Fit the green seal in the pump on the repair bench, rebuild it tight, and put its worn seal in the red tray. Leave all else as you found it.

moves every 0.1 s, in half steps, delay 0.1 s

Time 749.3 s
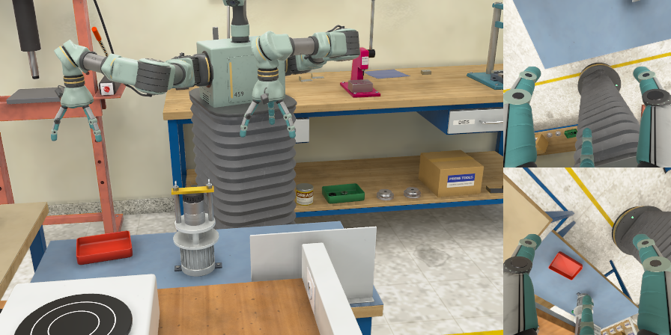C521 R370633665500600500593500538142t500418647i571541647m429541647e434584639 L514628648500600500407500462142t500582647i571459647m429459647e573575686

R501496504 L501498504
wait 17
R503496503502500501500
R504486509512500507500 L505498505500498500500
R506474515525500517500t500501500i499500500m501500500 L508498506500496500500t500499500i499501500m501501500
R511464518536500522500t500506502i492495503m508495503 L515498509500492500500t500495502i494504503m506504503
R515460519541502525500t500503500i498499500m502499500 L519498512500490500500t500498500i498501500m502501500
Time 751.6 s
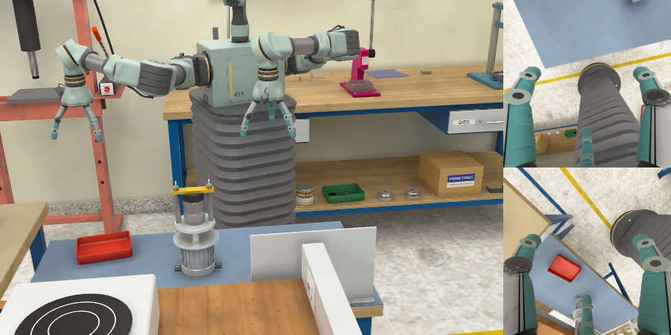C521 R370631666495600508593502538142t500419647i570541647m430541647e438588638 L515628648500600500408500461142t500581647i570460647m430460647e574575687

R518458516542502527500t500507502i492495503m508495503 L526496514500486500500t500494502i492505503m508505503
R520458514540502527500t500517503i478487504m522487504 L533496517500482500500t500499499i500500499m500500499
R521458511540502527500t500502499i499500498m501500498 L540496521498478500500t500492502i490506503m510506503
R525458510540504527500t500497497i505503496m495503496 L545498524498474500500t500501499i502499498m498499498
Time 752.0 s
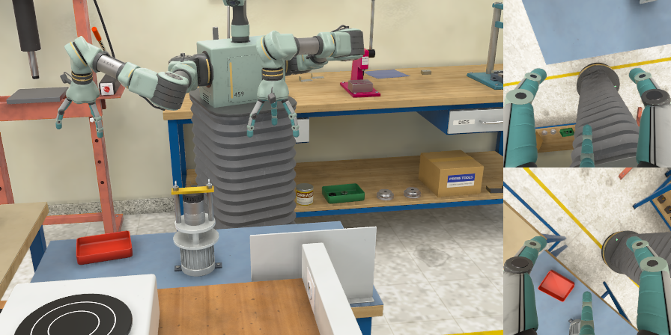C521 R372625669482594529593506537122t500429649i559534650m441534650e446596637 L518628649500600500411500455135t500576648i565463649m435463649e577575688

R529458507538504530500t500496497i508505496m492504496 L550498527500470500500t500496501i494503501m506503501
R530458505539504532500t500502499i501500498m499500498 L554498528500468500500t500485502i482510502m518510502
R533460502537506532500t500506499i497498499m503498499 L559498529500466500500t500500499i502499499m498499499
R535460500535506533500t500508500i497498500m504498500 L563498532500464500500t500492500i491505500m509505500
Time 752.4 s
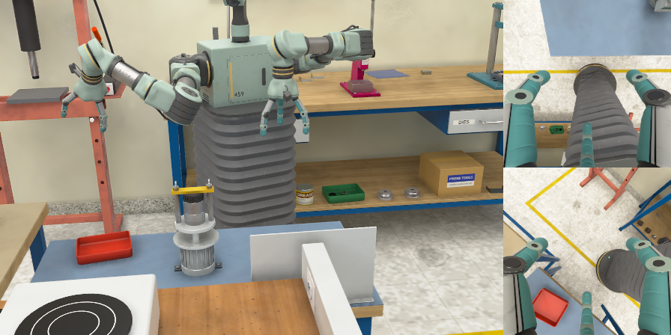C521 R376618671468581549592513538126t500429647i562536647m439535647e454607638 L526628653500600500419500441118t500569649i557467650m443467650e585576691

R539460499533508533500t500505500i496498500m504498500e537576518 L566496533500462500500t500506497i509495496m491495496
R539458499533508535500t500506500i492496500m508496500 L568496535500460500500t500495500i496502500m504502500
R541460498531508536500t500507500i496498500m504498500 L571498536500458500500t500503498i506497497m494497497
R542460496530508538500t500507500i494496500m506496500 L573498538500456500500t500499499i501499498m499499498
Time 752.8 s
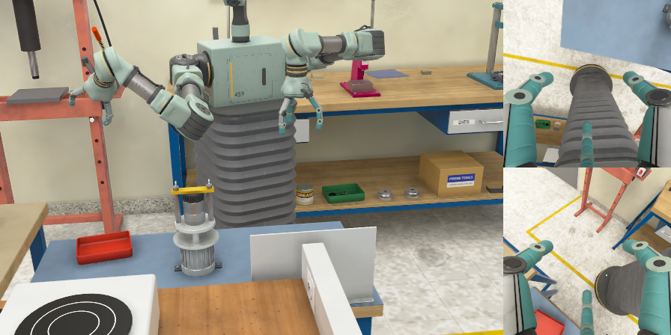C521 R382611670456562565590523538112t500437647i556532647m444532647e461619640 L537628658500600500434500425116t500567648i556468648m444468648e595577697

R544460495528508538500t500506500 L575498537502456500500t500496499i500500499m500500499
R546458495527510541500t500506500i493496500m507496500 L575498537502456500500t500486500i488507501m512507501e559518547
R546458495525510541500t500506500i490495500m509495500 L575498537500456500500t500496500i496502500m503502500
R546458495521510542500t500506500i490494500 L575498537500456500500t500490500i485508500m515508500
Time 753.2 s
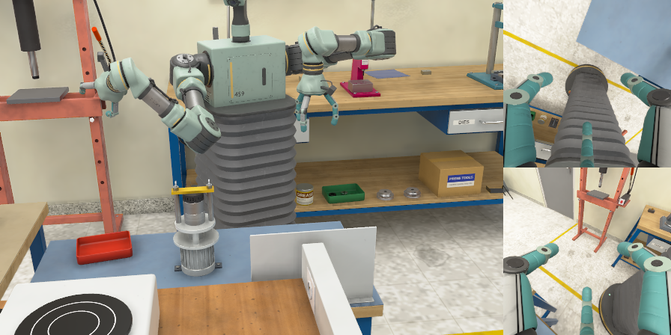C521 R389604669448539576585537539097t500445646i550529647m451528647e465630644 L549628663500600500455500411108t500561647i554469647m446469647e606578705

R546458495519510543500t500506500i491495499m509495499 L575498537500456500500t500504500i502499499m498499499
R546458495517512543500t500506500i494496498 L573498538500456500500t500498500i493504499m507504499
R546458495517512543500t500510495i496497498 L573498538500456500500t500503499i505497499m495497499
R546458495515512544500t500507495i494497494m506497494 L571496536500458500500t500498499i502499499m499499499
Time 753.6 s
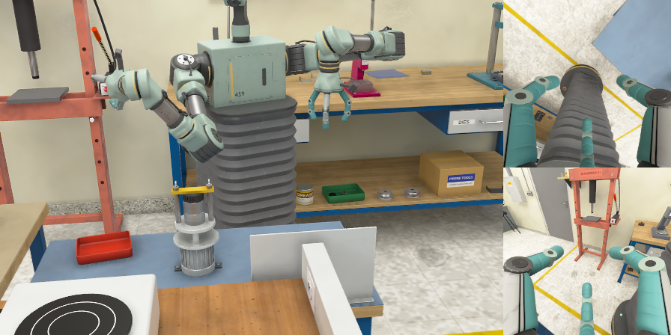C521 R396597668446516583576552539075t500453647i539522646m461523646e466639648 L562628669500600500479500402096t500558647i547473647m453473647e615581714

R544458495513512546500t500506494i495497494m505497494 L568496533500460500500
R545460497511514547500t500505494i495498493m507496490 L563496532500462500500i499500500
R543460498510514547500t500505494i496498494m504498494 L561498530502464500500t500494500i492505500m508505500
R544462495507514546500t500505494i496498494m504498494 L559498529501464498500t500497500i497502500m503502500
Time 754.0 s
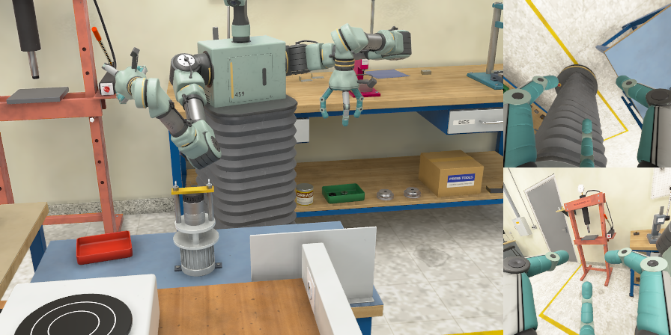C521 R404590667450496587563567539058t500463639i532518639m468518639e463645651 L573628675499600500503500400096t500556646i549472646m452472646e622582724

R544462495507514546500t500507496i496497496m504498497 L554498528501468498500t500493500i492505500m509505500
R544464495505514546500t500507498i496497498m504497498 L549498525500470498500t500488499i486508498m514508498
R542466496505516546500t500506499i496498499m504498499 L543498522500474500500t500499500i501499500m499499500
R542468496505516546500t500505499i495497499m504497499 L538498520500476500500i505497501m494497501
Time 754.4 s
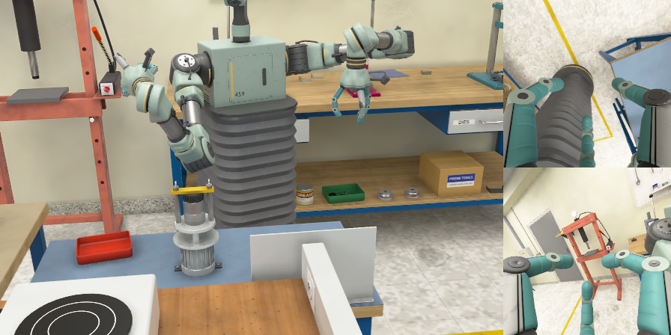C521 R413582666462479590543582538043t500472633i526515633m474515633e457649652 L584628679500600500524500403070t500545646i536479646m464479646e628583734

R542470496503516547500t500497502i497498499m503498499 L531498517500480500500i507496501
R542472494503514547500t500502498i488493494m513493494 L524498515500484500500
R542476494503514547500t500503499i499499500m501499500 L517498512500488500500
R538480495502514543500t500509496i494497497m506497497 L513498509
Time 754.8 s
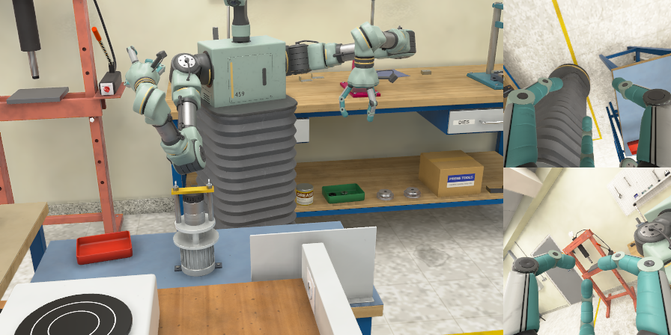C521 R420578665476469592526589537034t500473633i520512631m479512631e451650652 L589628682500600500535500406084t500550646i543475647m456475647e629584738

R528486497501512531500t500513494i490494494m510494494
Rt500499501i503502502m498501502
Rt500494503
hold
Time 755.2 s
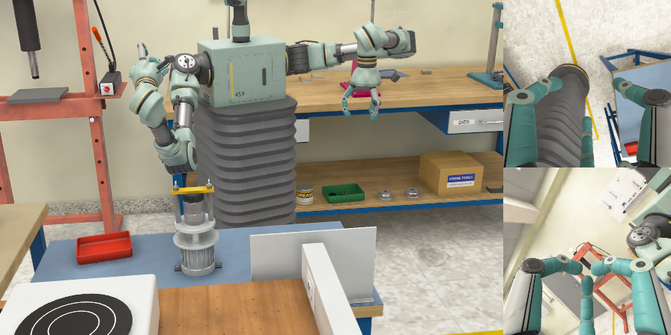C521 R426575664489465593510593536020t500481630i515509629m485509629e446650651 L591628683500600500537500407085t500551646i543475647m456475647e630584739

Ri503502502
hold
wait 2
R496496507 L497496503
R496494507 L497494505
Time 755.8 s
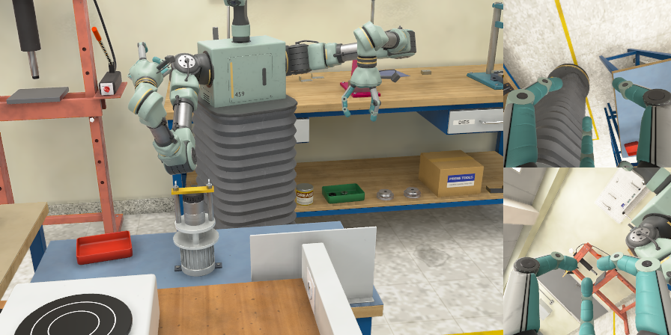C521 R426575664489465593510593536031t500476632i521512633m480511632e446650651 L591628683500600500537500407085t500551646i543475647m456475647e630584739

hold
hold
hold
hold
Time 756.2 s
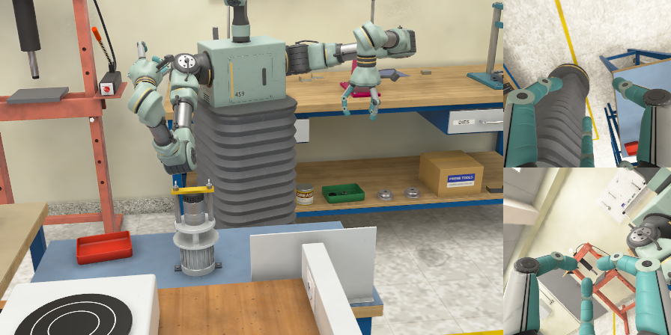C521 R426575664489465593510593536031t500476632i521512633m480511632e445650651 L590628683500600500537500407085t500551646i543475647m456475647e630584739

R512494499499504515500
R526490498501510531500
R536488495502514543500
R537490493501516547500
R537492491501516545500
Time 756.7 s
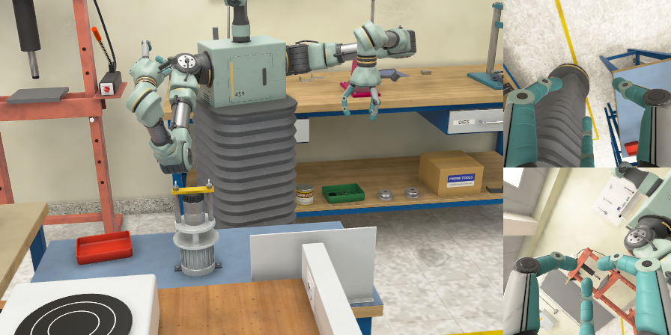C521 R430574664497463593499593537032t500476632i521512633m480512632e441650651 L590628683500600500537500407085t500551646i543475647m456475647e630584739

R537494491501518545500
R535496491501518545500
R533500492501518547500
R531502492501518547500
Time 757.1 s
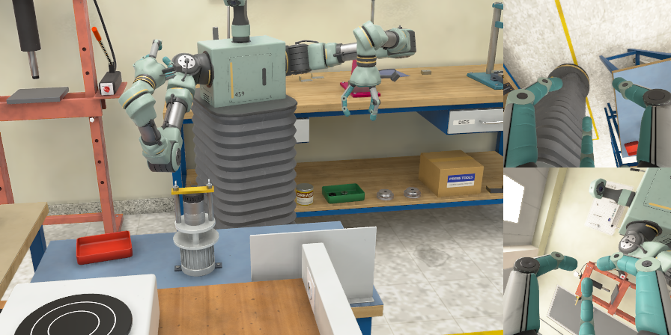C521 R436573662516464592479590538032t500476632i521512633m480512632e433648651 L590628683500600500537500407085t500551646i543475647m456475647e630584739

R529506491501518545500
R526508489501518545500
R524510488501518545500
R522512488501518545500
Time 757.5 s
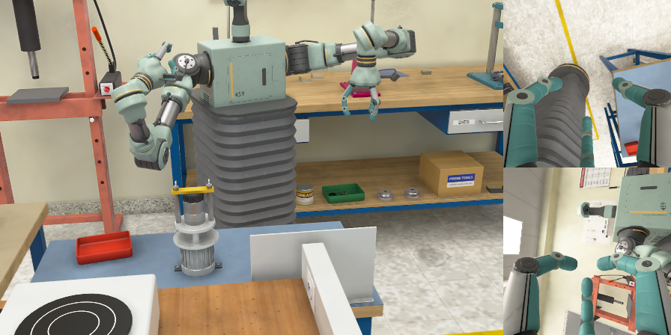C521 R442575659534470589460581542032t500476632i521512633m480512632e424646652 L590628683500600500537500407085t500551646i543475647m456475647e630584739

R518514487501520545500
R516516488501520545500
R513520486501520545500
R511522487501520545500
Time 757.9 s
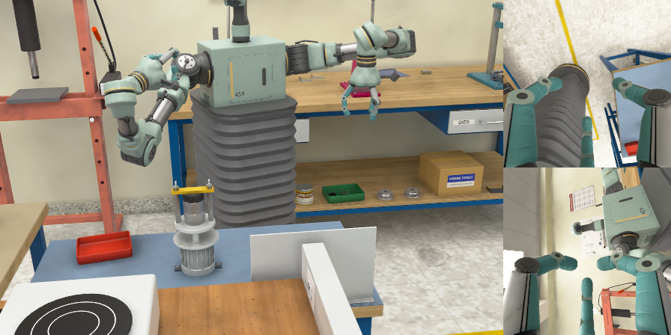C521 R446577657550481585445568548032t500476632i521512633m480512632e414642653 L590628683500600500537500407085t500551646i543475647m456475647e630584739

R509524487501520545500
R505524486502522543500
R501526487502522543500
R499528486502522543500
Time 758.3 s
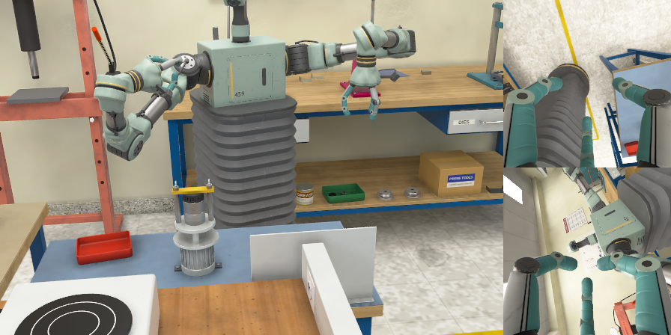C521 R448582654562495578435552556032t500476632i521512633m480512632e404637655 L590628683500600500537500407085t500551646i543475647m456475647e630584739

R497530486503522545500
R497532486503522545500
R495534487505520544500 L500498502
R493536489505520544500
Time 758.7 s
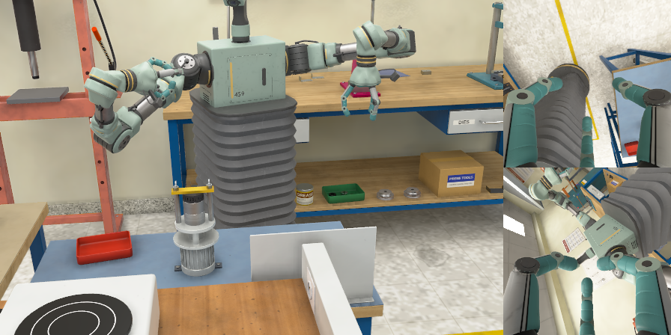C521 R448588650571510569432534565032t500476632i521512633m480512632e395631658 L590628683500600500537500407085t500551646i543475647m456475647e630584739

R493538489505520544500
R491540490503520545500
R491542490503520545500
R492544492503520545500
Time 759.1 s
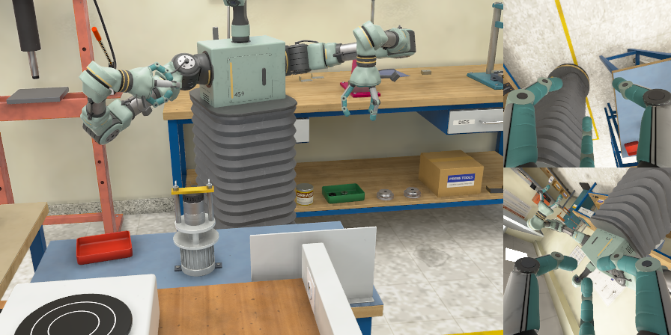C521 R447595648574527562434514573032t500476632i521512633m480512632e387626662 L590628683500600500537500407085t500551646i543475647m456475647e630584739

R492546494503520545500
R492546494503520545500
R495546495503520545500e477466514
R497546495501518545500
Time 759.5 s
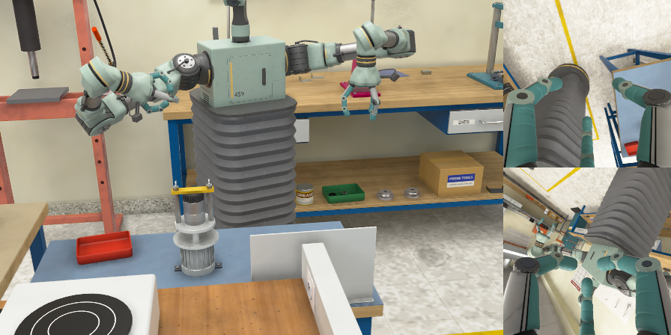C521 R445604645571545554441497581032t500476632i521512633m480512632e381620665 L590628683500600500537500407085t500551646i543475647m456475647e630584739

R499548496499518546500
R499546494497516546500
R501546496497516546500
R503542495495516547500
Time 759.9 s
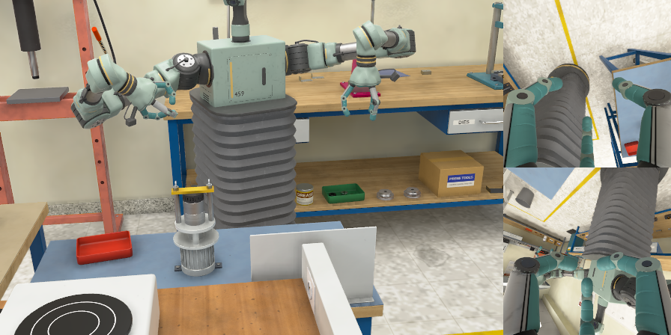C521 R444613644563562547453482586032t500476632i521512633m480512632e378615667 L590628683500600500537500407085t500551646i543475647m456475647e630584739

R505538495491516546500
R506534492488514544500e509472485
R506530492484514545500
R506526490482514544500
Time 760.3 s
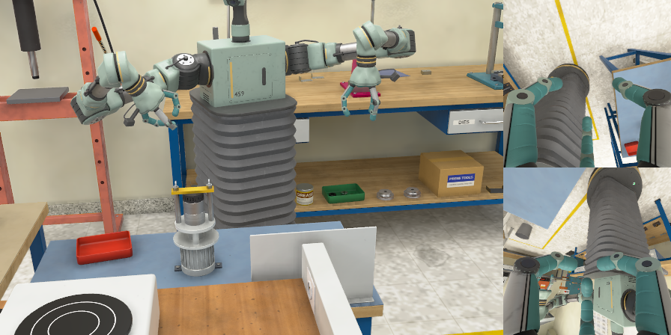C521 R444620642548579539467475591032t500476632i521512633m480512632e379612665 L590628683500600500537500407085t500551646i543475647m456475647e630584739

R504520491479514542500e514466482
R503516487479514540500e516464482
R501510485477514539500e514456482
R498504484472514538500e513454485
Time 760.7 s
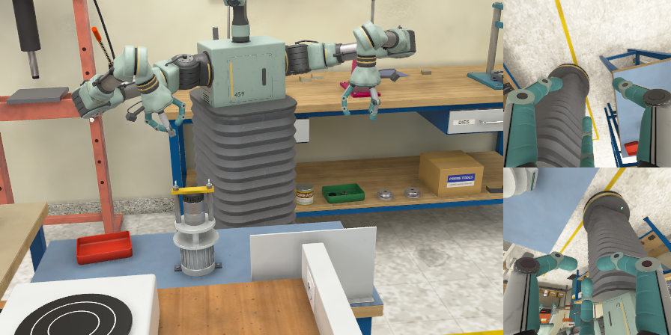C521 R444625639529592527480478596032t500476632i521512633m480512632e381606663 L590628683500600500537500407085t500551646i543475647m456475647e630584739

R496500484470514536500e512450489 Le500500498
R492492483467514535500e509446494
R490490484469514532500e511448493
R493490487477510522500e507462496
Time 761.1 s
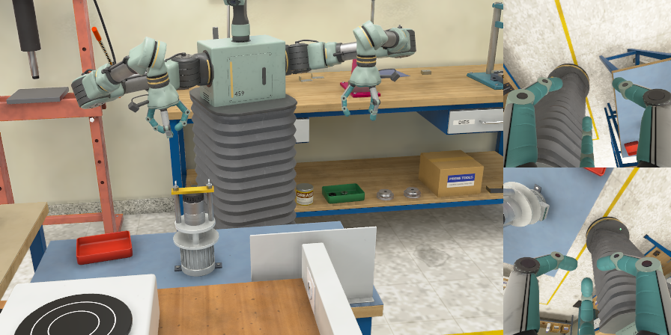C521 R443626635507599507493493599032t500476632i521512633m480512632e383596661 L590628683500600500537500407085t500551646i543475647m456475647e630584739

R497492495e505480497
hold
hold
hold
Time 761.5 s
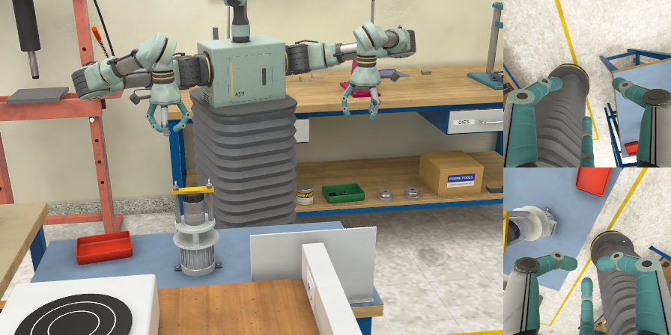C521 R442625634500600500497500600032t500476632i521512633m480512632e383593661 L590628683500600500537500407085t500551646i543475647m456475647e630584739

hold
hold
R503498503
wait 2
R500498502
hold
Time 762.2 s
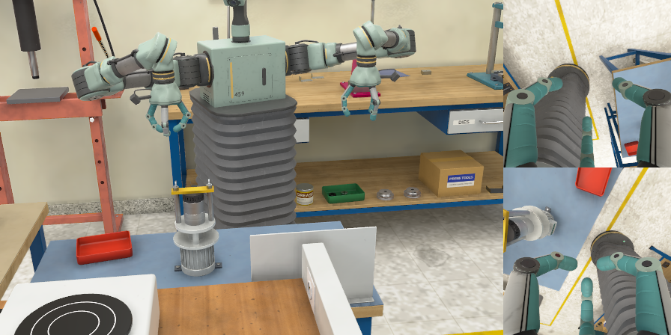C521 R442625634500600500496500600032t500476632i521512633m480512632e383593661 L590628683500600500537500407085t500551646i543475647m456475647e630584739

hold
B502498498
B508493494
B517484487
B526475480
B533467473
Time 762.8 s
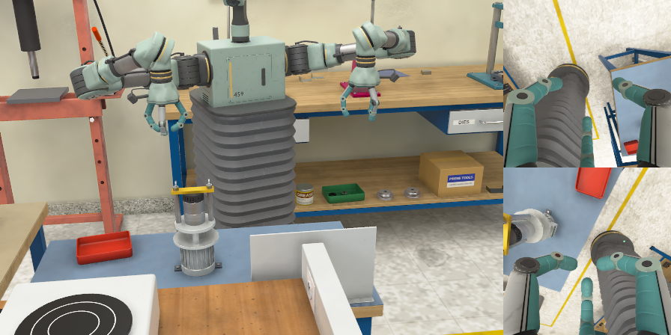C521 R439624632500600499498501600032t500476632i521512633m480512632e380593659 L588628679499600499536500407085t500551646i543475647m456475647e628584733

B540461468
B545456463
B548453461
B548451460
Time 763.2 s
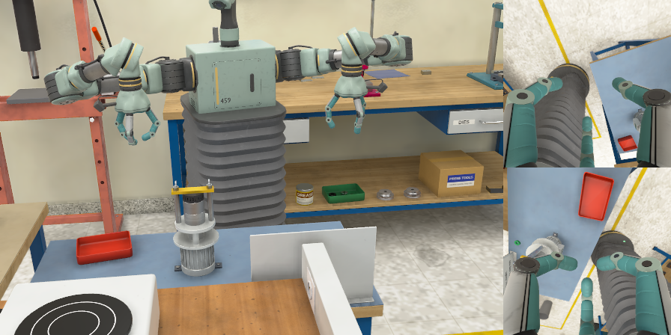C521 R416626613500600500509500600032t500476632i521512633m480512632e357593646 L569628644500600500526500403085t500551646i543475647m456475647e612584691

B548452461
B546454462
B543458464
B538462469
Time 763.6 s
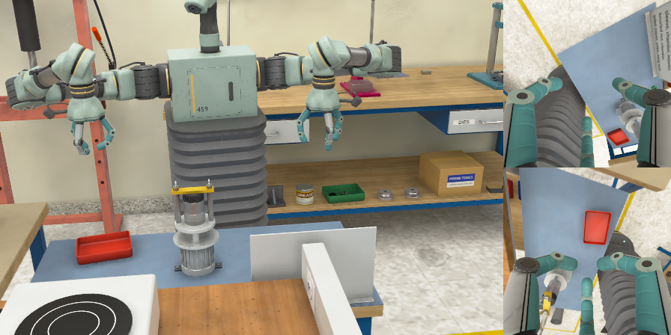C521 R392626599500600500518500598032t500476632i521512633m480512632e340593639 L547628615500600500516500401085t500551646i543475647m456475647e598584662

B531469475
B523477481
B514487488
B506495495
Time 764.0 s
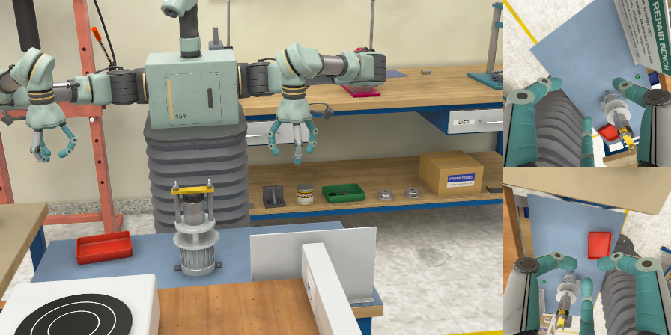C521 R372626589501600500526500597032t500476632i521512633m480512632e324593634 L528628593500600501509501400085t500551646i543475647m456475647e583584637

hold
hold
hold
hold
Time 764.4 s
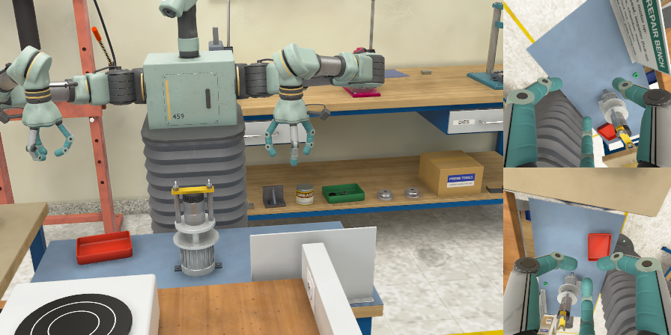C521 R371625590500600499526501596032t500476632i521512633m480512632e322593633 L527628592500600500508500400085t500551646i543475647m456475647e581584634

hold
hold
hold
hold
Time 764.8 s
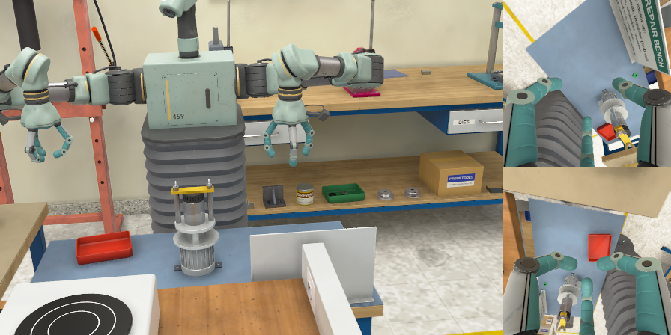C521 R370626589500600500527500596032t500476632i521512633m480512632e322593633 L526628591500600500508500400085t500551646i543475647m456475647e581584634

L502498503 E503501
E521507
E551518
E585529
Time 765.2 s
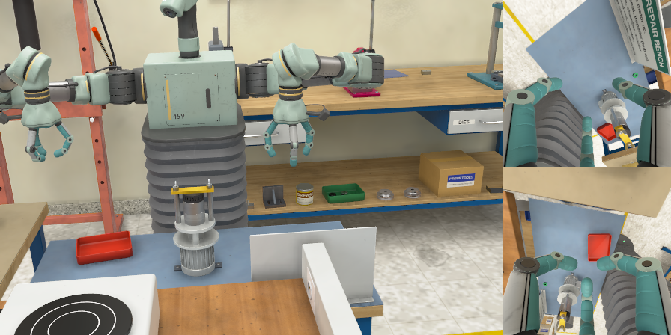C521 R370625589500600500526500596032t500476632i521512633m480512632e322593633 L527628592500600500508500400085t500551646i543475647m456475647e581584634

R501498502 E608537
E613538
E597533
E565522
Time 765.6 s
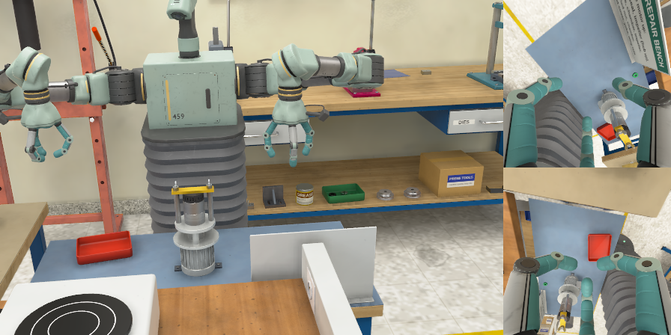C521 R370625589500600500526500596032t500476632i521512633m480512632e322593633 L526628591500600500508500400085t500551646i543475647m456475647e581584634

hold
hold
hold
hold
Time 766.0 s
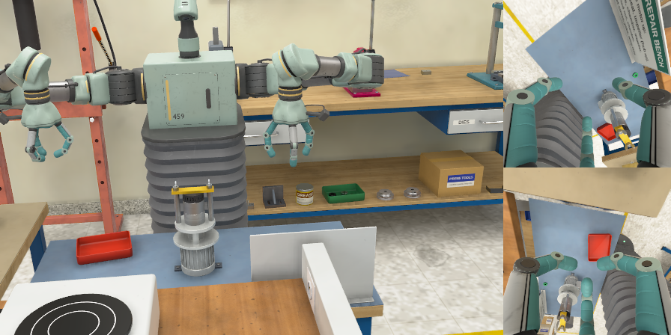C521 R370625589500600500526500596032t500476632i521512633m480512632e322593633 L526628591500600500508500400085t500551646i543475647m456475647e581584634

hold
hold
R520500502500506500500
R544504502500514500500e518494471
R580508501500526500500e537504443
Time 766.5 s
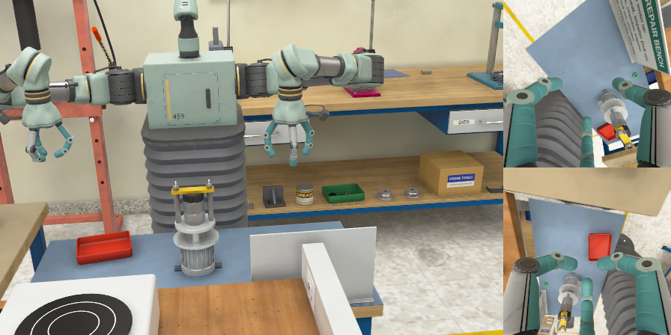C521 R372626589500600500528500596032t500476632i521512633m480512632e323593632 L526628591500600500508500400085t500551646i543475647m456475647e581584634

R608512501500536500500e555506422
R630514501500544500500e572510406
R639516499500546500500e587514399
R643516500500548500500e597512400
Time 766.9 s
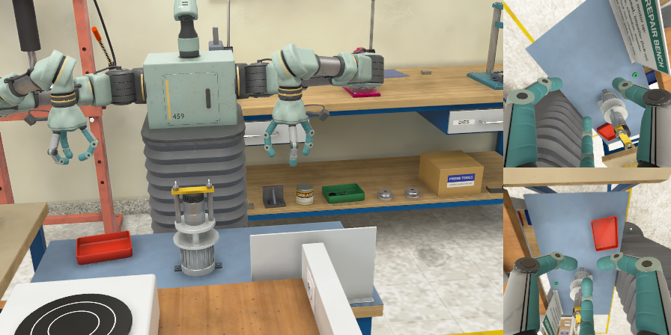C521 R389628588500600500547500588032t500476632i521512633m480511632e330594622 L526628591500600500508500400085t500551646i543475647m456475647e581584634

R642516502500548498500e604514404
R644516502500550498500e614514409
R642516502500550498500e619510417
R643516500500550498500e627516424
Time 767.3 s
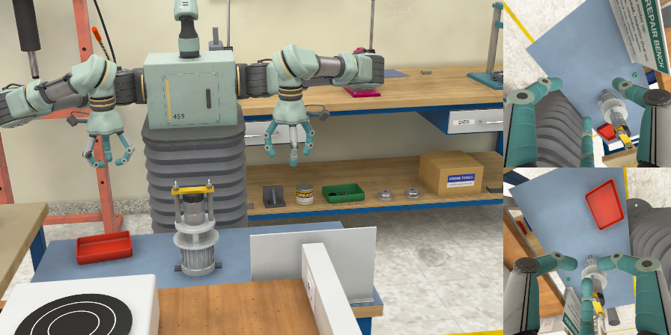C521 R416632588500600500572500570032t500476632i521512633m480511632e352596602 L527628591500600500508500400085t500551646i543475647m456475647e581584634

R643516500500550500500e628508434
R643518500500548500500e633510443
R643518500498548500500e632508453
R640516501498548498500e633506463
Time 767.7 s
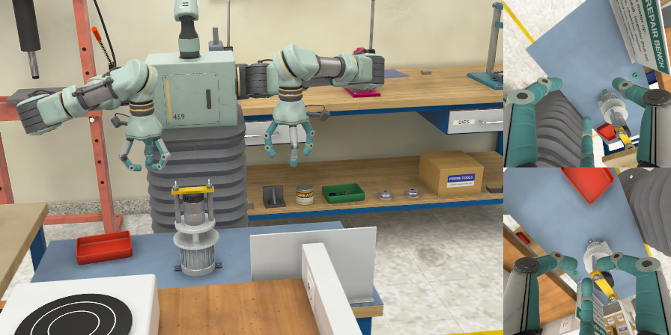C521 R437634587499600500587500550032t500476632i521512633m480511632e368597593 L527628591500600500508500400085t500551646i543475647m456475647e581584634

R640516501498548498500e637510471
R636516501500548498500e634512481
R628516501500546498500e627510488
R602514500500538498500e600500498
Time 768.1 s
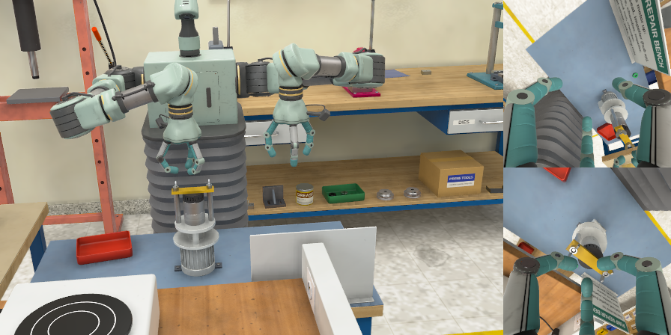C521 R461637587500600500597500524032t500476632i521512633m480511632e391598588 L527628591500600500508500400085t500551646i543475647m456475647e581583634

R574506500498526498500
R540504501498516500500
hold
hold
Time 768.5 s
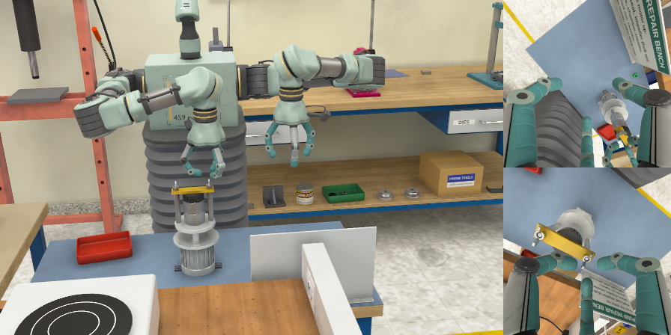C521 R474639587499600500600501509032t500476632i521512633m480511632e405598587 L527628591500600500508500400085t500551646i543475647m456475647e581584634

R498496502500500498500
hold
hold
R498498502
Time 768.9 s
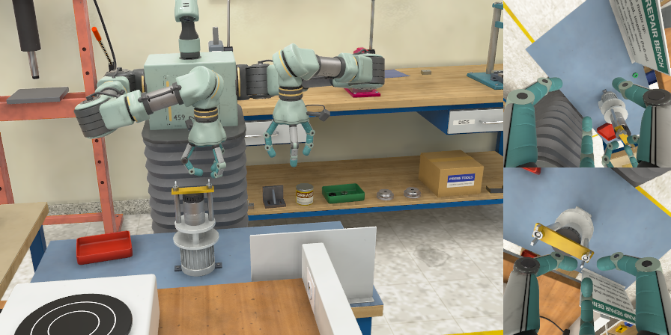C521 R474639587500600500600500509032t500476632i521512633m480511632e406598588 L527628591500600500508500400085t500551646i543475647m456475647e581584634

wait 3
R494498502
hold
R494498502
hold
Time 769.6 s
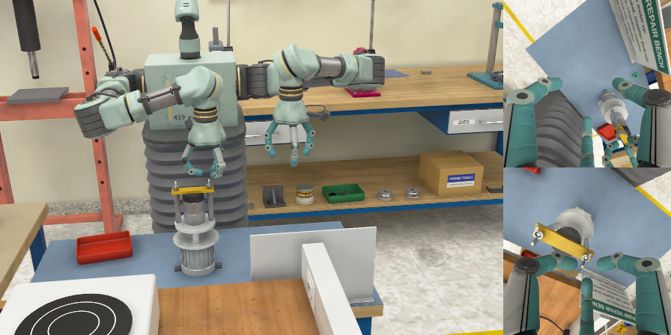C521 R474639587500600500600500509032t500476632i521512633m480511632e406598587 L527628591500600500508500400085t500551646i543475647m456475647e581584634

hold
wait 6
R498508502
R496520504t500505500i496498500m503498500
R496532504t500502500i497498499m503499499
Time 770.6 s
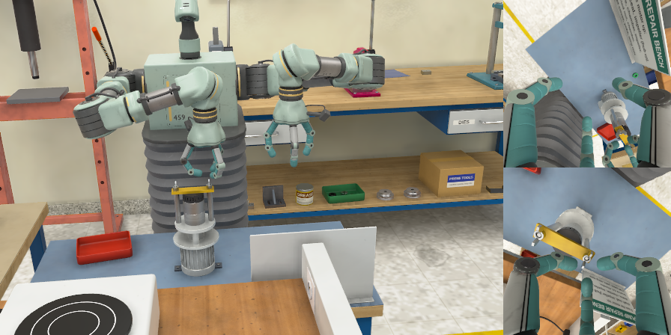C521 R473640587500600500600500509031t500476632i521512633m480511632e406598587 L527628591500600500508500400085t500551646i543475647m456475647e581584634

R496536502t500506497i492495495m508495495
R498536502t500500499i498499499m502499499
R498530502t500505498i493496497m506496497
R498522506t500508496i489494493m510494495
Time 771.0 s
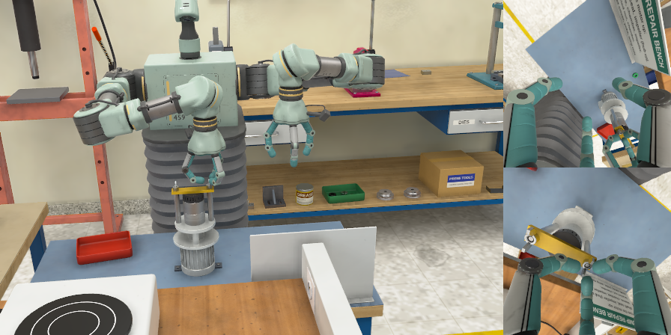C521 R473645586501600500600500509019t500481631i515509630m486508627e405602587 L527628591500600500508500400085t500551646i543475647m456475647e581584634

Rm509495498
R493514507t500508496i490494493m510495498
Rt500507498i493495497m508495498
Rt500506499i492495497m508495498
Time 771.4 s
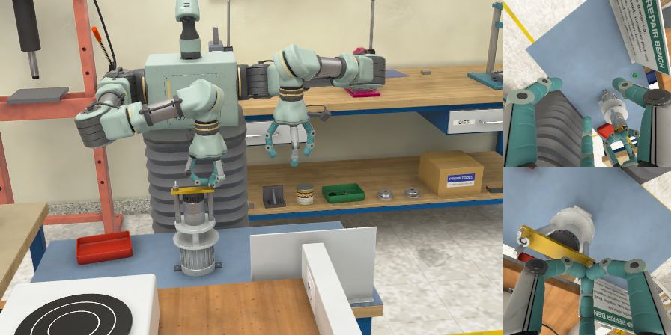C521 R474647587500600500600500509000t500491626i507504625m493504625e405604587 L527628591500600500508500400085t500551646i543475647m456475647e581584634

Rt500504500i493496498m507495498
Rt500501502i496498500m504497501
Rt500497503i501500503m500500503
Rt500496503i502501503m498500504
R492508503500476500500i502501503
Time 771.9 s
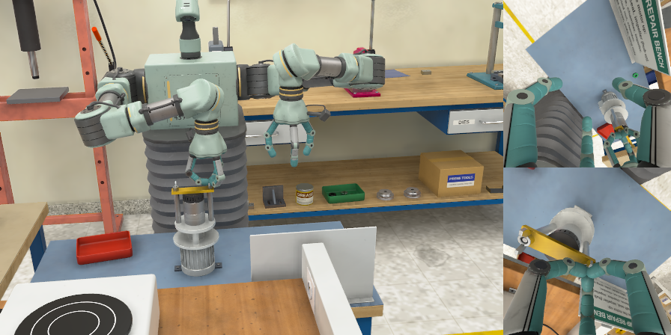C521 R474647587500600500600500509000t500492629i506504628m493505627e405604587 L527628591500600500508500400085t500551646i543475647m456475647e581584633

R492508503500434500500t500501500i498498500m502497500
R492508503500394500500t500505498i493495496m507495497
R494508502500370502500t500507496i491493493m510493494
R492508501500362502500t500506497i492493494
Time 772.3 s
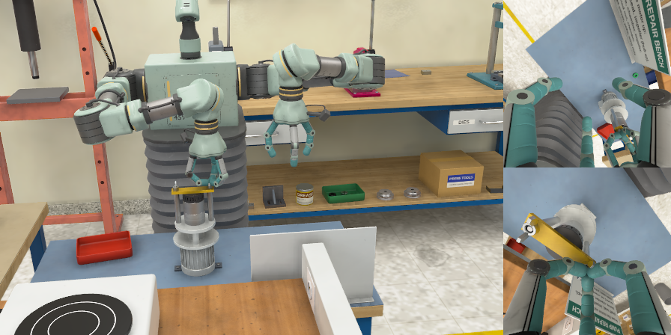C521 R474647587500600500589500545000t500492629i506505629m493504628e404600587 L527628592500600500508500400085t500551646i543475647m456475647e581584633

R492506499500358500500t500504499i493494496m508495496
R492506499500358500500t500503499i495495497m506496497e492474501
R494508498502358500500t500502500i496496498m505497499e494476502
R494508498500360500500t500500501i498497500m503498500e496476502
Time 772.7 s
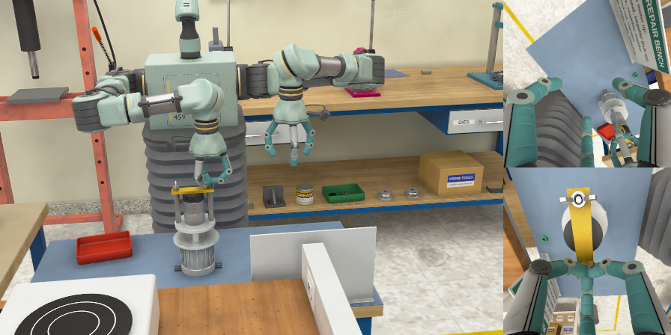C521 R474647587500600500539500592000t500493629i505505629m493504629e404595588 L527628592500600500508500400085t500551646i543475647m456475647e581584633

R496508498500360500500t500499501i500498500m501499500e498476502
R496508498500360500500t500498502i501498501m500500501
R498508498500358500500i502499501m499500502
R498508498500396500500t500497502i503499502m498501502
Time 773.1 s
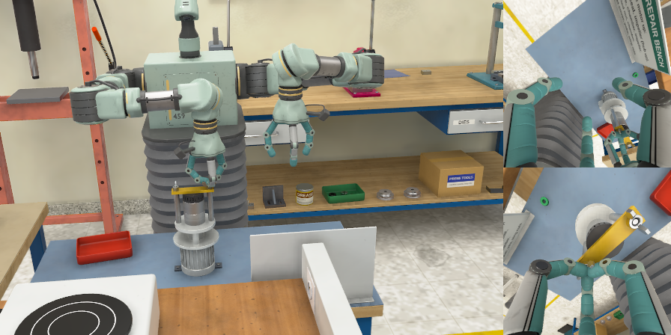C521 R473647587500600500461500592000t500493629i506505629m493504629e403590588 L527628592500600500508500400085t500551646i543475647m456475647e581584633

R500508498500460500500t500491503i508502503m493504503
R500508498502520500500t500485505i513505503m488507504
R500508498502550500500t500484504i514506504m487508504
R498498500502550500500t500485504i515506504m488506503
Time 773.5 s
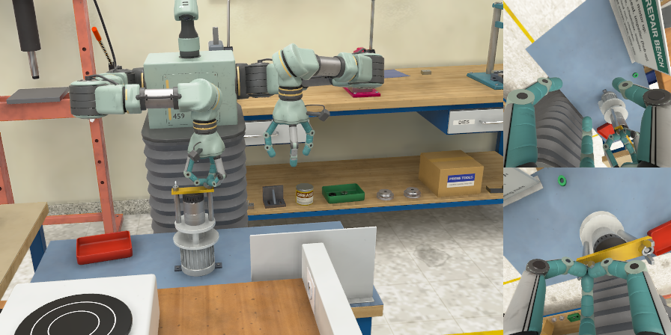C521 R473647587500600500431500572008t500488629i509507629m490507630e403587588 L527628592500600500508500400085t500551646i543475647m456475647e581584634

R498478500500532500500t500489503m494503501
R480456500t500498500i503501500m498501500
R448454500498500500500t500502500
R416466497500492500500i499499500
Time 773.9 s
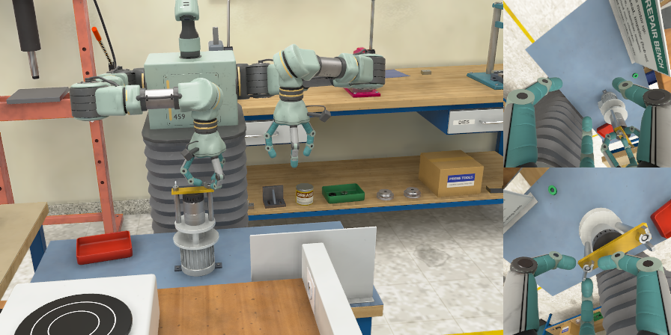C521 R473645586500600500448500585035t500474633i522513633m479512633e403586588 L527628591500600500508500400085t500551646i543475647m456475647e581584634

R396482493500490500500t500501500
R400492494500490500500i499500500
R418498495500492500500
R448498498
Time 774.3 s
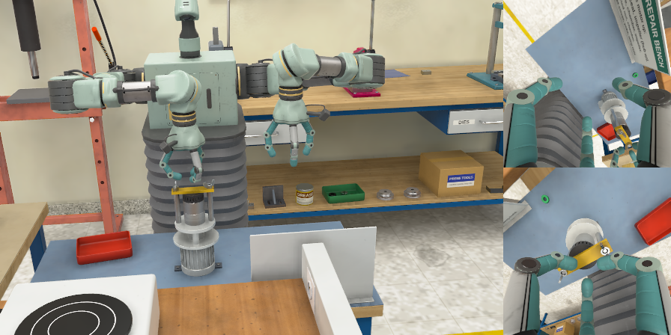C521 R458641585500600500444500583033t500476633i521512633m479512633e388583590 L527628591500600500508500400085t500551646i543475647m456475647e581584634

R474498500
R490498501
hold
hold
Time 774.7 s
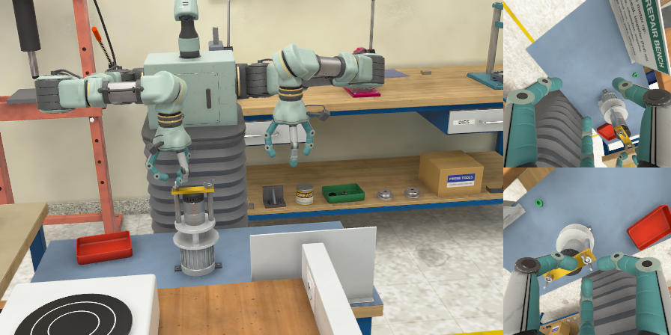C521 R452641585500600500442500582033t500476633i521512633m479512633e382583591 L527628591500600500508500400085t500551646i543475647m456475647e581584634

hold
R498512502t500504500i496498500m504498500
R498526502500498500500t500505500i496497500m504497500
R498538504t500500499i499499499m501499499
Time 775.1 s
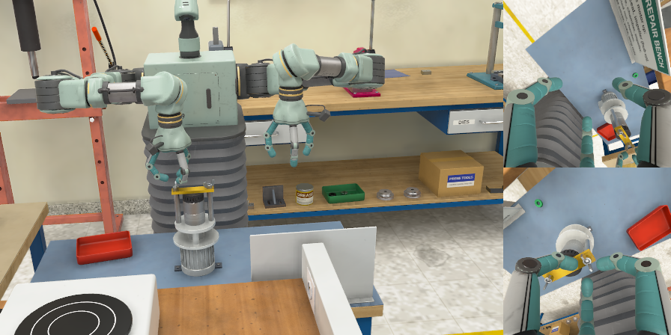C521 R452642585500600500442500582029t500478633i519511633m481511633e382583591 L527628591500600500508500400085t500551646i543475647m456475647e581584634

R498538502t500502499i496498498m504498498
R498526502t500502500i499499500m502499500
Rt500502499i496498499m503498499
Rt500505497i492496496m507496496
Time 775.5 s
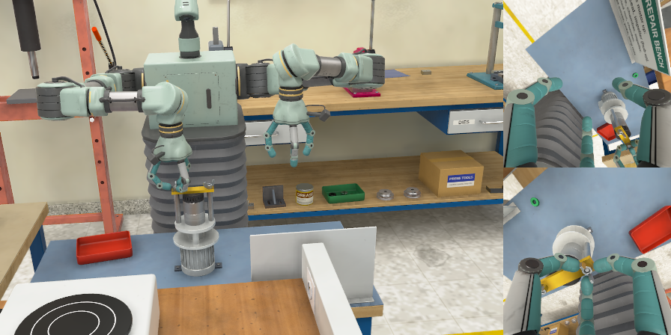C521 R452648585500600500442500581022t500481632i516509632m484509632e382587590 L527628591500600500508500400085t500551646i543475647m456475647e581584634

Rt500505497i492495495m508496495
Rt500502500i497498499m504498499
R498498502500494500500t500502500i498499500m504498499
R498498502500456500500t500503499i497498499m505498498e500500500
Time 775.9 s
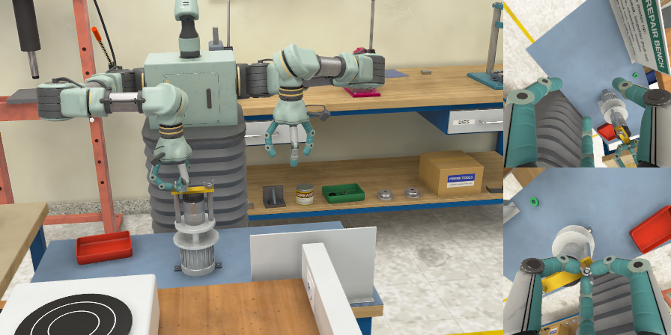C521 R452648585500600500442500581015t500483631i512507630m486507631e382588590 L527628591500600500508500400085t500551646i543475647m456475647e581584634

R498498502500412500500t500504498i495497497m507497496
R498498502500378500500
R498498502500366500500t500503498i494496496m508497495
R498498502500362500500t500504498i492496495m509497495
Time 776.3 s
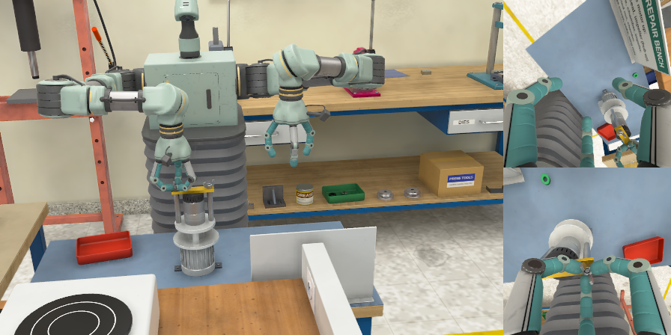C521 R452648585499600500411500545013t500485630i512507630m487506631e382586591 L527628591500600500508500400085t500551646i543475647m456475647e581584634

R498498502502360500500m510497494
R498498500502360500500t500506497i490494494m511496494
R498498502502360500500
R498498502500360498500
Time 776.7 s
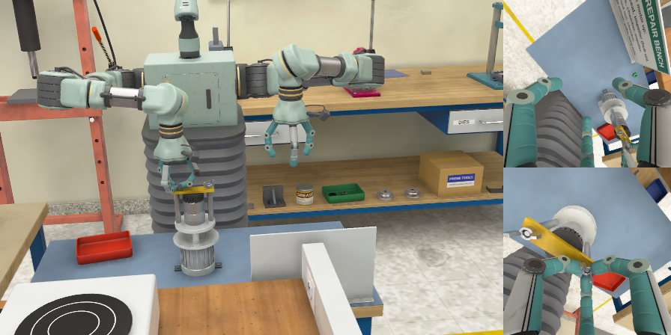C521 R452648585499600500406499467012t500485631i512507630m487506631e383581591 L527628591500600500508500400085t500551646i543475647m456475647e581584634

R498498502500360498500m511496493
R500498502500360500500m511497493
R500498502500372500500t500504498i492496495m509498495
R500498502500428500500t500501499i497498498m503499498
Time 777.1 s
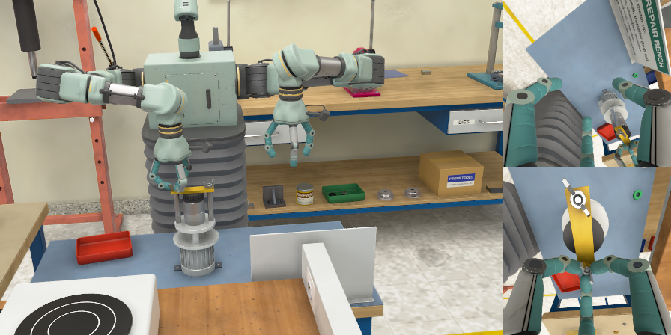C521 R451648585500600500458500409012t500486631i512507631m487506631e383577592 L527628591500600500508500400085t500551646i543475647m456475647e581584634

R500498502500494500500t500499500i501500500m499500500
R500498504500542500500t500498500i502501500m498501500
R500498504500556500500t500496500i503502500m497502500 Lt500499501m501500500
R500490502500542500500t500495500i504502500m496502500 L488500501
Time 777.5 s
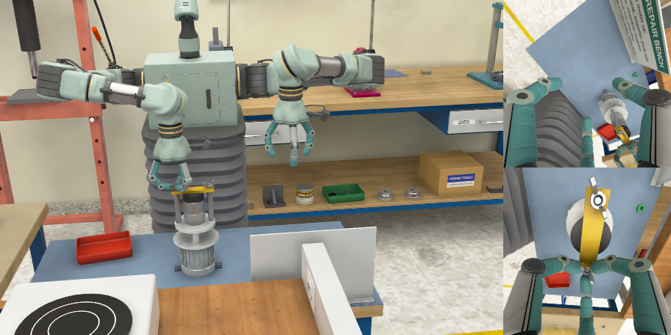C521 R452648585500600500465500406015t500484631i514508631m486507631e383576593 L527628591500600500508500400085t500551646i543475647m456475647e581584634

R498480502t500492501i506504501m494504500 L474502500t500499500
R498462502t500492502m495504501 L452504496
R494450502500502500500t500493501i504502501 L434506495
R474440502500508500500i504502501m496503501 L416510491
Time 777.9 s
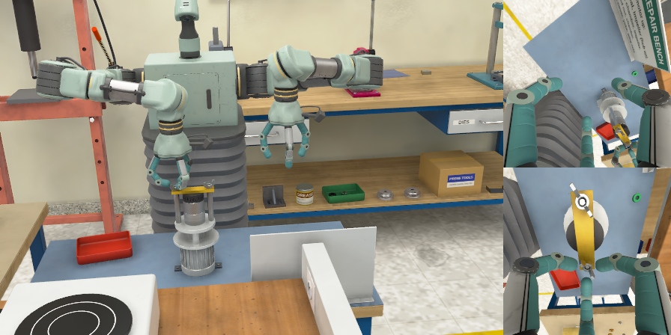C521 R452645585500600500453500412030t500475632i519511631m480511632e383575593 L522629591500600500508500400084t500549647i543475647m457475647e579584631

R448440500500516500500t500499500 L406512490
R412456499500528500500 L399512488
R388476497500536500500 L397514487
R370494497500540500500 L397514489
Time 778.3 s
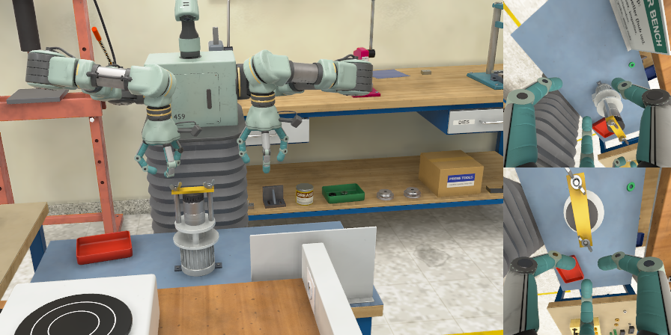C521 R443636584500600500444500417037t500473632i522513632m477513633e376570597 L507631589500600500508500400084t500550647i543475647m457475647e570585621

R366498497500542500500 L397514489500498500500
R366500497500542500500 L397514489
R370500497500542500500 L399512488
R374500498500540502500 L401514488
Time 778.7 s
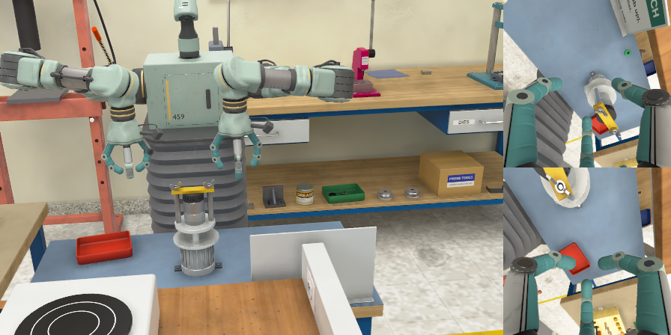C521 R421636583500600500426500433037t500473632i522513632m477513633e357571605 L490634586500600500508500400084t500550647i543475647m457475647e557586611

R384498496500538502500 L402514490
R406498498500530502500 L410512491
R432498498500530500500 L422510492
R462498501500558500500 L440508493
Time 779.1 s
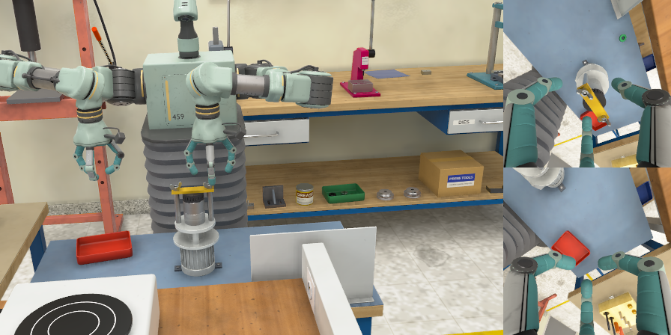C521 R400636582500600500412500452037t500473632i522513632m477513633e339574617 L472637584500600500509500400084t500550647i543475647m457475647e539588602

R486498503500594500500 L458506497
R500498502500622502500 L478502500
R504498502500634502500
R502496502500638500500 L500498502
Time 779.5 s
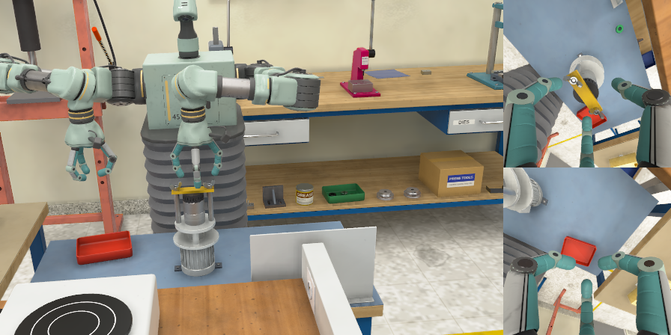C521 R398637582500600500400500500037t500473632i522513632m477513633e338576618 L467638583500600500509500400084t500550647i543475647m457475647e534588601

R502496502500640500500
R502496502500640500500
R502498502500632500500
R502498504500596500500
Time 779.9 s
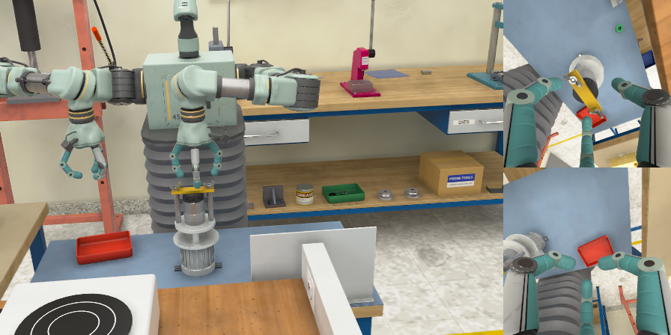C521 R398636582500600500430500572037t500473632i522513632m477513633e337579617 L466638583500600500509500400084t500550647i543475647m457475647e534589600

hold
hold
hold
hold
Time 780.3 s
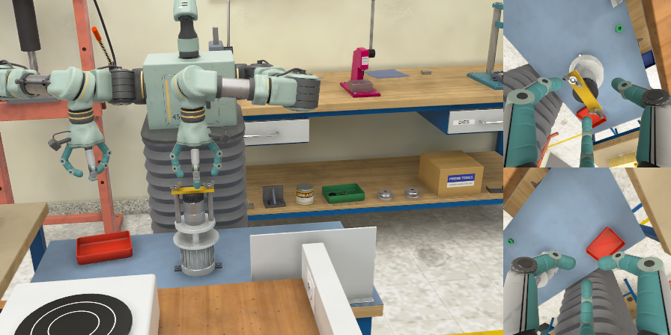C521 R398637582500600500457500590037t500473632i522513632m477513633e337581617 L466638583500600500509500400084t500550647i543475647m457475647e534589600

hold
hold
R504496502
R508496503 L504498502
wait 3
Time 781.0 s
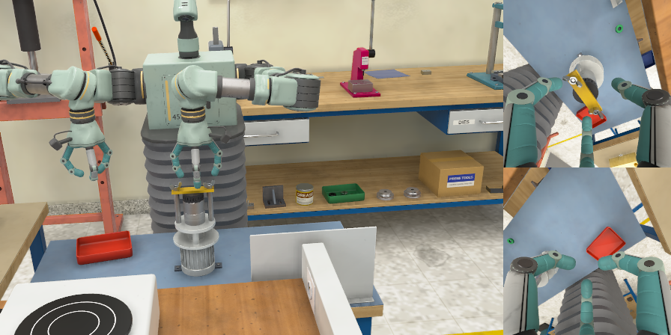C521 R399636582500600500457500590037t500473632i522513632m477513633e337581616 L467638583500600500509500400084t500550647i543475647m457475647e534589601

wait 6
L505498492
L507500483
L510510475498500500500
L510520477
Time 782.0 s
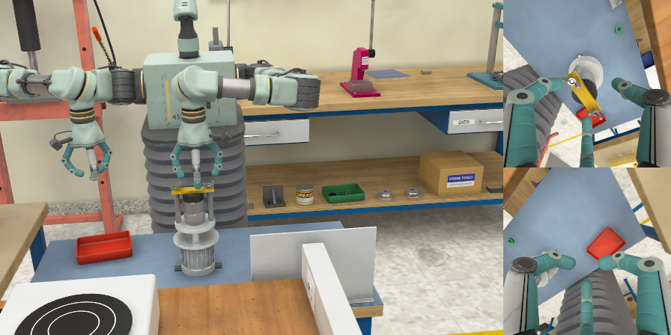C521 R399636582500600500456500590037t500473632i522513632m477513633e337581616 L467638581500600500509500400084t500550647i543475647m457475647e534589601

L507528485498498500500
L504528496
L503518518
L497508536
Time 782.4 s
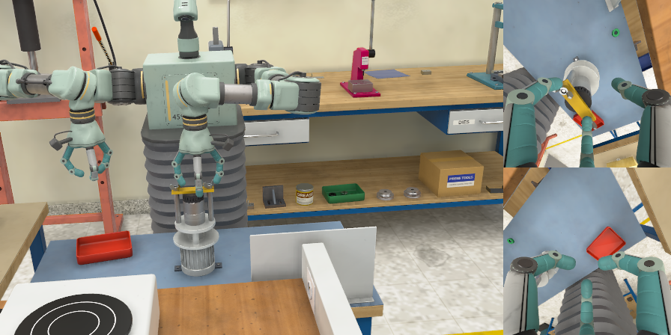C521 R399636582500600500456500590037t500473632i522513632m477513633e337581616 L468643578500600500509500400084t500550647i543475647m457475647e535592600

L480500545e488516495
L461498541
L445498516
L443498487m498498500
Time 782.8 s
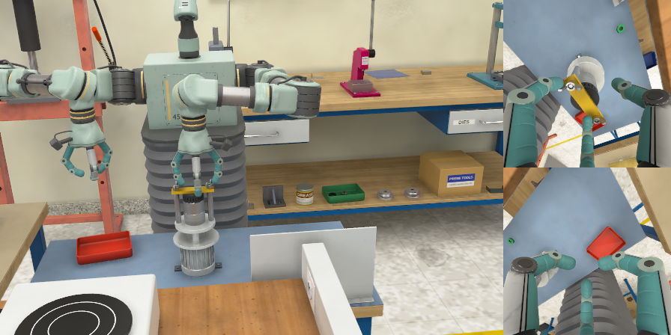C521 R399636582500600500456500590037t500473632i522513632m477513633e337580616 L466643584500600499509499400082t500550647i544477647m458476647e533593600

L461498459i499498500m497499499
L487496443i497499500
L523496446
L549496462i497502500m497501500
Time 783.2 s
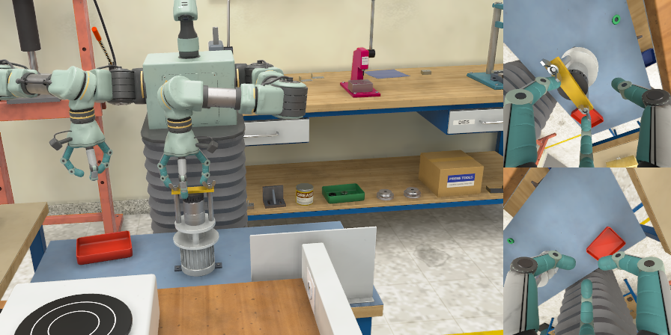C521 R399636582500600500456500590037t500473632i522513632m477513633e337581616 L458643579501600500509500400085t500549647i545473647m458474646e525592598

L563496493m498502500
L562498523m500503500
L540498549i502502499m502504500
L513498563m504503500
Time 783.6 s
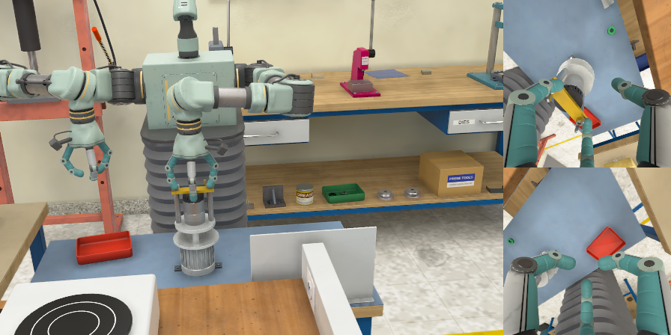C521 R399636582500600500457500590037t500473632i522513632m477513633e338580616 L466643576500600499509499400085t500549647i540475647m452474646e532592600

L479498558i502499500m506501501
L454498544i503498500m505500501
L441498511i503496501m503497501
L444498479m500497500
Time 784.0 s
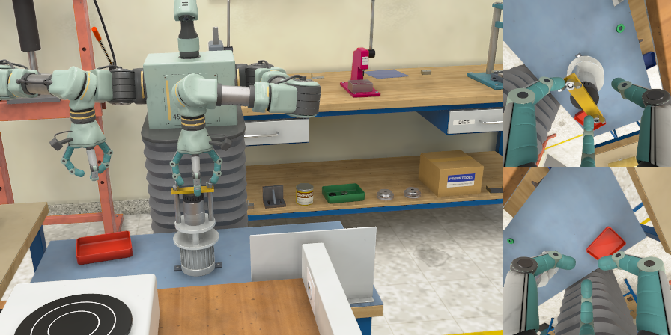C521 R399636582500600500456500590037t500473632i522513632m477513633e337581616 L465643584500600499510499400081t500549647i543478646m458479647e533592600

L468498453i499497500m499497500
L497498442i497498500m497498500
L530496450i496500500m496499500
L555496470i496502500m497501500
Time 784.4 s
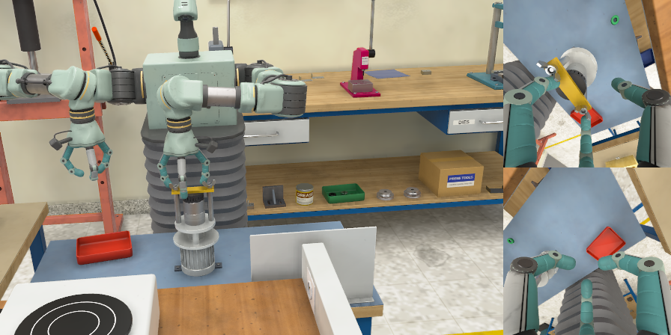C521 R399636583500600500456500590037t500473632i522513632m477513633e337580616 L458643579501600500509500400086t500549647i546472647m460474647e525591598

L564498503i497504500m498502500e557508513
L558498533i500504500m500503500e557514513
L533498557i502503500m502503500
L503498564i503501500
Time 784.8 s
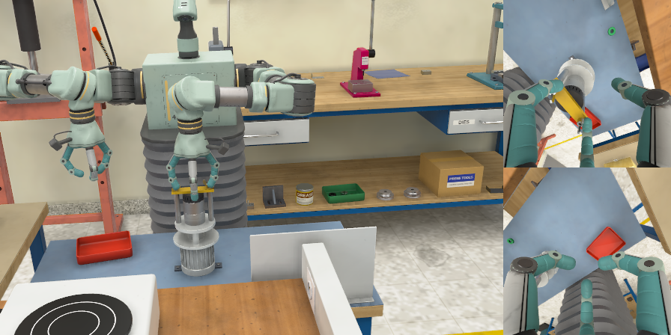C521 R399636582500600500457500590037t500473632i522513632m477513633e338580616 L467643577500600499510499400084t500549647i540476646m453475647e534592600

L470498554m505500500
L447498534i503498500m503498500
L440498501m501497500
L450498470i501496500
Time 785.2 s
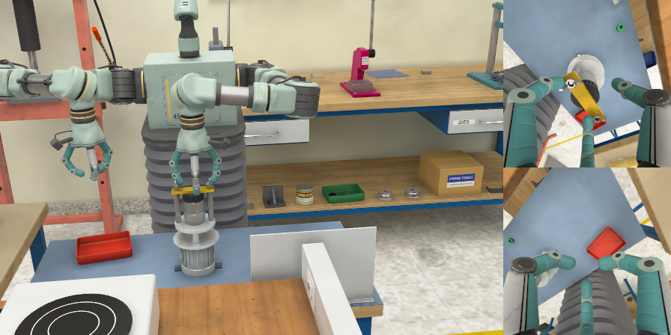C521 R399636582500600500456500590037t500473632i522513632m477513633e337580616 L464643584500600499509499400081t500549647i544478646m459477647e532593599

L478498448i498497500m498499500
L509496443m497499500
L538496455i496501500m496500500
L558496477m497502500
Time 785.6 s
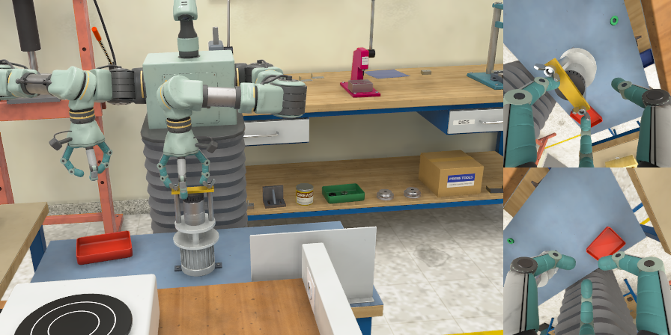C521 R399636582500600500456500590037t500473632i522513632m477513633e337580616 L459643578501600500509500400086t500549647i546472646m459473647e525592598

L563498511i498504500
L553498540i500504500m501504500
L525498560i502502501
L493498564m504501500
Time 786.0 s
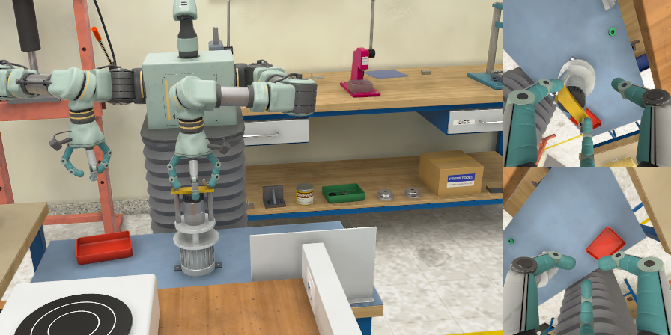C521 R399636582500600500457500590037t500473632i522513632m477513633e338580616 L467642577500600499509499400084t500549647i541476646m453475647e533591600

L462498549i502499500m505499500
L442498525i502498500
L441498491i502496500m500497500
L455498462
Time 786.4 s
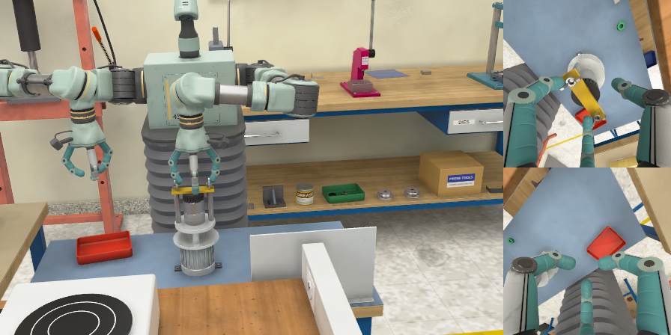C521 R399636583500600500456500590037t500473632i522513632m477513633e337580616 L464642584500600499509499400082t500549647i544478647m459477646e531592599

L486498445i498498500m499499500
L521496444m499500500
L549496464i499501500m499500500
L565496491e549508510
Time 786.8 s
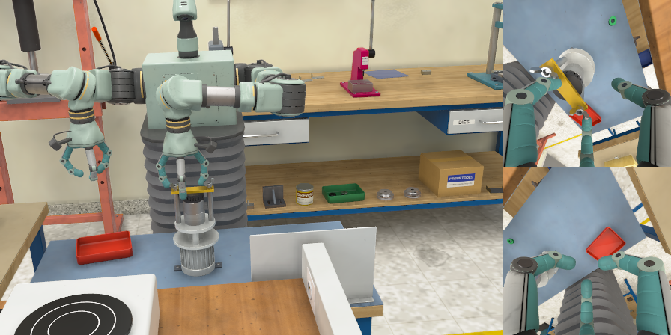C521 R399636582500600500457500590037t500473632i522513632m477513633e337580616 L459643577501600500509500400084t500549647i544474647m458475646e526591598

L558498525
L540498549
L507498561
L479496556
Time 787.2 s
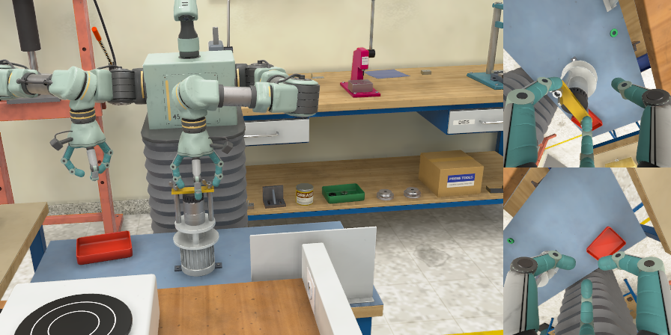C521 R399636582500600500456500590037t500473632i522513632m477513633e337581616 L468642578500600499509499400084t500549647i544475647m457475646e534592600

L457498537
L449498512
L456498492
L469498483
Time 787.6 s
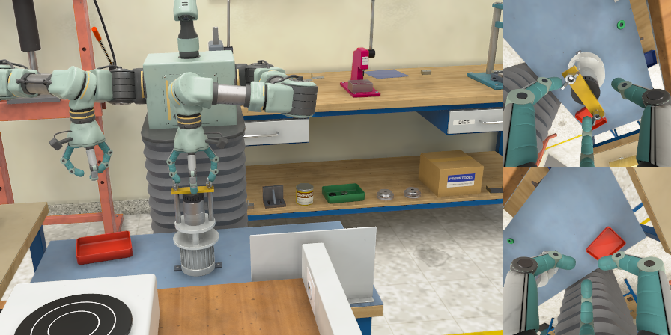C521 R399636582500600500457500590037t500473632i522513632m477513633e337581616 L461642584500600499509499400084t500549647i544475647m457475646e529592599

L485498487
hold
hold
hold
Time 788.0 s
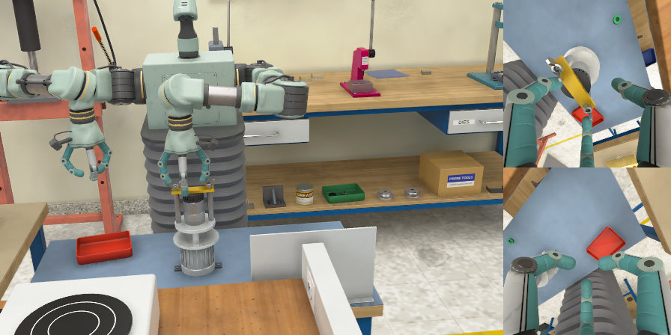C521 R399636582500600500456500590037t500473632i522513632m477513633e338580616 L458643582500600500509500400084t500549647i544475647m457475646e526592598

hold
L502486502
L502474502
L502466502
L502466502
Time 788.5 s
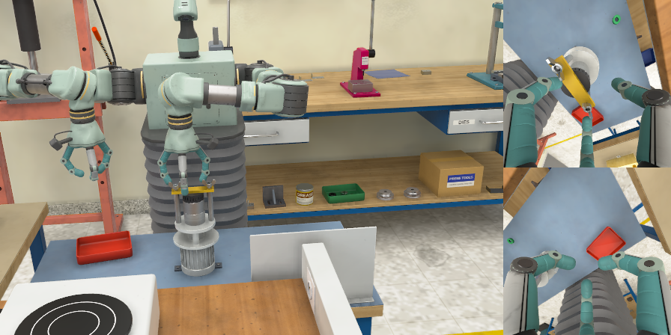C521 R399636582500600500456500590037t500473632i522513632m477513633e337580616 L458641582500600499509499400084t500549647i544475647m457475646e526591598

L502476504
hold
hold
hold
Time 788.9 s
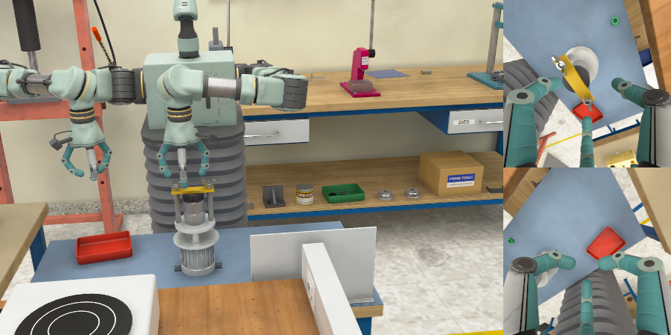C521 R399636582500600500456500590037t500473632i522513632m477513633e337580616 L458637582500600499509499400084t500549647i544475647m457475646e526588599

L508498503t500496500i496502500m504502500
L514498505t500489494i490506494m510506493
L523500508500502500500t500488491i490506492m510506491
L529500512t500489489i489506488m511506488
L537502515500504500500t500488492i490506491m510506492
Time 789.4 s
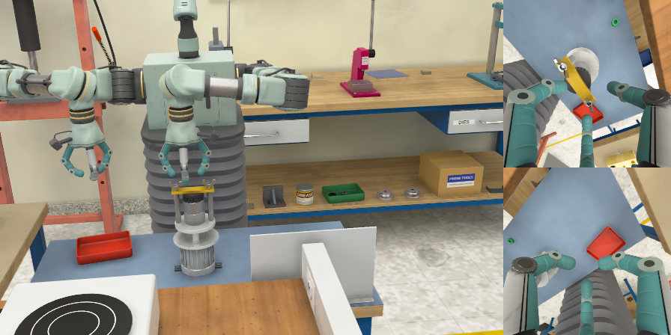C521 R399636582500600500457500590037t500473632i522513632m477513633e337580616 L460637582500600499509499400063t500539641i535480642m467481641e528588599

L541502517t500491495i491505494m504502495
L545502518500504500500i497501498m503502499
L545502516t500498499i497501499m503502499
L541500515t500503503i496502498m504503498
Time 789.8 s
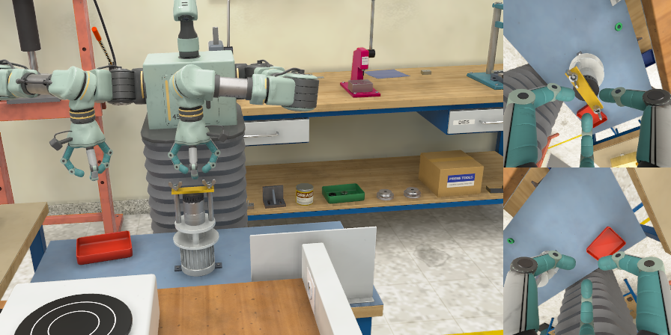C521 R399636582500600500456500590037t500473632i522513632m477513633e337580616 L466638584500600499507499400041t500527633i525486633m474485633e534588600

L533500513500502500500t500508504i499501500m502501500
L525500512t500498499i499501500m501500500
L519500510500502500500t500496497i501500501m499500501
hold
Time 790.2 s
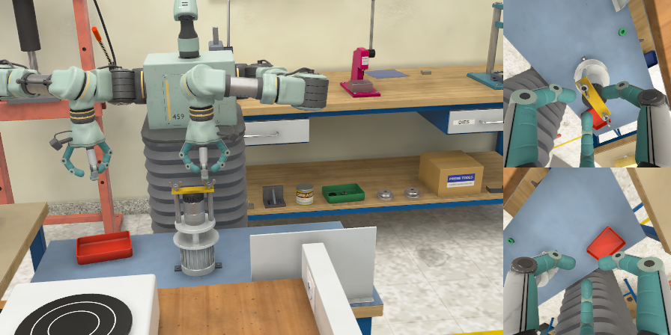C521 R399636582500600500456500590037t500473632i522513632m477513633e337581616 L472638587500600499506499400039t500529635i523487632m477487632e540589603

hold
L504498502
hold
hold
L502514502
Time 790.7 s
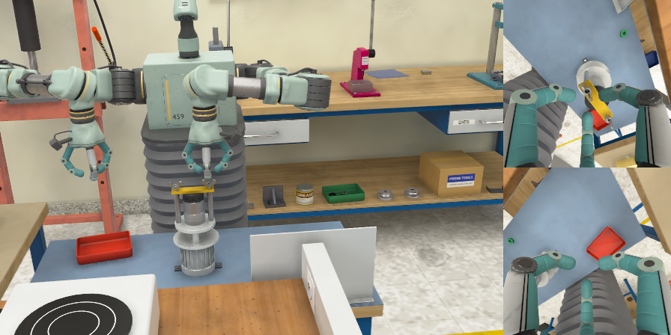C521 R399636582500600500457500590037t500473632i522513632m477513633e337581616 L473638587500600499505499400037t500527633i523487633m477487633e541589603

L502530502502502500500
L502542504
L502542502
L502532502
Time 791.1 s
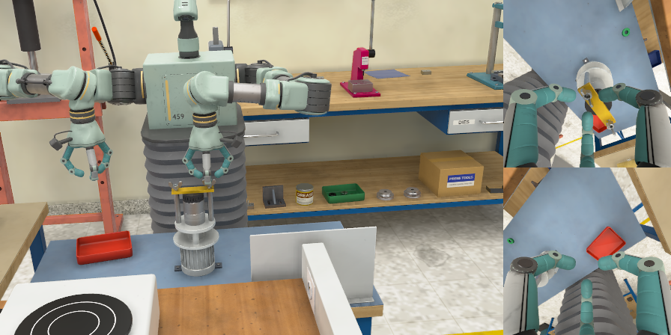C521 R399636582500600500456500590037t500473632i522513632m477513633e337581616 L473644587500600501505501400037t500527633i523487633m477487633e541593602

L502520502
hold
hold
hold
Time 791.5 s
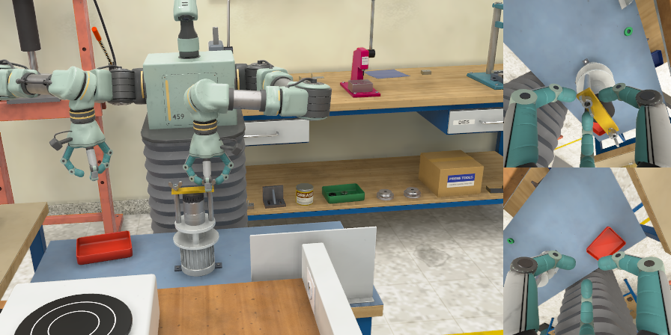C521 R399636582500600500456500590037t500473632i522513632m477513633e337581616 L473647587500600501505500400037t500527633i523487633m477487633e541595602

Lt500496500i496502500m504502500
Lt500495500i495502500m505502500
Li495502500
Lt500496500i495503500m505502500
Li495503500m504502500
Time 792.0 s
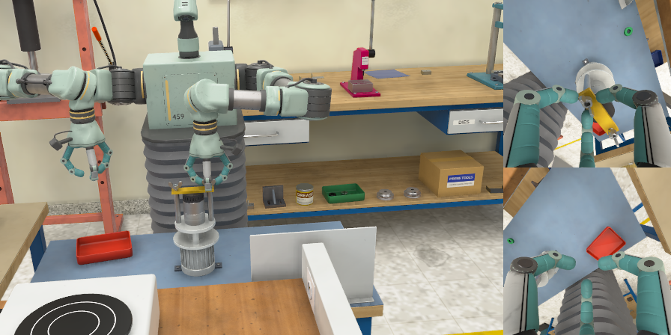C521 R399636582500600500456500590037t500473632i522513632m477513633e337581616 L473647587500600500505500400029t500522633i519489633m481489633e541595602

Lt500497500i495503500m504503500
Lt500496500i495503500m504503500
Lt500496500i495503500m505503500
Lt500496500i500500499m505503500
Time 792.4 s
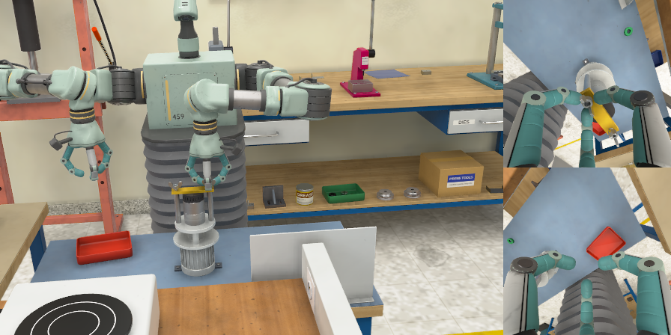C521 R399636582500600500456500590037t500473632i522513632m477513633e337581616 L473647587500600500505500400019t500519633i514492634m485491633e541595602

Lt500495499m505503499
Lt500500499m506503499
Lt500499498i495504497m504502497
Lt500496497i490507494m507505494
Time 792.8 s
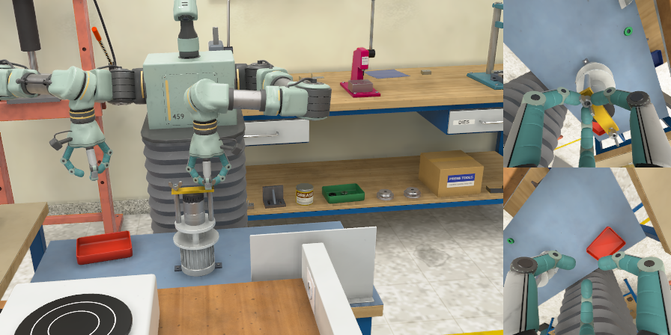C521 R399636582500600500456500590037t500473632i522513632m477513633e337581616 L473647587500600500505500400015t500515633i514491633m488493634e541595602

Lt500492495i486509491m511507490
R504496502 L502498500498496502500t500492495m511507491
R514498503 L502498500500484500500i489507492
R528498502 L502496500500470500500
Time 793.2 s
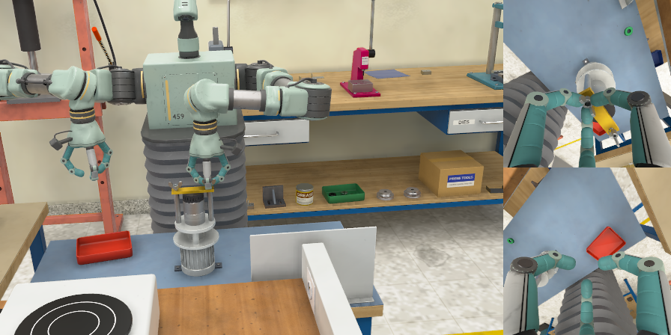C521 R399636583500600500456500590037t500473632i522513632m477513633e337581616 L473647587500600500505500400010t500514632i511493632m489494632e541595602

R548500504 L502494500500458500500e498520498
R566500505 L502492502500452500500i490508492
R584500507 L502488502500450500500
R596502508 L506484504500454500500
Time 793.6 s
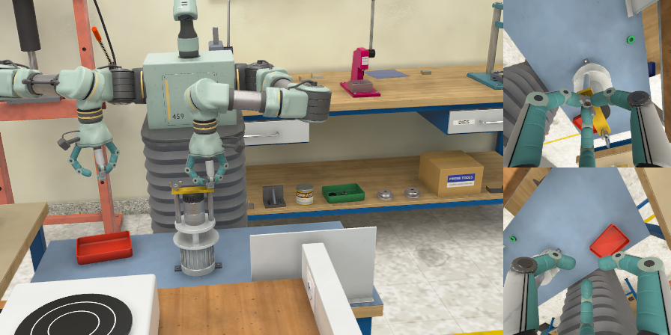C521 R405637583500600500457500590037t500473632i522513632m477513633e342580612 L473647587500600500525500403010t500514632i511493632m490494632e541597602

R604500509 L522484506
R606502509 L543484510
R606500507 L579486513500502500500
R606500507 L607486517500510500500
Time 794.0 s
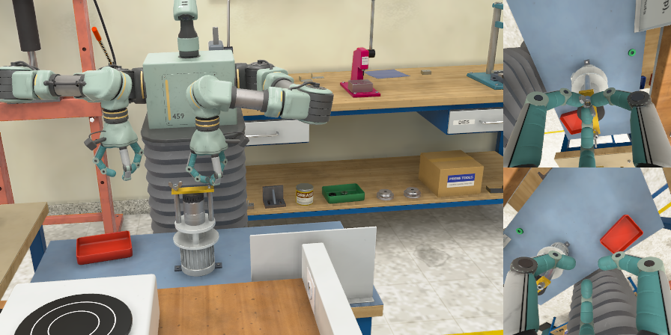C521 R421637583500600500456500590037t500473632i522513632m477513633e354580603 L476645587500600500544500410010t500514632i511493632m490494632e543597603

R606500507 L629494519500516500500
R604500509 L637506519500518500500
R596500508 L635530519500518500500
R582502507 L625552518500520500500
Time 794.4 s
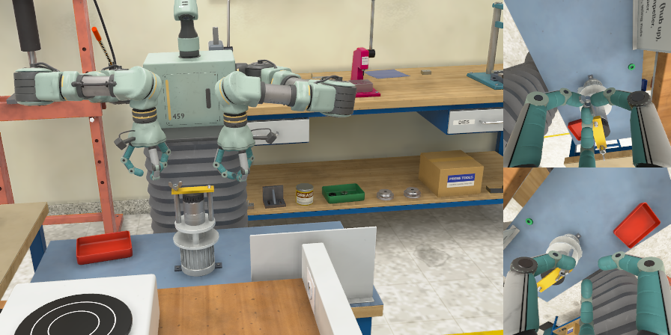C521 R439638584500600500456500590037t500473632i522513632m477513633e370579595 L495644589500600500537500407010t500514632i511493632m490494632e560596612

R562502505 L609580517500520500500
R544500506 L591600514500520498500
R524498504 L571616512500518498500
L557626509500516498500i490509493m510505493
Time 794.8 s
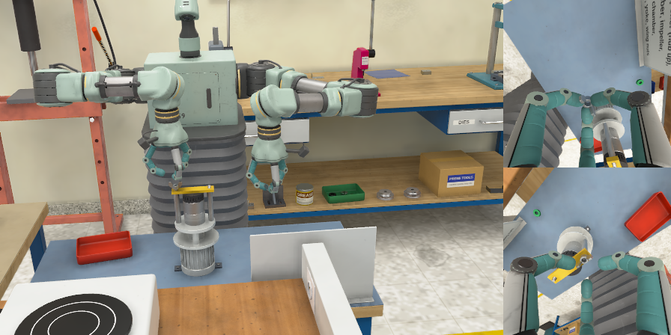C521 R452638585500600500457500590037t500473632i522513632m477513633e382580592 L516658592500600500525500403010t500514632i511493632m490494632e578604628

L548630508500516500500
L542632507500516500500
L538630507498516500500
L536622507498514500500
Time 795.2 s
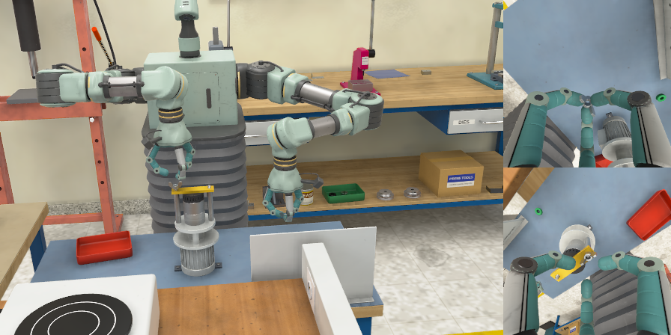C521 R452638585500600500457500590037t500473632i522513632m477513633e382580592 L524677593500600501517501401010t500514632i511494633m490494632e581613633

L530600506498510500500
L522572506500508500500
L512540505
hold
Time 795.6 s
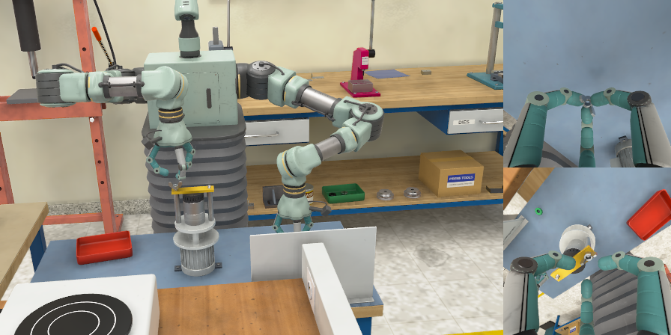C521 R452638585500600500456500590037t500473632i522513632m477513633e382580592 L529696594500600500510500401010t500514632i511494633m490494632e583621637

hold
L498498502
hold
hold
hold
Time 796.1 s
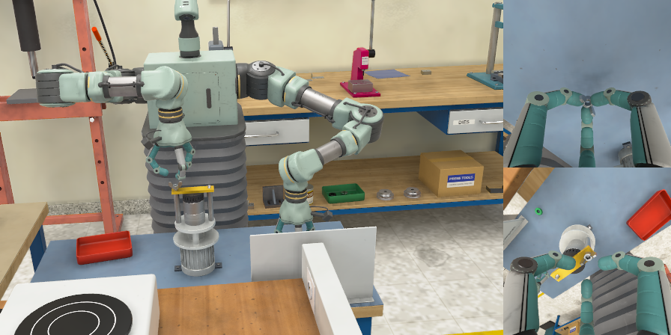C521 R452638585500600500456500590037t500473632i522513632m477513633e382580592 L530698594500600501509501400010t500514632i511494633m490494632e583622638

hold
R494498502 L494496500i490509491
hold
L494496500
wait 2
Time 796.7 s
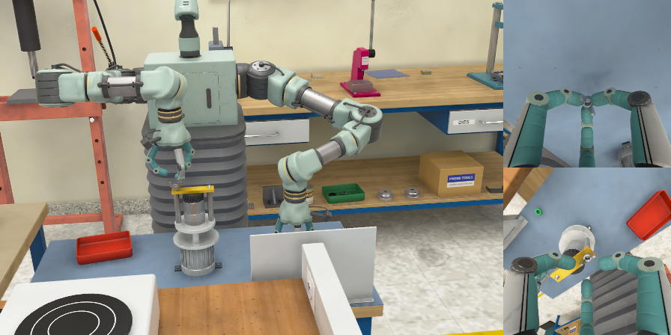C521 R452638585500600500456500590037t500473632i522513632m477513633e382580592 L530698593500600501509501400010t500515632i511494632m490494632e582623637

hold
R498502502500516500500 L498514502498500500500
R498504502500532500500 L498532502
R498508502500546500500 L498548504
R498508502500548500500 L498548502
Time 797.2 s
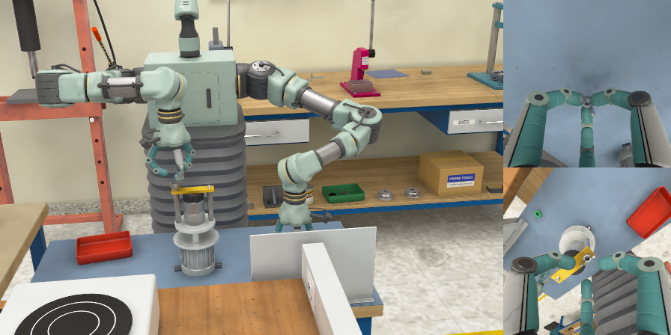C521 R452639585500600500463500593037t500473632i522513632m477513633e382580592 L529700593500600500509500400010t500515632i511494632m490494632e582624637

R498514504500546500500 L498536502
R498518504500540500500 L498520502
R498530504500526500500
R498536502 Lt500494497i492507494m507504496
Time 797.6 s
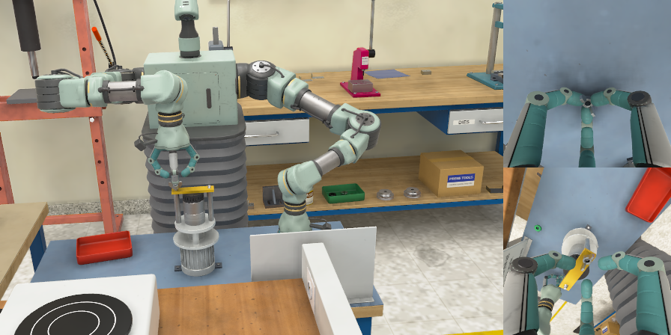C521 R452641585500600500489500599037t500473632i522513632m477513633e382583591 L529707593500600500509500400010t500515632i511494632m490494632e581628637

R498532502500504500500 Lt500498499i497502498m502501499
R498520502 Lt500501500i501500500m499500500
Lt500502500i502499500m498499500
R498502502 Lt500503499i503499499m497498499
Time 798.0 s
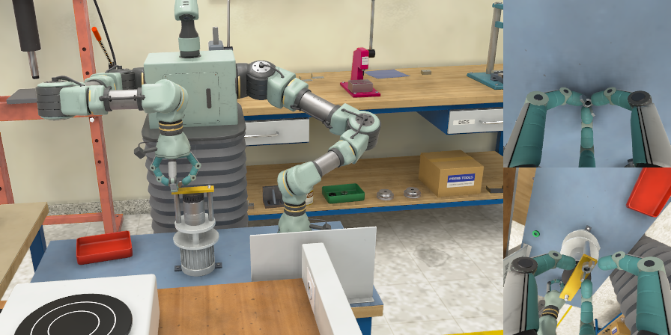C521 R452646585500600501495499600037t500473632i522513632m477513633e382587590 L529708594500600500509500400012t500516632i512493633m489494633e581628638

Lt500504500i504498500m496498500
Rt500506500i497498500m504498500 Lt500513501i512493500m488493500
Ri496498500m505498500 Lt500510501
Rt500505500 Lt500506500i507495500m492495500
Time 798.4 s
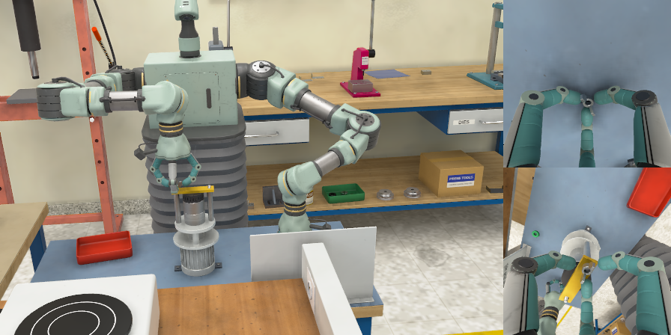C521 R452647585500600500495500600033t500476632i521512632m478512633e382588590 L529708594500600500509500400031t500525633i520489632m481489632e581628638

R498498504t500503500i496498500m505498500
Rt500503500i496498500m504497500
Ri496498500m504497500
Rt500503500i496498500m504497500
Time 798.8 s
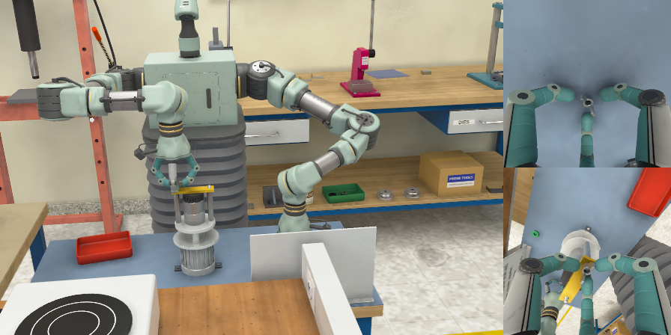C521 R452647585500600500495500600022t500481632i517510632m484509633e382588590 L529708594500600500509500400041t500528632i524486633m476486632e581628638

Rt500504500i496498500m505498500
Rt500504500i496497500m505498500
Rt500504500i496497500m505497500
Rt500499500i496497500m500500499
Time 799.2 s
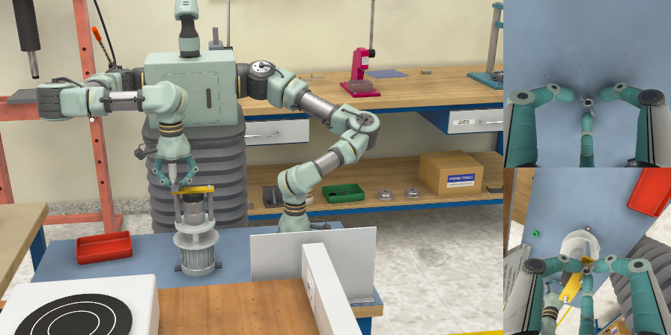C521 R452647585500600500495500600013t500484633i513508633m488507633e382588590 L529708594500600500509500400041t500528632i524486633m476486632e581628638

Ri495497499
Rt500503498i497498497m504497497
Rt500507496i494496495m509494495
Rt500509495i492495493m510493493
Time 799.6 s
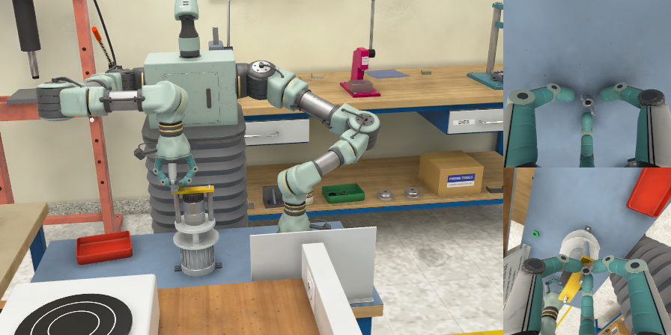C521 R452647585500600500495500600013t500484633i511507633m488507633e382588590 L529708594500600500509500400041t500528632i524486633m476486632e581628638

Rt500507496i493495494m508495495
hold
Rm508495495 L498482502
Ri492495494 L498464502
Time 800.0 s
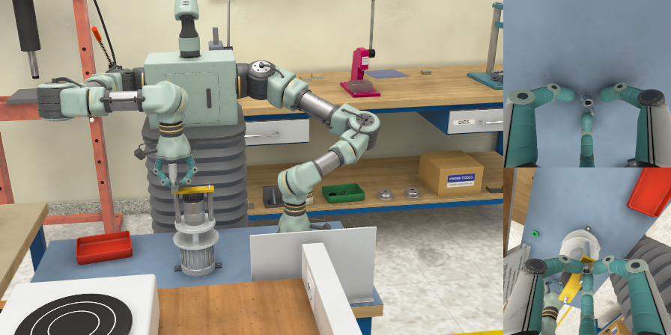C521 R452647585500600500495500600010t500485632i511507632m490506632e382588590 L529708594500600500509500400041t500528632i524486633m476486632e581628638

L500440500
L498426502
Rt500507496i492494494m508494494 L498428502
L498442502
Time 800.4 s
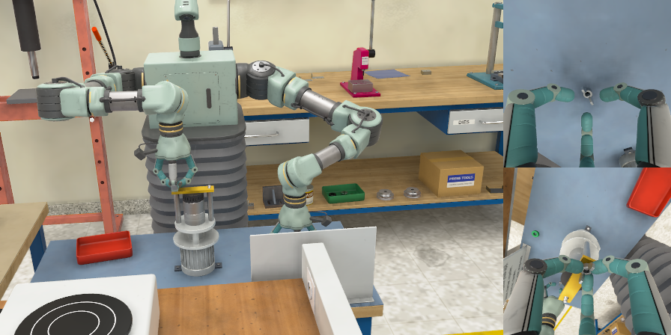C521 R452647585500600500495500600010t500485632i511507632m490506632e382588590 L530700593500600500509500400041t500528632i524486633m476486632e582624638

Ri491494493 L500464502
Rt500508495m509494493
Ri491493493
Rm509493493
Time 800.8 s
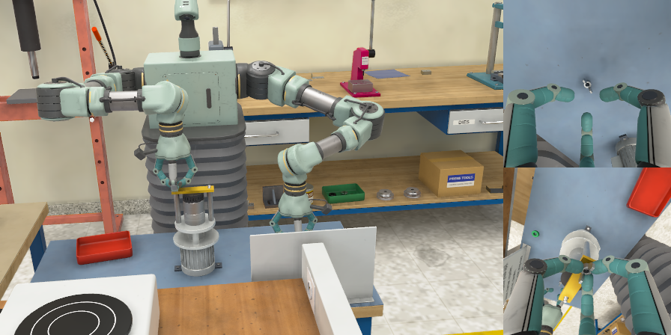C521 R452647585500600500495500600010t500485632i511507632m490506632e382588590 L530693593500600500509500400041t500528632i524486633m476486632e583620638

Ri490493492
hold
Rm510493493 Lt500502502i502499502m498499502
Lt500513510i512494510m488493510
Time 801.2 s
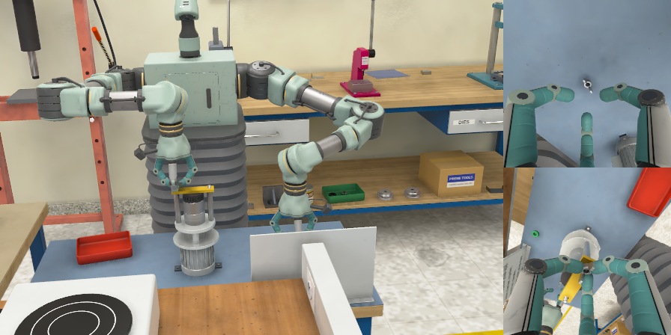C521 R452647585500600500495500600010t500485632i511507632m490506632e382588590 L530693594500600500509500400041t500528632i524486633m476486632e583620638

Lt500529515i528484515m471484515
Lt500540512i537479512m462479512
Lt500537504i533481504m467481504
Lt500524498i520488498m480488498
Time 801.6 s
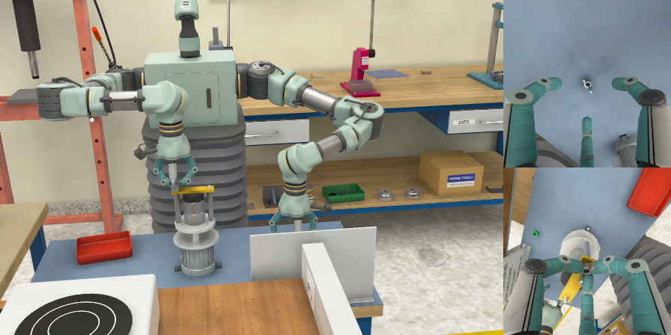C521 R452647585500600500495500600010t500485632i511507632m490506632e382588590 L530693593500600500509500400101t500558648i551471648m449471648e583620638

hold
Lt500504499i503498499m497498499
hold
L496494502t500496500i497502500m503502500
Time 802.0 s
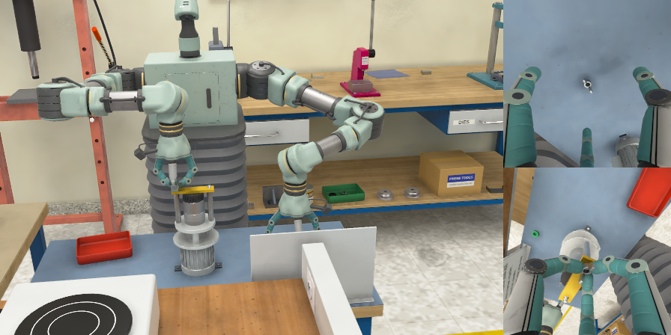C521 R452647585500600500495500600010t500485632i511507632m490506632e382588590 L530693594500600500509500400142t500582647i571459647m429459646e583620638

L492480501t500487500i489506500m511506500
R498498502498498500500t500509494i490492491 L486460501t500488500i490506500m510506500
R498498502498486500500 L476428498t500490500i491505500m509506500
R498496502500472500500 L468400497t500494500i491505500m510506500
R498494502500458500500 L462378497t500496500i491506500m510506500
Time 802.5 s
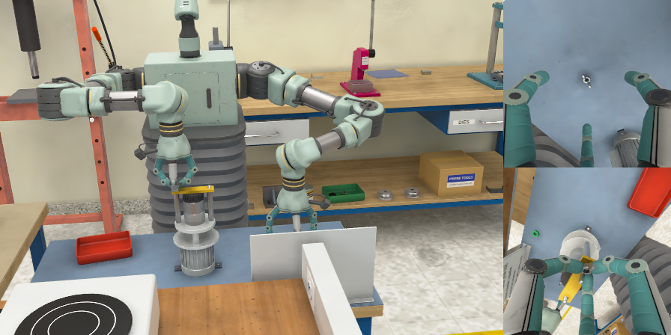C521 R452647585500600500493500600010t500485632i511507632m490506632e382588590 L528688593500600500509500400122t500568647i560465647m440466647e583618636

R498492502500454500500 L458368499t500496500i491505500m510505500
R498488502500452500500 L454366496t500494500i491505500m510505500
R496484500500454500500 L450366496t500492500i491505500m510506500
R480484496500468500500 L440372495t500492500i490506500m510506500
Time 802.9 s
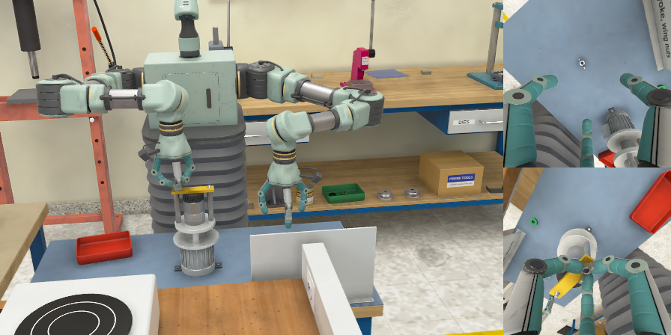C521 R452646585500600500469500595010t500485632i511507632m490506632e382585591 L522667593500600499509499400099t500562647i549472647m453472647e581608631

R458486493500486500500 L428378496t500492500i491505500m504503500
R425486486500502500500 L408394492t500492500i496503500m504502500
R397484478500510498500 L392408491t500492500i497502500
R376492470500514498500 L377432488t500499500m501501500
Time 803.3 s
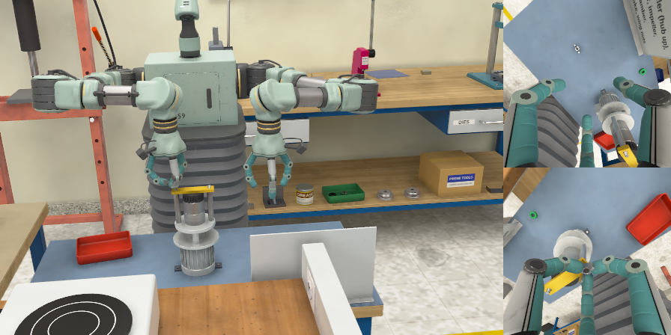C521 R447644583500600500456500590010t500485632i511507632m490506632e377583592 L511647591500600499509500400078t500551647i539478647m461477647e573596622

R366504467500518500500 L369454487t500497500i493504499m507504499
R368528469500520502500 L363478487t500497500i499500500m501501500
R378550472500520502500 L363494487t500495500
R394578475500520500500 L365502487
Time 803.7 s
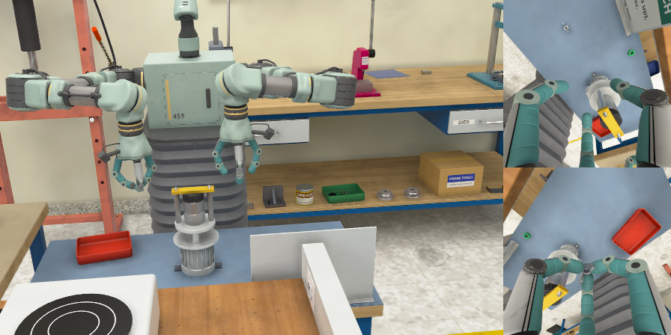C521 R423646577500600500466500594010t500485632i511507632m490506632e355585601 L487638588500600500509500400069t500546647i535480647m465480647e551590607

R411598479500518500500 L373506488
R429616484500518500500 L394506491
R447626490500518502500 L422504496
R458632493498516502500 L456502498
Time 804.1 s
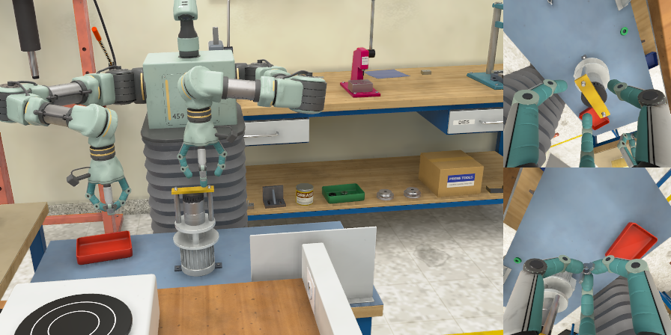C521 R408663573501600501477499597010t500485632i511507632m491506632e346596606 L466639586500600500509500400069t500543647i536479647m463479647e533591600

R464632495498516502500
R468630495498514500500i490491491m509492493
R468622497500516500500
R474602498500512500500
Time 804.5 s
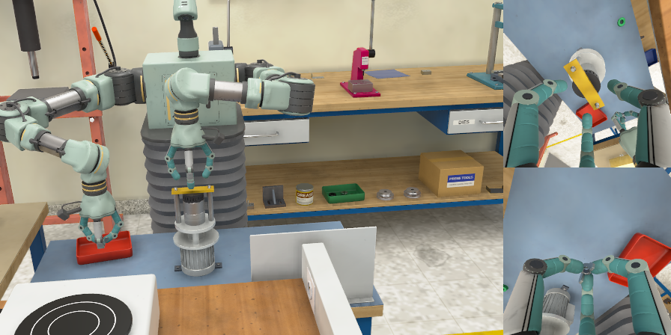C521 R402682572500600500485500599010t500485632i511507632m490506632e344606607 L462640586500600500509500400069t500543647i536479647m463479647e530591599

R480576498498510500500
R490542499
R496518500
hold
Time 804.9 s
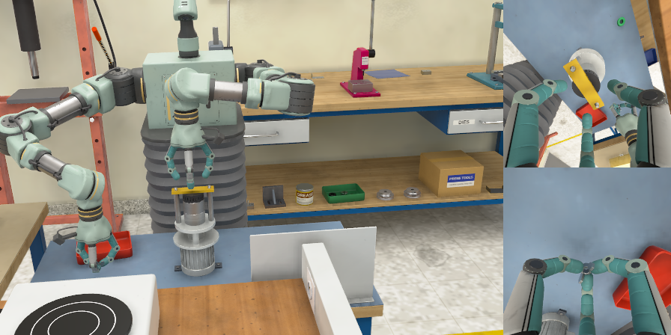C521 R398698572500600500491500600010t500485632i511506632m491506632e344615609 L462640586500600500509500400069t500543647i536479647m463479647e530591599

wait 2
R502496502
hold
R504496502
R506494502 L506498504
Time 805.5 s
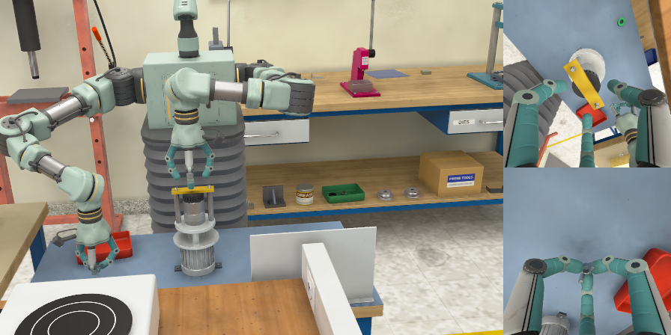C521 R398698571500600500491500600010t500485632i511506632m491506632e344616609 L462640586500600500509500400069t500543647i536479647m463479647e530591599

hold
hold
hold
hold
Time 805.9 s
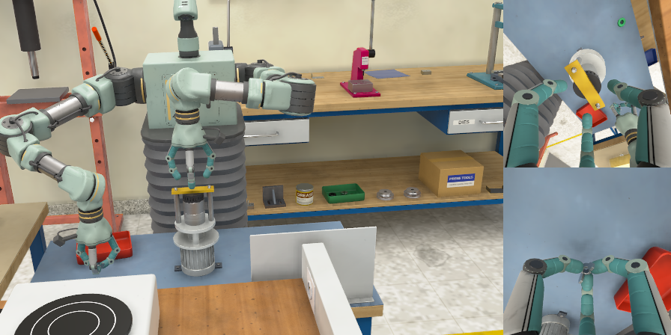C521 R399698571500600500491500600010t500485632i511506632m491506632e344615609 L463640586500600500509500400069t500543647i536479647m463479647e531591599

R502516502t500512492i488490489m511490491 L504516502
R502534502t500517487i481486481m518487483 L504536502
R502548502t500520484i478484476m521485478 L506560502
R502548502m522485478 L504574502
R502534502i477484476 L504572504
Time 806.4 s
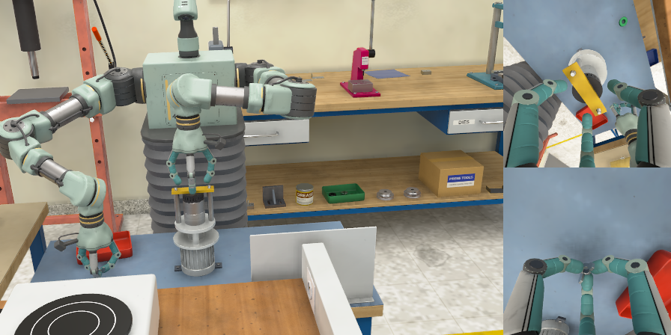C521 R399703571500600500491500600010t500485632i511506632m490506632e345618609 L463645586500600500509500400070t500543647i536479647m463479647e531594599

R502520502 L502560504
R502506502 L502536504
L502518502
L502506502
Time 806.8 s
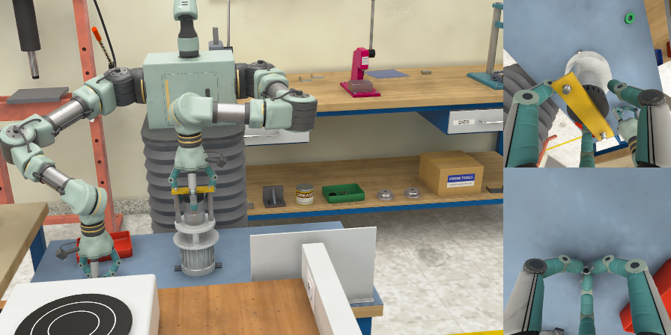C521 R399708571500600500491500600010t500485632i511506632m490505633e346621609 L463656586500600500509500400070t500543647i536479647m463479647e532602599

hold
R502498502
Rt500516488i482487482m517488484 Lt500495500i496503500m504502500
Rt500506496i493495495m507495495 Li495503500m505503500
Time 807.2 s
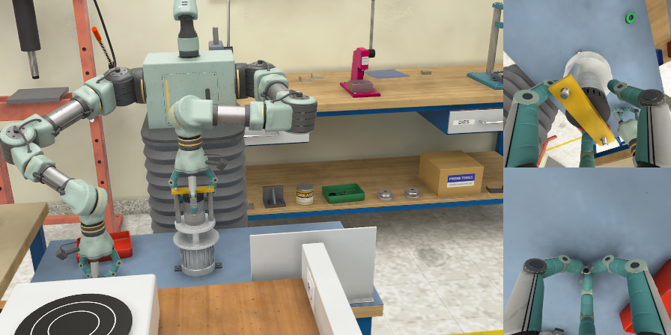C521 R399708571500600500491500600010t500485632i511506632m490505633e346621609 L463657586500600500509500400070t500543647i536479647m463479647e532603599

Rt500499500i501500500m499500500 Lt500494500
Rt500498500i502501500m498501500 Lt500494500i495503500m505503500
Rt500497500i503502500m497502500 Lt500494500i495503500m505503500
Rt500496500i503502500m496502500 Lt500494500i495503500m505503500
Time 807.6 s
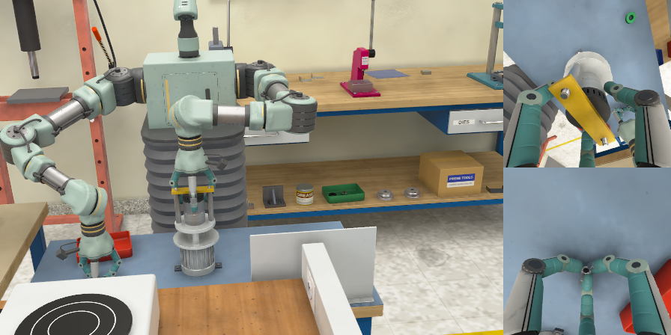C521 R399708571500600500491500600013t500483633i512507633m489506633e346621609 L463657586500600500509500400055t500535647i531482647m469482647e532603599

Rt500488501i511506500m487507500 Lt500499499i495503499m501500499
Rt500487500i511506500m487507500 Lt500497499i498501499m503502499
Rt500488500m491505500 Lt500484495i483510493m518511493
Rt500492500 Lt500472489i469518483m533519483
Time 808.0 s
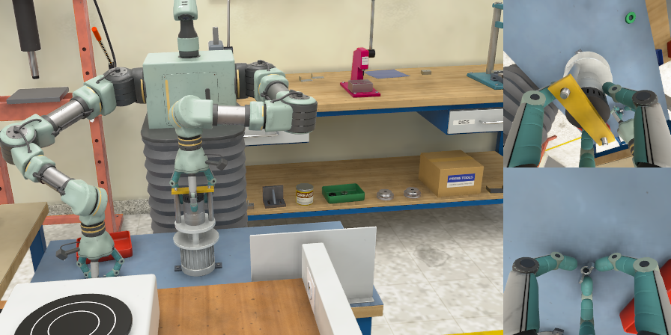C521 R399708571500600500491500600037t500471633i522513632m478513633e346621609 L463657586500600500509500400052t500534647i528484647m470482647e532603599

Rm499501500 L502494502t500465482i461523473m541524473
Rt500502500i495497497m505497497 L502484504t500466483i462522474
Rt500511498i487493493m513493493 L502472504
Rt500516494i482490488m518490488 L500460504
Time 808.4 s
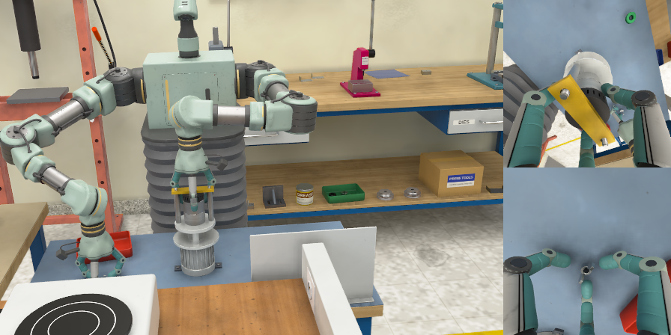C521 R399708571500600500491500600042t500467633i523513632m477513632e346621609 L463657586500600500509500400048t500532646i526485646m472482646e532602599

R502494504t500513494i488493493m512493493 L500452502i462522474m539525474
R502482504t500495503i512507507m488507507 L502440502
R502466502t500491505i516509510 L502432502e492464499
R502444500 L502426502e494458502
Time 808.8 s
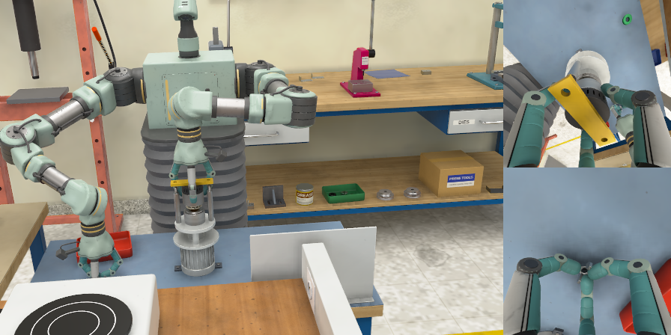C521 R399707571500600500491500600023t500477631i515509629m485509629e345620609 L463649586500600500509500400048t500531646i526484646m471482646e532596599

R502422502 L504426504
R504404502 L513430509
R506392504t500495502i506504503m494504503 L527434518
R514388505t500491508i513508513m487507513 L552452532m539526473
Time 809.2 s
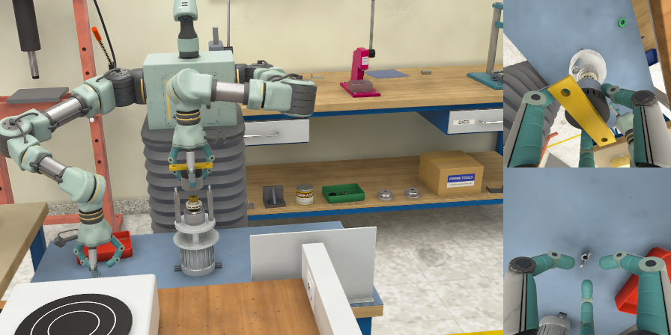C521 R399697571500600500491500600040t500472633i524514633m476514633e343615609 L463639586500600500509500400048t500531646i526484646m471482646e532591600

R523386508t500479513i519511513m481511513 L571470544
R529386508t500475510i521512508m479512508 L586486551
R533386509t500478505i518510503m482510503 L590494556
R533388509 L590498556
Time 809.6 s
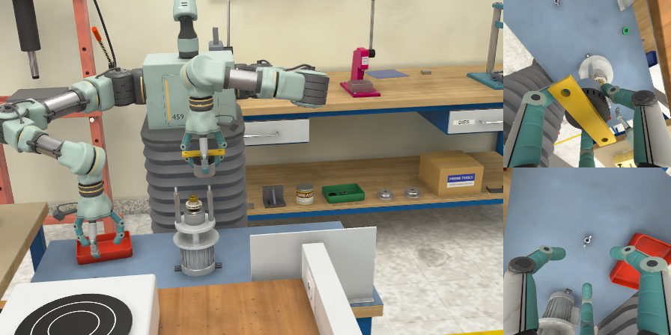C521 R402678572500600499491501600083t500451645i543525646m457525646e343605608 L473633592500600500509500400048t500532646i526484646m471482646e541587603

R535390511 L588504555
R539392513t500497500e525436484 L584516553
R545396516 L578532549
R556402521 L565544541
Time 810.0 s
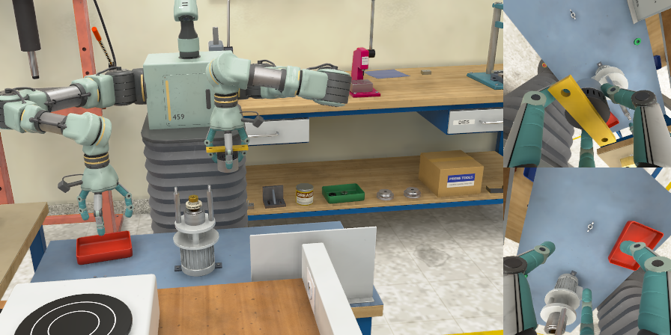C521 R407660573500600500491501600109t500438647i554532647m446531647e345595606 L488634601500600499509499400048t500532646i526484646m471482646e556589610

R566410525 L552552532
R578422530 L538558525
R585434535 L529562518
R593450540 L521566514
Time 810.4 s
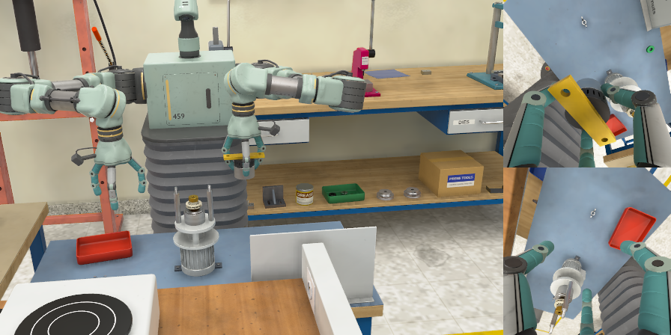C521 R418645577500600500491500600110t500437647i555532647m445531647e352586603 L497643606500600500509500400048t500532646i526484646m471482646e566595616

R597466544502500500500 L515568511
R601480546 L509570509
R602492549 L505570506
R604500549 L502570504i462521474m539527473
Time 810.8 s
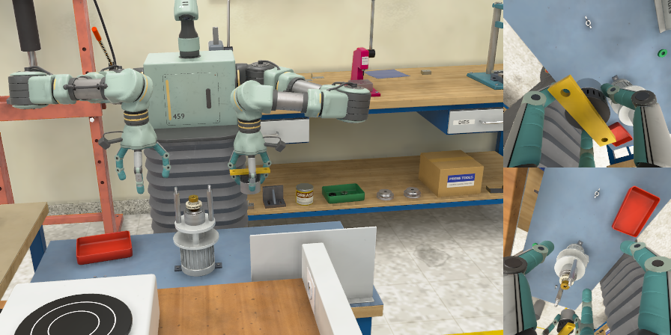C521 R434638583500600500491500600110t500437647i555532647m445531647e365582597 L500655608500600500509500400048t500532646i526484646m471482646e569603619

R603504547 L500568504
R595506544 L500568504
R585506541 L500570504
R565504533 L498570502
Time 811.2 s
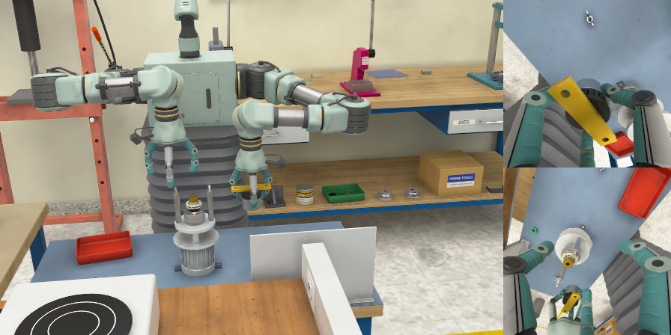C521 R453639591499600500491500600110t500437647i555532647m445531647e385582591 L501669608500600500509500400048t500532646i525484646m471483646e570613620

R548500524 L498570502
R525498514 L498570502
L498568504
R500498504 L498562504
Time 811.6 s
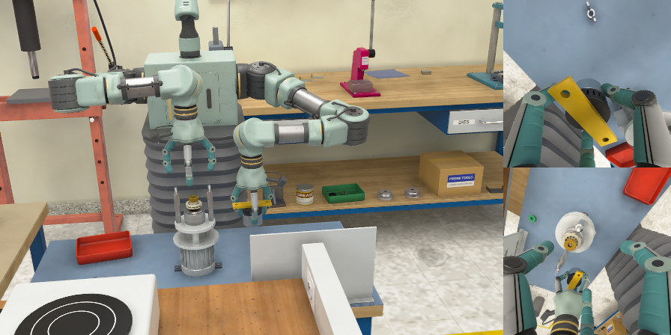C521 R461640595500600500491500600110t500437647i555532647m445531647e391583590 L501680608500600500509500400048t500532646i525484646m471483646e570619622

L498552504
L498534502
hold
Li463523475
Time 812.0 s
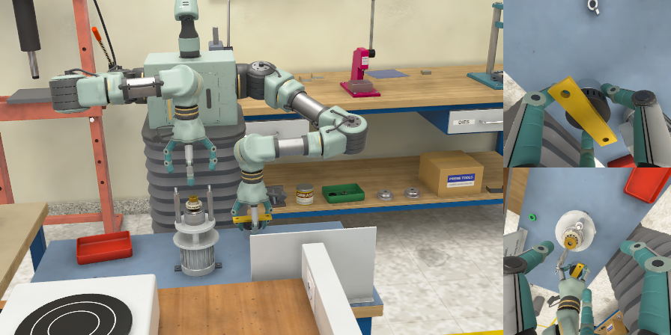C521 R461640595500600500491500600110t500437647i555532647m445531647e391583590 L501691609500600500509500400048t500532646i525484646m470483646e569625623

hold
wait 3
R494500502 L496492502
hold
hold
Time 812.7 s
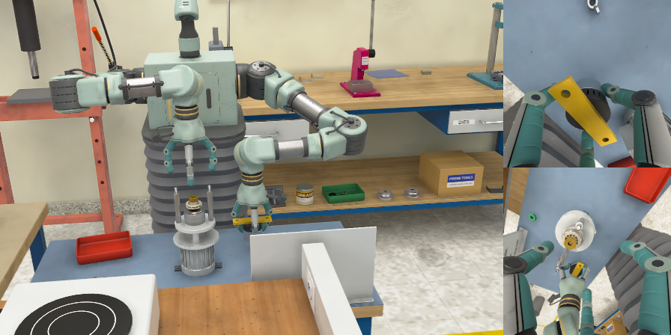C521 R461640595500600500491500600110t500437647i555532647m445531647e391583590 L501691609500600500509500400048t500532646i525484646m471483646e569626623

L496494502
hold
hold
hold
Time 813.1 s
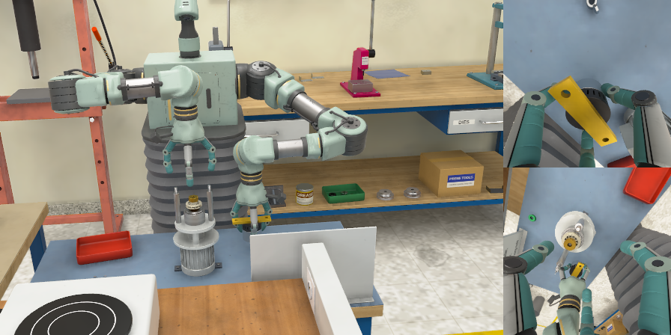C521 R461640595500600500491500600110t500437647i555532647m445531647e391583590 L500691608500600500509500400048t500532646i525484646m471483646e569626623

R498510504 L500514502
R498524504 L498532502500500498500
R498538504 L500548502
R498542502 L498546502
R498544502 L498534502
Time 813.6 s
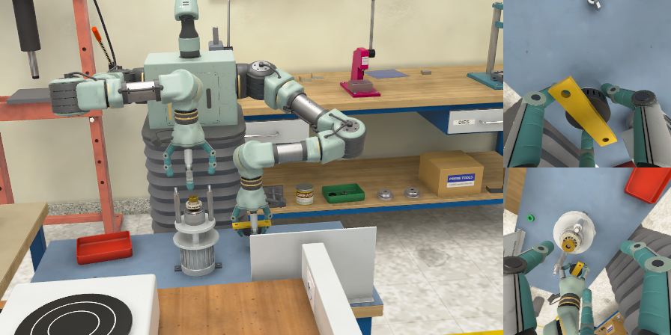C521 R461643595500600500491500600110t500437647i555532647m445531647e391585589 L501696608500600500509500400048t500532646i525484646m471483646e568629623

R498544502498498500500 L498518502
R498540504
R500536506 L498500502t500474489i471518483m532520482
R507522517 Lt500491497i489507496m512508496
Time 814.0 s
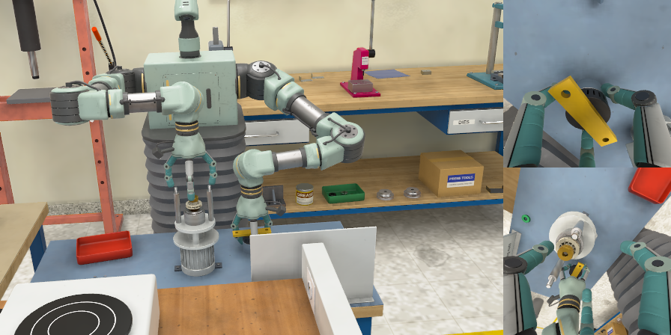C521 R460652595500600500490500600110t500437647i555532647m445531647e391592588 L501701608500600500509500400048t500532646i525484646m471483646e568632624

R516510527 Lt500501500i501500500m499500500
R519500534 Lt500502500i501499500m498499500
R517498538 L500498502t500502500i502498500m497499500
R507498539 Lt500503500i502498500m497499500
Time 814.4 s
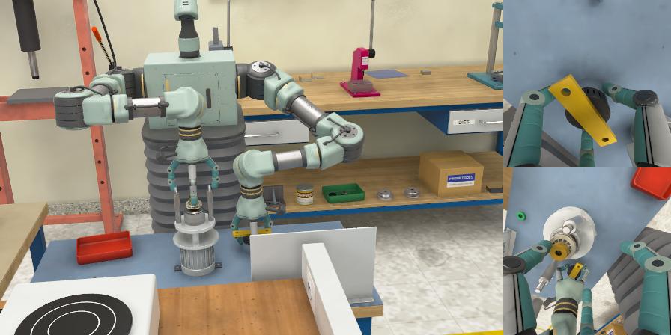C521 R462654598500600499491500600112t500434646i555532647m445531647e393593588 L500701608500600500509500400053t500534646i528483646m469482647e568632624

R497498540t500507501 Lt500506500i507496500m495497500
R489496531t500510501 Lt500505500m496498500
Rt500513501 Li505498500m499499500
Rt500514501
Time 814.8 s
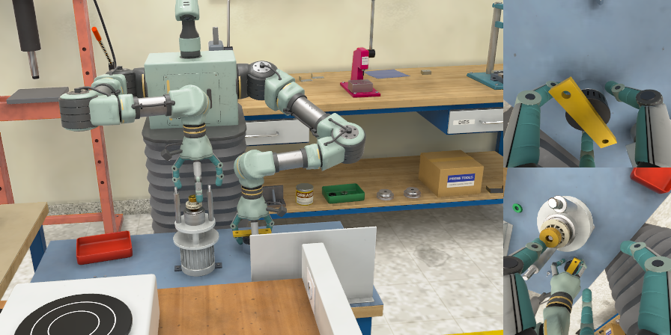C521 R465654603500600499488501599114t500432646i555532647m445531647e396593588 L501701608500600500509500400065t500540646i534479646m464479647e568632624

Rt500509501
hold
Rt500501500
Rt500497500
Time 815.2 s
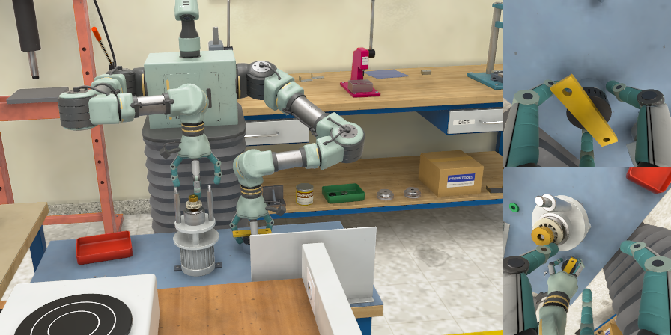C521 R463654604500600499489501599105t500445647i555532647m445531647e395593588 L500701608501600500509500400066t500541646i535479646m465480647e567632624

Rt500495500
Rt500493500
Rt500491500
R493498507t500490500 L498488502
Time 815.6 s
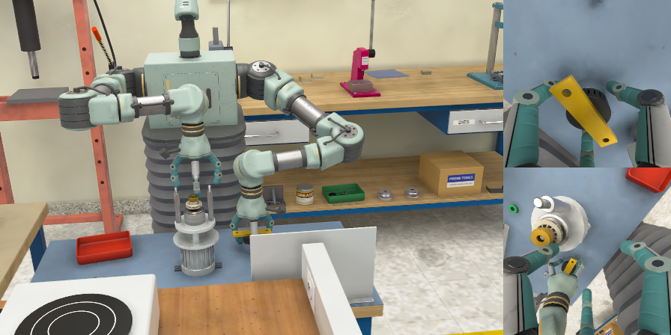C521 R463654604500600500490500599105t500445647i555532647m445531647e395593588 L501701608500600500509500400066t500541646i535479646m465480647e567632624

R488500519t500489499 L498470502
R474500520500502500500t500489499 L498440500
R452498504t500491498 L498410500
R450496478 L504386498t500502500i502499500m498499500
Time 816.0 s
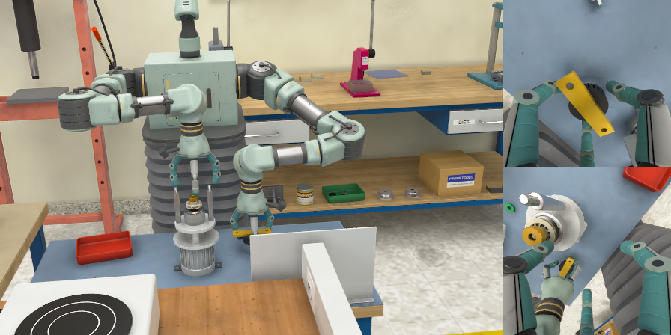C521 R461654607500600500490500599111t500436647i555532647m445531647e395594588 L501696608500600500509500400066t500541646i535479646m465480647e568630624

R470496453 L515374493
R502496446 L529372484
R534496457t500496500 L546376476
R550496482t500497500 L557378471
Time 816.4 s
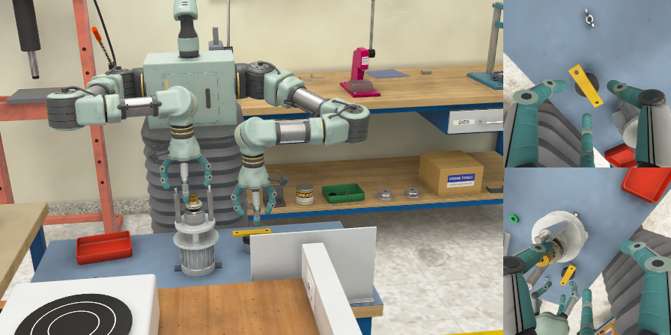C521 R457654600500600500491500600112t500434646i555532647m445531647e388593588 L503675607501600500509500400069t500542646i537479646m463479647e571617622

R553496512 L563380469
R535496539t500503501 L563378467
R509496561t500505501 L561378469
R473496556t500507501 L559382469
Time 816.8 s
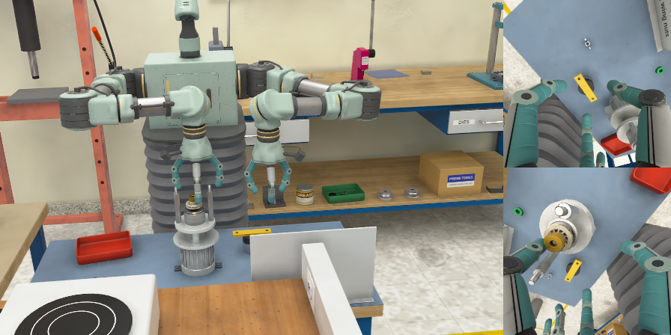C521 R465654601500600500491500600115t500429646i555532647m445531647e396593588 L514656601500600500509500400069t500542646i537478646m463479647e578603627

R441496529t500509501 L555386470
R435496489t500508501 L544400474
R456498452 L534420479
R494498445t500501500 L521448484
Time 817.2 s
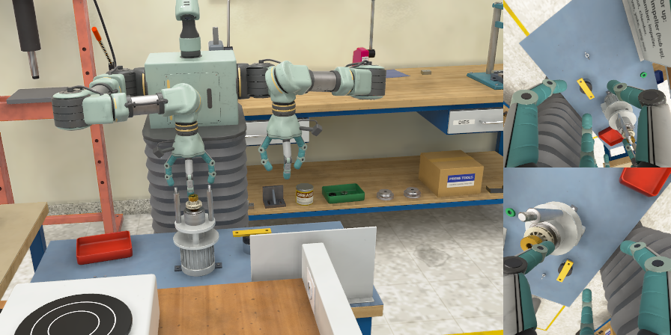C521 R458654605500600499490501600109t500439647i555532647m445531647e391593588 L523638596500600500509500400069t500542646i537478646m463479647e581591632

R530498458t500498500 L515474493
R549496484
R555496513t500496500
R541496541t500501500
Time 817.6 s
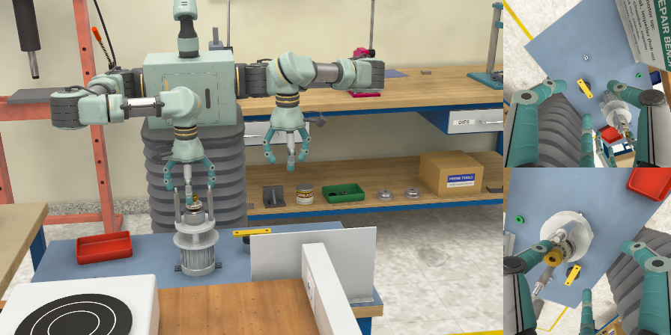C521 R460654598500600500492500600113t500433646i555532647m445531647e391592588 L525633594501600500509500400069t500542646i537478646m463479647e582587634

R513496565t500505500
R477496560t500507501
R441498533t500509501
R435498491
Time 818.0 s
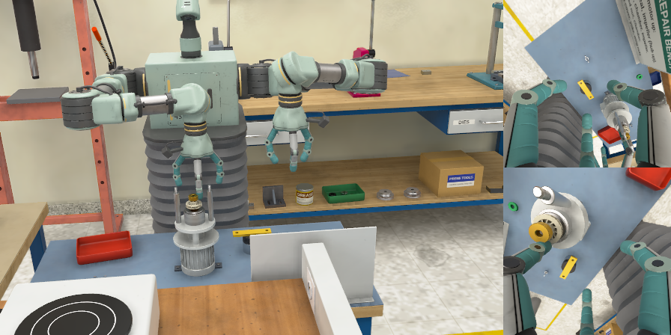C521 R462654607500600499490501599110t500437647i555532647m445531647e394593588 L527633595500600500509500400069t500542646i537478646m463479647e582587634

R458498454t500502500
R498498446t500499500
R533498459t500498500
R549496486t500497500
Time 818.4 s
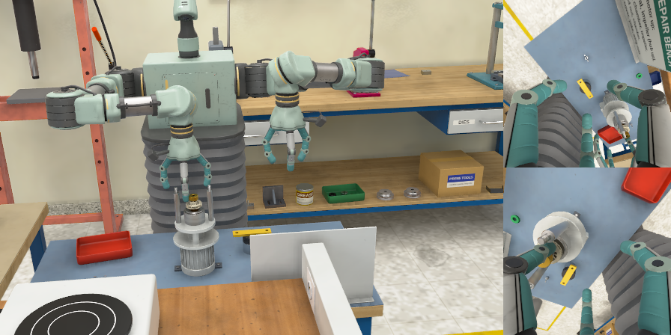C521 R457654600500600500491500600108t500440647i555532647m445531647e388593589 L525633594501600500509500400069t500542646i537478646m463479647e582587634

R555496515t500498500
R539496543
R511496565t500505501
R475496560t500507501
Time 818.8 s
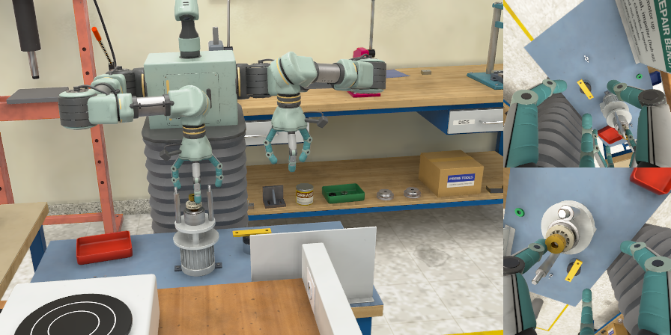C521 R465654601500600500491500600114t500431646i555532647m445531647e396592588 L526633594500600500509500400069t500542646i537478646m463479647e582587634

R439498533t500508501
R435498491t500506500
R460498455t500501500
R500498446t500498500
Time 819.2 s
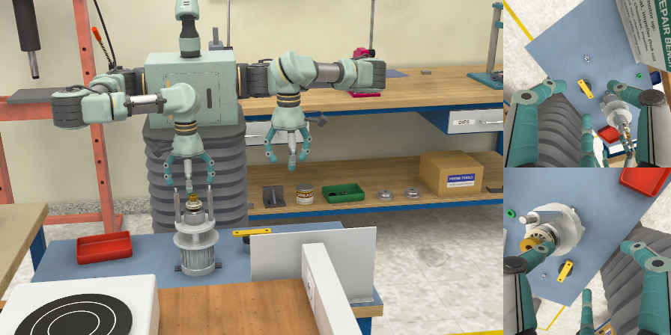C521 R457653605500600499490501600108t500440647i555532647m445531647e391593588 L526633594501600500509500400069t500542646i537478646m463479647e582587634

R533498459
R549498488
R551496516
R534496545
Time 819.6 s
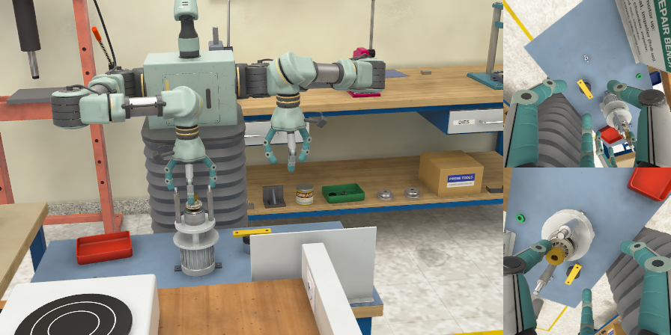C521 R461654598500600500491500600113t500433646i555532647m445531647e391592588 L526633594501600500509500400069t500542646i537478646m463479647e582587634

R507496565t500505500
R473496558t500506500
R439498529t500505500
R439498489t500501500
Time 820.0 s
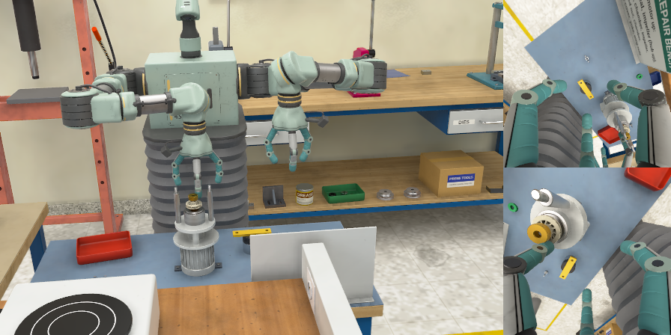C521 R461653606500600499490501600109t500438646i555532647m445531647e394592588 L526633594500600500509500400069t500542646i537478646m463479647e582587634

R462498455t500499500
R500498448
R533498459
R549496488t500499500
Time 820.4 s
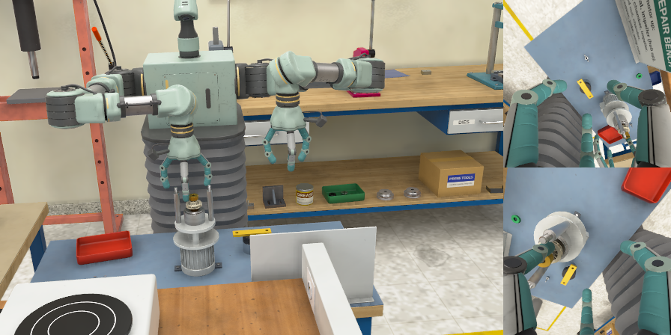C521 R457653600500600500491500600109t500438646i555532647m445531647e388592589 L525633594501600500509500400069t500542646i537478646m463479647e582587634

R551496516
R535496543e541512495
R507496565t500505501
R473496558t500506501
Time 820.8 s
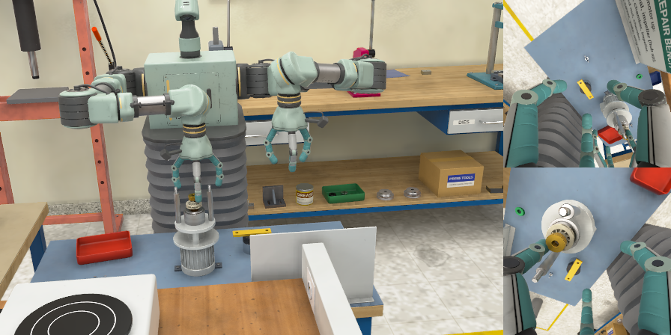C521 R465653601500600500490500600112t500433646i555532647m445531647e396592588 L526633594500600500509500400069t500542646i537478646m463479647e582587634

R439498529t500505501
R439498489t500502500
R464498455t500499500
R490498449
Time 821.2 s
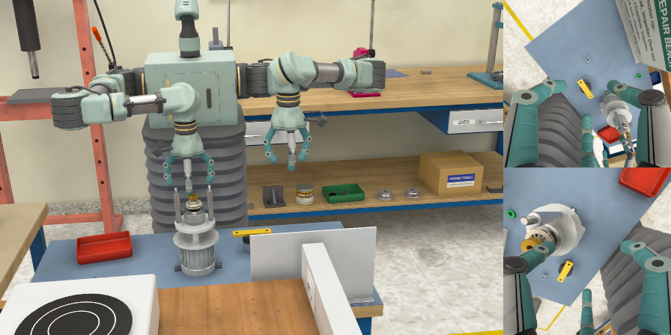C521 R457653605500600500491500600109t500439647i555532647m445531647e390593588 L525633594501600500509500400069t500542646i537478646m463479647e582587634

R503498464
Rt500498500
hold
Rt500499499
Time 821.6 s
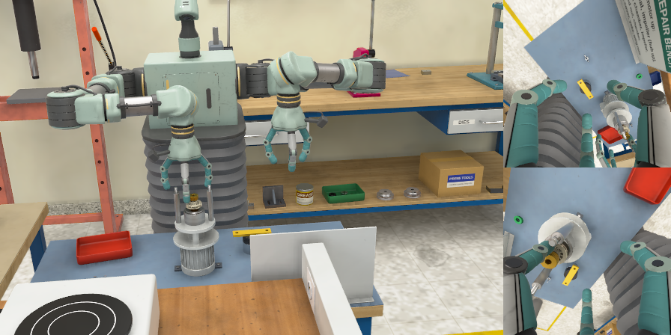C521 R457653599500600500491500600110t500437647i555532647m445531647e388592589 L526633594500600500509500400069t500542646i537478646m463479647e582587634

hold
hold
hold
R518496499t500501500
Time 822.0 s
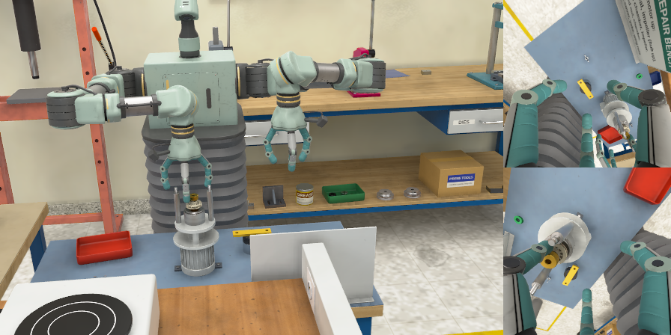C521 R457653599500600500491500600111t500436646i555532647m445531647e388592589 L526633594501600500509500400069t500542646i537478646m463479647e582587634

R536496499
R547496510t500501501
R544498530t500504501
R520498552t500506501
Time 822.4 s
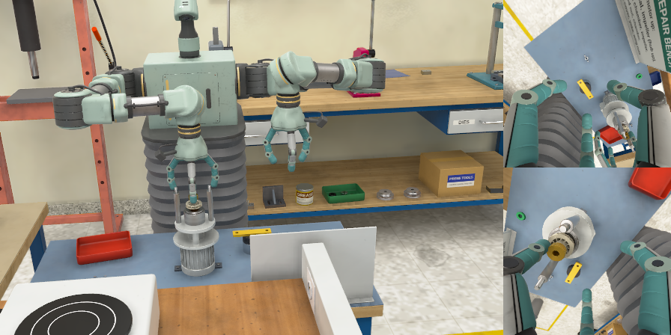C521 R463653598500600500491500600113t500432646i555532647m445531647e393592588 L526633594501600500509500400069t500542646i537478646m463479647e582587634

R491498563t500507501
R454498544t500507501
R435498509
R448498468t500499500
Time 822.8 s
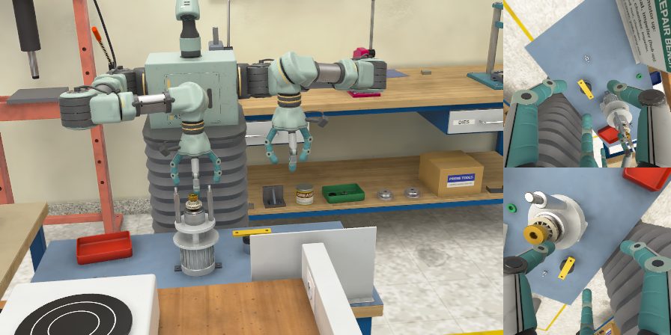C521 R461653607500600499490501600108t500439647i555532647m445531647e395593588 L526633595500600500509500400069t500542646i537478646m463479647e582587634

R480498446
R518498451
R542498471t500498500
R550498502
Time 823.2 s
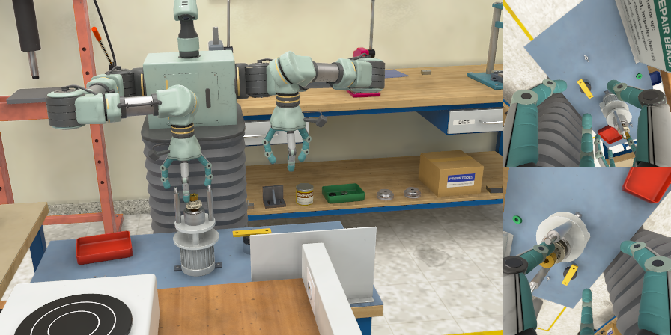C521 R458653599500600500492500600111t500436647i555532647m445531647e389592589 L525633594501600500509500400069t500542646i537478646m463479647e582587634

R546496530t500502500
R522496554t500505500
R493498566t500506500
R454498544t500506500
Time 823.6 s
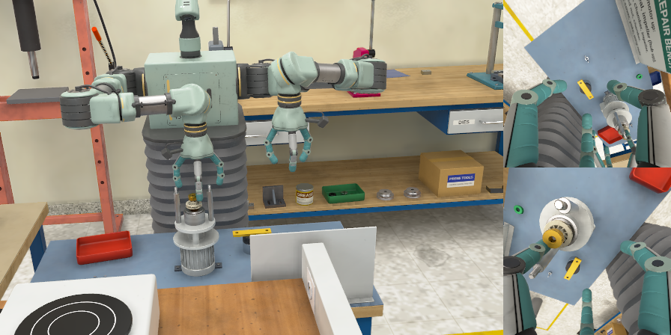C521 R465653603500600500490500600112t500435646i555532647m445531647e396592588 L526633594500600500509500400069t500542646i537478646m463479647e582587634

R435498509t500503500
R448498470t500500501
R476498448t500499500
R498498456t500498500
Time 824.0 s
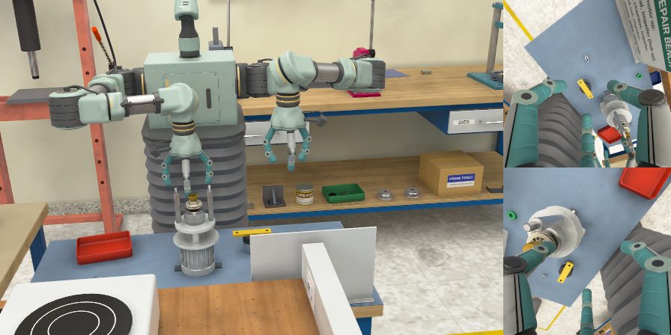C521 R456653602500600500491500600109t500438647i555532647m445531647e388592589 L525633594501600500509500400069t500542646i537478646m463479647e582587634

R504498474
hold
hold
hold
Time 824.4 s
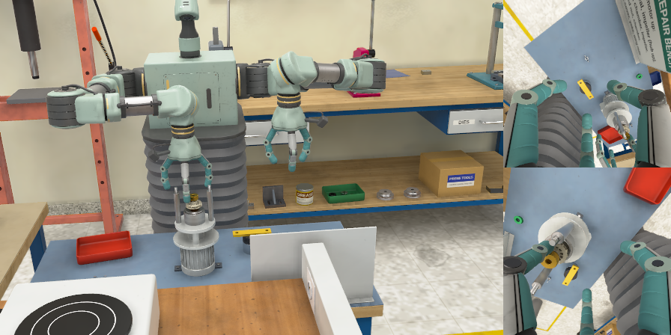C521 R457653599500600500491500600110t500437647i555532647m445531647e388592589 L526633594500600500509500400069t500542646i537478646m463479647e582587634

hold
R494498500
R491496493
R497494482
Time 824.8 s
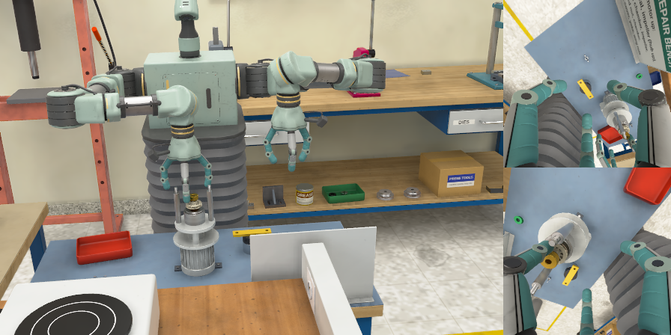C521 R457653598500600500491500600110t500437647i555532647m445531647e388592589 L526633594500600500509500400069t500542646i537478646m463479647e582587634

R509492469
R520490457
R526490450t500505500i497498500m502499500
R526488450t500513500i491495500m509495500
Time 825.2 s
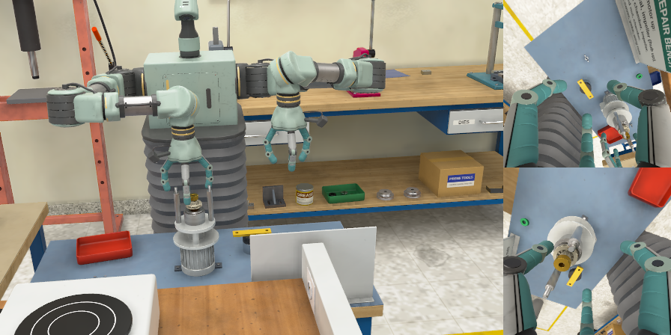C521 R459652593500600500491500600110t500437647i555532647m445531647e388591589 L526633594501600500509500400069t500542646i537478646m463479647e582587634

R524490456i491495500
R514492473i491495500m509495500
Rt500503500i490494500m510495500
Rt500503500i490494496m510494497
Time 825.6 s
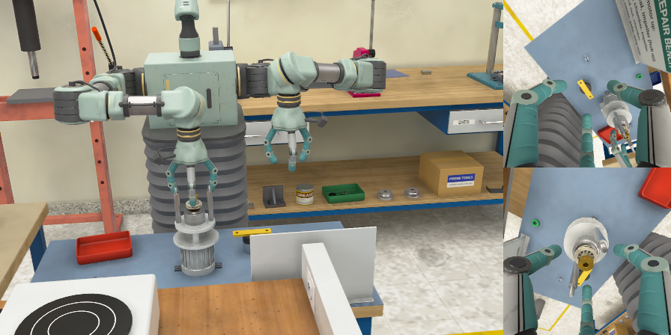C521 R463651586500600500491500600084t500449647i543525647m457525647e392589588 L526633594500600500509500400069t500542646i537478646m463479647e582587634

Rt500505500i490494492m510494493
Rt500510494i489494487m510494488
Rt500512491i490494490m510494489
Rt500511489i491495494m509495493
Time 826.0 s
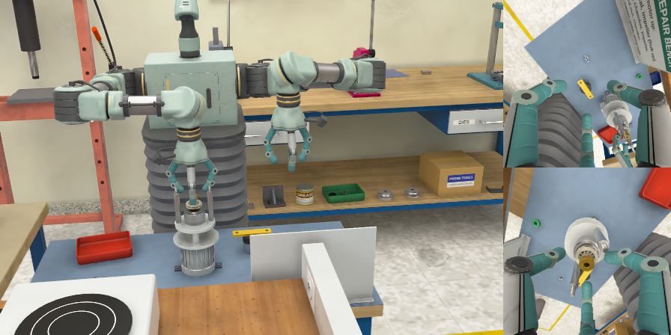C521 R463651586500600500491500600054t500460641i528516635m471517636e392589588 L526633594501600500509500400069t500542646i537478646m463479647e582587634

Rt500512491i497498498m503498497
Ri497498499m503499499
Rt500506498m502499500
Rt500498504i495497498m505497498
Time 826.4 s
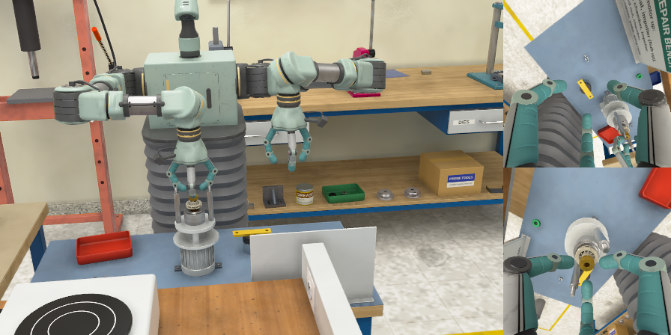C521 R463651586500600500491500600039t500472633i524514633m476514633e392589588 L526633594500600500509500400069t500542646i537478646m463479647e582587634

Rt500493504i499500500m501499500
Rt500503498i499500499m501499499
Rt500504497i502501501m499501501
R498504502t500504497
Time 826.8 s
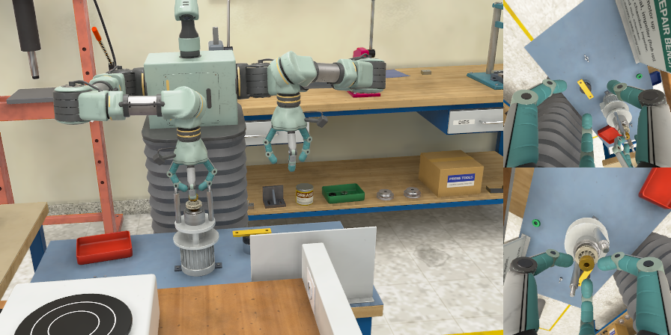C521 R463651586500600500491500600037t500471634i522513632m478513632e392589588 L526633594500600500509500400069t500542646i537478646m463479647e582587634

R498516502t500501499
R498522502
R498520502
hold
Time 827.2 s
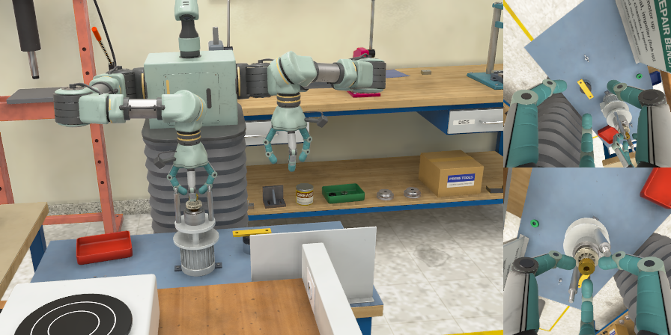C521 R462654586500600500491500600037t500473633i523513633m477513633e392591588 L526633594500600500509500400069t500542646i537478646m463479647e582587634

R498504502
hold
Rt500504500i496498500m504497500
Rt500505500i495497500m505497500
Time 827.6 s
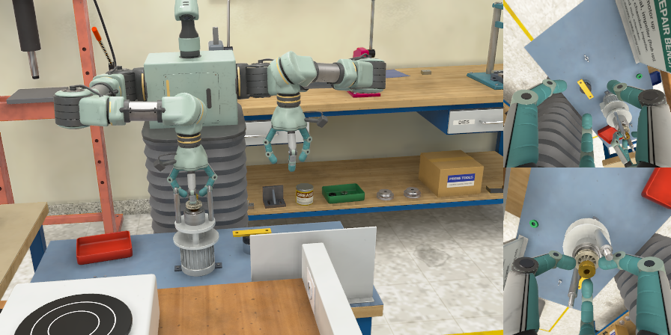C521 R463655586500600500491500600037t500474633i523513633m477513633e393592588 L526633594500600500509500400069t500542646i537478646m463479647e582587634

hold
Rt500503500i495497500m505497500
Rt500503500i495497500m505497500
Rt500503500i495497500m505497500
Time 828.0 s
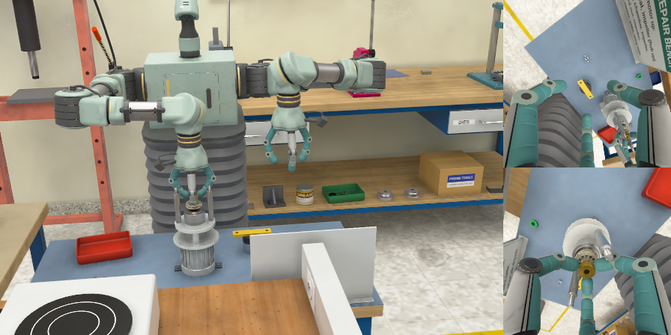C521 R462655586500600500491500600023t500480633i516509633m484509633e392592588 L526633594500600500509500400069t500542646i537478646m463479647e582587634

Rt500504500i499500499m501500499
Rt500501499i497498498m504498498
Rt500504497i492496494m508495494
Rt500506495i488493491m512493491
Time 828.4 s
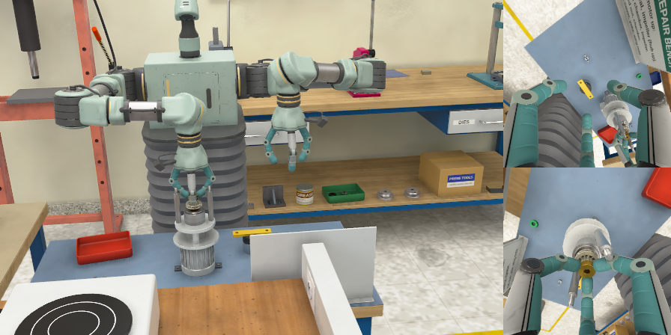C521 R462655586500600500491500600020t500481632i515509633m485509633e392592588 L526633594500600500509500400069t500542646i537478646m463479647e582587634

R498498502500498500500t500507495i488493491m512493491
R498496502500484498500i489494493
R498496502500470498500
R498494502500458500500
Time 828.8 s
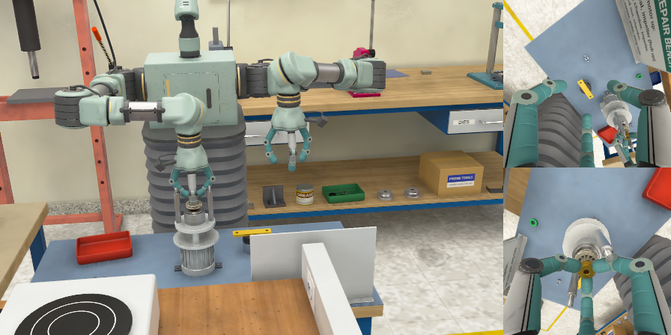C521 R463655586500600500484500599019t500482631i515508632m485508632e392592588 L526633594500600500509500400069t500542646i537478646m463479647e582587634

R498490502500454500500
R498486502500452500500
R498482502500454500500 L496498502
R498474500500466500500 L486498501
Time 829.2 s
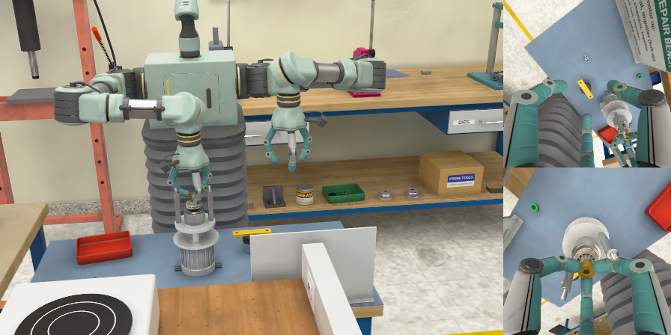C521 R462654586500600500461500592019t500482631i514510632m485508632e392590588 L526633594500600500509500400069t500542646i537478646m463479647e582587634

R498466498t500506497i490490493m513494492 L470500498
R498454496 L450502494
R492446495 L431504490
R471434492498502500500 L413506489
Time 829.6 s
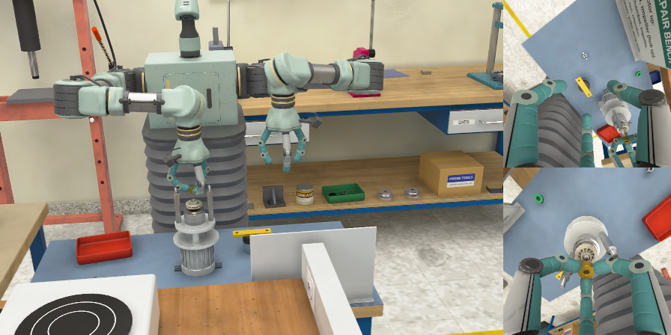C521 R463649586500600500451500587019t500482631i513510632m484508632e392586589 L521634594501600500509500400069t500542646i537478646m463479647e580587631

R441436491500506500500 L401508490
R405452488500512500500 L394508491
R381472484500514500500 L390508491
R365492481500516500500 L391508489
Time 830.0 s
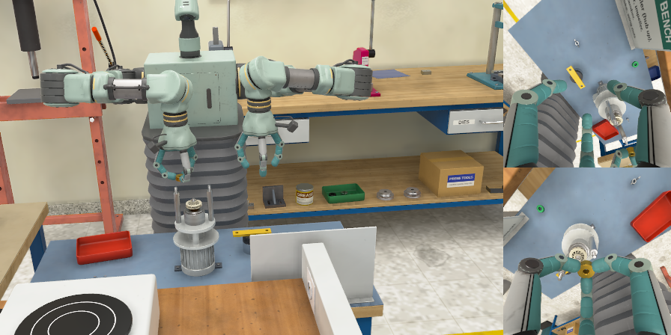C521 R450640583500600500456500590019t500481632i515508632m485508632e380579592 L503636591501600500509500400069t500542646i537478646m463479647e566588617

R361508481500518500500 L391508487
R367534479500520500500 L395508487
R381558482500520500500 L395510489e406514446
R407590486500522500500t500507496m512496492 L395510489e402518450
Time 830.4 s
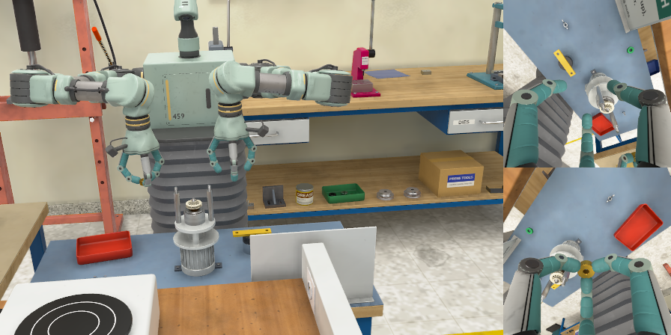C521 R430642580501600500464500593019t500481632i515508632m485508632e364581597 L487637589501600500509500400069t500542646i537478646m463479647e555589609

R431612490500522502500 L397508489
R456628496500520502500 L404508490
R476634498500518502500 L418506491
R490638501500518500500 L436506495
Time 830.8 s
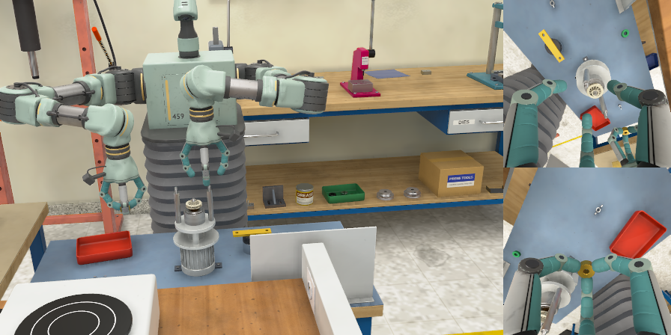C521 R418661578500600500476500597019t500481632i515508633m486508632e353592601 L470639587501600500509500400069t500542646i537478646m463479647e539591602

R500638502500518500500 L456502496
R502634504498516500500 L476500500
R504624504498514500500
R502602504498512500500
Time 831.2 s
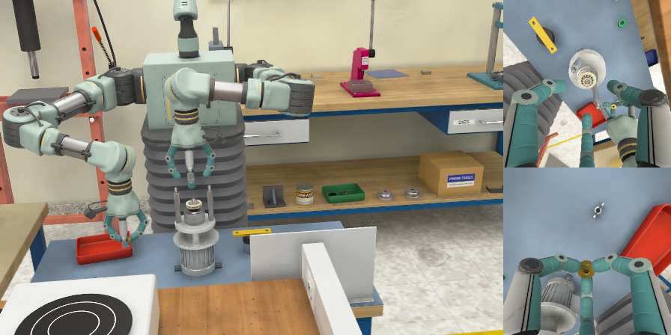C521 R418685578500600500486500599019t500481632i515508633m486508632e353607601 L462640586501600500509500400069t500542646i537478646m463479647e530591599

R502574502500510500500
R502542502
hold
hold
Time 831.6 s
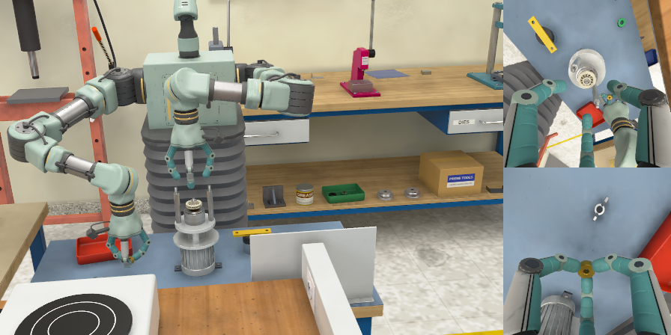C521 R418697578500600501491499600019t500481632i515508633m486508632e355617601 L462640586501600500509500400069t500542646i537478646m463479647e530591599

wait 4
R504496502i489494492m511495493 L504500502
hold
hold
L504498502
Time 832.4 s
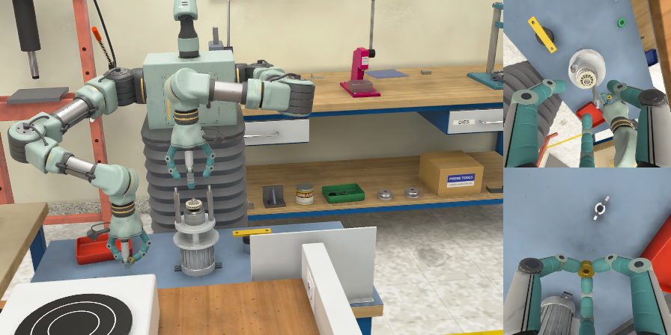C521 R418698578500600500491500600019t500481632i515508632m486508632e355617601 L462640586501600500509500400069t500542646i537478646m463479647e530591599

R502496502
hold
hold
R502496502
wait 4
R502516502 L502514504
R502534502498500500500 L502536504500500502500
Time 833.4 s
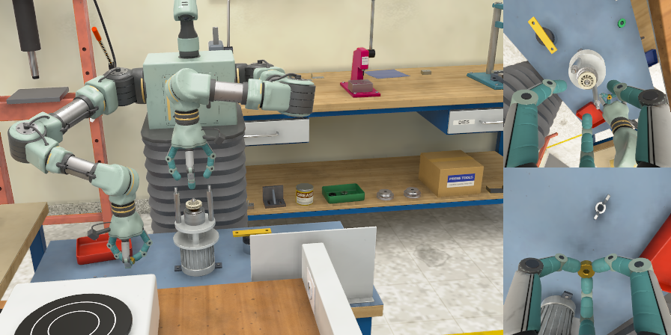C521 R418698578500600500491500600019t500481632i515508632m486508632e355617601 L463640586501600500509500400069t500542646i537478646m463479647e530591599

R502548502 L502562504
R500548502 L502578502
R500534502 L502588502
R500520504 L502590504
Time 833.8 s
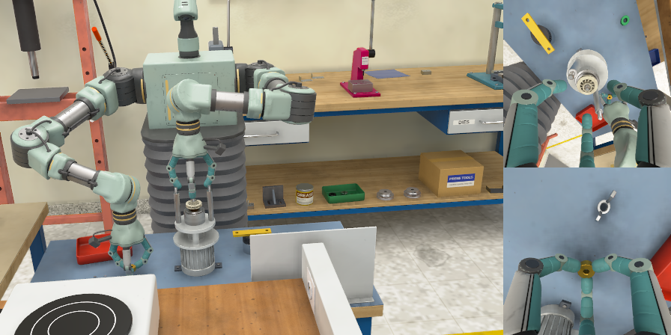C521 R418705578500600500491500600019t500481632i515508632m486508632e357622602 L463650586500600500509500400069t500542646i537478646m463479647e531600599

R502506502 L502578504
R502502502t500505497i491495494m508496495 L502560504
Rt500502499i497498498m503498499 L502536502
Rt500499500i501500500m499500500 L502518502
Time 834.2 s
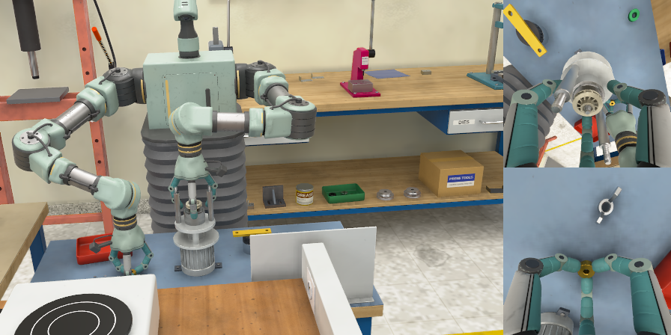C521 R418707578500600500491500600019t500481632i515508632m485508632e357623602 L463662586500600500509500400069t500542646i537478646m463479647e532607599

Rt500498500i502501500m499501500
Rt500497500i502502500m498502500
Rt500496500i503502500m497502500
Rt500495500i506504500m494504500 Lt500495500i496503500m504503500
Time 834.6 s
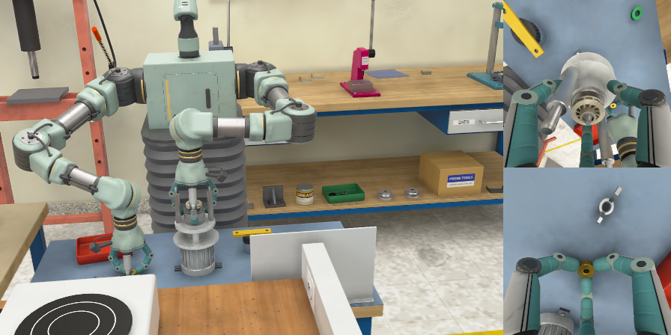C521 R418707578500600500491500600025t500478632i517509633m483509633e357623602 L463665586500600500509500400069t500542646i537478646m463479647e532609599

Rt500498500i505503500
Ri503502500 Lt500495500i496503500m504503500
Rm499501500 Lt500495500i496502500m505502500
Lt500495500i496502500m505502500
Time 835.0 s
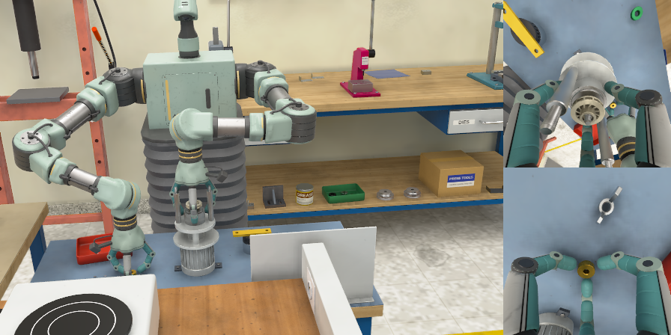C521 R418707578500600500491500600035t500475632i522512633m478513633e357623602 L463665586500600500509500400060t500537646i533481646m467481647e532609599

Lt500495500i496502500m505502500
Lt500501500i496502500m505503500
Li499500500m500501500
Lt500494498i494504498m507504497
Lt500487497i487508496m514508495
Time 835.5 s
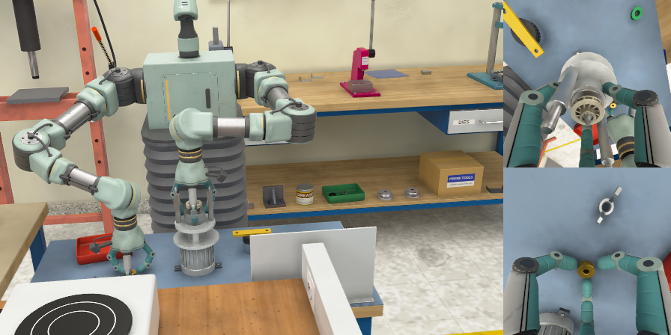C521 R418707578500600500491500600035t500475632i522512633m478513633e357623602 L463665586500600500509500400054t500535647i530483647m470483647e532609599

Lt500483495i481510493m519511492
hold
R502490502 L502490502
R502478502 L500478502t500486496
R502456502 L500460502
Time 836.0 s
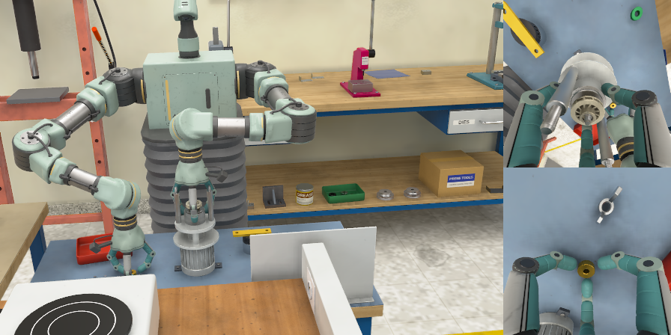C521 R418707578500600500491500600035t500475632i522512633m478513633e357623602 L463665586500600500509500400050t500533646i528483646m472483646e532609599

R500436502 L500440504
R500416502t500501500i498499499m502499499 L502420504
R500402504t500504499i495497497m505497497e496466496 L502408504e496446498
R502392502t500501500i498499499m502499499e490440495 L502400502
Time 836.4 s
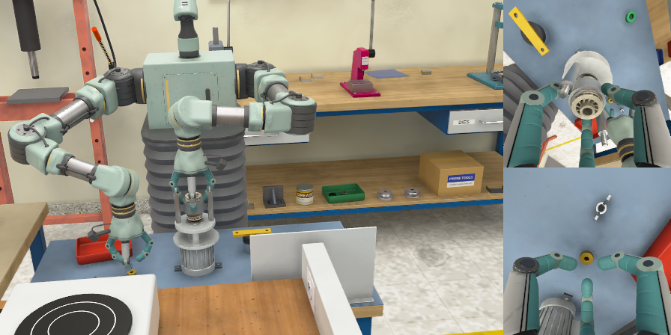C521 R418697578500600499491501600033t500476632i521512632m479512632e355618602 L462655586500600500509500400050t500533646i528483646m472483646e531603599

R502390502i500501501m499500501 L502400502
R500388502 L514404501
R502388504t500499501 L534414499
R504388502 L567436493
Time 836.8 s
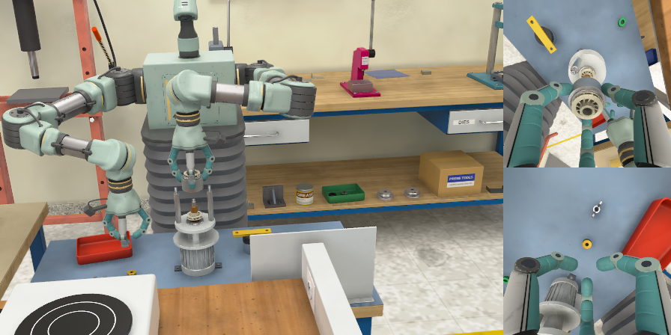C521 R418679578501600499491501600031t500476632i520512632m479512632e353608601 L463639586500600500509500400050t500533646i528483646m472483646e531593599

R506388502i501500500 L597462486
R512388503 L622484482
R520388506 L632496481
R533394509 L630510483
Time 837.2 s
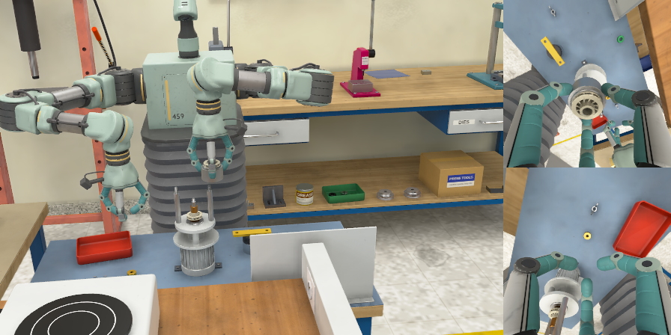C521 R419660578501600499491501600032t500476633i521512633m479512633e352597601 L479633583500600500509500400050t500533646i528483646m472483646e543587604

R547400510 L620528484
R563416513 L601550488
R581434517 L581566491
R593458518 L559576493
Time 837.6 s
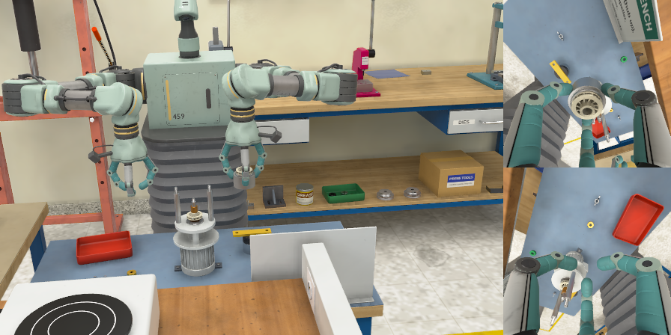C521 R427645580500600499491501600032t500476633i521512633m479512633e358587599 L498639580499600500509500400050t500533646i528483646m472483646e559589612

R603478520 L541584495e527562514
R605492521 L526590498
R607502521 L514592501
R603504520 L508594503
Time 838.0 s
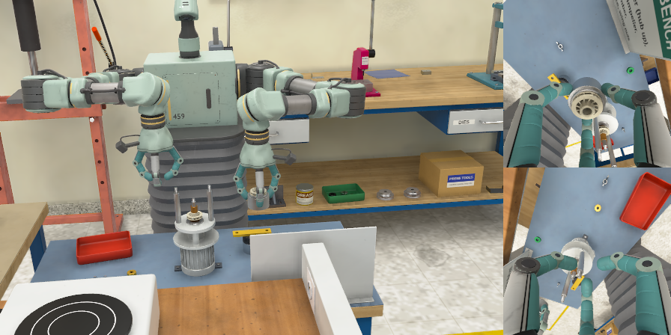C521 R446641583500600500491500600032t500476633i521512633m479512633e377583592 L506656579500600500509500400050t500533646i528483646m472483646e566601616

R595506520 L502594502
R577504516 L500594502
R557504513 L498594502
R535502509 L498592502
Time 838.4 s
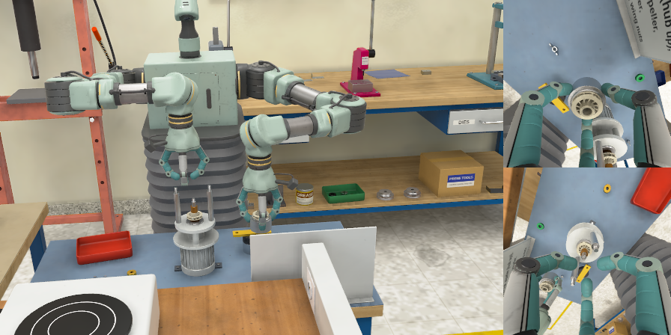C521 R460642585500600500491500600032t500476633i521512633m479512633e388584590 L506670579500600500509500400050t500533646i528483646m472483646e566608616

R517500507 L498592504
L498586504
L498574504
L498552502
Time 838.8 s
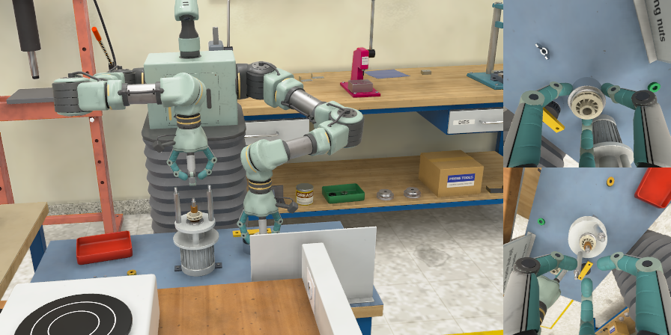C521 R463643586500600500491500600032t500476633i521512633m479512633e393584589 L506686579500600500509500400050t500533646i528483646m472483646e565618617

L498528502t500485495m518510493
hold
hold
hold
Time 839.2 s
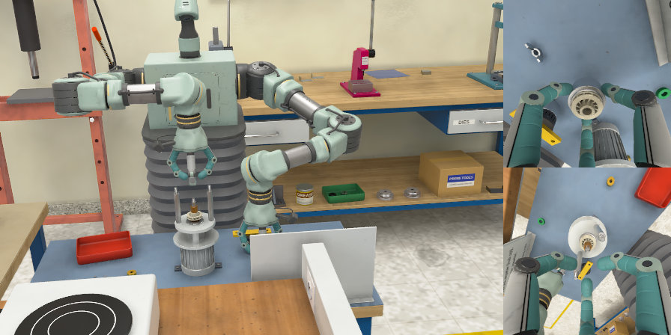C521 R463643586500600500491500600032t500476633i521512633m479512633e393584589 L506692579500600500509500400050t500532646i528483646m472483646e564623618

hold
hold
R496498502 L498494502
R494498502 L496494502
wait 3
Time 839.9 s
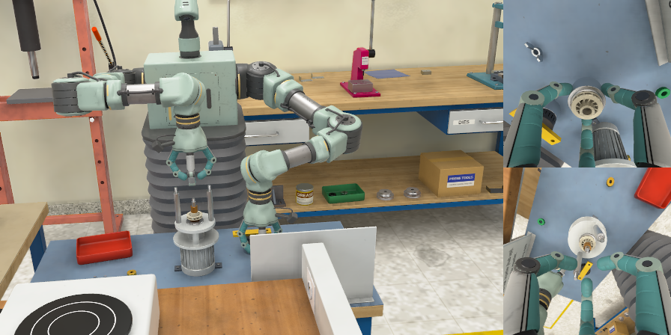C521 R463643586500600500491500600032t500476633i521512633m479512633e392584589 L506691579500600500509500400050t500532646i528483646m472483646e564623618

hold
R496512502 L498514502
R496528502 L498532502
R494552502 L498546502
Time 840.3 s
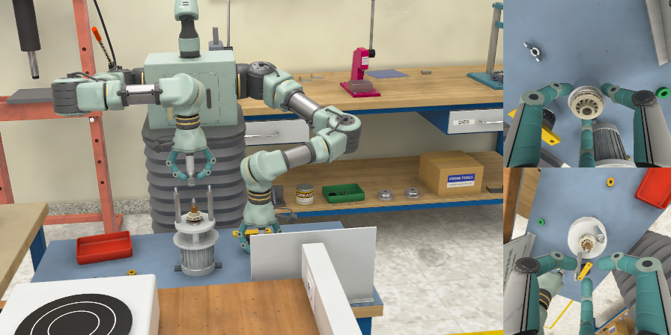C521 R462644586500600500491500600032t500476633i521512633m479512633e392585589 L506693579500600500509500400050t500532646i528483646m472483646e564623618

R496568502 L498546502
R498578502 L498534502
R498576502500500500500 L500520502
R498566504
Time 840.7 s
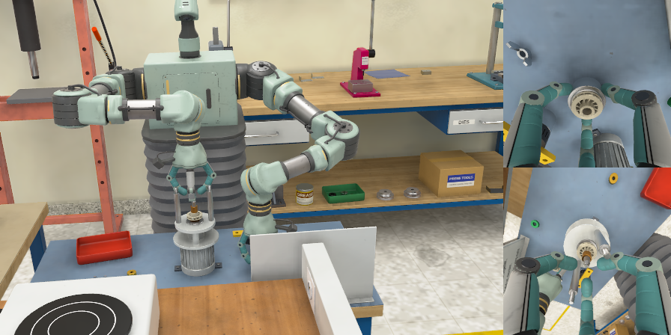C521 R462657586500600500491500600032t500476633i521512633m479512633e392594588 L506701579500600500509500400050t500532646i528483646m472483646e563628619

R498550504 L498500502t500489496i486507495m514508495
R498532504 Lt500496499i495503499m505503499
Lt500501500i501500500m499500500
R500504502 Lt500502500i502499500m498499500
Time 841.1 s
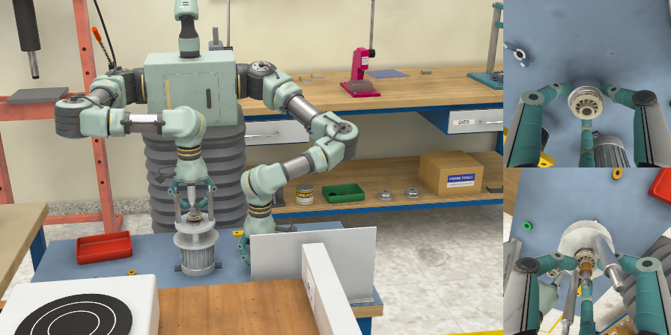C521 R462664586500600500491500600032t500476633i521512633m479512633e392598588 L506701579500600500509500400051t500533646i529483647m471483647e562628619

Lt500503500i502499500m497499500
Rt500505500i496498500m504498500 Lt500504500i503498500m497498500
R498498502 Lt500506500i505497500m496498500
Rt500505500i496498500m505498500 Li504498500m496498500
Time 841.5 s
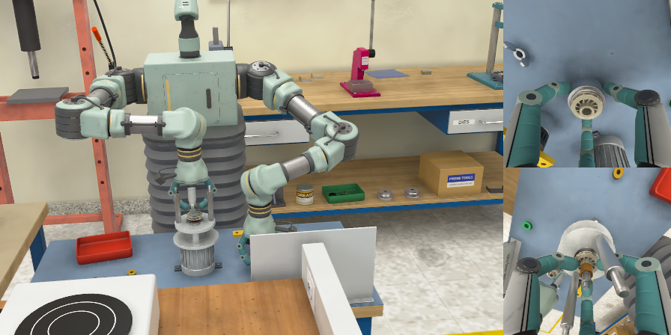C521 R462664586500600500491500600028t500478633i519511633m481511633e392599588 L506701579500600500509500400059t500537646i532481647m468481647e562628619

Rt500504500i496497500m505498500
Rt500503500i496497500m504497500
Rt500504500i496497500m504497500
Rt500504500i495498500m500499500
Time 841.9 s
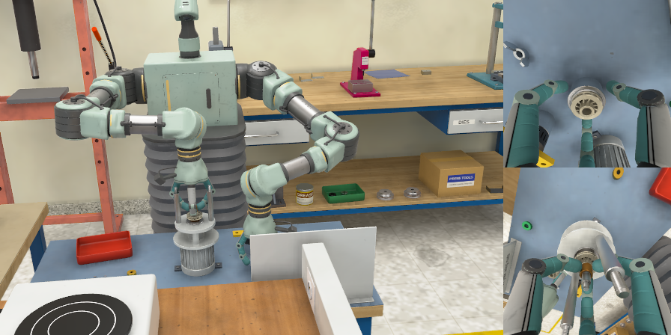C521 R462664586500600500491500600017t500484633i514508633m486508633e392599588 L506701579500600500509500400066t500541646i535480647m465479647e562628619

Rt500499499i495498500m500500499
Rt500501499i498499499m503498498
Rt500505497i495497496m508495495
R498496502t500508496i493496494m511494494 L500494502
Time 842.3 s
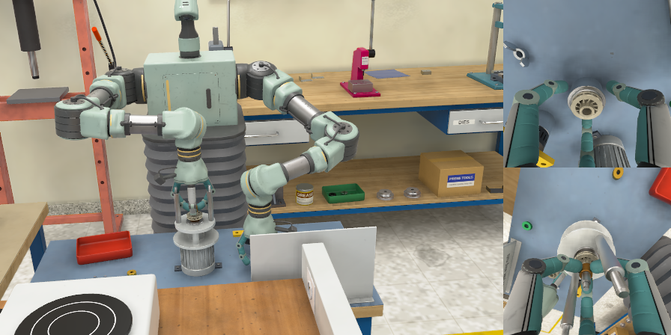C521 R462664586500600500491500600015t500484633i512507633m486508633e392599588 L506701579500600500509500400066t500541646i535480647m465479647e562628619

R498484502 L500484502
R498470502t500506496 L500470502
R498446502 L498450502
R498426502 L498432504
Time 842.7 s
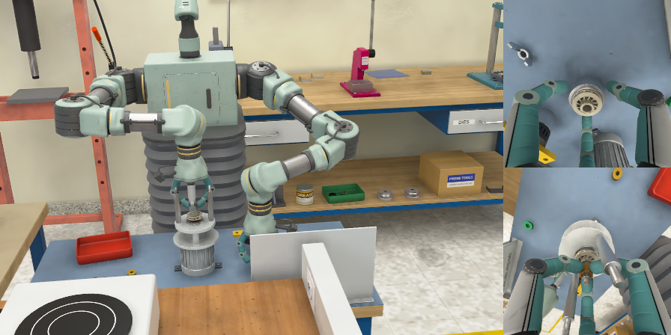C521 R462661586500600500491500600013t500485632i511507632m487508633e392596588 L506697579500600500509500400066t500541646i535480647m465479647e563626618

R498408502 L498414502
R496402500 L498402502t500496500i497502500m504502500
R479408488 L500394502t500495500i496503500m504503500
R456422470 L500392502t500495500i496503500m504503500
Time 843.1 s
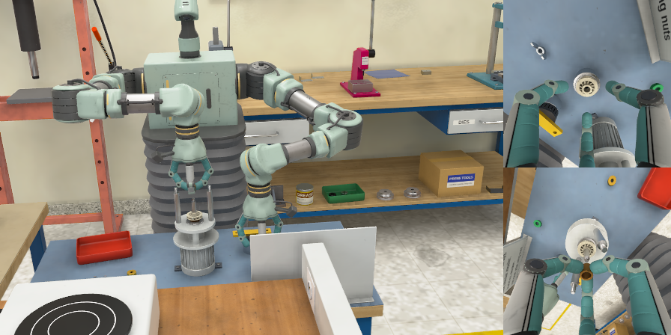C521 R461645585500600500491500600013t500485632i511507632m487508633e391586589 L506683579500600500509500400060t500538646i533481647m467481647e565617617

R426450446 L498392502i496502499m504502499
R403474430 L496392502t500493498i490505497m510506497
R390496419 L494392502t500499500i499500500m501500500
R388510419 L490392503i502499501m498499501
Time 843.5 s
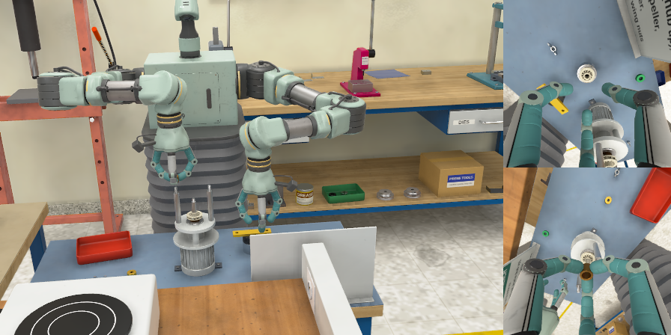C521 R450639576500600500491500600013t500485632i511507632m487508633e383581591 L506667579500600500509500400046t500532646i526485645m474485645e566609616

R396534423 L484392505t500503501
R407560432 L475396508
R426592448 L461402509
R445614461 L445412512
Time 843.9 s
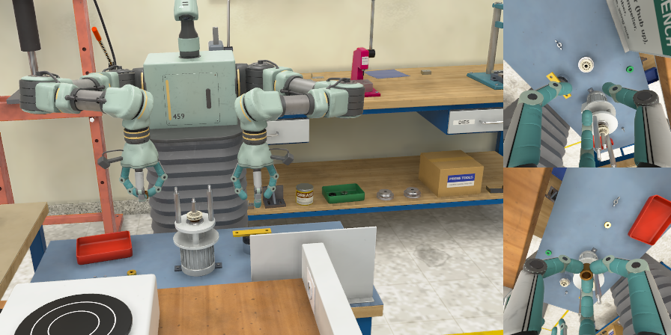C521 R433646563500600500491500600013t500485632i511507632m487508633e371584594 L503650579500600500509500400053t500535646i530483646m470483646e564598615

R466628477 L427430512
R481634488 L412450517
R492636497 L404472518
R496638502 L398488520
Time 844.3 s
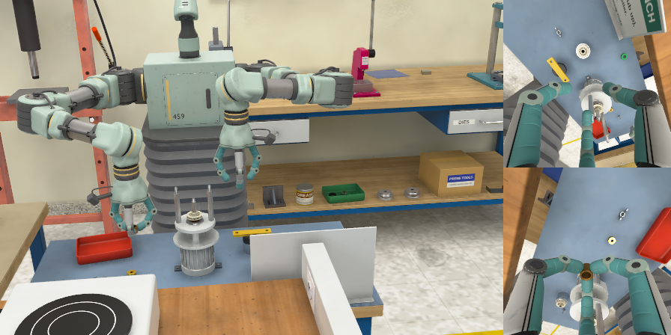C521 R427670559500600500491500600013t500485632i511507632m487508633e367600594 L489638581500600500509500400053t500535646i530483646m470483646e553589608

R500634504t500505497i494495495m508493494 L396500520e411514457
R500624502 L398506520
R502600502 L406506516
R502574504i493496495m509494494 L418504515
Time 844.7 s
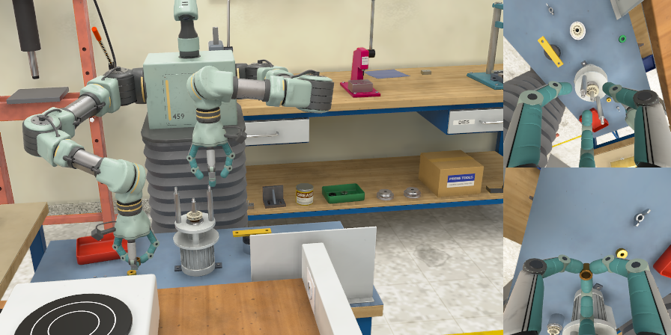C521 R427692559500600500491500600013t500485632i512506632m486507633e369613594 L472639584500600500509500400053t500535646i530483646m470483646e539591602

R502542504 L437502513
Ri494496495 L455500512
L473500508
hold
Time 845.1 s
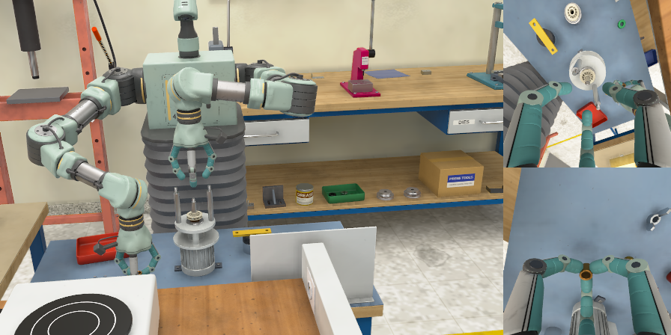C521 R427698559500600500491500600013t500485632i512506632m487507633e370617594 L463639586500600500509500400053t500535646i530483646m470483646e532591600

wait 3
R500496502
R502496502 L504498502
L506498502
hold
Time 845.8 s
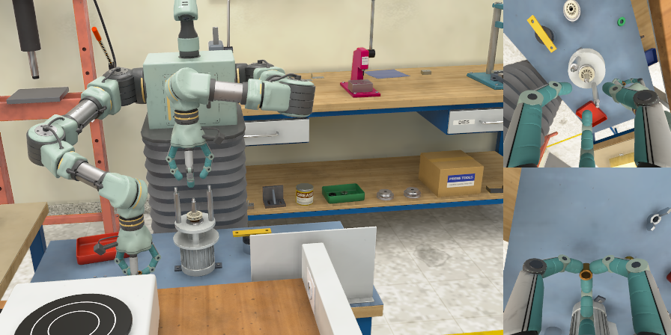C521 R427698559500600500491500600013t500485632i512506632m487507633e370617594 L462640586500600500509500400053t500535646i530483646m470483646e530592599

R502496502
L502498504
hold
hold
R502514502 L502516502
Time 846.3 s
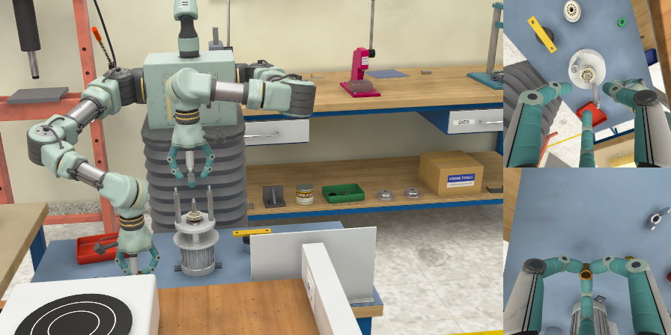C521 R427698559500600500491500600013t500485632i512506632m487507633e370617594 L463640586500600500509500400053t500535646i530483646m470483646e531592599

R502534502 L502538502
R502548502 L502564502
R500550502 L502580502
R500536502 L502590502
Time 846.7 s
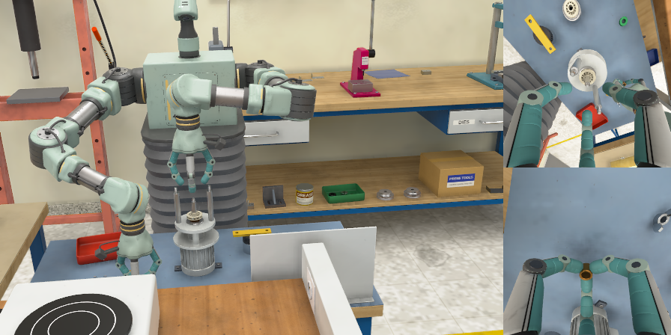C521 R427702559500600500491500600013t500485632i512506632m487507633e371620595 L463645586500600500509500400053t500535646i530483646m470483646e531595599

R500520502 L502592504
R500506502 L500580504
Rt500504498i495497497m507496496 L500562504
Rt500501499i498499499m502498499 L500540502
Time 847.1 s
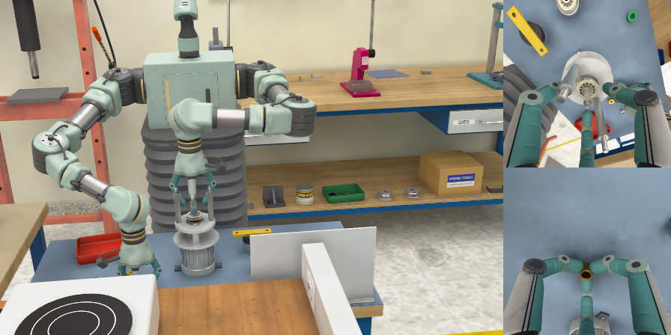C521 R427707559500600500491500600013t500485632i512506632m487507633e372623595 L463662586500600500509500400053t500535646i530483646m470483646e531607599

Rt500499500i501500500m499500500 L502522502
Rt500498500i502501500m498501500
R502498502t500497500i503502500m497502500
Rt500496500i504502500m497502500
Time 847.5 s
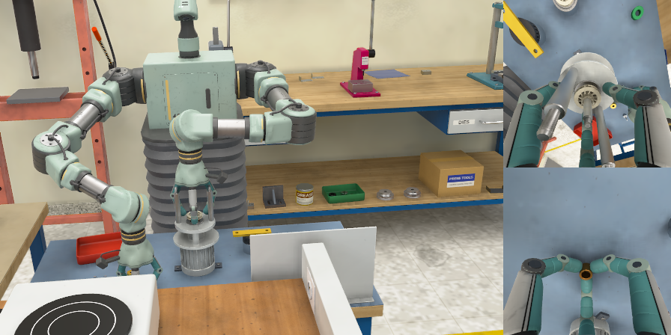C521 R427707559500600500491500600016t500483633i513507632m485508633e372623595 L463666586500600500509500400053t500535646i530483646m470483646e532609599

Rt500495500i505503500m496503500 Lt500496500i497502500m503502500
Rt500497500 Lt500495500i496502500m504502500
Ri503502501 Lt500495500i496502500m504502500
Lt500495500i496502500m504502500
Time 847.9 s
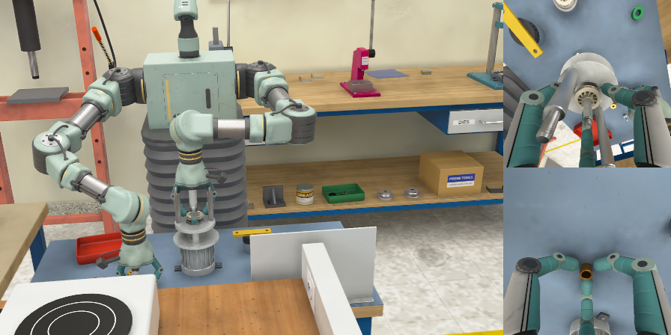C521 R427707559500600500491500600027t500478633i518509632m481511633e372623595 L463666586500600500509500400048t500532646i528484646m472484646e532609599

L500498502t500495500i496502500m504502500
Ri500501500 Lt500495500i496502500m504503500
Lt500501500i496502500m500501500
Lt500497499i497502499m504503499
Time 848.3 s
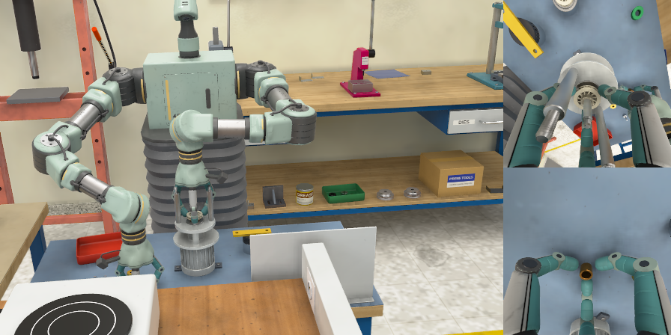C521 R427707559500600500491500600028t500478633i519511633m481511633e372623595 L463666586500600500509500400040t500527647i524486647m476486647e532609599

Lt500491497i490506496m511506496
Lt500485494i485509492m517509492
R500494502 L502496502t500484494i483510492m518510491
R500484502 L502486504t500485494
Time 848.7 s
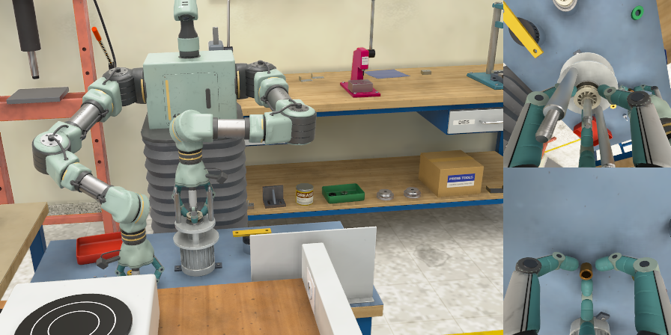C521 R427707559500600500491500600029t500478633i519511633m481511633e372623595 L463666586500600500509500400037t500526646i522487646m477486646e531609599

R500470504 L502474504m516511492
R500448504 L500454504
R502428504t500498500i503501500m498501500 L500438502
R502408502 L500422502
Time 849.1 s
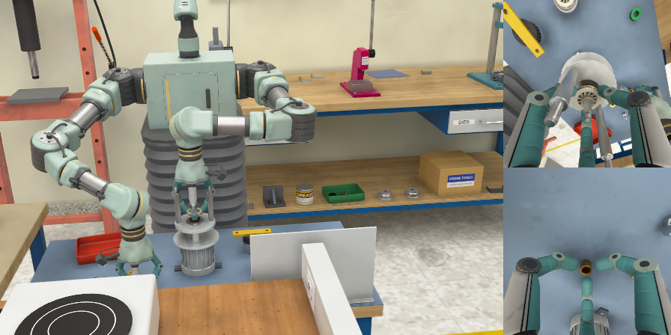C521 R427702559500600500491500600029t500478633i519511633m480511633e370619595 L463662586500600500509500400036t500526646i522488646m478486646e531605599

R502396502t500498500i502501500 L500412502e494448500
R500390502 L502408504
R500388502 L506408502
R500388502 L528416498
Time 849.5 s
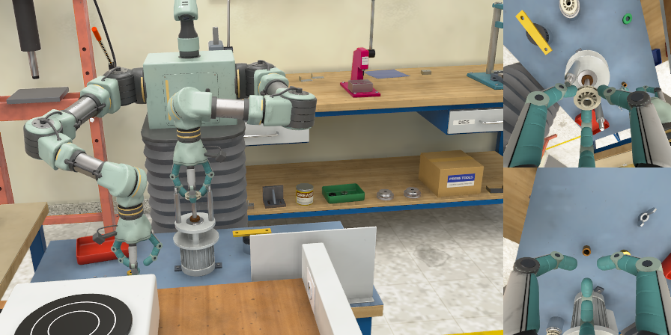C521 R427686559500600499491501600033t500475633i521512633m479512633e368608594 L463648586500600500509500400036t500526646i522488646m478486646e531596599

R502388502 L555426494i483508492m516512492
R504388504 L591450487
R507388507 L620474484
R511390511 L636496483
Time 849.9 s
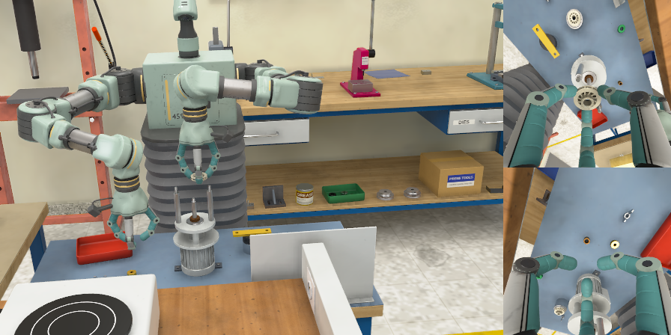C521 R427670559500600500491501600033t500475633i521512633m479512633e367600594 L469637585500600500509500400036t500526646i522487646m477486646e537589601

R519392516 L640510481500498498500
R530398525 L630534485i485509493
R541406534 L614560485
R557424545 L589592489
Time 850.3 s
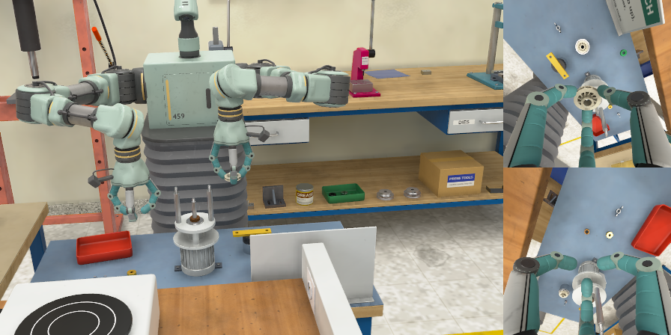C521 R430652561500600500491500600033t500475633i521512633m479512633e368589594 L492638581500600500510500400036t500526646i522487646m477487646e555589610

R568442554 L565614491e546580526
R577466563 L538630497
R583486567 L520636500
R585498569 L508632501
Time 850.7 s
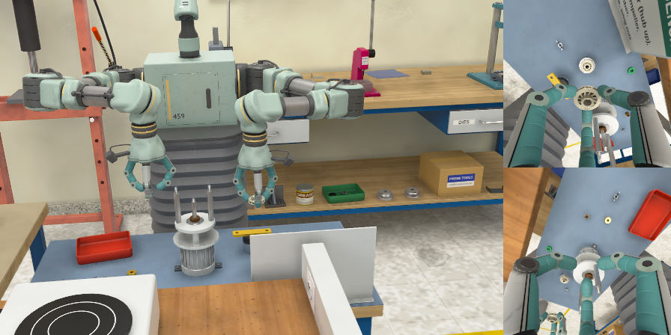C521 R440641569500600499491501600033t500475633i521512633m479512633e374582593 L505656579500600500510500400036t500526646i522487646m477487646e565601615

R585504567 L502624502
R579506563 L500600502
R570506556 L498574504
R553504544 L500542502
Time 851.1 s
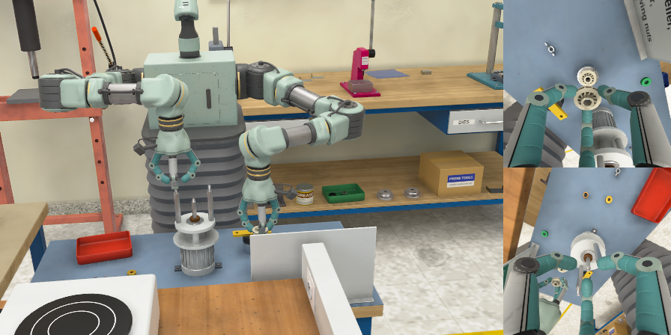C521 R456642581500600500491500600033t500475633i521512633m479512633e388583590 L506679579501600500510500400036t500526646i522487646m477487646e565616617

R537502533
R520500520 L498502502
hold
hold
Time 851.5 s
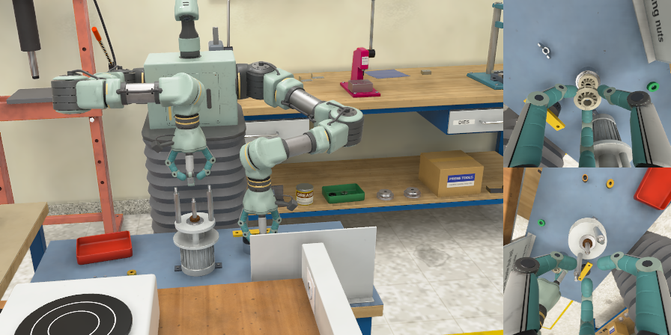C521 R463643585500600500491500600033t500475633i521512633m479512633e393583589 L506683579501600500510500400036t500526646i522487646m477487646e565617617

hold
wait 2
L496496502
R496498504
hold
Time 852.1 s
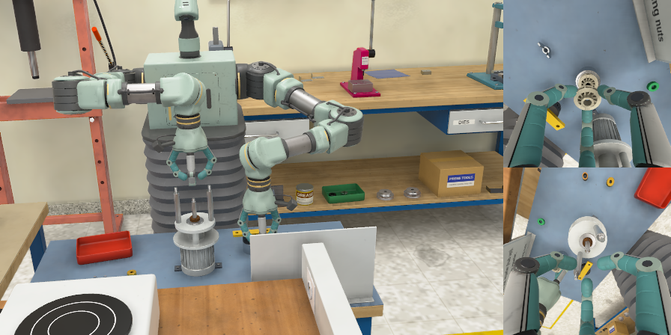C521 R463643586500600500491500600033t500475633i521512633m479512633e393583589 L506683579500600500510500400036t500526646i522487646m477487646e565617617

hold
R498498502
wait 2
R498512502 L498516500t500477489i475515486m526518484
R498530502 L500534498500500502500t500469482i466520475m536523473
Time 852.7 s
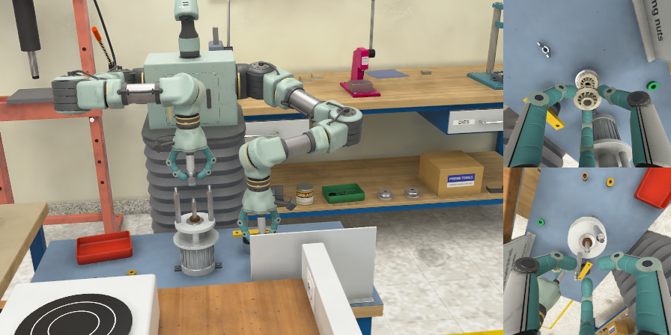C521 R463643586500600500491500600033t500475633i521512633m479512633e393584589 L506683579500600500510500400036t500526646i522487646m477487646e565617617

R498552502 L500548500t500468482i465521475
R498566502 L500548500m536523472
R498576502 L500536502
R498580504 L498520502
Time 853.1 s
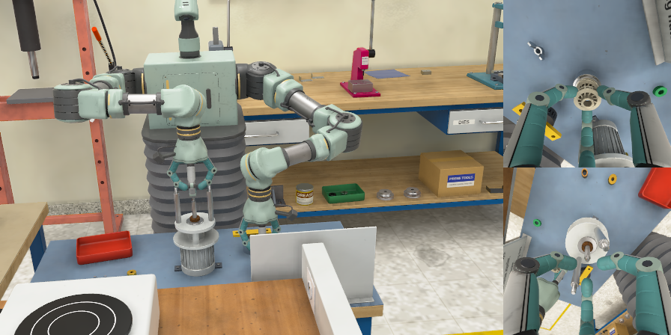C521 R463652586500600500491500600033t500475633i521512633m479512633e393588589 L506690579500600500510500400035t500525646i521488645m477487646e564621617

R498580504500500500500 L500508502
R498576504 Lt500476488i473516483m529519481
R498564502 Lt500491497i490506496m511507496
R498550502 Lt500501500i501500500m499500500
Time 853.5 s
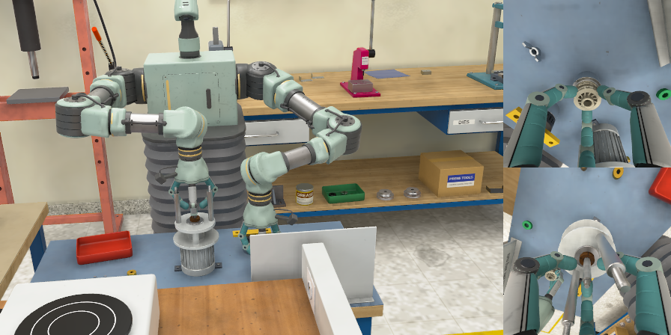C521 R462666586500600500491500600033t500475633i521512633m479512633e393599588 L506693579500600500510500400036t500526646i521487645m477486646e564623618

R500532502 Lt500502500i501499500m499499500
R500518502 L498498502t500503500i502499500m498499500
Lt500503500i503498500m497498500
R498502502 Lt500505500i506497500m495498500
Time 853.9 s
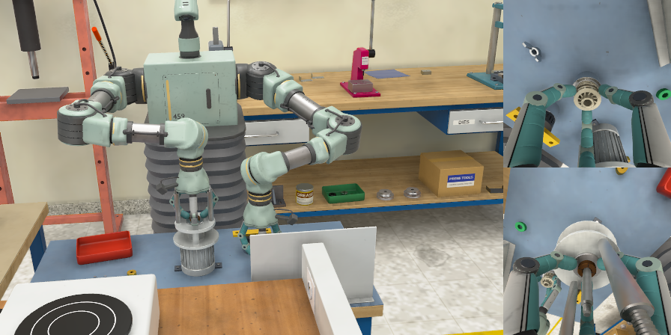C521 R463671586500600500491500600033t500475633i521512633m479512633e393602588 L506693579500600500510500400042t500529646i524486646m475485646e564623618

Lm496498500
Rt500506500i495498500m505497500 Lm498499500
Lt500501500
Rt500505500i496497500 Li501500501
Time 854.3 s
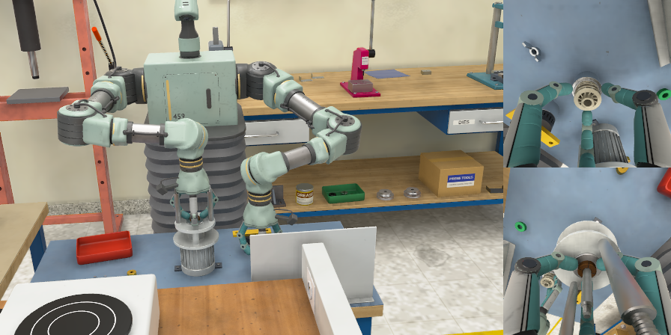C521 R463671586500600500491500600028t500478633i519511633m481511633e393603588 L506693579500600500510500400051t500533646i529483646m471483646e564623618

Rt500498500i498499500m504498500
Rt500502498i495497497m505497497
Rt500511493i485491489m515492489
Rt500518487i477487480m522488480
Rt500518487i477486479m523487479
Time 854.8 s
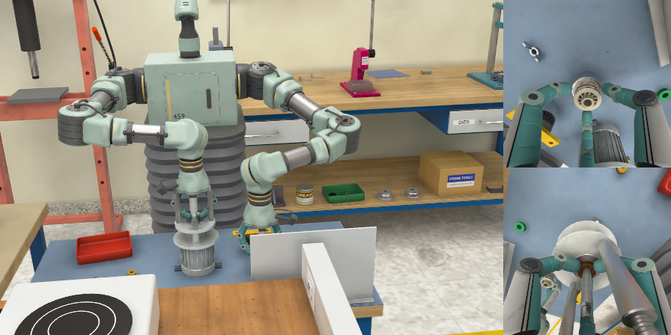C521 R463671586500600500491500600021t500481632i516510632m485509631e393603588 L506693579500600500510500400052t500533646i530483647m471483646e564623618

L498486502
Rt500517488m522487480 L498468502
L500452502
L500446502
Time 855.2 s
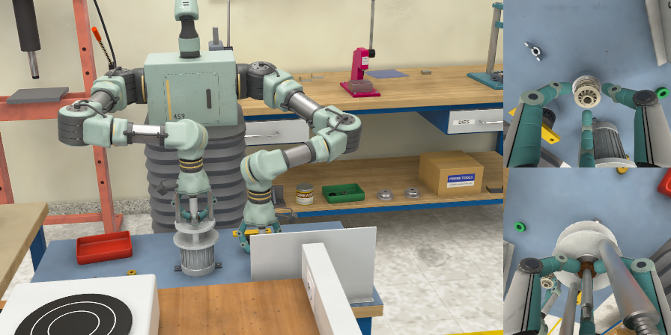C521 R463672586500600500491500600020t500481631i516510631m485509631e393603588 L506690579500600500510500400052t500533646i530483647m471483646e564622618

L498454502
L498470502
hold
hold
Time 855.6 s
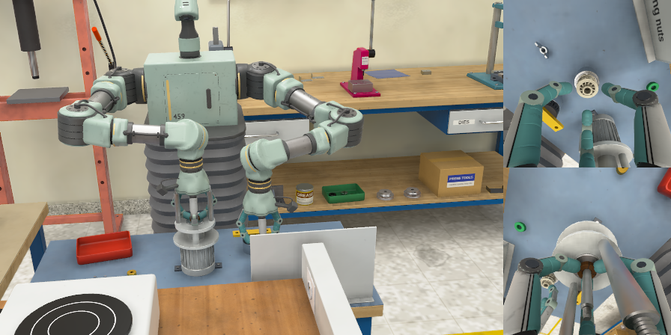C521 R463672586500600500491500600020t500481631i516510631m485509631e393603588 L506684579500600500510500400052t500533646i530483647m471483646e565618617

hold
Lt500501500m499500500
Lt500508503i506496502m494496502
Lt500522505i519489504m481489504
Lt500536503i532481502m468481502
Lt500539497i533481498m466481498
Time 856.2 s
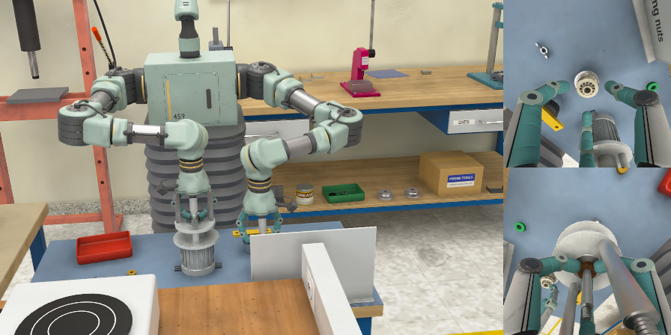C521 R463672586500600500491500600020t500481631i516510631m485509631e393603588 L506684579500600500510500400082t500549651i542476650m458476650e565618617

Lt500525496i523487496m477487496
Ri478484480m522487481 Lt500512496
hold
hold
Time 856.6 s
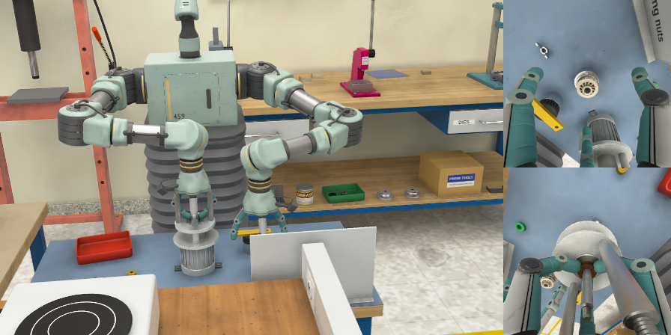C521 R463672586500600500491500600020t500481631i516510631m485509631e393603588 L506684579500600500510500400142t500581647i570460647m430460647e565618617

hold
L498478500
L498456494500494500500t500494500i497502499m503502499
R498492502 L500428478500482500500t500487501i490505500m510506500
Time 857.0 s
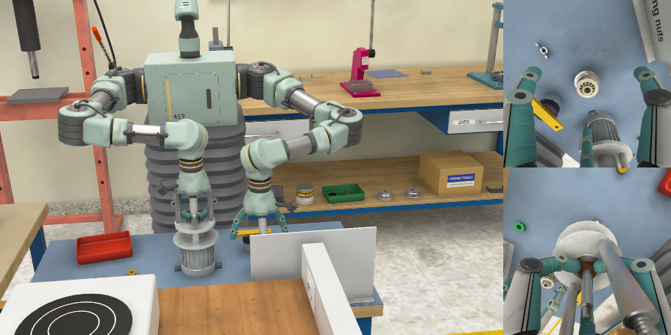C521 R463672586500600500491500600020t500481631i516510631m485509631e393603588 L506683579500600500510500400142t500582646i571460647m430459647e565618617

R498488502 L501414460500468500500t500487500i491505499m510506499
R498484502 L500408448500458500500t500491500i491505500m510506500
R498480502 L501408442500454498500t500494500i491505500m510506500
R498474502e500494500 L501412442500452498500t500496500i490506500m511506500
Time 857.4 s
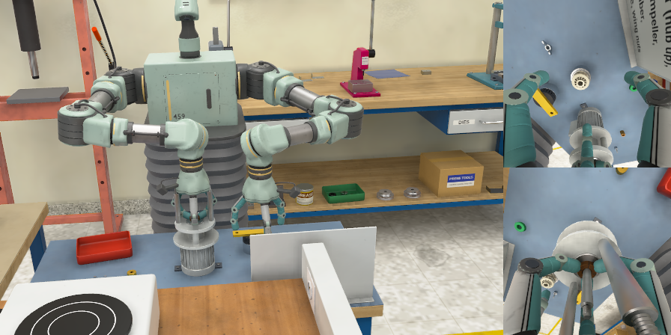C521 R463671586500600500491500600020t500481631i516510632m485508631e393602588 L507669572499600500528500404118t500567647i559466647m443467647e563608614

R498466502 L497414440500452500500t500495500i491505500m510506500
R498460502 L487420437498450500500t500494500i491505500m510506500
R498450502 L471428435498452500500t500492500i490506500m510506500
R498448502t500517488i478484478 L443444433498452498500t500492500i490506500m510506497
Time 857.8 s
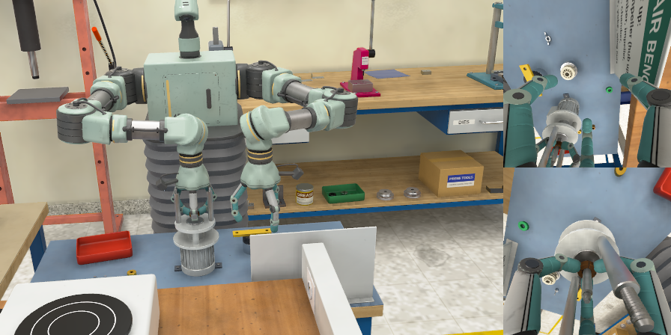C521 R463667586500600500491500600020t500481631i516510632m485508631e393600588 L506655561499600500553500415095t500560647i547473647m455474647e556601609

R496446502 L418460429500454500500t500491499i490506496m510506492
R498450502 L395480429500456500500t500491499i490506491m511506488
R496450502 L389498433500460500500t500492500i489506488m511506490
R498450502 L406530448498468498500t500488494i490506490m509505494
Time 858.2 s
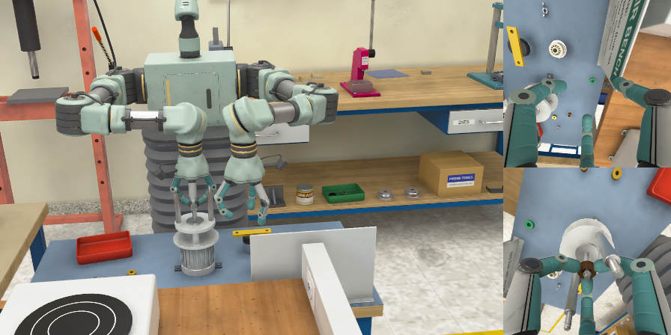C521 R463659586500600500491500600020t500481631i516510632m485508631e393595588 L493650549500600501574501433066t500549646i533481641m470483637e537597600

R498446502 L433560464498478500500t500488491i492505494m503502497
R500436502 L465586483498488500500t500488489i497502498m503502499
R496422506 L486596495t500489491i497501499
R475426512i479484480m521487481 L496602500t500492496m501500499e486576505
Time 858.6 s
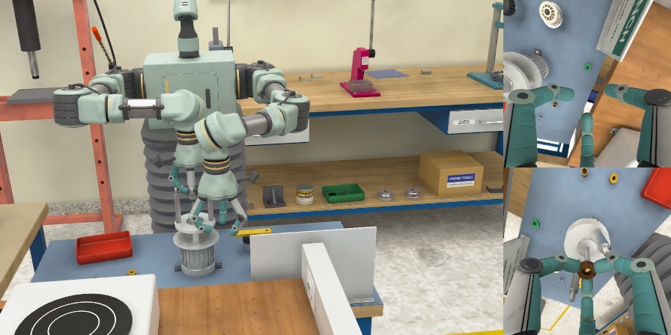C521 R462651586500600500491500600020t500481631i516510631m486508631e393590588 L482658543500600500582500442045t500535637i525486633m475486633e526602598

R446434524502498500500 L500602502t500498502i491505496m508504496e484578505
R407456536502496500500 L500604502t500506504i499501500m501500500
R380476546500494500500 L498602504t500501498
R365494551500492500500 L498602504t500498497
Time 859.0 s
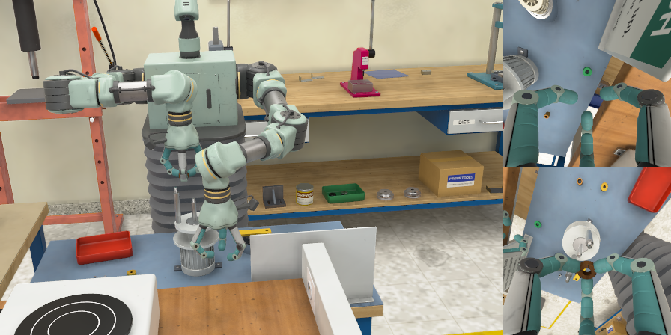C521 R455640588500600500490500599020t500481631i516509631m486508631e385583591 L482675542500600500582500443035t500530636i520489631m480488631e525615599

R363504553500492500500 L498600504t500496497
R365518553502492502500 L500586504t500497499
R369534551502492502500 L502568504
R376554548502492502500 L504540502
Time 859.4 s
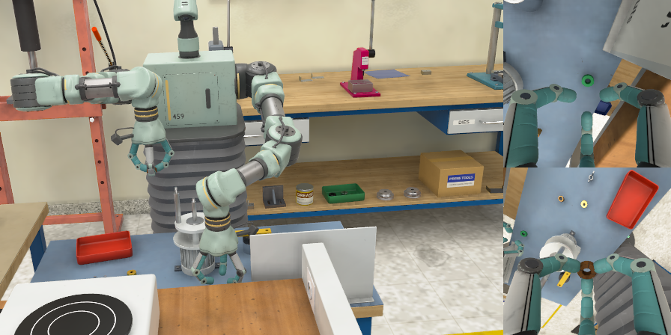C521 R430641597500600500485500599020t500481631i516509631m486508631e357584600 L481694542500600500582500443037t500528633i522487633m478487632e521626601

R386572545500492502500 Lt500499500
R396590542500492500500
R409604539500492500500
R421614534500492500500 L502496504
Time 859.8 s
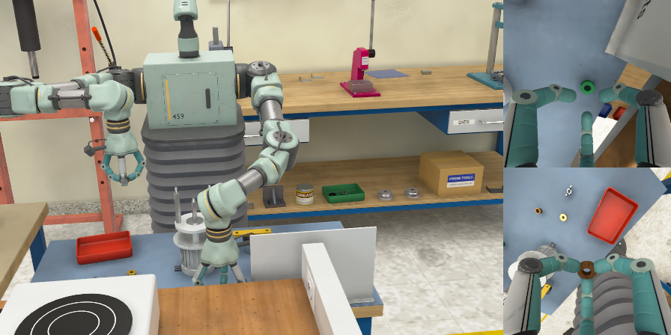C521 R411654604500600500480500598020t500481631i516509631m486508631e339594612 L481698542500600500582500443036t500527633i522487633m478487632e520628601

R429620530500492502500
R438620527500494502500
R444616525500494502500
R454594520
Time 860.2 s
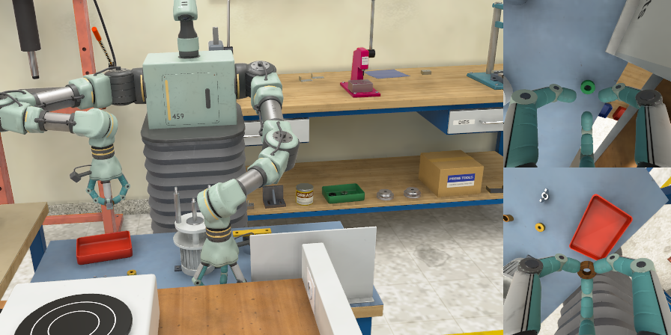C521 R400672609500600500477500597020t500481631i516509631m486508631e332603619 L481698542500600500582500443036t500526633i522487633m478487632e520628601

R465570515500496500500
R481538508
hold
R500502502
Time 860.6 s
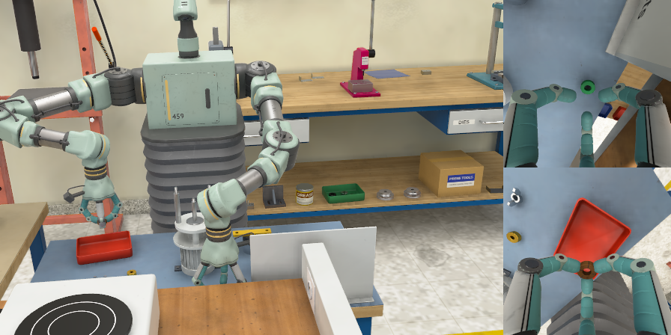C521 R393686611500600501474499597020t500481631i516509631m486508631e327610626 L481698542500600500582500443036t500526633i522487633m478487632e520628601

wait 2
Rt500518488i479483481m520487482
hold
R504496502
R506496502 L504498504
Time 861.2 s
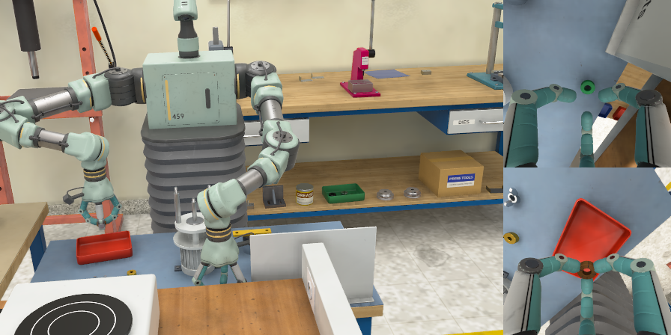C521 R392686611500600501474499597020t500481631i516509631m486508631e327610626 L481698542500600500582500443036t500526633i522487633m478487632e520628601

hold
hold
hold
hold
R500514506 L504512502500498500500
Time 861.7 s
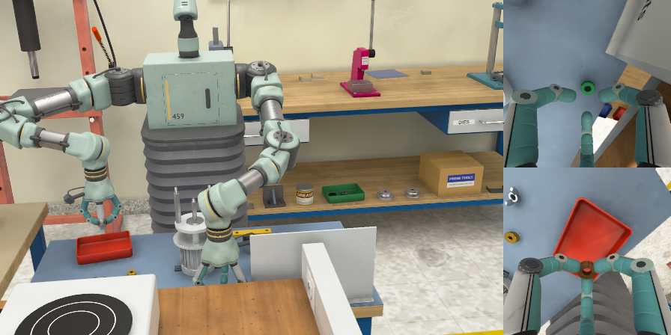C521 R393686611500600501474499597020t500481631i516509631m486508631e327610626 L482698542500600500582500443036t500526633i522487633m478487632e521628601

R497530510498500500500 L508530503
R495550516 L508544505
R493558515498498500500 L506544504
R493556513 L504532504
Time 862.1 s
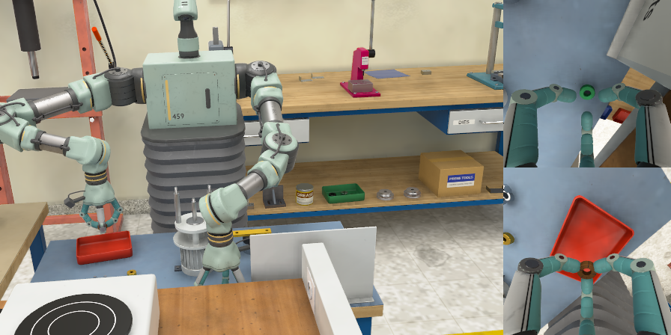C521 R392692613500600500474500597020t500481631i516509631m486508631e327614627 L482703542500600500582500443036t500526633i522487633m478487632e519631602

R497550510 L502518502
R500542506e509516493 L502506502
R502540504e509518493 Lt500496500i496502500m503502500
R502536502e509516493 Lt500495500m504503500
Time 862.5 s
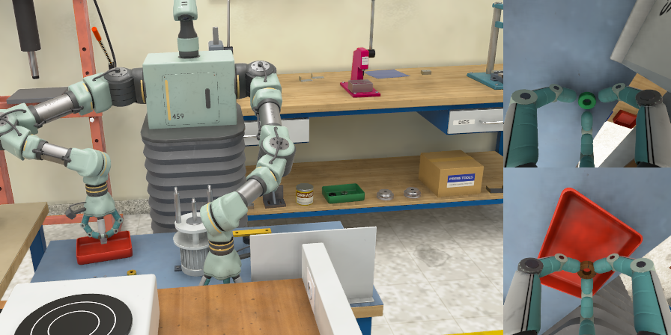C521 R391701614500600500473500596020t500481631i516509631m486508631e328617627 L483707542500600500582500443036t500526633i522487633m478487632e518633602

R502532502t500514491i483487486m515489487 Li496503500m504503500
R502522502t500505497i494495496m506496496 Lt500497500i496503500m504502500
Rt500499500i500500501m500501500 Lt500497500i496503500m504502500
Rt500498500i501501500m499502500 Lt500497500i495502500m504502500
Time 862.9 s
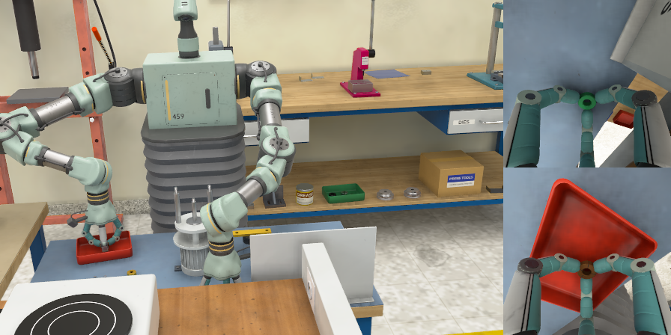C521 R391706614500600500473500596020t500480632i516509631m485507631e328620627 L483707542500600500582500443026t500521633i518490633m482490633e518633602

Rt500497500i502501500m498502500 Lt500496500i495502500m504502500
Rt500497499i502501499m498501499 Lt500501499i499500499m501500499
Ri502501499m498501499 Lt500498497i495503496m505503496
Rt500499500m497502500
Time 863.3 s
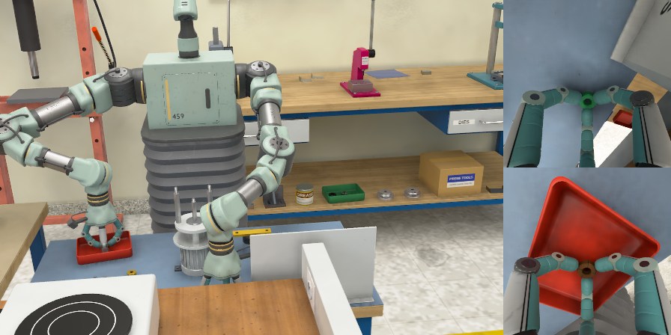C521 R391706614500600500473500596027t500477632i519511632m483510632e328620627 L483706542500600500582500443022t500519633i516491634m484491633e518633602

R502494502i502501501m497502501 Lt500496499i494503497m506503498
R502476502t500500501 Lm506503498
R502456498m498501501 Lt500495498i493503497m507503497
R511430485500502500500 Lt500494497i492504496m507504496
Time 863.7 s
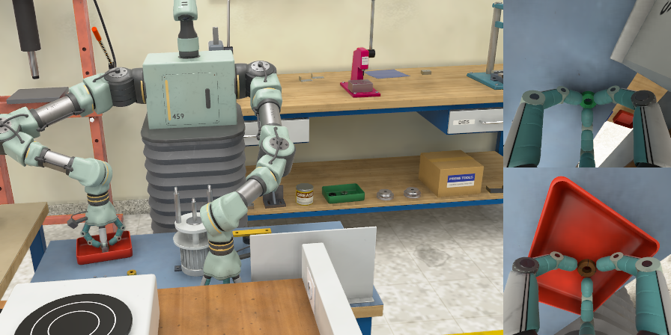C521 R391705614500600500473500596032t500476632i521512632m480512632e328619627 L482706542500600500582500443020t500519632i515492633m485491633e518633602

R523418468500504500500 L502498504i492504495m508505495
R545434437500506500500 L502486504
R564460409500508500500 L502470502t500493496i490505494m509506494
R577484390500508502500 L502440502m510506493
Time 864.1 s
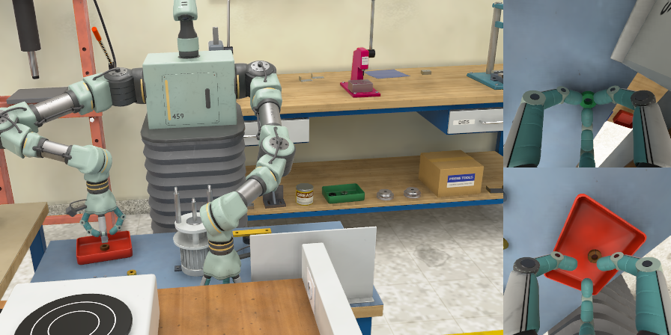C521 R394694609500600500475500597032t500476632i521512632m479512632e329614624 L482706543500600500582500443020t500519633i515492633m485491633e518632602

R580492384500510502500e590500411 L504414502t500492495i489506493m511506493
R582496382500510500500e593500417 L502388502t500491495m512507492
R582496382498510500500 L502372504500504500500i488507492
R582496384498510500500 L502362504500512500500t500490494i487507491m513508491
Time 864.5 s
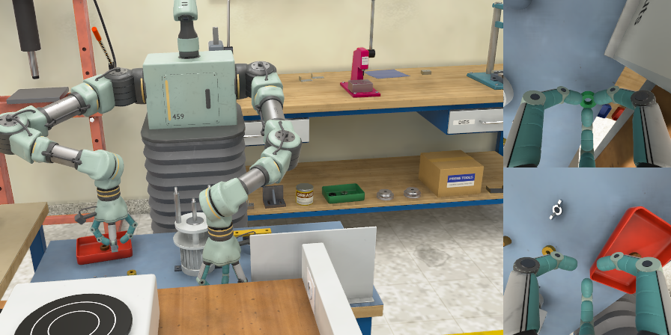C521 R407693590499600500480500598032t500476632i521512632m479512632e343614609 L483695542500600500582500443020t500519633i515492633m485491633e523626601

R580498384498510500500 L502360504500522500500
R577502388498510500500 L502358506500530500500t500489493i486508490m514509490
R573510396498510500500 L499360510502536500500i485508489m515509489
R555522422498508500500 L492362519502540500500
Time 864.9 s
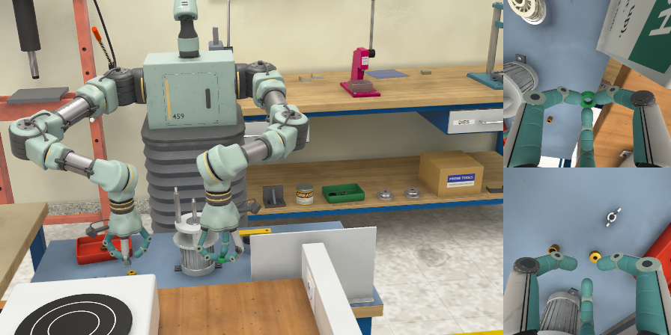C521 R422693568500600500487500599032t500476632i521512632m479512632e363615597 L483669543500600499575499433020t500519633i515492633m485491633e527608598

R536530451498508500500 L487370531502544500500t500487492i484509488m516510488e504420500
R516524477 L480386551500546500500
L470404568500546500500t500486491i483510487m517510487
R502502500 L461430587500546500500i482510486m518511486
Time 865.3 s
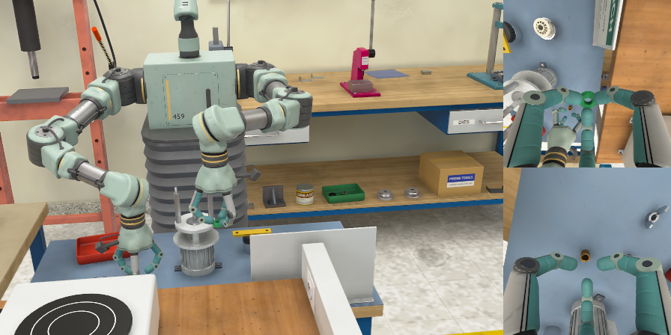C521 R428697559499600500491500600032t500476632i521512632m479512632e370618594 L481650546500600500558500419020t500519633i515492633m485491633e529597598

L453452605500546500500
L448478616502544500500t500485489i481511484m519512484
R500498502 L446494624502542500500
L446504622502538500500t500484489i480512484m520512483
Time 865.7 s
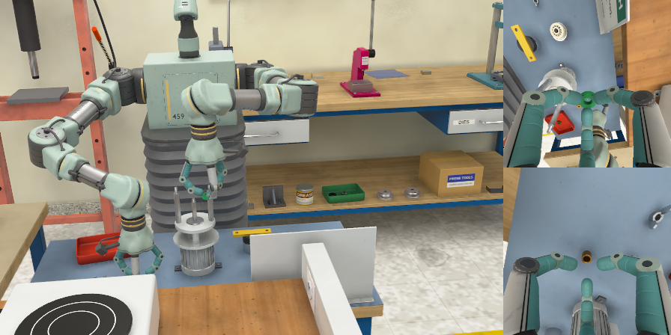C521 R428698559500600500491500600032t500476632i521512632m479512632e370619594 L474641562500600499535499406020t500519633i515492633m485491633e533591600

L448508616502534500500t500484488i479512483m521513482
L458506595500528500500e486520495
L470504570500520500500t500483487i478513481m522513481
L483502541500512500500
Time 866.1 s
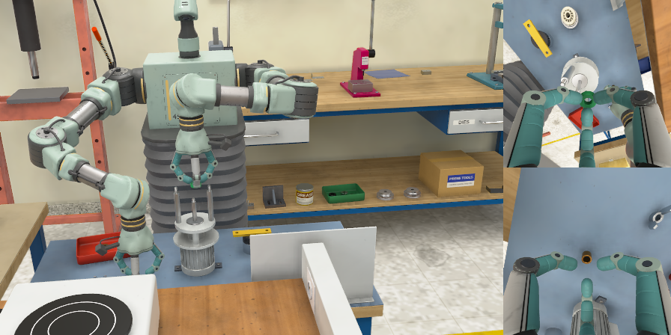C521 R428698559500600499491500600032t500476632i521512632m479512632e370619594 L465642581500600500515500401020t500519633i515492633m485491633e532593599

Lt500482486i477513479m523514479
L499498508502502500500
Lt500481485i476514478m524515478
hold
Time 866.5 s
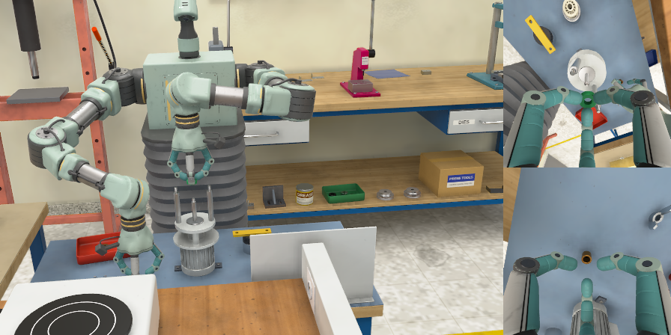C521 R428698559500600499491500600032t500476632i521512632m479512632e370619594 L462643586500600500509499400020t500519633i515492633m485491633e530594599

Lt500480485i475515477m525515477
hold
hold
R500514502 L502516502
R500530500 L502534504
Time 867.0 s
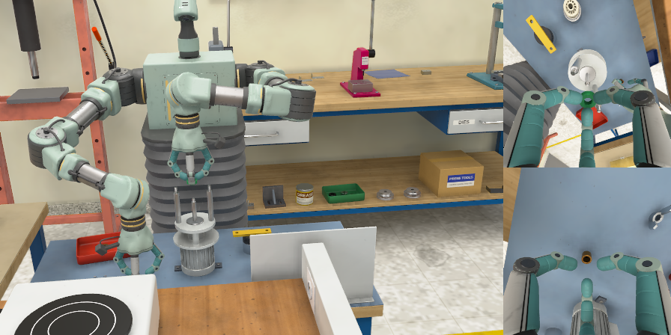C521 R428698559500600499491501600032t500476632i521512632m479512632e370619594 L463643586500600500509500400020t500519633i515492633m485491633e530594599

R500544500502500500500 L502552504
R500544500 L502556504500500502500
R500532502 L500550502t500480484i475515476m525515476
R500518502t500504500i497498500m503498500 L502540502
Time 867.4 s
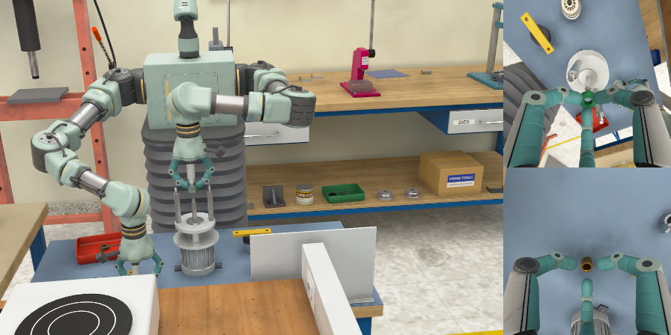C521 R428704559500600500491500600032t500476632i521512632m479512632e372623595 L463650586500600500509500400020t500519633i515492633m485491633e531599599

Rt500505500i496498500m504498500 L500532502
Rt500505500i496498500m504498500 L502528504
Rt500503500i496498500m504498500 L500528504
Rt500503500i496498500m504498500 L502530502
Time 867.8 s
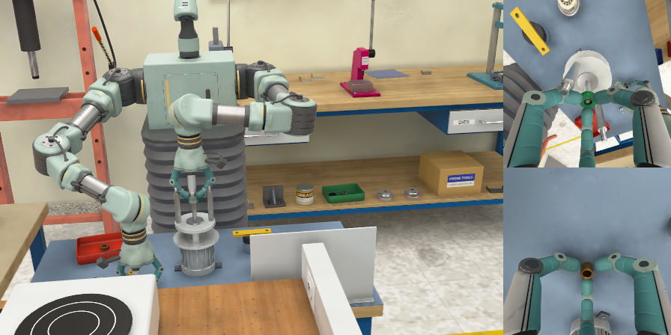C521 R428707559500600500491500600023t500481632i517510632m483510632e372624595 L463656586499600500509500400020t500519633i515492633m485491633e532605599

R502498502t500503500i496498500m504498500 L502534502
Rt500503500i496497500m504498500 L502538502
Rt500504500i496497500m504498500 L500538502
Rt500502498i496497497m504497497 L500538502
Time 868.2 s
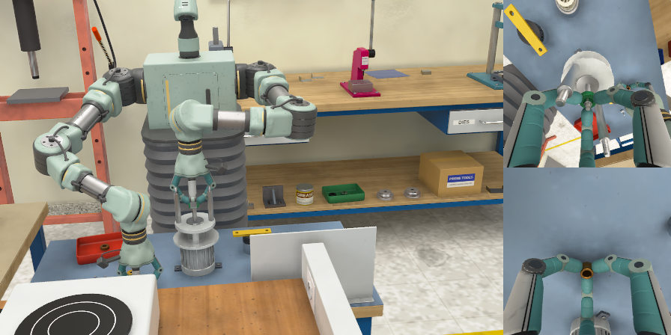C521 R428707559500600500491500600016t500484633i513508633m486508633e372624595 L463660586499600500509500400020t500519633i515492633m485491633e532607599

Rt500509493i486492489m514492489 L500538502
Rt500516487i479488479m522488479 L502536504
Rt500518487i477487478m523487478 L502536504
Rt500517487 L502536504
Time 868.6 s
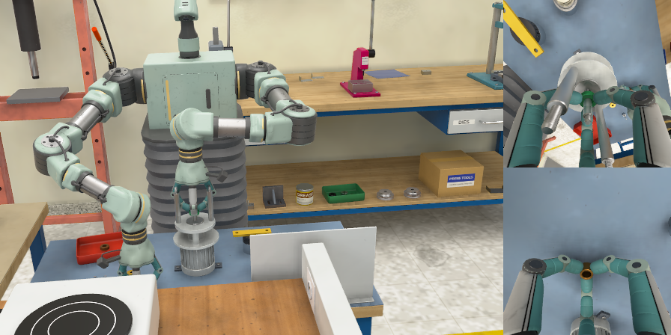C521 R428707559500600500491500600013t500485631i511507631m487507632e372624595 L463665586499600500509500400020t500519633i515492633m485491633e532610600

Ri478486479 L500538502
L500538502
Rm524488478 L500536502
L502542504
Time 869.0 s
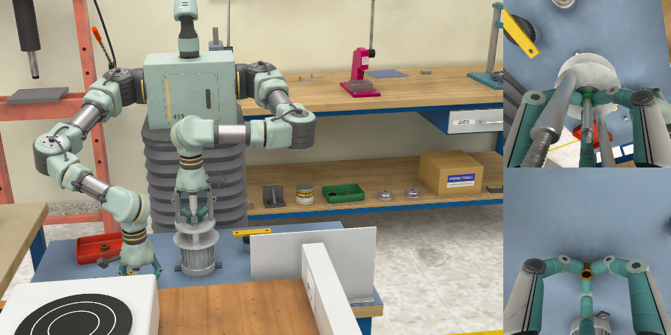C521 R428707559500600500491500600012t500485631i511508632m487506632e372624595 L463670586499600500509500400020t500519632i515491633m484491633e532613600

L502542502
L502540502502500498500t500480487i474514478
hold
hold
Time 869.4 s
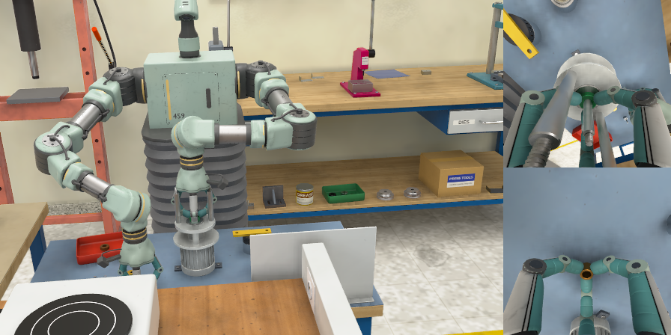C521 R428707559500600500491500600012t500486631i511508632m487507632e373624595 L463670586499600499509499400021t500519631i515491631m484490631e532614600

hold
L502538504
hold
R498498498
R498500498 Li474515479m525515480
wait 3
R500486498t500515489i480486480m523489480 L502536504t500485492i479512485m520512486
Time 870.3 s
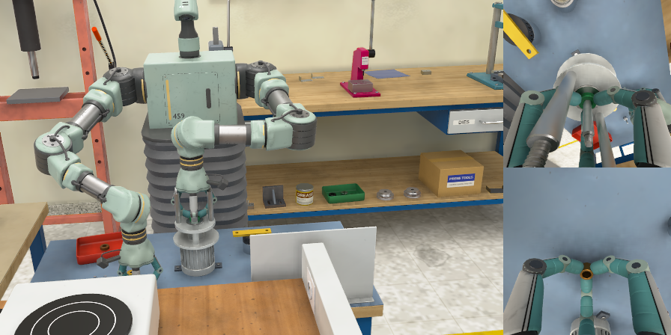C521 R428707559500600500491500600012t500486631i511508632m487507632e373625595 L463670586499600498510499400021t500519630i516491631m484490630e532614600

R500470498t500513491i483488484m520491484 L502532504t500495497i492505496m508505496
R500442498t500511493i486489487m518493487 L502526504t500501500i500500501m500500501
R498420502t500510493i487490488m516494488 L502518504t500502501i501499501m499499501
R487398513t500509494i488491489m515494489 L502510504t500504502i502498502m497499502
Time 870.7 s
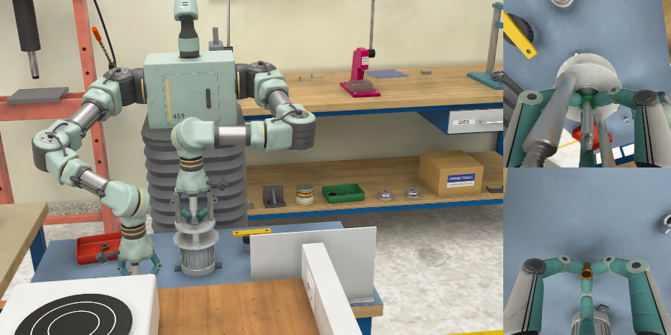C521 R428702558500600500491500600012t500485632i511507632m487507632e372622595 L463671586499600499509499400022t500520629i516491630m484490629e532614600

R474384526t500508495i489491491m514495491 L502496504t500505502i504498502m496498502
R459380539t500507495i490492491m513495491 L500492504t500507503i508496503m494497503
R450382544 L500492504t500507503i509495503m493496503
R444384550t500507496i490492492m512495492 L500492504i508496503m493497503
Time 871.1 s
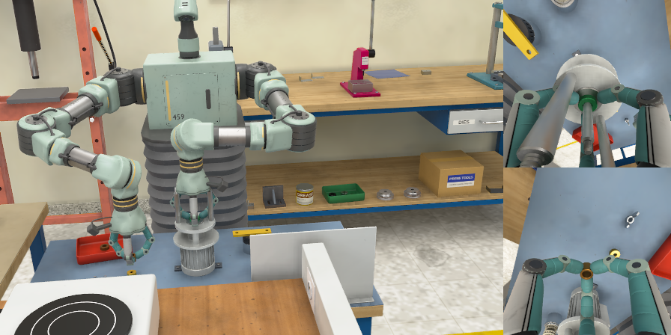C521 R423683562500600500491500600013t500485631i512507632m488507632e365611595 L463671586500600500509500400033t500526632i520488631m479488631e532614600

R444386550i491493492 L500490504i506497502m495498502
R444386550 L502478502i501500500m499500500
R444386550t500507496m511496492 L502462502t500499500i498501499m502501499
R444386552 L502440502t500498500
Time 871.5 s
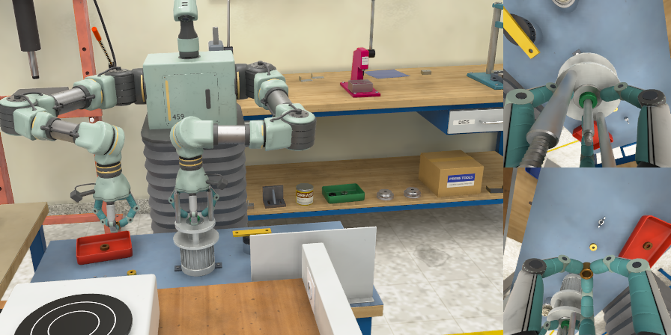C521 R413664570500600500491500600013t500485632i512507632m488507632e353599601 L462669586500600500509500400043t500529633i526485633m475486633e532613600

R444388552 L502422502t500495498i495502497m505503497
R446392550 L502410502t500499500i499500500m501500500e498446496
R450398544 L502402502e494442496
R461416537 L502404502i501500501
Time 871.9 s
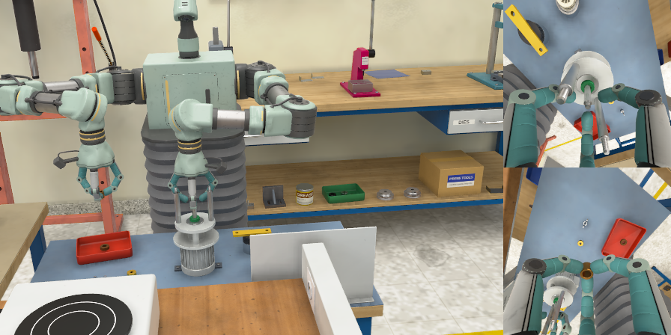C521 R404646578500600500491500600013t500485632i512507632m488507631e343588610 L462657586500600500509500400036t500526632i523487632m478487632e532606599

R472438528 L502408502
R485464517 L502424502
Rt500506496i490494493m510495493 L502442502
R500494504 L502466502
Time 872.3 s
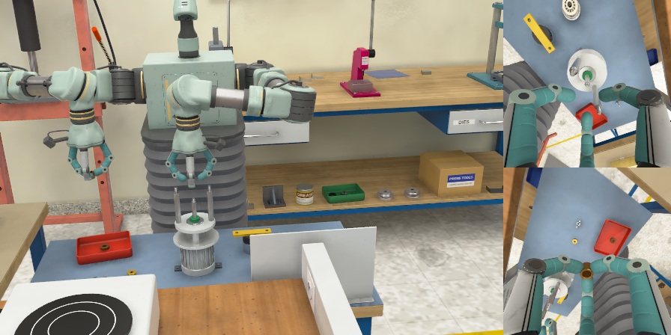C521 R399636582500600500491500600013t500485632i512507632m488507631e337582616 L462642586500600500509500400038t500527633i523487632m477487633e531594599

L502482502
hold
hold
hold
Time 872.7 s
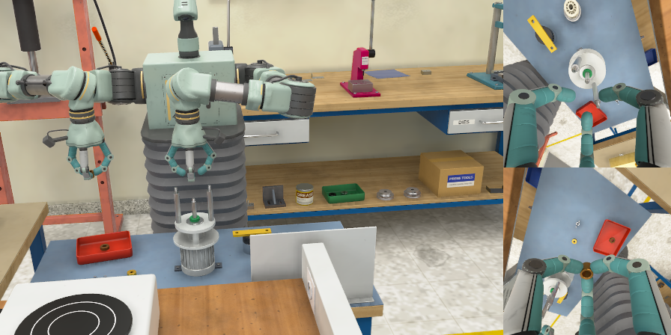C521 R399636582500600500491500600013t500485632i512507632m488507632e337582616 L462640586500600500509500400038t500527633i523487632m477487633e531592599

hold
hold
R504498504
R504496504 L504500502
hold
R504496504
L502498502
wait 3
Lt500506505i506497506m494497506
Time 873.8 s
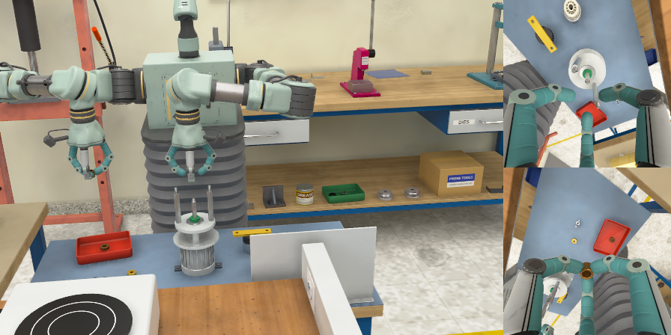C521 R399636582500600500491500600013t500485632i512507632m488507632e338582616 L463640586500600500509500400038t500527633i523487632m477487633e531593599

Lt500523513i520488514m479488514
Lt500539515i532481515m468482515
Lt500542508i536479508m464479508
hold
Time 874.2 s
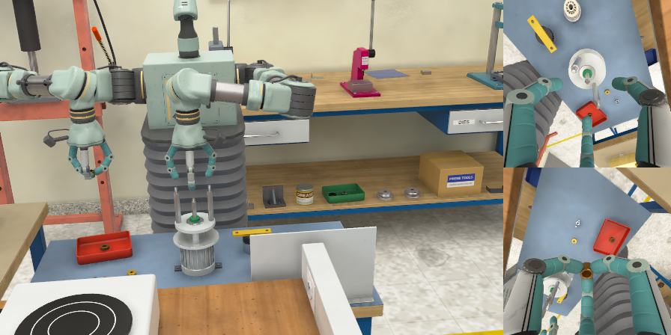C521 R399636582500600500491500600013t500485632i512507632m488507632e338582616 L463640586500600500509500400098t500558649i549472648m451472648e531593599

Lt500517497i515491498m484491497
Li508495498
Rm509494493 Lt500504499
Lt500502499i502499499
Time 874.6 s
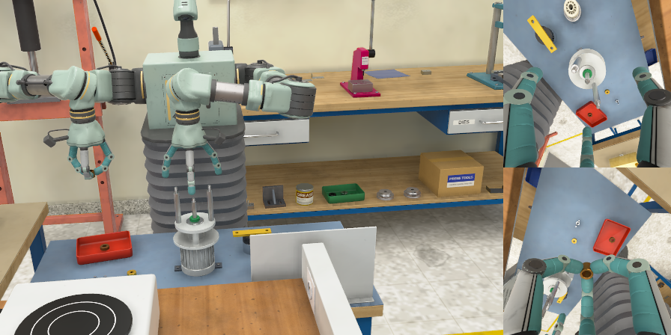C521 R399636582500600500491500600013t500485632i512507632m488507631e338582616 L463640586500600500509500400142t500582646i570459647m430460647e531593599

L506498500t500490500i495503500m506503500
L518496499t500486500i490506500m511506500
L534494497t500488500i490506500m510506500
L555492494t500492500i491505500m509506500
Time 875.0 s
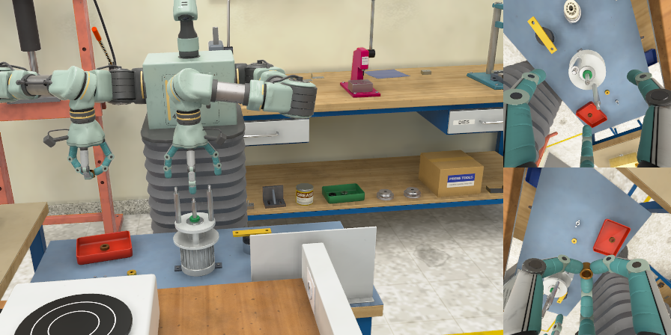C521 R399636582500600500491500600013t500485632i512507632m488506631e338582616 L464640586500600500509500400127t500571647i563464647m438464647e531593599

L573492492t500495500i491505500m510506500
L589492489t500495500i491505500m510506500
L599490486t500495500i491505500m510505500
L603492486t500493500i491505500m510506500
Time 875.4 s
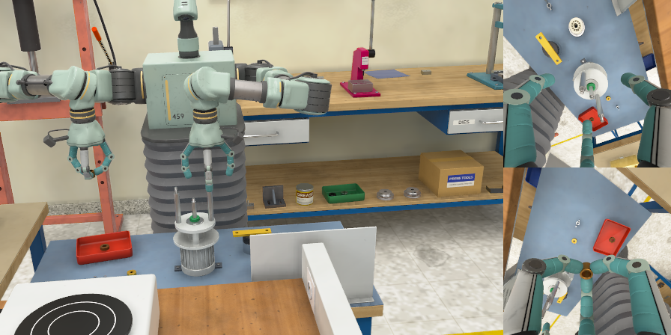C521 R399636582500600500491500600013t500485632i512507632m488506631e338582616 L476639584499600500509500400105t500563647i552470647m450471647e541592602

L603498486t500492500i491506500m510506500
L601512486t500492500i491506500m510506500
L595528488t500492500i490506500m510506500
L583550489t500492500i490506500m509505500
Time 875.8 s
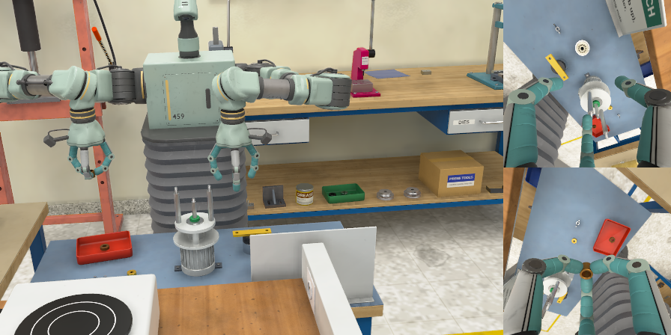C521 R399636582500600500491500600013t500485632i512507632m488506631e337582616 L495640581499600500509500400078t500552647i540477647m463479647e558591611

L569570492t500491500i491505500m505503500
L551586494t500489500i495503500m504502500
L536596497t500488500i497502500e523568516
L522600500t500497499i493503498m506503498e511570509
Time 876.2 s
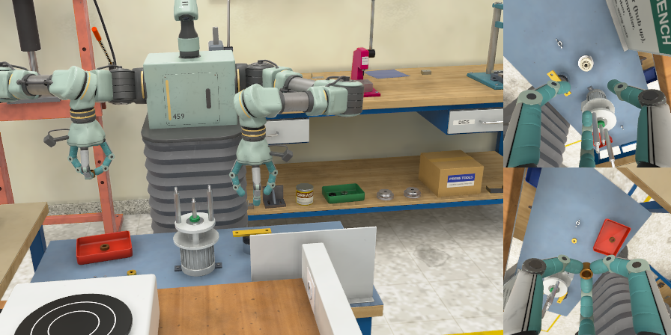C521 R399636582500600500491500600013t500485632i512507632m488506631e337582616 L504651579499600500509500400060t500541647i532482647m469482647e564597615

L512602501t500498500i499500500m501500500e503574506
L506600502t500498500m499499500
L502598502i502499500
L502592502t500498500
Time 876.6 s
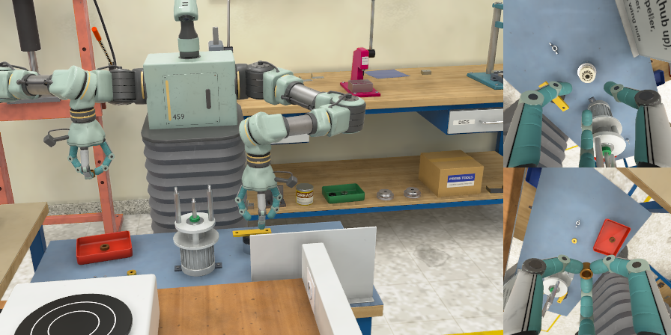C521 R399636582500600500491500600013t500485632i512507632m487506631e338582616 L506671579500600500509500400055t500536647i530482647m470483646e566611617

L500578502
L500558502
L500538502
hold
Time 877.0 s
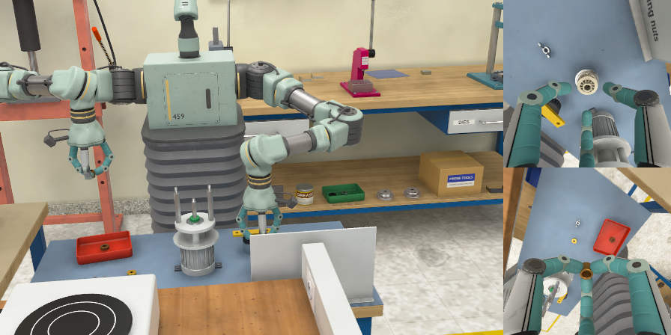C521 R399636582500600500491500600013t500485632i512507632m487506631e338582616 L506682579500600500509500400055t500535647i530482646m470482646e565617617

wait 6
L500496502
hold
hold
L498514502
L498532502
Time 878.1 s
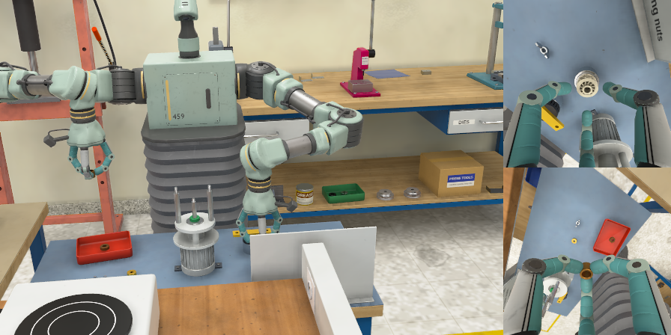C521 R399636582500600500491500600013t500485632i512507632m487506631e338582616 L506683579500600500509500400055t500535647i530482646m470482646e565619617

L498544502
L500544502
L500532502
L502520502
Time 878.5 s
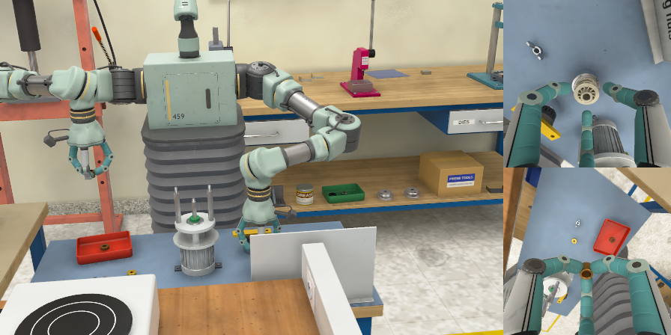C521 R399636582500600500491500600013t500485632i512507632m487506631e338582616 L505690579500600500509500400055t500535647i530482646m470482646e564622618

hold
hold
hold
L500498502t500495500i496502500m504503500
hold
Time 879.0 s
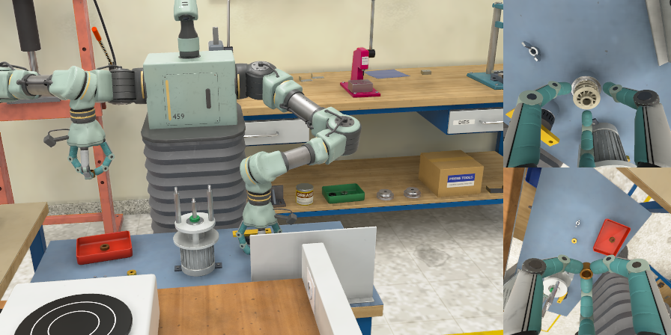C521 R399636582500600500491500600013t500485632i512507632m487506631e338582616 L506692579500600500509500400055t500535647i530482646m470482646e564624618

Ri491494493m510496493 Lt500495500i496502500m504503500
Lt500495500i496502500m504502500
Lt500495500i496502500m504502500
Lt500495500i496502500m504502500
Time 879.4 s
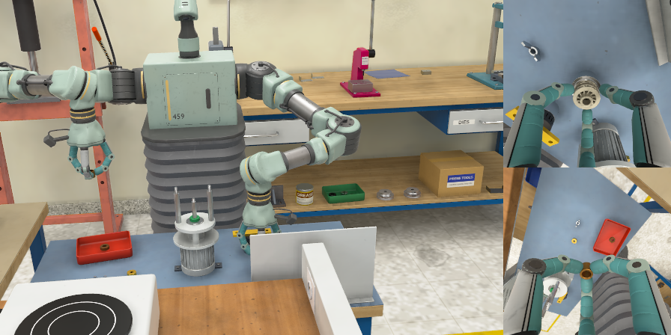C521 R399636582500600500491500600013t500485632i512507632m488507631e338582616 L505692579500600500509500400043t500529647i526485646m474485646e564624618

Lt500499500i501500500m504502500
Lt500495498i494504498m506504498
Lt500490496i487508495m512507495
Li486508494m512507494
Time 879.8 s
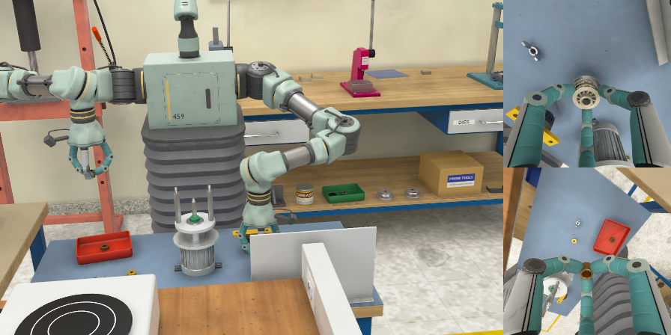C521 R399636582500600500491500600013t500485632i512507632m488507631e338582616 L505692579500600500509500400038t500526646i524486646m477487647e564624618

L502490502i488508495
L502476502m511506495
L502450502
L500422502
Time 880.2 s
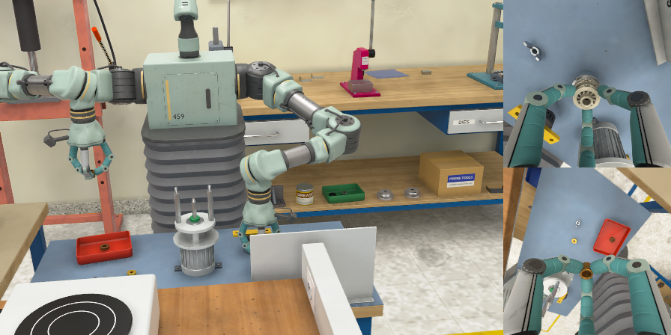C521 R399636582500600500491500600013t500485632i512507632m488507631e338582616 L506690579500600500509500400037t500526646i524486646m478487646e564623618

L500394502
L500374502
L498360502
L494354503
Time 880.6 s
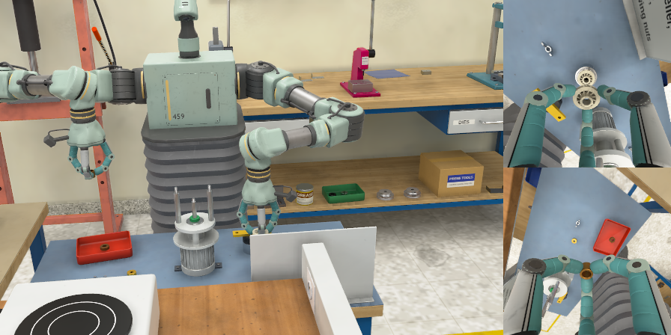C521 R399636582500600500491500600013t500485632i512507632m488507631e338582616 L505670578499600499510499400037t500526646i524486646m478487646e566611616

L483356507
L467358509
L443374513
L414396517
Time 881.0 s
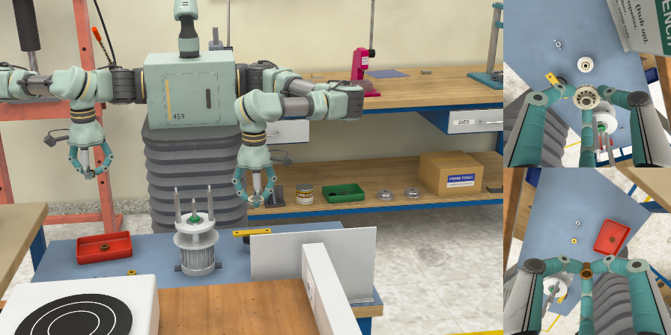C521 R399636582500600500491500600013t500485632i512507632m488507631e338582616 L501647579499600499509499400037t500526646i524486646m478487646e562596613

L388432521
L372466522
L366492523
L365504525
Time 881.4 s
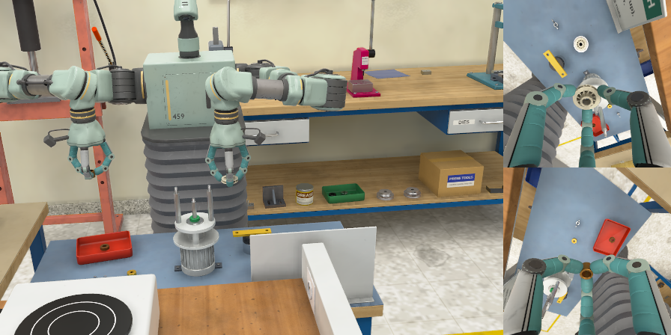C521 R399636582500600500491500600013t500485632i512507632m488507631e338582616 L484639582500600500509500400037t500526646i524486646m478487646e552591607

L382508522500500500500e393516459
L408506519
L441504513
hold
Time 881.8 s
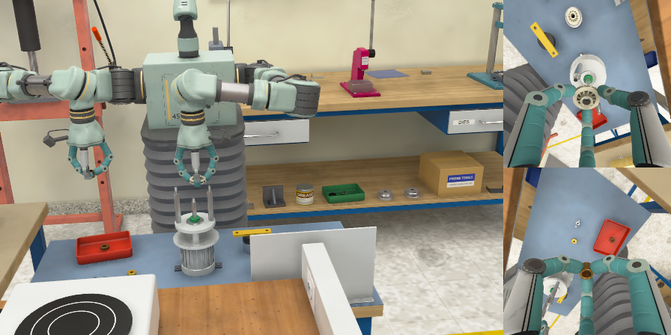C521 R399636582500600500491500600013t500485632i512507632m488507631e338582616 L465640585500600500509500400037t500526646i524486646m478487646e534592600

hold
hold
L502498502
hold
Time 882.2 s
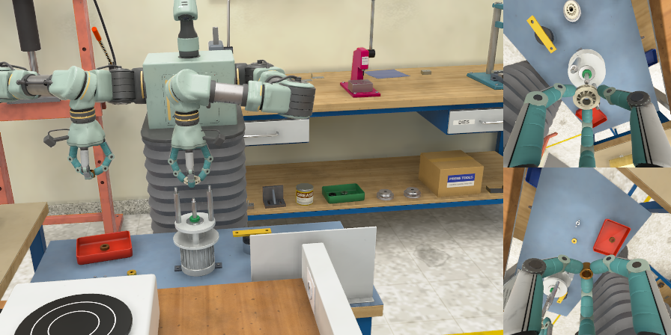C521 R399636582500600500491500600013t500485632i512507632m488507631e338582616 L462641586500600500509500400037t500526646i524486646m478487646e530593599

hold
L500514502
L502532502
L502554502
L504564502
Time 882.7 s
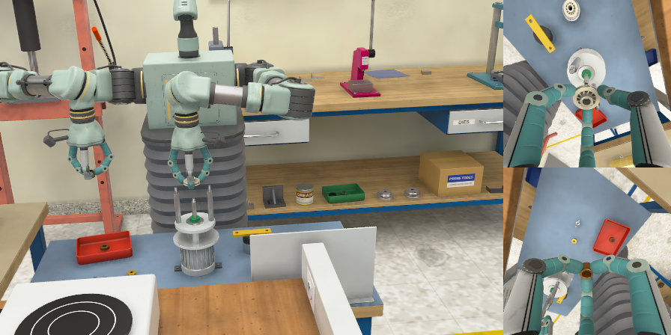C521 R399636582500600500491500600013t500485632i512507632m488507631e338582616 L462643586500600500509500400037t500526646i524486646m478487646e530594599

L502564502
L502558502
L502554504
L502550504
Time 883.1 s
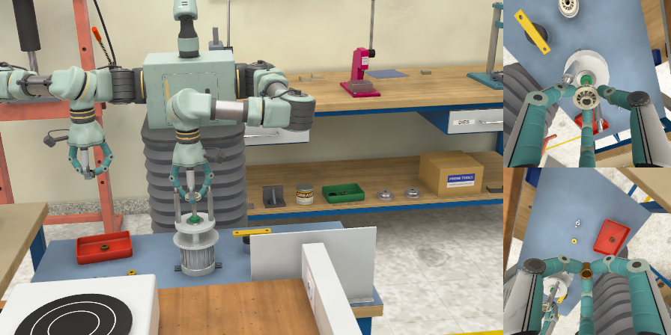C521 R399636582500600500491500600013t500485632i512507632m488507631e338582616 L462655585500600500509500400037t500526646i524486646m478487646e531603599

L502550502t500490496i487509494
L502546502i488508495m510505496
L502540502
L502530502t500493497i491506496m508504497
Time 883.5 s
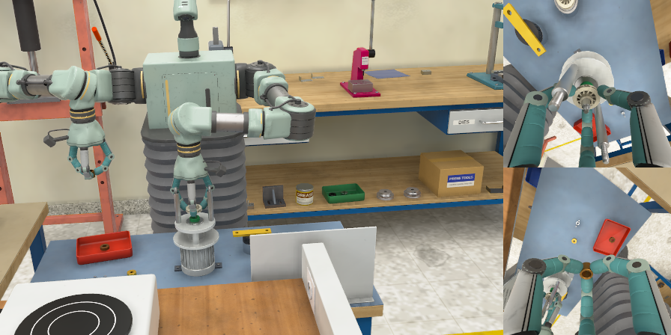C521 R399636582500600500491500600013t500485632i512507632m488507631e338582616 L462663586500600500509500400037t500526646i524486646m478487646e531609599

L502518502t500498499i497502499m503502499
Lt500501500i501500500m499500500
Lt500502500i502499500m498499500
Lt500503500i502499500m497499500
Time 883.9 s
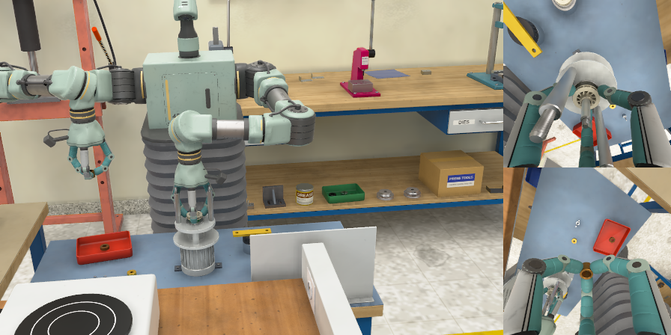C521 R399636582500600500491500600013t500485632i512507632m488507631e338582616 L462666586500600500509500400040t500527646i525485646m477486646e531610599

Lt500504500i503498500m496498500
Lt500505500i504498500m495497500
Lt500504500i503499500
hold
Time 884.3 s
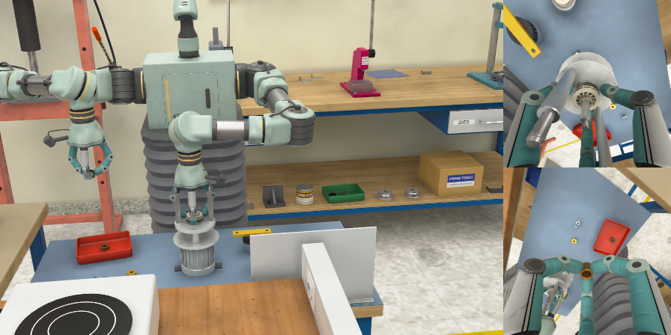C521 R399636582500600500491500600013t500485632i512507632m488507631e338582616 L462667585500600500509500400048t500531646i528484646m473485646e531611599

hold
L502494502
L502484502
L502470502
L502448502
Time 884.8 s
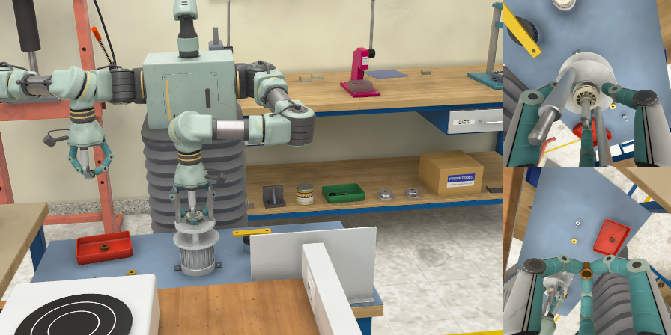C521 R399636582500600500491500600013t500485632i512507632m488507631e338582616 L462666585500600500509500400052t500534646i530483646m471483646e531610599

L502430504
L500418504e496450496
R504498502 L500412502e494448498
R514498503 L502412502
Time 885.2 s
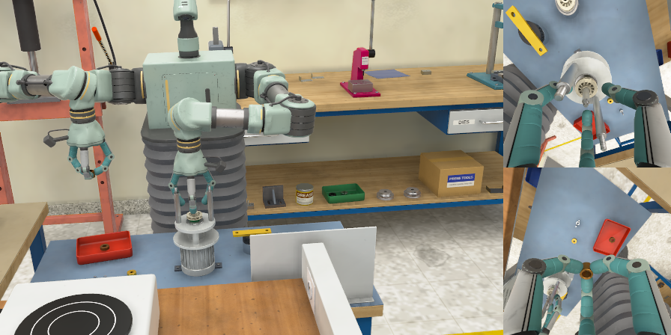C521 R399636582500600500491500600013t500485632i512507632m488507631e338582616 L462655586500600500509500400052t500534646i530483646m471483646e531602599

R528498504 L506410502t500505500i504497500m496498500
R550502506 L526418500t500509500i507495500m492496500
R570506508 L551428494
R590508507 L585452489
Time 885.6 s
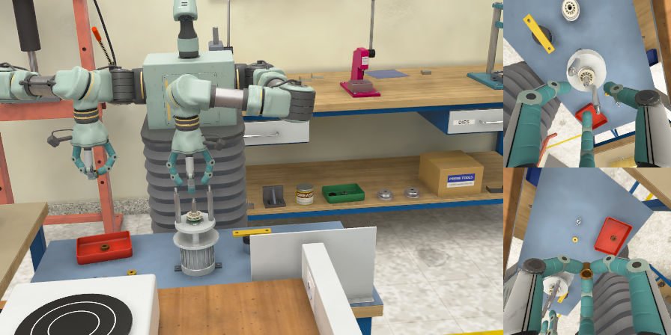C521 R402637583500600500491500600013t500485632i512507632m488507631e340582613 L463642586500600500509500400060t500538646i533481646m467481646e531594599

R602508506 L609474487i502499500
R608510509 L628492484
R608510509 L632504483
R608510509 L626522484
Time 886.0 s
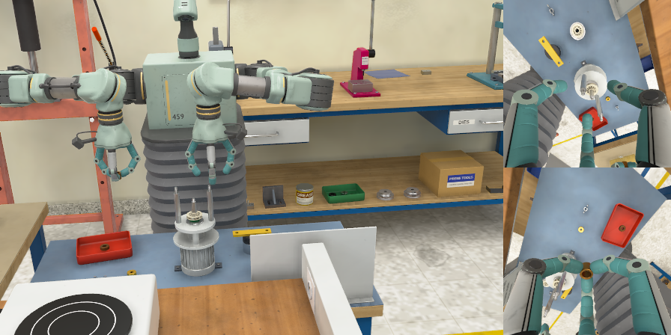C521 R418638583499600500491499600013t500485632i512507632m488507631e351583604 L479636583500600500509500400069t500542646i536479646m463479646e545589604

R606510509 L616544485
R606508509 L595574490
R606510509 L575596492
R606510509 L550614496
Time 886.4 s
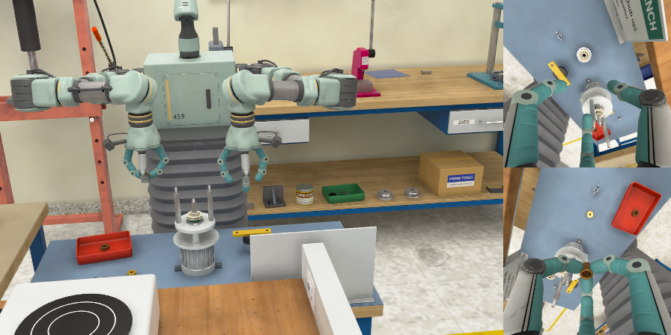C521 R436640584499600500491499600013t500485632i512507632m488507631e367584596 L499643580500600500509500400069t500542646i537479646m463479646e560593612

R604510509t500507495i491495493 L530622496e519586514
R596508508m509495494 L514626499
R584508507 L506628502
R564504505 L500622504
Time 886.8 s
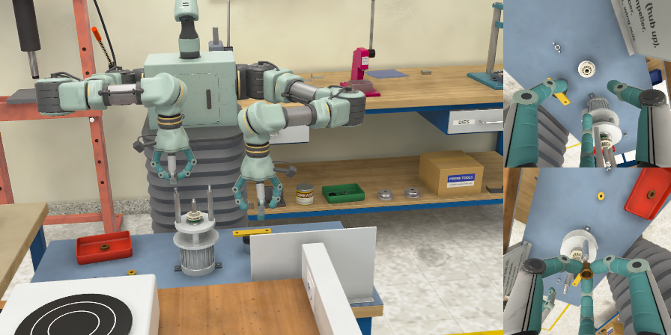C521 R455643585499600501491499600013t500485631i512507631m488507632e387585590 L506666579500600500509500400069t500542646i537479646m463479646e566609616

R546502506 L498614504
R526500504 L498590502
R510500503498500498500 L498566502
L498536502
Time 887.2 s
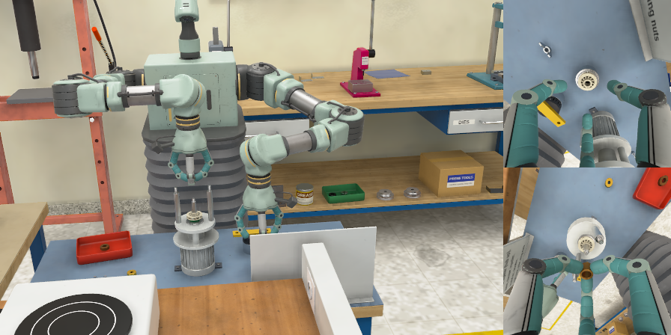C521 R463644586499600500491499600013t500485631i512507631m488507632e393586589 L506684579500600500509500400069t500542646i537479646m463479646e565620617

hold
L498502502
hold
hold
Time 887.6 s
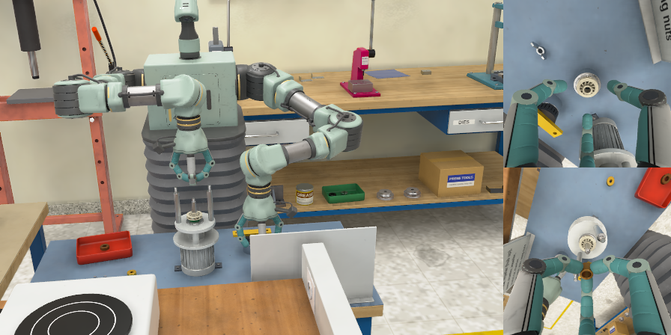C521 R463644586500600500491500600013t500485631i512507631m488507632e393586589 L506688579500600500509500400069t500542646i537479646m463479646e564621617

hold
hold
R494496502 L498496502
L496496502
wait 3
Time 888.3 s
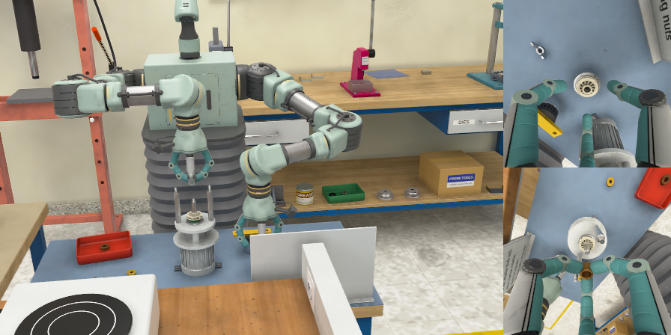C521 R463644586500600500491500600013t500485631i512507631m488507632e392586589 L506687579500600500509500400069t500542646i537479646m463479646e564621617

hold
R498514504 L498512502
R498530504 L498526502
R498550504 L498548504
R498560504 L498558502
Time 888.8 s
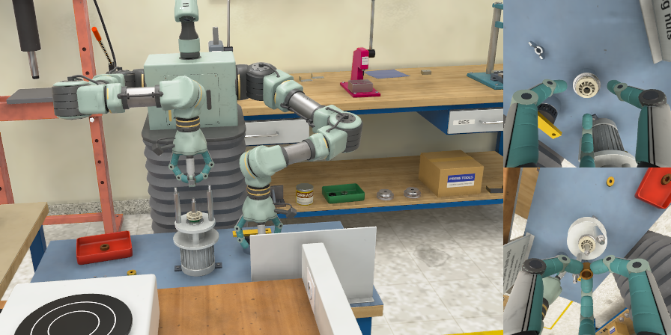C521 R463646586500600500491500600013t500485631i512507631m488507632e392587589 L505689579500600500509500400069t500542646i537479646m463479646e564622617

R498562502 L498558504
R498558502 L500546502500502500500
R498552502 L498528502
R498550504 L498514502t500496500i497502500m503501500
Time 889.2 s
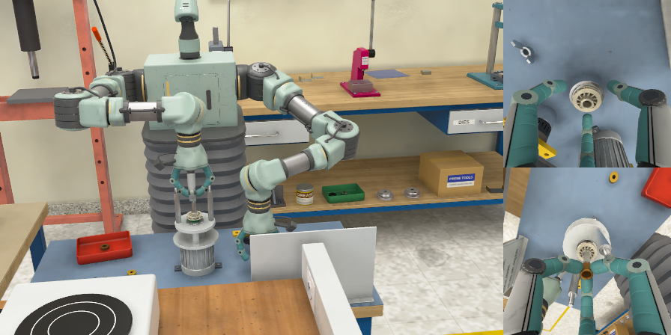C521 R462657586500600500491500600013t500485631i512507631m488507632e392596588 L505699579500600500509500400069t500542646i537479646m463479646e563628618

R498542504 L498504502i496503500m504502500
R500532504t500505497i493495495m507496495 Lt500496500
R500518502500498500500t500502499i498498499m503499499 Lt500496500i496502500m504502500
Rt500499500i501500500m499500500 Lt500496500i496502500m504502500
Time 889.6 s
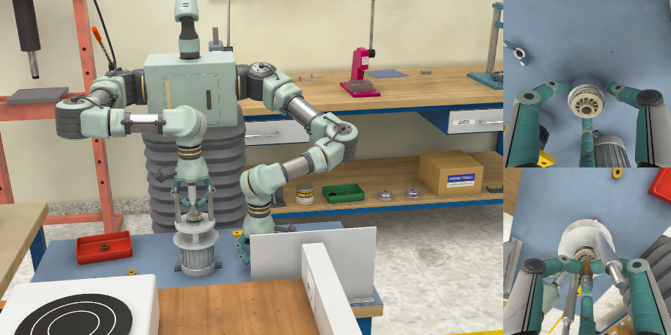C521 R462664586500600500491500600013t500485631i512507631m487507632e392599588 L505701579500600500508500400062t500539646i534481646m466481646e562629618

R498502502t500498500i502501500m498501500 Lt500496500i496502500
Rt500497500i503502500m497502500 Lt500496500i496502500m504502500
Rt500496500i503502500m496502500 Lt500501500i501500500
R498498502t500495501i505503501m496503501 Lt500501500i501500500m503502500
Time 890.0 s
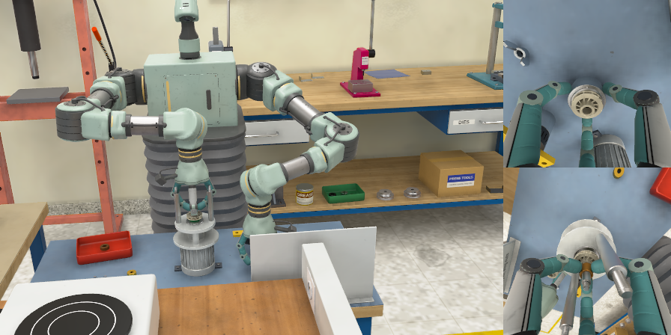C521 R462665586500600500490500600017t500482631i514508632m486508632e393600588 L505701579500600500508500400054t500535646i530482647m470483646e562629618

Rt500497501 Lt500497500i496502499
Rm498502501 Lt500491498i488507497m509505497
Lt500486496i482510494m515509494
R498494502 Lt500485495i481511493m517510493
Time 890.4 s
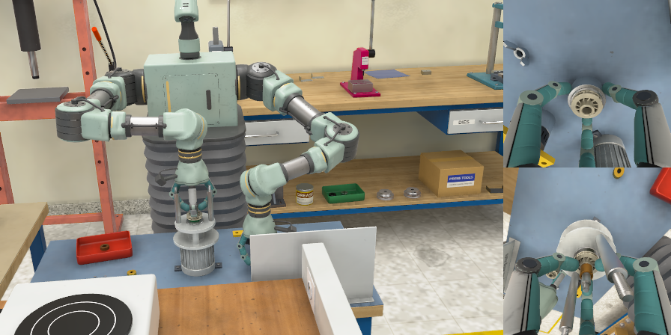C521 R462665586500600500490500600027t500478632i519511632m482510632e393600588 L505701579500600500508500400051t500534647i530483647m472484646e562629618

R498482502 Li482511493
R498464502 L498494502
R500440502 L498484502
R498422504 L498468502
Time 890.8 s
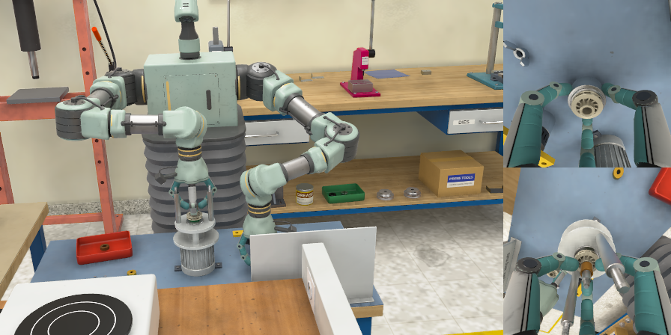C521 R462663586500600500490500600028t500478632i519511632m481511633e393599588 L505701579500600500509500400050t500533646i528483646m472485646e562629618

R500408502 L500444502
R494404503t500496500i503502500m497502500 L500424504
R472412498i504502500m496502500 L498408504
R442424493t500496500 L498402502
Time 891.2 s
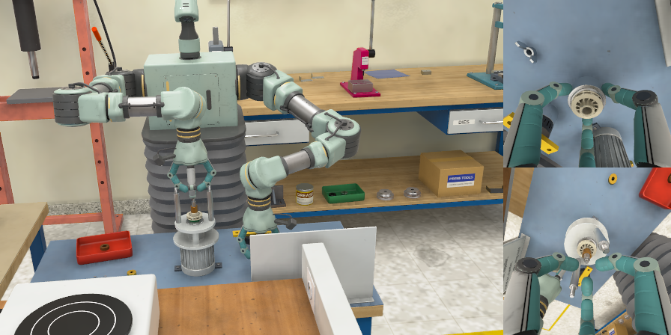C521 R462649586500600500490500600029t500477632i520511632m481511633e392589589 L505694579500600500508500400050t500533646i528483646m472485646e563625618

R405450484i502501500m498501500 L498402502
R379474482 L498402500
R363496479 L498404502
R359510478 L498402502
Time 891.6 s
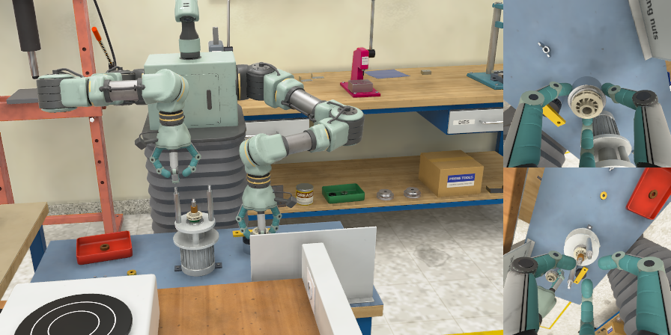C521 R447639583500600500490500600037t500473632i523513633m477513633e375583593 L506677579500600500508500400050t500533646i528483646m472485646e565613616

R367534479 L498404502i483512493m517508494
R381558482 L496402502
R407592486 L494404503
R431612490 L490404503
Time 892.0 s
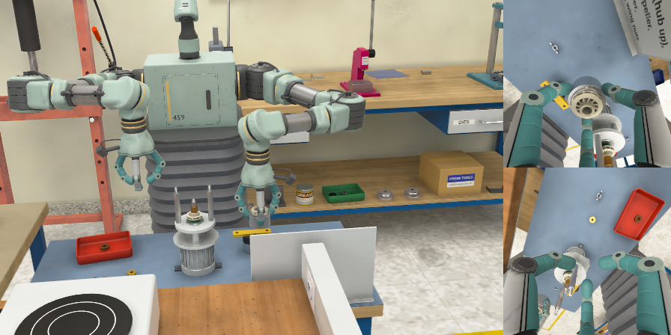C521 R428644580500600500490500600037t500473632i523513633m477513633e360586599 L505663579500600500509500400050t500533646i529483646m473484646e566606616

R456630494 L484406505
R476636498 L475408506
R490640501 L463414509
R496638504 L449422510
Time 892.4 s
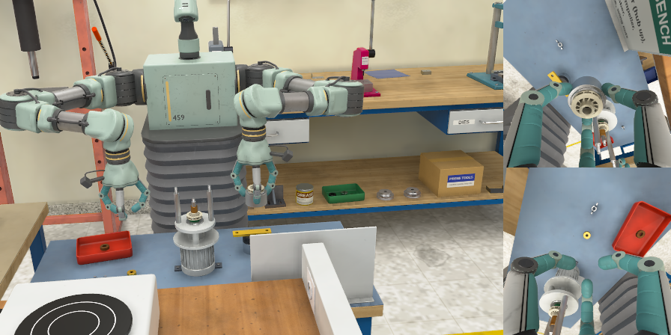C521 R418668578500600500490500600037t500473632i523513633m477513633e352602601 L502646579500600500508500400050t500533646i529483646m473484646e562594614

R500634504 L425436514
R500626504 L402452518e423480456
R500604502 L386474521
R500576502 L380492522
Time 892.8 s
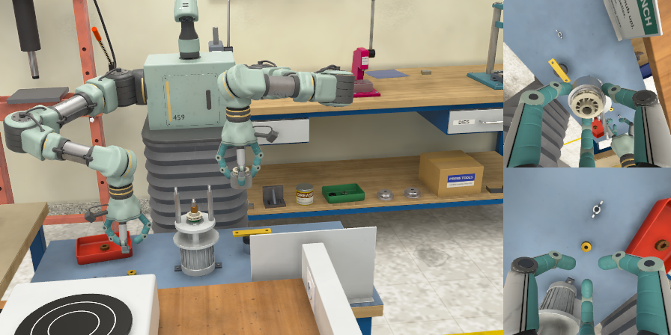C521 R418690578500600501490499600037t500473632i523513633m477513633e354615601 L489636581500600500508500400050t500533646i529483646m473484646e551589607

R500544502 L380504522
L386508523
L404506518
L428504516
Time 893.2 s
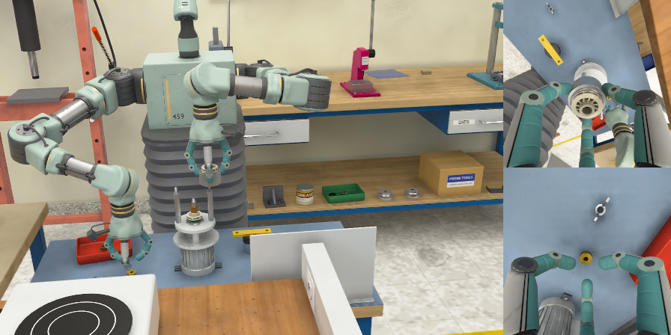C521 R418698578500600500490500600037t500473632i523513633m477513633e355618602 L472637584500600500509500400050t500533646i529483646m473484646e539589602

L459500509
hold
hold
hold
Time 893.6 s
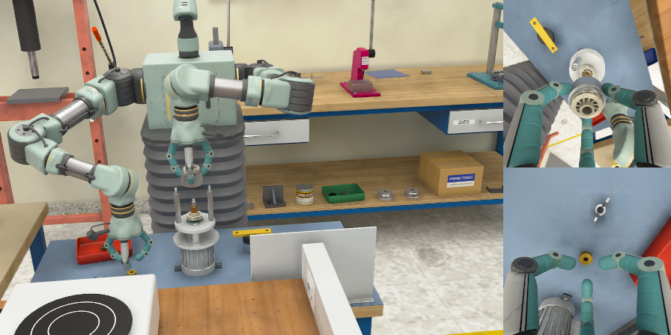C521 R417698578500600500490500600037t500473632i523513633m477513633e355618602 L462637586500600500508500400050t500533646i529483646m473484646e530590599

hold
L502496504
R502496502
R504496502
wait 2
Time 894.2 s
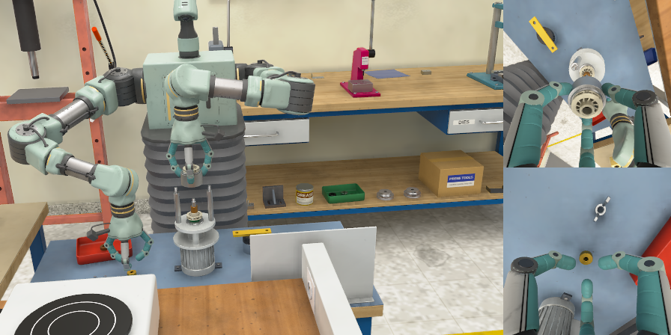C521 R418698578500600500490500600037t500473632i523513633m477513633e355618602 L462637586500600500508500400050t500533646i529483646m473484646e530590599

hold
hold
R504514502 L500516502500498500500
R504530502500502500500 L500536504
R504544502 L500560504
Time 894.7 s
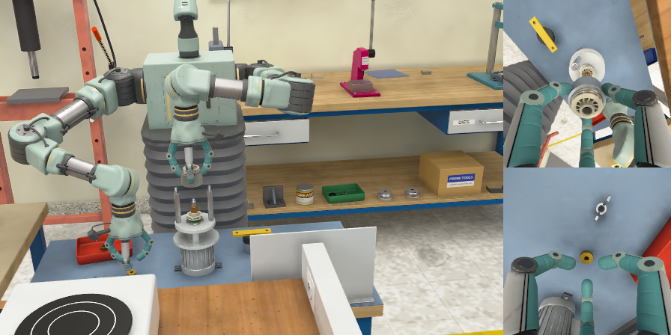C521 R418698578500600500490500600037t500473632i523513633m477513633e355618602 L462638586500600500509500400050t500533646i529483646m473484646e530590599

R502544500 L502572504
R502532502 L502576502
R502518502 L502574502
R502506502 L502560502e498552500
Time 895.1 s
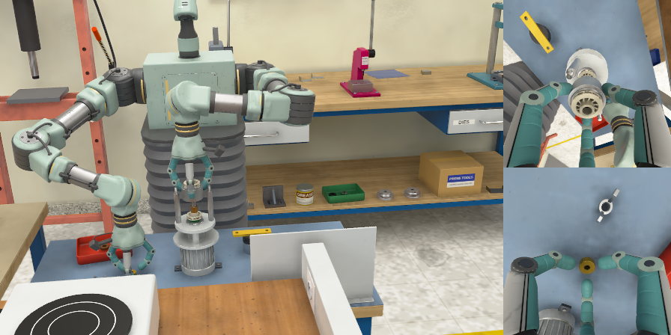C521 R418706578500600500491500600037t500473632i523513633m477513633e357623602 L462649586500600500509500400050t500533646i529483646m473484646e530599599

Rt500505500i496498500m504498500 L502550504
Rt500506500m505497500 L502542502
Ri496498500 L504538502
Rt500503500i496498500m505497500 L504534502
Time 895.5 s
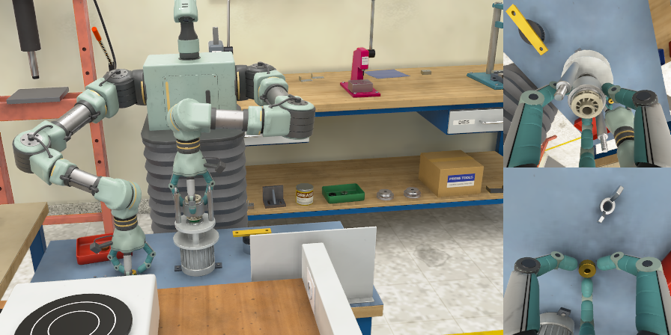C521 R418707578500600500491500600030t500477632i520512633m480512633e357624602 L462659586500600500509500400050t500533646i529483646m473484646e531606599

Rt500503500i496498500m505497500 L504530502t500489497i486508495m512507496
Rt500503500i496498500m505497500 L502518502t500496499i495503499m504502499
Rt500503500i499500500m505497500 Lt500501500i501500500m499500500
Rt500501498i496498497m504498497 Lt500502500i502499500m498499500
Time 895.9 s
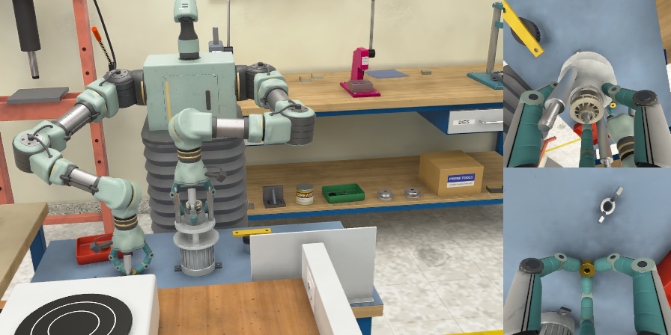C521 R419707578500600500491500600022t500481633i517510633m485509633e357624602 L462665586500600500509500400050t500533646i529483646m472484646e531610599

Rt500504496i491495494m508495493 Lt500503500i503499500m498498500
Rt500506496i489494493m510494492 Lt500504500i503498500m497498500
Rt500505497i492496495m507496495 Lt500505500i504498500m495497500
Ri493496496
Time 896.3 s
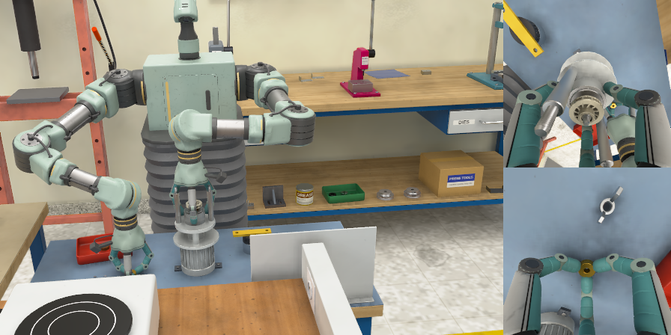C521 R418707578500600500491500600019t500481632i516509632m486507632e357624602 L462666586500600500509500400057t500537646i532481647m470482646e531610599

L502498504m497498500
Rm508496495 Lm498499500
R500494502i492496495 L502494502
R500484502t500505497i492495495 L502478502
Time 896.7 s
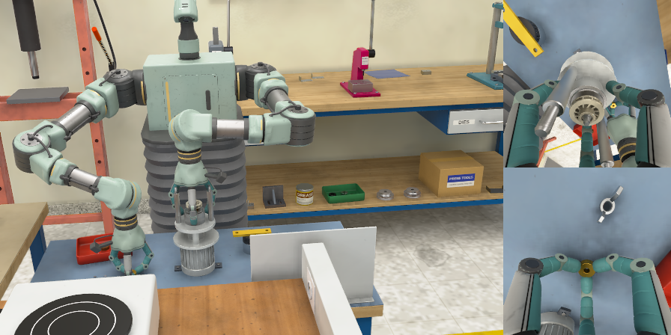C521 R418707578500600500491500600019t500481632i516509632m486507632e357624602 L462666586500600500509500400065t500541646i535480647m465480646e531611599

R502466502 L502456502
R502436502t500506497m509496494 L502426502
R502406502 L502406502
R500380502i491495494 L500392502
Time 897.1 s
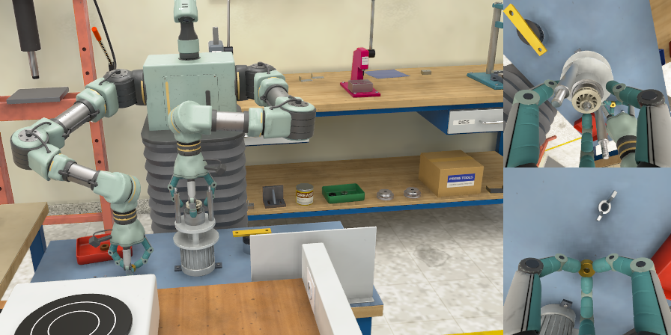C521 R419701578500600500491500600019t500481632i516508632m486508632e356622602 L462658586500600500509500400065t500541646i535480647m465480646e531607599

R500364502t500506496m510495493 L503390506t500502500i502499500m498499500
R502356502t500507496i490494493 L525400518
R502352502e496406496 L552418532
R508352505 L584448551e580476527
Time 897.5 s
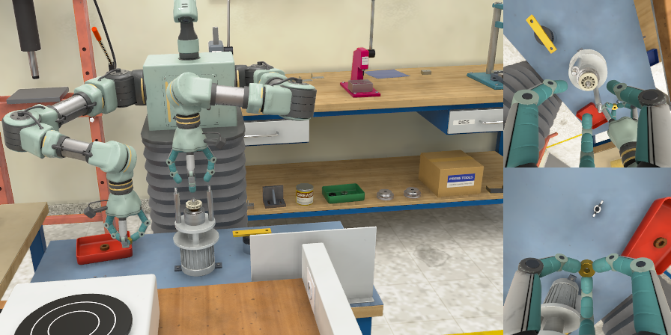C521 R418676578500600500491500600019t500481631i516508632m486508632e353606601 L465639588500600500509500400069t500542646i536479647m464479646e533592600

R516352505 L607474565e603498537
R531358509 L620498574500498500500e613518545
R549366512 L622512576
R577388516 L613538571
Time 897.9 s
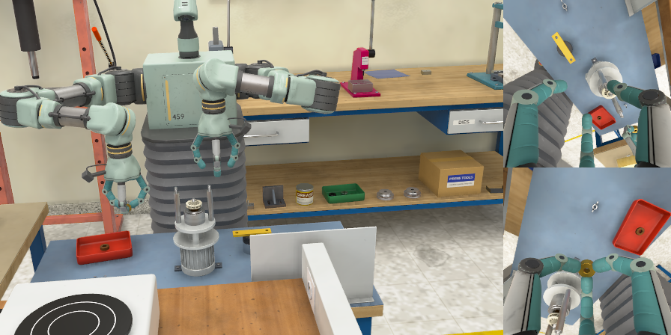C521 R421655578500600500491500600019t500481631i516508632m486508632e354594601 L481637597500600500510500400069t500542646i537479647m464479646e547591605

R603416520 L599566562
R624452524 L576598548
R636480525 L555618535
R638500527 L532632521500498498500
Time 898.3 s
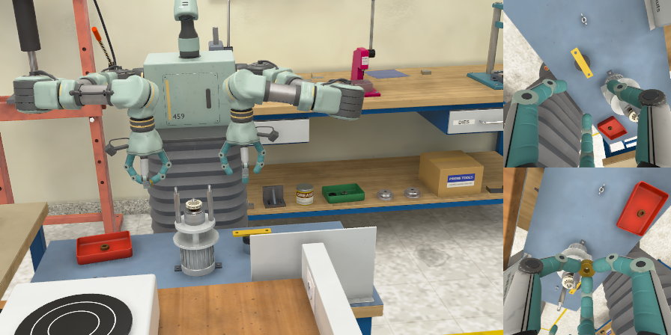C521 R441642582500600500491500600019t500481631i516508632m486508632e372584594 L498651607500600500510500401069t500542646i537479647m464479646e566603616

R630508527 L515638513
R604508523 L505636508500498500500
R577506518 L500628506
R543502512 L500604504
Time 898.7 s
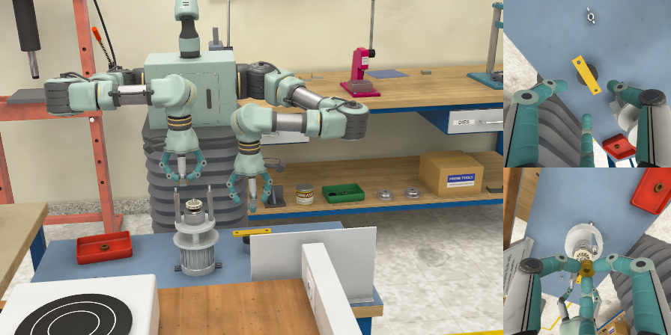C521 R459643585499600500491500600019t500481631i516508632m486508632e388585590 L500672608500600500511500401069t500542646i537479647m464479646e568614619

L498578504
L498544502
hold
hold
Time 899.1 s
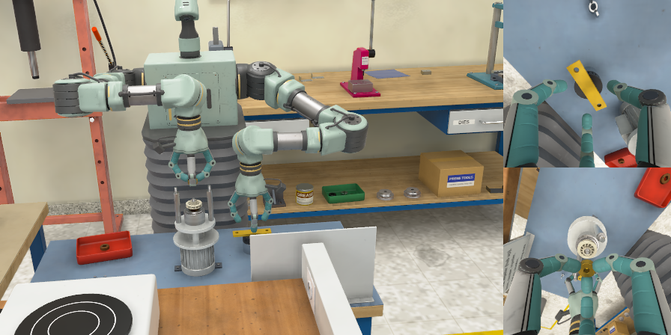C521 R463644586500600500491500600019t500481631i516508632m486508632e393585589 L500685609500600500511500401069t500542646i537479647m464479646e569624622

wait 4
R496498502
R494498502
hold
hold
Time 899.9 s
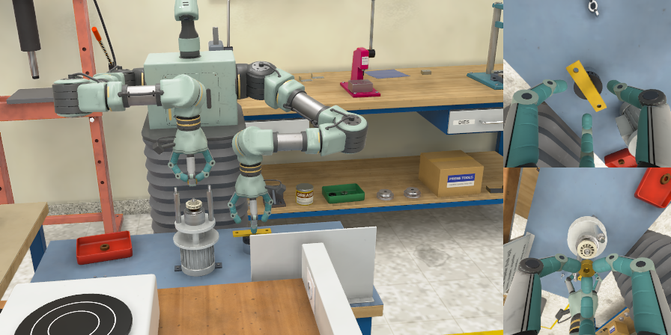C521 R463644586500600500491500600019t500481631i516508632m486508632e393585589 L500685609500600500511500401069t500542646i537479647m464479646e569624622

hold
hold
R500514504 L498514500
R502532504 L496532500500500498500
R502550504 L496558500
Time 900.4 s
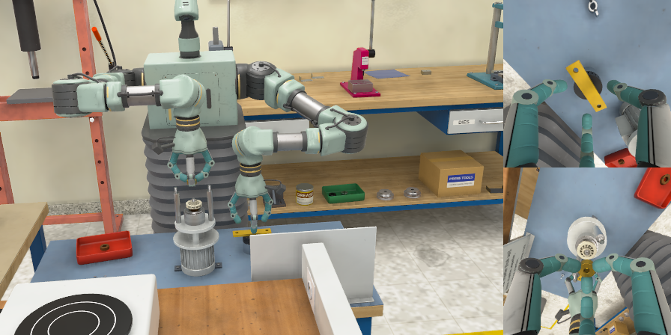C521 R463644586500600500491500600019t500481631i516508632m486508632e393586589 L500685609500600500511500401069t500542646i537479647m464479646e569624622

R500554502m510494492 L498572500
R498546502 L498570502
R498534504 L498556502
L498534502
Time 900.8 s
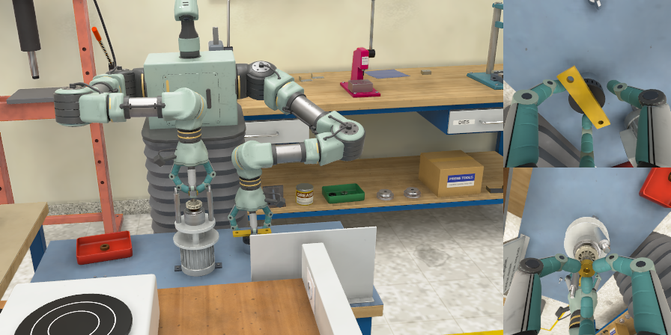C521 R463653586500600500491500600019t500481631i516508632m486507632e393591588 L500696608501600501511500401069t500542646i537479647m464479646e567631624

R498506504 L500518502
hold
hold
hold
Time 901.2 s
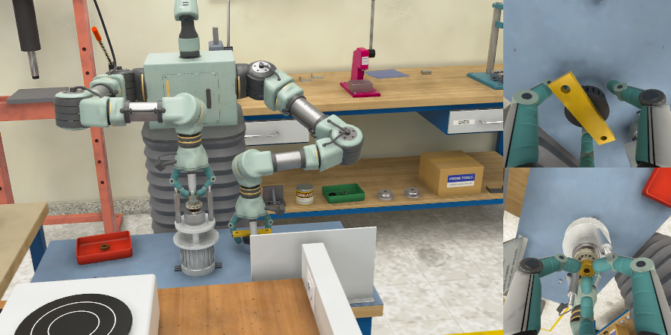C521 R463655586500600500491500600019t500481631i516508632m486507632e393593588 L500701608501600500511500401069t500542646i537479647m464479646e567633625

L498496502t500496500i496502500m503502500
Lm504502500
Lt500495500i496503500
Lt500495500i496503500m504502500
Lt500496500i496503500m503502500
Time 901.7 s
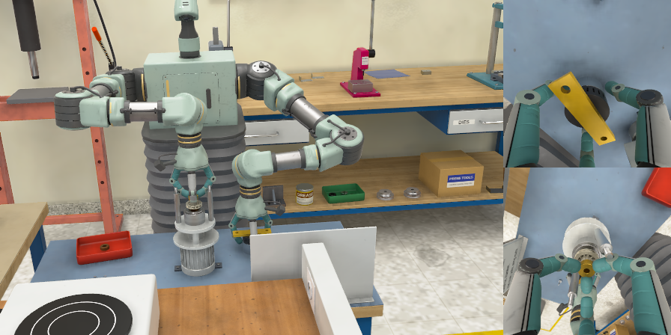C521 R463655586500600500491500600019t500481631i516508631m486507632e393593588 L500701608501600500511500401061t500538646i533481647m467480646e567633625

Lt500496500i495502500m503502500
Lt500499500i495502500m503502500
Rm510494494 Lt500501500i499500500m503502500
Lm503502501
Lt500494499i493504498m505503499
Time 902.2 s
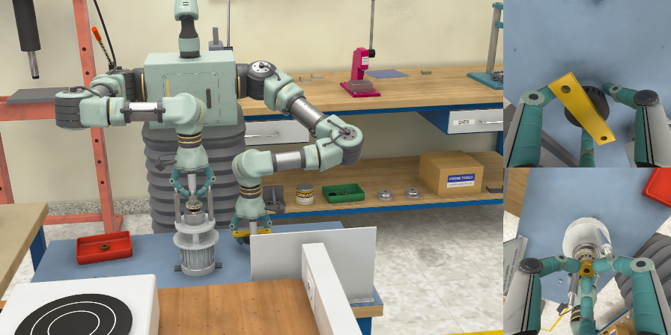C521 R463655586500600500491500600019t500481631i516508632m486507632e393593588 L500701608501600500511500401054t500536647i530483647m471483647e567633625

Lt500488497i486508495m512507496
Lt500484495i480511492m518510492
Li481511492m517510493
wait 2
Rt500504498i495497497m505497497 Lt500478492i472516486m527516487
Rt500501500i499500500m501500500 Lt500469485i462522475m537522476
Rt500498500i501501500m499501500 Lt500468485i461522475
Rt500497500i502501500m498501500 Lm538522476
Rt500496500i503501500m497502500
Rt500492501i507504500m491505500
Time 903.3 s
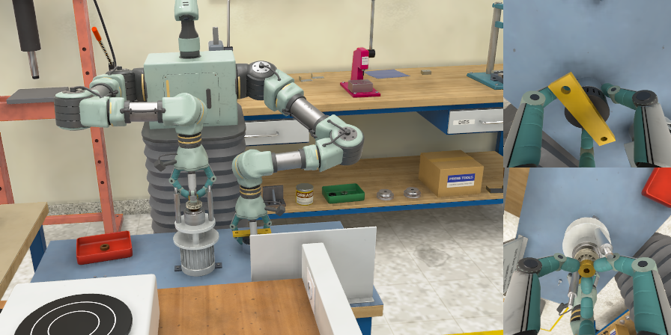C521 R463655586500600500491500600023t500479631i517509632m485508632e393593588 L500701608500600500511500401048t500532646i527484646m472484646e567633625

Rt500488504i514508506m484509505
Rt500485511i518511514m482511513
Rt500477513i522514513m478513513
Rt500474509i523514507m477514508
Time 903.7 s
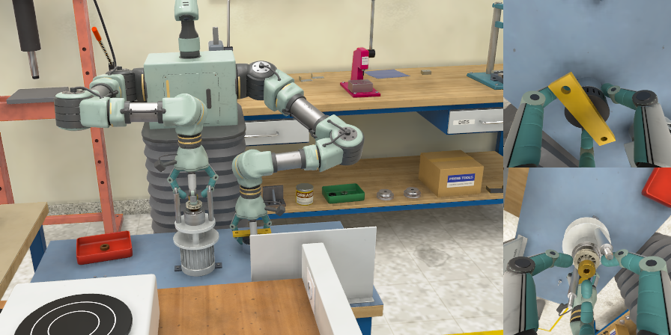C521 R463655586500600500491500600061t500463640i535519642m467519642e393593588 L500701608500600500511500401048t500532646i527484646m472483646e567633625

Rt500479504m482511503
Ri509506500
R498492502t500495500
R498484502
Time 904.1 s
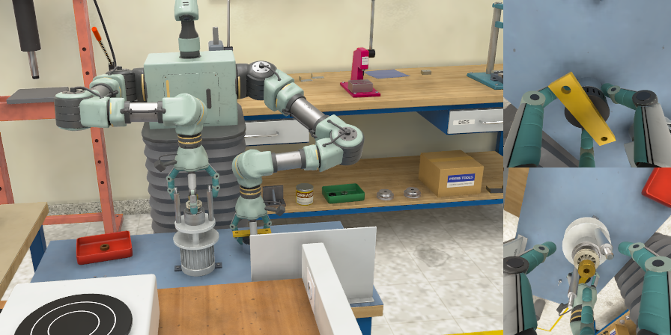C521 R463655586500600500491500600106t500439647i553530646m447531647e393593588 L500701608500600500511500401048t500532646i527484646m472483646e567633625

R498480502
hold
hold
hold
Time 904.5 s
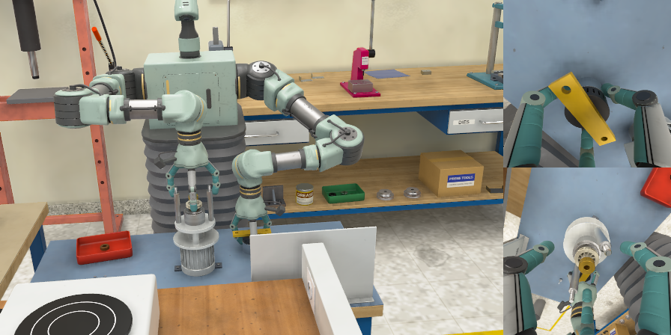C521 R463653586500600500491500600109t500437647i554532646m446532647e393592588 L500701608500600500511500401048t500532646i527484646m472483646e567633625

hold
R503498516 L498482502
R507498533 L498466502
R514498551 L498444502
R517498562500498500500 L500430502
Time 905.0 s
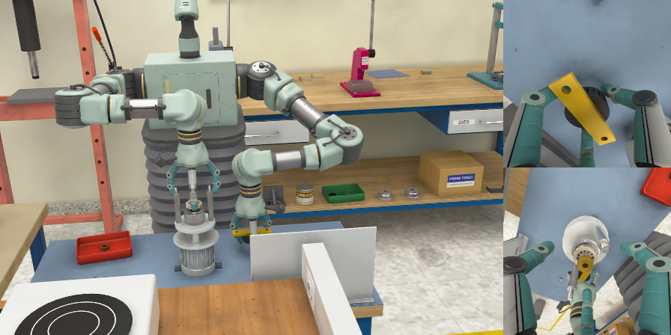C521 R463653588500600500491500600109t500437647i554532646m446532647e393592588 L500699608500600500511500401048t500532646i527484646m472483646e567633624

R517498560 L500420502
R512498551 L500418502
R501498534 L500418500
R488498521 L504420498
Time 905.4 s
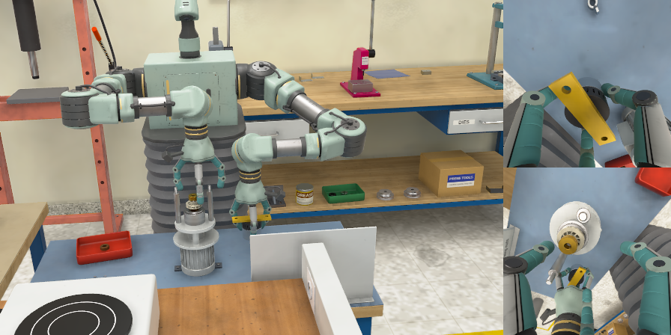C521 R466653597500600500490500600109t500437647i554532646m446532647e397592588 L500688608500600500511500401048t500532646i527484646m472483646e568626622

R470498504 L513418493
R456498496 L521418490500502500500
R448498502 L529416486
R448498522 L534418483
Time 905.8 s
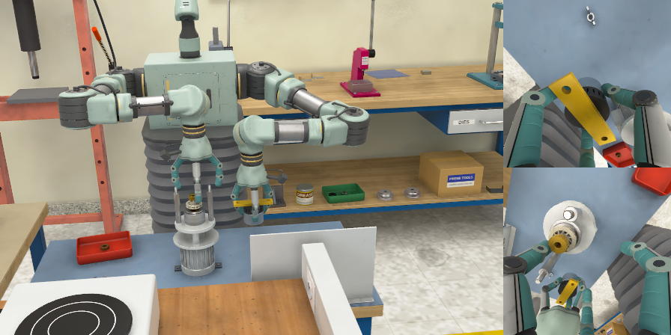C521 R464653598500600500490500599111t500435647i554532646m446532647e394592588 L502675607500600500511500401048t500532646i527484646m472483646e570617621

R464498547i501500500 L536418481
R491498565t500508500 L538420481
R530498553t500511501 L540420481
R562496525t500511501 L542420481
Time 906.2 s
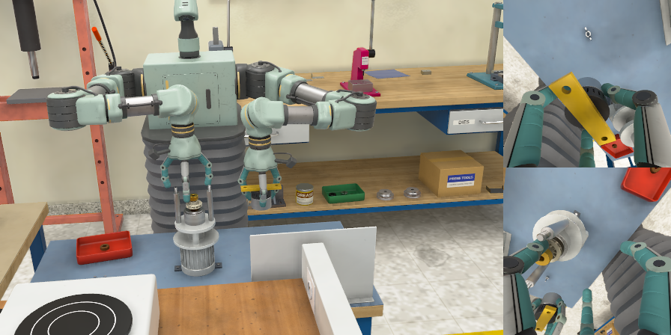C521 R457653603500600500492500600114t500431646i554532646m446532647e389593588 L508662603500600500510500401048t500532646i527484646m472483646e575608624

R558498481t500504500 L544420479
R530498450t500498500 L542420477
R488498447t500496500 L538420479
R459498462 L534420479500502500500
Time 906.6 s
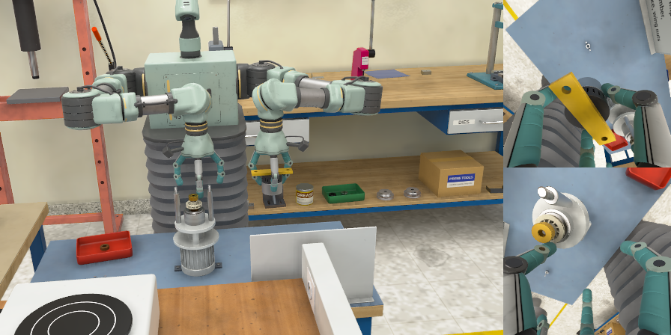C521 R466653603499600500490500600108t500440647i554532646m446532647e397593588 L516650600500600500510500401048t500532646i527484646m472483646e579599628

R446498494t500497500 L534420481
R444498521 L536422483
R466498549 L533428485
R491498565t500507501 L529440488
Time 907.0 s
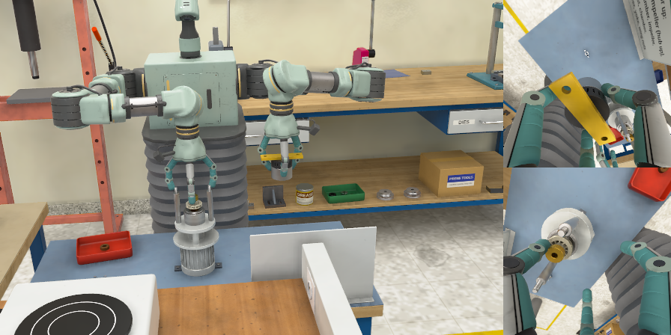C521 R459653598500600500490500600114t500431646i554532646m446532647e390592588 L522637596500600500509500400048t500532646i527484646m472483646e581591632

R532498553t500509501 L519458493
R562498525t500509501
R560498483t500505500
R530500452t500499500
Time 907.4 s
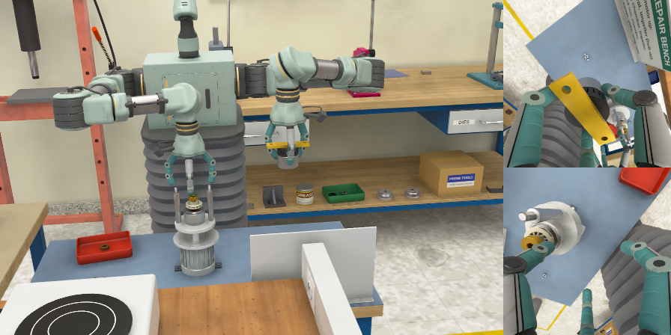C521 R463653606500600500491500600108t500440647i554532646m446532647e397593588 L526630594500600500510500400048t500532646i527484646m472483646e582586634

R488498449
R459498464t500497500
R446498494
R446498522
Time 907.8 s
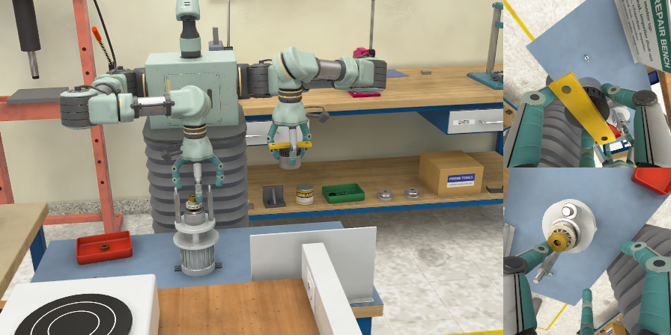C521 R464654598500600500490500599111t500436647i554532646m446532647e394592588 L526630594500600500510500400048t500532646i527484646m472483646e582586634

R464498549
R491498565t500506500
R530498555t500509501
R562496527t500509501 L502496504
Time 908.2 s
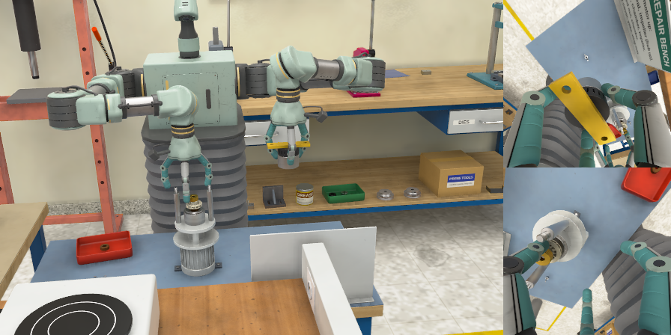C521 R457654603500600500492500600114t500432646i554532646m446532647e389593588 L525630594500600500510500400048t500532646i527484646m472483646e582586634

R560498483t500505501
R532498452t500499500
R488498449e476506500
R459498464t500497500e454508502
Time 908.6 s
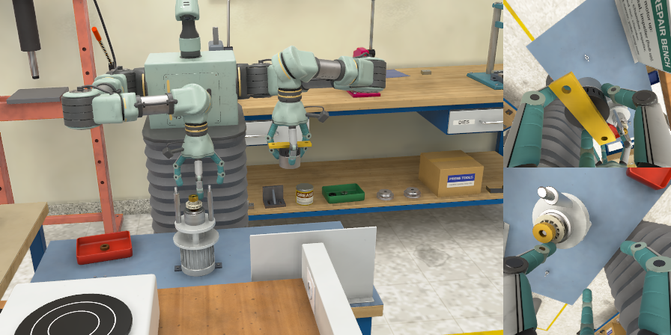C521 R466654601499600500490500600108t500439647i554532646m446532647e396593588 L527630594500600500510500400048t500532646i527484646m472483646e582586634

R444498493e450508504
R444500521e453506504
R466498551
R493498566t500506500 Li461521475
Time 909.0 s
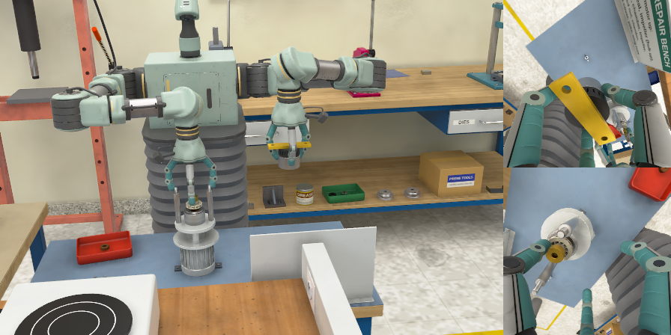C521 R459654598500600500490500600113t500432646i554532646m446532647e390593588 L526630594500600500510500400048t500532646i527484646m472483646e582586634

R532498555t500508500
R562498525t500508500
R560498483
R530498452t500500501
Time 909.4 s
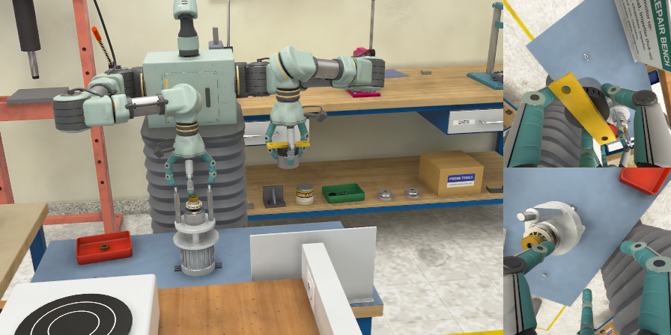C521 R461654606500600500491500600109t500439646i554532646m446532647e394594588 L525630594500600500510500400048t500532646i527483646m472484646e582586634

R488498449t500498500
R459498464
R450498494t500497500
R452498518
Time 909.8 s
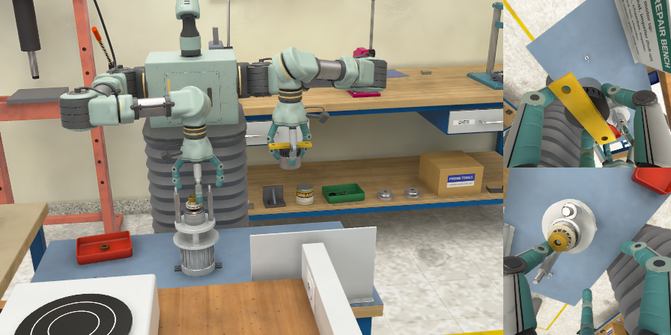C521 R464654599500600500490500599110t500437646i554532646m446532647e394593588 L526630594500600500510500400048t500532646i527483646m472484646e582586634

R469498536
R483498541t500507501
R491498535t500512502
Rt500518503
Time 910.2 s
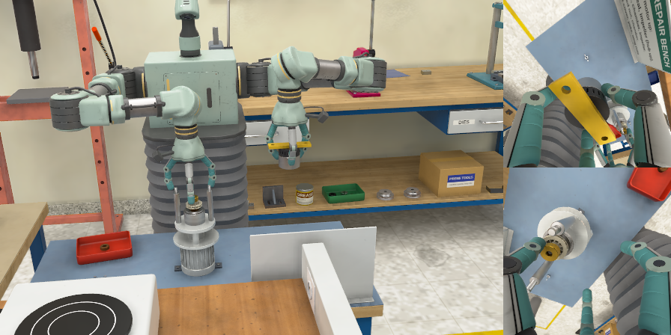C521 R460654600501600499489501599119t500424644i554532646m446532647e390593588 L526630594500600500510500400048t500532646i527483646m472484646e582586634

Rt500524503
Rt500527503
Rt500530503
Rt500533503
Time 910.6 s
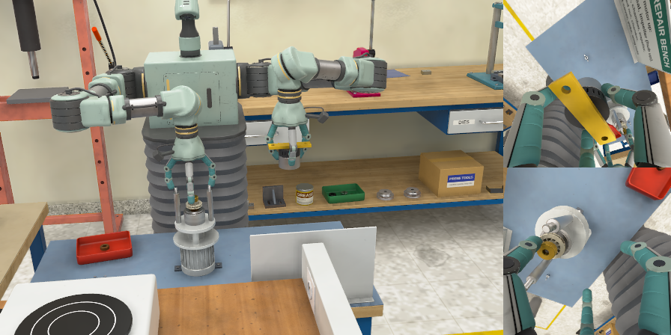C521 R460654601501600500490501599120t500422644i554532646m446532647e390594588 L526630594500600500510500400048t500532646i527483646m472484646e582586634

Rt500535502
Rt500538502
Rt500540501 L495492510
Rt500542500
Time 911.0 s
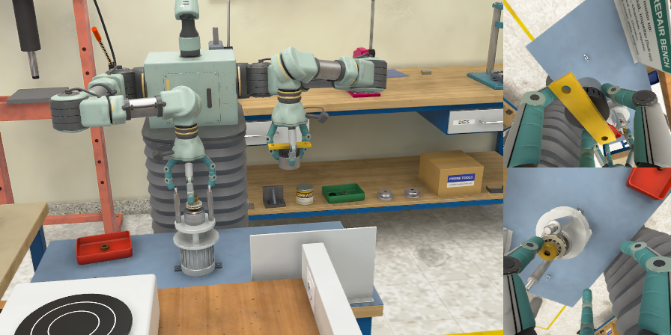C521 R460654600501600499490501600118t500425644i554532646m446532647e390593588 L526630594500600500510500400048t500532646i527483646m472484646e582586634

Rt500542500
Rt500542500
Rt500543499
Rt500543499
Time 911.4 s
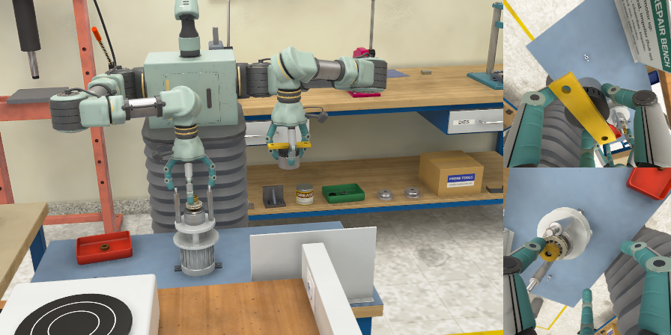C521 R459654600501600499491501600117t500427645i554532646m446532647e390593588 L526630594500600500510500400048t500532646i527483646m472484646e582586634

Rt500543499
R490498527 Lt499472487i465520479m535519480
R482500523 Lt499476490i470517484m530516485
R474500518 Lt499479492i474515487m526514488
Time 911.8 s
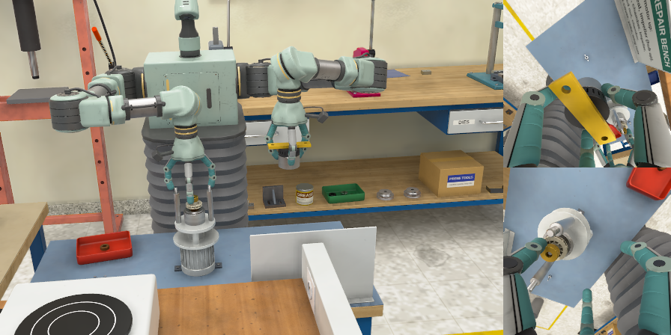C521 R459654600501600499491501600116t500428645i554532646m446532647e390593588 L526630594500600500510500400048t500532646i527483646m472483646e582586634

R473500516 Lt499482493i476514489m523512490
R473500512t500539498 L491492507t499483494i478512490m522511491
R488498499t500518498 L484496503t499484495i479512491m520511492
R493496485t500480502 L472500496t499485495i480511492m519510492
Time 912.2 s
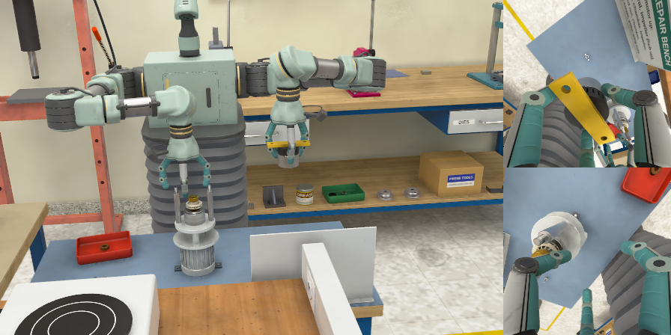C521 R455654602500600500490500600090t500467645i554532646m446532647e387594589 L525629596500600500510500400049t500532646i527483646m472483646e582586634

R497486486t500472502 L455504488t499486495i481511492
R497470492t500476500 L441502489t499486495m518510493
R496448500 L430502492t499486496i482510493
R496432504t500495500 L428500498t499486496
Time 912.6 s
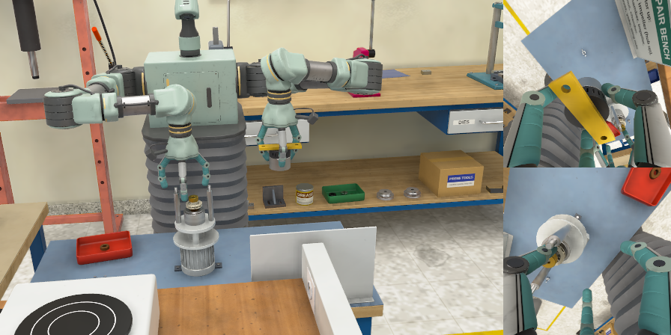C521 R455650599500600500490500600109t500439646i554532646m446532647e386591589 L517631593500600500510500400049t500533646i528483646m472483646e576586627

R498420506 L426502498t499486496
R492418501t500510500i494497500m504498499 L428502496t499486495
R471422488t500514500i489494500m509495500 L428504492t499486495
R442434469500502500500t500511500i489494500m510494500 L428504492e442514451
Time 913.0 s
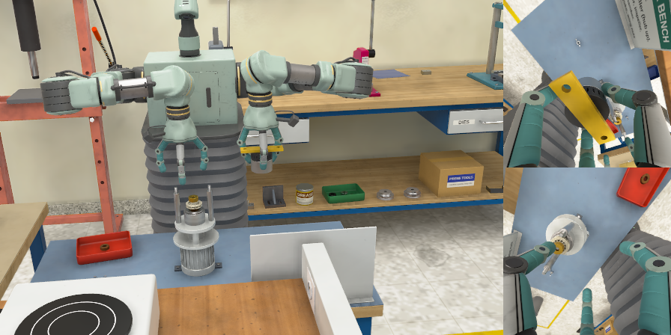C521 R454638599500600500490500600097t500446647i549529646m449529647e385582591 L505632592500600500510500400050t500533646i528483646m472483646e568587619

R410456448i489493500m510494500 L426504492
R389478437t500502500i489494496m510494499 L426502494
R375496432500502500500t500503500i490494493m510494495 L426502494
R375512432t500507498i489493487m510494490 L428502494
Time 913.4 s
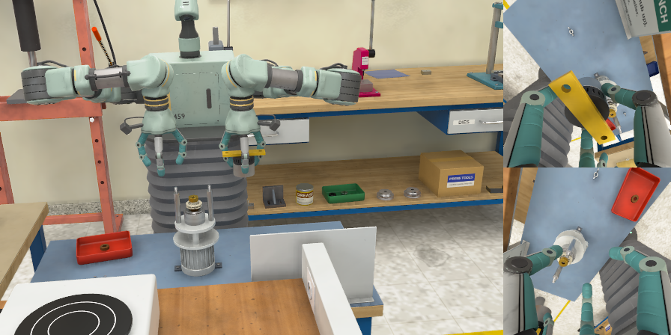C521 R441632590500600500491500600076t500451647i537521644m460523646e373578595 L495633591500600500510500400050t500533646i528483646m472483646e561589613

R379530434500504500500t500511492i490494490m511493488 L430502494
R386552441t500512489i492495494m510494491 L430502494t499487496i483509494
R398576447t500512488i497498498m503498495 L430504492
R411596457498502502500t500510493i497498499m502499498 L430504492
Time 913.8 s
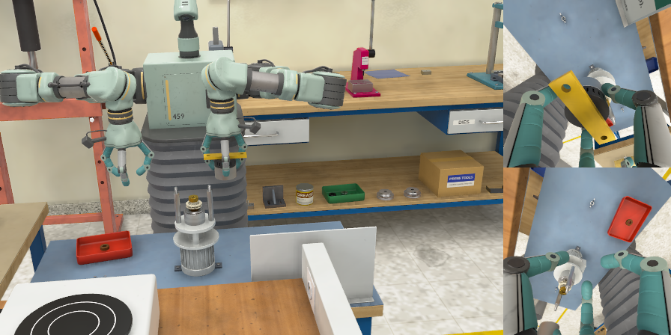C521 R421638579501600501493499600047t500464637i525514633m474515633e356581602 L483635589500600500510500400050t500533646i528483647m472483646e551589607

R426614468t500507497i498499500m503499500 L432504494
R442626479498504502500t500500504i497498499m504498499 L432502494
R455634488t500492504i499500500m501500500 L434502495
R462636493t500501498m501500500 L438502495
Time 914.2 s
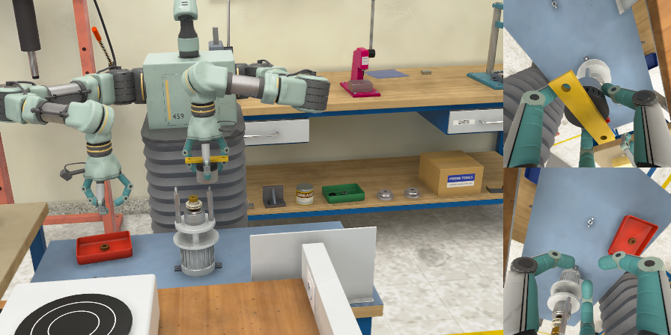C521 R408658573500600500494500600039t500471635i523513632m477514632e347592606 L471636588500600500510500400050t500533646i528483647m472483646e540590602

R466638495498502500500t500504496 L450502496
R468636495 L464500497
R470632496500502500500 L482498501
R474620496500502500500t500501500
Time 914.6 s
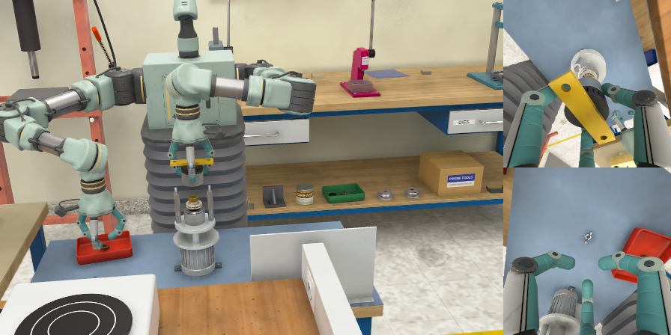C521 R402681572500600500496500600037t500473632i522513632m477514632e344605608 L462637586500600500510500400050t500533646i528483647m472483646e531590599

R480596498
R486568501498502500500
R494536502
R498514502
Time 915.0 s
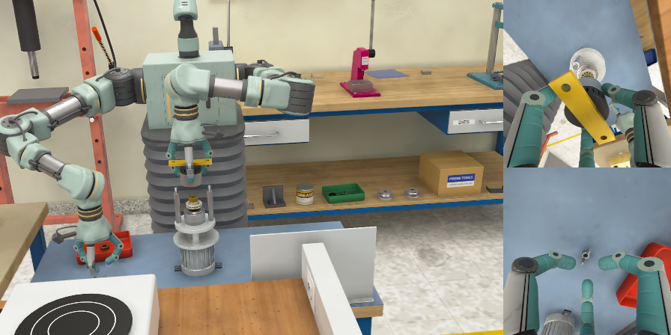C521 R398698571500600500497500600037t500473633i522513632m477514632e344616609 L462637586500600500510500400050t500533646i528483647m472483646e530590599

hold
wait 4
R504496502 L504496500
R506494502 L506496498
Lt499487496i482508493
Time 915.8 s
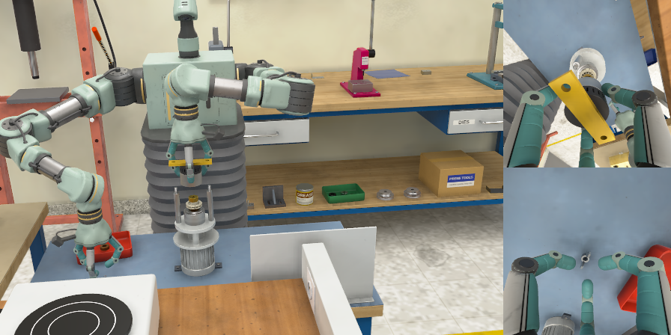C521 R398699571500600500497500600037t500473633i522513632m477514632e344617609 L462637586500600500510500400050t500533646i528483647m472483646e530590599

hold
hold
hold
R502514500500496500500 L502510504498500498500
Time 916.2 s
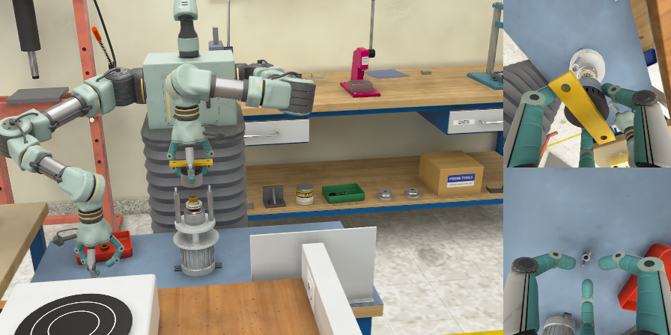C521 R399698571500600500497500600037t500473633i522513632m477514632e344616609 L463637586500600500510500400050t500533646i528483647m472483646e530590599

R504532500500494500500 L500528506498498498500
R506546500 L500546506498498498500
R504544500 L500552506
R504532500 L502554504
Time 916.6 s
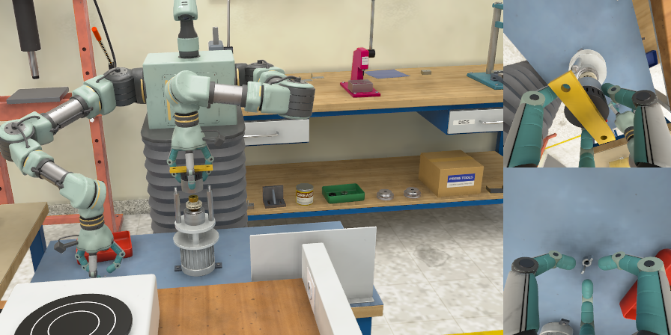C521 R399704571500600500495500600037t500473633i522513632m477514632e345619609 L462643586501600499510499401050t500533646i528483647m472483646e530593599

R502518502 L502550504e500546498
R502508502 L502538504
Rt500504500i497498500m503498500 L502524502
Rt500505500i496497500m504497500 L502514502498500500500
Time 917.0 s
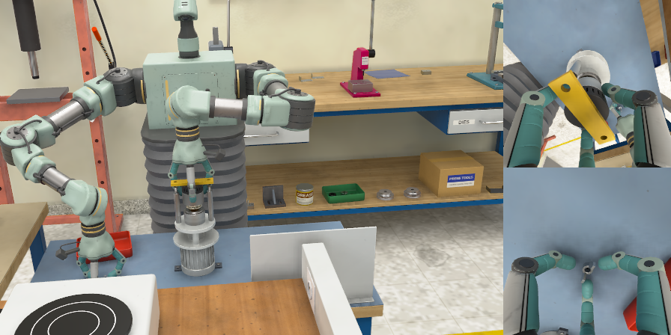C521 R399708570500600500494500600035t500474633i522513632m478513632e346622609 L462652586501600499510499401050t500533646i528483647m472483646e530601599

Rm504497500 L502510502
Rt500503500i496498500m504497500 L504510502500500500500
Rt500503500i496498500m504498500 L504510500502500502500
Rt500503500i496498500m504498500 L506514498
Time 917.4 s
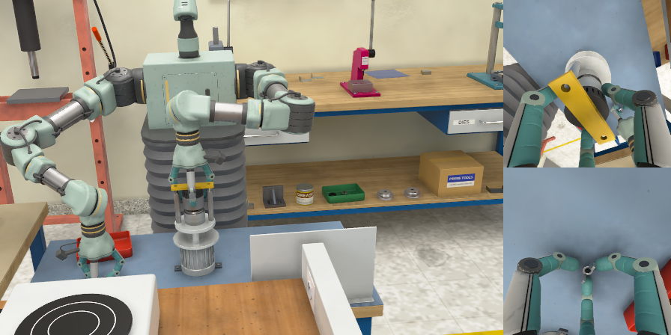C521 R399708570500600500494500600026t500479633i518510632m482510632e346622609 L462654586501600499510499401050t500533646i528483647m472483646e530602599

Rt500504500i496498500m504498500 L504514500
Rt500504500i496498500m504497500 L502510502
Rt500504500i496498500m504497500
Rt500504500i496497500m504497500
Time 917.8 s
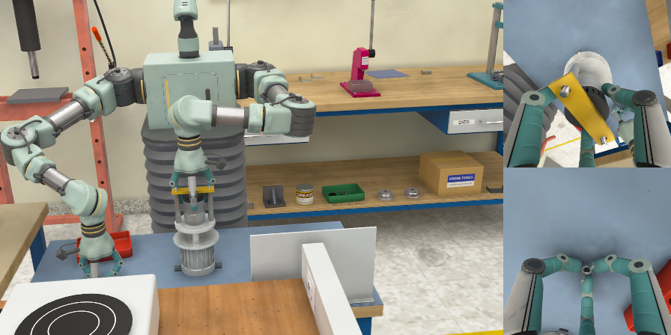C521 R399708570500600500494500600015t500484633i513508633m487507633e346622609 L463657586500600500511500401050t500533646i528483647m472483646e531605599

Rt500499500i498498500m505498500
Rt500501498i498498498m502499498
Rt500505496i494496495m506497495
Rt500509494i490494491m509495492
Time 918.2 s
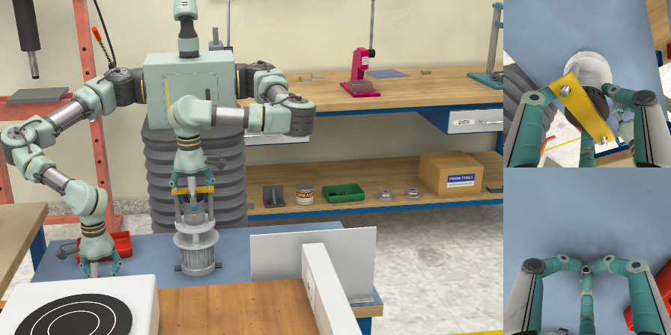C521 R399708570500600500494500600012t500484633i512507633m490506632e346622609 L463657586501600500511500401050t500533646i527483647m472483646e531605599

Rt500509495i489493492m509494493
hold
hold
L502502502t500493498i491504497m509505497
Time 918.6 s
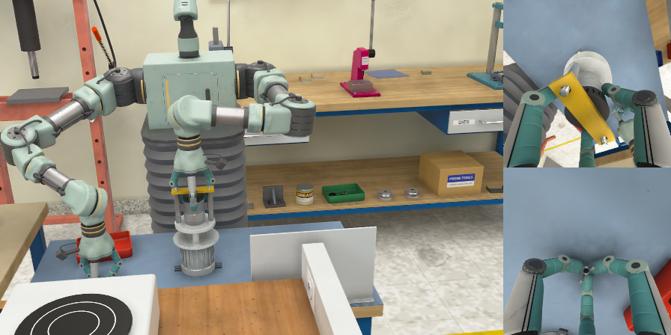C521 R399708570500600500494500600010t500485632i511507632m490505631e346622609 L463657586501600500510500401050t500533646i527483647m472483646e531605599

Lt500499500i499500500m501500500
Lt500502500i501499500m499499500
Lt500503500i502499500m498499500
Lt500504500i503498500m497498500
Lt500506500i506497500m495497500
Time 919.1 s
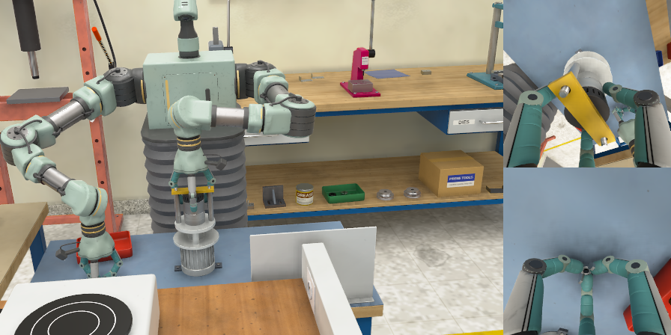C521 R399708570500600500494500600010t500485632i511507632m490505631e346622609 L463657586501600500510500401055t500536646i530482647m470482646e531605599

Lt500504500i505498500m496498500
Lm497499500
Ri491492492
hold
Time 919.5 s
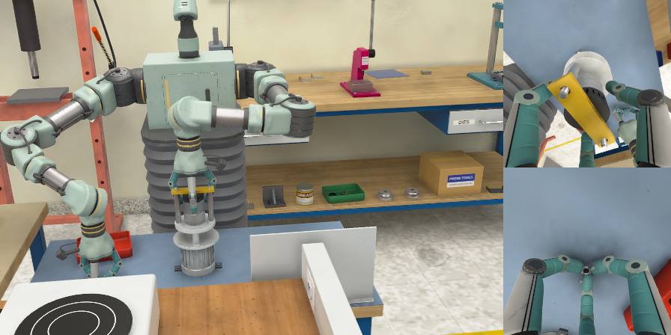C521 R399708570500600500494500600010t500485632i511507632m490505631e346622609 L463657586501600500510500401065t500540646i535479647m465479646e531605599

R502490502
R502476502
R502454502
R502428504
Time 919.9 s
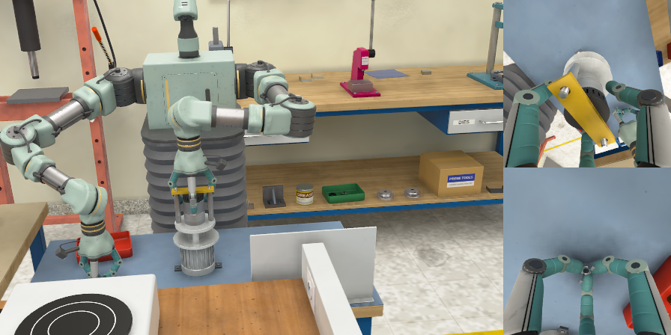C521 R399706570500600500494500600010t500485632i511507632m490505631e346621609 L463657586501600500510500401065t500540646i535479647m465479646e531605599

R502404506
R501382512
R501368518500498500500 L502488502
R500362524 L502470502
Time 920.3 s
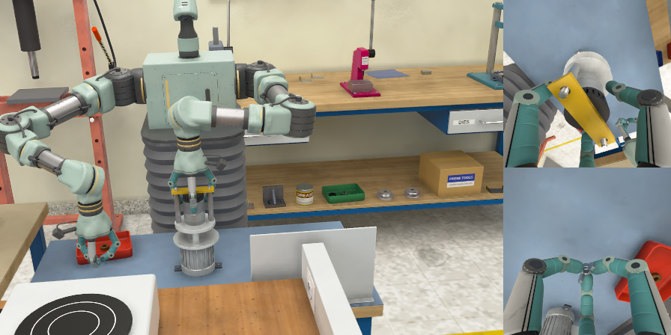C521 R399690571500600500494500600010t500485632i511507632m490505631e343614609 L463657586501600500511500401065t500540646i535479647m465479646e531605599

R500362528i491491492m508495494e483420507 L502446502
R501362532502498502500 L502422502
R501362532 L502414504
R501364532500496502500 L502422504
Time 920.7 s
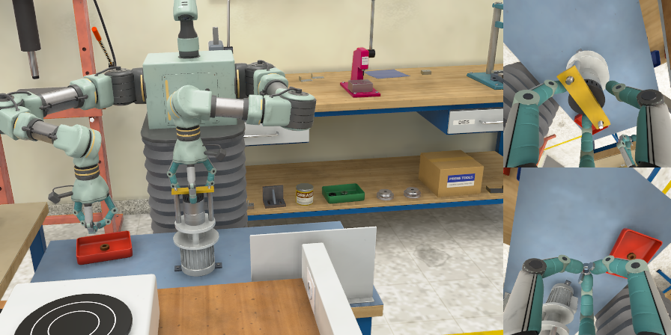C521 R399668575500600500493500600010t500485632i511507632m490505631e339601611 L463649586501600500511500401065t500540646i535479647m465479646e531600599

R500366530 L502446504
R500370530500496500500 L502470502
R500388526
R502412522
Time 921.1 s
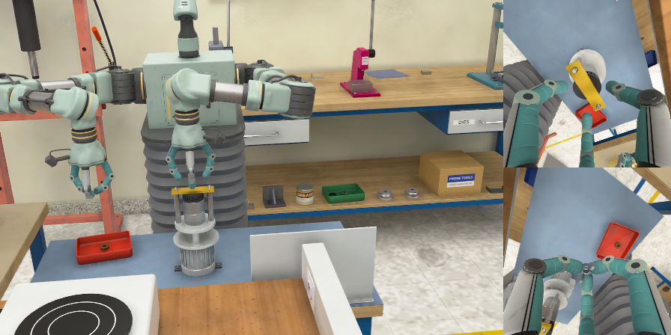C521 R399643581500600499491501600010t500485632i511507632m490505631e337586615 L463640586501600500511500401065t500540646i535479647m465479646e530592599

R503442514
R503468508
hold
hold
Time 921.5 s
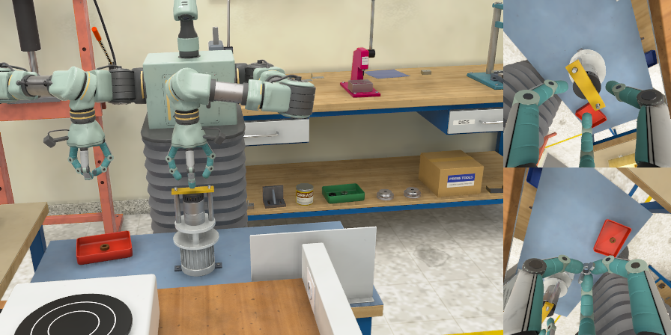C521 R399636582500600500491500600010t500485632i511507632m490505631e337583616 L463640586501600500511500401065t500540646i535479647m465479646e530592599

hold
Ri491490492m507495495
hold
hold
hold
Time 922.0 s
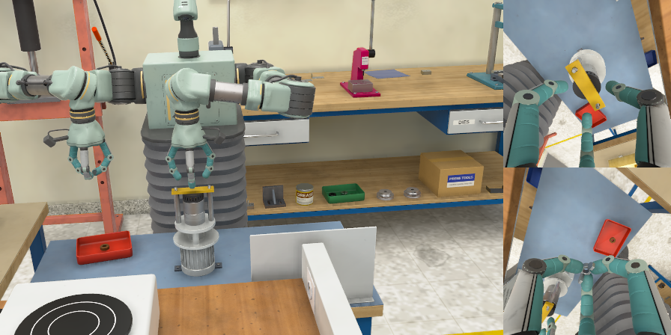C521 R399636582500600500491500600010t500485632i511506632m490505631e337582616 L463640586501600500510500401065t500540646i535479647m465479646e530592599

hold
Lt500503501i502499501m498499501
Lt500513503i511494503m489494503
Lt500527503i523487503m477487503
Lt500531500i530483499m470483499
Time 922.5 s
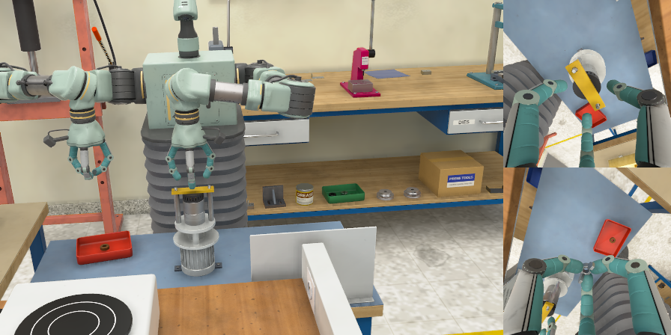C521 R399636582500600500491500600010t500485632i511506632m490505631e337582616 L463640586501600500510500401074t500545648i538477648m462478648e530592599

Lt500525498i525486497m475486497
Lt500515497
Lt500509498
hold
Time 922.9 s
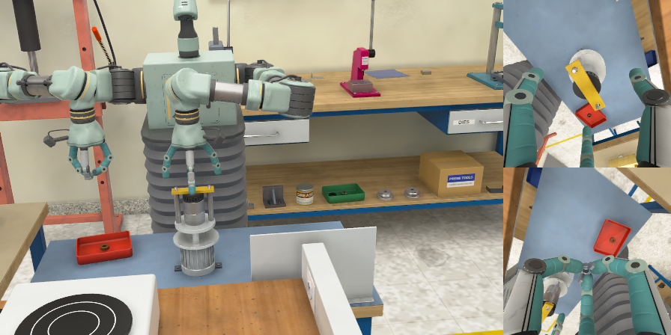C521 R399636582500600500491500600010t500485632i511506632m490505631e337582616 L463640586501600500510500401142t500579648i569460648m431460647e530592599

Lt500501500
R512500503 L502494502t500499500
R530502504 L502486502
R560506505 L512472503
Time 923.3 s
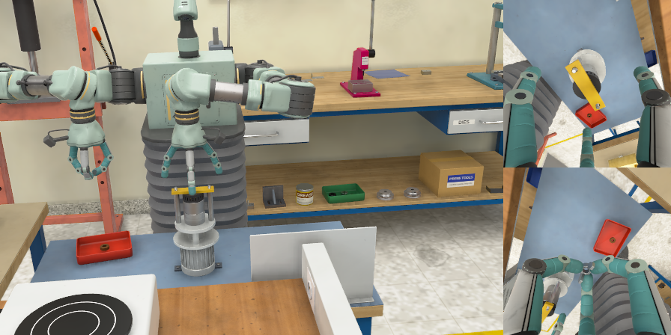C521 R399636582500600500491500600010t500485632i511506632m490505631e338582616 L463640586501600500510500401142t500582647i571459647m429459647e530592599

R590508507 L526456506
R616512508t500509494i491490491m506495496 L553454508t500492500i493504500m507504500
R632516509 L585466513t500488500i490506500m510506500
R638516509 L611482515t500489499i491505499m509505499
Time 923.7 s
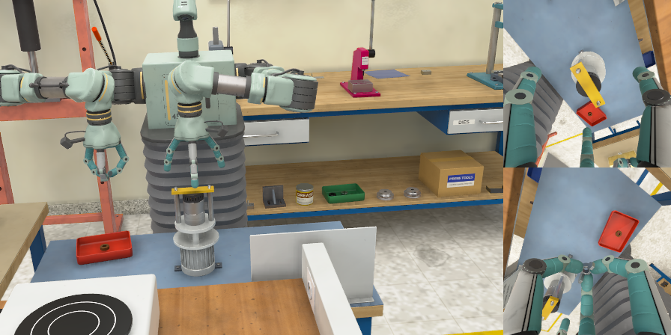C521 R414639583500600500491500600010t500485632i511506632m490505632e351583605 L467634586501600500511500401137t500577647i566462648m434462647e537587601

R640516509 L623494516t500492499i492505499m509505499e607508543
R638516509 L625500516t500494500i491505500m509505500
R632516511 L623508516t500495500i490506500m510506500
R614514509 L621520518t500495500i490506500m510506500
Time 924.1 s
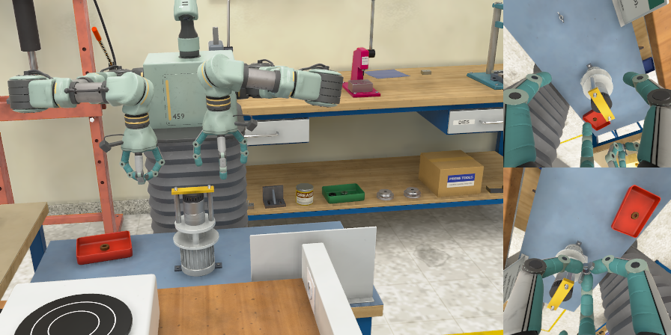C521 R437642584499600500491500600010t500485632i511506632m490505632e371585594 L487633588500600500511499401112t500565647i555468647m446469647e555588610

R588510509 L615536517t500494500i491505500m510506500
R558506505 L607554517t500492500i490506500m510506500
L595570514t500491500i490506498m510506497
L581586511t500491500i490506494m510506493
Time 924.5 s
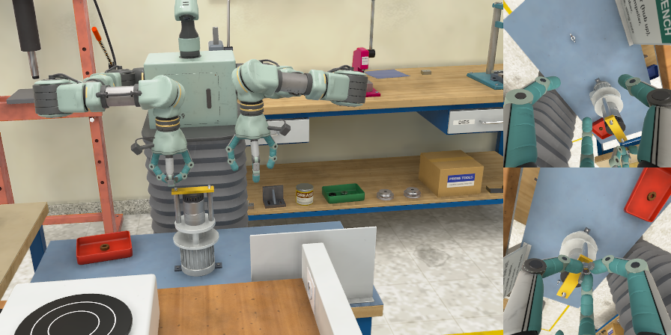C521 R451644585499600500491500600010t500485632i511506632m490505632e381586591 L505638590500600500510500401091t500558647i544474647m456475647e568592618

L567598510t500491500i490506490m511506489
L555608509t500491500i489506488m511506489
L544612508t500488493i490506492m510505493
L538616507t500488490i496502496m503502497
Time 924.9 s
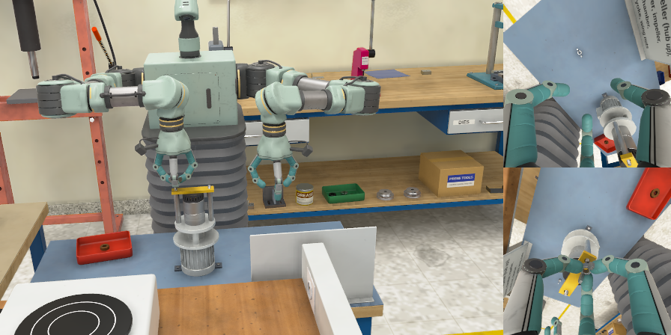C521 R452644585500600500491500600010t500485632i511506632m490505632e382586590 L517654592500600500510500401061t500547647i530483637m471483636e578601627

Rm505494496 L534616505t500488488i498501499m503502499
L532618507t500490492i497501499
L530618506t500495499m502501499
L528614506t500501504i493504497m506504497
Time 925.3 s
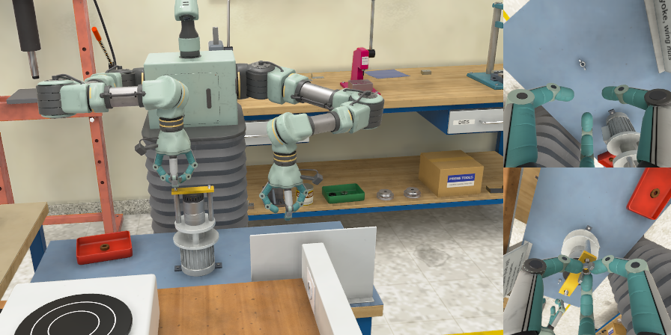C521 R452644585500600500491500600010t500485632i511506632m490505632e382586590 L524674592500600500511500401042t500531634i525486633m476486633e581612633

L528608506t500503501i499501500m501500500
L524590504t500499497
L520570504t500497496
L512544503t500496498
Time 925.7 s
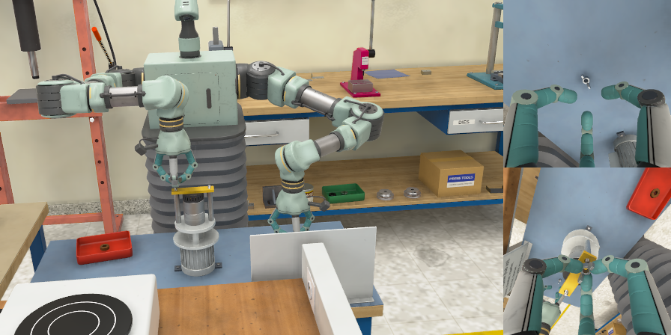C521 R452644585500600500491500600010t500485632i511506632m490505632e382586590 L529693593500600500511500401038t500531635i522487632m478487632e582621637

Lm499500500
hold
hold
L498498502
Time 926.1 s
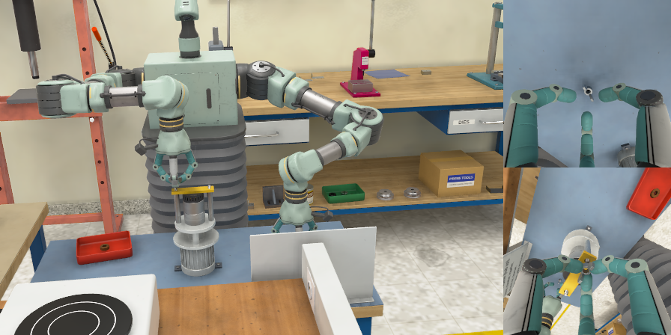C521 R452644585500600500491500600010t500485632i511506632m490504632e382586590 L530699593500600500511500401037t500527633i522487632m477487632e582624638

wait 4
R496496504 L494496502
hold
R494496502
R496498502
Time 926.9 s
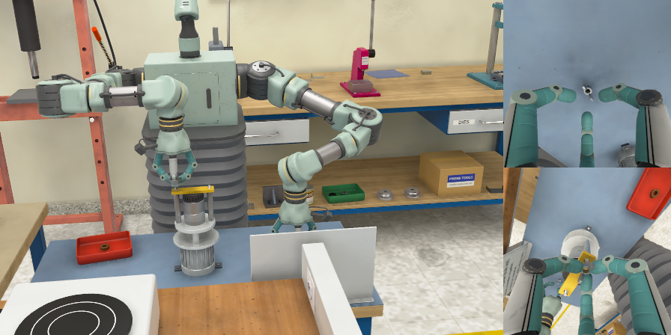C521 R452644585500600500491500600010t500485632i511506632m490504632e382586590 L530699593500600500511500401037t500527633i522487632m477487632e582624638

hold
hold
R500506504500490500500 L498514500
R500514506500482498500 L496530500500502500500
R500520506500482498500 L496544502
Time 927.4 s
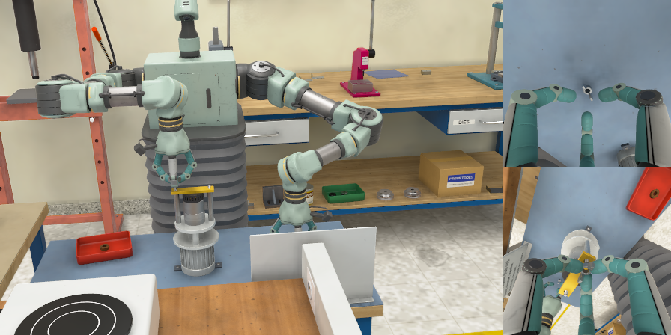C521 R452644585500600500490500600010t500485632i511506632m490504632e382586591 L530699593500600500511500401037t500527633i522487632m477487632e582625638

R498520506 L496544502
R498512504500496500500 L498532502
L498518502500500500500
hold
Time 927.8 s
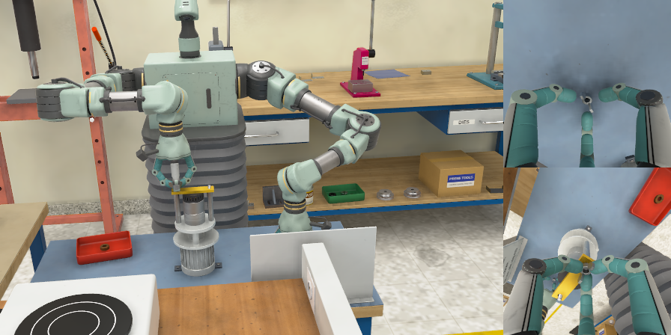C521 R452647585500600500482500598010t500485632i511506632m490504632e382588590 L530706593500600500510500400037t500527633i522487632m477487632e581629638

L498502502
hold
Lt500496500i497502500m503502500
Lt500495500i496502500m504502500
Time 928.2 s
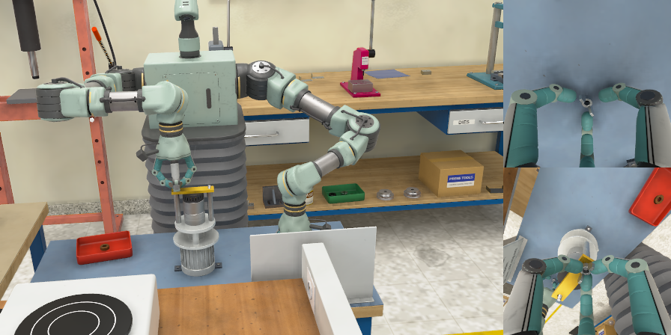C521 R452647585500600500482500598010t500485632i511506632m490504632e382588590 L529708593500600500510500400037t500527633i522487632m477487632e580629638

Li496502500m504502500
Lt500496500i496502500m504502500
Li496503500m504502500
Lt500497500i496503500m504502500
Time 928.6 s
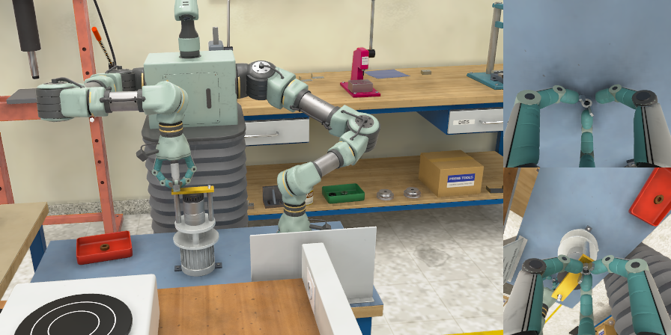C521 R452647585500600500482500598010t500485632i511506632m490504632e382588590 L529708593500600500510500400027t500522633i518489633m481489632e580629638

Lt500496500i496503500m504503500
Lt500496500i496502500m504503500
Lt500496500i495502500m504503500
Lt500496500i495502500m504502500
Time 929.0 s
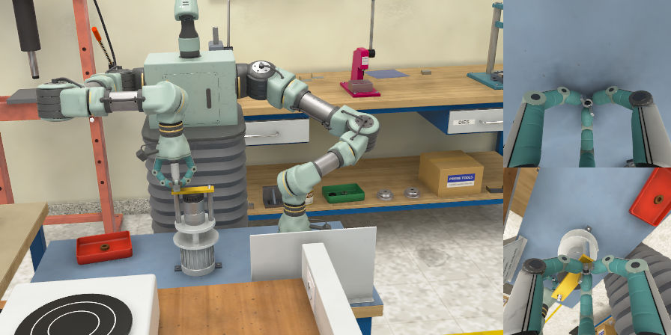C521 R452647585500600500482500598010t500485632i511506632m490504632e382588590 L529708593500600500510500400017t500517633i514493633m486492633e580629638

Ri492490492m505496496 Lt500501500i500500499m505502500
Lt500498498i497503497m503501498
L500498502t500494495i493505494m506504494
Lt500492494i490507492m508505492
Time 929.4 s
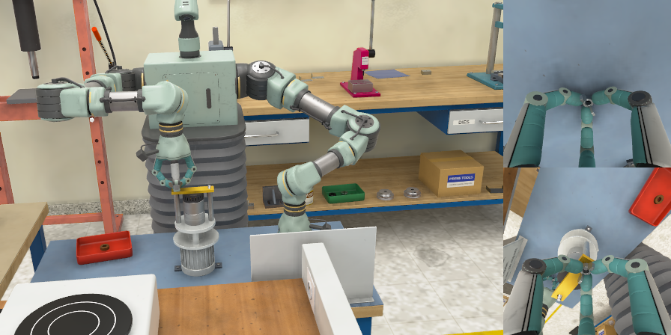C521 R452647585500600500482500598010t500485632i511506632m490504632e382588590 L529708593500600500510500400012t500516633i512493632m489494633e580629638

Lt500494497i492505495m505504496
Li493505495
hold
hold
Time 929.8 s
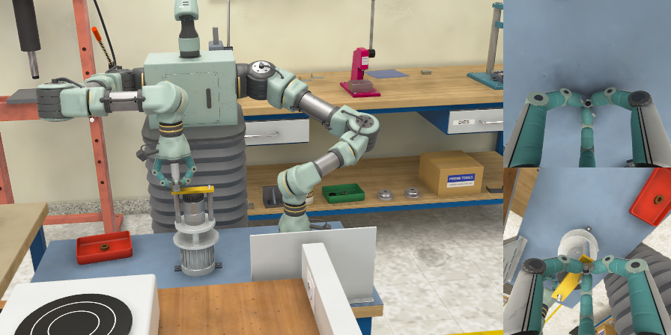C521 R452647585500600500482500598010t500485632i511506632m490504632e382588590 L530708593500600500510500400011t500515632i511493632m490494631e580629638

Rt500505497i496495496m503498498
Rt500500501i499500500m501500500
Rt500498500i501501500m499501500
R498500502t500497500i503501500m497501500
Rt500496499i504501500m496502500
Rt500492501i508504500m490505500 Lt500494496i494506495
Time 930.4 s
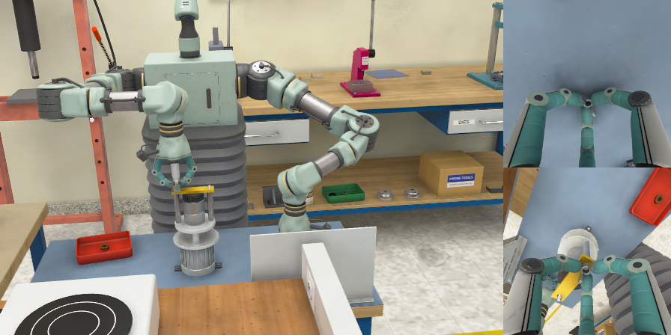C521 R452648585500600500482500598015t500482632i513507631m488506632e382588590 L530708593500600500510500400011t500515632i511493632m490494631e580629638

Rt500490500i514507500m488507500
Ri511506501m490506501
Rt500497500i505503501
hold
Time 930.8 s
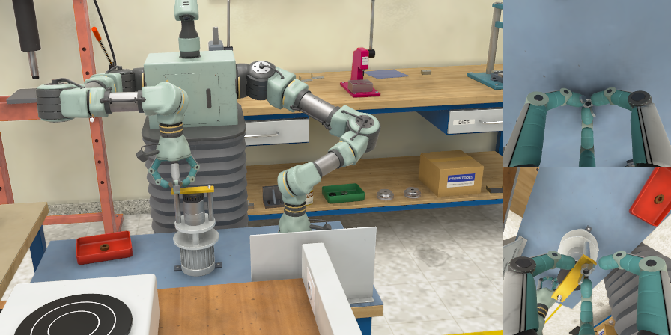C521 R452648585500600500482500598039t500472632i525514632m477512632e382588590 L530708593500600500510500400010t500515632i511493632m490494631e580629638

Rm499501500
Rm500501500
R498494502
R498486504
R498472504 L498490502
R498460504 L498478502i494507495m505503497
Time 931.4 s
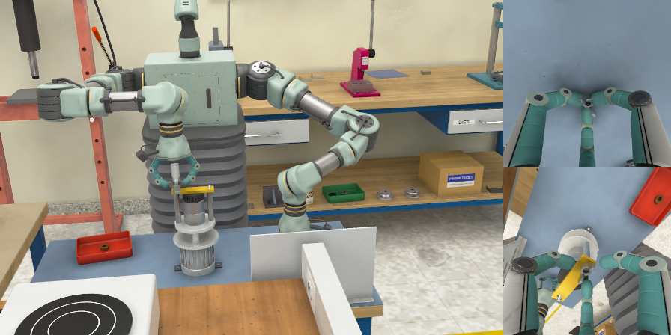C521 R452647585500600500482500598040t500472633i525514632m476514633e382587590 L530708593500600500510500400010t500515632i511493632m490494631e580629638

R486448501500496500500t500501500i499500500m501499500 L498454502
R462440499500488500500t500503499i496498498m504498498 L498430502
R430446498500480500500t500503500i497499500m503498500 L496404502
R398466496500470500500t500502499i497498499m503498499 L494382502
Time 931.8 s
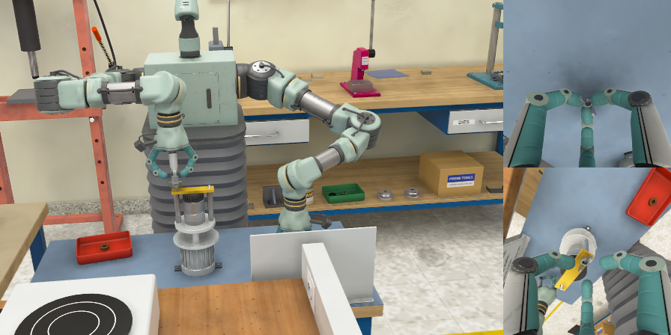C521 R450640585500600500480500598038t500473633i523513632m477513632e380583592 L530702593500600500510500400010t500515632i511494632m490494631e581626638

R376486496500464500500t500505498i493496497m507496497 L492368503
R366496495500460500500t500500499i499499500m501499500 L490362503
R366500495500458500500t500503499i496498498m505498498 L490362505t500493496i493508494m506504496
R366500495500458500500t500499502i503502502m497502502 L490362505i492509493m507505495
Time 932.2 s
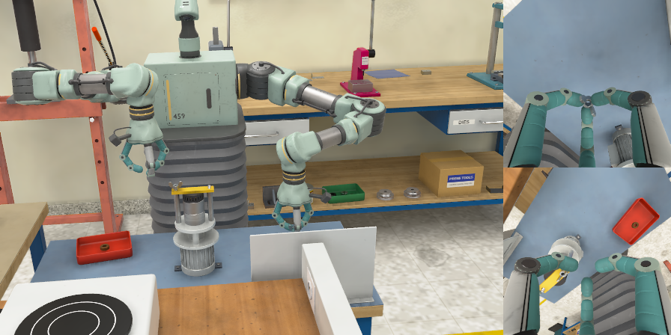C521 R432636584500600500462500593027t500477631i518510630m482510631e363579598 L529682593500600500510500400010t500515632i511494632m490494631e584616637

R370500495500458500500 L492362505t500492495i491509492m508505494
R374500496500462502500 L490362505
R392500497500466502500 L490366505
R416500499500474502500 L490370505
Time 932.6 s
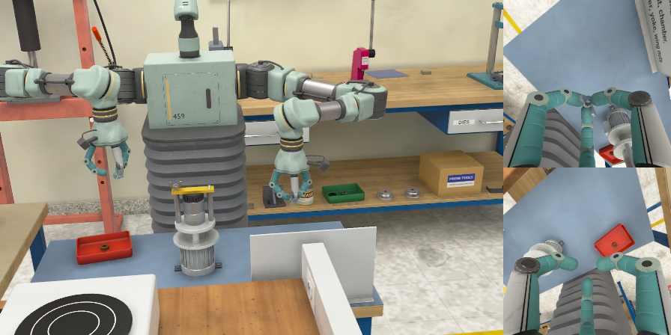C521 R410636583501600500441501581031t500476633i521512632m480512632e345579610 L527659594500600500510500400010t500515632i511494632m490494631e584604635

R446498500500458500500 L492388503
R472498500500424500500 L494412503
R490496501500390500500 L486442501
R500498502500370502500 L470472500
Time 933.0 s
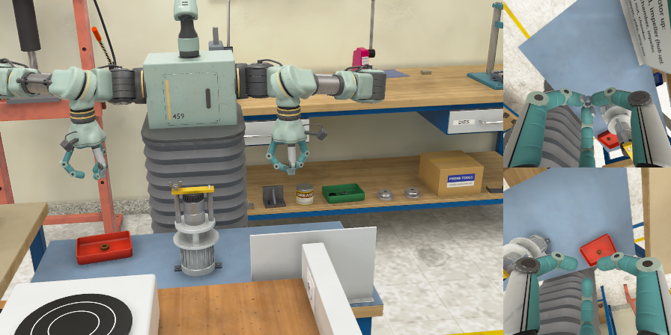C521 R398637582501600500418500558032t500476633i521512632m480512632e337579617 L526639594500600500510500400010t500515632i511494632m490494631e582592633

R502498502500362502500 L444494493
R502498502500360500500 L413508489
R500498502500384500500 L389514485
R498496502500428500500 L371516483
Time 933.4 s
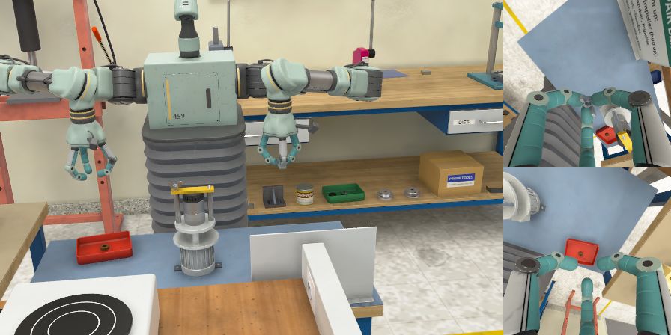C521 R399637583500600500401500484032t500476633i521512632m480512632e338577617 L516638593500600500510500400010t500515632i511494632m490494631e574592624

R498498502500468500500 L365518483
L363518485
L367516485t500491494m507505495
L371516485
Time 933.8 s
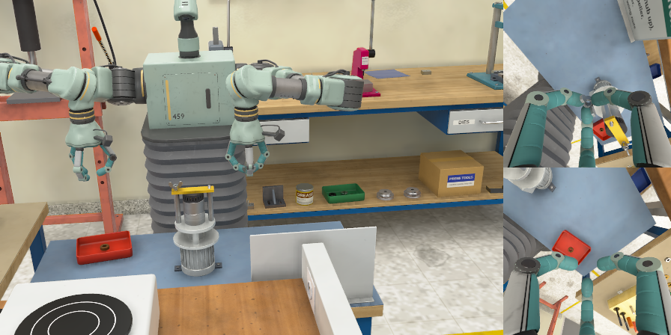C521 R398637582500600500407500462032t500476633i521512632m480512632e338576618 L496640590501600500510500400010t500515632i511494632m490494631e561594613

L389514489
L412510491
L444506495
L472502498
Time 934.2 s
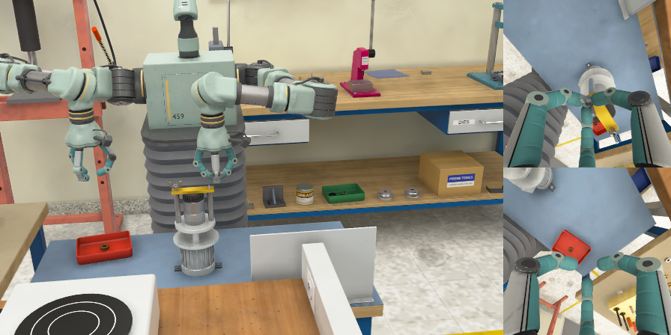C521 R398637582500600500407500462032t500476633i521512632m480512632e338576618 L476643587501600500510500400010t500515632i511494632m490494631e544595603

hold
hold
hold
hold
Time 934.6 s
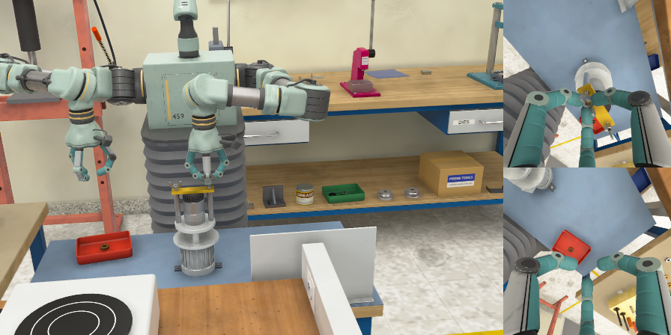C521 R398637582500600500407500462032t500476633i521512632m480512632e338576618 L473644587500600500510500400010t500515632i511494632m490494631e540596602

hold
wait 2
R506496502 L506498504
Lm506505495
L506498504
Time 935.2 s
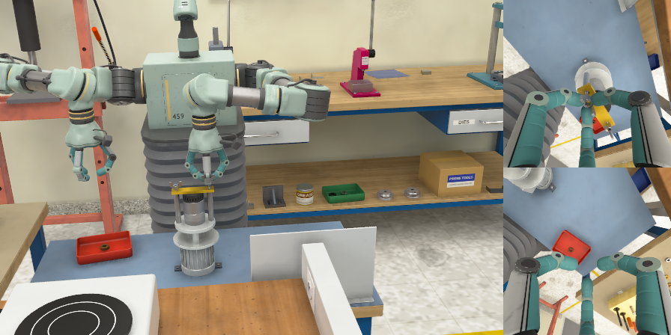C521 R398637582500600500407500463032t500476633i521512632m480512632e338576618 L473644587500600500510500400010t500515632i511494632m490494631e540596602

hold
hold
hold
L502506504500506500500
L502514506500508502500
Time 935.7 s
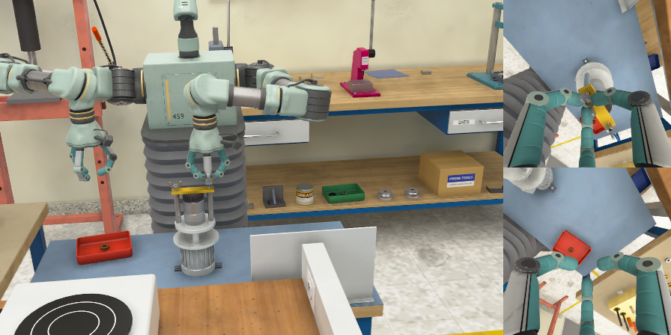C521 R399636582500600500407500463032t500476633i521512632m480512632e338576617 L473644587500600500510500400010t500515632i511494632m490494631e541596602

L502520506500508502500
L502520504
L502512502500502500500
hold
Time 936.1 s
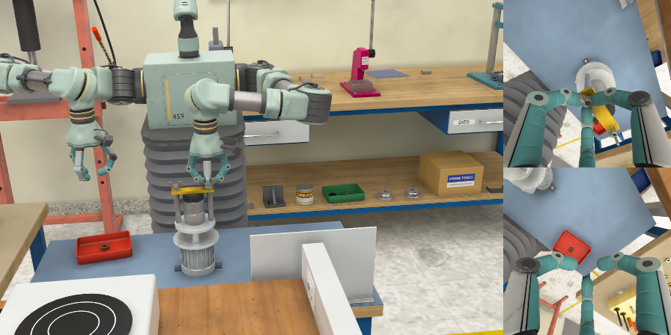C521 R399636582500600500407500463032t500476633i521512632m480512632e338576617 L473647587500600500506500400010t500515632i511494632m490494631e541598602

hold
L502500502t500494496i493507494m504504497
Lt500498499i497503498m501501499
Lt500501500i501500500m499500500
Lt500502500i502499500m498499500
Lt500503500i503498500m497498500
Lt500504500i504498500m496498500
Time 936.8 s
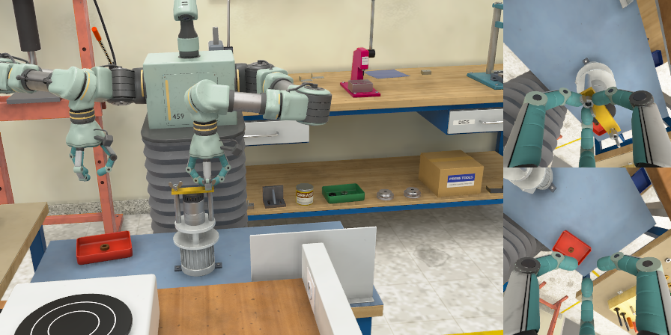C521 R399636582500600500407500462032t500476633i521512632m480512632e338576617 L473648587500600500505500400014t500517632i512493632m489494632e541598602

Lt500512501i513493500m488493500
Lt500509501i511494501m489494501
Lt500506500m492495501
hold
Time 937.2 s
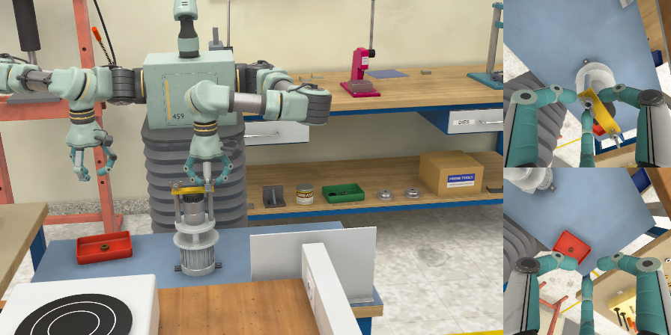C521 R399637582500600500407500462032t500476633i521512632m480512632e338576617 L473648587500600500505500400038t500528633i523486632m477487632e541598602

L502496504
L502490502
L502484502
L502474502
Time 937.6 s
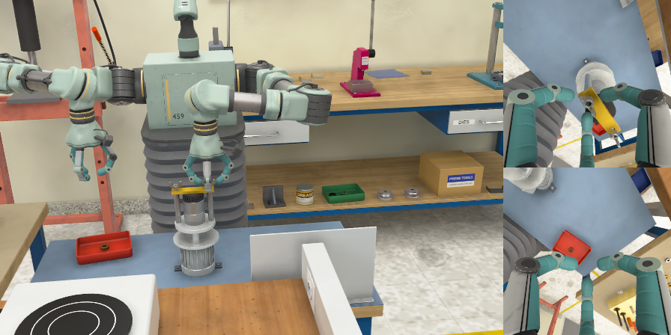C521 R399636582500600500407500462032t500476633i521512632m480512632e338576617 L473647587500600500505500400040t500528632i524486632m476486632e541598602

L502466502
L502456502
L498452502t500503500i503498500m497498500
L482454495500498500500t500506505i510494509m489494509
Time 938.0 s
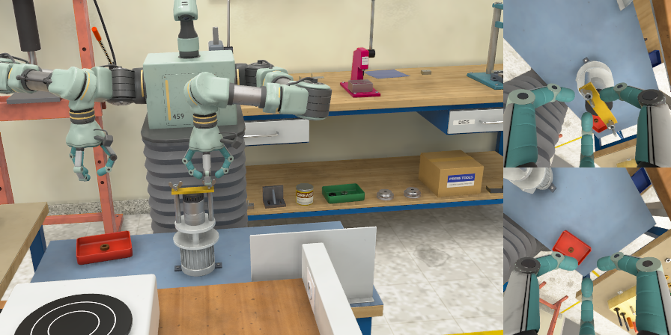C521 R399636582500600500407500462032t500476633i521512632m480512632e338576617 L473642587500600500505500400041t500529632i524486633m476486632e541595602

L467464487500496500500t500515513i513493512m486492512
L461476483500494500500t500518513i513493511m487492511
L465488485500494500500i510495506m490494506
L479496490
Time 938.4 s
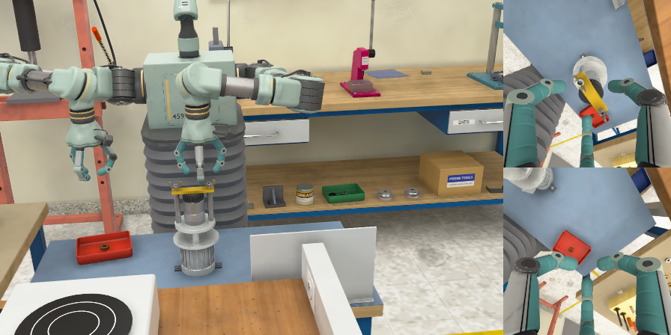C521 R399636582500600500407500463032t500476633i521512632m480512632e338576617 L468636585500600500508500400076t500546646i539477645m461477645e536590601

R504496504
Lt500501499
R504496504
hold
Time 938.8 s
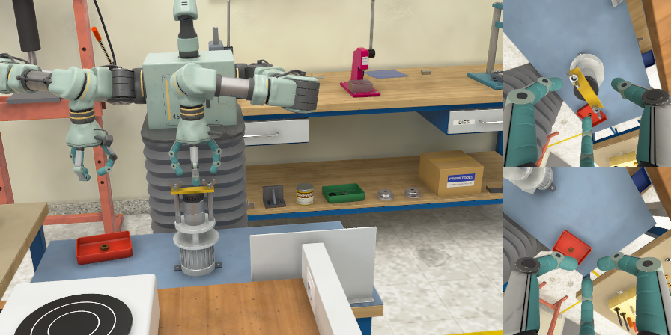C521 R399636582500600500407500462032t500476633i521512632m480512632e338576617 L466636584500600500509500400083t500549647i543476647m457475647e533589600

hold
L502510502
L502522502
L502532504e498536496
L504530500e502530498
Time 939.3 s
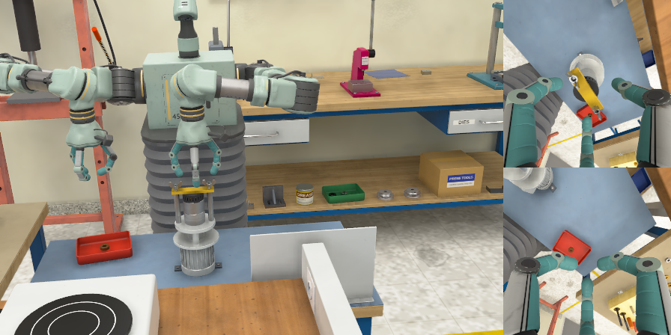C521 R399636582500600500407500462032t500476633i521512632m480512632e338576617 L466638584500600500509500400084t500550646i543476647m457475647e533591600

L513520489e508520501
L520510474e512506503
L512502457e500500500
L494500449498498500500
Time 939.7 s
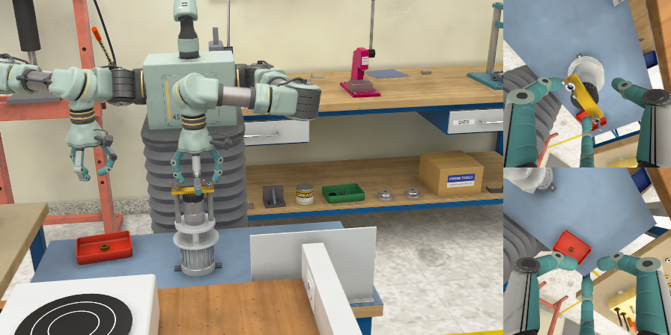C521 R399636582500600500407500463032t500476633i521512632m480512632e338576617 L468642581500600501509501400084t500550646i542475647m456474647e535594600

L467500457i501501500m501502500
L448498476
L441498509m500504500
L451498540i498503500m499503500
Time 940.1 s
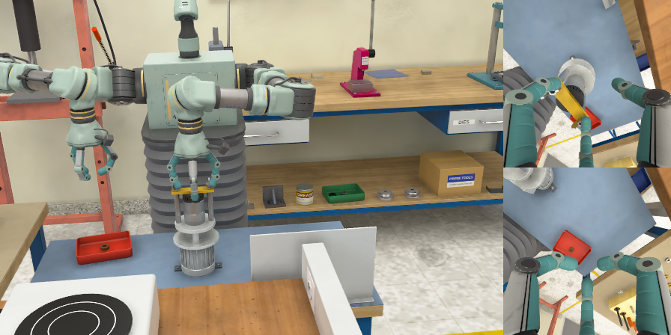C521 R399636583500600500407500462032t500476633i521512632m480512632e338576617 L464643575500600500510500400085t500550646i545474647m458474646e529593599

L479498560m499501500
L513498567i496500500m499499500
L544498550m498498500
L562498523m499497500
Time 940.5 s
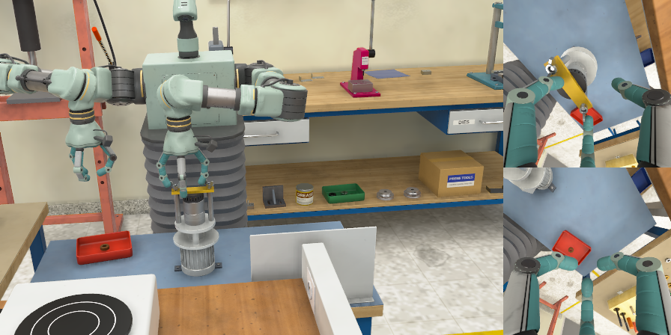C521 R398637582500600500407500463032t500476633i521512632m480512632e338576617 L458643582500600499509499400081t500550646i542478646m458478646e526594598

L561498487i501498500m499496500
L547498460m501497500
L515498443i503499500m503498500
L485498443
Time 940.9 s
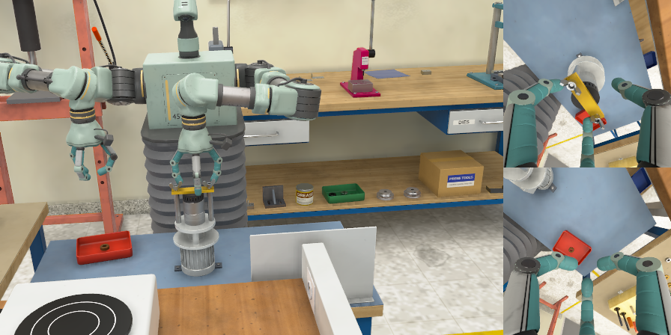C521 R399636583500600500407500462032t500476633i521512632m480512632e338576617 L467643582500600500510500400084t500550646i540475646m454474646e535594600

L455498460i503501500m503502500
L443498487i502502500
L444500521i500503500m500503500
L460500549i498503500m498502500e474516494
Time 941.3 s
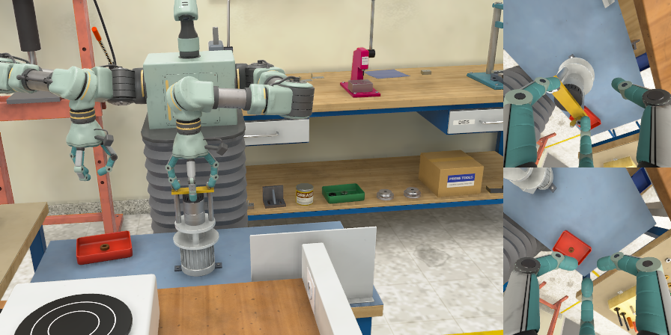C521 R399636582500600500407500462032t500476633i521512632m480512632e338576617 L463643575500600500510500400085t500550646i546473646m459474646e529593599

L491498563i496502500
L523498562m498500501
L551498540i497498500
L563498513i499497500m498497500
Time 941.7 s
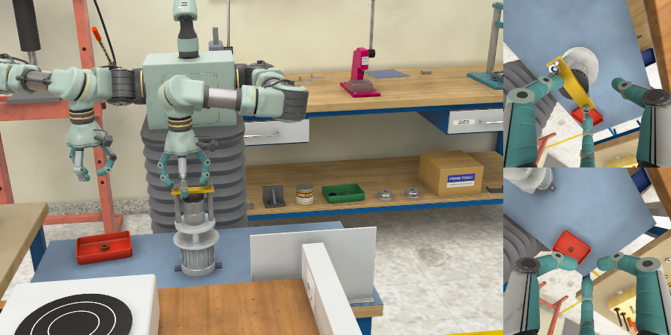C521 R398637582500600500407500463032t500476633i521512632m480512632e338576617 L459643582500600500509500400081t500550646i543478646m458478646e527595598

L556498477m500497500
L538500453i502499501m502497500
L503500442
L474498448m504501500
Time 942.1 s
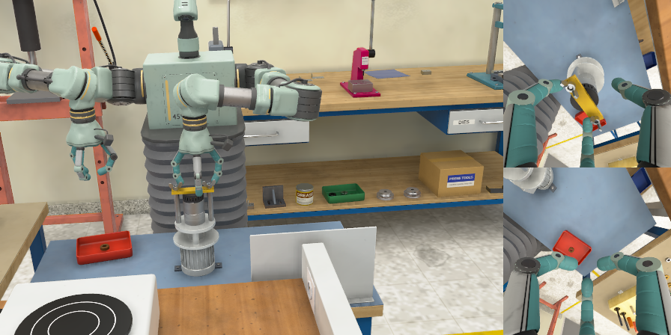C521 R399636583500600500407500463032t500476633i521512632m480512632e338576617 L468643581500600500510500400085t500550646i540474646m454473647e535595600

L448498470i502502500
L440498497m501504500
L449500532
L469498556i498502499m498502500
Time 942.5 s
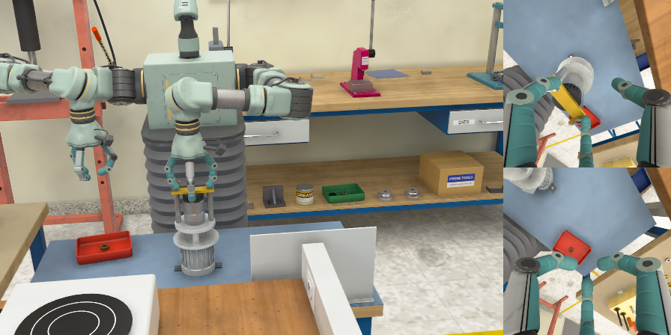C521 R399636582500600500407500462032t500476633i521512632m480512632e338576617 L462643575500600500510500400084t500550646i546474647m460475647e528593598

L503498564i497501499m498500499
L533498557m498499500
L556498531i499498500m498497500
L564498499i500497500m498496500e551508512
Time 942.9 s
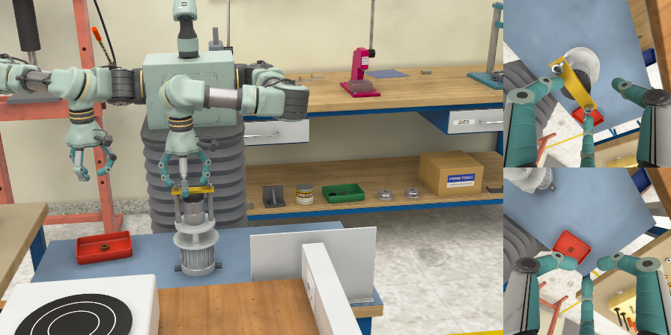C521 R398637582500600500407500463032t500476633i521512632m480512632e338576617 L460643583500600499509499400081t500550646i542477646m457478646e528594598

L551498466
L528500446i502499501m502498500
L493500443i503500501
L464498453m504501500
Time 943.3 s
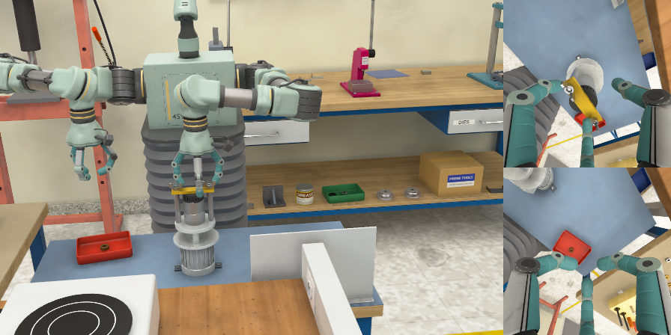C521 R399636583500600500407500462032t500476633i521512632m480512632e338576617 L468643580500600500510500400085t500550646i541474646m454473646e535595600

L444498479i502502500m503504500
L439498507i501504500m502505500
L455498540m499504500
L479498560i497503500m498502501
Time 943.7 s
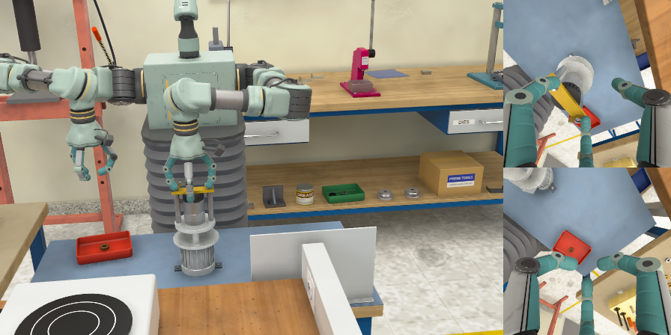C521 R399637582500600500407500462032t500476633i521512632m480512632e338576617 L460643576500600500510500400084t500550646i547475647m460476646e526594598

L511498561i495500500m497500501
L532498551i494499500m497497501
L539498535502500500500i496493500m497494500
L538498523i501488501m500493500
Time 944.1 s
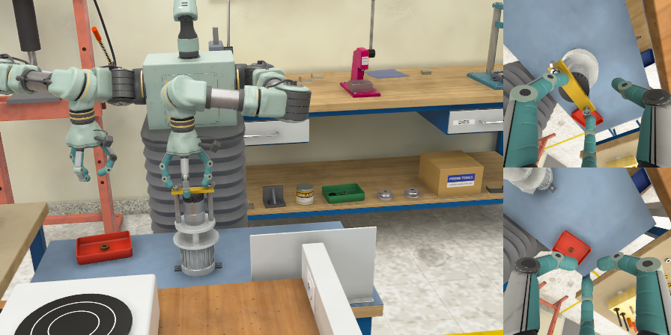C521 R399637582500600501407500462032t500476633i521512632m480512632e338576617 L460643581500600499509499400079t500550646i542488646m455483647e528594598

L531488519i506484501m505490500
L523476518i511481502m509489500
L516466519i516479502m514489500
L513462519i516479501m518489500
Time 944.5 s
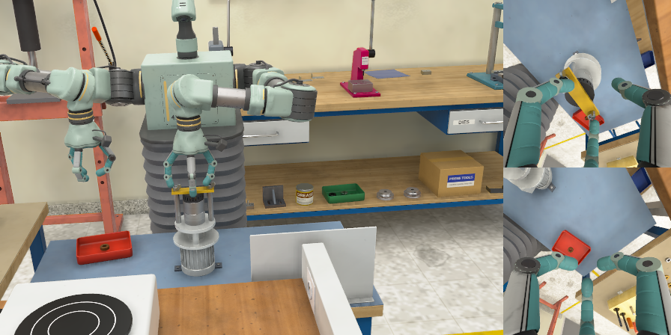C521 R398637582500600501407500463032t500476633i521512632m480512632e338576617 L464643582500600499510499401082t500550646i534487645m442483646e533594599

L507472515i504494500m518487500
Li498503500m508495500
L498496500i496506500m499501500
Li497505500m497503501
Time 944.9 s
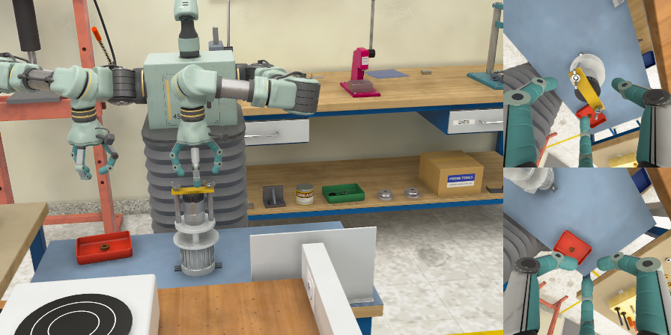C521 R399636583500600500407500462032t500476633i521512632m480512632e338576617 L466638585500600500510500400086t500550646i546472646m461472646e533591600

L500498500
hold
Lm499501500
hold
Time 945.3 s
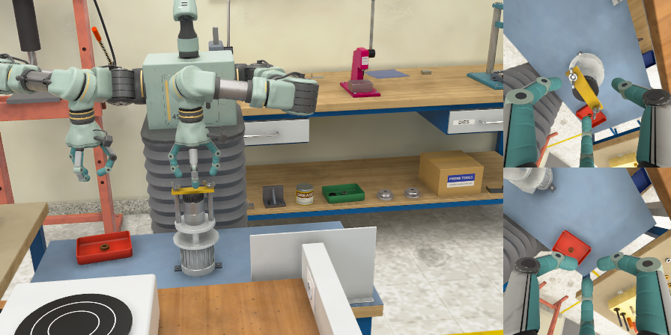C521 R399637582500600501407500463032t500476633i521512632m480512632e338576617 L465638584500600500509500400084t500550646i544475646m457475647e533591600

hold
R520498504
R542500503 L502496502
R576500506 L508482503
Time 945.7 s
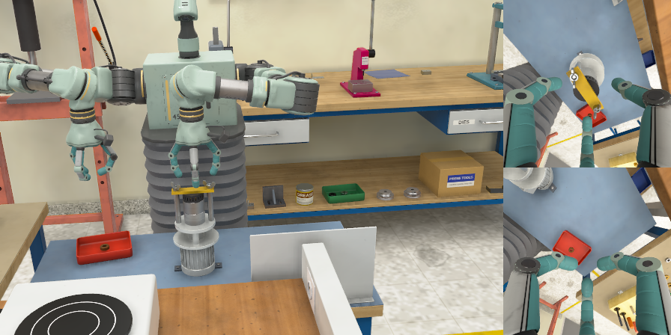C521 R400636583500600500407500462032t500476633i521512632m479512632e340576616 L465638584500600500509500400084t500550646i544475646m457475647e533591600

R602500508 L522466506t500504500i503498500m496498500
R622500510 L555464511t500513500i510494500m489493500e547486516
R632502511 L591472518t500518500i515491500m485491500
R638502511 L618486524t500513500
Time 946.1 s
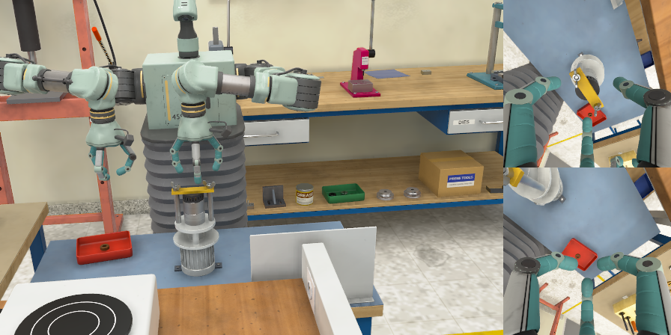C521 R413637583499600500407500462032t500476633i521512632m479512632e349575608 L468634584500600500509500400094t500555647i547473647m453473647e535588601

R640504511 L632494525
R638502511 L636496527
R636502511 L636498525
R636502511 L634500525
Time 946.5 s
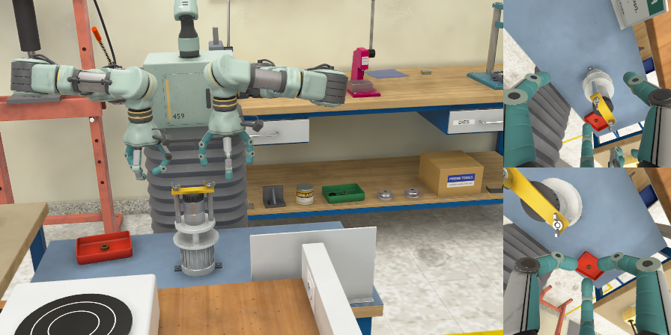C521 R436638584499600501407499463032t500476633i521512632m479512632e368574598 L489633588500600500509500400120t500568647i559466647m441466647e554588609

R634502511 L632500525
R629502513 L628500525
R619502512 L620498524
R598502510 L597498520
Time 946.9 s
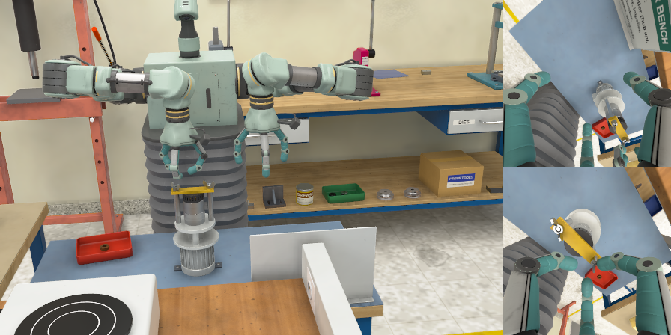C521 R462639586499600501407499463032t500476633i521512632m479512632e395575591 L514633592499600500509500400120t500568647i559466646m441466647e576588627

R570500506 L571498516
R538500503 L537498509
hold
R500498502
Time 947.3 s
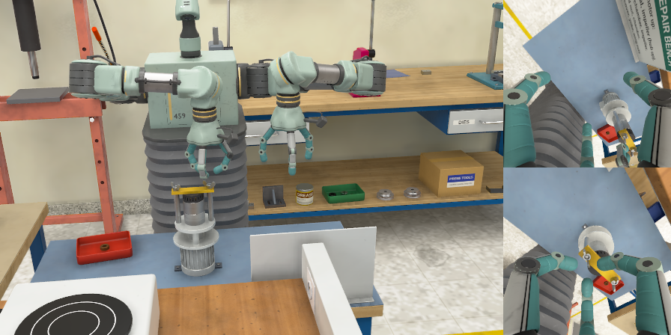C521 R474639587499600501407499463032t500476633i521512632m479512632e404575591 L526633594499600500509500400120t500568647i559466646m441466647e582588634

L498496502
hold
hold
hold
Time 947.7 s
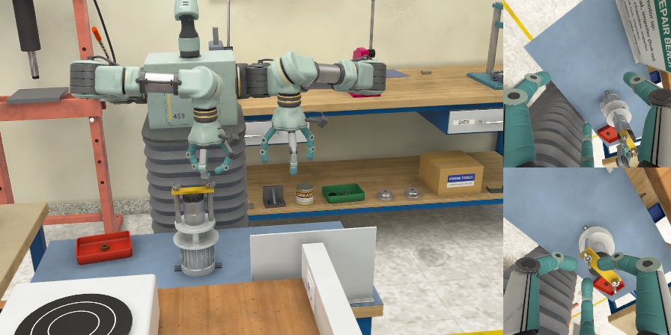C521 R474639587500600500407500463032t500476633i521512632m479512632e404575591 L526633594500600500509500400120t500568647i559466646m441466647e582588634

hold
hold
R496498502
R494498502 L494498502
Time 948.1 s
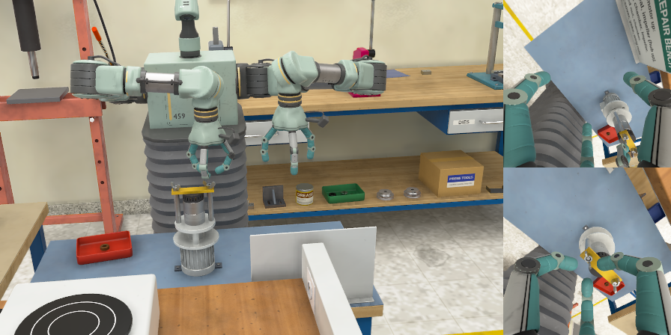C521 R474639587500600500407500462032t500476633i521512632m479512632e404575591 L526633594500600500509500400120t500568647i559466646m441466647e582588634

R492498501 L492498501
hold
hold
hold
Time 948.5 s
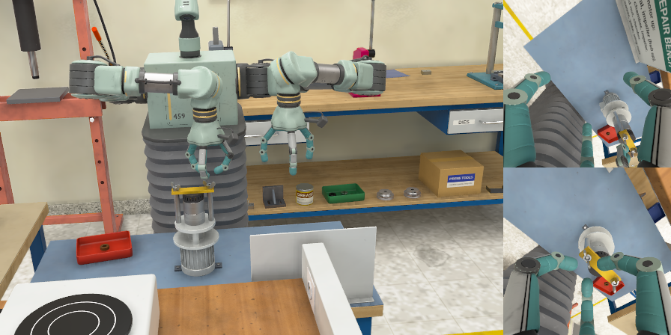C521 R473639587500600500407500462032t500476633i521512632m479512632e403575591 L526633594500600500509500400120t500568647i559466646m441466647e582588634

L498496502
hold
R498498502500502500500
R498504502500514500500
R498510502498526500500
R500514502498536500500
R500516502498538498500t500505500i496498500m504498500
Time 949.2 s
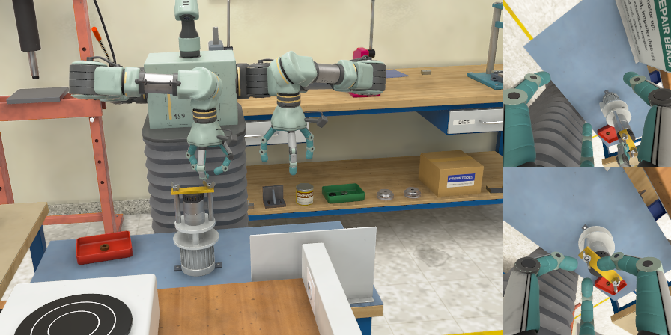C521 R473640587500600500405500468032t500476633i521512632m479512632e403576591 L526633594500600500509500400120t500568647i559466646m441466647e582588634

R500522502500532498500
R498528504500522498500i496498500
R498534504500512500500t500502499i498498499m503498499
R498532504t500506496i493495495m508495495
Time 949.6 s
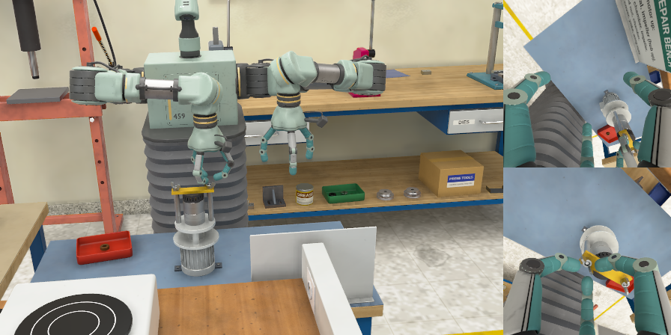C521 R473644587500600500401500487024t500481633i517510632m483510632e403579590 L526633594500600500509500400120t500568647i559466646m441466647e582588634

R498520502t500501498i497498498m503498498
Rt500498502i501501502m498501502
Rt500496503
Rt500502502
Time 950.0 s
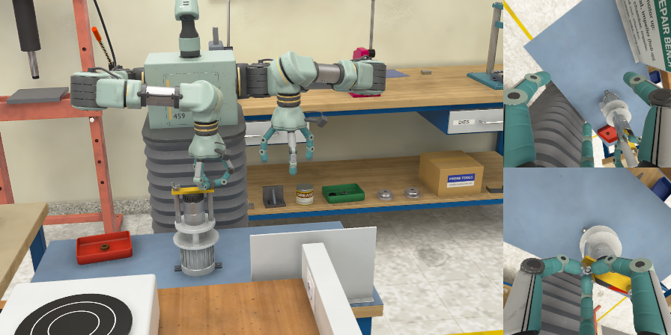C521 R473648587500600500401500489018t500482632i515508631m485508631e403582589 L526633594500600500509500400120t500568647i559466646m441466647e582588634

Rt500505501
Rt500501500m501500500
Rt500504497i494496497m507496497
Rt500508494i488493493m512493493
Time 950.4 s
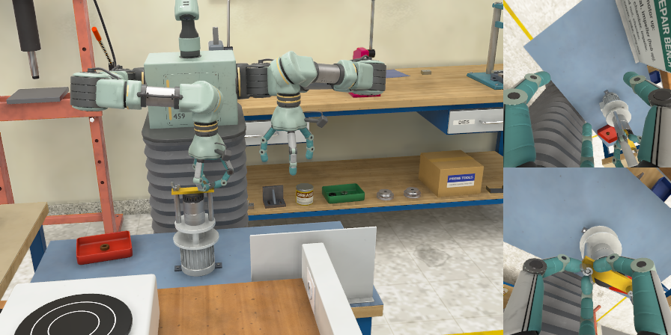C521 R473648587500600500401500489020t500484634i516509632m484509633e403582589 L526633594500600500509500400120t500568647i559466646m441466647e582588634

R496498502t500512492i484491489m515491489
R496498502500510500500t500508495i490495493m510495492
R498496502500548500500m510495493
R498496502500592500500t500508494i489494492m511495491
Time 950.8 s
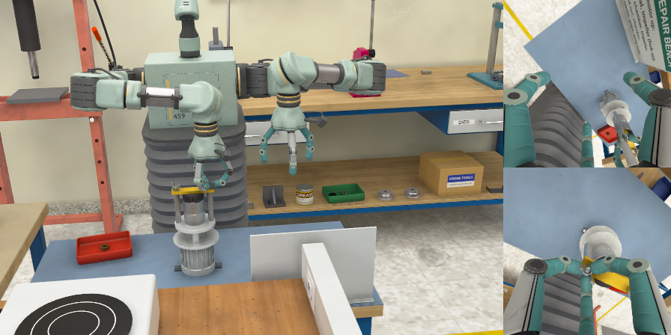C521 R473648587500600500401500490011t500486631i512506630m488506631e403582589 L526633594500600500509500400120t500568647i559466646m441466647e582588634

R498496502500624500500t500509494i487493491m512493490
R496496500500636498500t500510493i485493489m513492489
R496496500500638498500m513492488
R496496500500630500500
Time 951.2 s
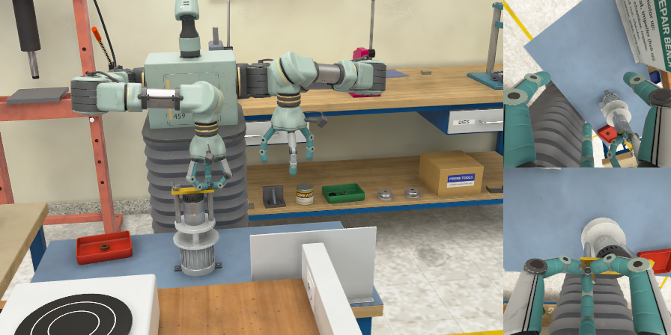C521 R473648587500600500412500547011t500486631i513506631m490507631e403585589 L526633594500600500509500400120t500568647i559466646m441466647e582588634

R496496500500592500500
R494496502500550500500
R494496502
hold
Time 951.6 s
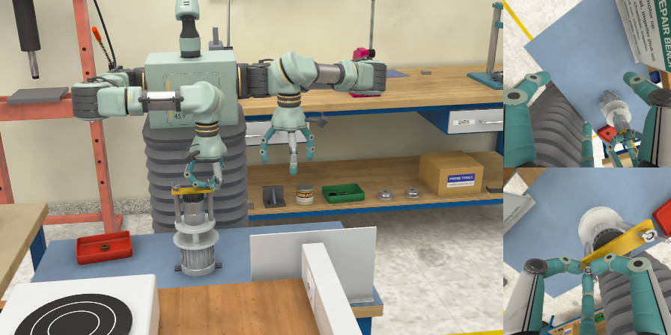C521 R474648587499600500452500588011t500487631i515505631m491507631e404588588 L526633594500600500509500400120t500568647i559466646m441466647e582588633

hold
R494496502500506498500
R494496502500530498500
R494496502500558498500
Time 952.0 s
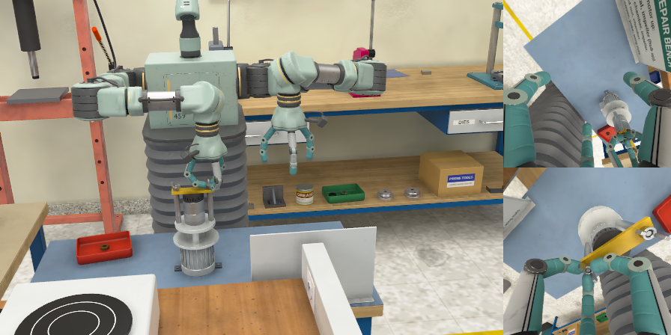C521 R474648587499600500453500588011t500487631i515505630m491507631e404588588 L526633594500600500509500400120t500568647i559466646m441466647e582588633

R494496502500580500500
R494496502500586500500
R492496501500564500500
hold
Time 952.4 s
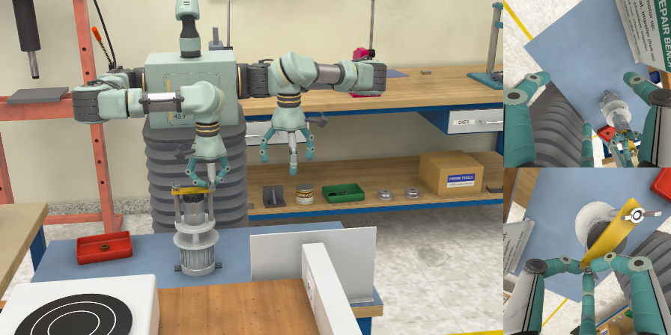C521 R474648587499600499488500599011t500486632i516505631m493507630e404590588 L526633594500600500509500400120t500568647i559466646m441466647e582588633

R490496503500514498500
hold
hold
hold
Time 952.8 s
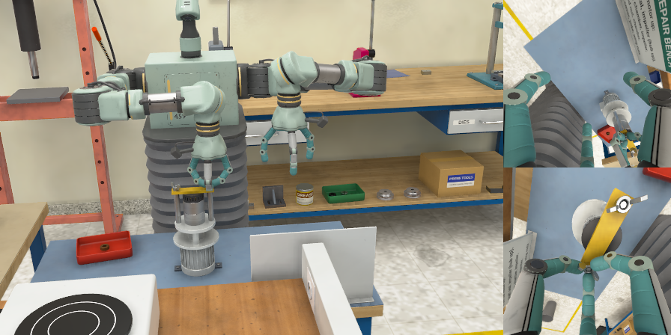C521 R474648587499600500503500600011t500486632i517504631m493507630e404591588 L526633594500600500509500400120t500568647i559466646m441466647e582588633

R490496503500464500500t500509493i484494490m507493492
R490496503500426500500t500501497i492499495m500498497
R490496503500400500500t500493501i502504500m490503502e498486502
R492494501500402498500t500490502i506507502m488506503
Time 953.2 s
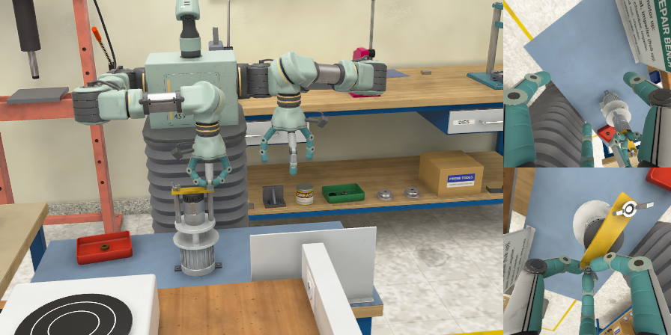C521 R474648587499600500480500598012t500485631i514506630m490506630e403589588 L526633594500600500509500400120t500568647i559466646m441466647e582588633

R494478502500430498500t500490502i508507503m489507503
R492464501500464498500i504504502m492507503
R468456503500498500500t500499500m494507502
R434460499500520500500m498505500
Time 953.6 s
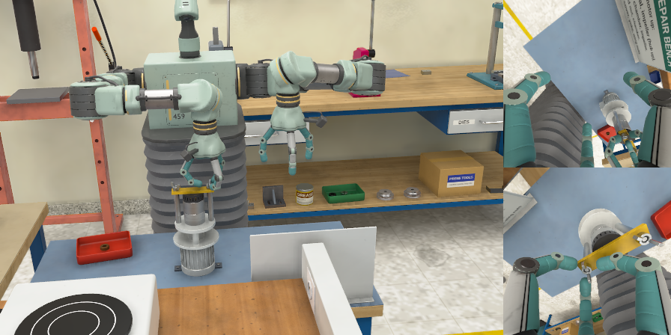C521 R473646586500600500446500584033t500475633i521512633m478510633e403586589 L525633594500600500509500400120t500568647i559466646m441466647e582588633

R406474494500532500500m501500500
R394488491500536500500m503498499
R408496494500532500500
R432498496500524500500
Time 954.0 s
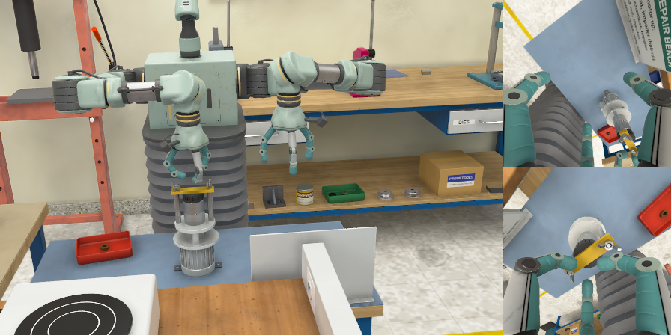C521 R461641585500600500459500591034t500476633i521512633m477514633e390584590 L526633594500600500509500400120t500568647i559466646m441466647e582588634

R462498501500514500500m501499500
hold
hold
R498498502
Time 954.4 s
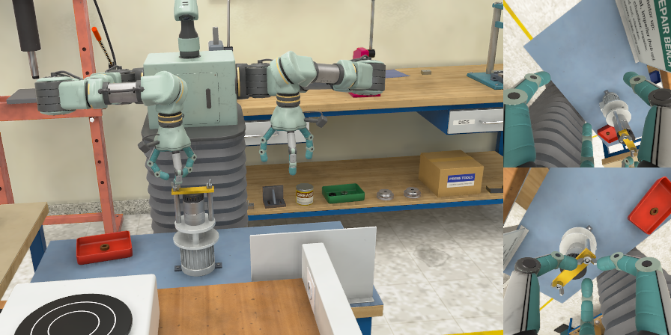C521 R452641585500600500469500595032t500476633i521512633m479512633e382584591 L526633594500600500509500400120t500568647i559466646m441466647e582588634

hold
hold
R498512502500502500500t500500499i499499499m501499499
R498526502t500504498i494497497m506497497
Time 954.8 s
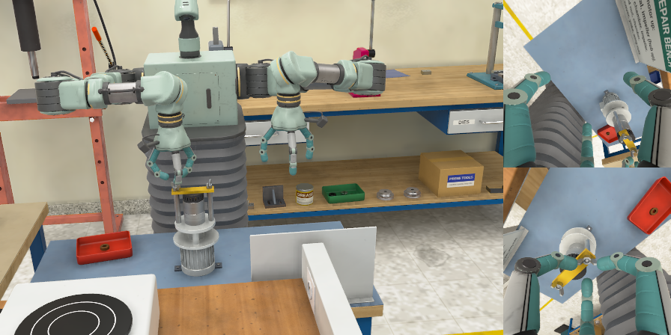C521 R452641585500600500469500595032t500476633i521512633m479512633e382584591 L526633594500600500509500400120t500568647i559466646m441466647e582588634

R498538502502502500500t500503500i497498500m503498500
R498536502t500503499i496498499m504498499
R498526502t500507497i491495495m509495495
Rt500500499i499499500m501499500
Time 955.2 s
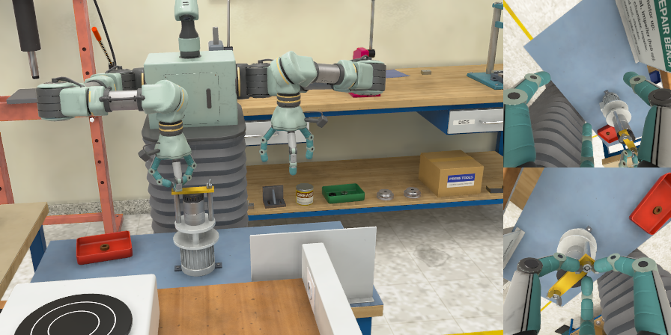C521 R452648585500600501470499595019t500481631i515509630m485508630e382589590 L526633594500600500509500400120t500568647i559466646m441466647e582588634

Rt500503499i495497498m505497498
Rt500506497i491495494m508495495
Rt500508496i489494493m510494493
R498498502500506500500t500508495i488495492m510494492
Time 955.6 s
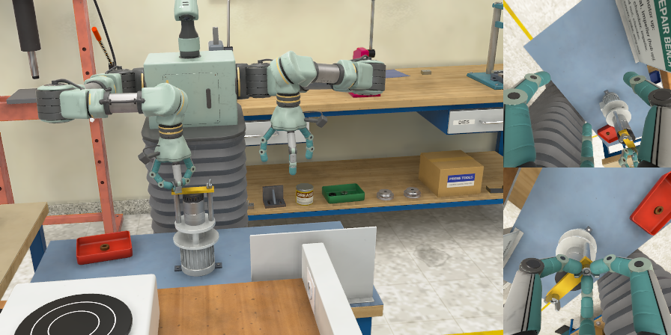C521 R452648585500600501470499595013t500484630i512505629m488507629e382589590 L525633594500600500509500400120t500568647i559466646m441466647e582588634

R500498502500538500500m511494492
R500498502498574500500
R500498502498604500500
R500498502498616500500t500508496i484496491m514491490
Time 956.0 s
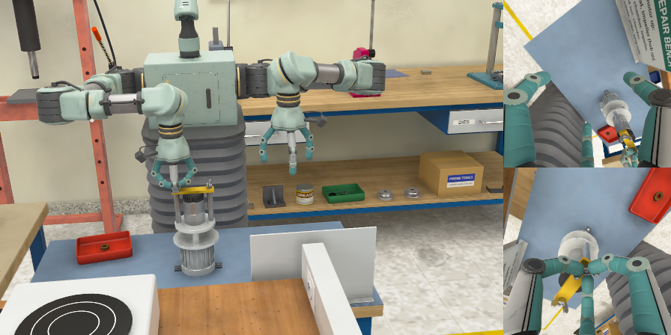C521 R452648585500600500494500600011t500486629i513503629m489508629e382590590 L525633594500600500509500400120t500568647i559466646m441466647e582588634

R498498502500618500500t500507498i485498493m512490492
R498498502500618500500t500508497i482499491m512488490
R498500502500620500500i481501490m512486489
R500500504500620500500i481502489m512485488
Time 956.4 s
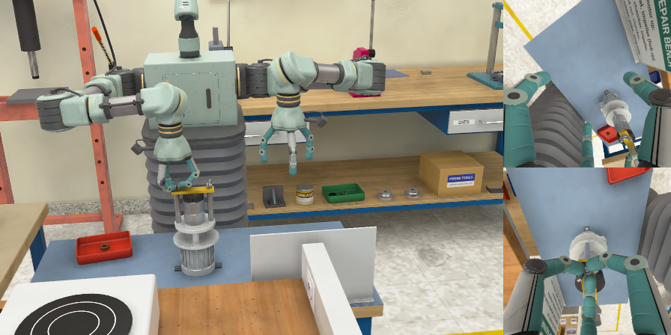C521 R452648585500600500557500582011t500488630i514499630m491511630e382594590 L525633594500600500509500400120t500568647i559466646m441466647e582588634

R500500504500620500500i481505489e508540497
R500500504502620502500i480508490m511482487
R502500502502620502500i480512490m509480487
R504500502502614502500t500505497i480515492m508478487
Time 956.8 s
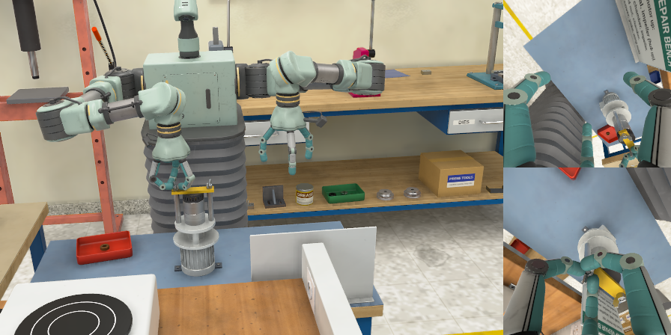C521 R451648585501600500598499520013t500490629i513491627m492516630e382602589 L525633594500600500509500400120t500568647i559466646m441466647e582588634

R504500500500582502500t500505496i482518494m508476487
R504500500500546502500i481518493m507475486
Rm507474486
R502500498i481518494
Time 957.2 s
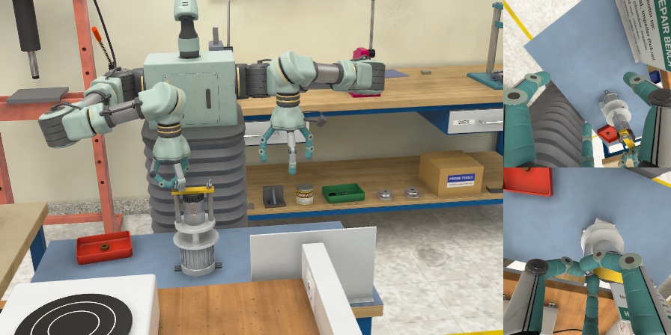C521 R451648585501600499599499484013t500489629i513491627m492515630e383605589 L525633594500600500509500400120t500568647i559466646m441466647e582588634

hold
Ri482518494
R502500498502482502500t500503498i492506497m506487493
R502500498502444502500t500501500i500500499m501500500
R502500498502414502500t500498500i501501500m499501500
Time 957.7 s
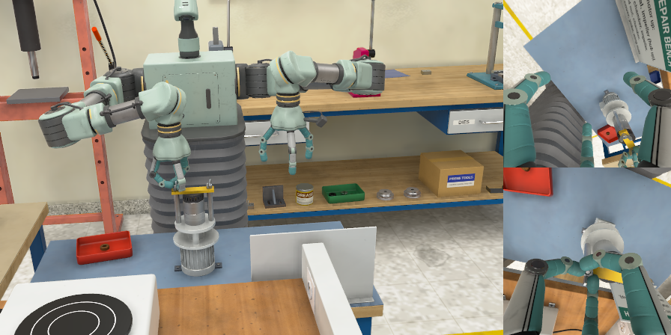C521 R451648585501600500600499494014t500489629i514490627m492514630e383604589 L525633594500600500509500400120t500568647i559466646m441466647e582588634

R502500498502400502500t500497500i502502500m498502500
R502492500500416500500t500496500i503502500m496503500
R500476502500446500500t500491502i509508502m491502501
R498464504t500490503i507513504m492498502
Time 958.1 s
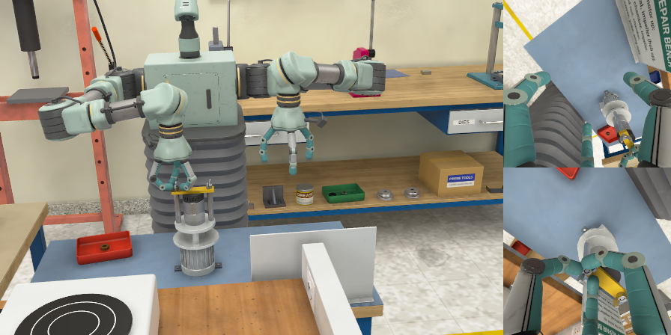C521 R452648585500600500592500539020t500485629i516492627m489517630e383600589 L526633594500600500509500400120t500568647i559466646m441466647e582588634

R496458504t500494503i506512504m493497502
R496464504500474500500i502510502m496497501
R498476502500434500500t500499501i499508502m497498501
R498488500500396500500i498506501
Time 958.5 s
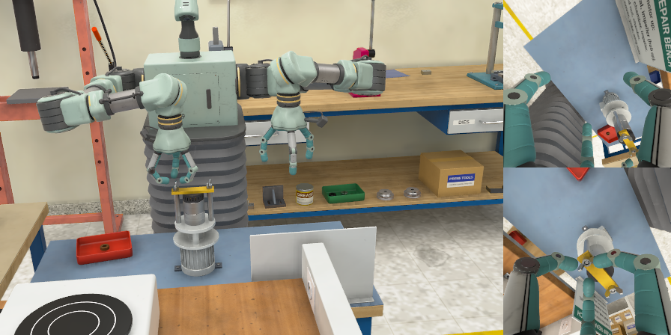C521 R452642585500600500587500550031t500477632i522507631m481513632e383595589 L526633594500600500509500400120t500568647i559466646m441466647e582588634

R498496500500374500500i499504501m499499500
R498498502500368500500
R498498504500366500500e498474504
R498498504500366500500
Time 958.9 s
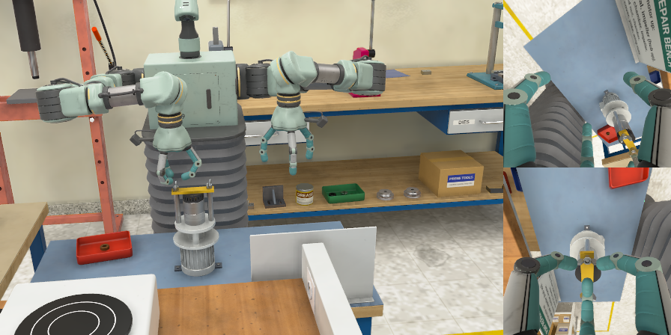C521 R452641585500600500534500594032t500476633i521512632m480512632e382589590 L526633594500600500509500400120t500568647i559466646m441466647e582588634

R498496504500364500500
R498498502500364500500
R498498502500364500500
R498498502500364500500
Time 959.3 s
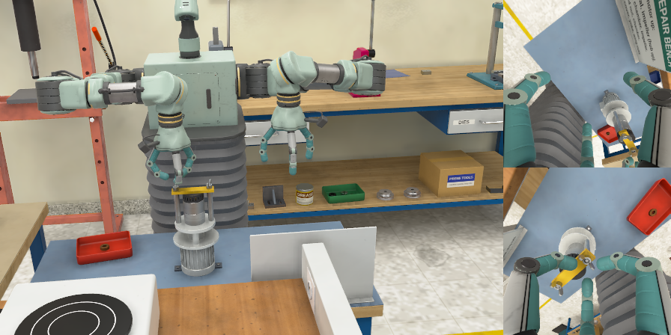C521 R452641585499600500450499586032t500476633i521512633m480512632e382583591 L526633594500600500509500400120t500568647i559466646m441466647e582588634

R498496502500364498500
R498498502500364498500
R498498502500366498500
R498498504500366500500
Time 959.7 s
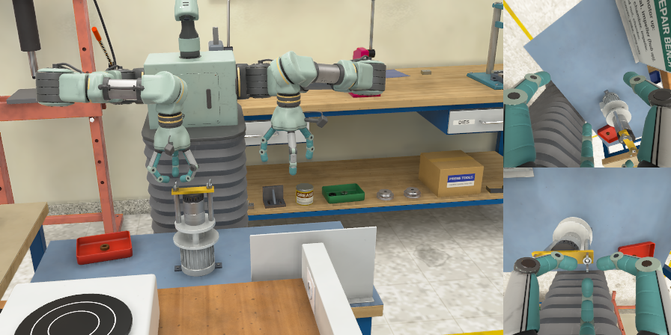C521 R452641585500600500406500535032t500476633i521512633m480512632e382579592 L526633594500600500509500400120t500568647i559466646m441466647e582588634

R498496502500366500500
R498496504500364500500
R498498502500364500500
R498498502500388500500
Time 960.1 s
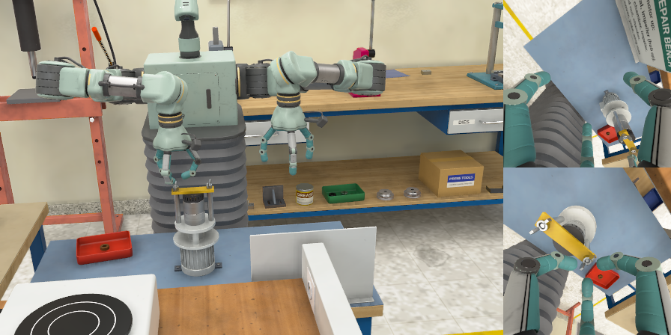C521 R452641585500600500408500460032t500476633i521512633m480512632e383575593 L526633594500600500509500400120t500568647i559466646m441466647e582588634

R498498502500430500500
hold
hold
R498498502500498498500
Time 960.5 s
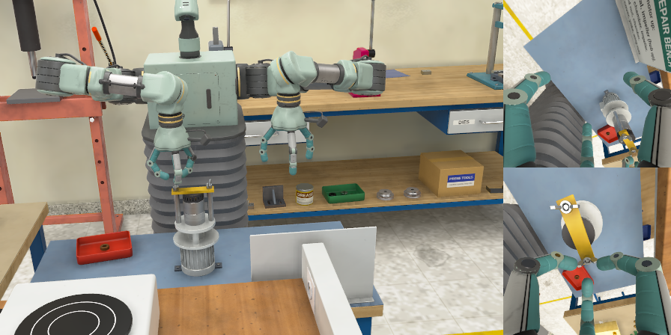C521 R452641585499600500432500427032t500476633i521512633m480512632e383573594 L526633594500600500509500400120t500568647i559466646m441466647e582588634

hold
hold
hold
R498500502500486500500
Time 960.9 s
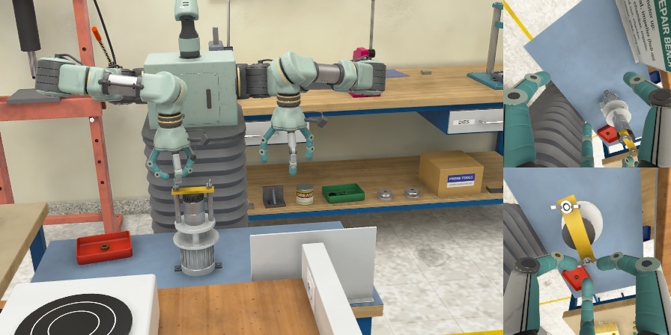C521 R452641585500600500432500427032t500476633i521512633m480512632e383573594 L526633594500600500509500400120t500568647i559466646m441466647e582588634

R498502502500472500500
R498504502498462500500
R498506504498462500500t500505500i496498500m503498500
R496512504500468500500t500503499i497499499m502498499
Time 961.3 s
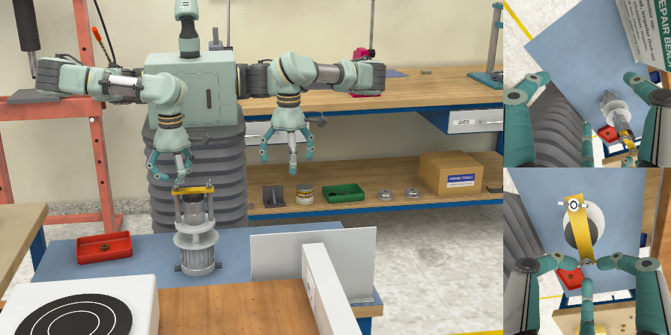C521 R452642585500600500446500416030t500477633i520511633m480512632e383573594 L526633594500600500509500400120t500568647i559466646m441466647e582588634

R496520504500476500500t500506496i492495495m508495495
R498528502500486500500t500500499i498499499m501499499
R498530502t500504498i493496497m506496497
R498524504t500508496i490494495m511494494
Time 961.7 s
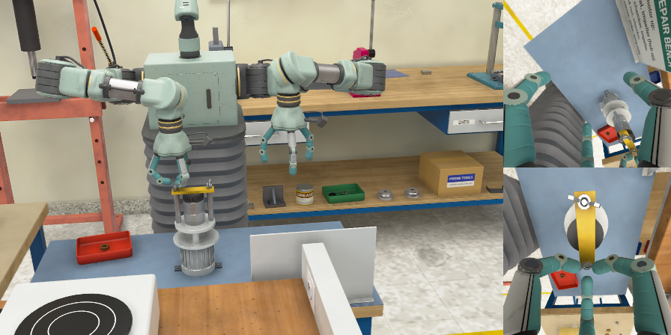C521 R452645584500600499455500410019t500481631i514508628m485509630e383574593 L526633594500600500509500400120t500568647i559466646m441466647e582588634

Rt500510495i490494496m512493492
Rt500508497i491495499m509495495
Rt500507499i492496498m507496497
Rt500507499i492497497m508496496
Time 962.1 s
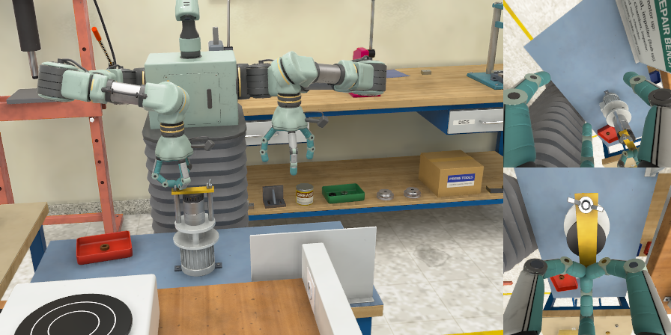C521 R453647585500600499456500410001t500489627i507502625m493503626e383576593 L526633594500600500509500400120t500568647i559466646m441466647e582588634

R490504501500508500500t500508498i491496496m509496495
R490506501500542500500t500508497i490496495m510495494e496520496
R490506501500582500500t500509496i490495494m511495493
R492506501502614500500i489495493
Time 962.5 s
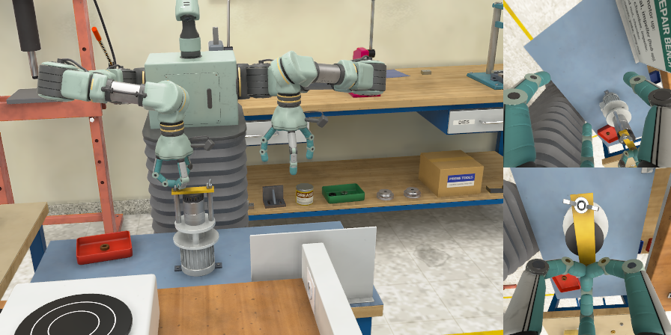C521 R453647585500600499447499415000t500490629i506502627m494503628e383576593 L526633594500600500509500400120t500568647i559466646m441466647e582588633

R492506503502622500500i489495493
R492506503502590500500t500507497i489497494m508495494
R492506503500552500500t500497504i503505505m494502505
Ri502509505m492501506
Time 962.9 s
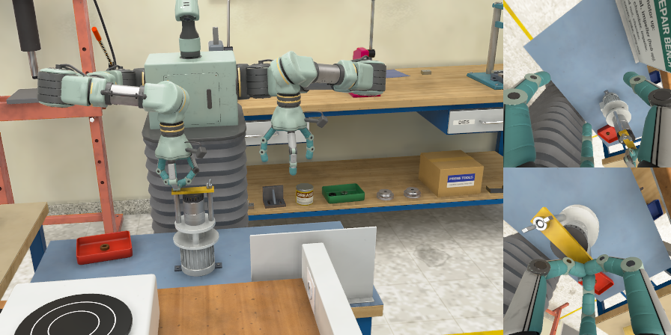C521 R453647585500600499408500461001t500491630i509498629m496505628e383580592 L526633594500600500509500400120t500568647i559466646m441466647e582588633

Ri502510505m491501506
Ri502511506m490501507
Ri502513506m489501508
R490508505502482500500t500489502i510519505m479506507
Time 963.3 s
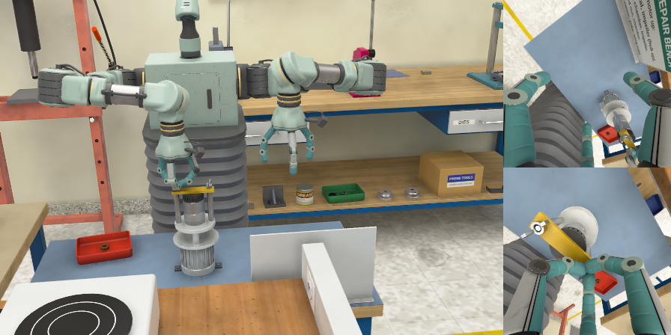C521 R453647584500600499407500463003t500489632i510498630m496506629e383580592 L526633594500600500509500400120t500568647i559466646m441466647e582588633

R490508505502446500500t500487501i516523505m472509507
R490508505502414500500i518524504m470510506
R488508503502402500500t500495500i518522505m473507506
R490498497500418500500i514521504m497501500
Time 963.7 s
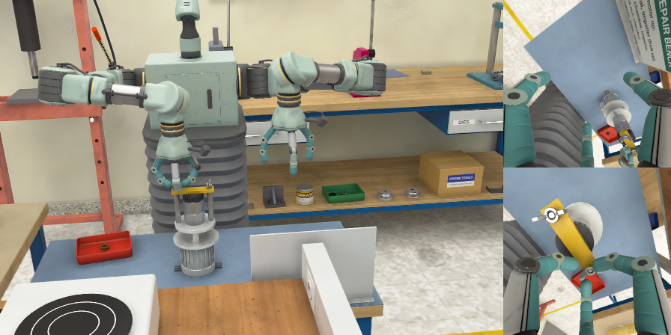C521 R452648586500600500424500436036t500477633i520510631m471514635e383579592 L526633594500600500509500400120t500568647i559466646m441466647e582588633

R494486498500450500500i507511502m509498498
R500470502i496494499m512497498
R502456504i492488498
R488444503t500490503i503495504m492505505
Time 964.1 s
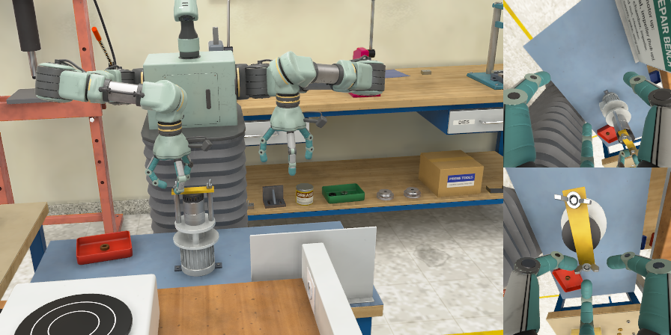C521 R452645585500600500445500416038t500476633i526518634m477513633e383575593 L525633594500600500509500400120t500568647i559466646m441466647e582588634

R464436501t500485510i513504513m484510513
R430442498t500473513i518509511m481511511
R398460498t500471510i523513507m477513507
R378478498t500473504i521512502m478512502
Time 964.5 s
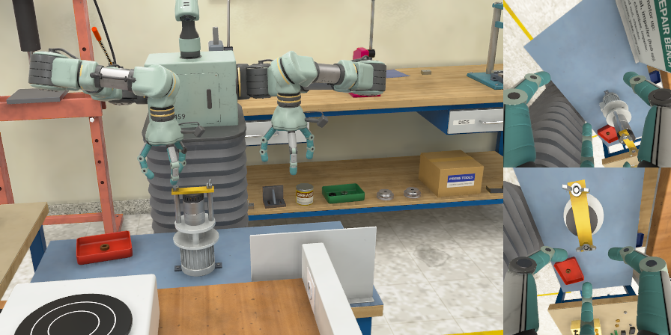C521 R443635584500600499445499416086t500448646i544525646m457525646e374570597 L526633594500600500509500400120t500568647i559466646m441466647e582588634

R368488497
R366492497
R366492497
R370492497
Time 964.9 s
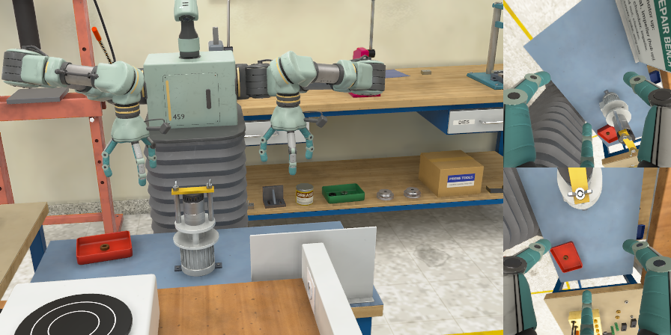C521 R424634583500600499445500416119t500432647i558534647m442533647e359570604 L525633594500600500509500400120t500568647i559466646m441466647e582588634

R376492496
R392494497
R416494499
R446496500
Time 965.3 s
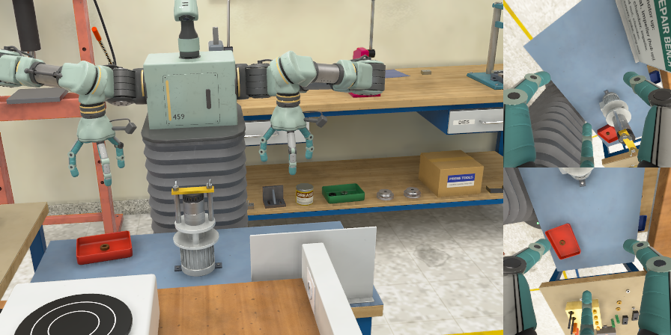C521 R402633583501600499445500416119t500432647i558534647m441534646e340572617 L525633594500600500509500400120t500568647i559466646m441466647e582588634

R472496500
hold
hold
hold
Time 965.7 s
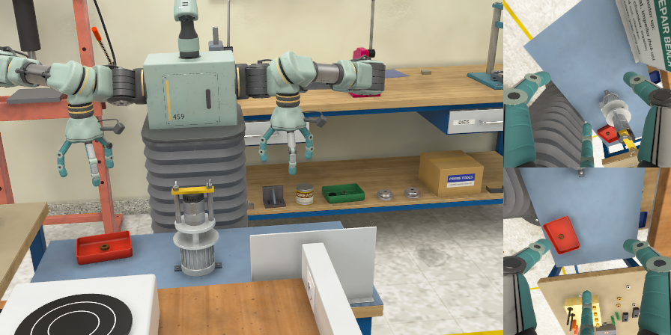C521 R398633582500600500445500416119t500432647i558534647m441534646e338572619 L525633594500600500509500400120t500568647i559466646m441466647e582588634

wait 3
R502498504
R504498504
hold
hold
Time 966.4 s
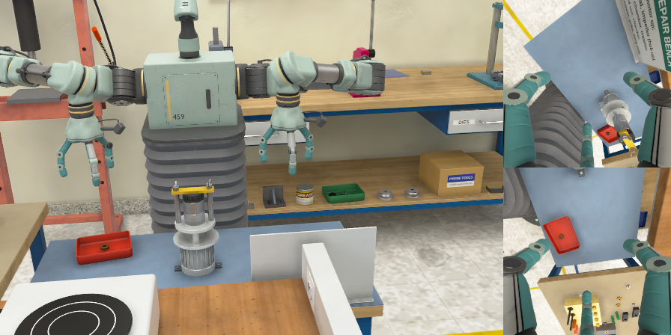C521 R399633582500600500445500416119t500432647i558534647m441534646e338572619 L525633594500600500509500400120t500568647i559466646m441466647e582588634

hold
hold
hold
hold
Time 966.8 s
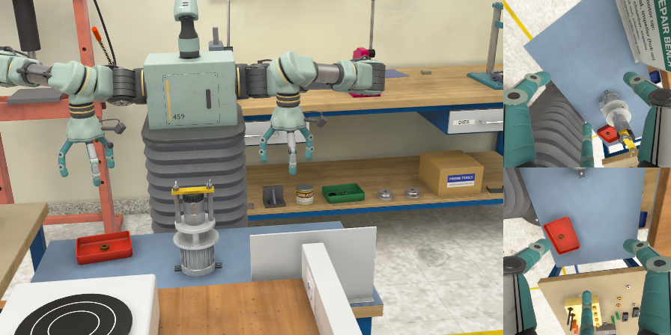C521 R399633582500600500445500416119t500432647i558534647m441534646e338572619 L525633594500600500509500400120t500568647i559466646m441466647e582588634

hold
hold
hold
hold
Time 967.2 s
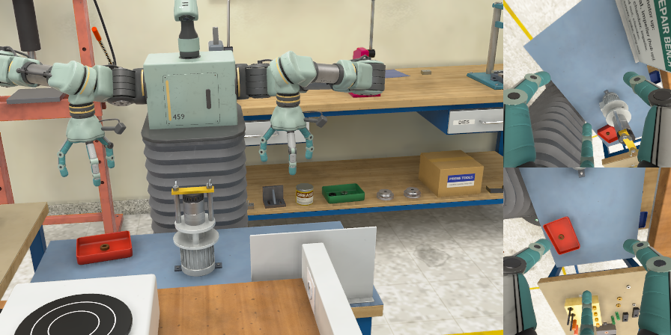C521 R399633582500600500445500416119t500432647i558534647m441534646e338572619 L525633594500600500509500400120t500568647i559466646m441466647e582588634

done
